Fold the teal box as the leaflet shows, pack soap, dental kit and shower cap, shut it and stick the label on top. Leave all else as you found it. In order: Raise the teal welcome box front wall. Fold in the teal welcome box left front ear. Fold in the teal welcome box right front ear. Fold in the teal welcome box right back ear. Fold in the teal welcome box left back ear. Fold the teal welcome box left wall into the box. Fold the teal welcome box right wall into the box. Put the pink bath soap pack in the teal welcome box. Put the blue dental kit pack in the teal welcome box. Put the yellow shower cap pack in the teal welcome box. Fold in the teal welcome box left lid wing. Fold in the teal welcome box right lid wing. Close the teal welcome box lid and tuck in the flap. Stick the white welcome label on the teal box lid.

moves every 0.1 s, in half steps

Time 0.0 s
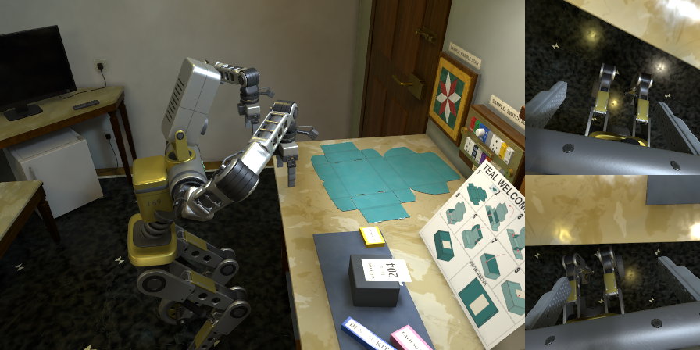C532 R511670519500600500526500404110e480630455 L483671596500600500526500403110e437629650

hold
R500496500 L500496500
R500488500e500488500 L500488500e500488500
R500476500e500474500 L500476500e500474500
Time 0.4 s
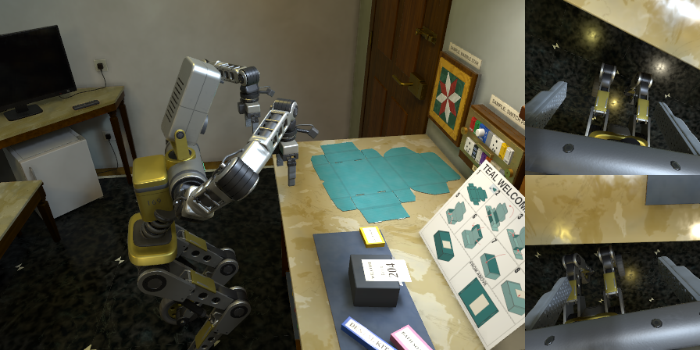C532 R511668519500600500526500404110e480629455 L483669596500600500526500403110e437628650

R500464500e500462500 L500464500e500462500
R500456500e500458500 L500456500e500458500
R500446500e500454503 L500446500e500454497
R500450500e500456503 L500450500e500456497
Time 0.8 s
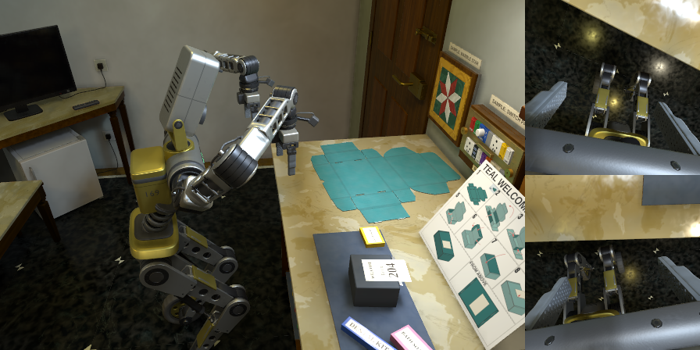C532 R511657519500600500526500403110e480620456 L483659596500600500526500403110e437619650

R500458500e500458500 L500458500e500458500
R500460500e500458500 L500460500e500458500
R500458500e500458500 L500458500e500458500
R500458500e500458500 L500458500e500458500
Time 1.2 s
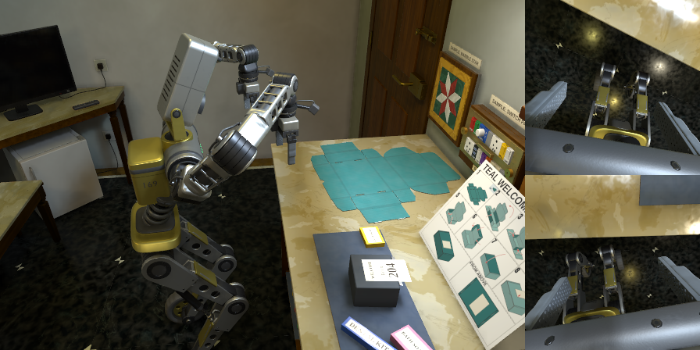C532 R511648519500600500526500404110e480611456 L483650596500600500526500403110e437610650

R500458500e500458500 L500458500e500458500
R500458500e500458500 L500458500e500458500
R500458500e500458500 L500458500e500458500
R500460500e500458500 L500460500e500458500
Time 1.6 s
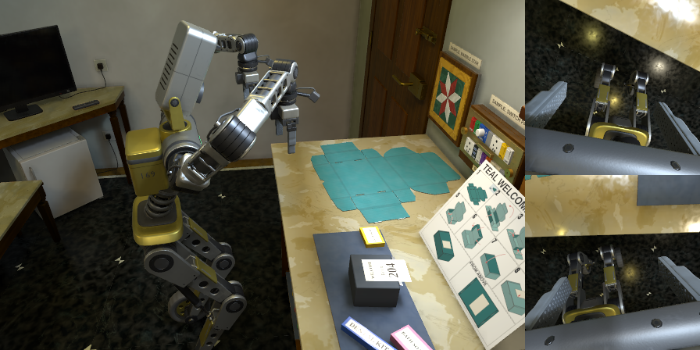C532 R511639519500600500526500404110e480602456 L483641596500600500526500403110e437601650

R500460500e500458500 L500460500e500458500
R500460500e500458500 L500460500e500460500
R500460500e500460500 L500458500e500460500
R500460500e501460499 L500460500e500460500
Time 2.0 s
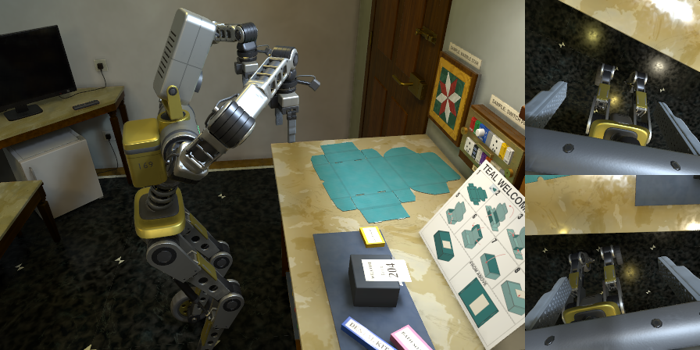C532 R511631519500600500526500404110e480593456 L483632596500600500526500403110e437592650

R500464500e501460499 L500466500e501460501
R500474500e501464496 L500474500e501464504
R500486500e500478497 L500486500e500478503
hold
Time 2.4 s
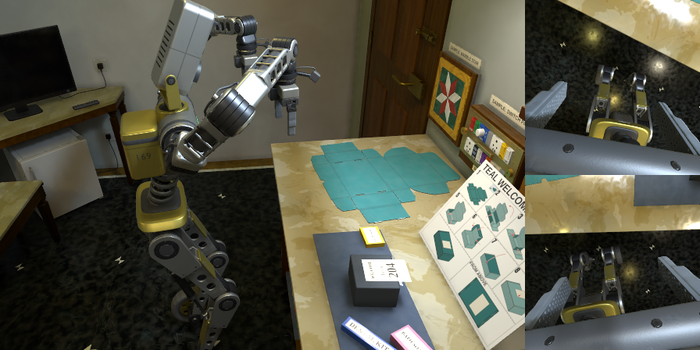C532 R511626519500600500526500404110e480586455 L483628596500600500526500403110e437585651

hold
hold
hold
hold
B500500497
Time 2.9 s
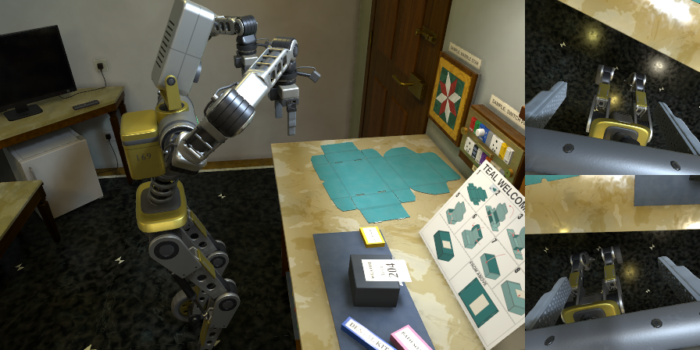C532 R511626519500600500526500403110e480586455 L483627596500600500526500403110e437585650

B500500488
B500500475
R500500497 B500500461
B500500449
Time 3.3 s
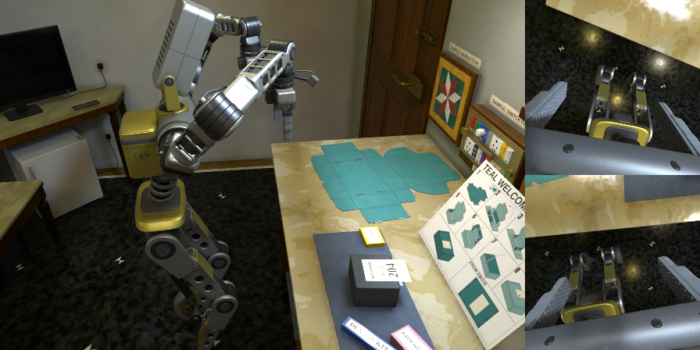C532 R508626510500600500518500402110e474586451 L487627590500600500517500402110e444585649

B500500439
L500500497 B500500432
R499500499 B500500426
B500500424
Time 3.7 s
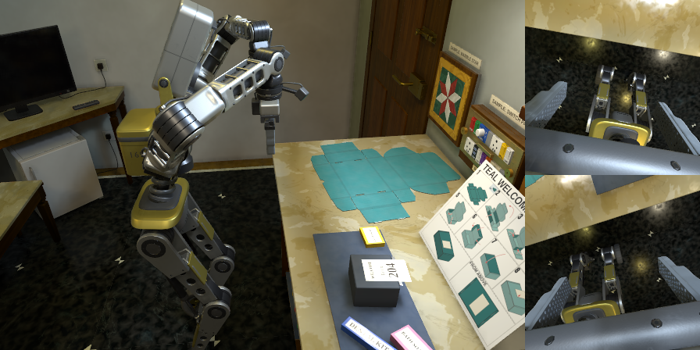C532 R499626491500600500497500400110e454586441 L494628573500600500497500400110e464585640

L500498500 B500500424
B500500426
B500500431
L500500500 B500500439
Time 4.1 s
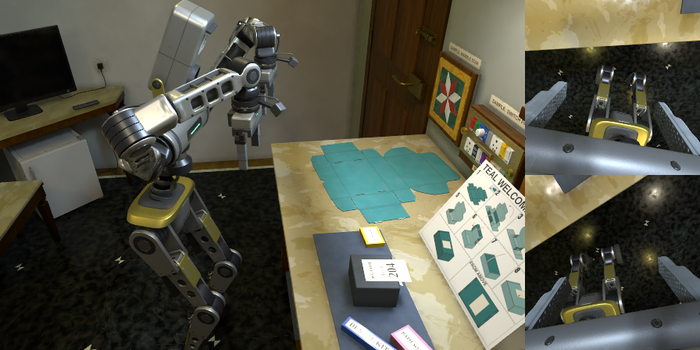C532 R485626474500600500476500403110e430586435 L499627555500600500475500403110e484585627

B500500448
B500500459
R501500501 B500500472
L500500503 B500500486
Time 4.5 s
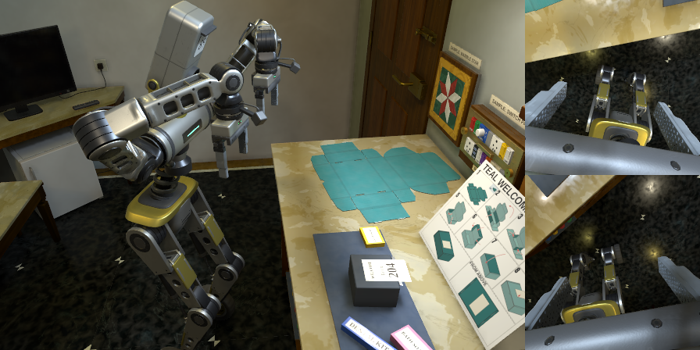C532 R477626467500600500465500406110e416586434 L499627546500600500465500406110e494585617

R503500503 B505500496
B518500501
B534500501
R507502496 B546500500
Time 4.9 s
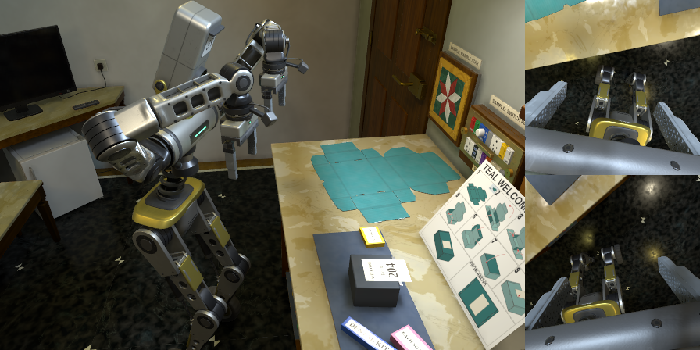C532 R486626464500600500465500406110e422586431 L508627543500600500465500406110e501585615

B549500500
B543500500
B529500500
B512500501
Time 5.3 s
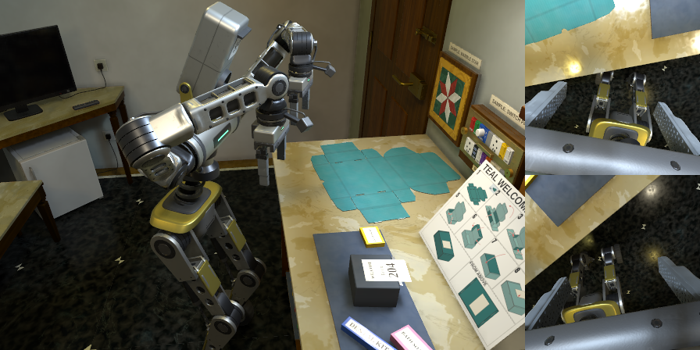C532 R502626458500600500465500406110e439586425 L524628537500600500465500406110e518585608

B500500506
B497500515
B498500525
L504502501 B500500535
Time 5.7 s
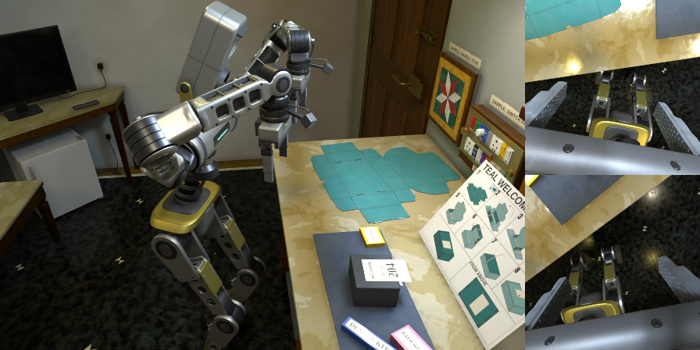C532 R505626462500600500470500404110e443586425 L522627542500600500470500405110e515585612

B501500544
R500500503 B501500552
B500500560
R501500501 B500500567
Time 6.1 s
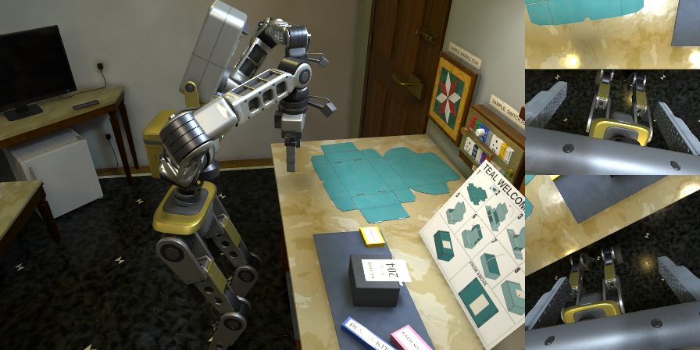C532 R516626474500600500486500401110e460586427 L521627556500600500486500401110e502585623

B500500572
B500500576
B500500579
L499500501 B500500582
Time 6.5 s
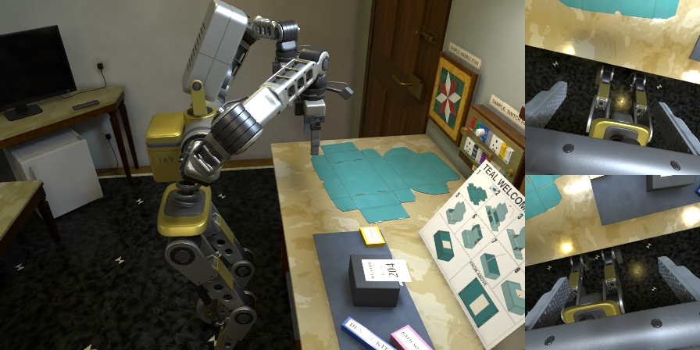C532 R529626494500600500509500400110e484586435 L514627575500600500509500400110e482585635

B500500582
B500500581
R500500500 B500500579
B500500576
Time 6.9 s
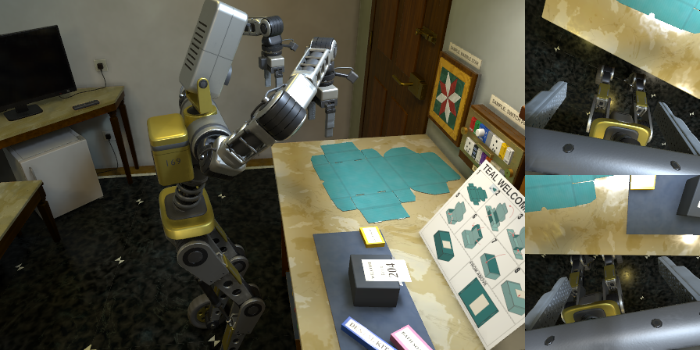C532 R536626517500600500533500406110e507586450 L502627592500600500532500405110e456585643

B500500571
B500500565
B500500558
B500500551
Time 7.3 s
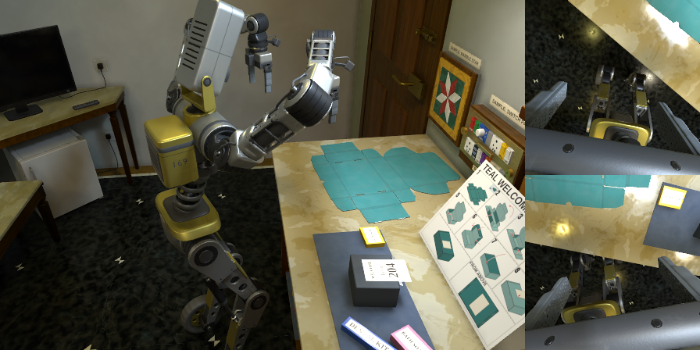C532 R538626536500600500550500413110e523586465 L491627603500600500550500413110e435585644

B500500543
L501500499 B500500534
R500500497 B500500523
B500500513
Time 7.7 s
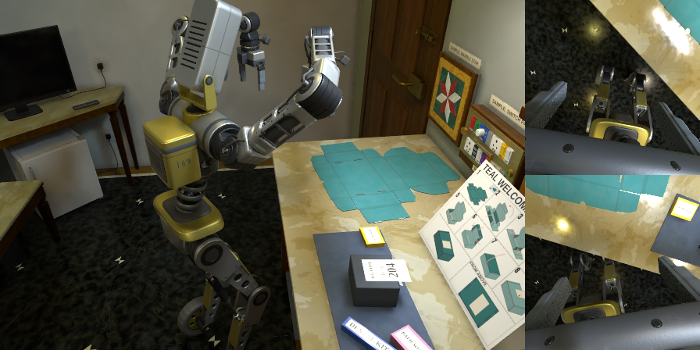C532 R538626544500600500557500418110e530586474 L485627607500600500557500418110e424585644

L501500499
hold
hold
hold
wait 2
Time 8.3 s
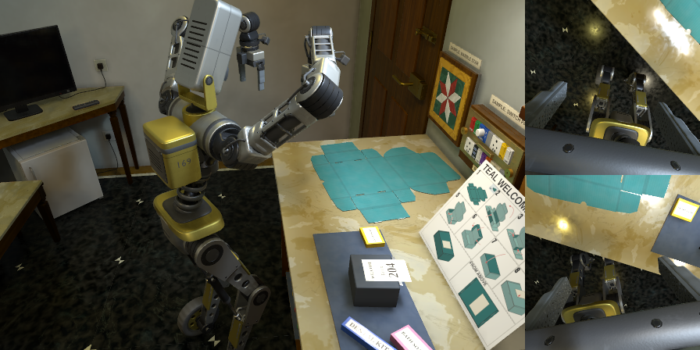C532 R538626545500600500558500418110e530586475 L484627608500600500558500418110e423585643

L507502499499502499500
L516504499497506494500
L523506498497508491500
L530506499496512487500
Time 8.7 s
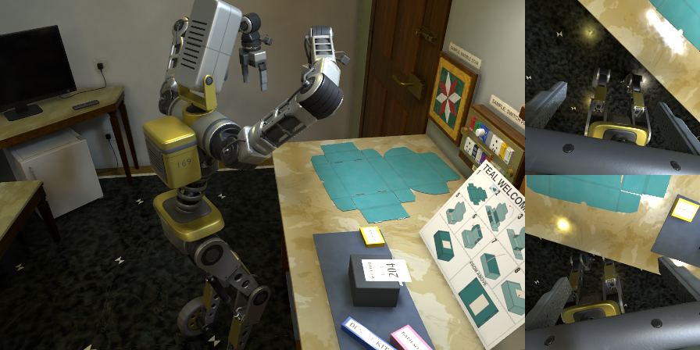C532 R538626545500600500558500418110e530586475 L488628607504600498554496416110e424586644

L538508497495514483500
L547510497493518481500
L555510494493520479500e521524516
L564508494493522473500e524530519
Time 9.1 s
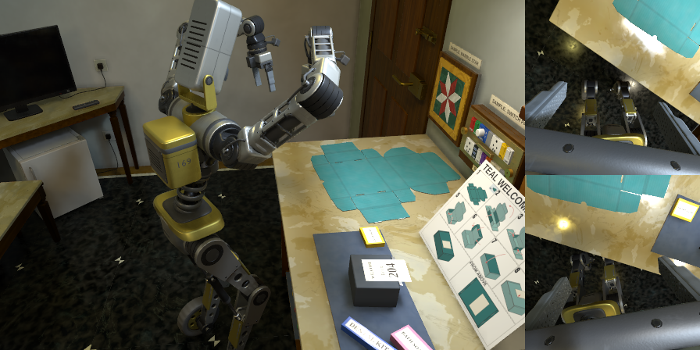C532 R538626545500600500558500418110e530586475 L499630606518598492540485410110e427590647

L569506494494526470500e521532519
L574504493494528465500e521534519
L581502492494528462500e521540522
L585496493495530457500e521544522
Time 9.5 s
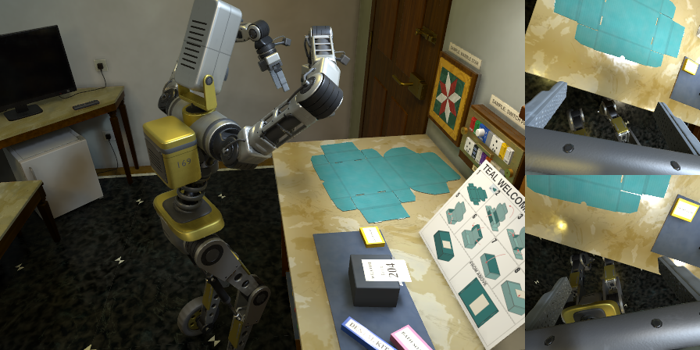C532 R538626545500600500558500418110e530586475 L515631604540590481515473405110e432597651

L586492495497530453500e521548522
L588486499500530448500e518552522
L586480503503528445500e518558522
L585476507504526441500e518562519
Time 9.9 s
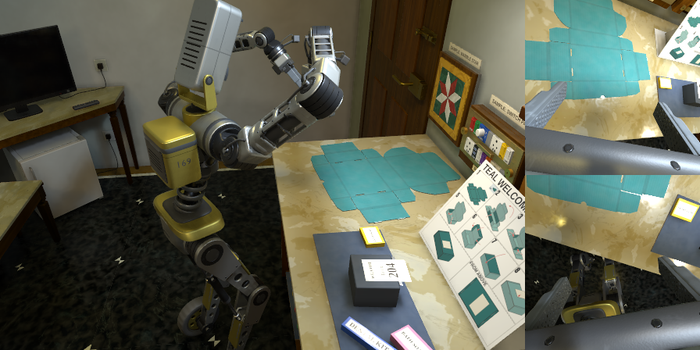C532 R538626545500600500558500418110e530586475 L534628604566569470483474405110e437608655

L583470514508524437500e512566519
L577466523513520432500e512570516
L569462531517516431500e508572514
L559462541520510428500e505576511
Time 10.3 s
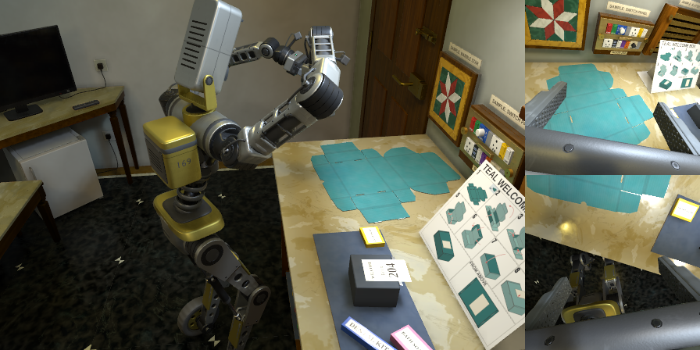C532 R538626545500600500558500418110e530586475 L550620610587534464462498407110e440623658

L546462550524504427500e503582509
Re500500500 L533466560530498427500e496584507
L518470568534490429500e489586503
L504476574540484426500e483582500
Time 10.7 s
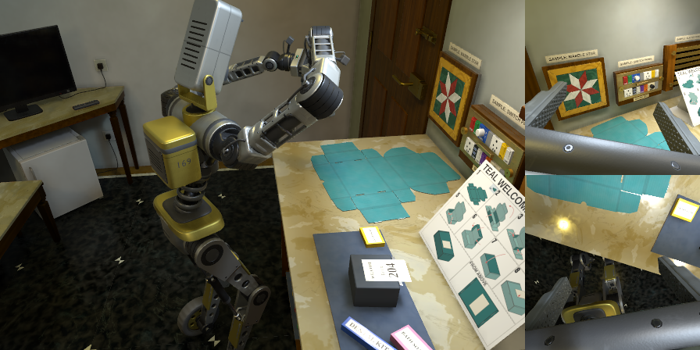C532 R538626545500600500558500418110e530586475 L556613623595492470475537411110e439640660

L493482573552478425500e483582494
L486488552574472426500e490568490
L491490514590470432500e503546489
L499492470602472441500e520518489
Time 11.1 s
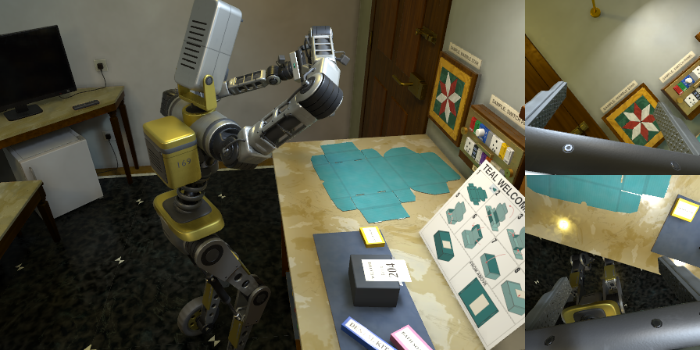C532 R538626545500600500558500418110e530586475 L554611630587460472521582447110e437653658

L505496439607476447500e527500491
L507504424611480448500e531486492
L506518414611484448500e531482492
L503534411613488447500
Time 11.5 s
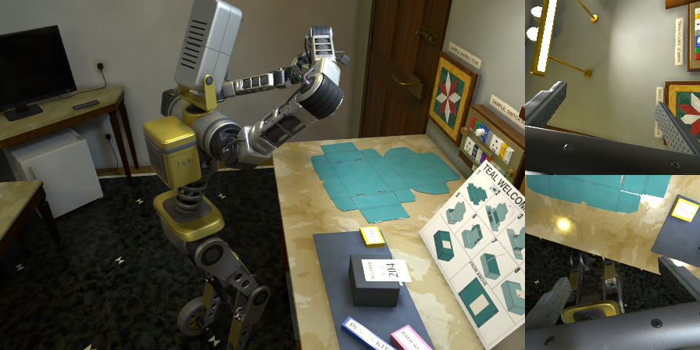C532 R538626545500600500558500418110e530586475 L555613613576460449557579523110e444652656

L502548412611492446500
L500564417609498446500
L497578422607504447500
L496588432606510448500
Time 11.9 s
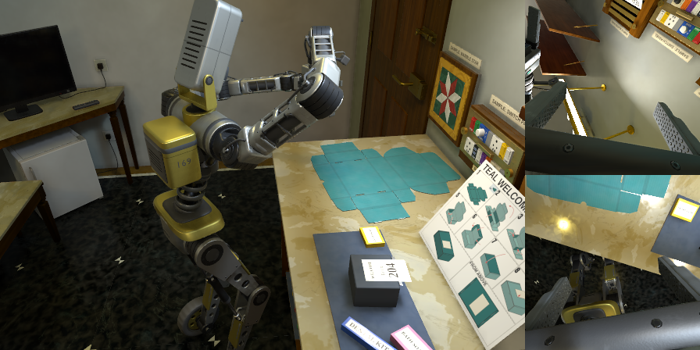C532 R538626545500600500558500418110e530586475 L555628596563483424577512562110e450648654

L495596446603514451500
L497604462600518454500
L495608477597524457500
L494610494596528461500
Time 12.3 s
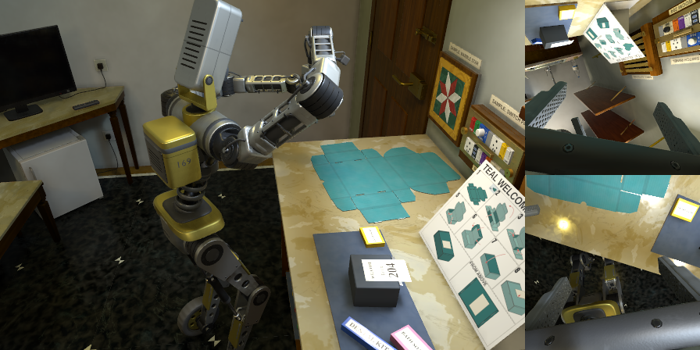C532 R538626545500600500558500418110e530586475 L554650589551523417577446533110e455643652

L494606511591530465500e524482488
L494600525587532469500
L494594537581534475500
L496582548578536480500
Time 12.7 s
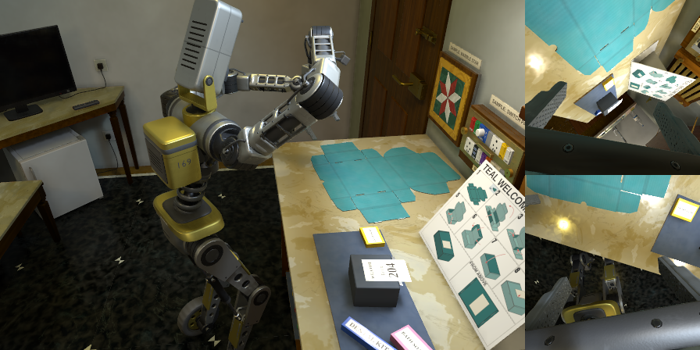C532 R538626545500600500558500418110e530586475 L552671595542561433563427473110e459639650

L496574557574536484500e517482489
L496562562570534486500e516486490
L494552566564532491500e513484490
L496540568559530496500e514482489
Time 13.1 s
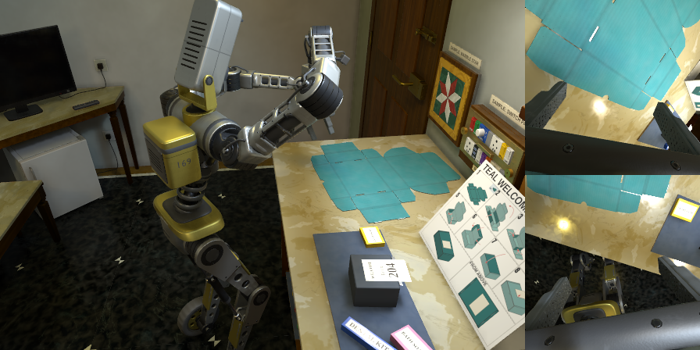C532 R538626545500600500558500418110e530586475 L551684609534585460544448427110e462635647

L497534566555528497500e513488490
L499522562550524500500e509490492
L497516561542522501500
L498510552538520502500
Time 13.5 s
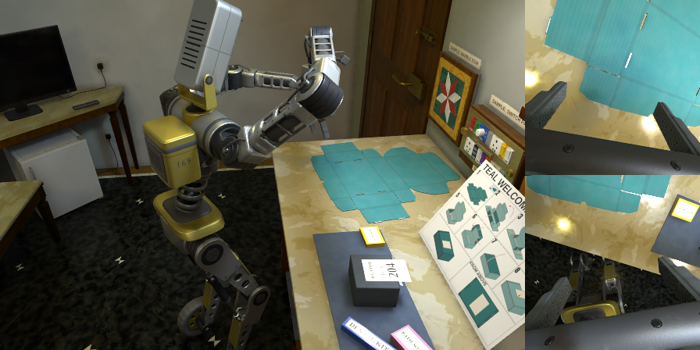C532 R538626545500600500558500418110e530586475 L551688622530594486528477407110e464633646

L498506547534516504500
L499502540528512503500e503492494
L498502532521510502500e501502499
L498500524516508502500
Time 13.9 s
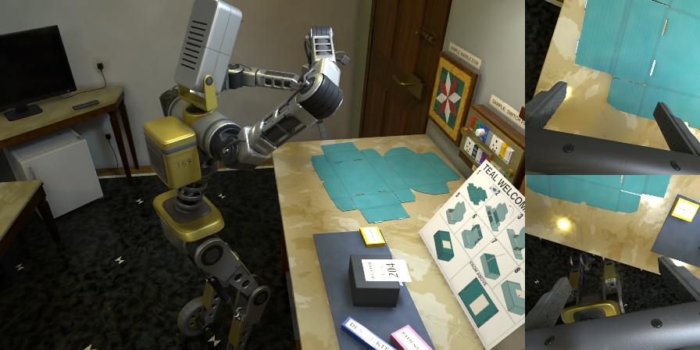C532 R538626545500600500558500418110e530586475 L551689630528596502520496402110e465631644

L500500517511506500500
L501500507507502502500
hold
L500498500500500500500
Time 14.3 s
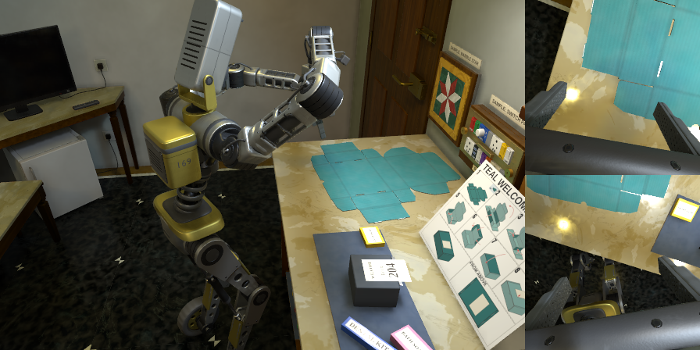C532 R538626545500600500558500418110e530586475 L551689631527596505518500402110e466630644

hold
L500500500
R507516496500502500460 L501508499500500500460
R527558485500510497460 L501526499500500500460
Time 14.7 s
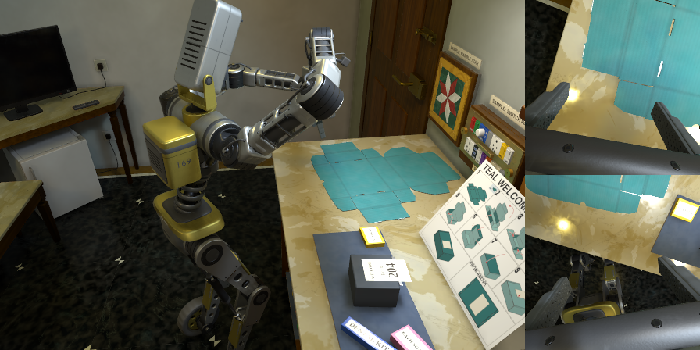C532 R539628544500600500557500418095e531587475 L551690631527596505518500402089e466631644

R546596475503518494460e532558467 L500542500500500500460
R553610474503520494460 L500548500500500500460
R551610473503520494460 L500546500500500500460
R547606474502518493460e525566468 L500546500500500500465
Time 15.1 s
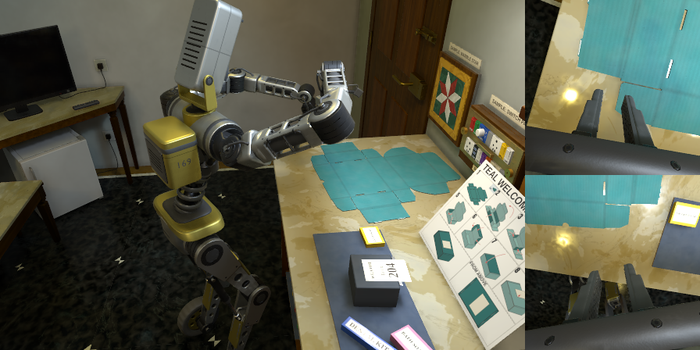C532 R550652539505600501544499410015e537599467 L551700631527596505518500402010e466635644

R547602474502518493500 L500540500
R549600476503518494500e517566475 L499522499
R549602476503518494500e513562476
R549604473503520494500e510566476
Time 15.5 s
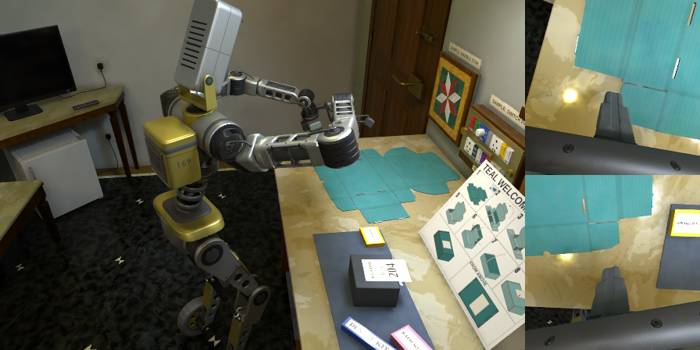C532 R560674533509600502532499405000e541613462 L551704631527596505518500402000e466638644

R549606473502520493500 L501500501
R547606474502518493500e506556486
R540602478503514494500
R527596485503510497500
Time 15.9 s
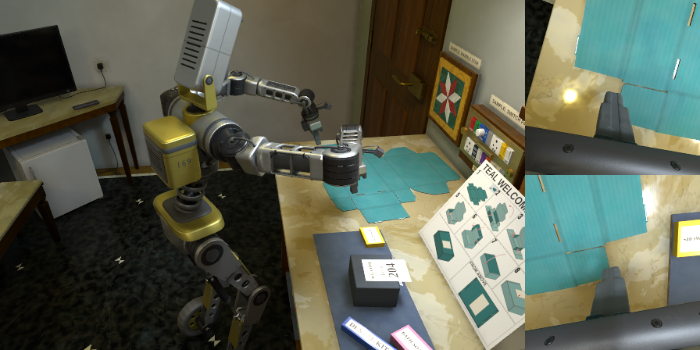C532 R569696528513599502520500402000e542625459 L551704631527596505518500402000e466638643

R511578495
R503542500500502497500
R500510500
hold
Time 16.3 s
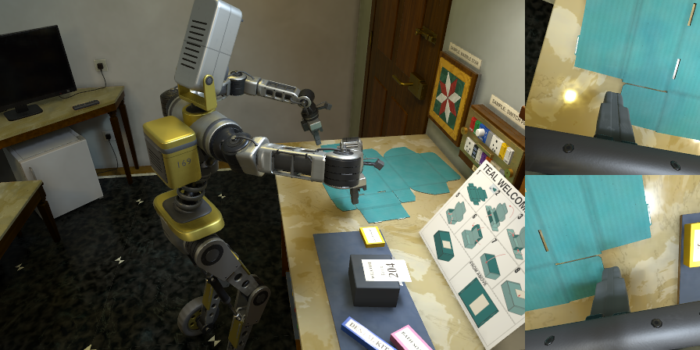C532 R570704528514599502518500402000e543628460 L551704631527596505518500402000e466638643

hold
hold
R499534499 L499534499
R497564500e510526513 L499564499
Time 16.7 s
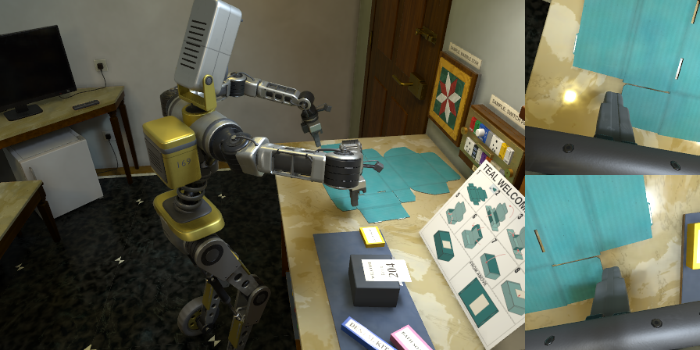C532 R570709527514599502518500402000e544628461 L550708631527596505518500402000e467639643

R497562503e510526513 L499564499
R499536504e507520510 L501536496
R497514511 L502514487
R497504517 L502504482
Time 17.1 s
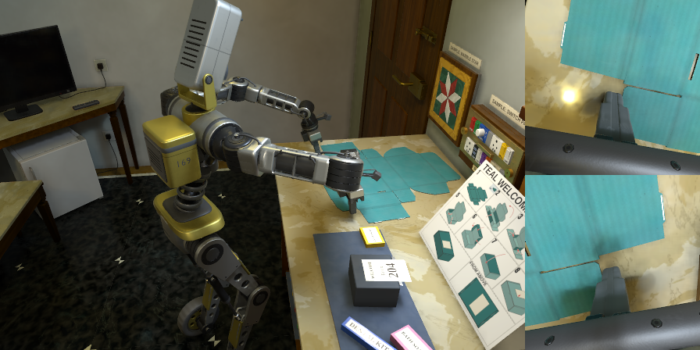C532 R569715529514599502518499402000e545633463 L551715630527596505518500402000e468644642

hold
R498504510 L499502493
R494504511503496500500 L486502494497498500500
R487504512503492500500 L468502492497494500500
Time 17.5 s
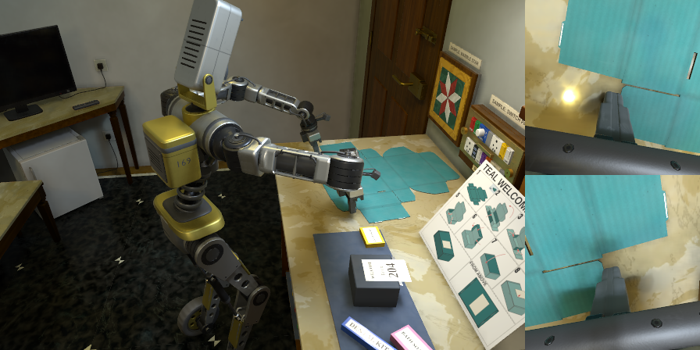C532 R569715529515599501519498402000e546633464 L549715629527596506520500402000e467643642

R478504515503488503500 L448502492497490500500
R470504518503486503500 L434502492497488500500
R467504521503484503500 L425502491499486501500
R464504521503484503500 L422502489499486501500
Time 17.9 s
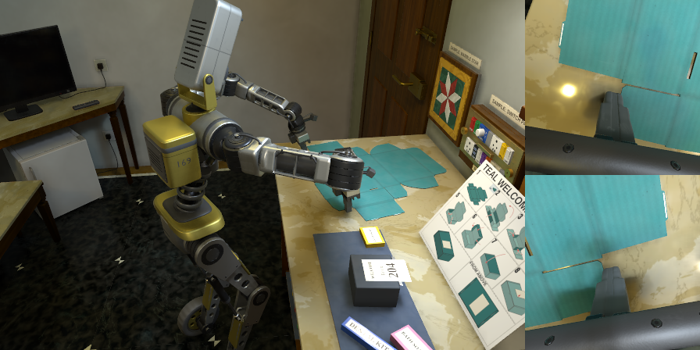C532 R565715531514599502528498404000e546633465 L535715629527596509529501404000e458641650

R463504522503484503500 L422502489497484500500
R463504522503482503500 L421502490496484501500
R464504523504482504500 L420502489497486503500
R464504523504482504500 L421502487499486501500
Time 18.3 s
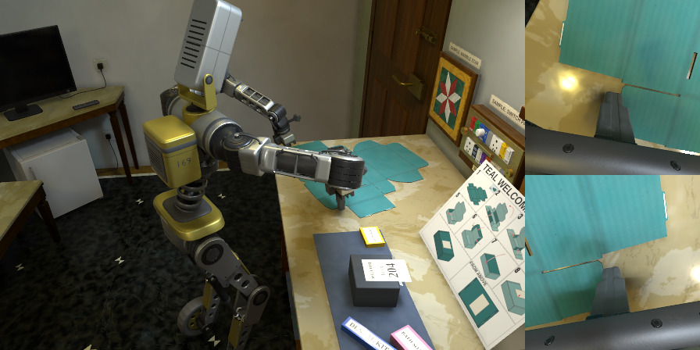C532 R560715534514599504539498408000e547633466 L519715627526596512540501408000e448639656

R463504525503482503500 L421502487497484500500
R463504528503482503500 L420502486496484501500
R463504528504484504500 L422502486497484503500
R463504528504482504500 L425500486499484501500
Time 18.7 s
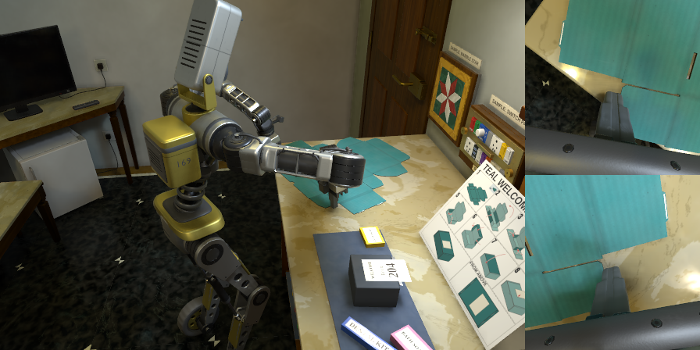C532 R554715538514599505549498413000e548633468 L503715626525596515550500414000e437639660

R464504529503482503500 L424500484499484501500
R463504530503482503500 L427500484497484500500
R468504528504486504500e508494523 L439500486497488500500
R471504522504488504500 L456500489497490500500
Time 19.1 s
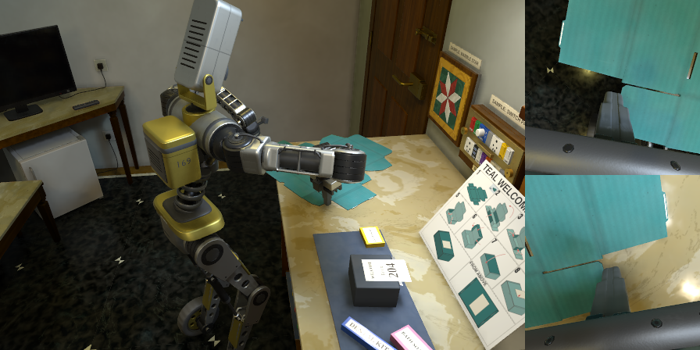C532 R549715542513599507558498419000e549632472 L489715624523596517559501419000e428640662

L476500492
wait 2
R491504508
L501498499
R496502501 L497498503
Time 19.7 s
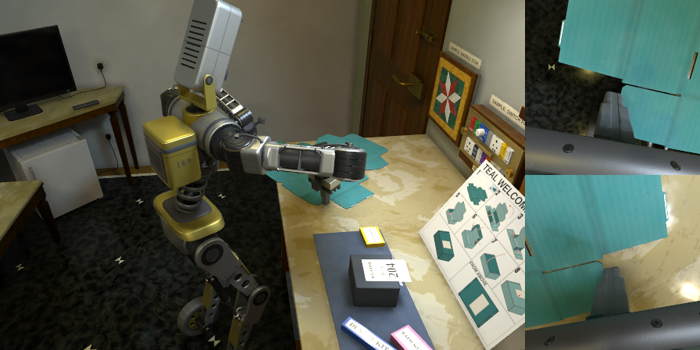C532 R548715542513599507560498420000e550632473 L486715623522596517561501420000e426640663

R500498494 L493496510
R504488493 L493486510
R506476503501500501540 L496478501
R502480540499500504540 L502482482501500499500e514488500
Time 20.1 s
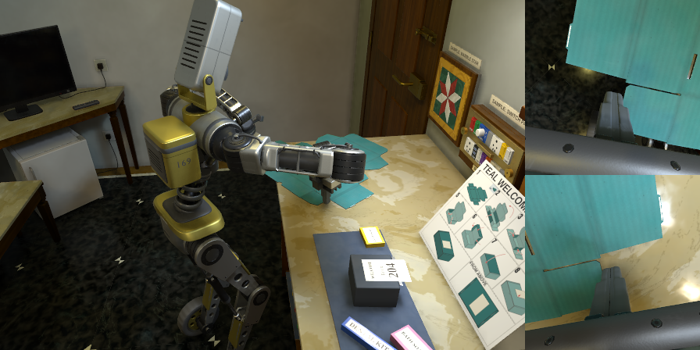C532 R548713542511599508560500420013e549631471 L485712625523596517560500420000e423639663

R500490578494500506540 L505490462503500497500
R499496600494500506540 L507496452503500497500
R499498603496500507540 L505498451503500494500
R499498603496500507516 L505498448503500494500
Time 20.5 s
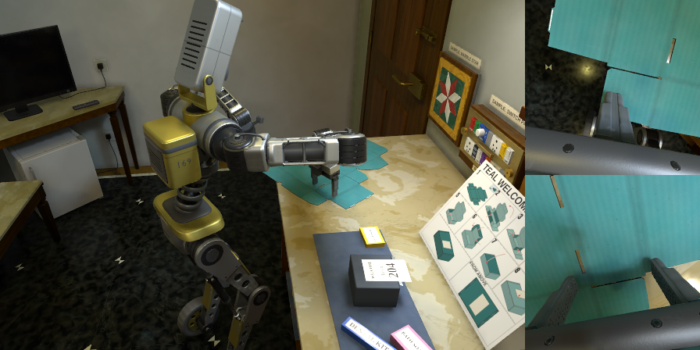C532 R548711561507600505560500420093e554630492 L486711615525595519560500420000e432640662

R501498605496500507500 L505498448503500494500
R501498605497500506500e491504609 L507500449504500496500
R499498600497500506500 L505500448504500496500
R498500585497500506500 L508502442503500494500
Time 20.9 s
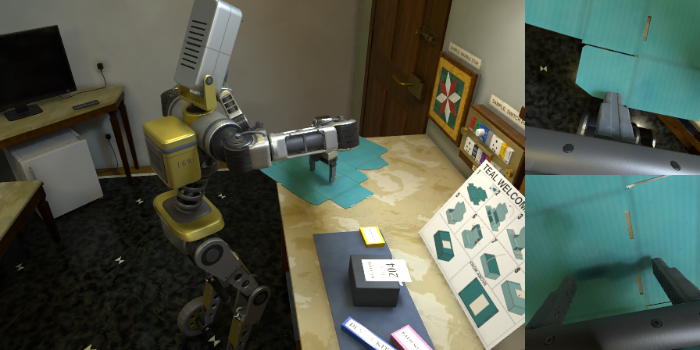C532 R548711583502600501560500420096e552632515 L487711604528593522560500420000e445643657

R500508561 L510510438506500492500
R501518533 L511518437507500490500
R501524510500500500500 L511528442509500489500
R500530500 L511536468507500490500
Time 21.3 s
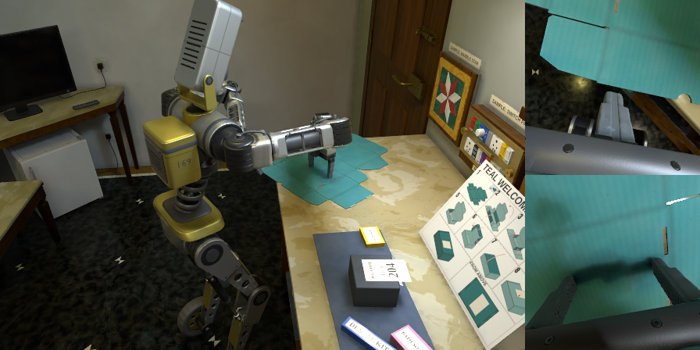C532 R548714592500600500560500420096e550635524 L490714591535590526561500420000e460651647

R501532499 L506538492504500493500
R501528499 L503526503
hold
hold
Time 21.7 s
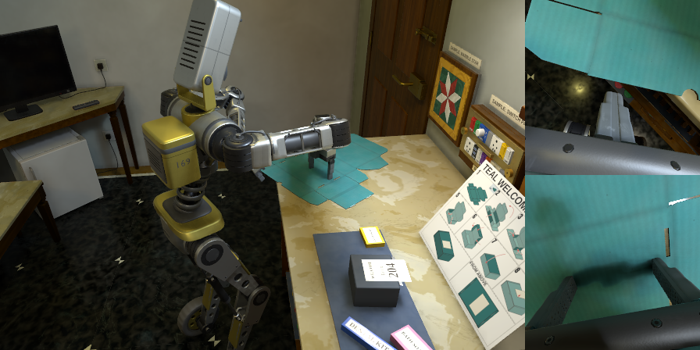C532 R548715592500600500560500420096e550636524 L490720590538588528561500420000e462654644

hold
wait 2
L506500503
L507502504
L504502504500500500500
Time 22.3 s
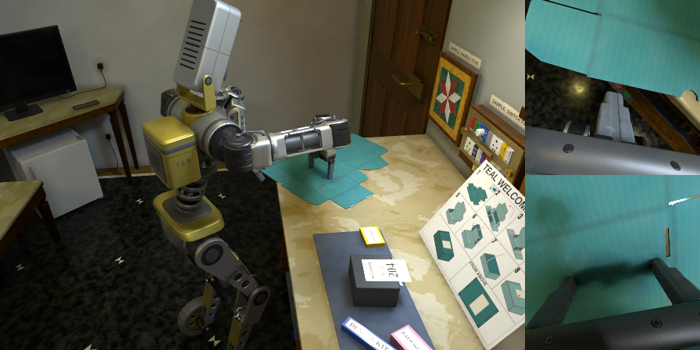C532 R548715592500600500560500420096e550636524 L491719590538588528561500420000e461654645

hold
hold
hold
L513500510
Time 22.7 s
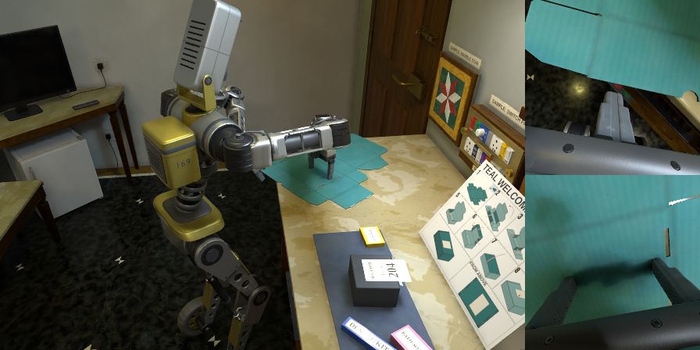C532 R548715592500600500560500420096e550636524 L491720590538588528560500420000e461654645

L521498519
L519488517
L514478512
L517462512
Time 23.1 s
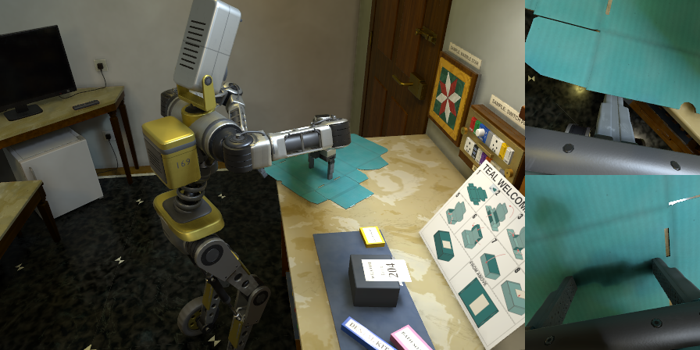C532 R548715592500600500560500420096e550636524 L493716593537589528560500420000e460651647

L525448517
L536442523
L545444529
L553456538503500494500
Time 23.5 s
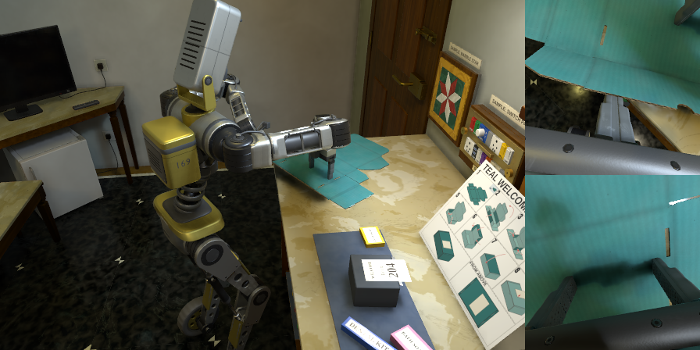C532 R549715592500600500559500420096e550636524 L499705598538588528560500420000e458643650

L560472545504500493500
L563492548507500493500
L563506548506500492500
L557520545504500493500
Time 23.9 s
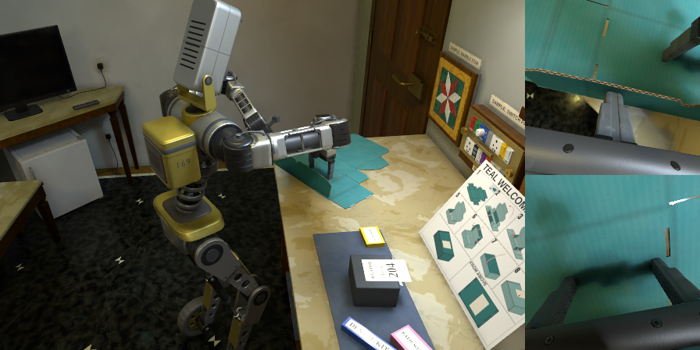C532 R549715592501600500559500420096e550636524 L511703606542585531560499420000e456639651

L547530538
L529526525
L508510509
L480490488491498511500
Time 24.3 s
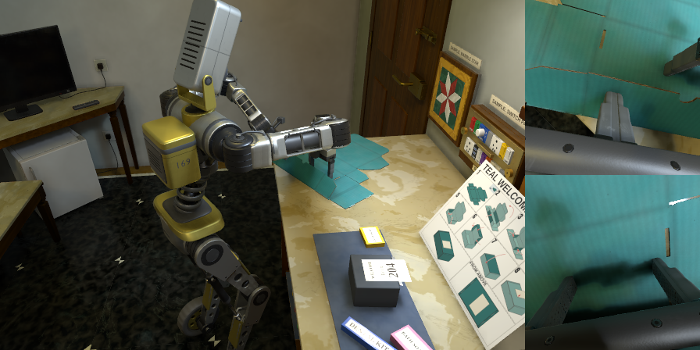C532 R549715592501600500559500420096e550636524 L515706609542585531560499420000e456641652

L452480474483498525500
L428488472478500529500
L414504486477500531500
L412512504475500532500
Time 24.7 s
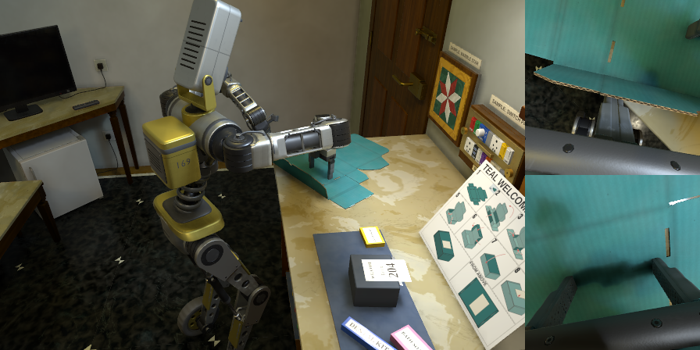C532 R549715592500600500559500420096e550636524 L499704605523596516560499420000e450639655

L416514522477500533500
L426514547478500532500
L437512558478500529500
L462508542484500518500
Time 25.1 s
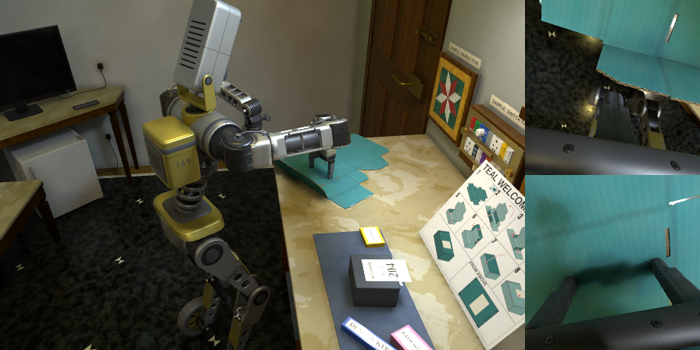C532 R549715592500600500559500420096e550636524 L484707614502600501561499420000e433639661

L488504517
hold
hold
L525500523501500501500
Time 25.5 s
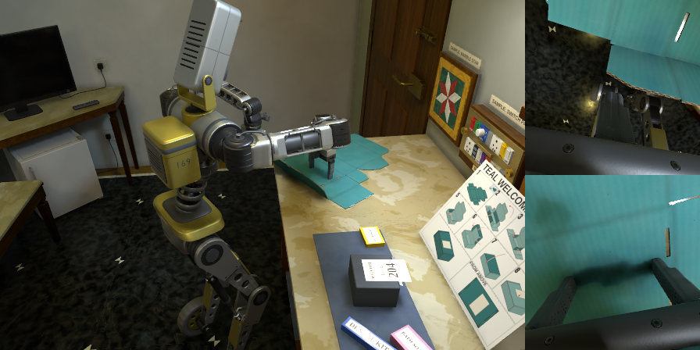C532 R549715592500600500559500420096e550636524 L484707615501600499560499420000e430639662

L550498546501502501500e518488496
L564494552
L566494545500502500500
L569496537499502499500
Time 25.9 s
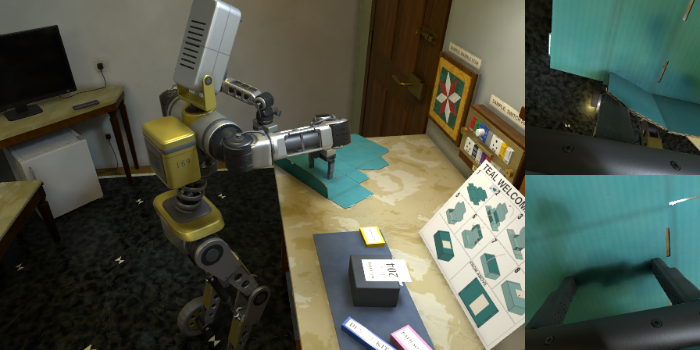C532 R549715592500600500559500420096e550636524 L496705625500600500559500419000e434637661

L573494527497500497500
L578492506494500494500
L578496483489500491500
L570502463483500488500
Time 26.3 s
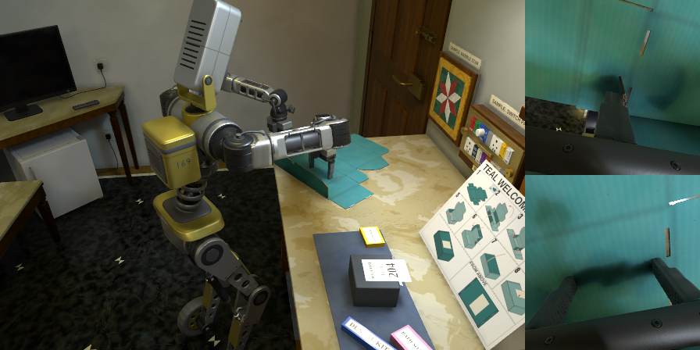C532 R549715592500600500559500420096e550636524 L512704624505600493559492420000e444638658

L559508446479500484500
L539516434478500483500
L521524427478500483500
L500534428480500485500
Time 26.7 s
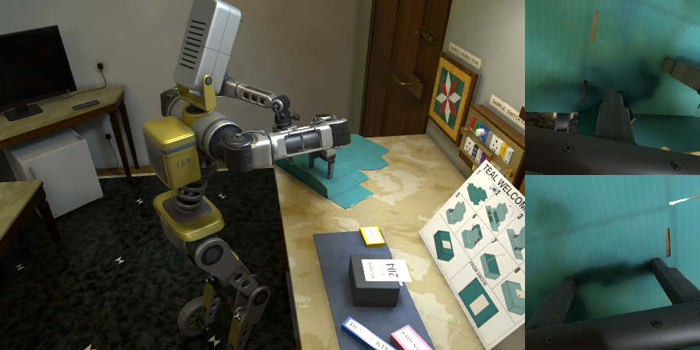C532 R549715592500600500559500420096e550636524 L519707610517596478557472422000e447644656

L487536438483500488500
L488526464
L502510493
L531498529
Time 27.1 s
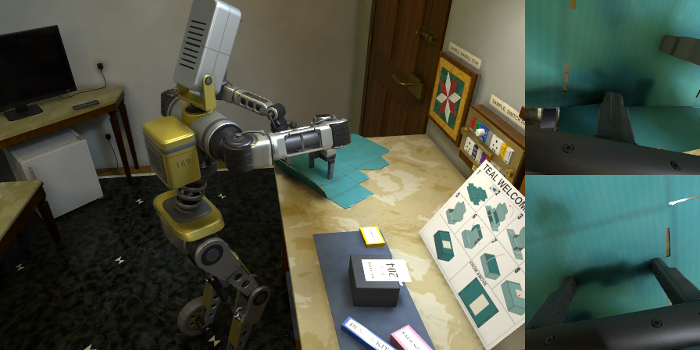C532 R549715592500600500559500420096e550636524 L518711604520594473555466424000e446648656

L555492561503500503500e523486492
L558492580508500506500
L549496589513500510540
L536498595517500512540
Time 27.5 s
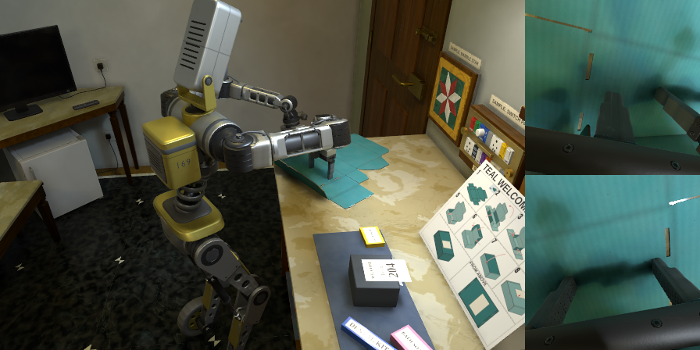C532 R549715592500600500559500420096e550636524 L529710621515597479557474422013e452646654

L529502600518500513540
L523506602518500513540
L521510602517500512530
L518514594515500510500
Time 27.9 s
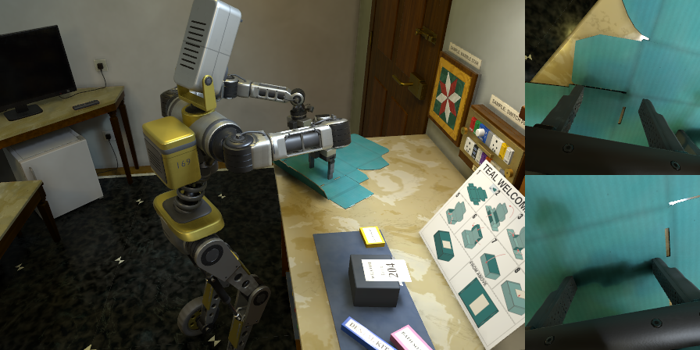C532 R549715592500600500559500420096e550636524 L533711642507599491558489420070e458644650

L517518578513498510500
L513524543
L511528512
L509520495501500499500
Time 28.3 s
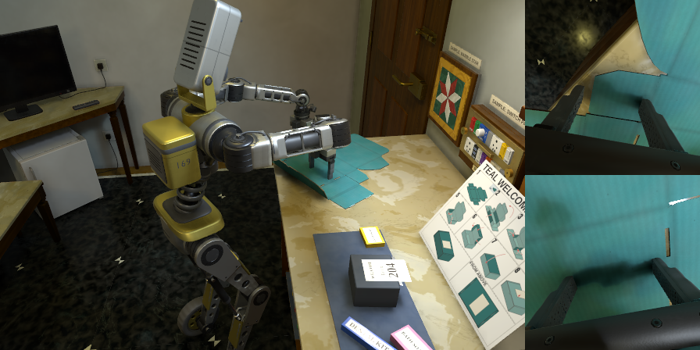C532 R549715592500600500559500420096e550636524 L535714650503600495559494420070e464646645

L512508489
L513504488
L513504488
hold
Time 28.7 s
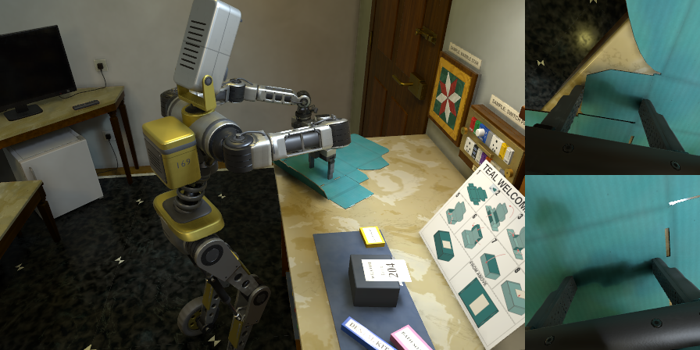C532 R549715592500600500559500420096e550636524 L537715648503600496559495420071e465646644

hold
L507498493
L507492493496502499500
L507486493493502496500
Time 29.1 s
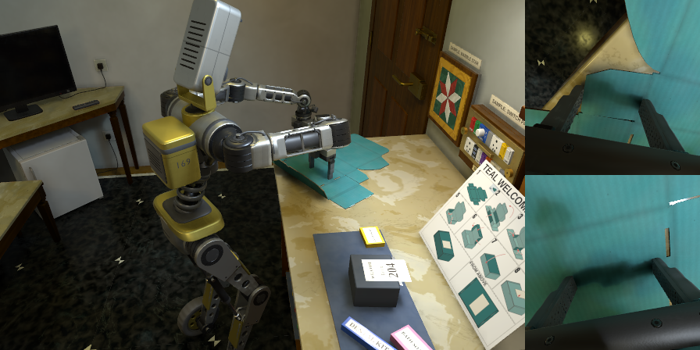C532 R549715592500600500559500420096e550636524 L537714648503600496559495419071e465646644

L509480492490500493500
L510472490486500488500
L513464488479500484489
L514456483472500480500
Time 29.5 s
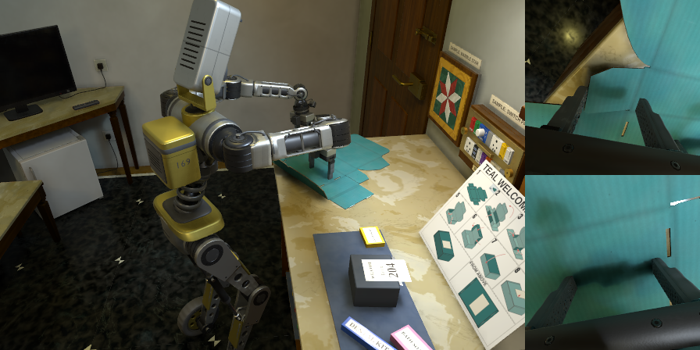C532 R549715592500600500559500420096e550636524 L537707648512598486559482421061e461644647

L519454476465502475488
L523460469464502474500
L525468471465500475490
L533476460467500477500
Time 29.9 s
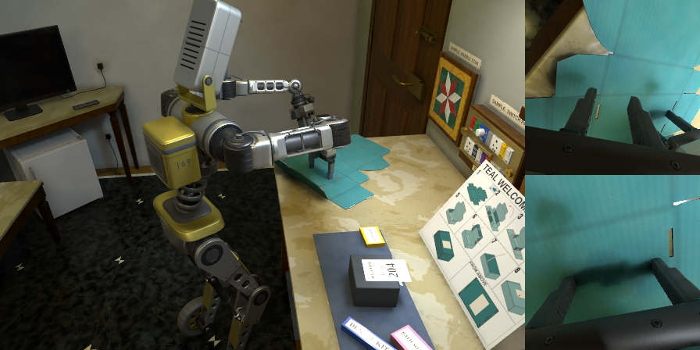C532 R549715592500600500559500420096e550636524 L542698641528588462552452429041e456646651

L542490446471500478500
L548510440480500485500
L545530443486500491500
L539550451489500494500
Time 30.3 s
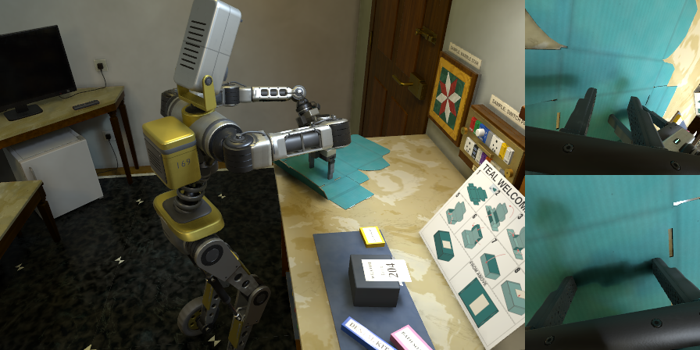C532 R549715592500600500559500420096e550636524 L550700630536579451547439436041e459652647

L530558465493500496500
L517540481497500497500
R499524496 L509510495
R499510499 L504468501506498503500
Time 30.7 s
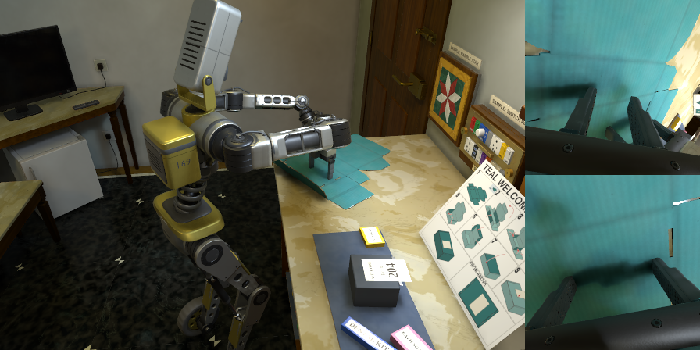C532 R549715592500600500559500420096e550636524 L554708624538577448545436438041e462656643

R501492496499500501460 L500442497511500509500
R512482478500500500460 L479454490520500515500
R525476454501500499460 L457486481528500520500e487452521
R532480433500500500460 L441510476532500525500
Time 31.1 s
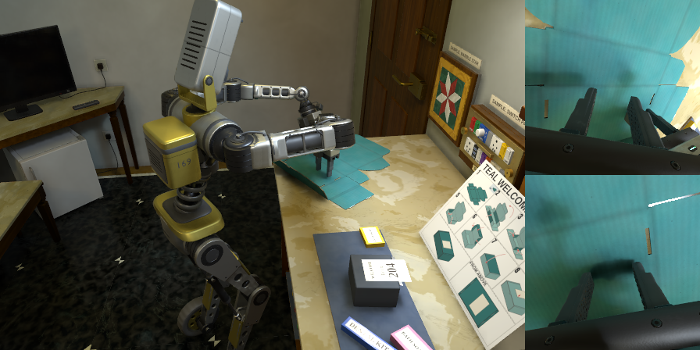C532 R552711585500600500559500419035e551634519 L548700622528588462552453429041e461647647

R537484423500500500460 L437522472533500526530
R533490419500500500480 L438534468533500526500
R526494414 L443540461533500526500
R519500410e503490419 L451544455532500525500
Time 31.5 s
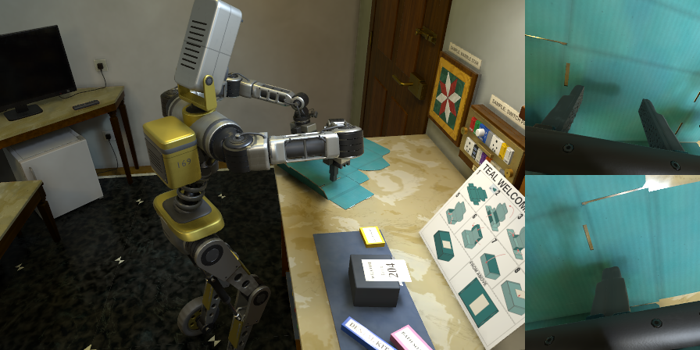C532 R558709568500600501559500419000e554632501 L535707614511598486558482421071e462641647

R512504408e497490416 L458546457531500523500
R500504414 L471544470521500516500
R490504421 L483540483511500509500
R476500426 L493532493504500504500
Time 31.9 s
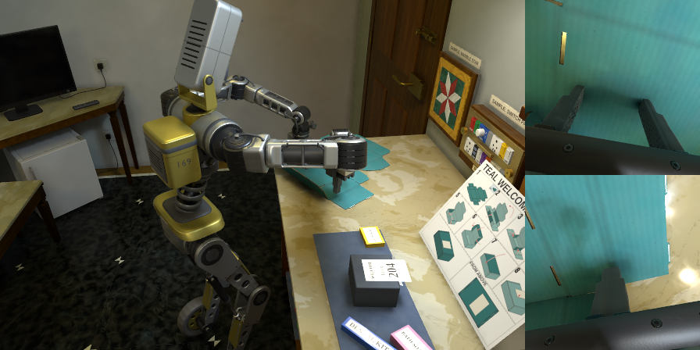C532 R558710552500600501559500419000e553630484 L530715609501600499559499419071e468642642

R460498430 L499524499501500501500
R440494438 L499524499
R427492453
R428490489
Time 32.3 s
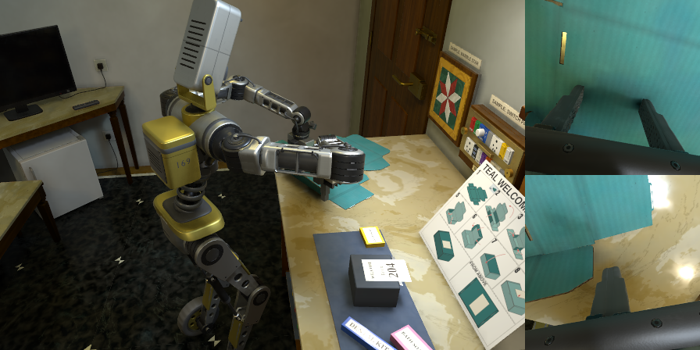C532 R544708538501600501559500419000e548631470 L530715609501600501559500419071e468642641

R439490520e509490530
R463494525
R488500511499500501500
R501502501
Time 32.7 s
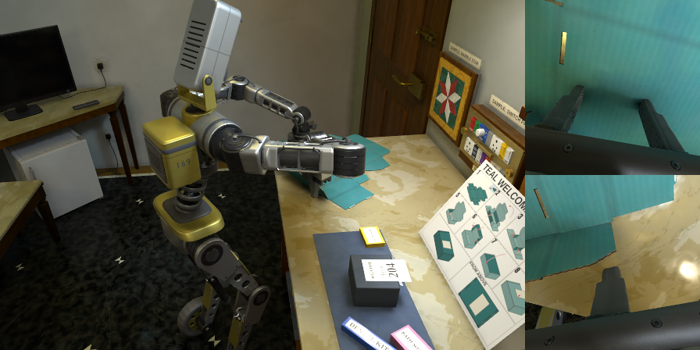C532 R537707541501600500559500419000e550629474 L530715609501600501559500419071e468642641

hold
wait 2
R504502501
R506502503
hold
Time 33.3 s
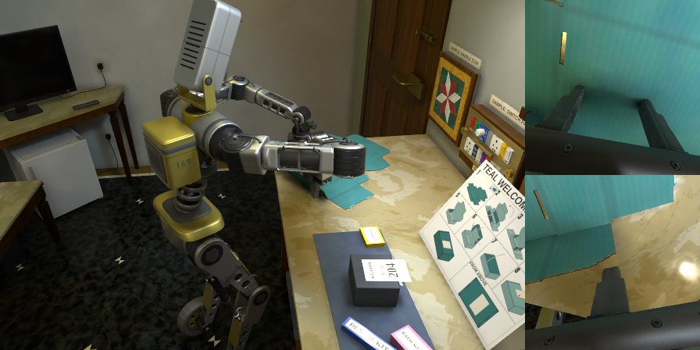C532 R538707541500600500559500419000e550629474 L530715609501600501559500419071e468642641

hold
hold
R527500519
R553498538500502500500
R563494548
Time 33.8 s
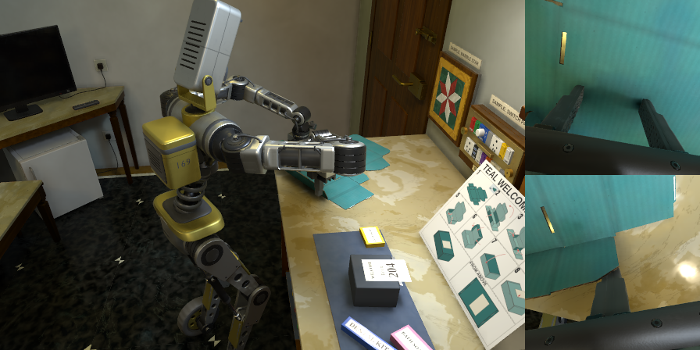C532 R543706545500600500559500419000e551629477 L530715609501600501559500419071e468642641

R560492551
R553494558501500501500
R543494564503500503500e509492555
R527494571507500504500
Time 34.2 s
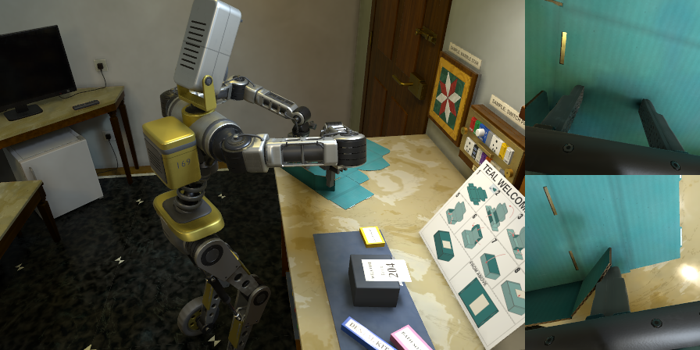C532 R553705557499600501558501419000e553629488 L530715609501600501559500419071e468642641

R510496577513500507500
R484502576518500513500
R463510569521500516500
R447518554524500516500
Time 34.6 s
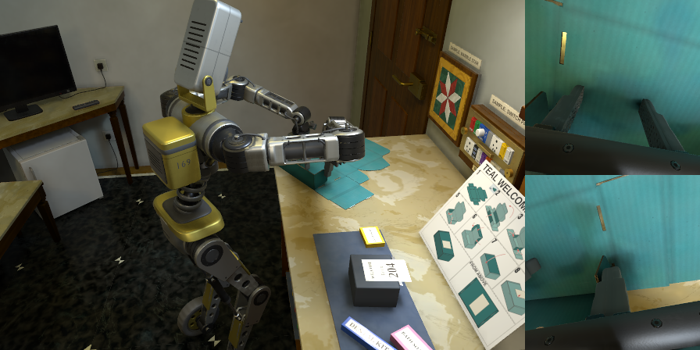C532 R551705572491599512558515420000e554631496 L530715609501600501559500419071e468642641

R438524540524500516500
R433532520520500515500
R439536506515500510500
R463524499508500506500
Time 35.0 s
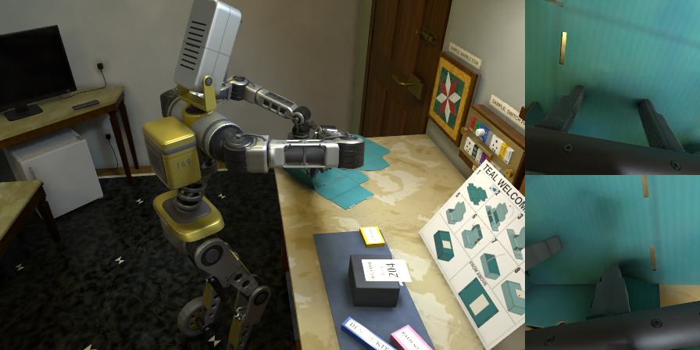C532 R537711577481595526555532423000e554637494 L530715609501600501559500419071e468642641

R494508503
R536498518
R573492533496500499500e501494530
R594492532492500494500e501488544
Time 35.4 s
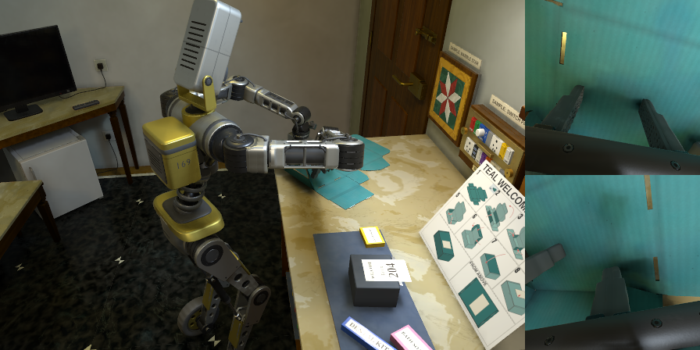C532 R543711581481594527555533423000e554638497 L530715609501600501559500419071e468642641

R600494520487500490540
R602500505483500488540
R605502496480500485540
R605506491482500487530
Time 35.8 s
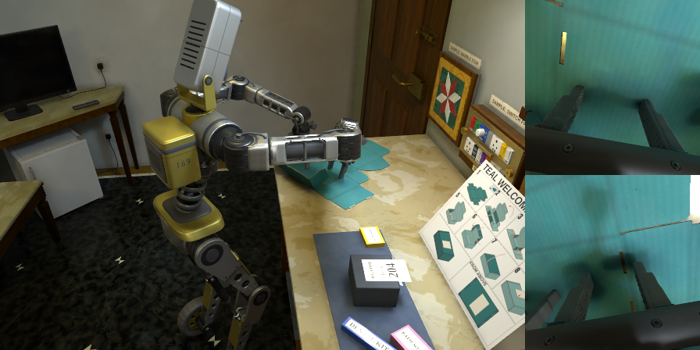C532 R564710583489598516558519421053e554637507 L530715609501600501559500419071e468642641

R602510488483500488500
R594514488485502490500
R581518492489500491500
R548524498494500494500
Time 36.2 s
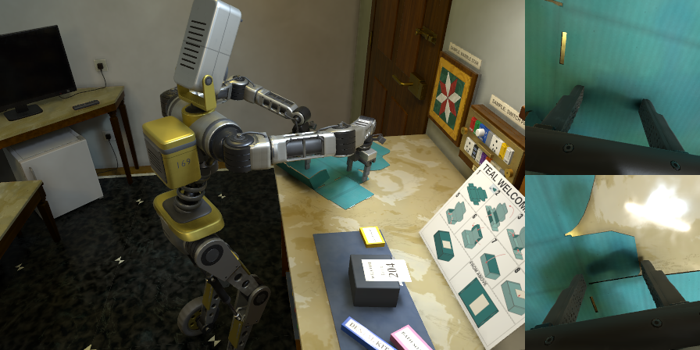C532 R584712580496600505558507419070e552639517 L530715609501600501559500419071e468642641

R514526506
R497518511
R494508514
R493504515
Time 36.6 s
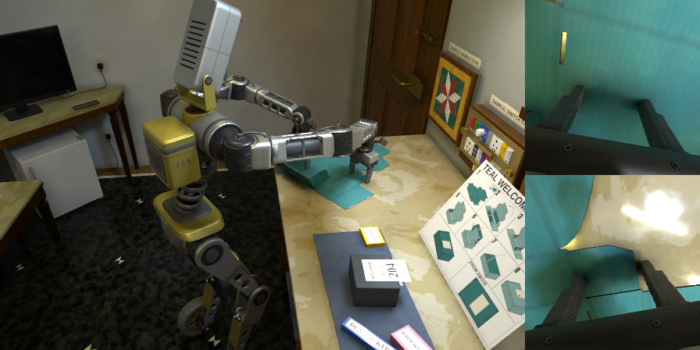C532 R585715582497600504558505419070e551641520 L530715609501600501559500419071e468642641

R491504514500500500500
R496504510
hold
hold
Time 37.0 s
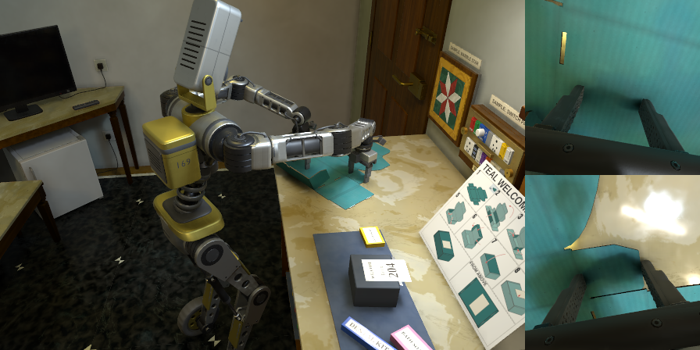C532 R584715582498600503558504419071e550641521 L530715609501600501559500419071e468642641

R497498508
R496494510503500503500
R496486510507500504500
R494480511510498507500
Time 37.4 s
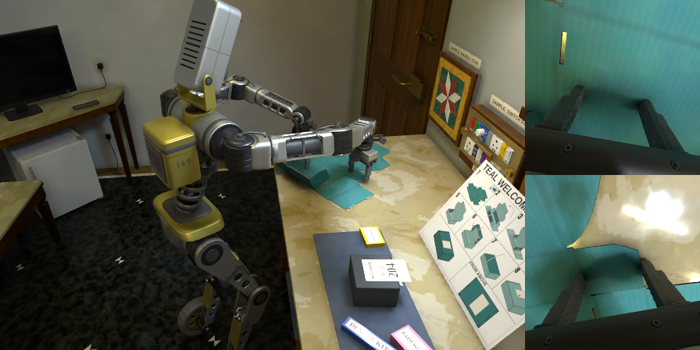C532 R584713583497600505558506419071e551641520 L530715609501600501559500419071e468642641

R493470513517498512500
R491462517522500517489
R488456520528500520500
R485454522533498523479
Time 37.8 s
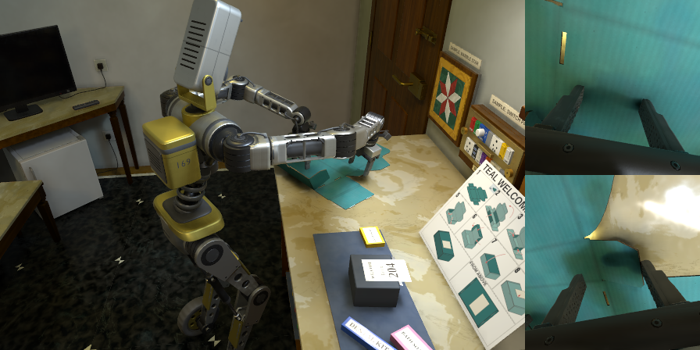C532 R583704584486597521556525421071e552639514 L530715609501600501559500420071e468642641

R481458529536498526500
R475466538538500528470
R461482554535500528500
R448508570528498523500
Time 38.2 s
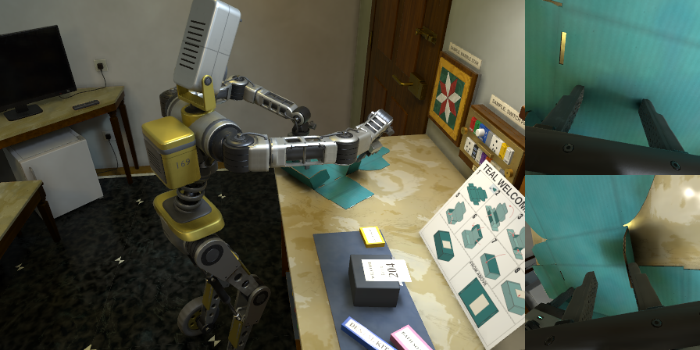C532 R578694592470585543549553431040e553641509 L530715609501600501560500420070e468642641

R448536573519498517500
R455562563514500512500
R464558554513500507500
R472554540510500504500e490530529
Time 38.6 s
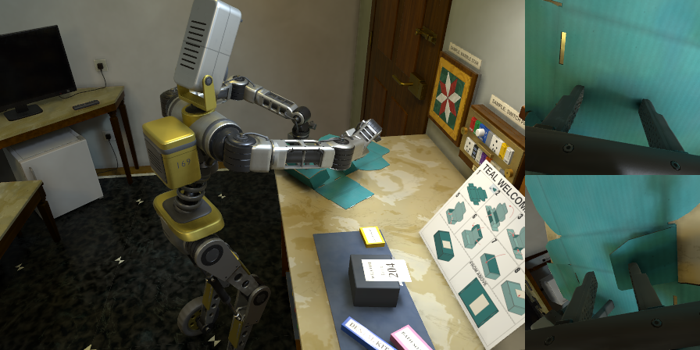C532 R568705604464578551546562437041e551649516 L530715609501600501560500420070e468642641

R487538524
R497508508
R504462499494500497500
R507428493487502493540
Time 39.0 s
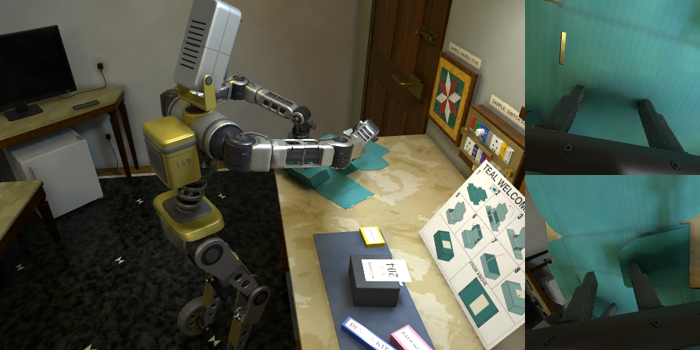C532 R568702606464579550546561436041e550649517 L530715609501600500560500420070e468642641

R514422486480510494540
R520438478473522498540
R529464469465538501540
R535484461459552503540
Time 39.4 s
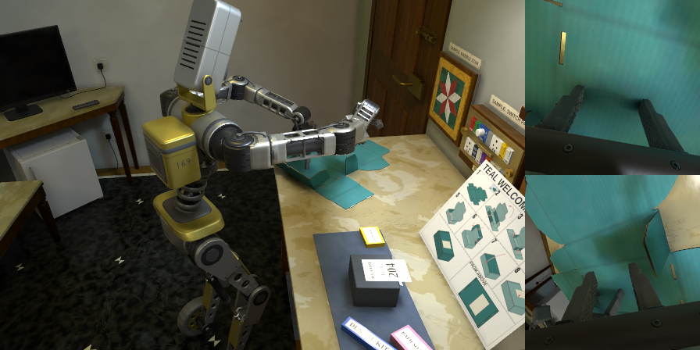C532 R572691600475589538531544416042e552637516 L530715609501600500560500420070e468642641

R538494455456558506540
R536496457456562506540
R528498465457566505530
R520502475462568503500
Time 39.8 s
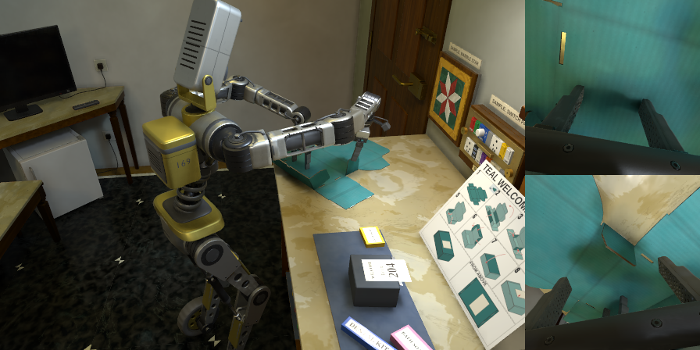C532 R578689591484597517486515402110e551630519 L530715609501600501560500420070e468642641

R512504486467566501500
R506508492472562499500
R503508494472560499500
R501510496475560499500e484492538
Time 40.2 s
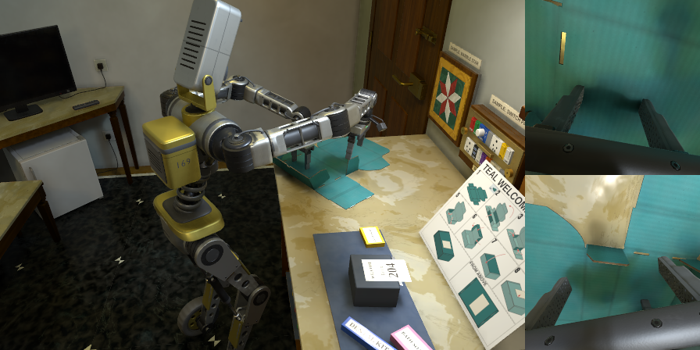C532 R579690589489599502444495418110e549628526 L530715609501600501560500420070e468642641

R499514496475560499500
R499524496477554500500
R497550497484536498500
R497570497493516498500
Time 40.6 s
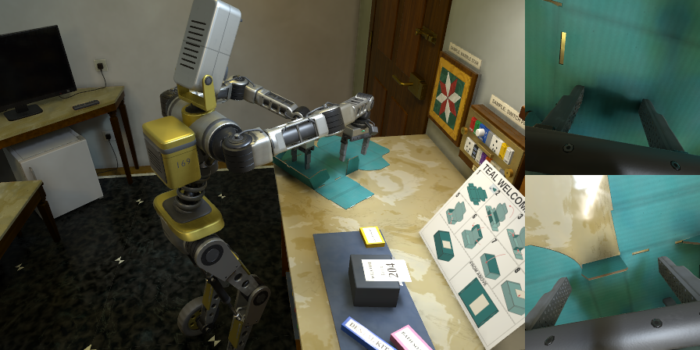C532 R578698588489599492420486442110e545630533 L530715609501600500560500420070e468642641

R499552499
hold
hold
hold
R504464501 L500502497
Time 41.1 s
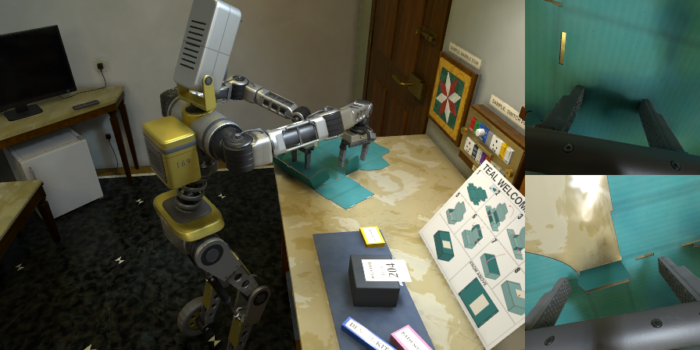C532 R578702588489599492420486442110e545633533 L530715609501600500560500420070e468642641

R501430501501498501486 L501482496499502501470
R492430500501482501500 L503472506
R482454498503464500500 L502472517
R477480500504448499500 L502486531
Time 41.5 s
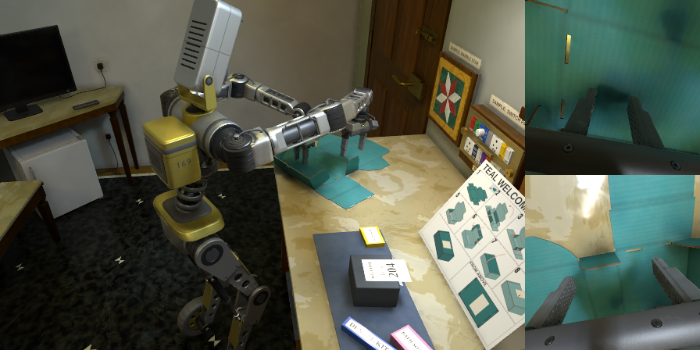C532 R577690588489599492425487435096e546626530 L530711609500600500559500419040e468640642

R473494501506438500500 L503494538
R469500499506432500500 L502496540
R469502499507430499500 L501496541
R469502499507430499500 L501498541
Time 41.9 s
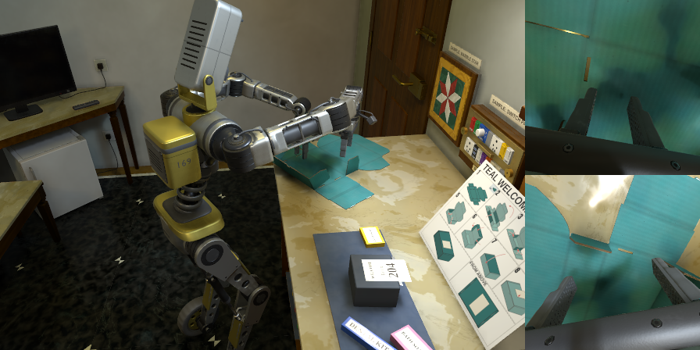C532 R570688588495600493469491405096e548623525 L531709618500600500559500419040e465639645

R469502499507432499500e506488480 L502500540
R467500501506432500500e503488480 L503500541
R470502501506432500500e505496482 L502498540
R470502501506432500500e505498482 L502498540
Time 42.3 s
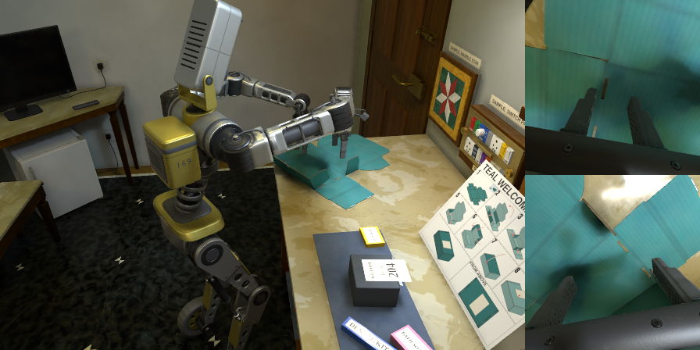C532 R563689588499600496519496402096e549621521 L531709627500600500559500419040e463639646

R467506501507436499500 L502500540500500500530
R467522504506446500500 L505502545499500499500
R466546508503458500500 L507504551
R467574512501478499500 L512508561497500497500
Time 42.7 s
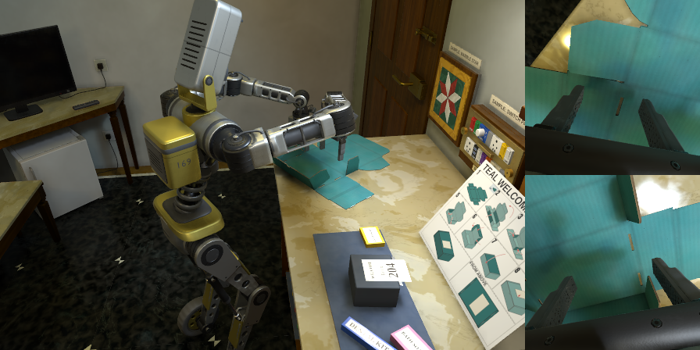C532 R556693589500600499556499417096e550623519 L532709637501600499559499419070e462640647

R467594515 L514512564496500496500
R469598514 L514516558496500496500
R476586512 L513518546497500497500
R486564508501500501500 L511522523499500499500
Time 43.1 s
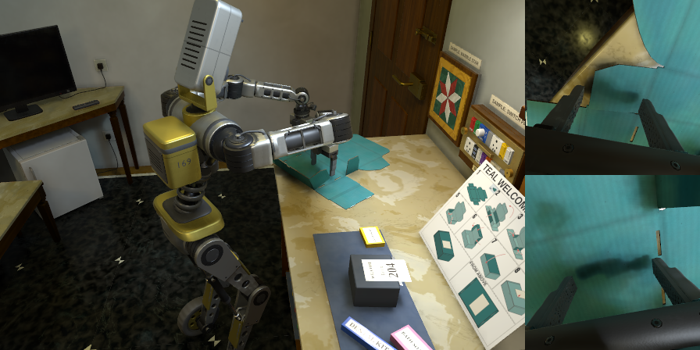C532 R550711591501600500559499419096e550633524 L535712648503600496559495419070e463643646

R494542503 L507524502
R499528499 L509516489
R499528499499500501500 L510510490
L511504492
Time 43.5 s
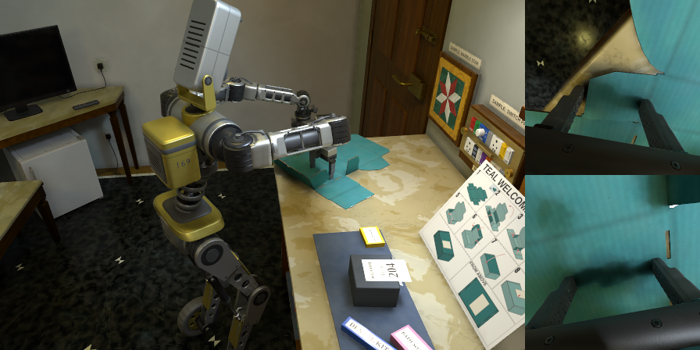C532 R550715592501600500559500419096e549635525 L537715648503600496559495419071e465645644

L512504489
hold
L507502496
hold
hold
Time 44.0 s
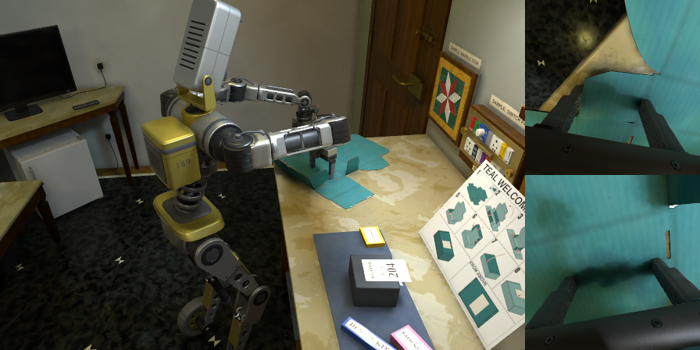C532 R550715592500600500559500419096e549635525 L537715647503600497559496419071e466645643

L507498496
L506492494497500497500
L507486493493500496500
L507482493490500493500
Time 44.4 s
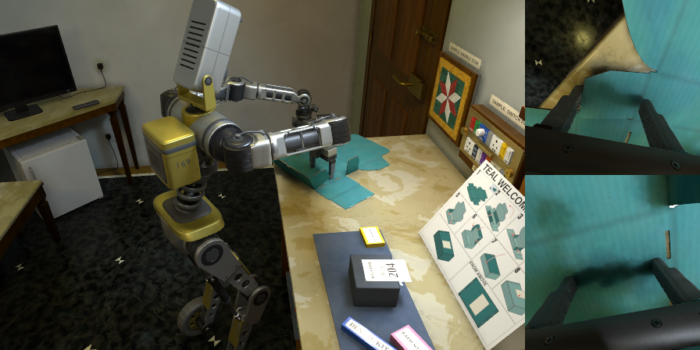C532 R550715592500600500559500419096e549635525 L538713647505600494559493420071e465644644

L509474492485502490500
L512464489478502485490
L513458488473500481500
L516456479469500477489
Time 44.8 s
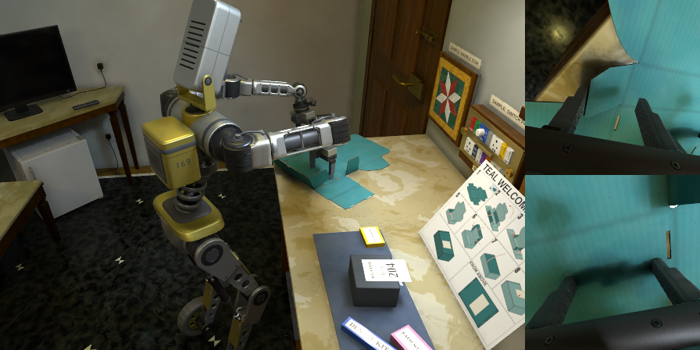C532 R550715592500600500559500419096e549635525 L539705645516597479557474422051e460643648

L519460476465500475500
L523464475465500475490
L532474461467500477500
L543488447472500480500
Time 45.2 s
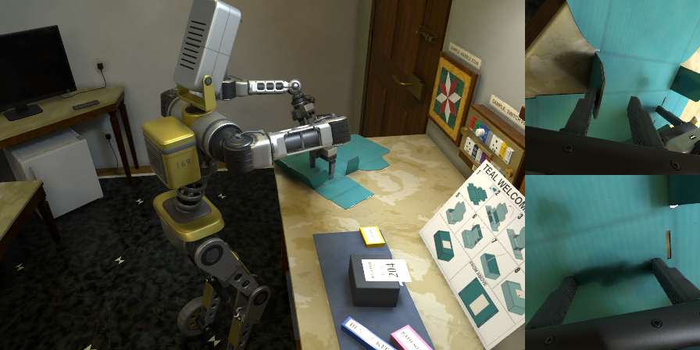C532 R550715592500600500559500419096e549635525 L544698637532584457550446432041e456646651

L548512440479500487500
L545530443486500491500
L539548451490500493500
L530558462492500494500
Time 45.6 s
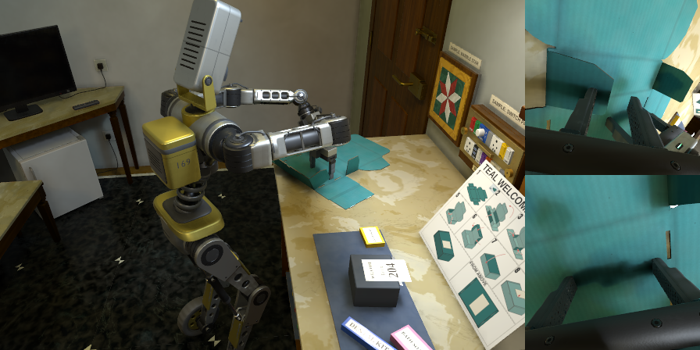C532 R550715592500600500559500419096e549635525 L553705626538577449546437437041e461653646

L517542481
R499522499 L509512495500500500500
R499492499e500486500 L504472501506500503500e503496500
R501456496499500501474 L501446499510500507500e503454511
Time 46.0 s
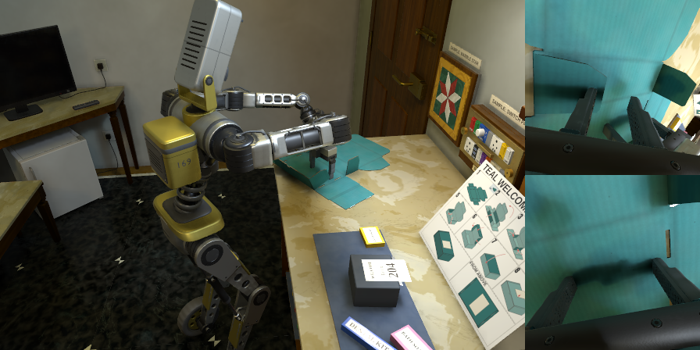C532 R549714592500600500559500419093e549634525 L555704624537578450546438437040e463656643

R516426485 L483452491518500513500
R530420465 L464476485525500517500
R545428449 L447506476529500522500
R552436444500502500540 L438522476532500525530
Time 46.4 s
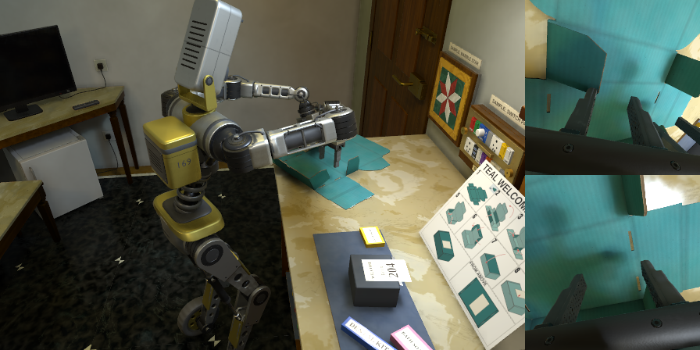C532 R555699586500600500559500419070e551626516 L548700621528589463552454428040e461644647

R556448460501514504500 L440530472532500525500
R557462484504530510500 L448532472531500523500
R558478514507548516500 L460534469525500520500
R556492535508560520500 L467534468522500517500
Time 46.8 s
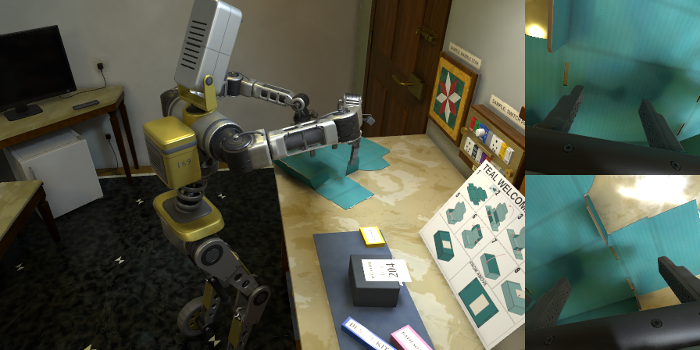C532 R569690583492600505535508407110e552624511 L536707614511598486558483420070e463640647

R554496545509568521500 L471536467521500516500
R554498542507570519500 L474534470520500515500
R540500528497570511500 L482528478514500512500
R522504515487568504500e489494541 L489522488508500506500
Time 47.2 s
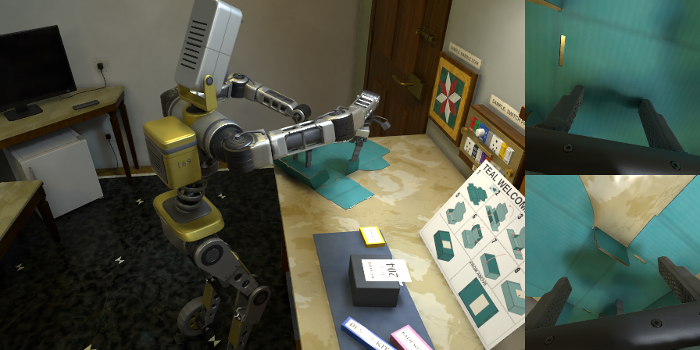C532 R578690590485598512483509402110e551629520 L531714608501600499559498419070e468640642

R511504506480564500500e487490532 L493516496
R504504501479560498500e489496532 L496512496501500501500
R500506497476558498500 L500512497
R500508494476558498500 L499516499
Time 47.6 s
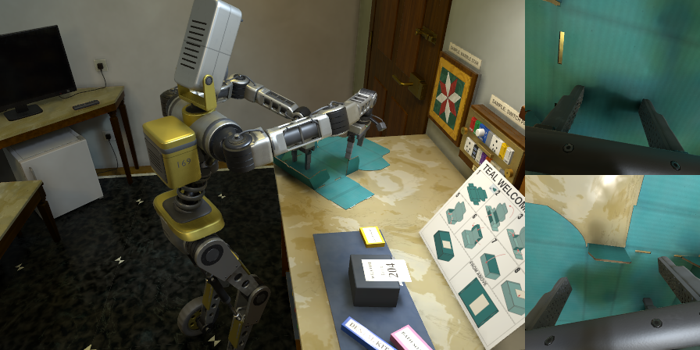C532 R579690590489599501442495418110e548627527 L530715608501600501559500419070e469640641

R499514496476556498500 L499520499
R497526494477552500500 L499524499
R496550496486534500500
R499566496494514500500
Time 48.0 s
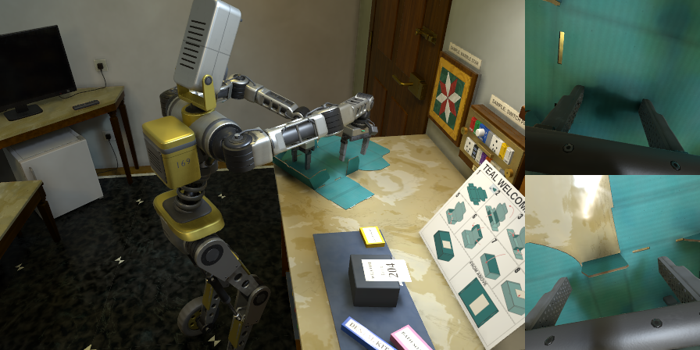C532 R578698589488599492420486441110e545631534 L530715608501600501559500419070e469640641

R501550499
R501520501
hold
hold
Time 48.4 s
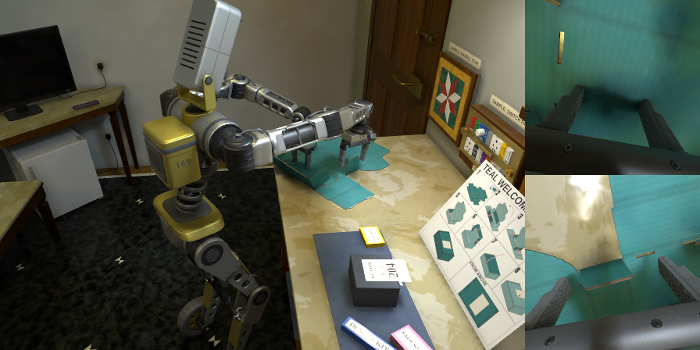C532 R578702588488599492420486442110e545634534 L530715608501600501559500419070e469641641

R497500494
R488498487
R481486483499500501500
R476474481497500503500
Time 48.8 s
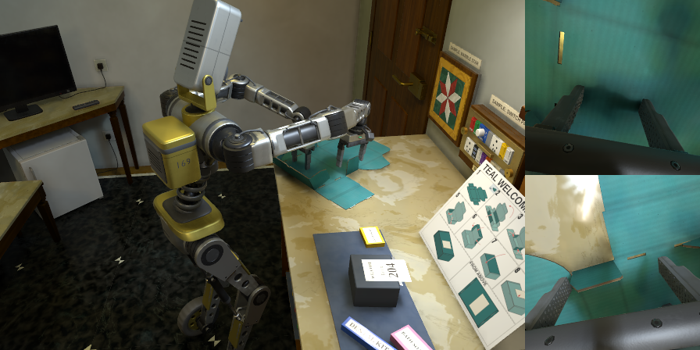C532 R575700586488599492420486442110e547631529 L530715608501600500559500419070e469641641

R472470480496500504500
R468474475496500507500e508466470
R462478472496498507500e508468468
R460482469496498507500
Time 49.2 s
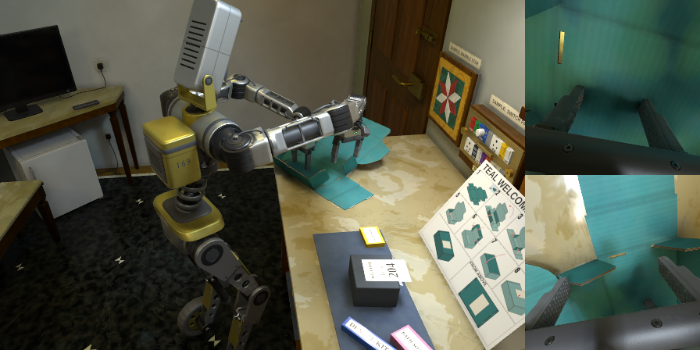C532 R568693581487599490421484442110e549624522 L530715608501600500559500419070e469641641

R457490469494500508500
R455498468494500508500
R455506468494498508500
R457514467494498508500
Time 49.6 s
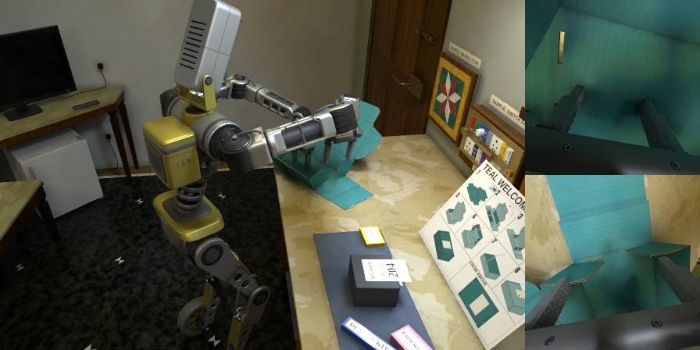C532 R560691575484598489421481442110e551620514 L530715608501600500559500419070e469641641

R460524469
R464530471
R469530474496498504500
R476530478499498501500
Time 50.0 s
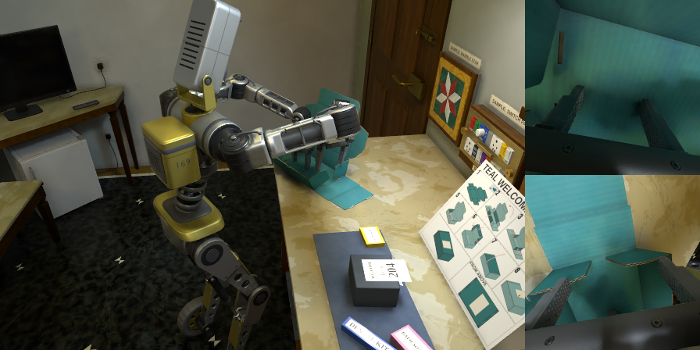C532 R552694570485598489421481441109e552619508 L530715608501600501559500419070e469641641

R488528487501500496500
R497526494504500493500
R507522502501500496500
R514520509500500500484
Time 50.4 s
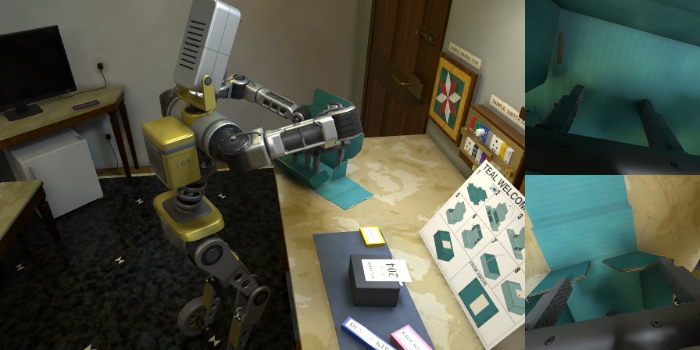C532 R551696569491599493421488440109e552619505 L530715608501600501559500419070e469641641

R520520512499500501500
R520526512499500501468
R515524510500500500500
R514522509503500497486
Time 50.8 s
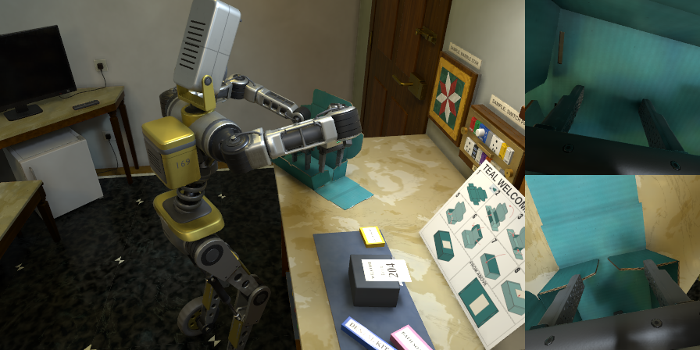C532 R554697571493600496420492440063e552619506 L530715608501600501559500419070e469641641

R514526509504500493500e500502506
R511522506506500492489e499494501
R508522503e500502503
R504518501
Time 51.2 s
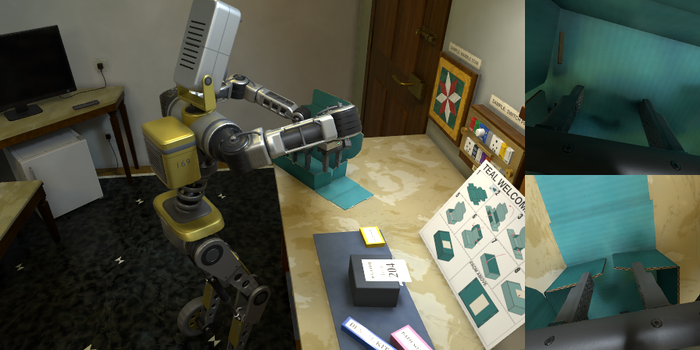C532 R556698572498600499420498440050e552618505 L530715608501600501559500419070e469641641

hold
hold
L496486504499500501460
L490446513499502501460
L488406522499502499460
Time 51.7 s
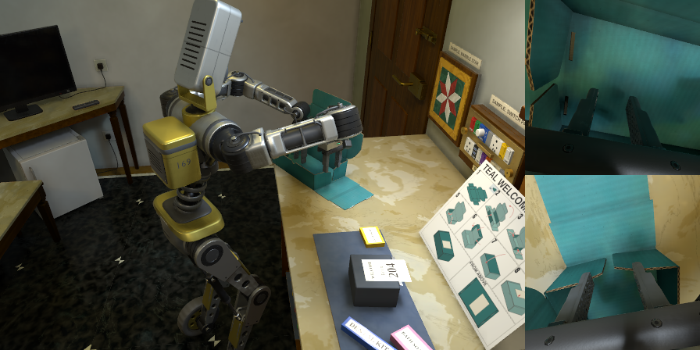C532 R556698572498600499420498440050e552618505 L529707610500600500558500418029e468638642

L480396534499498499463
L468418553494492497500e444454543
R503518500499500501511 L455450571487488496500e420474555
R501518501 L446480585483484491500
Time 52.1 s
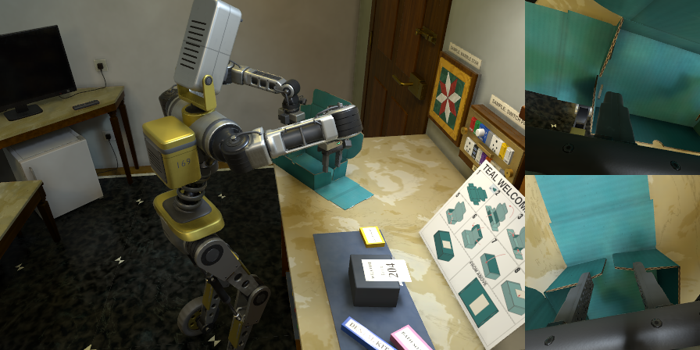C532 R556698572498600500420498440052e552618505 L522692620503600496562495422000e456629652

R500518503 L443500588480480488500
R494524506 L440524585478482488500
R490522510497500503500 L436540581476486490500
R487522512 L436550578476488490500
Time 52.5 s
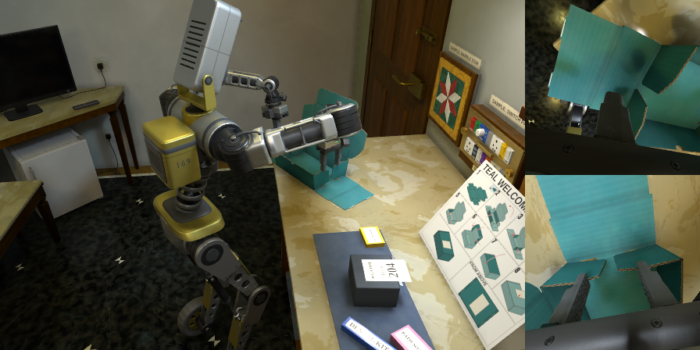C532 R554697574499600500419499441061e552617506 L507697640514597479570475433000e432634662

R486524514497502503500 L438554577478488488500
R486522514 L436558575478490488500
R487522512 L439558570479490490500
R490524507 L459564547483492491500
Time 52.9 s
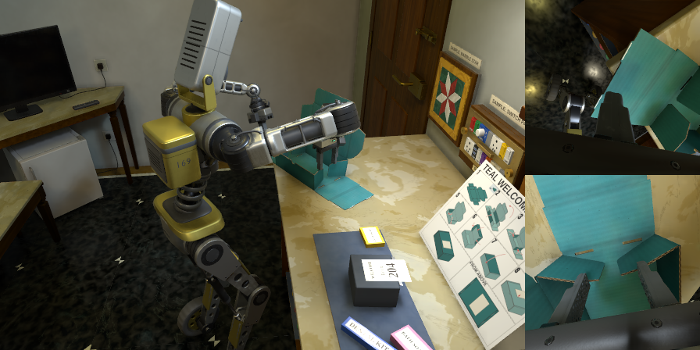C532 R552698577499600500419499442061e551618509 L494709655525591466573459444000e412642663

R494524500497500503500 L483570522489496494500e489522497
R497526497 L501558499494500497500
L512536486497500497500
L515506480
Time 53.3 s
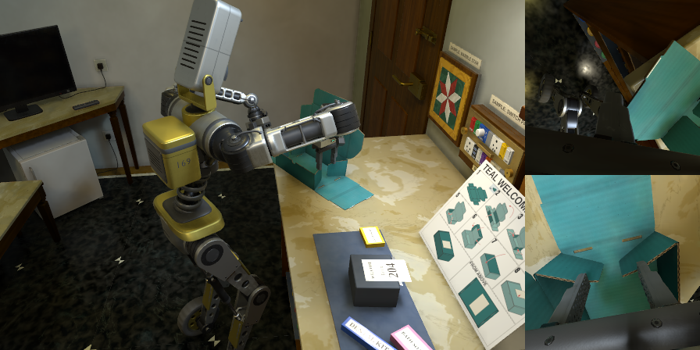C532 R551698578499600500419499442061e551618510 L494719654528588462571454447000e412646663

L513480485500500500500
R499524493 L513458488501504499500
L519446485503510497500
L530442477506516494500
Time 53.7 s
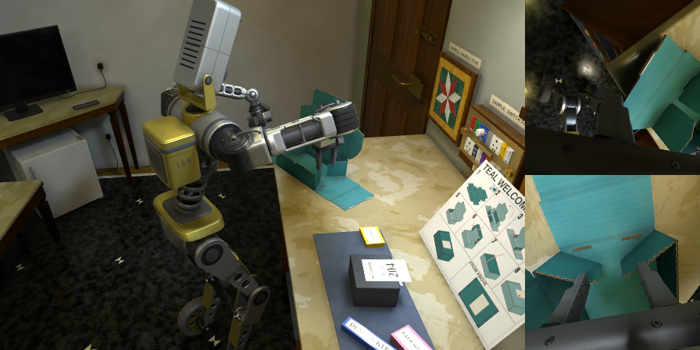C532 R551698578498600500419499442061e551618510 L496710652527589462568455443000e412644663

L539444474510522493500
L540454473511528492500
L539468471510530490500
L540484464500520489500
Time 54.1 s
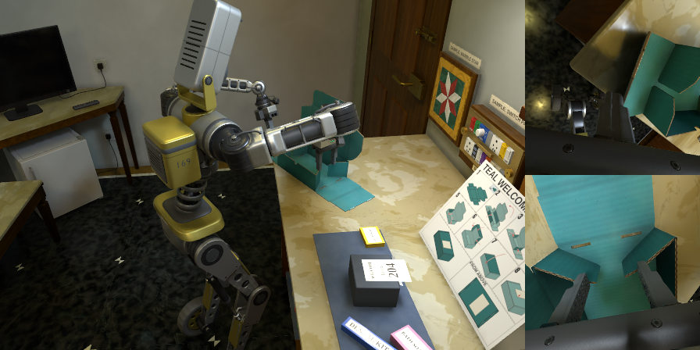C532 R551699578498600500419498442061e551618510 L504701647526590464553455428000e418641663

L538502458492508489500
L523526469490502493500e513510499
L509546486
L504554496501500501500
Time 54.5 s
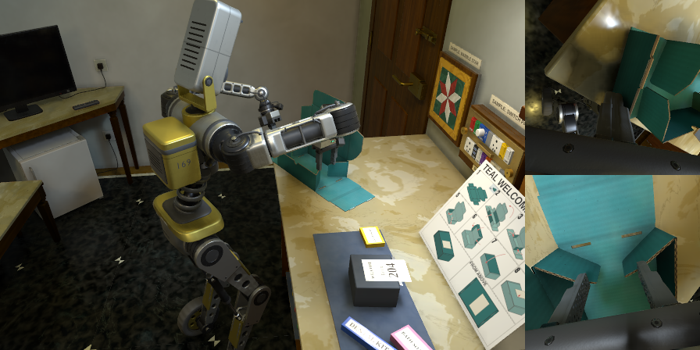C532 R551699578498600500419498442061e551619510 L507707642529587459550450429000e421643663

L503550497507500504500
L501532499
hold
hold
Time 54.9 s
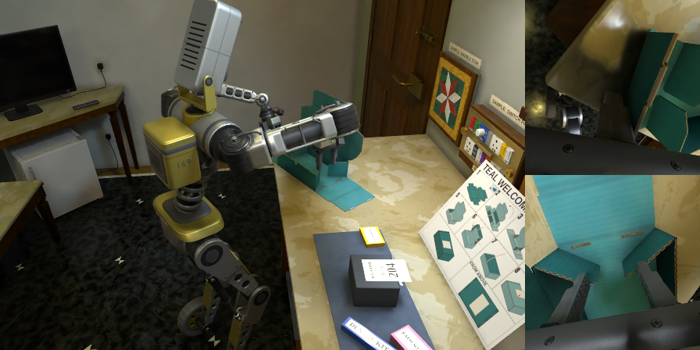C532 R551699578498600500419498442061e551619510 L507713642528588462551453428000e423645663

hold
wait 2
L501500499
hold
L501502499
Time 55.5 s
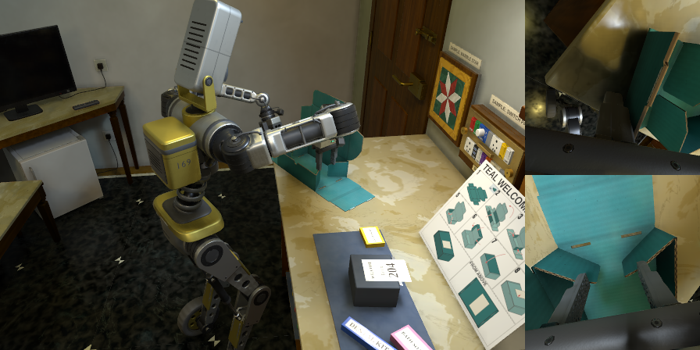C532 R551699578498600500419498442061e551619510 L507713641528588462551453428000e423645663

hold
hold
L510492496500502500500
L519482493499504501500
L521470488494504497500
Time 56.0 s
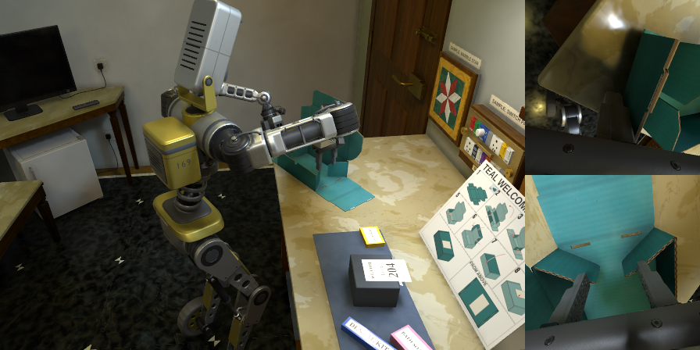C532 R551699578498600499419498442061e551619510 L509710640527588460549452427000e424645663

L522464485489502491536
L520462481482500487500
L522462474473500484500
L525468465473500484500
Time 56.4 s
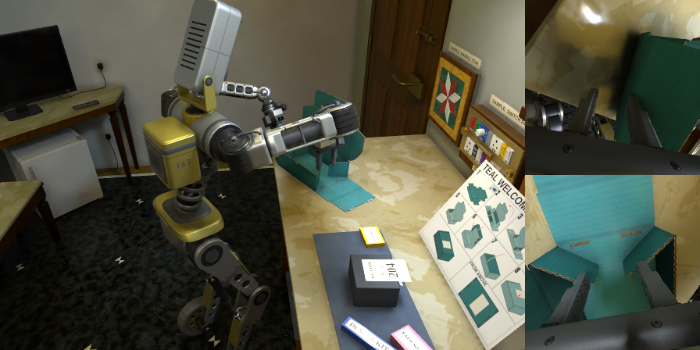C532 R551699578498600499419498442061e551619511 L513702636535578448544437435036e423646663

L529470458478500485500
L535472450485500490500
L538480447
L538494447
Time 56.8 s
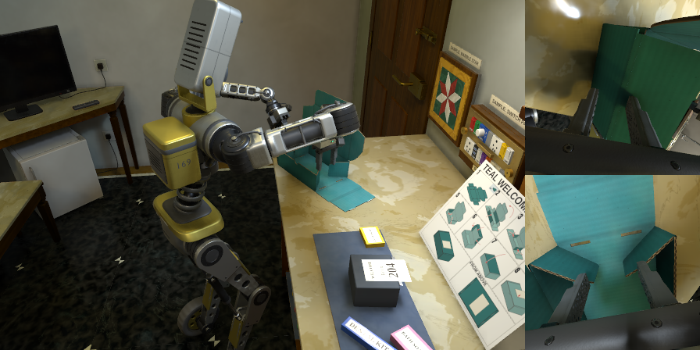C532 R551699578498600500419498442061e551619510 L520697626539571441540429441036e427648662

L533508454e533498494
L520512469499500499500
L509506486499500499500
L503506494
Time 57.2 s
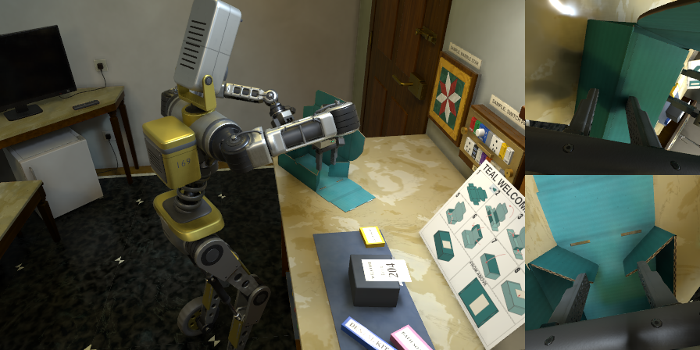C532 R551699578498600499419498442061e551619510 L523698621540570441539429442036e431648661

hold
L503506494504500501510
L509510489524500505500
L513516485545500509496
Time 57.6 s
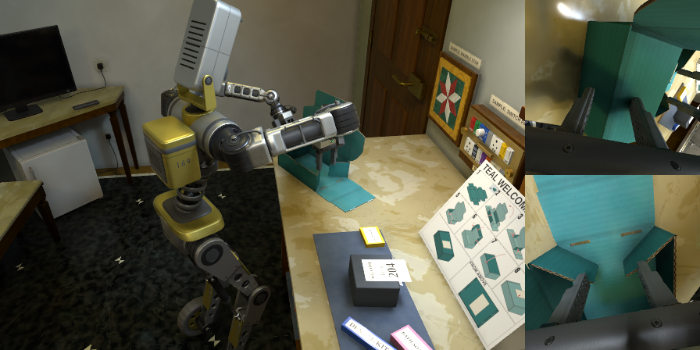C532 R551699578498600499419498442061e551619510 L524698620539577449540436434044e432646661

L514522486555496508500
L510530493556492507490
L507536502557490504500
L508540503557490501490
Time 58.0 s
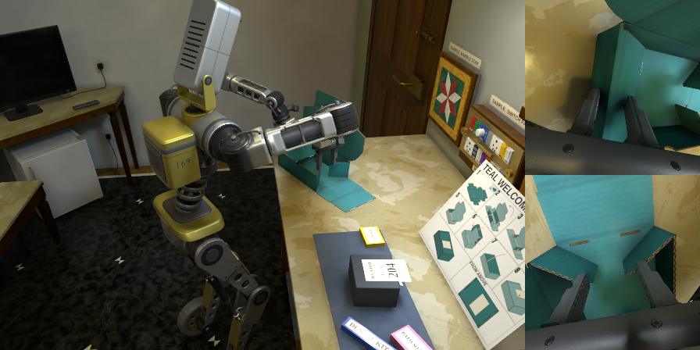C532 R551699577498600499419498442061e551619511 L526702620538592488547470417024e442636659

L510542507555488497490
L513542510551488493496
L517544520543488490500
L519546529534488489497
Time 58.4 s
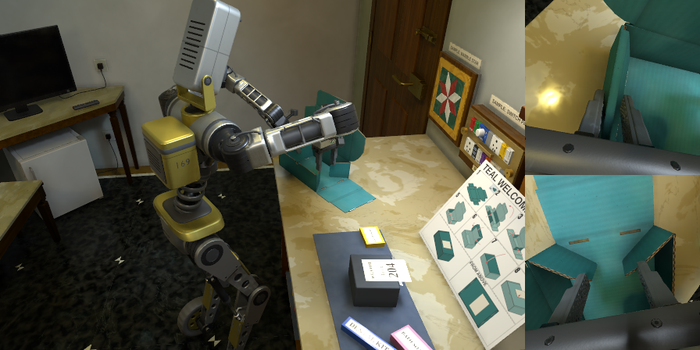C532 R551699577498600499418498442061e551619511 L528705621545587522552495415022e452633654

L514552529520490495500
L501558524507494502496
L498556521503496506500
L498558521504496507490
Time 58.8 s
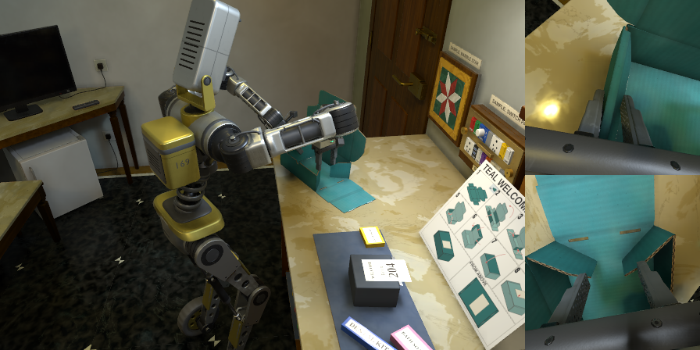C532 R551699577498600500418499442061e551619511 L530706621548583527553496416022e455634653

hold
L498558521504496510490
L498558521504494510490
L498560521504496510490
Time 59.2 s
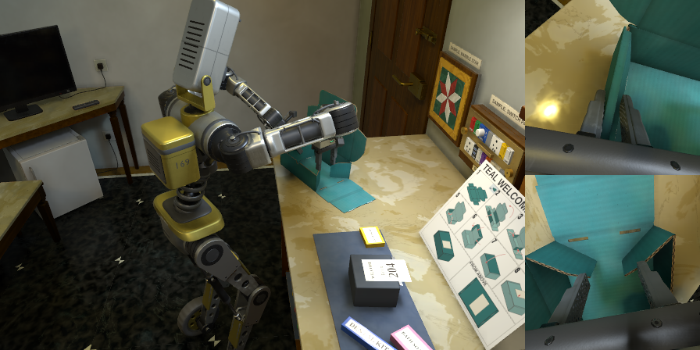C532 R551699577498600500418499442061e551619511 L529706622549583526553495416020e454634653

L500566520
L500572520
R507506504499500501500 L507506504499500501500
hold
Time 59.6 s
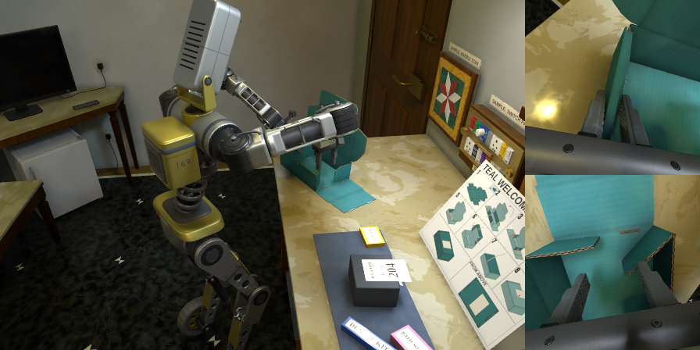C532 R552699578497600499418497442061e551619511 L530706622550583525553493415018e453634653

hold
hold
hold
hold
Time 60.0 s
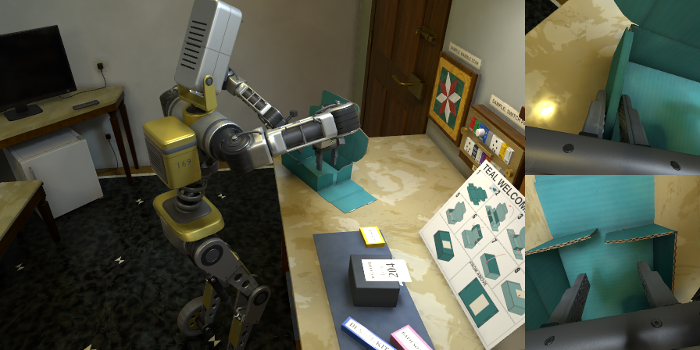C532 R552699578498600499418498442061e551619511 L530706622550583524553493415017e453635653

hold
hold
hold
hold
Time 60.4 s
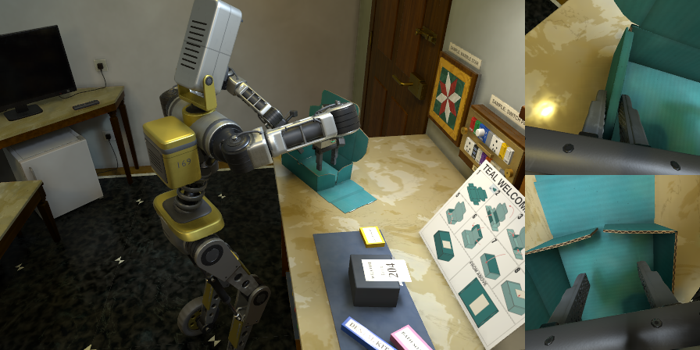C532 R552699578498600499418498442061e551619511 L530706622550583524553493415017e453634653

hold
L496518510507498507507
L494530514510496510500
L490540518510494513500
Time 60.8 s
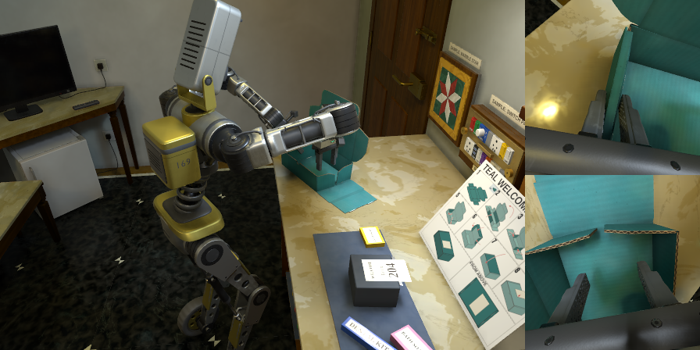C532 R551699577498600499418498442061e551619511 L531706621549583526553496415018e454634653

L488550522508494514510
L488556522508494514500
L498526513
L497518508504498504490
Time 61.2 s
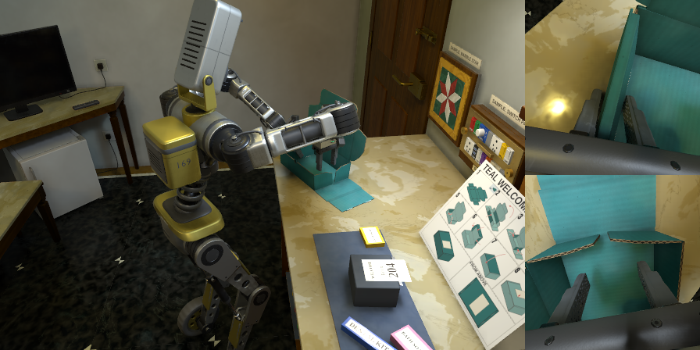C532 R551699578498600499418498442061e551619511 L529712624544585529554501416029e456636652

L497518508503498503490
L497518508503496503490
L496518510506496503490
L496520510507496504490
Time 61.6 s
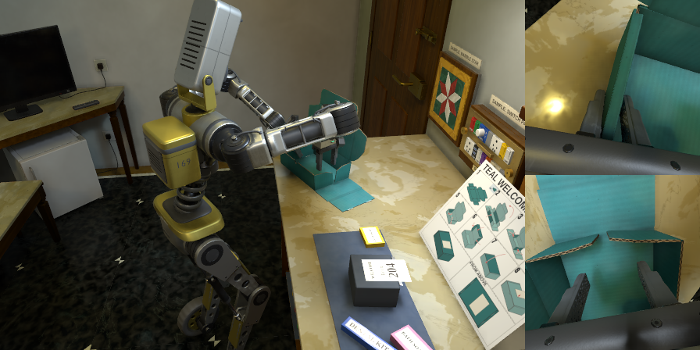C532 R551699578498600499418498442061e551619511 L529712624545585527554498416019e455637652

L497520508507496504490
L498524507508496506491
L498526507508496506492
L498526507508496503493
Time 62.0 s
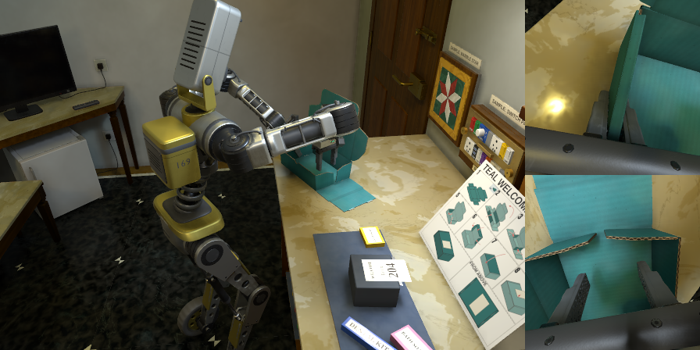C532 R551699578498600499418498442061e551619511 L529712624544585527554499416010e455636652

L500526506508496503494
L499526504507494502495
hold
hold
L500530506504498501500
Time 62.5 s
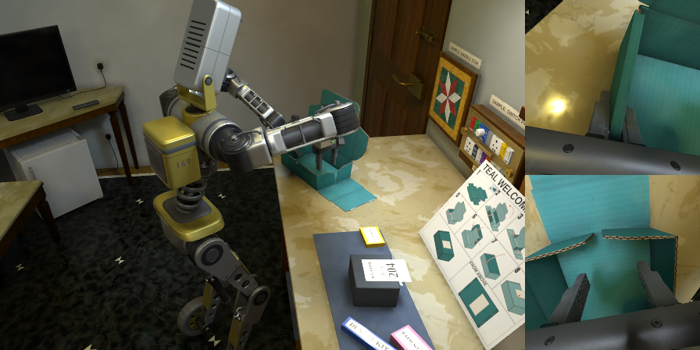C532 R551699578498600499418498442061e551619511 L529712624544585528553500415009e455636652

L500534506504502501500
L500538506
L500540506
L500542506504500501500
L500542506504500501510
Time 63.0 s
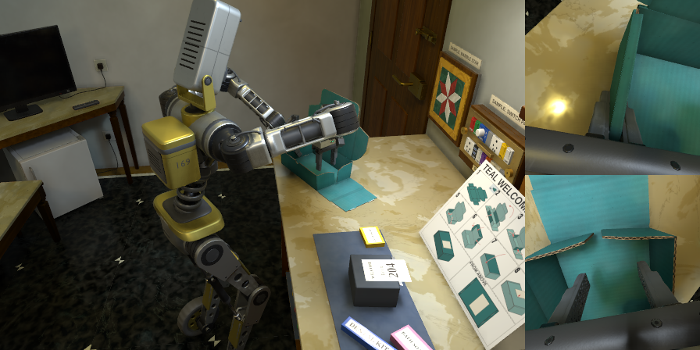C532 R551699578498600499418498442061e551619511 L529712624544585528552501415009e455636652

L500544506504500501506
hold
hold
hold
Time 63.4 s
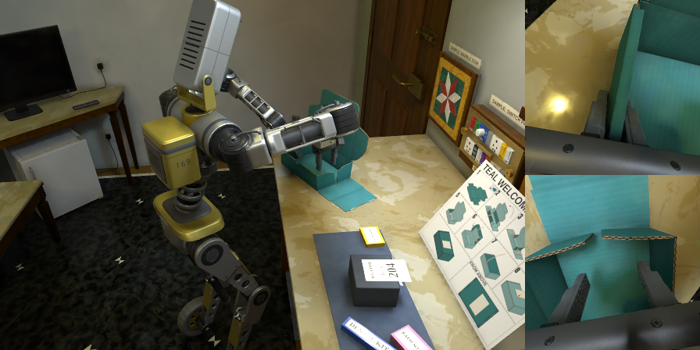C532 R551699578498600499418498442061e551619511 L529713624543586527552501414015e456636652

hold
hold
hold
hold
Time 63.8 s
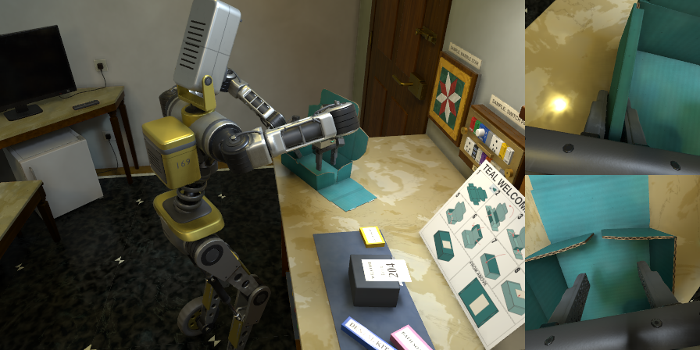C532 R551699578498600499418498442061e551619511 L529713624542587527552501414015e456636652

hold
hold
hold
hold
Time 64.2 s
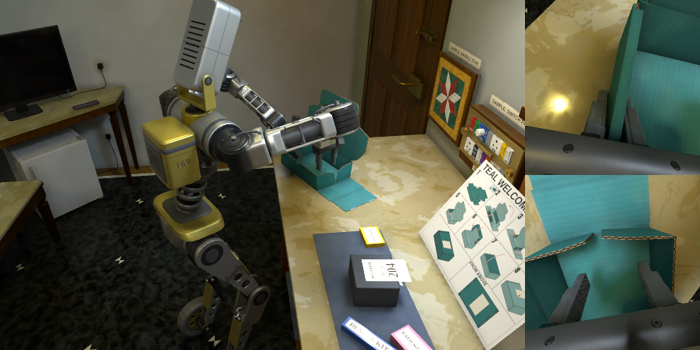C532 R551699578498600499418498442061e551619511 L529713624542587526551501414015e456636652

hold
hold
R514488495499506501495 L500524508
R527472485499510501469 L500512508507498496497
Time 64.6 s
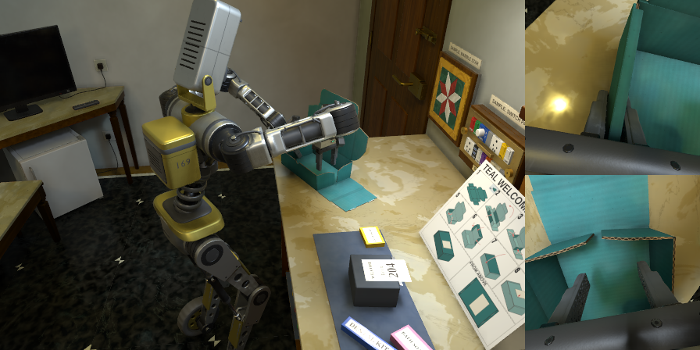C532 R552698577498600499418498443057e551618510 L529713624542587526551501414015e456636652

R540462470501492499500 L500508508
R546462453501468496470 L501508507504498496495
R544478441501448496500 L501508510503500497500
R535498438501438499500 L503508514
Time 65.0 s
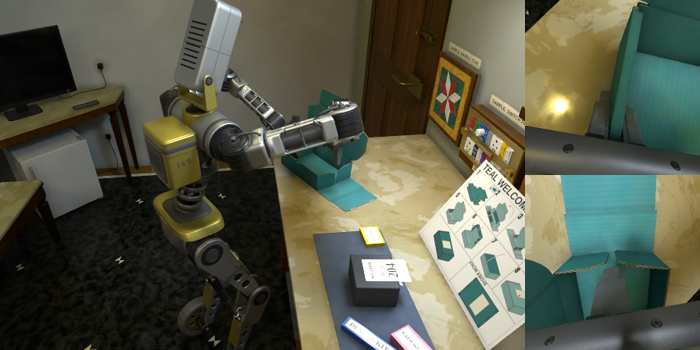C532 R561691568500600500430500429000e552617499 L529712624543586527551501414009e455636652

R528512434500434500500 L504508518504502499500
R525516434499434501500e498512441 L504508521504504499497
R525516434499432501500e495510443 L504508521504504499500
R527516435500432500500e493512443 L504508521503504497500
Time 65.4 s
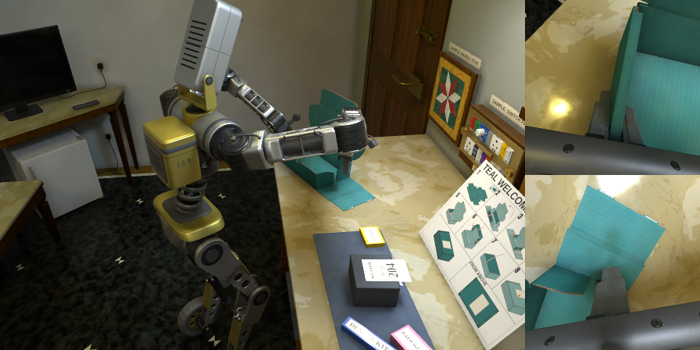C532 R567693554499600500472500404000e551619486 L530712626544586526549501413009e454636653

R528522437499434499500 L504508518504504499500
R528528443499436499500 L504508518506504497500
R526544452500442500500
R528562462500446500500 L500510511
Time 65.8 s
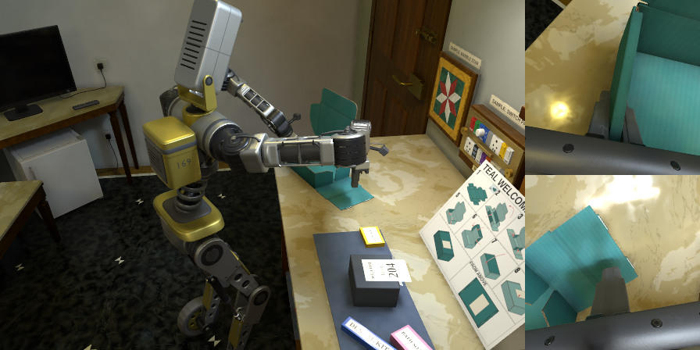C532 R572699541500600500518500402000e550624476 L531712628545586525547501412009e453636653

R527572471499452499500 L500512511
R525572476499458499500
R516558488500474500500 L500514511
R504540499500490500500 L500516511
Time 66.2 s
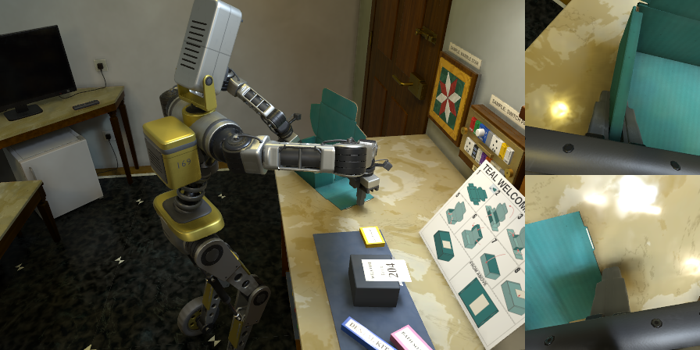C532 R577714536500600500545500411000e550630476 L531712628545586525547501412009e453635653

R496520513500498500500
R493506518e504492516
R494504517e504492516
Re503500509
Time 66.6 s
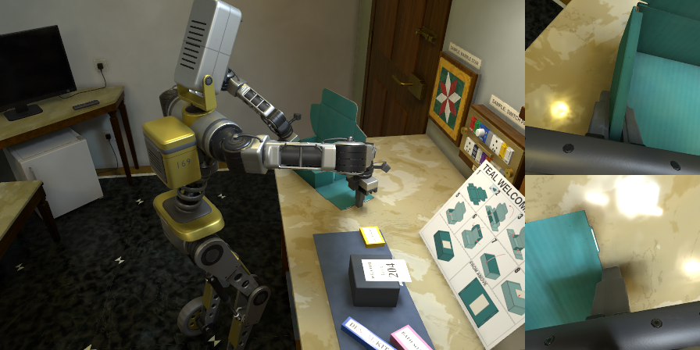C532 R576716538500600500546500411000e551630478 L531712628545586525547501412009e453635653

hold
hold
R501494507501500501500
R504486507506498503500
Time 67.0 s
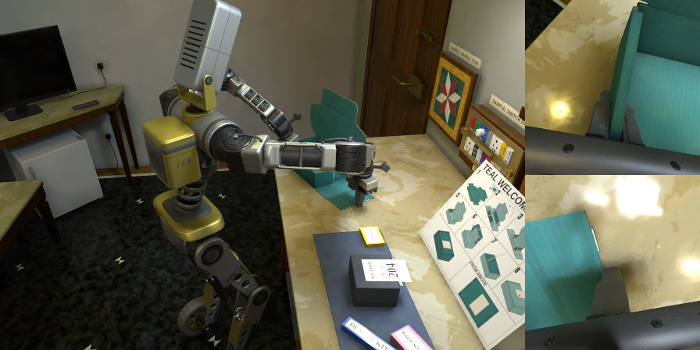C532 R576715538500600500546500411000e551630478 L531712628544586525547501412009e453635653

R504476510511498506500
R501470513518500510500
R497466517524500513500
R491466522528500515500
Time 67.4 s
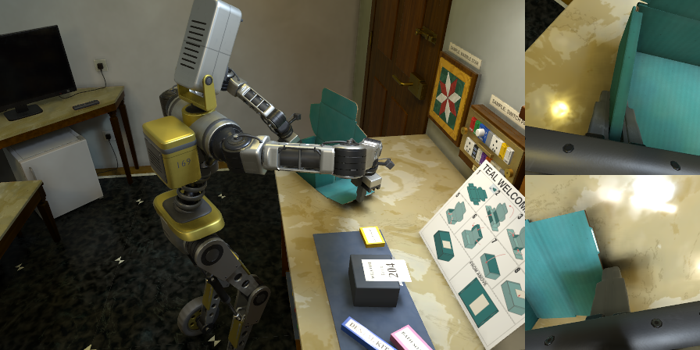C532 R577710539494599511547513413000e550630473 L531712628544586525548501412009e453635653

R487466529531500515500
R482470534529500516500
R479474539529500516500
R476480545529500516500
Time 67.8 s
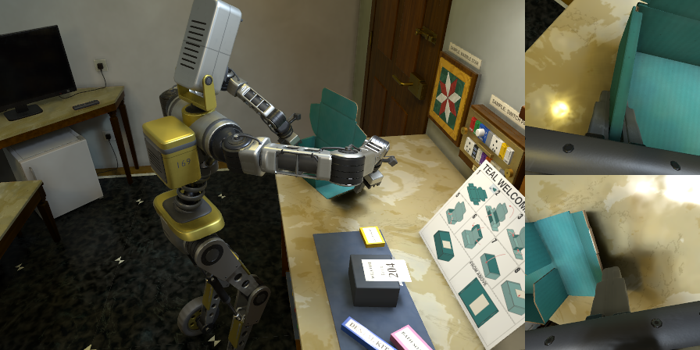C532 R574703545484594531544535418000e548632468 L531712628544586525548501412009e453635653

R475490549525500515500
R474502550520500512500
R481526535
R493546515
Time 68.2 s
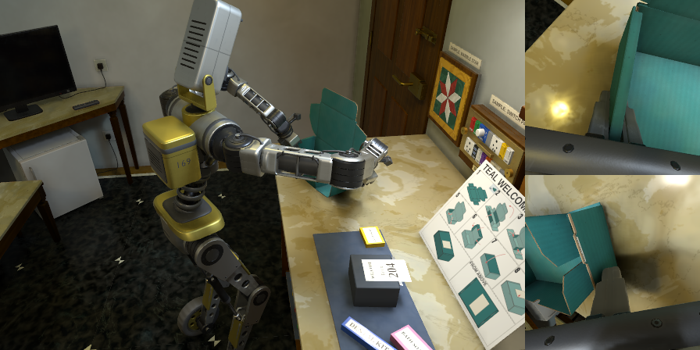C532 R569703553477587544541549424000e548635469 L531712628544586525548501412009e453635653

R499556504497500500500e508510517
R500552503494500497500
R500532503
hold
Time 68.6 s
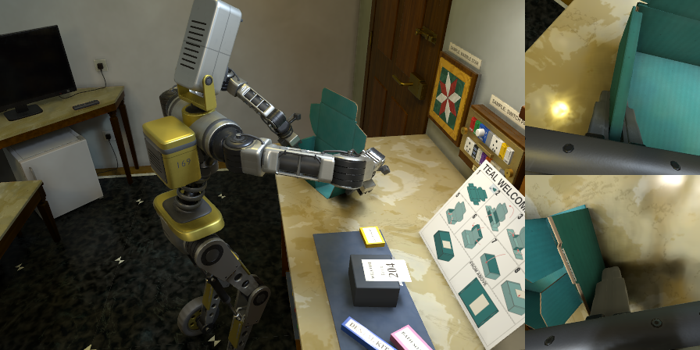C532 R569713554477588542542547423000e550637472 L531712628544586525547501412009e453635653

hold
hold
hold
R504492507
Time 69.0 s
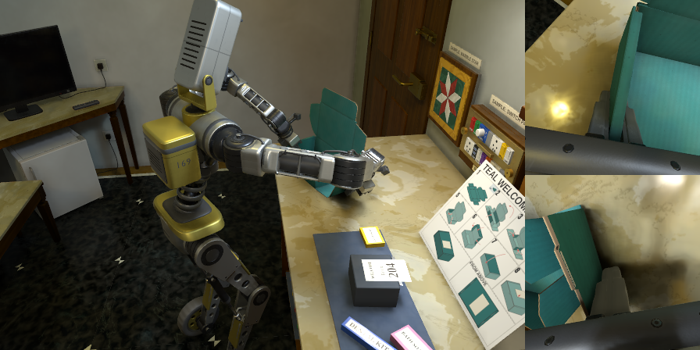C532 R569713554478588542542547422000e550637472 L531712628544586525547501412009e453635653

R504480513501498501500
R500466520507498504500
R494460523514498509536
R491462525522500512500
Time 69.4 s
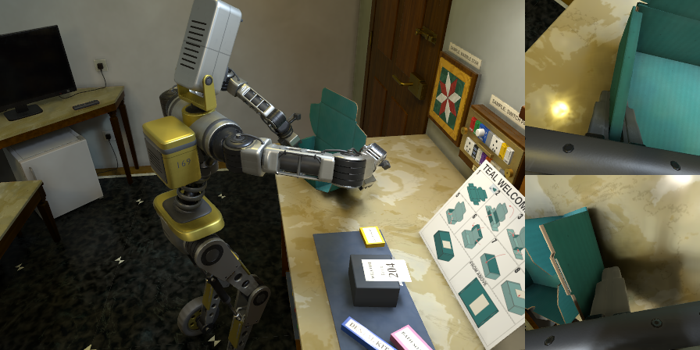C532 R569706557475585546541552425003e550636472 L531712628544586525548501412009e453635653

R485468528528500515500
R479472536525500515500
R476472545521500513500
R472474555513500507500
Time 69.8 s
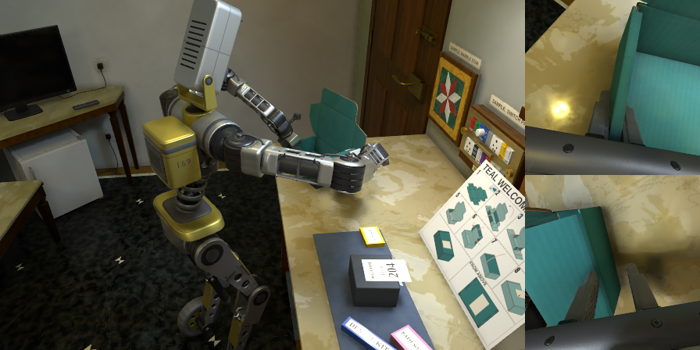C532 R565699564467573560535569436036e549639471 L531712628544586525547501412009e453635653

R471482556506500503500e509492524
R471496556
R475510549
R487512529
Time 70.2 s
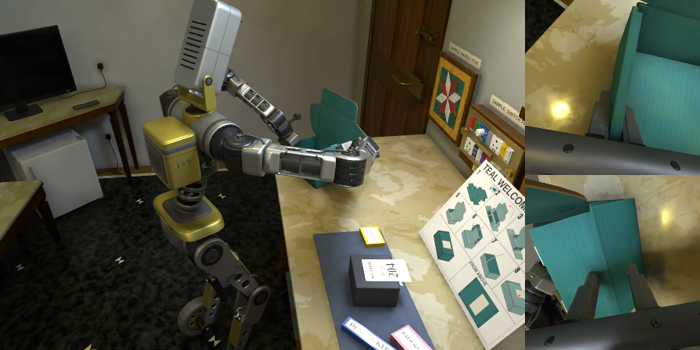C532 R559698574466571562534571438036e551638477 L531712628544586525547501412009e453636653

hold
R497508506
hold
hold
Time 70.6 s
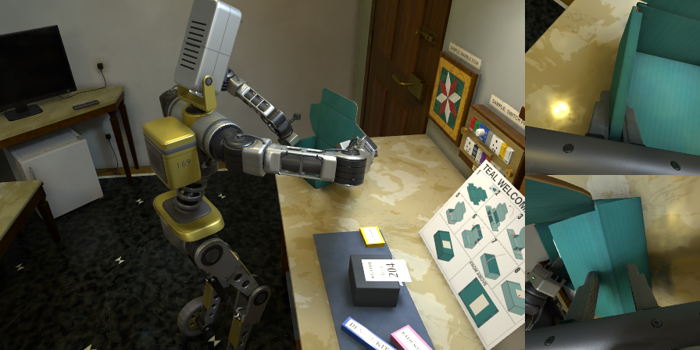C532 R558698576466570562534571438036e551638478 L531712628544586525547501412009e453636653

R496514507485500481510
R493520510470502463506
R494524511464506454500
R500530506467508451488e504432559
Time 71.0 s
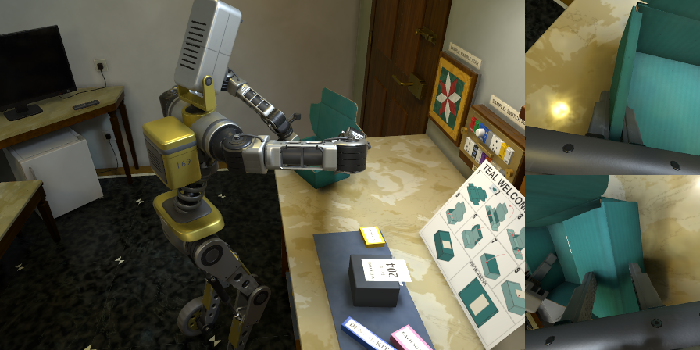C532 R557700578484585550546551428042e552630484 L531712628544586525547501412009e453636653

R506532503471508450500e502444559
R507536504474510450490e503474561
R513540502480512450487e505506557
R517542506485514453500e504520559
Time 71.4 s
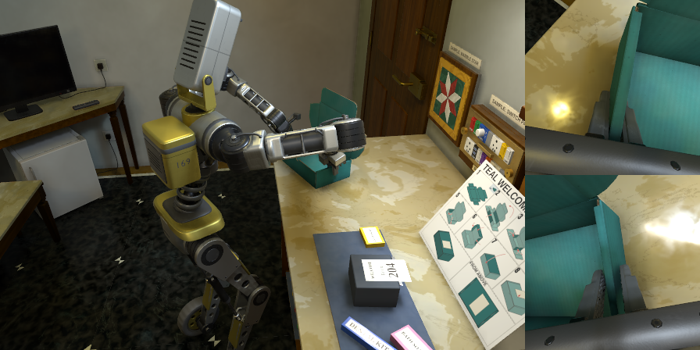C532 R558704577521592533553518417021e553622495 L530712629544586525548502412009e453635653

R525542506490514457500e503526558
R537546504494512465500
R534552501496508479500
R527552496497504491495
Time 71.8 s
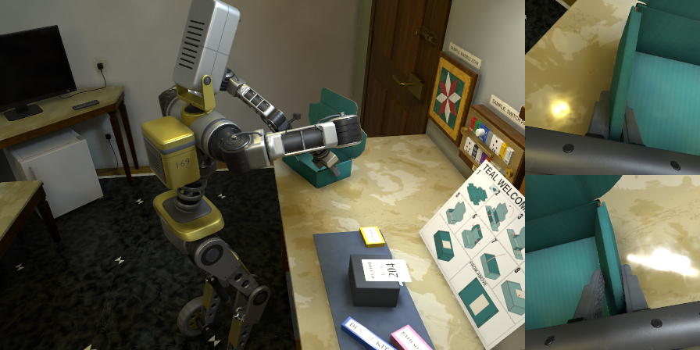C532 R561707579546585528549502413024e553625504 L530712629544586526549501413009e454636653

R521550493
R521550493493504501490
hold
R521550493490504501490
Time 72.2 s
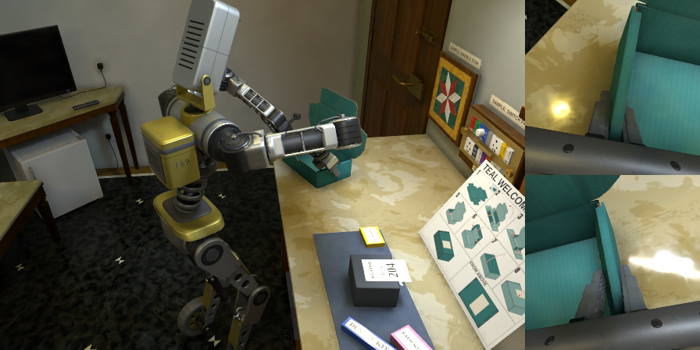C532 R561707579546584530550504413020e553626503 L530712629544586526549502413009e454636653

R521552493490504501490 L503516503503506497500
R521554493490504501490
R520556495
R520558495
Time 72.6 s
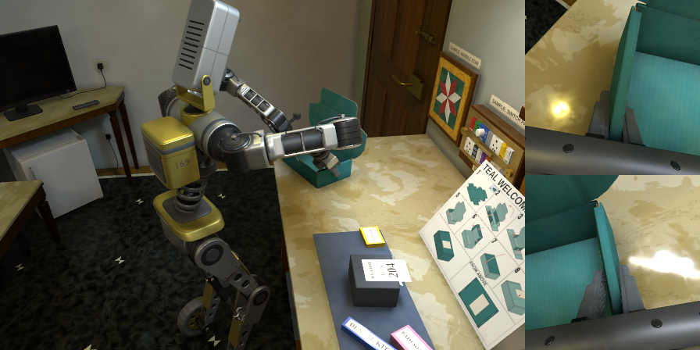C532 R561707579546584530549504413018e553626503 L530712629544586526549501413009e454636653

hold
R507506504499500501500 L507506504499500501500
hold
R506508506497500500492 L506506503500502500504
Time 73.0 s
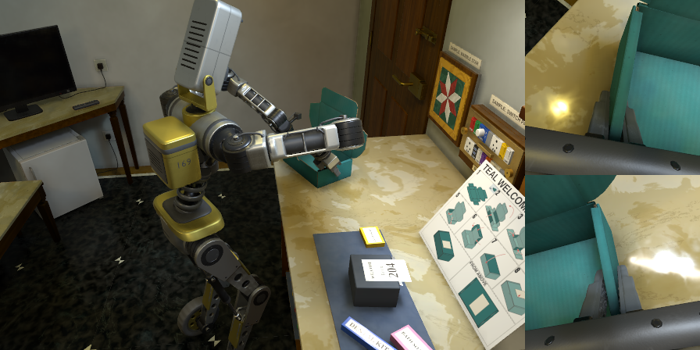C532 R562707579546584530549505413014e553626502 L531712629544586525549501413009e453635653

R499508501497500500493
R499508501497500500493
R497508506500498503495
hold
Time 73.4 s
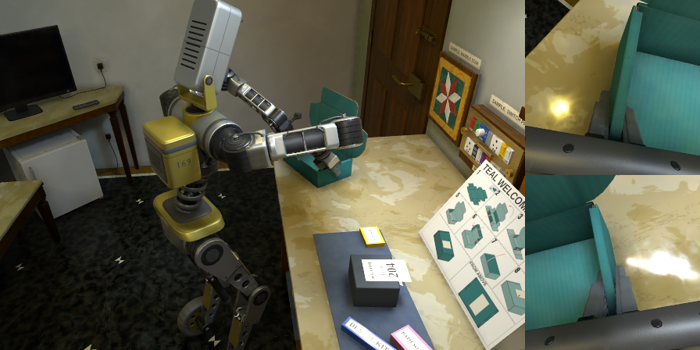C532 R563707579547584528549502413009e553625503 L531712630543586526549501413009e453635653

R497508506503500503513
R496510504500498503500
R501508496494496503500
R503514497494496503500
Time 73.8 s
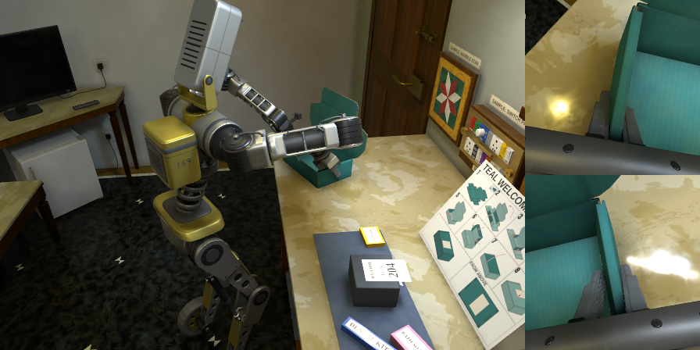C532 R562708579546585527550501414022e553625504 L531712629544586525549501413009e454635653

R508520503
R511524503
R511524503
R508520503
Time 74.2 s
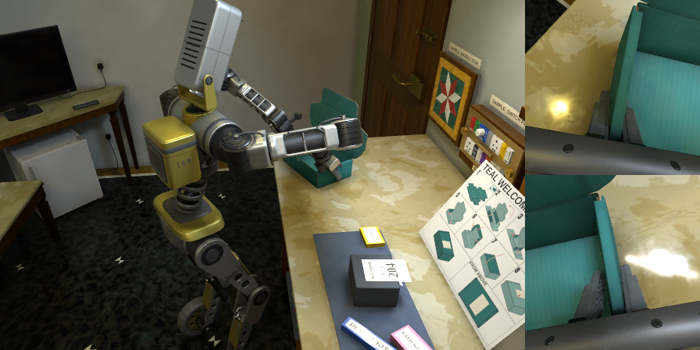C532 R563712580545585527551501414022e553627505 L531712629543586525549501413009e454635653

R507520502500500500478 L500506503
hold
hold
hold
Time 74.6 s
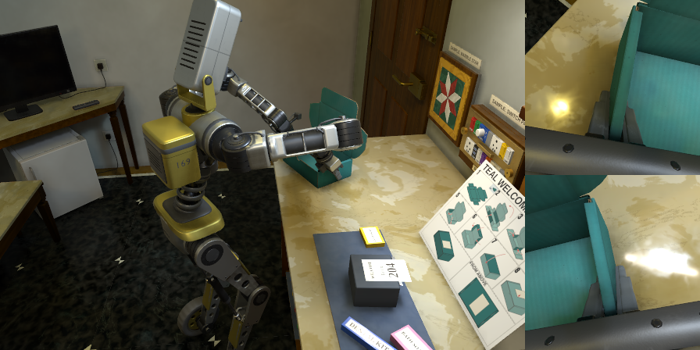C532 R564712579544586526549501413009e553627505 L531712629543587526549501413009e454636653

R501520507500498497500
hold
R501522507
R501524507
R501526507
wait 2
R501530507
R503534506
R503538506
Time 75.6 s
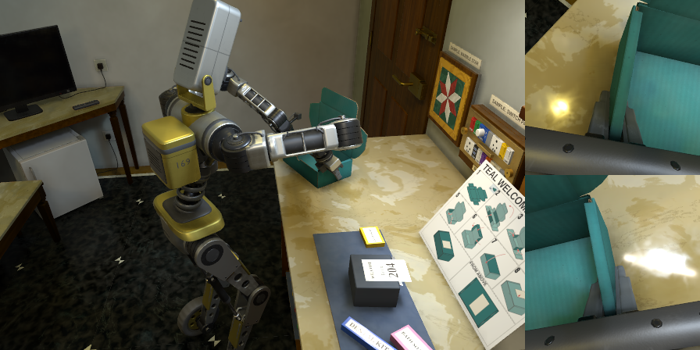C532 R564712579545586525550500413009e553627505 L531712629543587526549501413009e454636653

R503540506
R503542506
R503542506501498499510
R503544506501498499507
hold
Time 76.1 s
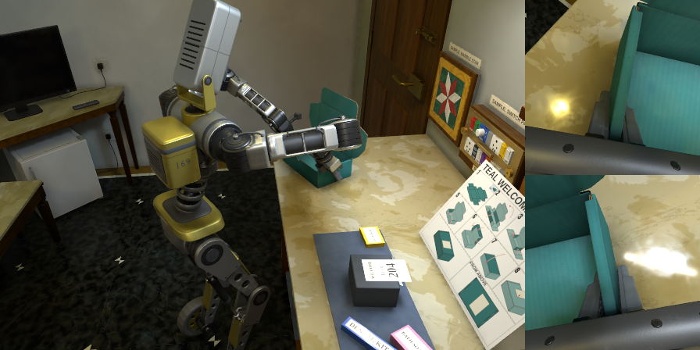C532 R563713579543586526551501414016e553628505 L531712629543587526549501413009e454636653

hold
hold
R507536502
hold
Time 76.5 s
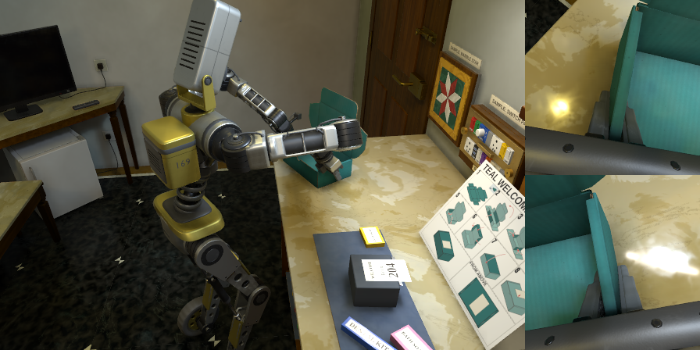C532 R563713579542587527551502414016e554628505 L531712629543587526549501413009e454636653

hold
hold
R507518502502502493511 L504504501501500496521
R506496500 L503494500502500493500
R500456497 L489458494
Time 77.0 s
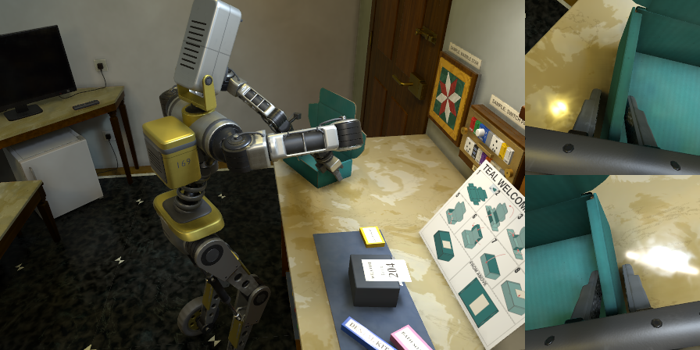C532 R563712579542587526551501414027e554628504 L531712629545586525549500413030e453636653

R493412496e493446481 L472418485501500496516
R486388491 L461394482
R489394486500504497540 L458396488500498500500
R509420463504518501540 L453400512497496506500
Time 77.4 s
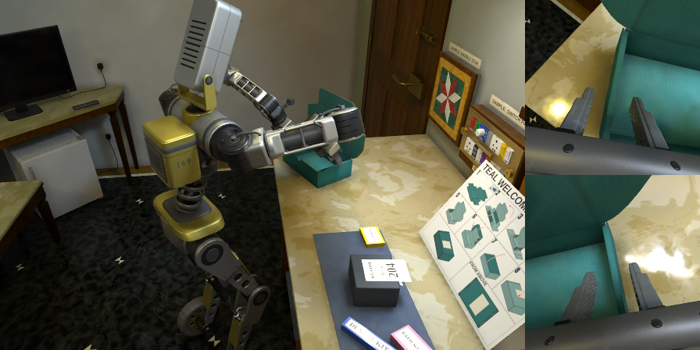C532 R561692577545585526550501413057e552616499 L524692626546585526550500413046e446625656

R530448436507534504540 L448406539496496507500
R548474409513548507539 L444446563499494501500
R559490394514558509500e486510408 L443490580501492496500
R562496385515564510500e481518408 L439512592500492500500
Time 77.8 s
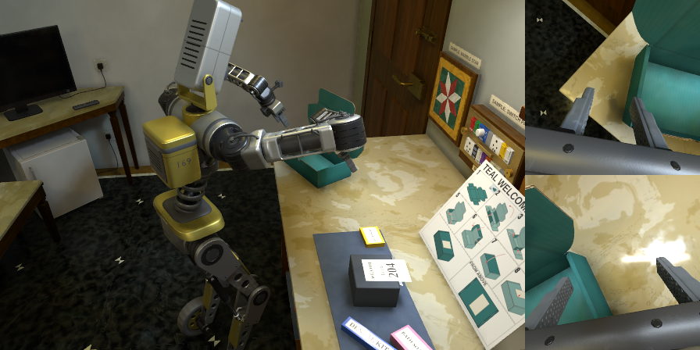C532 R570684559548586518519510402106e549615481 L512680637544586527553499415046e428620661

R562496382515566510500e475522408 L434508599496494507500
R558496378515566510500e471540403 L430486600490494521500
R553496374515568510500e466548410 L433466592482494531500
R546498375514566509500e463540424 L459470556485496522500
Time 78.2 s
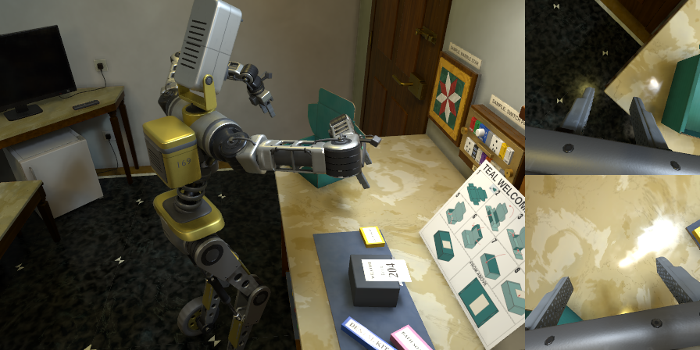C532 R582683533547588505470521407106e543623461 L498677658532592522557500418046e410622662

R541498383514562509500e460532433 L485490520
R535498389514558509500e460530441
R532496389514558509500
R526496386513560510500
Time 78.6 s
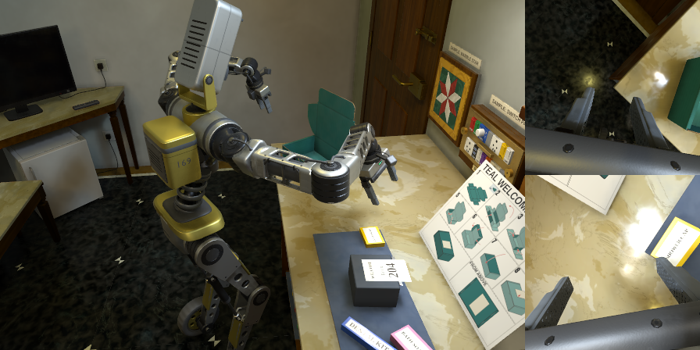C532 R590682509541591495431527433106e534630448 L496676661528594520557500418046e410621662

R525496385513562510500
R524496383514560509500 L500500500
R519496384514560509500
R516496387513558507500
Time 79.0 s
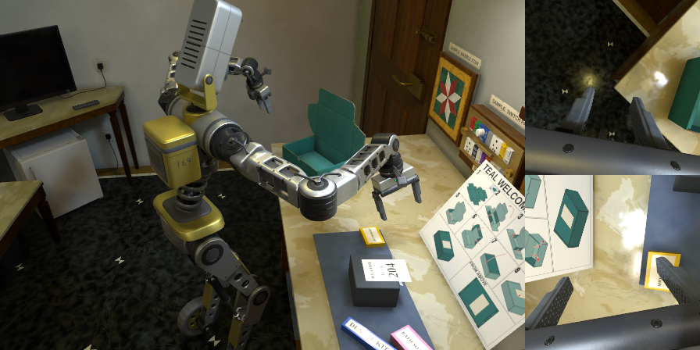C532 R595681484530595489407526473106e526635440 L496676661528594520557500418046e410621662

R512496388513558507500
R509496383514562509500
R507496374515566510500e483516491
R503496370515566510500e489516494
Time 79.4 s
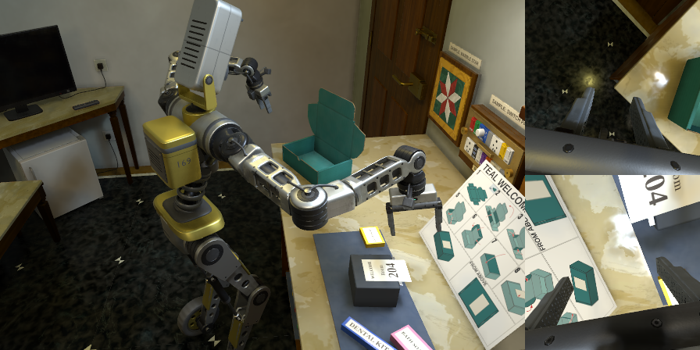C532 R597680458518598489404520520106e522639437 L496676661528594520557500418046e410621662

R498496371515566510500e494510497
R493496374513564510500
R491494378513562510500
R491494392511554509500
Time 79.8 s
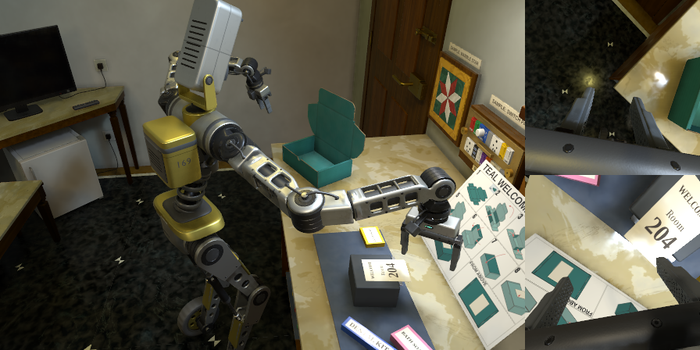C532 R595679431506600495423508564106e522639437 L496676661528594520557500418046e410621662

R493496407510546507500
R497496422507538504500
R499496456503522503500
R500498486499508501500
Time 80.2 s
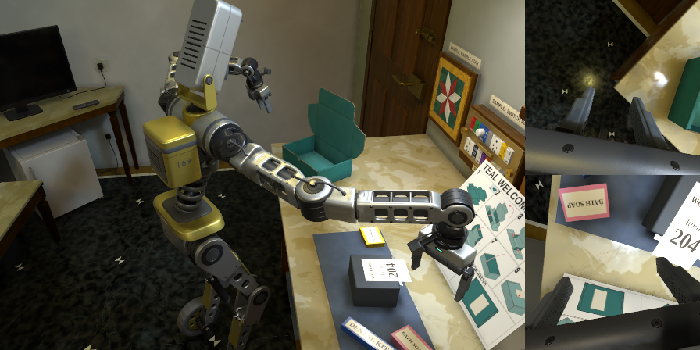C532 R594679415501600501444499583106e527634440 L496676661528594520557500418046e410621662

hold
R503500500
hold
hold
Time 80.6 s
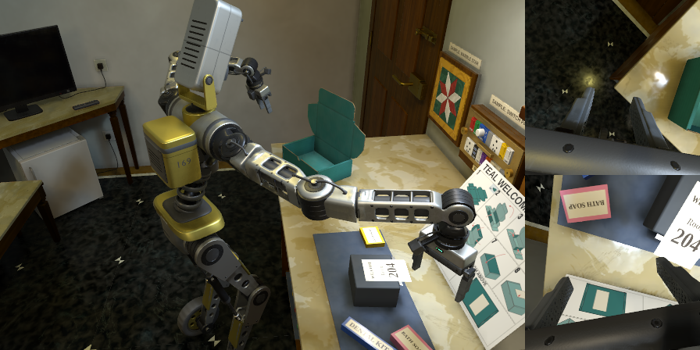C532 R594679415501600500444500583106e527634441 L496676661528594520557500418046e410621662

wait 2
R499498499
L497500500
hold
R499500501 L500500500
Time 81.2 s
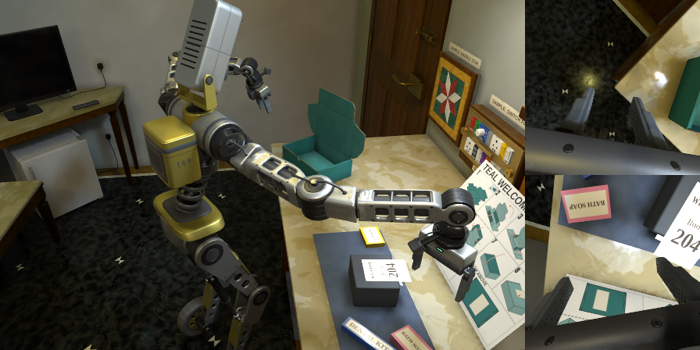C532 R594678415501600500444500583106e527634441 L496676661528594520557500418046e409621662

hold
hold
B500500494
B500500479
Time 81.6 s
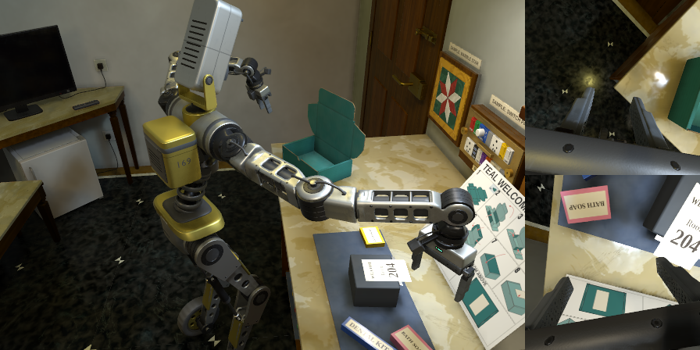C532 R594678415501600500444500583106e526634440 L496676661528594520557500418046e410621662

R499500496 B500500464
L501500499500502500500 B500500457
L501500499 B500500464
L500500500 B500500480
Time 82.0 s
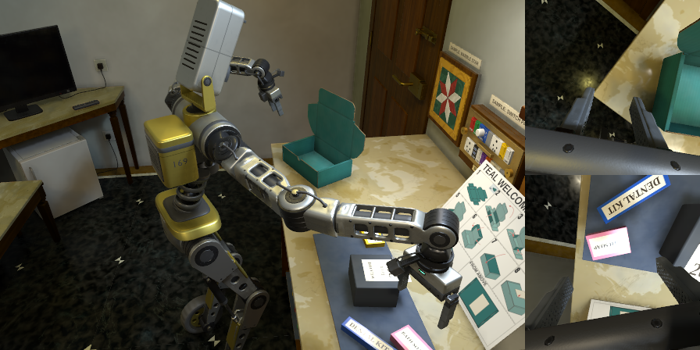C532 R579678398501600500454500589106e515634431 L510676653530594516547500412046e424621664

R501500504 L499500501
hold
R501500501 L499500501
hold
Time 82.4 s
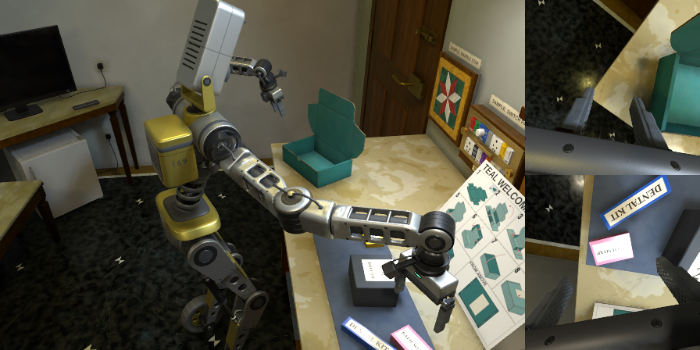C532 R578678397501600500455500589106e514634430 L511676652531594516546500411046e425622665

hold
hold
R501546499
R506584497
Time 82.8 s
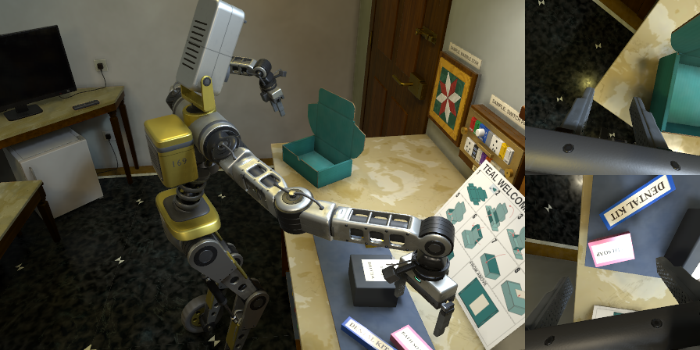C532 R578685397500600500455500589106e514635430 L511676653531594516546500411046e425622664

R503568497500500503500
hold
R500500500
hold
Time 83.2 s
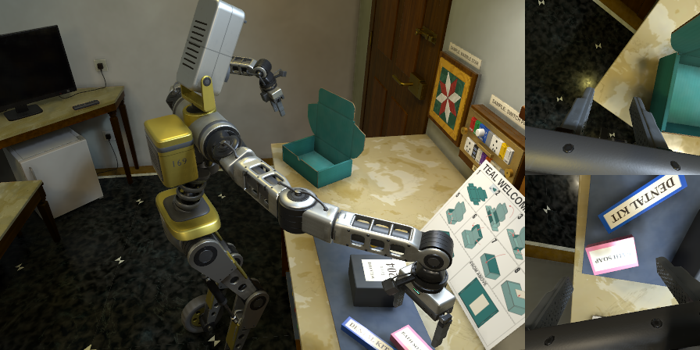C532 R578690397500600500455500589106e515635431 L511676652531594516546500411046e425622665

hold
R503528500
R504556501
R506568500
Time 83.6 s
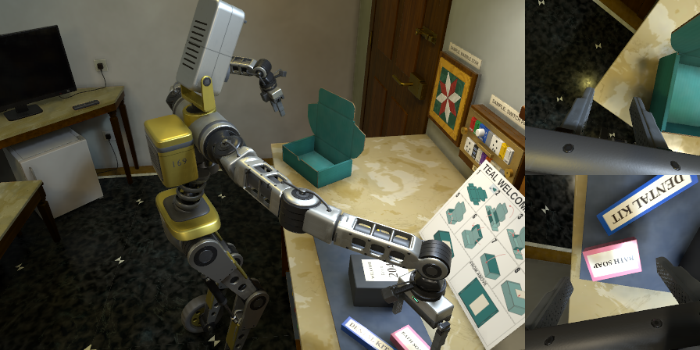C532 R579698397499600500455500589106e516635431 L511676652531594516546500411046e425622664

R506566500
R503562500
R503556500499498499500
R501540499
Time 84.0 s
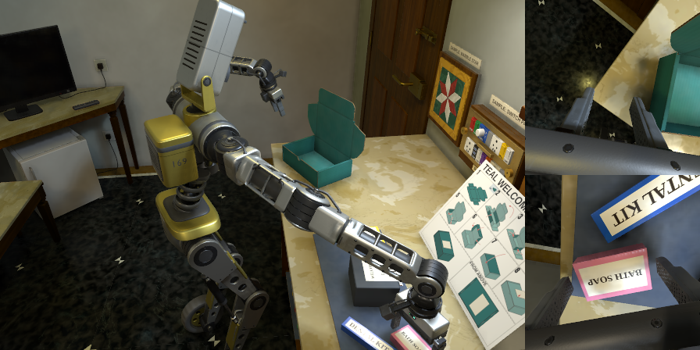C532 R579711397500600499454500589106e520638435 L511676652531594516546500411046e425622665

R500524500
R500510500
hold
hold
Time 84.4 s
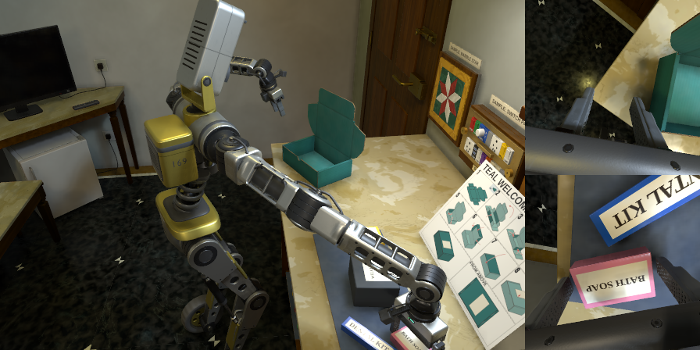C532 R579713397500600499454500589106e522639435 L511676652531594516546500411046e425622665

R500500500501500499478
hold
R500500500
hold
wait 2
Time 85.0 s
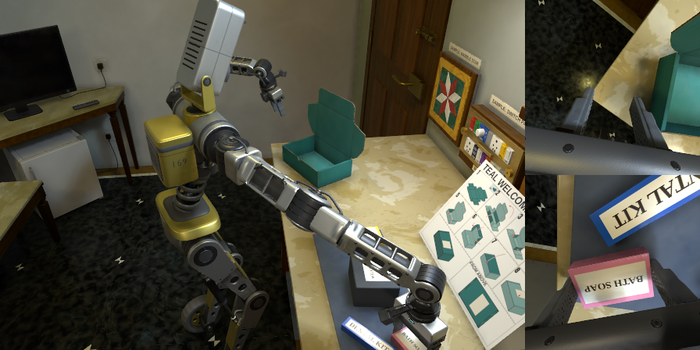C532 R579713397500600500454500589085e521639435 L511676652531594516546500411046e425622664

R500480500
R500458500
R499432501
R499418504
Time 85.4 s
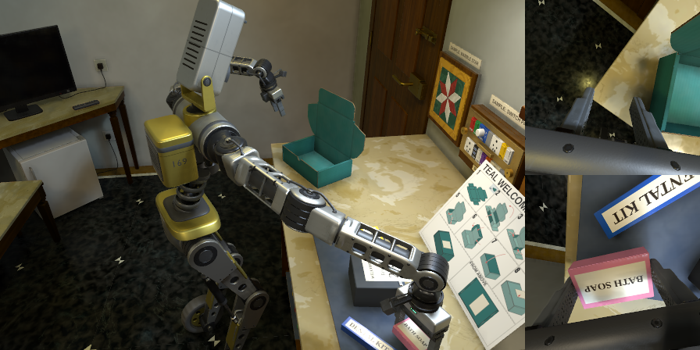C532 R579702397501600500454500589085e518636433 L511676652531594516546500411046e425622664

R498414513501496501500
R497424525500488503500
R493452554499476501500
R489478580500464500500
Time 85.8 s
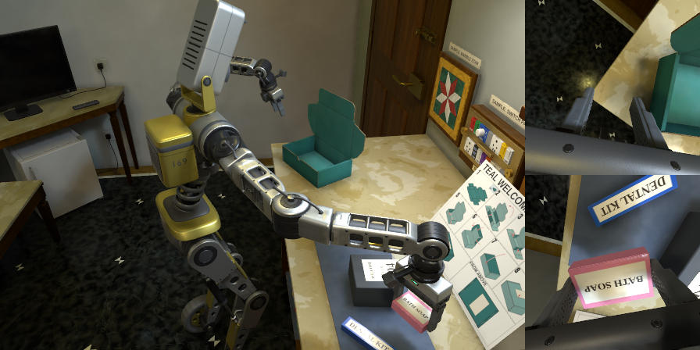C532 R578689405500600500443500582085e511637428 L511676652531594516546500411046e425622664

R485492600500454500500
R485498617500446500500
R485500628501442501500
R482500634501440501500
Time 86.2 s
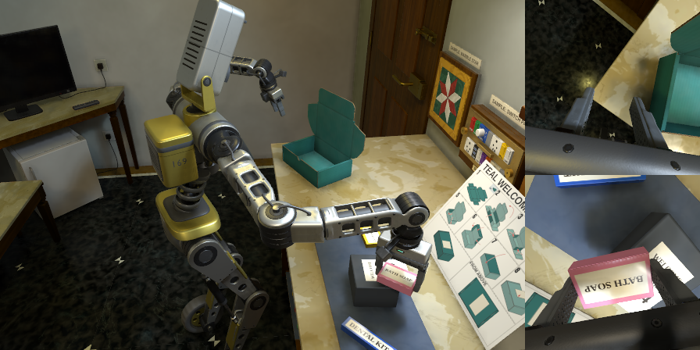C532 R575688430500600499416501554085e504640425 L511676652531594516546500411046e425622664

R480500635501438501500
R480502638501436501500
R482502640503436503500
R482502634503440503500
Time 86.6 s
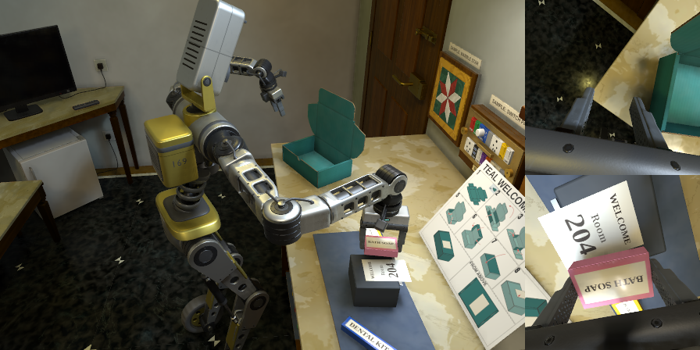C532 R572688458500600499401500511085e506638426 L511676652531594516546500411046e425622664

R482502628501442501500
R482500628501444501500
R483500627501444501500
R483500627501442501500
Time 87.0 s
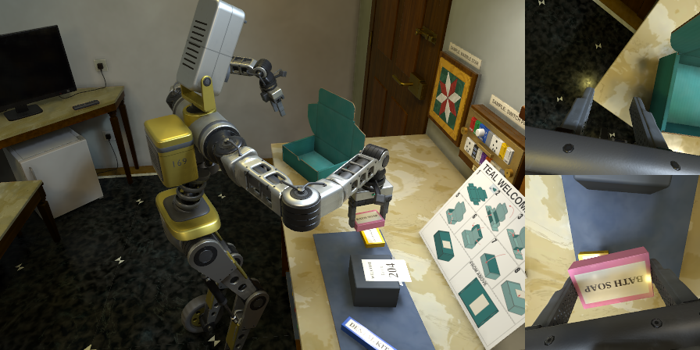C532 R568688485500600499405500470085e517634432 L511676652531594516546500411046e425622664

R482500628501442501500e565470556
R482500628501442501500
R483496627501442501500
R482500626501442501500
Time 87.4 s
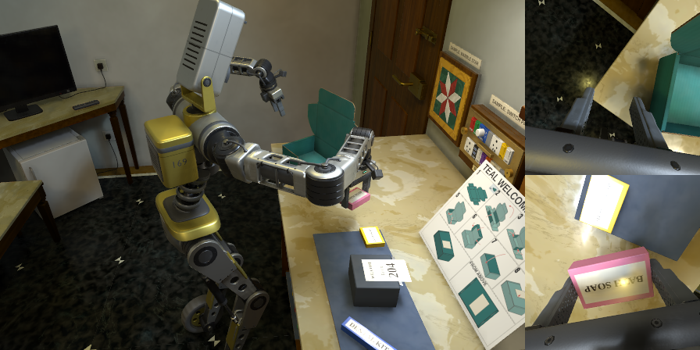C532 R565688512500600499426499432085e532628446 L511676652531594516546500411046e425622664

R485498623501444499500
R485498620501446499500
R485498620501446501500e546482603
R485498623501446501500e539484610
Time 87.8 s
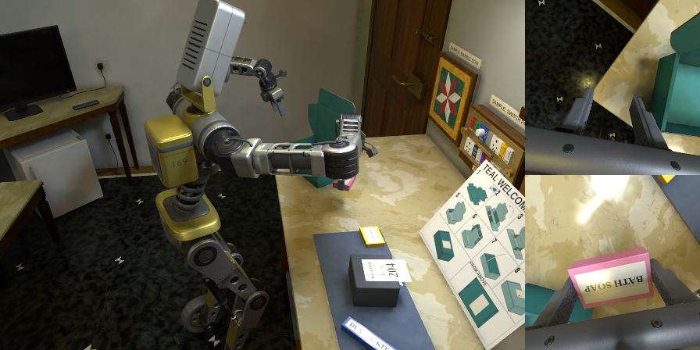C532 R561688538500600500459500409085e543625466 L511676652531594516546500411046e425622664

R482498623500444500500e530490612
R483498621501444499500e522500615
R485496620501446499500e512500613
R485498617500448500500e502502612
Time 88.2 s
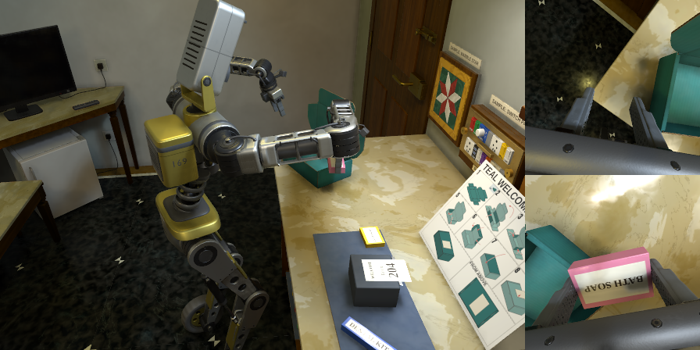C532 R558688561500600500494500400085e548624491 L511676652531594516546500411046e425622664

R484498616500448500500e494506612
R485498614501448499500e485510609
R485498614501448499500e475512610
R485498614500448500500e464516612
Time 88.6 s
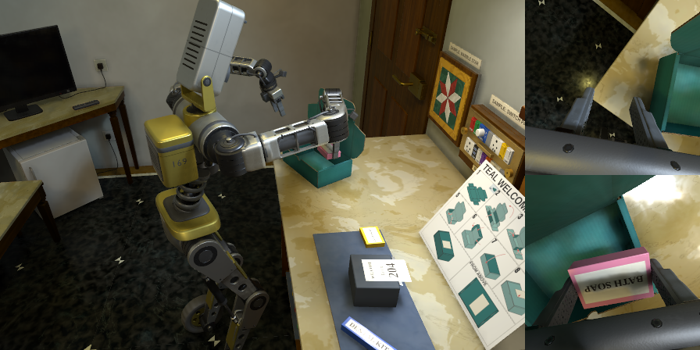C532 R555688586500600500533500406085e545626515 L511676652531594516546500411046e425622664

R488498589500460500500e464510590
R496498542501480499500
hold
hold
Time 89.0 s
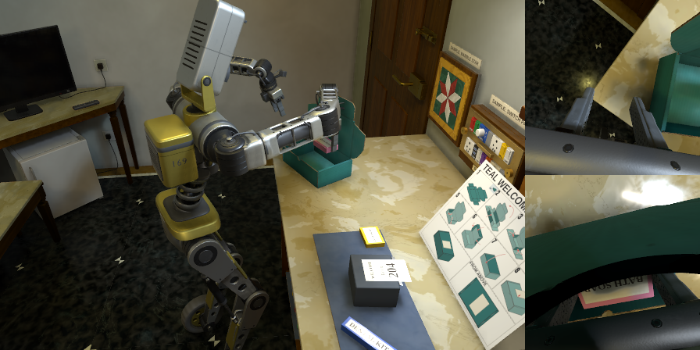C532 R554688598500600500550500413085e541627527 L511676652531594516546500411046e425621665

hold
R500498500
R500502500
R503526500
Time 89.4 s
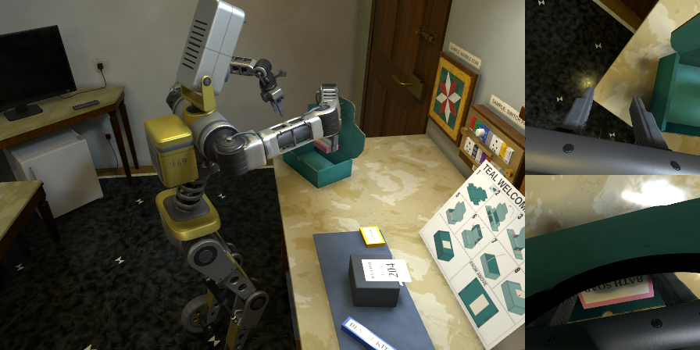C532 R554688598500600500550500413085e541627527 L511676652531594516546500411046e425621665

R504554501
R503572500
R503574500
R500574500
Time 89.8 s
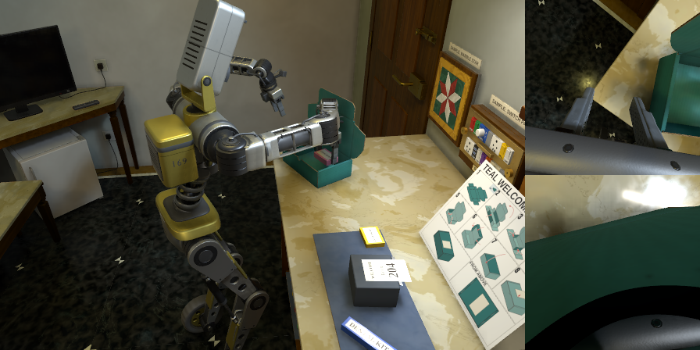C532 R554704598500600500550500413085e541635528 L511676652531594516546500411046e425621665

R500572500
R500554500
R500532500
R500512500
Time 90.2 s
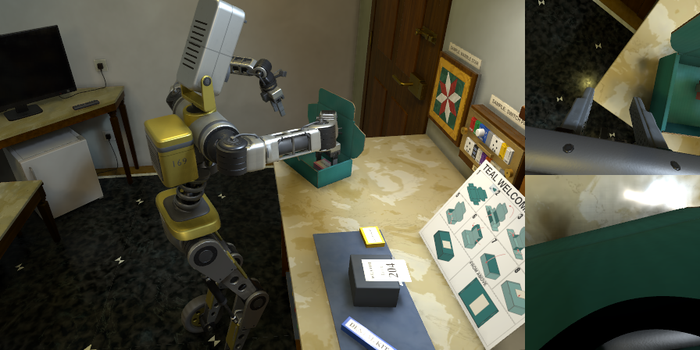C532 R554714598500600500550500413085e540641529 L511676652531594516546500411046e425621665

R499504499500498500510
hold
R500502500
hold
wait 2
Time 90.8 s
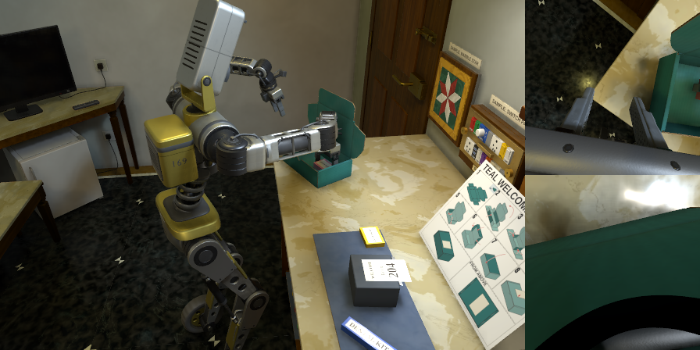C532 R554714598500600500550500414095e539642530 L511676652531594516546500411046e425621665

R500456500
R500414500
R501394499500502500500
R500402494499504501460
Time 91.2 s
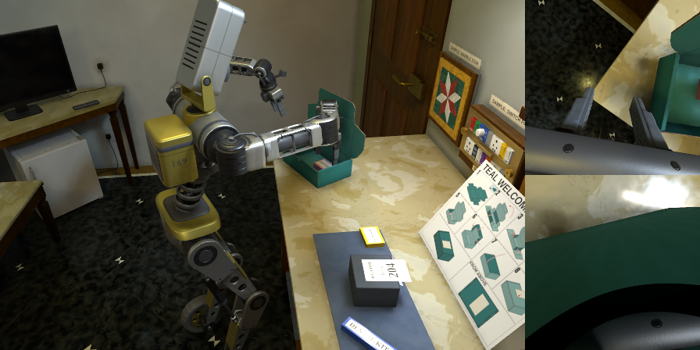C532 R554700598501600500550500413095e541634528 L511676652531594516546500411046e425621665

R505424468499518501500
R510452435497534503500
R513478404496550504500
R515496386494560503500e528478396
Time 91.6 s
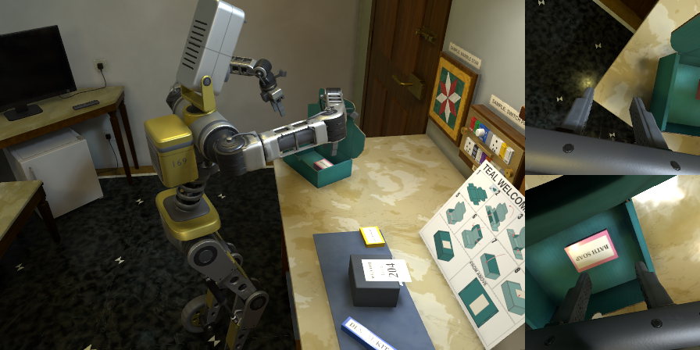C532 R556688585499600498529499404055e545627515 L511676652531594516546500411046e425621665

R515504377493564501500
R517504376493564504500
R518504374493566504500
R518504374494568503500
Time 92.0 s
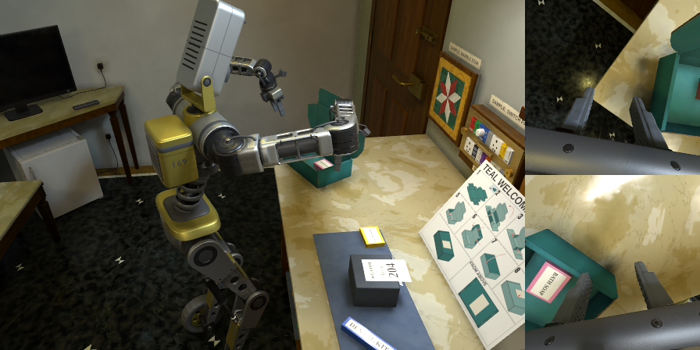C532 R559689559495600495482495402055e548624491 L511676652531594516546500411046e425622664

R519504376496570501500
R522502379496570501500
R524502383496568501500
R523502389497566500500e466504407
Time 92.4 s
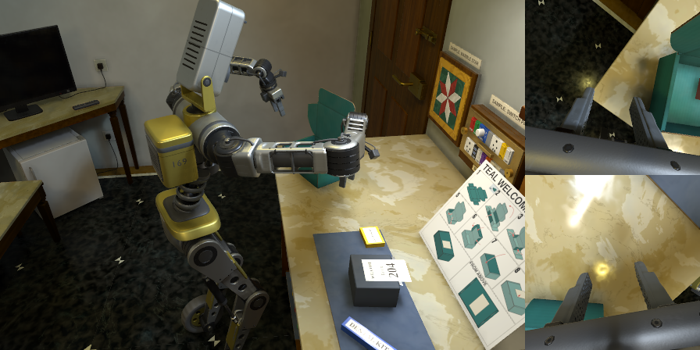C532 R564689533492600496436492424055e544625468 L511676652531594516546500411046e425622664

R522500396499564499500e463502419
R522498404499560499500
R523500406500558497500
R526500406499560496500
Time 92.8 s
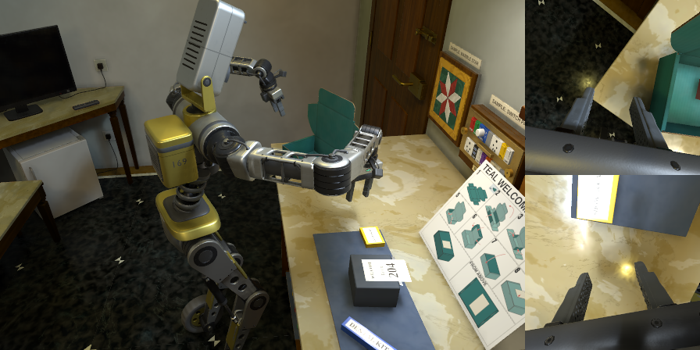C532 R569689512492600500408493460055e535627451 L511676652531594516546500411046e425622664

R527500404499562496500
R527498404499564496500
R527498404500564494500
R527498404500564494500
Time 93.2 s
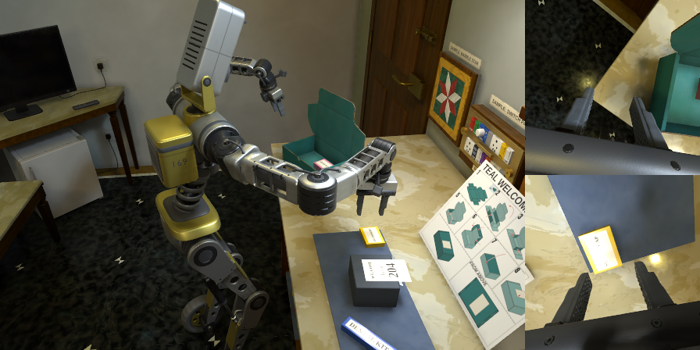C532 R574689491496600502400496507055e525631439 L511676652531594516546500411046e425622664

R525500404499562496500
R520500406500562497500
R515500406499562499500
R510500407499562499500
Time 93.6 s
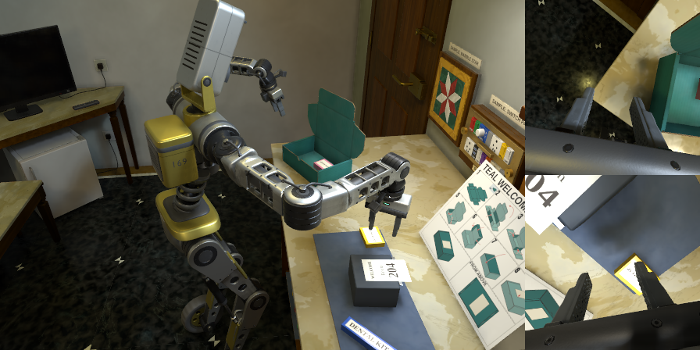C532 R579689471500600503414498551055e517635432 L511676652531594516546500411046e425622664

R506500408499562501500
R502500410500562503500
R496500409499562504500
R491500406497564506500
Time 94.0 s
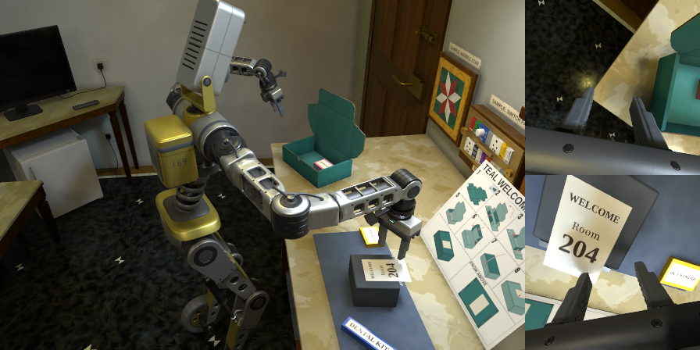C532 R579689451499600503446497584055e510637428 L511676652531594516546500411046e425622664

R483502405498566510500
R479502406500566511500
R475502410500564511500e482514493 Le499500501
R468502412501562513500
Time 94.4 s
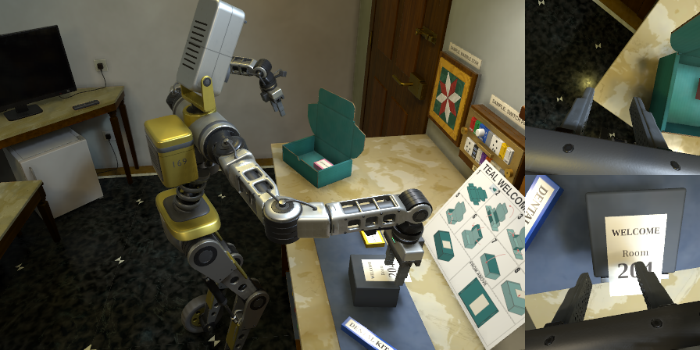C532 R574689431493600505493495600055e506639426 L511676652531594516546500411046e425622665

R465502414501562513500
R461504413501562516500
R461504416501562516500
R462502417501562516500
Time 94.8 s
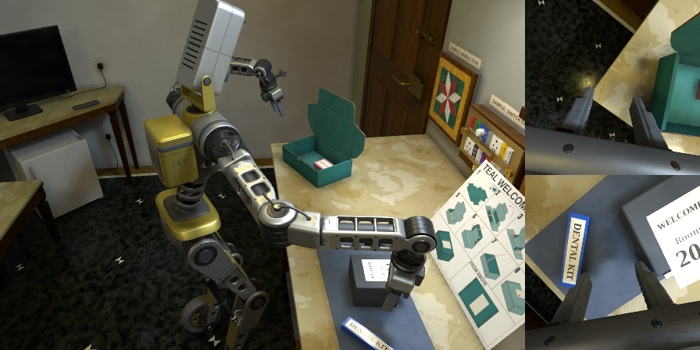C532 R566690412486598512539495592055e504639425 L511676652531594516546500411046e425622665

R463502419501562516500
R468502423501558516500
R478502449500536511500
R492500480499512504500
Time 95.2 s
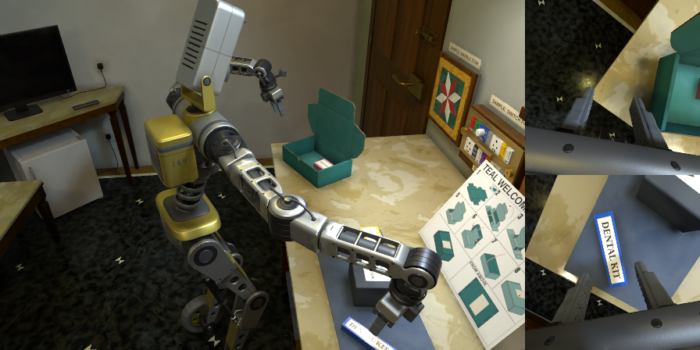C532 R560690397482596519572499570055e510637428 L511676652531594516546500411046e425622665

hold
hold
R496528507
R490556515
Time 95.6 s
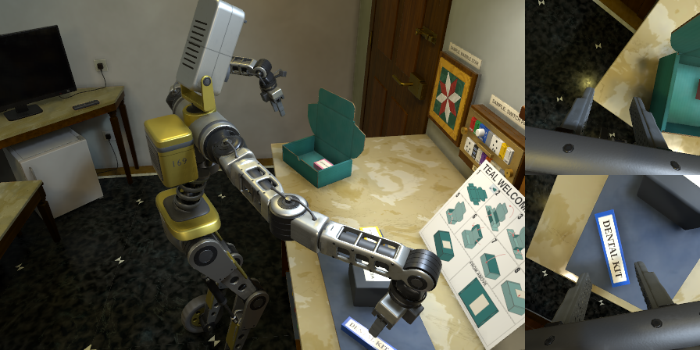C532 R559692398482597519572500570055e509637427 L511676652531594516546500411046e425622665

R486566517
R487562515e478518491
R490560513
R491556511
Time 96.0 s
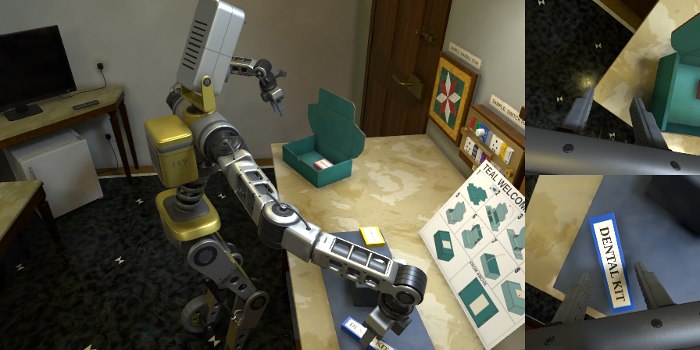C532 R556706401482597519572500570055e504641425 L511676652531594516546500411046e425622665

R493540507
R494522503
R499508501
hold
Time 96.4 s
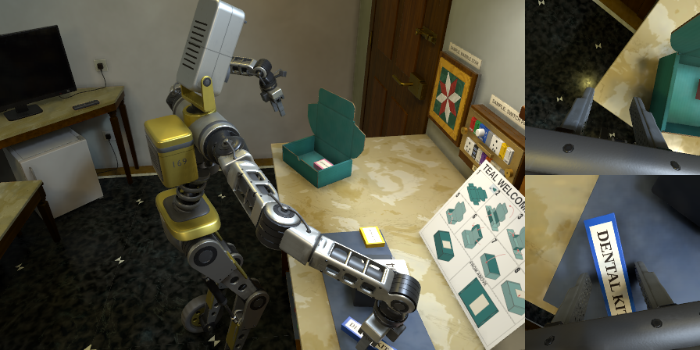C532 R555712402482597519572500570055e504641425 L511676652531594516546500411046e425622665

hold
R500500500500500500478
hold
hold
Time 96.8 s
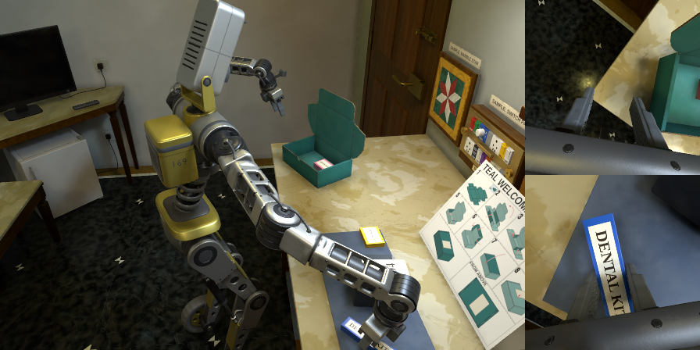C532 R555712402482597519572500570034e504641425 L511676652531594516546500411046e425622665

hold
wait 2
R500480500 L491500517
R500456500 L482500534
R499432501 L477500542
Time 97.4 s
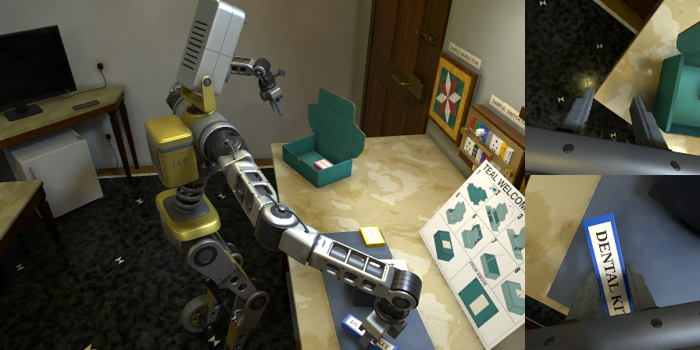C532 R555708402482597519572500570034e502641424 L509676656531594516546500411046e422623665

R500418503500498500500 L477500542
R501418513500494497500 L478500541
R502426528499488496500e482504493 L479500539
R507452560496474490500 L487500524
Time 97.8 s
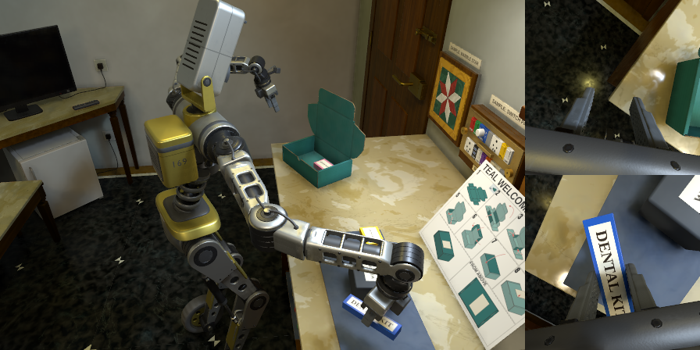C532 R555691405483597517569499573034e498641423 L504676664531594516546500411046e416625665

R514480589495460486500
R515498611493450481500
R516502623493446479500
R514500630495444480500
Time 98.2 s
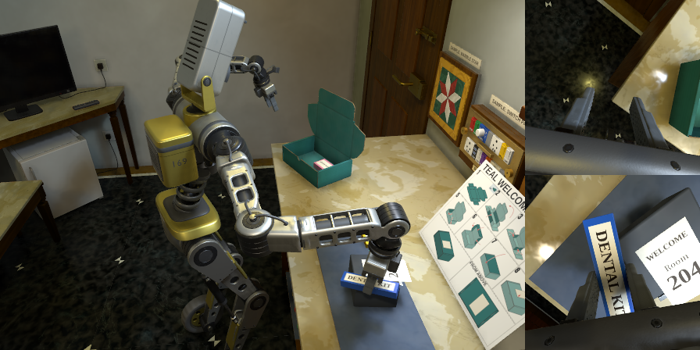C532 R559688426492599507540497592034e491642421 L504676665531594516546500411046e415625665

R513500635496442482500
R510498637496442484500
R504498640495442489500
R500496639496444493500
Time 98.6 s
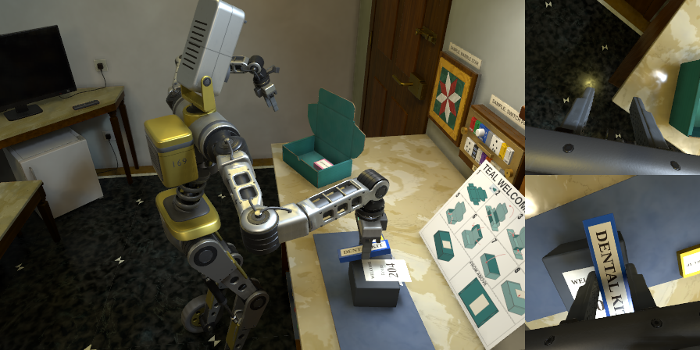C532 R561688455502600501498499600034e496640422 L504676665531594516546500411046e415625665

R496496631494448497500
R492494627494450500500
R488492626494452503500
R483490624494454506500
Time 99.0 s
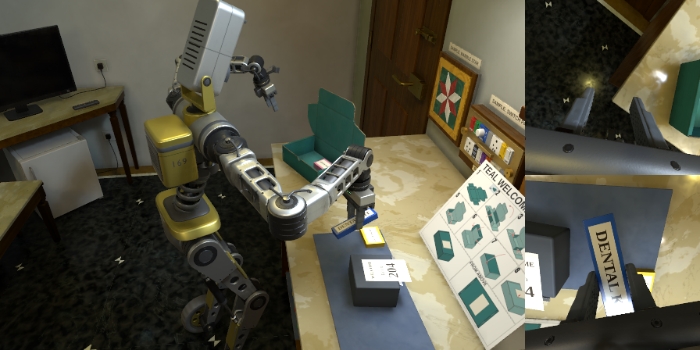C532 R559686482503600497462504592034e511636428 L504676665531594516546500411046e415625665

R481490624494454508500e592472567
R478490627493452510500e596464585
R478488627493452510500e590456597
R476488625491454511500 L499502501
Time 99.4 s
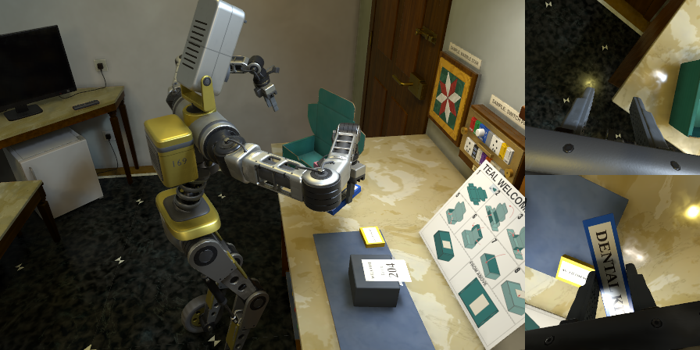C532 R555684509499600491432505573034e532628446 L504676665530594516546500411046e415625665

R478488624491456511500
R476492623493454510500
R476494620493454507500
R476494617494454506500
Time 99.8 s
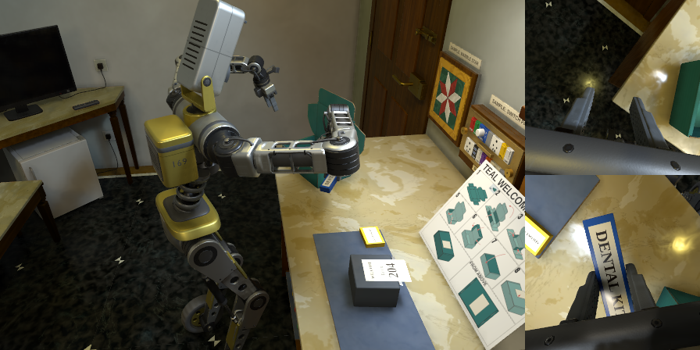C532 R550682535496599484411504546034e545623473 L504676665531594516546500411046e415625665

R475496615494454506500e520488628
R475500618494452506500e507488632
R474506623494450506500
R471510622496448504500
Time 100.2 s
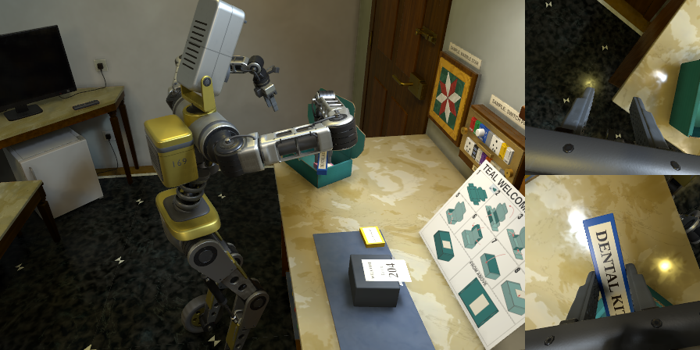C532 R545682561498597477401501512034e547622501 L504676665531594516546500411046e415625665

R471512620497448500500
R471512617499448499500
R471514614499448499500
R472516613499448499500
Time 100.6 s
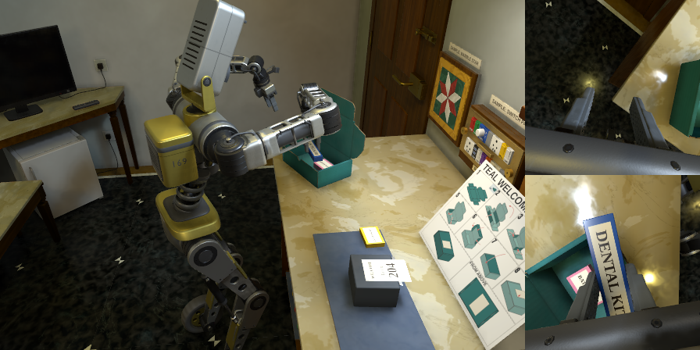C532 R538685586507597476404500474034e540624528 L504676665531594516546500411046e415625665

R474516611499450499500
R481510579500464500500
R492504535
hold
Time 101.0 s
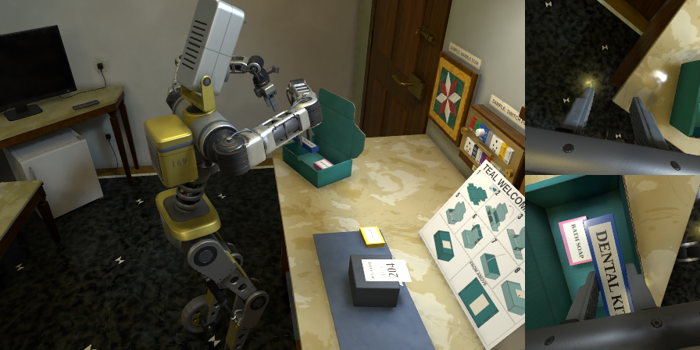C532 R534687602512597477413499450034e530627543 L504676666531594516546500411046e415625665

R504500499501500499500
hold
hold
R503520500
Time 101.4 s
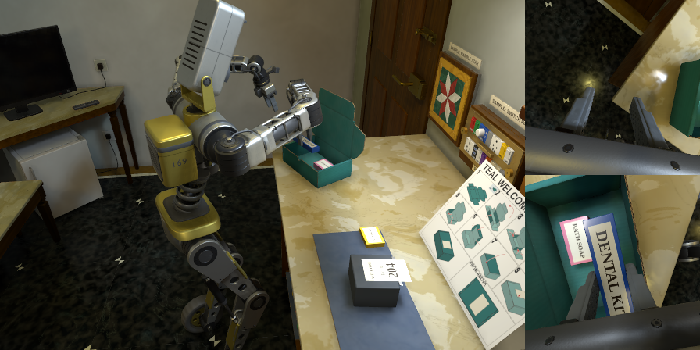C532 R534687602513597478413500450034e530627543 L504676666531594516546500411046e415625665

R504548499
R504570499500498500500
R503574500
R500576500
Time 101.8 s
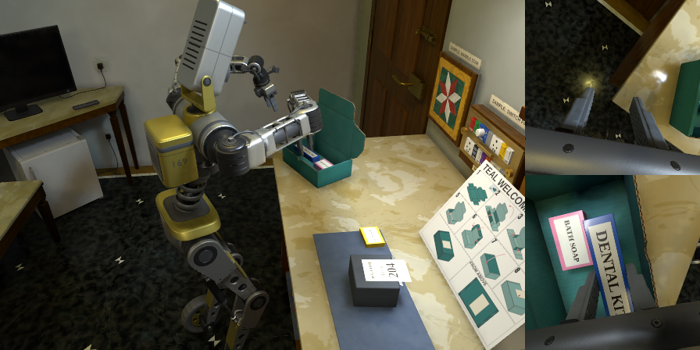C532 R535700602513597478414500449034e530634543 L504676665531594516546500411046e415625665

R500576500
R500562500
R500540500
R500518500
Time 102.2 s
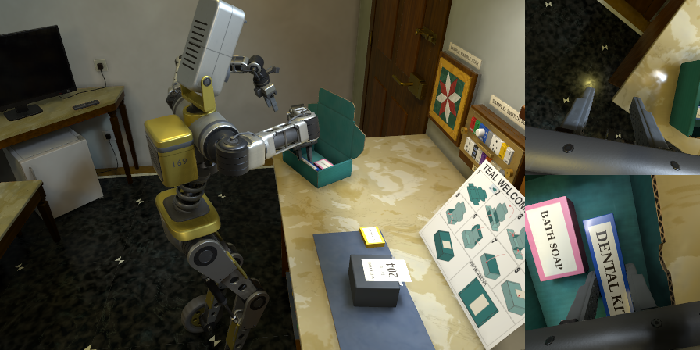C532 R535713602513597478414500449034e528641545 L504676666531594516546500411046e415625665

R500506500500500500510
hold
hold
hold
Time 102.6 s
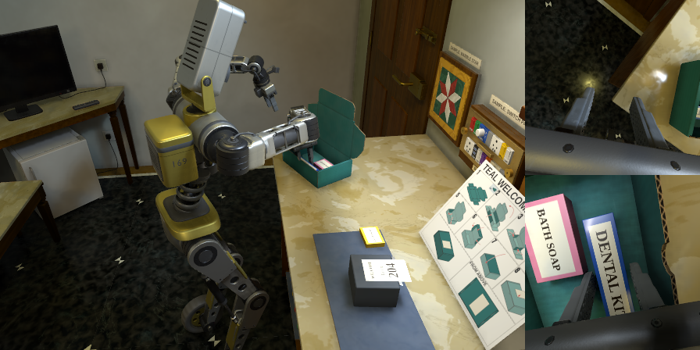C532 R535714602513597478414500449044e528642545 L504676666531594516546500411046e415625665

R500454500
R500410500
R501392499
R503402492499502501535
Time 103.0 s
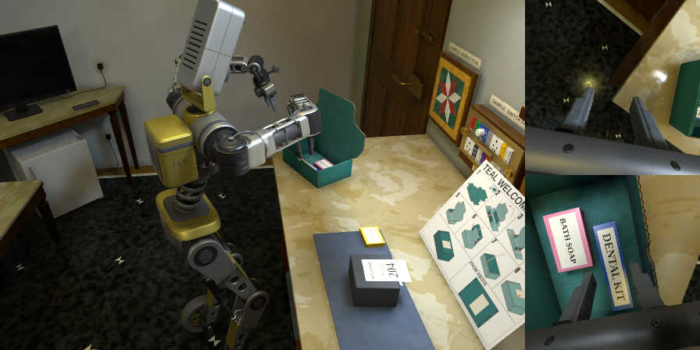C532 R535699602513597478414500449044e530633543 L504676665531594516546500411046e415625665

R515426464499506501500
R530454430500510500500
R543480398500512500500
R550496379500514500500
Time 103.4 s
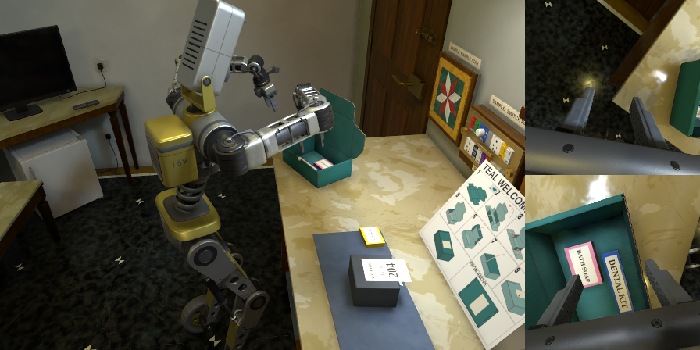C532 R541687589512597477411500455079e539626530 L504676665531594516546500411046e415625665

R553504374499516501500
R555504372499518501500
R552504375499518501500e525490382
R549504378500516500500
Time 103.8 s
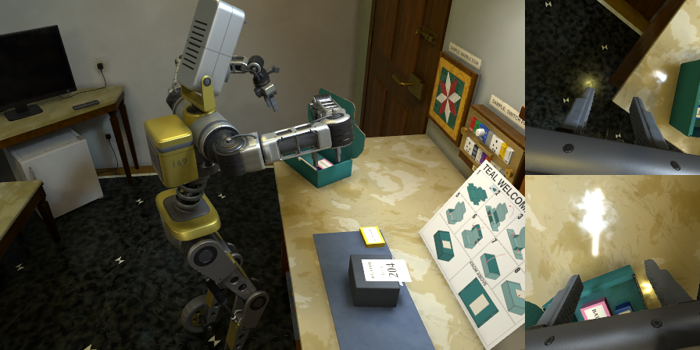C532 R552688562509597476406500466079e548624503 L504676665531594516546500411046e415625665

R549504381500516500500
R550504379499516501500
R550504379497516500500
R550504379497516500500
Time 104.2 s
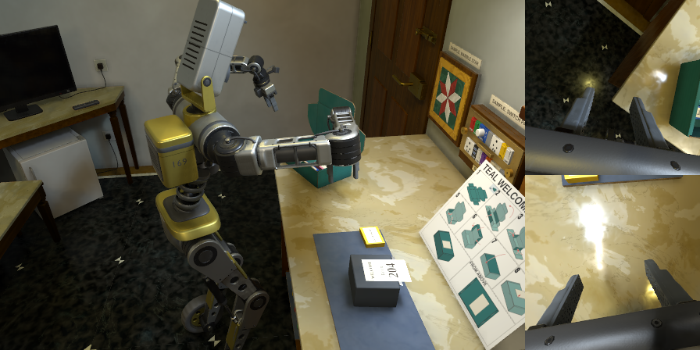C532 R562689536506597475403500477079e547625479 L504676665531594516546500411046e415626665

R553506377500516500500
R555506372500516500500e467508405
R555506372499516499500e463506416
R549504384497514500500
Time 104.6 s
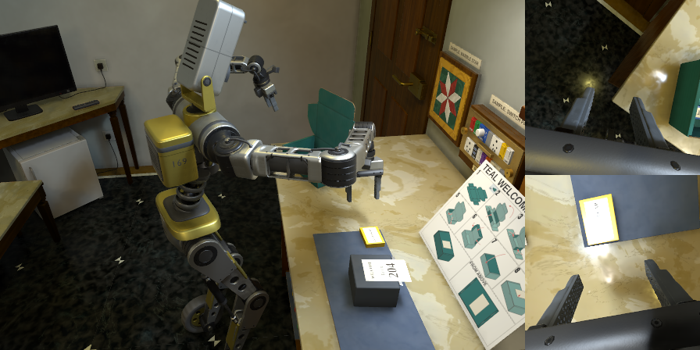C532 R574690509503597475401500489079e540627459 L504676665531594516546500411046e415625665

R530504427499510501500
R509500475500504500500
hold
R500498503
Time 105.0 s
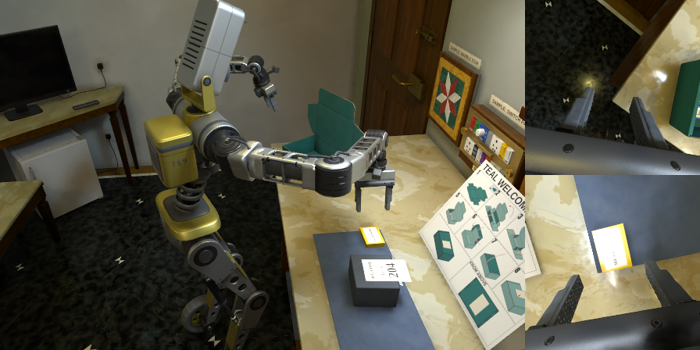C532 R577690499501597475400500493079e537628453 L504676665531594516546500411046e415625665

R501500501
hold
R500516497
R499542490
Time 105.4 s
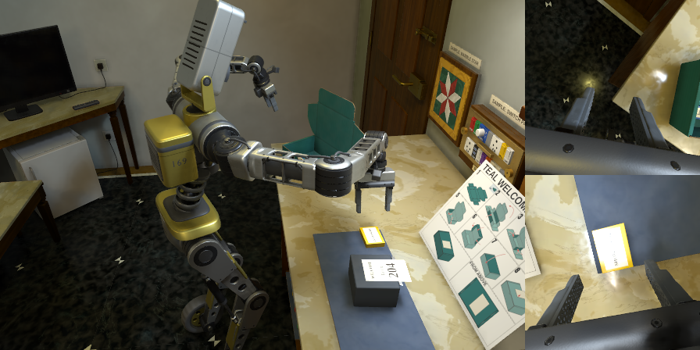C532 R577693499502597474400500493079e537628454 L504676666531594516546500411046e415625665

R498560483500498500500
R498566480
R499562482
R502560484
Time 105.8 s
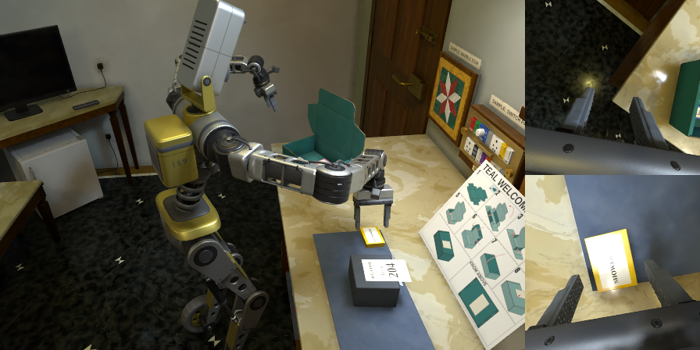C532 R577706495502597474400500492079e537633452 L504676665531594516546500411046e415625665

R502548487
R500530492
R499514496
R499506499
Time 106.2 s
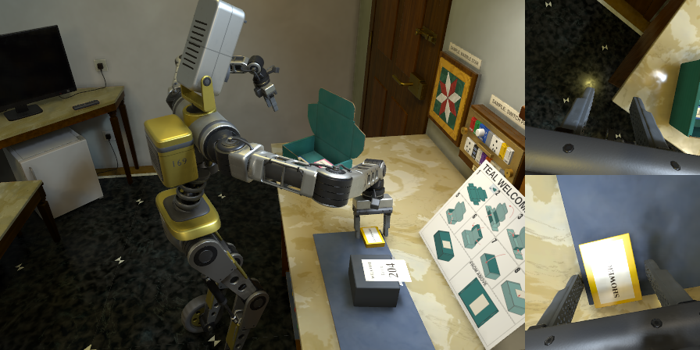C532 R577712494502597474400500492079e537635452 L504676665531594516546500411046e415625665

hold
hold
R500500500500500500478
hold
hold
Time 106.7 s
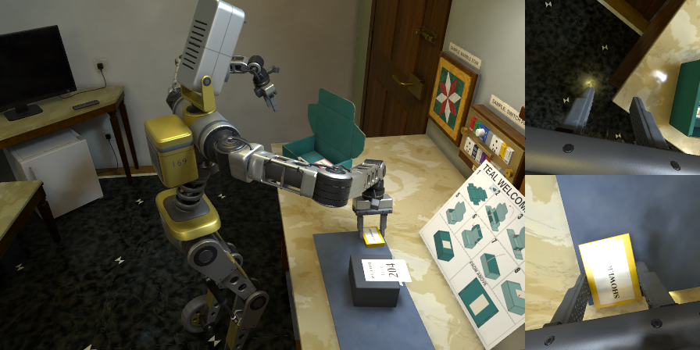C532 R577712494502597474400500492057e537635452 L504676665531594516546500411046e415625665

hold
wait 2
R500480500
R500458500
R501436501e494476494
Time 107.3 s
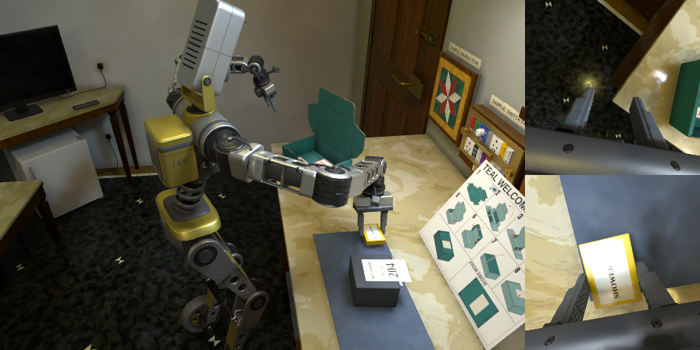C532 R577708494502597474400500492057e536634451 L504676665531594516546500411046e415625665

R501422501
R496416507500496500500
R487422518500490500500
R468442550497472500500
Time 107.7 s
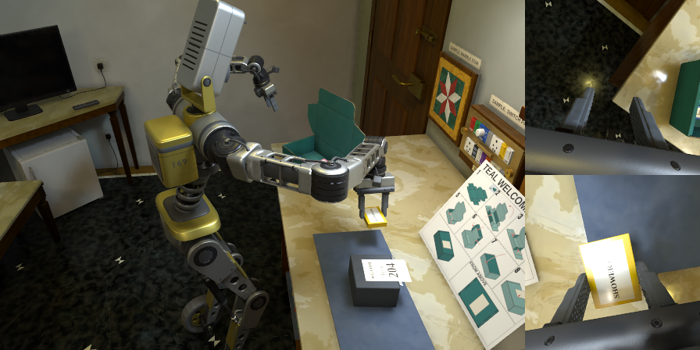C532 R576691495503597475401500489057e535629450 L504676665531594516546500411046e415626665

R450464581494456500500
R440478602494446500500
R436484609497442500500e531476561
R437488616499440501500e534474578
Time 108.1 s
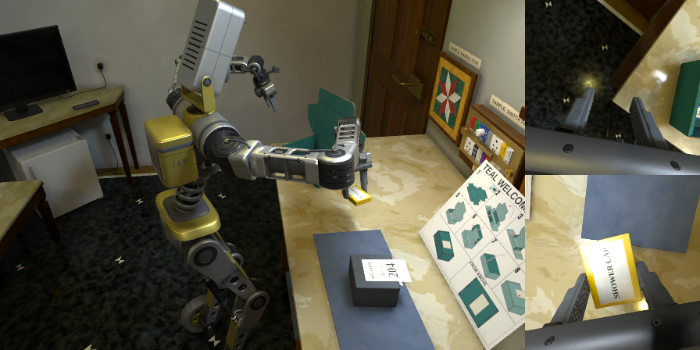C532 R566686512512596474409500458057e540625460 L504676666531594516546500411046e415625665

R440488619499442501500e534478590
R445490616499446501500e528480595
R454490611500448500500
R457490611501450501500
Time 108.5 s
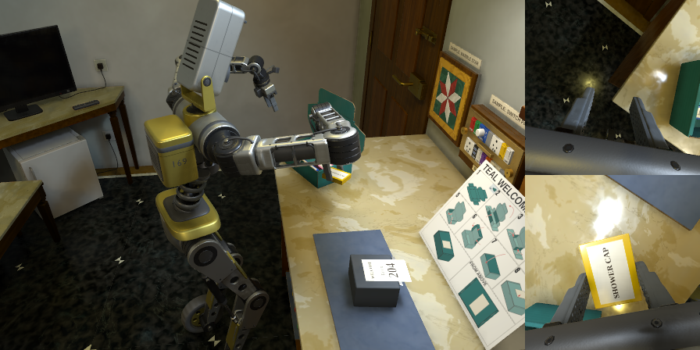C532 R553683540523595481438499422057e546620479 L504676666530594516546500411046e415625665

R458492615501450501500
R461494618501448501500
R465496617501448501500
R471498614501450501500
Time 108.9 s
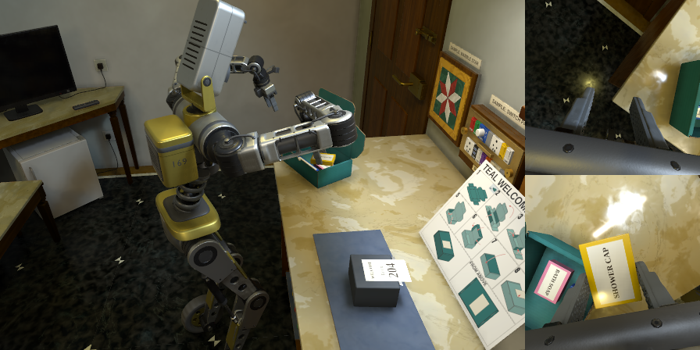C532 R544681565527596490472498404057e547619501 L504676666531594516546500411046e415625665

R478502616501450501500
R486506619501446501500
R493510623501444501500
R502516620501446501500
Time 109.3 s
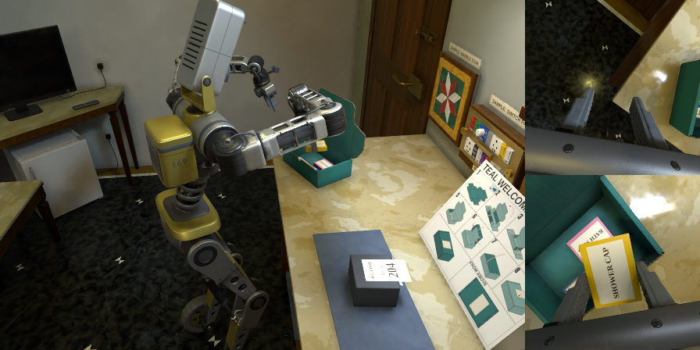C532 R541682590527596501511498401057e543622520 L504676665531594516546500411046e415625665

R510518618501448501500
R516520615503448503500
R515520605503452503500
R510514565503470500500
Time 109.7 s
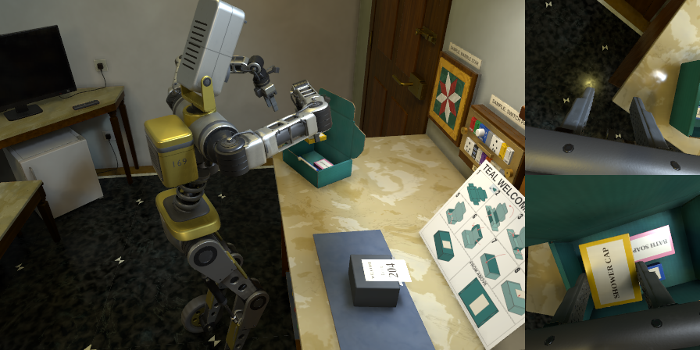C532 R543687615522597511547500412057e535628537 L504676666531594516546500411046e415625665

R505504523
hold
hold
hold
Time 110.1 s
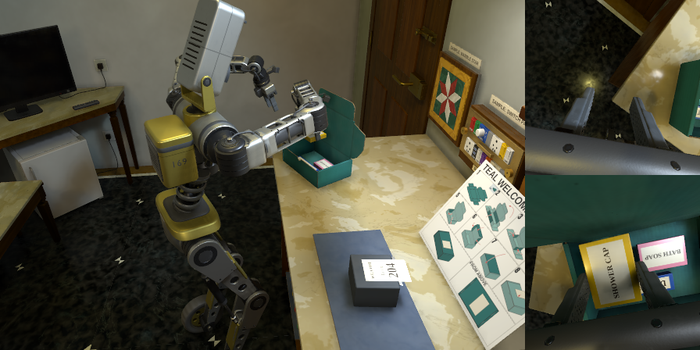C532 R543687618522597513551500414057e534629538 L504676665531594516546500411046e415625665

hold
R501528501
R503558503
R500574503
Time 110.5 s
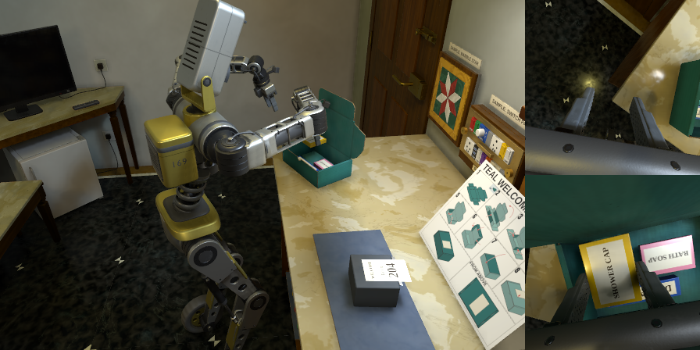C532 R544695618522597513551500414057e533632539 L504676666531594516546500411046e415625665

R501574501
R500576500
R500572500
R500554500
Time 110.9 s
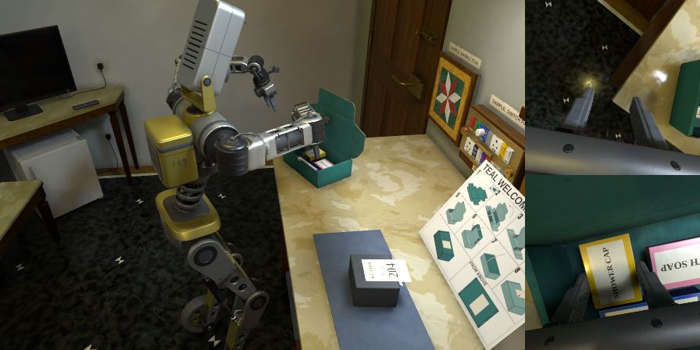C532 R544711618522597513550500414057e532641540 L504676666531594516546500411046e415625665

R500534500
R500514500
R500504500500500500510
hold
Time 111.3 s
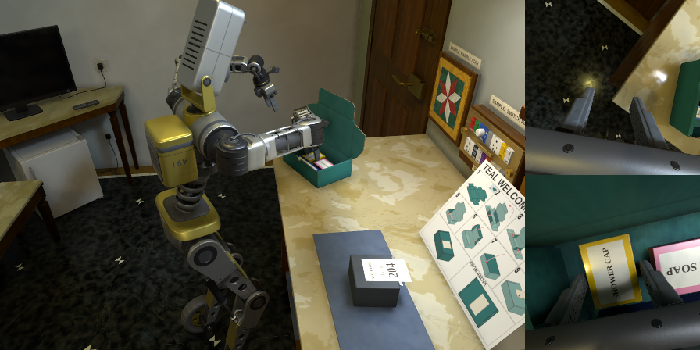C532 R544714618522597513550500414067e532643541 L504676665531594516546500411046e415625665

hold
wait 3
R500456500 L509494497494486500500
R500414500 L519488493489474500500
R500392500 L521486491486468500500
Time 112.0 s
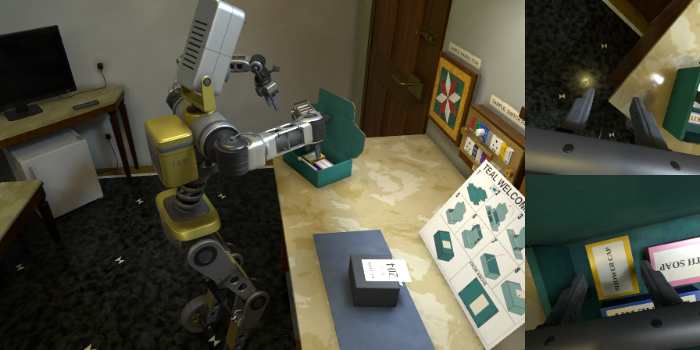C532 R544705618522597513550500414067e533638540 L506675665529594515554496416046e418624665

R500398494501504501479 L520488492484466498500e527486499
R502402476506516506500 L520488492484466498500e526482498
R505410453511530514500 L521486491484468498500
R510416432518542522500 L521486491486468500500
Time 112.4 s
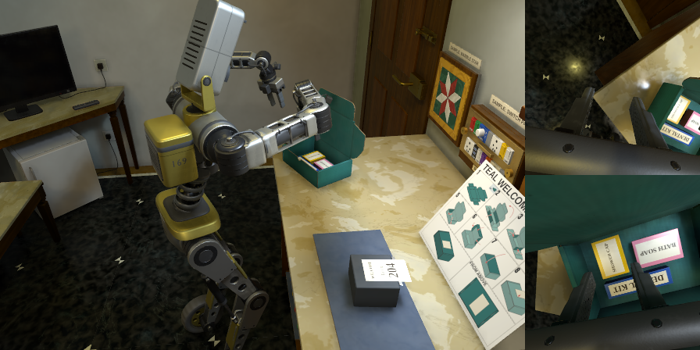C532 R544684613519597515540506409046e537627533 L510672663527596511573487433046e423621665

R516420418521552524500 L521488491486468500500
R526428411521558527500 L521488491486468500500
R536436410521558530500e532482383 L521486491484468498500
R550446413519556531500 L523486492484468498500
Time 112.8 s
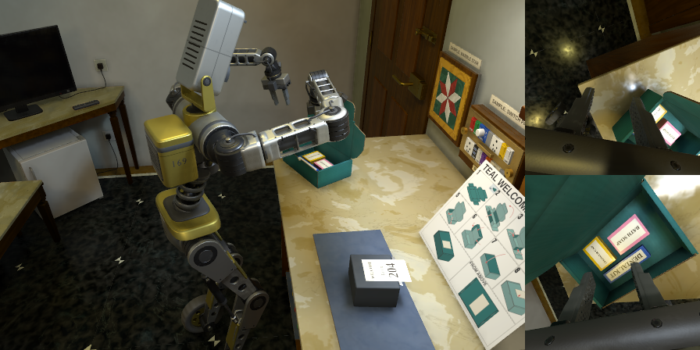C532 R549668595509596525499525403046e546622509 L515669661525597506587481454046e429620664

R558454416518554530500 L520488492486468500500
R565464421516552531500 L520490492486470500500
R572470425516552531500 L520490492487470498500
R575478436514552531500 L520490492487472498500
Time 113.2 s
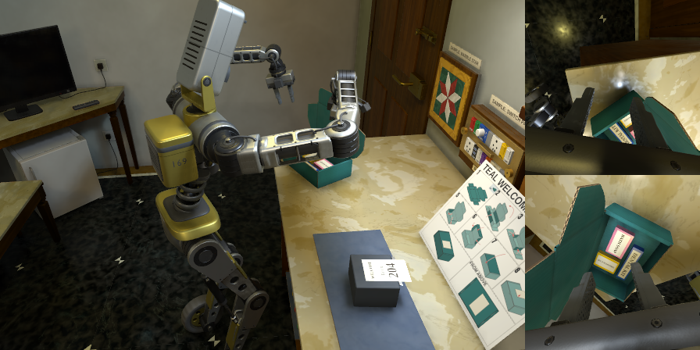C532 R563659578499593536456532416046e548623489 L519667659525597502595476478046e434619663

R575488451514552531500 L520490492489472500500
R574502470514556531500 L520492495489474500500
R577518487514558531500 L520492495487474498500
R575530506512558530500 L521492493487472498500
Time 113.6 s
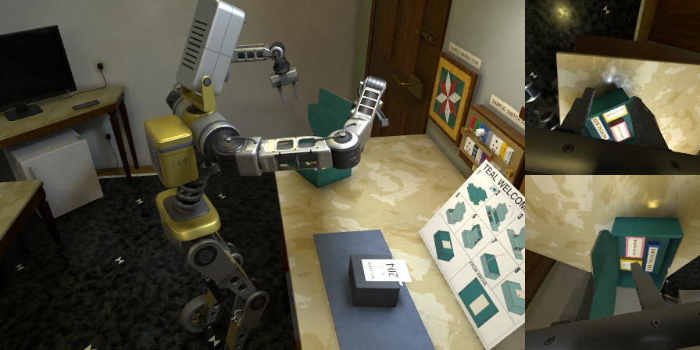C532 R579659570495588547420524445046e548627483 L523665658525597498597475499046e438618662

R569534514509554527500 L524492491486470500500e520488492
R542522512507534516500 L530492488483464500500
L534492487480458500500
L538494485482458498500
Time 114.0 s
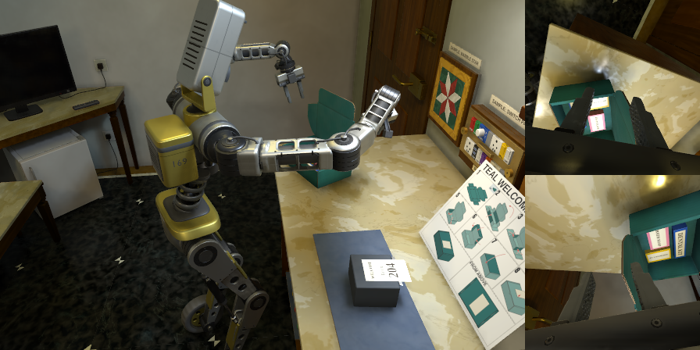C532 R588664572496585553406515469046e549630486 L529663655526596493593477528046e443616660

R500500500500500500500 L537496487484462498500
L536500488484466498500
L536502488484466498500
L536502488484468498500
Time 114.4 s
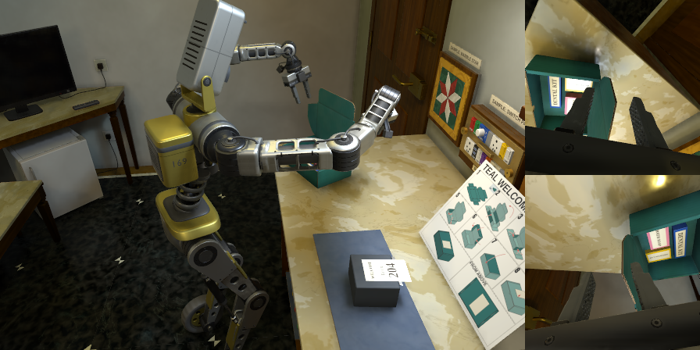C532 R588664572496585553406515469046e549630486 L537663653529595489582481555046e449616658

L531502489486470500500
L519502493492482500500
L507500499
hold
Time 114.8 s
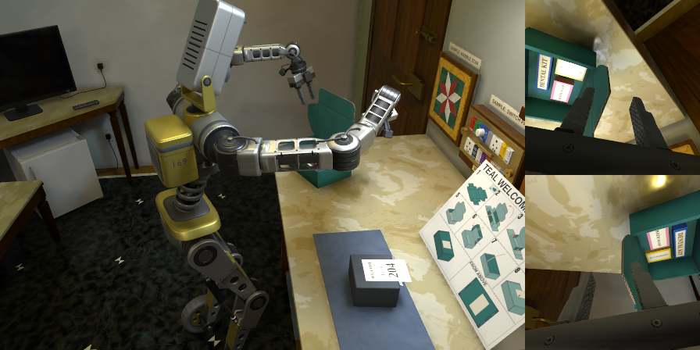C532 R588664572496585553406515469046e549630486 L542663651531594487573485567046e453617657

L500500500500500500500
hold
R499502501 L501504499
R493520510 L503522494
R487542518 L506544489
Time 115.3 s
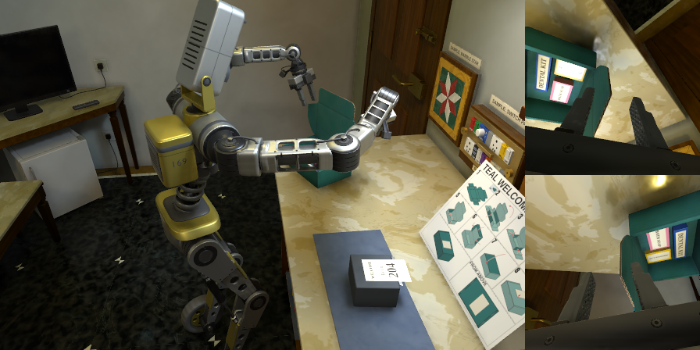C532 R587666574496585553406515469046e549631486 L542666650531594487573485567046e453617657

R485552522 L507558487
R485550522 L509556486
R487540518 L506544489
R491528514500500500464 L504530493500500500464
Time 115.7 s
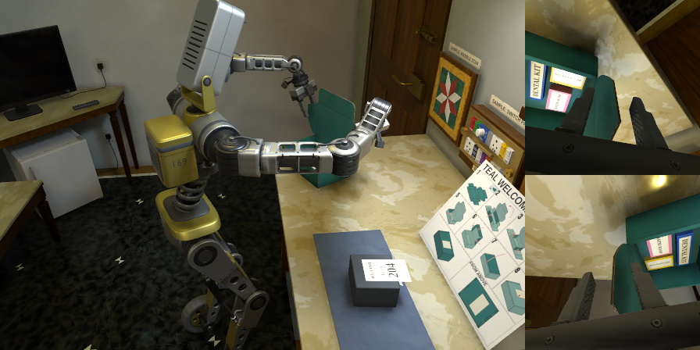C532 R584676578496585553406515469046e549635488 L544677648531594487573485567045e454622657

R496514507 L501516496
hold
hold
R500500500500500500495 L499500499500500500495
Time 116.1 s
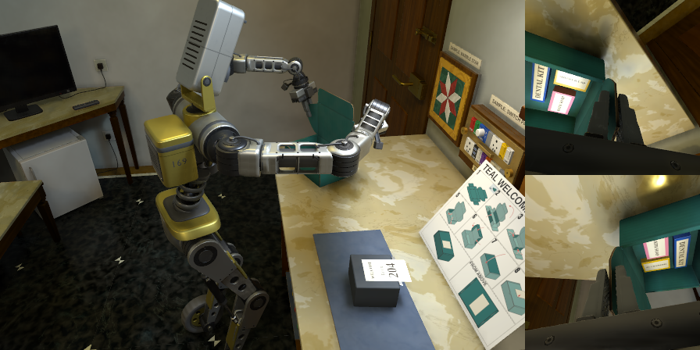C532 R584677579496585553406515469003e549636488 L544678647531594487573485567003e455623657

R489500494497500503495e499490493 L490502493497500503495e497490500
R476500487496502507500 L479500487496498507500e493488501
R473496487497508508500 L475496485496494507500
R476494492498516507500 L478496488494486506500
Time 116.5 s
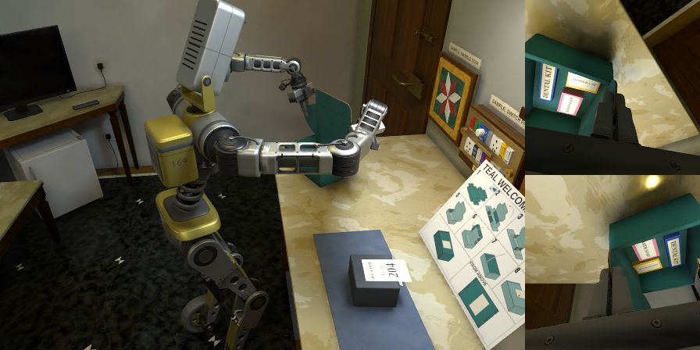C532 R579677576494586551404510472003e549635486 L540678645527595485572490569003e453621657

R477494502500530506500 L483496494496470501500
R477496511503542503500 L486498497496456499500
R476498512504548501500 L490498496497452497500
R476500512506548500500 L492500491497452497500
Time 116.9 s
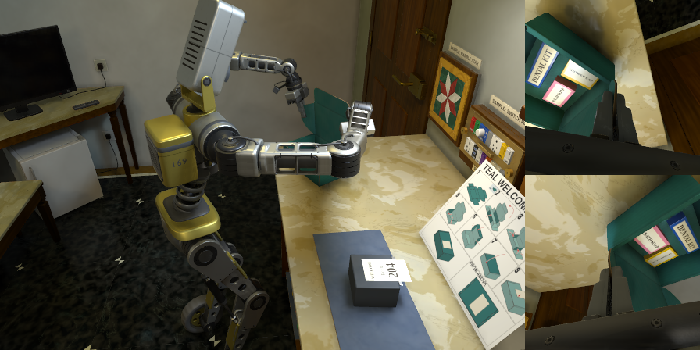C532 R575677578508585552400508502003e548633481 L537678644532594491547492588003e449619659

R477502511506550500500 L493500487497450494500
R477502511506550500500 L495502483497450494500
R477502511507550502500 L496502482497450494500
R476502512507550502500 L499502482497450494500
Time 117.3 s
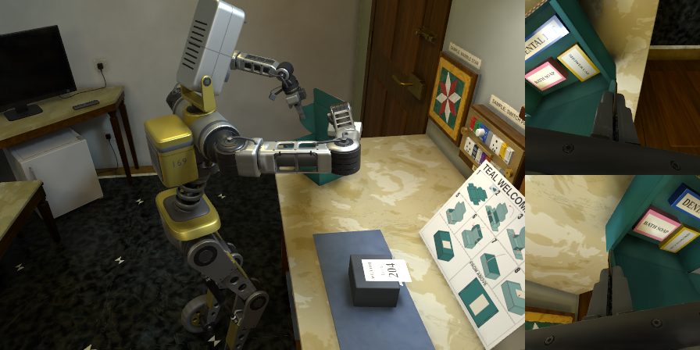C532 R570677580527582550408507539003e548630480 L535678641536593502512493599003e446616659

R477502514508550500500 L500502480496448493500e507478490
R477504514507550499500 L499504479497450491500
R479504512510548499500 L500504477497450491500
R479506512510548499500e503496541 L503506477496450490500
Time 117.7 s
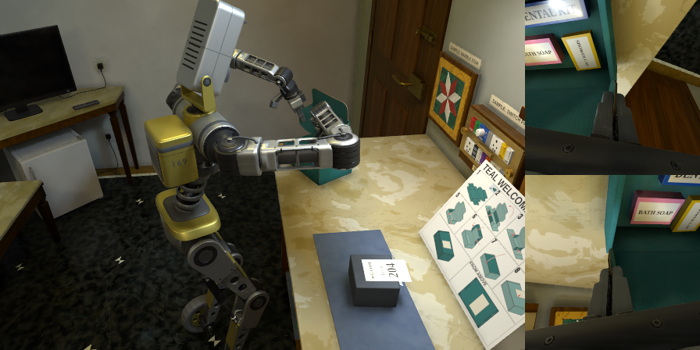C532 R566678582545579542428504570003e549630486 L535679636539591514474496597003e449612657

R481506512511546497500 L503506477497452489500
R481508512513542493500 L500508480500458483500
R480516505517530483500 L492516483508470476500
R479524495520516472500 L486524486515486469500
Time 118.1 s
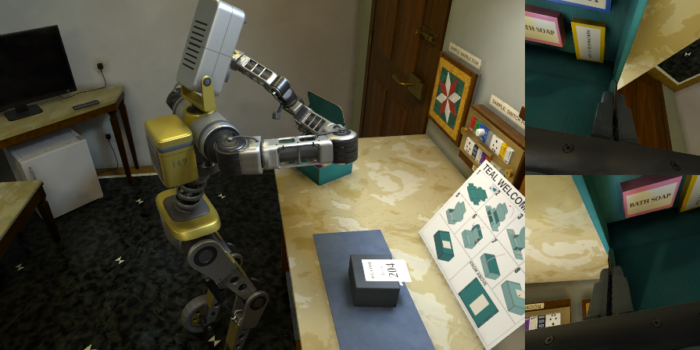C532 R562681584562570536450500586003e549632495 L534682633546584528450499586003e452611655

R480530485519498465500 L480528491522502465500
R485528484513486462500 L479528495525512468500
R490518490508488476500 L487518498517512481500
Le500502500
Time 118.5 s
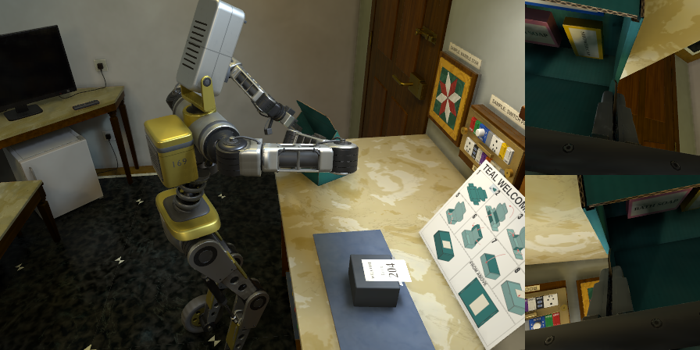C532 R559686581572551546445503583003e549639493 L531686631563569534455496589003e450616658

R500500500 L500502500
R500500500500500500500
hold
hold
L500502500500500500515
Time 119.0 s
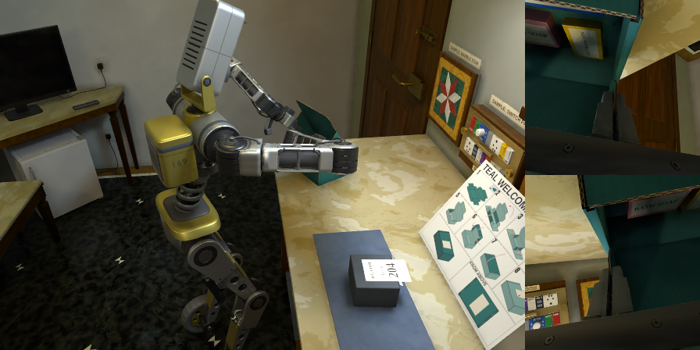C532 R559686581572551546444503583003e549639492 L531686631563569535455496589003e450615657

L497498497
L478476488
L461450479500502503530
L459442484504514516500
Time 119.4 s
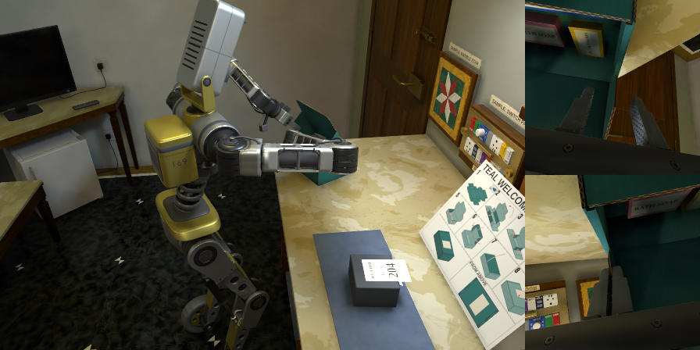C532 R559686581572552546444503583003e549639492 L525680628562571534457495590048e447613658

L472444497508528528500
L483446508512540538500e455446491
L488446517513548546500e465450487
L495448518512552547500e480460485
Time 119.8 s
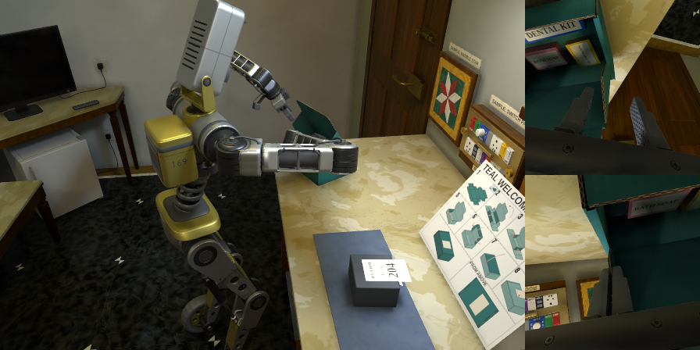C532 R559686581572552546444503583003e549639492 L522668631549584524490479597048e438603656

L500450517510556545500e499476487
L507454513509558544500
L515458513506560541500
L527464510502562537500
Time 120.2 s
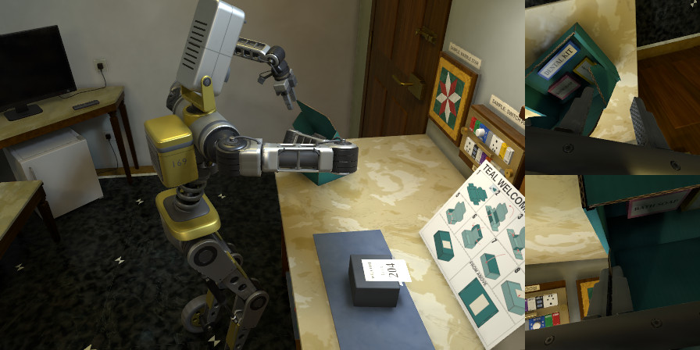C532 R559686581572552546444503583003e549639492 L524658634528595512537478590048e440599654

L535466511499564534500
L541468511498564532500
L544470508497564531500
L543476495498556527500
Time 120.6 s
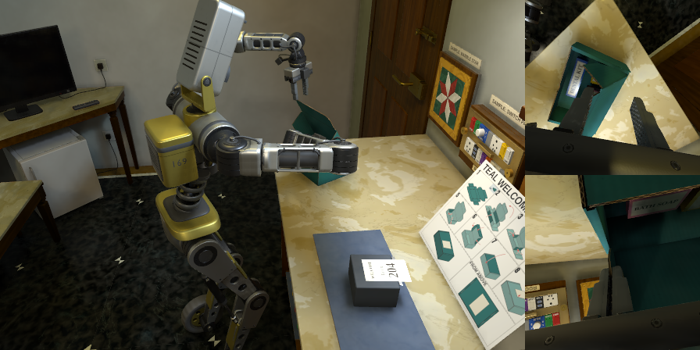C532 R559686581572552546445503583003e549639492 L533651635507600501577493563048e455601648

L543482478498544521500
L542494448498526513500
L538506424
R500500500500500500500 L517516425e523492472
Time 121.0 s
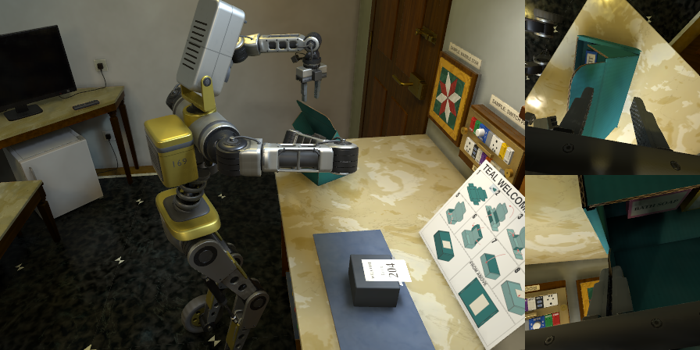C532 R559686581572552546444503583003e549639492 L541651623499600500587501550048e470602638

L496524441
L478536463
L474550475
L480562485
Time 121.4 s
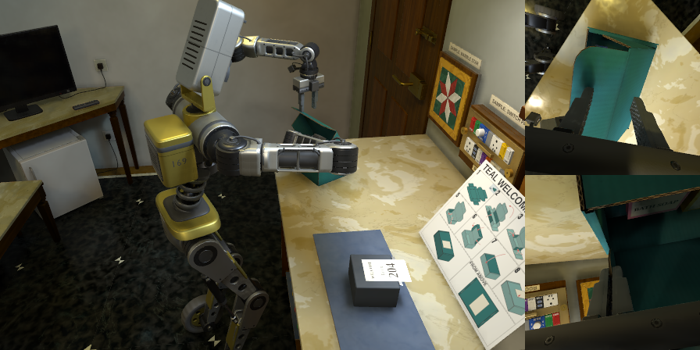C532 R559686581572551546444503583003e549639492 L536658616499600500587500550048e469601639

L492568494
L507564504
L515554510499500501500
L520540512
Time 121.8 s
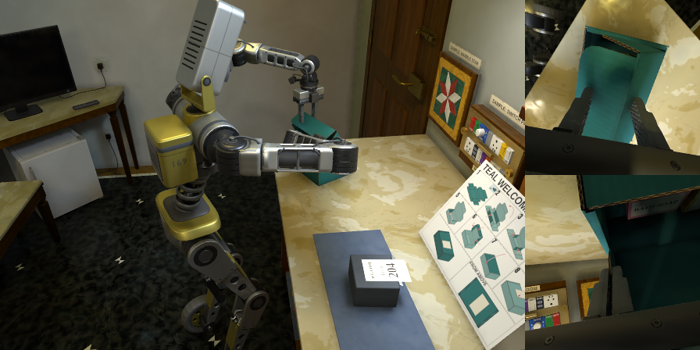C532 R559686581572552546445503583003e549639492 L537668616498600499587502550048e470606640

L518532510501498496490
L515522510507498485500
L511516509513500476490
L511514509516500473490
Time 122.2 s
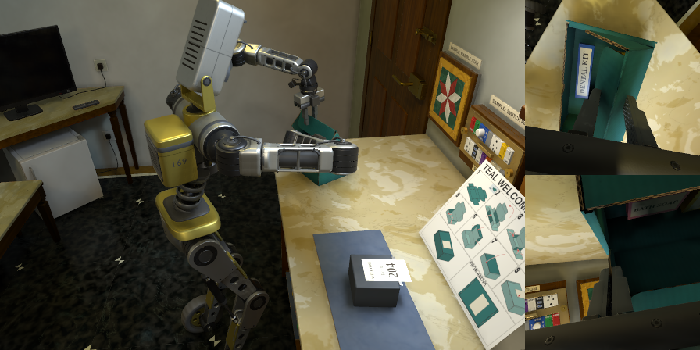C532 R559686581572552546445503583003e549639492 L540672617510599506586488550029e469607641

L508512509515500475495e480480505
L507510507510500482500e486484503
L504508504506500492500
hold
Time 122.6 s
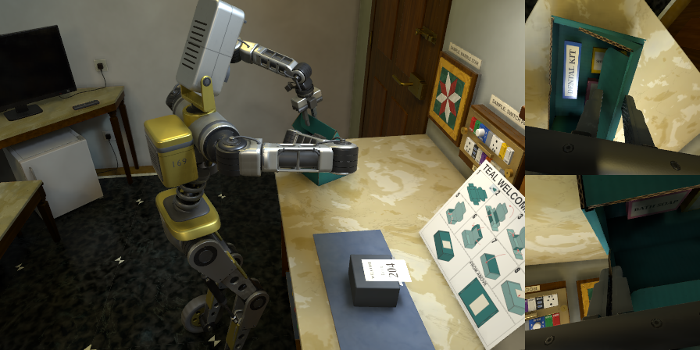C532 R559686581572552546445503583003e549639492 L541672618520597512584476549026e466603642

hold
R501500501501500499511
R497502500500500500500
R486506491493500510500e500486503 L501506504
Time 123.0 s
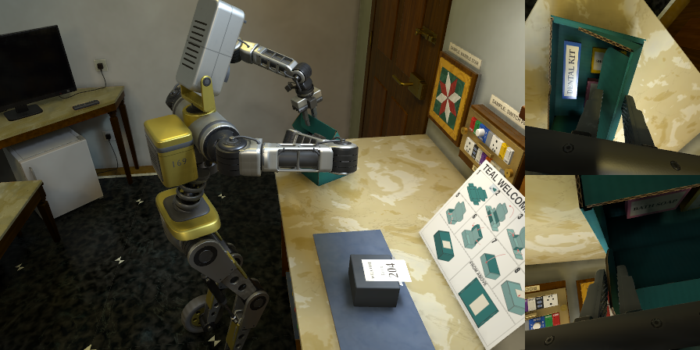C532 R558686581571553546444503583014e549639493 L541672618521597512584476549026e467603642

R472506482485500522500
R462502475481500529500
R465502467477500528500
R493498446471502519500
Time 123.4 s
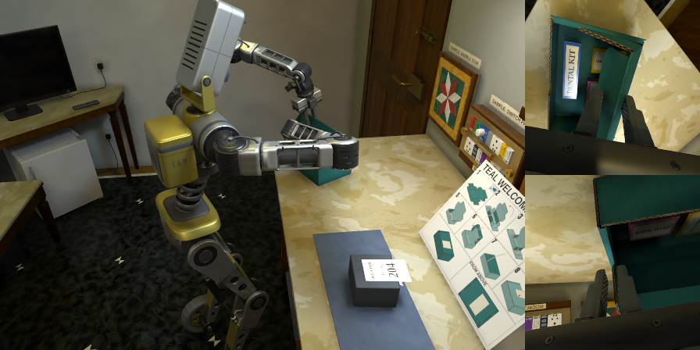C532 R551686574560572536444505583014e549634491 L541672618521597512584476549026e467603642

R517488431467502512500 L501506504501500499500
R519454454471502516500 L499510501503500494500
R510418485478506524540e493438498 L493514498506500489500
R504404493484510527540e490434507 L483524494513500479500
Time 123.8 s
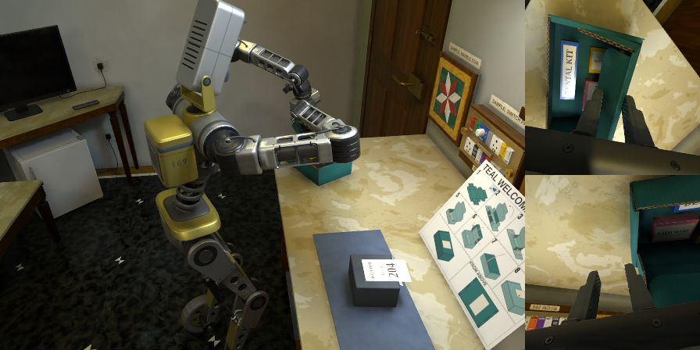C532 R555674566550584520445513583047e548625486 L540673617527595516582469548026e465602642

R505410476490518527540e489450494 L478532491519500471500
R512426441499536525540 L476538490519500468500
R520440411508552523540 L478538491519500468500
R525452396511560520523 L479540493520500466500e511512500
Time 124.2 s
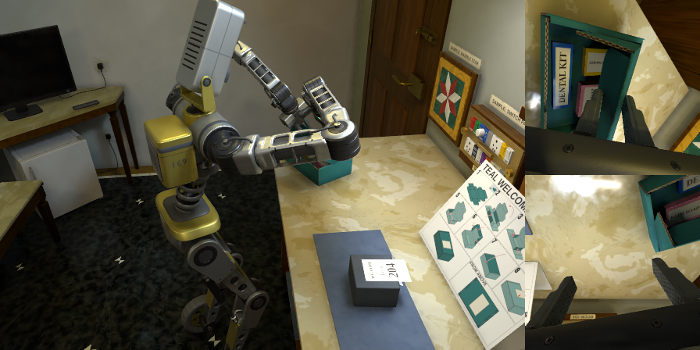C532 R557659552538592509469503595109e545617478 L535680615549582529571443541026e462599642

R528462393512562521500 L480542494520500466500e522540509
R533478393512562521500 L483542494520500466500e531554509
R539496393515564522500 L487542496519498468508e540550495
R542514399515562519500 L490536496513500479500e533540491
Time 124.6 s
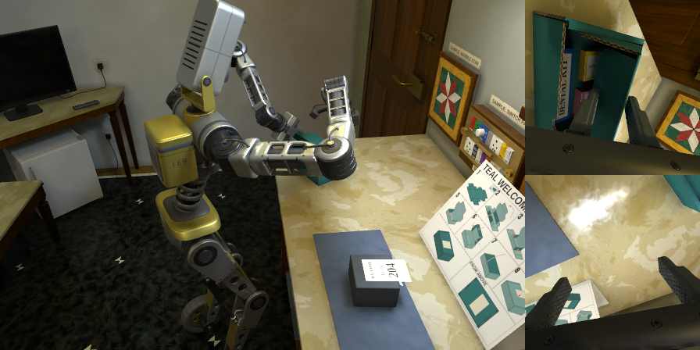C532 R564655529526596505516491598110e539620460 L532688613567564539555423532035e469608643

R541530405515558516500 L492528494504500490500e520528495
R546548409517556514500 L490522496496500507500
R548558409518556516500 L489518494488500522513
R549562406519558517500 L486510491481500532500
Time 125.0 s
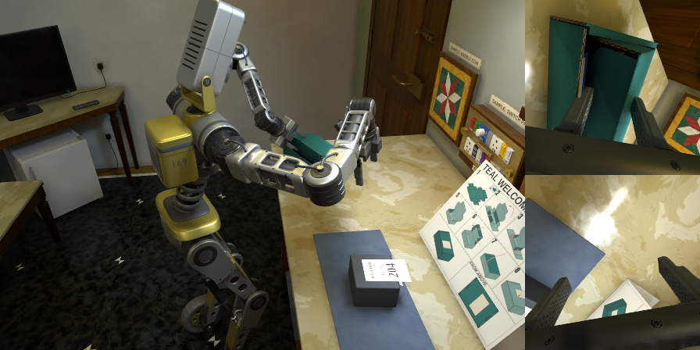C532 R574665509516598509556483581110e531628445 L530692612561570536561429535048e470610643

R543560403518556519500 L483506491478500538497
R532554400515554522500 L482502490475500541500
R520546397515552524500 L480502488475500541523
R511538396514550529500 L480510488477500539500e493494504
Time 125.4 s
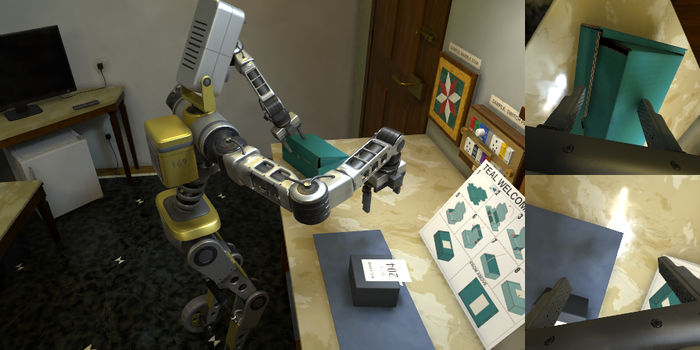C532 R580676487504599517586488550110e522633436 L526692609538590522578456545071e465606645

R502530395512546530500 L483520491480500534500e501504501
R494522395511542534500 L487530493487500521500
R485514392512540538500 L490536496494500511500
R481508391513540540500 L494532497
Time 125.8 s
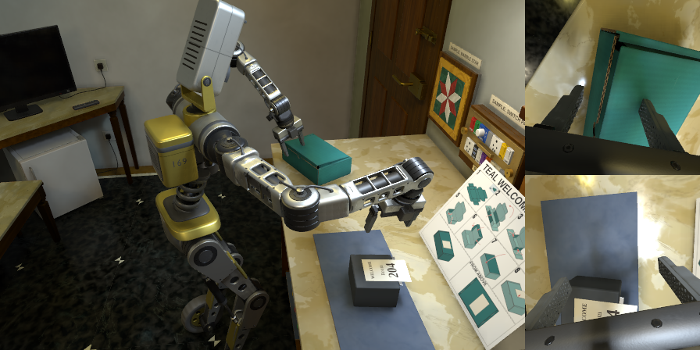C532 R578681465485595527597510520110e517635432 L524698608526596515583470548071e466608645

R478506391513540540500 L496526499
R477506395512538538500 L497516500
R479504401511534537500
R486502433505522526500
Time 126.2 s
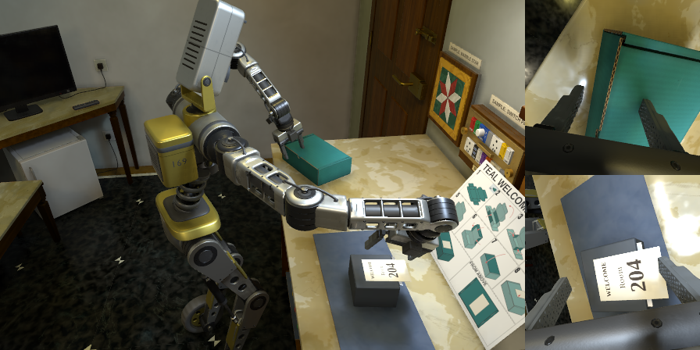C532 R574681443469585542593535496110e519635433 L524700608526595515582470548071e467610645

R495502474501510510500
hold
hold
hold
hold
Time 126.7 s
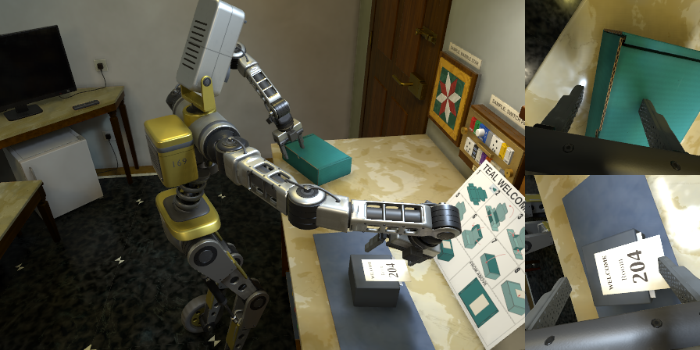C532 R573682441469585543593537494110e520635434 L524700608526595515582470548071e467610645

R503500500
hold
hold
hold
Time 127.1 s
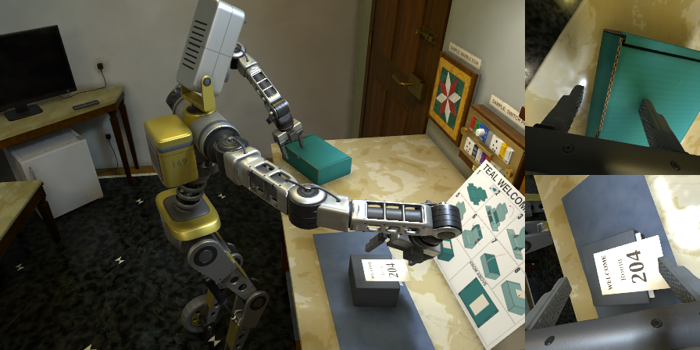C532 R574682441469585543593537495110e521635435 L524700608526595515582470548071e467610645

R511526500 L499474501
R520550500 L500446503499502501460
R507558502 L510442519496508496460
R489554500 L516458534492514491460
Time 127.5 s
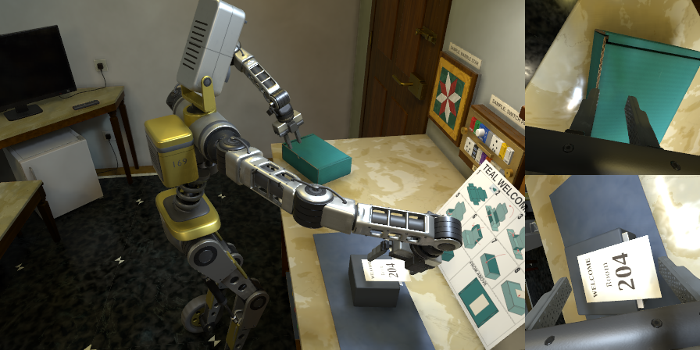C532 R575691442468585543593537495110e524637437 L525691611528595512584470545025e463607647

R482546498 L522470549487520490466
R486532500 L526478556485526487500
R493500501 L527484560485528484500
R497468503 L526484561485528484500
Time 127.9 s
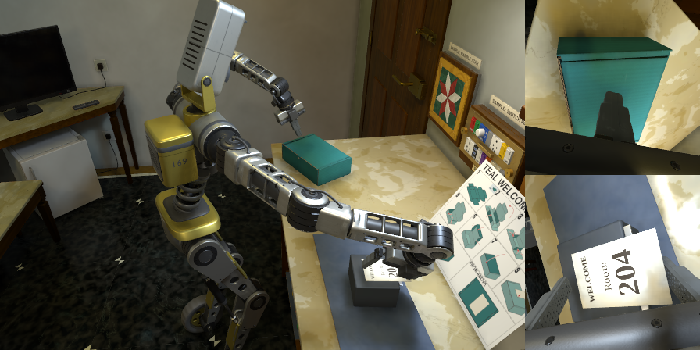C532 R573695442468585543593537495110e521638435 L530686622538592495588466533000e450612656

R500454500500500500500 L526482561486528486500
R499456499 L527480560486528486500
R500472500 L526482559486528486500
L523484556486526486500
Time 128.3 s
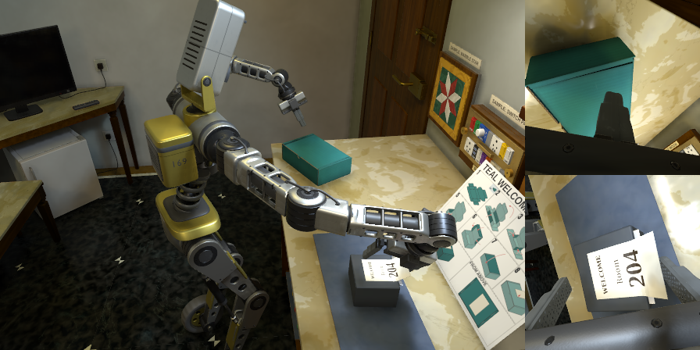C532 R573687442468585543593537495110e520636434 L536682635544587477589459520000e442620661

L513490534492516491500
L505496511
L501498499
R500500500500500500463
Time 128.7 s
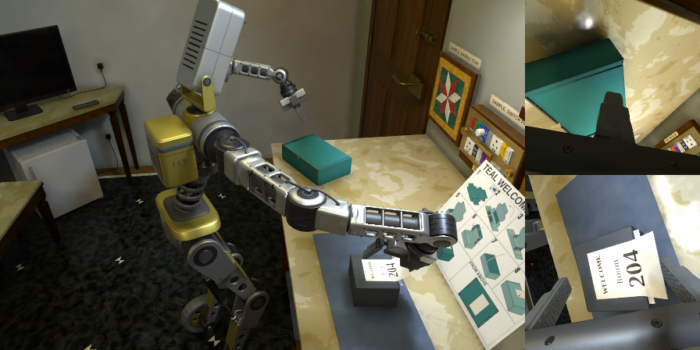C532 R573688442468585543593537495110e520636434 L537681638545585473589458516000e441623662

R500500500
hold
hold
R501500499500500500484
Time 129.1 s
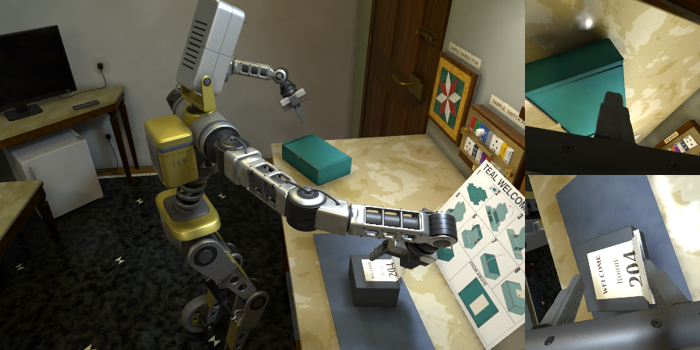C532 R573688442468585543593537495059e520636434 L537681638545585473589458516000e441623662

R506504500499500496500
R511506500499500490485
R516508499500500489500
R516508499500500489484
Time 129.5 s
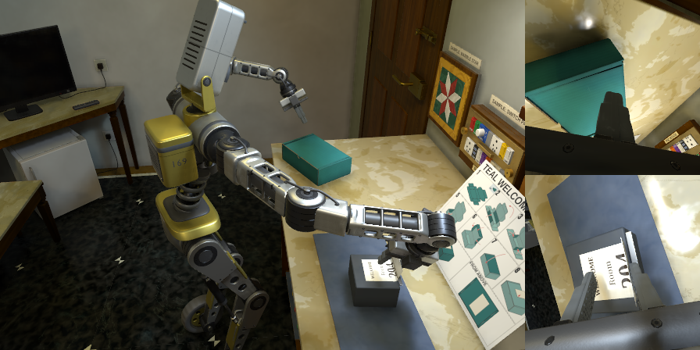C532 R575689441474587542595531495028e519636434 L537681638545585473589458516000e441623662

R516506499500500489500
R516504499499500487484
R516504499499500487500
R514504500500500489500
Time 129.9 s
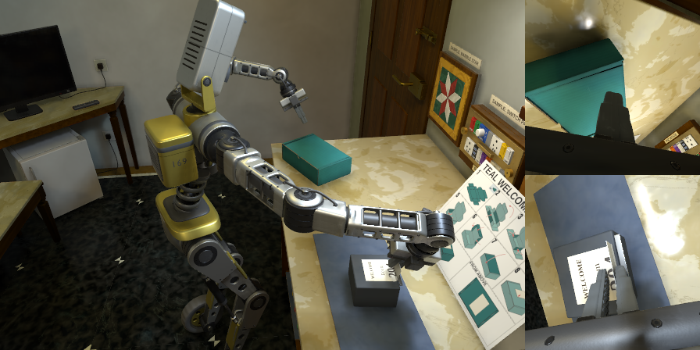C532 R578690441482589542597523494010e518636433 L537681638545585473589458516000e441623662

R508502500
R504500499500500497500
hold
R501500501500500500490
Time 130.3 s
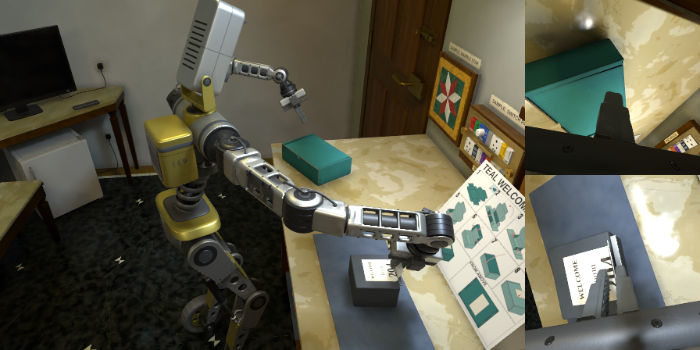C532 R579690441484589542598521495010e518636433 L537681638545585473589458516000e441623662

hold
hold
R500500500
hold
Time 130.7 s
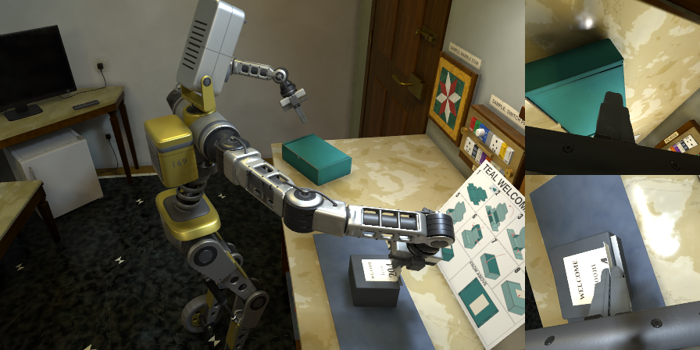C532 R579690441483589542598521495000e518636433 L537681638545585473589458516000e441623662

hold
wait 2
R499500501
hold
hold
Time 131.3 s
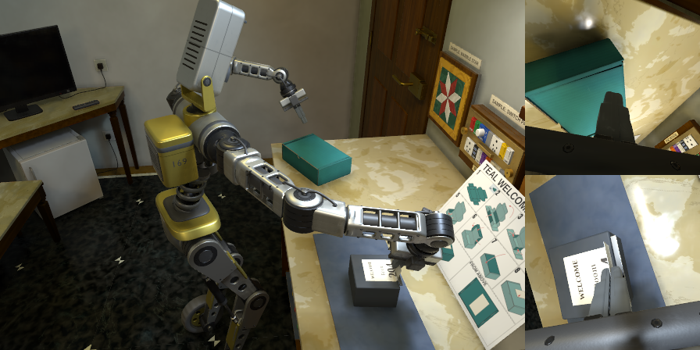C532 R579690441483589542598521495000e518636432 L537681638545585473589458516000e441623662

R497488500
R494476500500502500500
R490468501500504500500
R487464501500506500500
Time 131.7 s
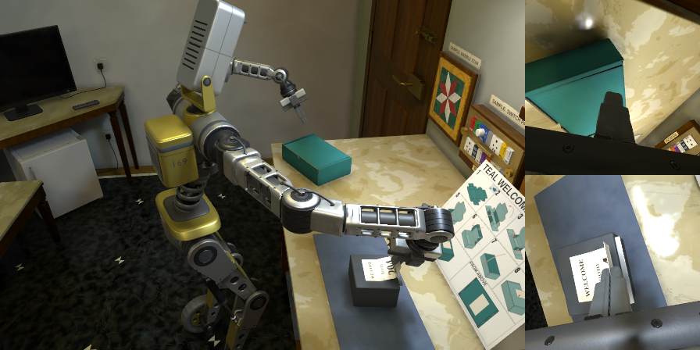C532 R578686441484589542598520494000e516636431 L537681638545585473589458516000e441623662

R484458501500510500500
R483450502500514500500
R481442510499518499500
R488440522494516497500
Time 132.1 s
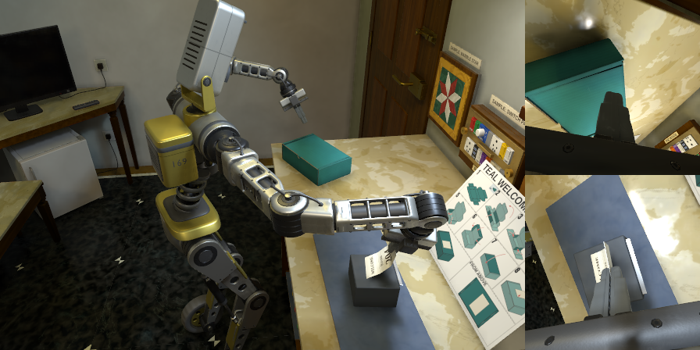C532 R575675442489590543597520484000e510635428 L537681638545585473589458516000e441623662

R512456555487492490500
R538476588481466483500
R552488609474450478500
R557490611472444477500
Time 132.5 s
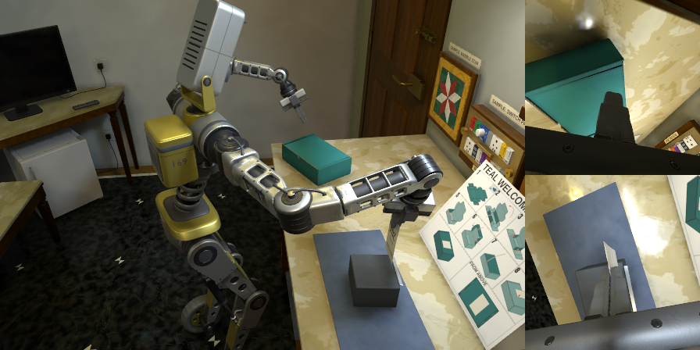C532 R581669458493596528600507500000e516634431 L537681638545585473589458516000e441623662

R559488613472444477500
R560488614472444477500e576484571
R560488614471444478500e572482578
R560488612472444477500e566480583
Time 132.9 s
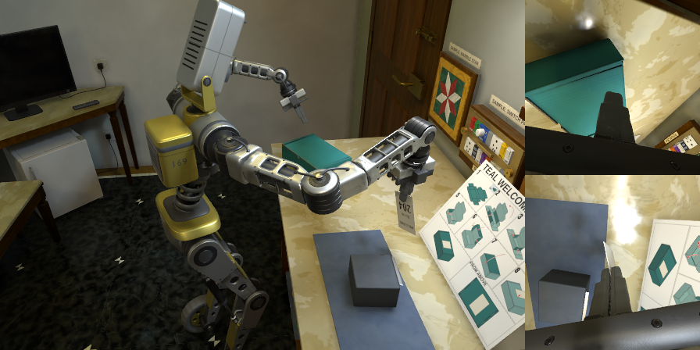C532 R594666483502600506591496541000e532631446 L537681638545585473589458516000e441623662

R560488612472446477500
R560486612471446475500
R550488610471444478500
R539492604471442478500
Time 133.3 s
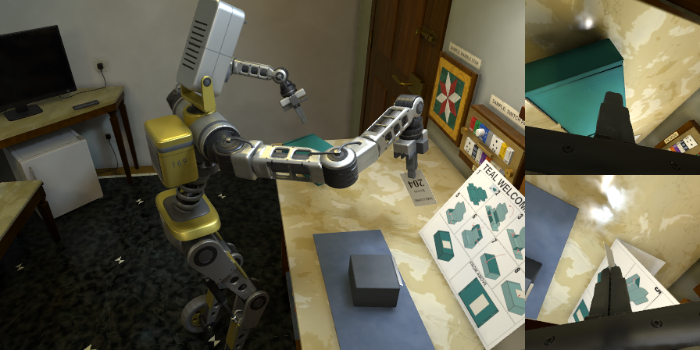C532 R606663507520597489566496575000e543628466 L537681638545585473589458516000e441623662

R525494595469442480500
R508496586468442481500
R493498576466442482500
R480502566466446485500
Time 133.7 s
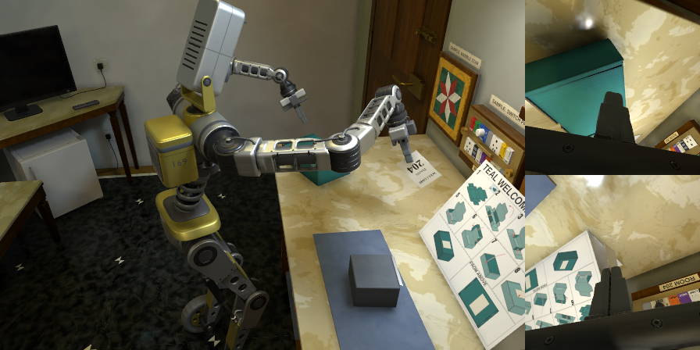C532 R608662526540589479528510596000e547626478 L537681638545585473589458516000e441623662

R468506556466448488500
R457506550465448489500
R447508543465450489500
R437512538463450491500
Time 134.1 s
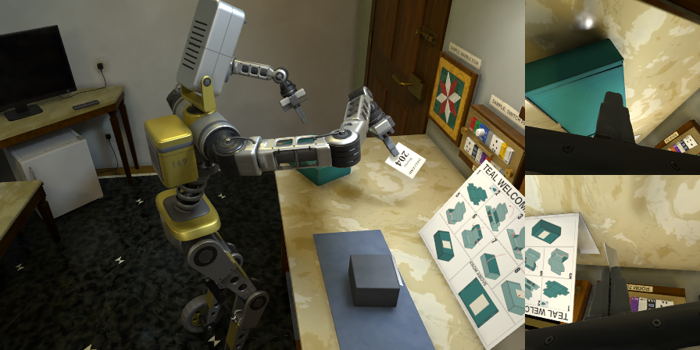C532 R600664537557579476493534594000e547625481 L537681638545585473589458516000e441623662

R426514532462450492500e500490508
R419516531462450492500e500488508
R416516531462450492500e500484520
R419516534462452492500
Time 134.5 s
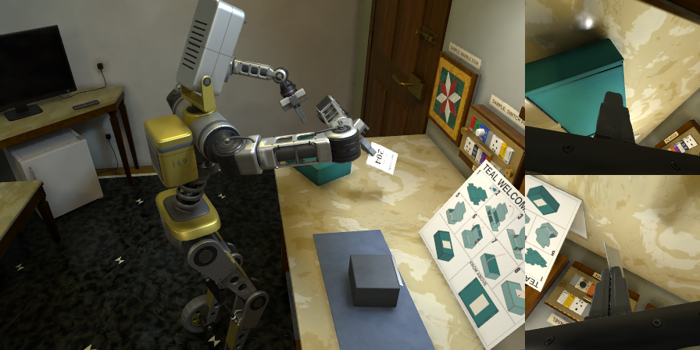C532 R583667544570568479464560571000e547622484 L537681638545585473589458516000e441623662

R424514537465456492500e498474547
R430514542468460495500e493456556
R433514548468462495500e490454568
R434512555468460495500e483458580
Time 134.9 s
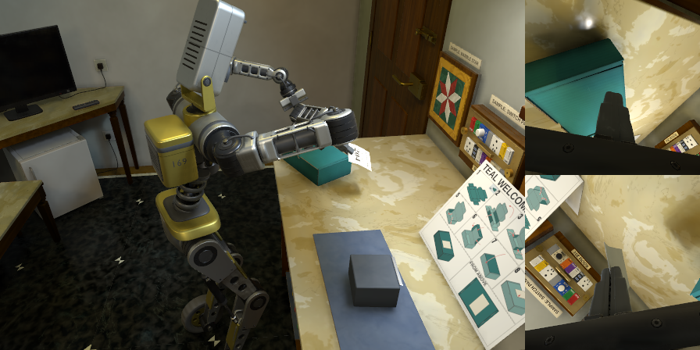C532 R567670553579559486450577540000e546615496 L537681638545585473589458516000e441623662

R435514568466460496500e475462596
R438514582466462496500e473476601
R446512594469466497500
R456510601470468498500
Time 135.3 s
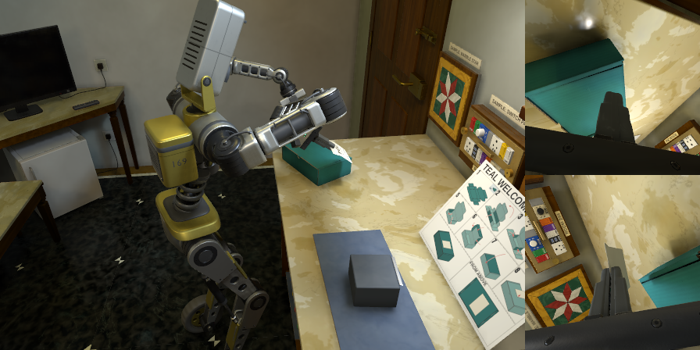C532 R554673570584554495446584505000e541610517 L537681638545585473589458516000e441623662

R464508607473472498500
R468508608476476498500
R470508610479476498500
R473506601480478500500
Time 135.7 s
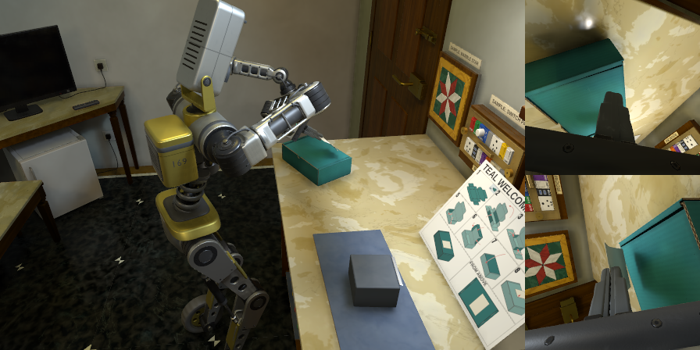C532 R547674593585552501449583479000e531613536 L537681638545585473589458516000e441623662

R483504563487486498500
R494500523
hold
R501500499501500501500
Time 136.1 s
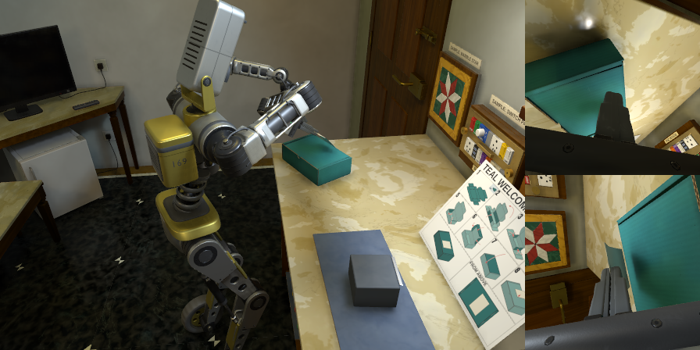C532 R545675601585552503451582471000e527614542 L537681638545585473589458516000e441623662

R500504500 L503502497499502499500
R494524494 L519504485492506494500
R487546490500498500500 L535506470485508490500
R483558488 L543508461482510487500
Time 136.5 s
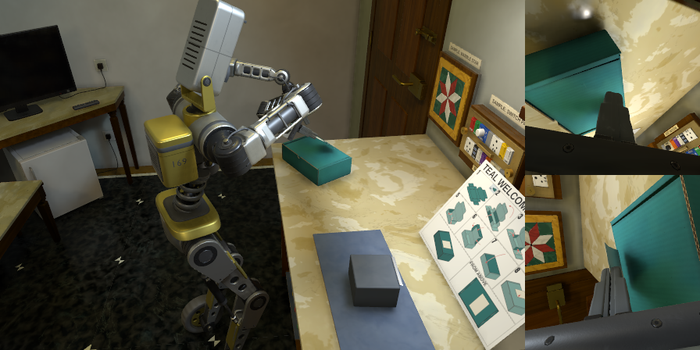C532 R543680600585553503451582470000e528617542 L541682635547581466588455516000e444626662

R485556490 L543508458483512486500
R486548491 L539512454487508490500
R490536493 L536516448
R492528494 L535518444499502499500
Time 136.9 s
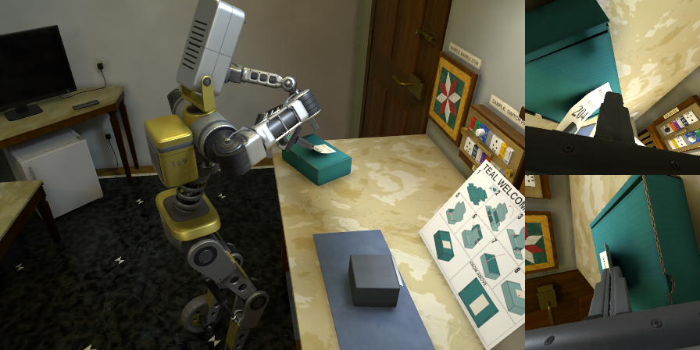C532 R541690598585552504451582470000e527623545 L549685625551575457586451515000e451631660

R493524496 L534522443
R496516499 L531524440e544496477
R497508500 L527524438
R499502499 L518526447
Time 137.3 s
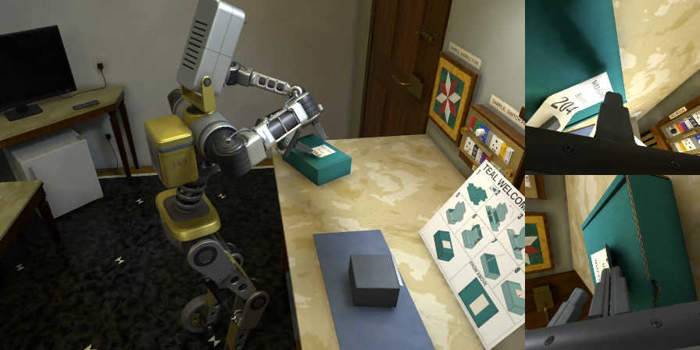C532 R540694597585552504451582470000e527625546 L556690612550574456586451514000e461631655

L511532462
L505530482
L502522493
hold
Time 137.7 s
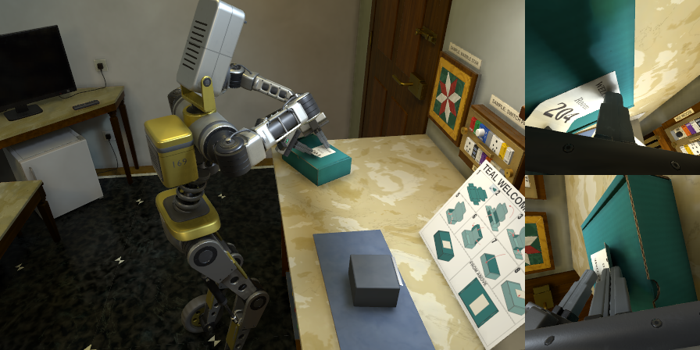C532 R540694597585552504451582470000e527625545 L557695607551574456585450515000e464633653

L499508499
hold
hold
R500498500500500500512
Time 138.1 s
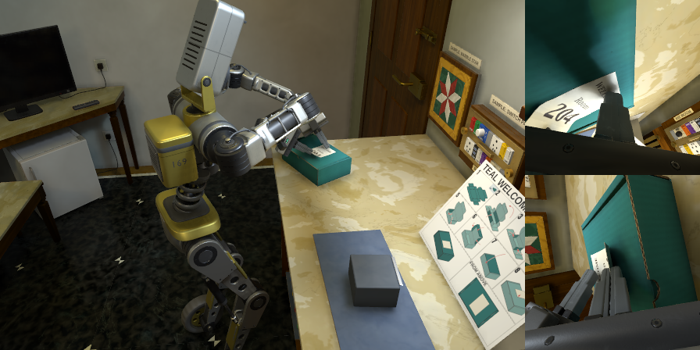C532 R540693597585552504451582470006e527625545 L557695607551574456585450515000e464633653

R500496500
R497496500
R496494499
R487494493
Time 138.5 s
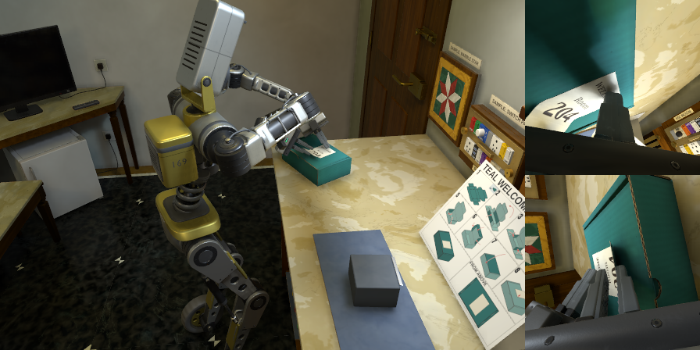C532 R539693597585552504451582470012e527625545 L557695607551574456585450515000e464633653

R479498487
R472500482
R471496478500500500518 L499506499
R474482464 L493496496
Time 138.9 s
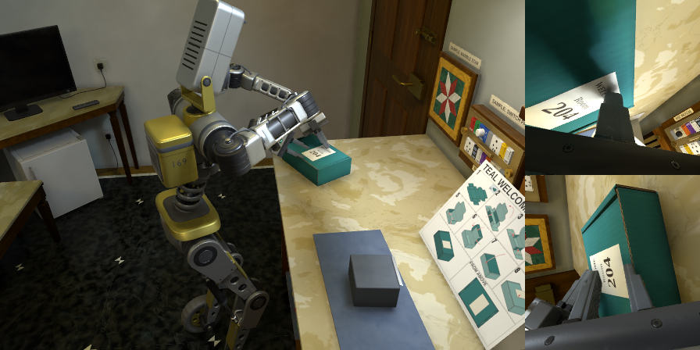C532 R533692593585552504451582470030e526624546 L557695606551574456585450515000e464633653

R478464449 L486484491
R486446439e512440469 L475480485
R493438435e496410467 L468482481
R500444442e489410466 L466498480
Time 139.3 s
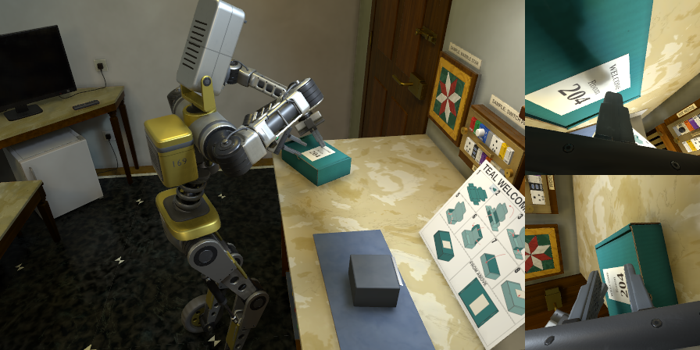C532 R530680580585552505451582470030e528612540 L552692603551574456586450515000e461629654

R505456456e488428470 L469512482
R505474476e492458480 L483520488
L493520496
L499516499
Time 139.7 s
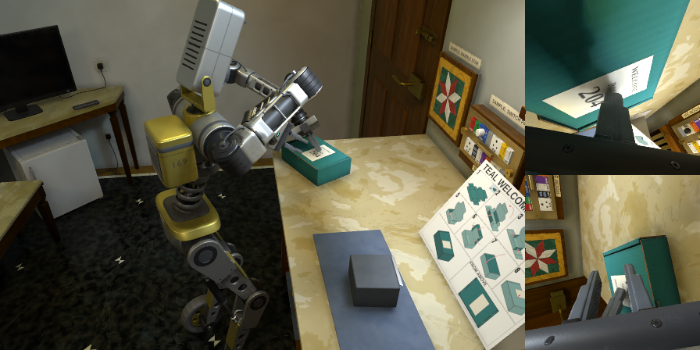C532 R531676575585552504451582470030e526602535 L548695601551574456586450515000e460629655

R500500500 L499502499
R500494494e496488496 L489484494
R502484487e495478489 L479466487
R501460469e499460465 L468462481
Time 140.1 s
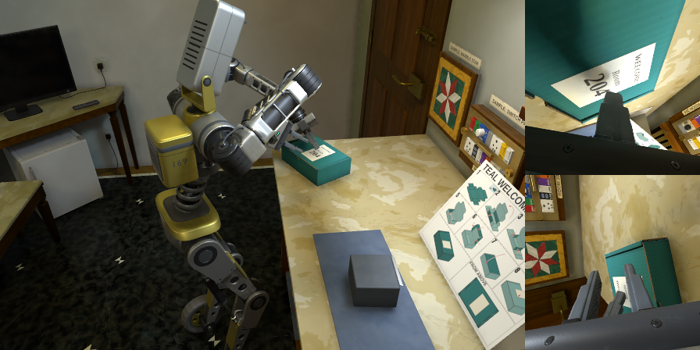C532 R531673574585552504451582470030e525600534 L545691599551574456586450515000e459626656

R502442456e505452445 L461476477
R502456465 L469508480
R502482484 L486532488
L496538499
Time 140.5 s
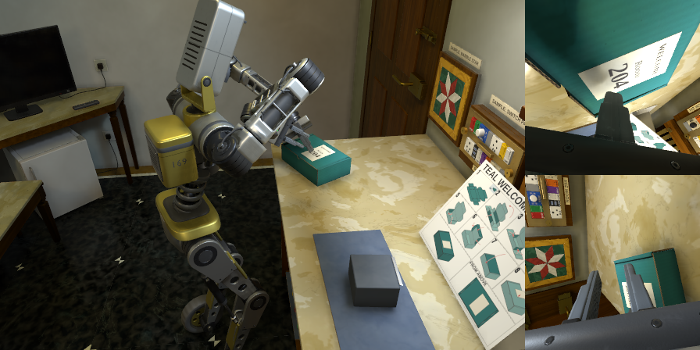C532 R531666568585552504451582470030e526593526 L540693596551574456586450515000e457622656

L499526501
L499512499
L501502499
L501488499
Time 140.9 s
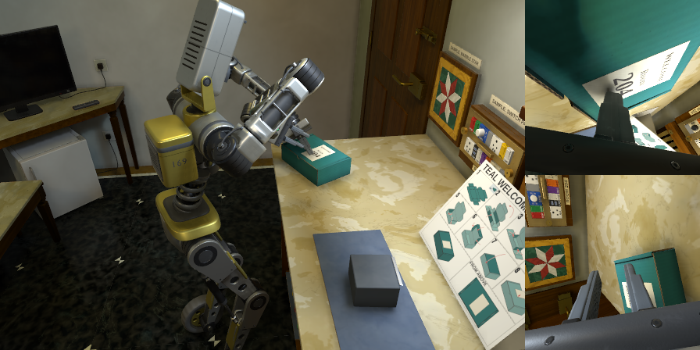C532 R531666568585552504451582470030e526593526 L540695596550574456586451515000e457624656

L501472499
L500462500
L499464501e492478500
L500478500e496482499
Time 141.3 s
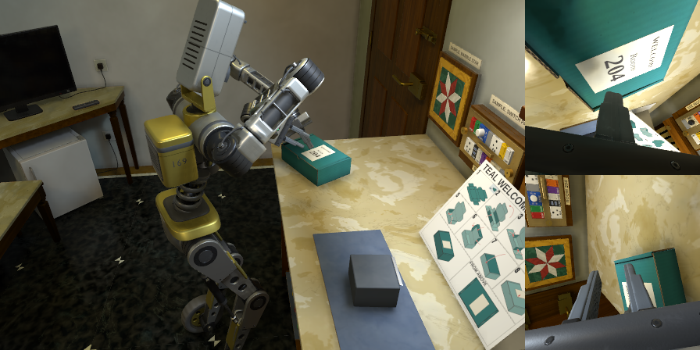C532 R531666568585552504451582470030e526593526 L540689596550574456586450515000e456621656

Le497492500
hold
hold
R500486500500500500540e487478493 L473474526500500500540
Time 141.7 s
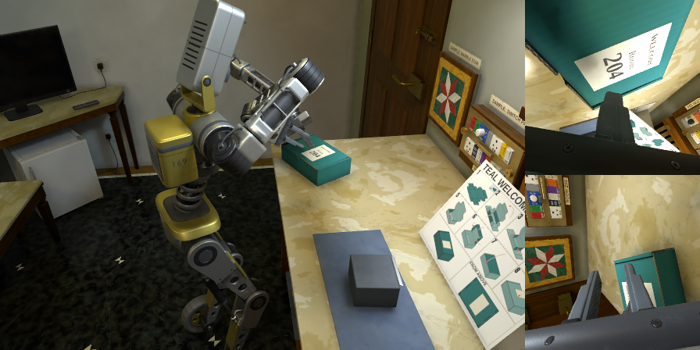C532 R531666568585552504451582470036e526593526 L539688596550575456586451514000e456620656

R500474500500500500540e476462487 L444450554500500500540
R497466500500500500540e479466481 L431438567500500500540
R499468499500500500540 L431440564500500500540
R501470499 L435440562500500500540
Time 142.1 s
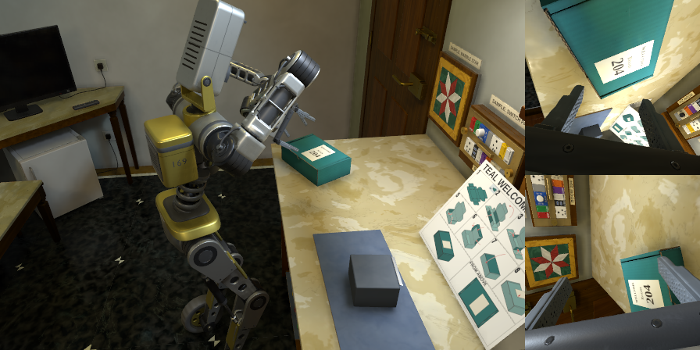C532 R531659567585552504451582470110e522587523 L525674610551574457585450515080e436619663

R500472500 L438444557500500500540
R500482500 L460466536
R503494500 L486488514
R503500500
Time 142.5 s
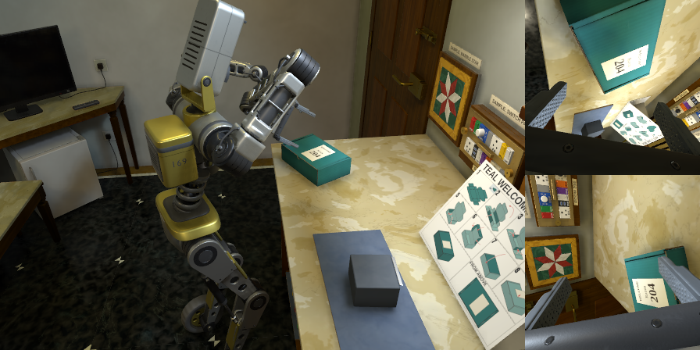C532 R531656568585552504451582470110e522585520 L518668616551574456585450515110e422621664

hold
hold
hold
hold
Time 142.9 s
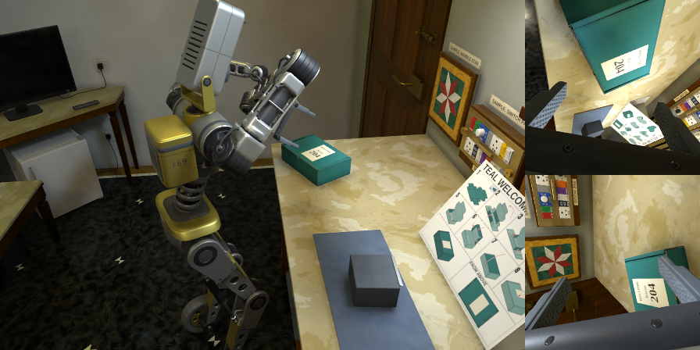C532 R531656568585552504451582470110e522585520 L518668616551574456585450515110e423621664

hold
hold
hold
hold
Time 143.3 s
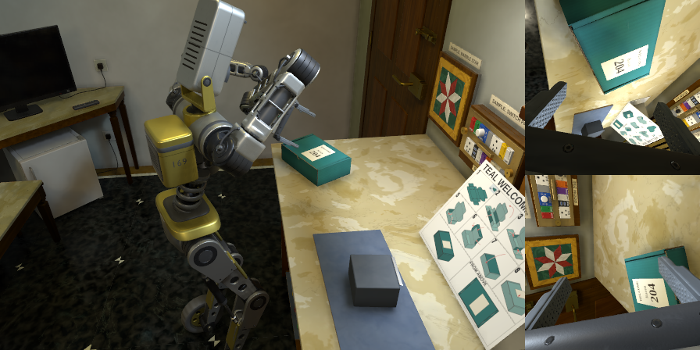C532 R531656568585552504451582470110e522585520 L518668616551574456585450515110e423621664

hold
hold
hold
hold
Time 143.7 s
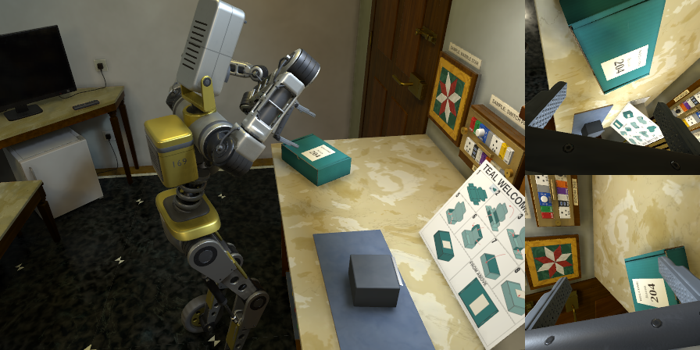C532 R531656568585552504451582470110e522585520 L518668616551574456585450515110e423621664

done
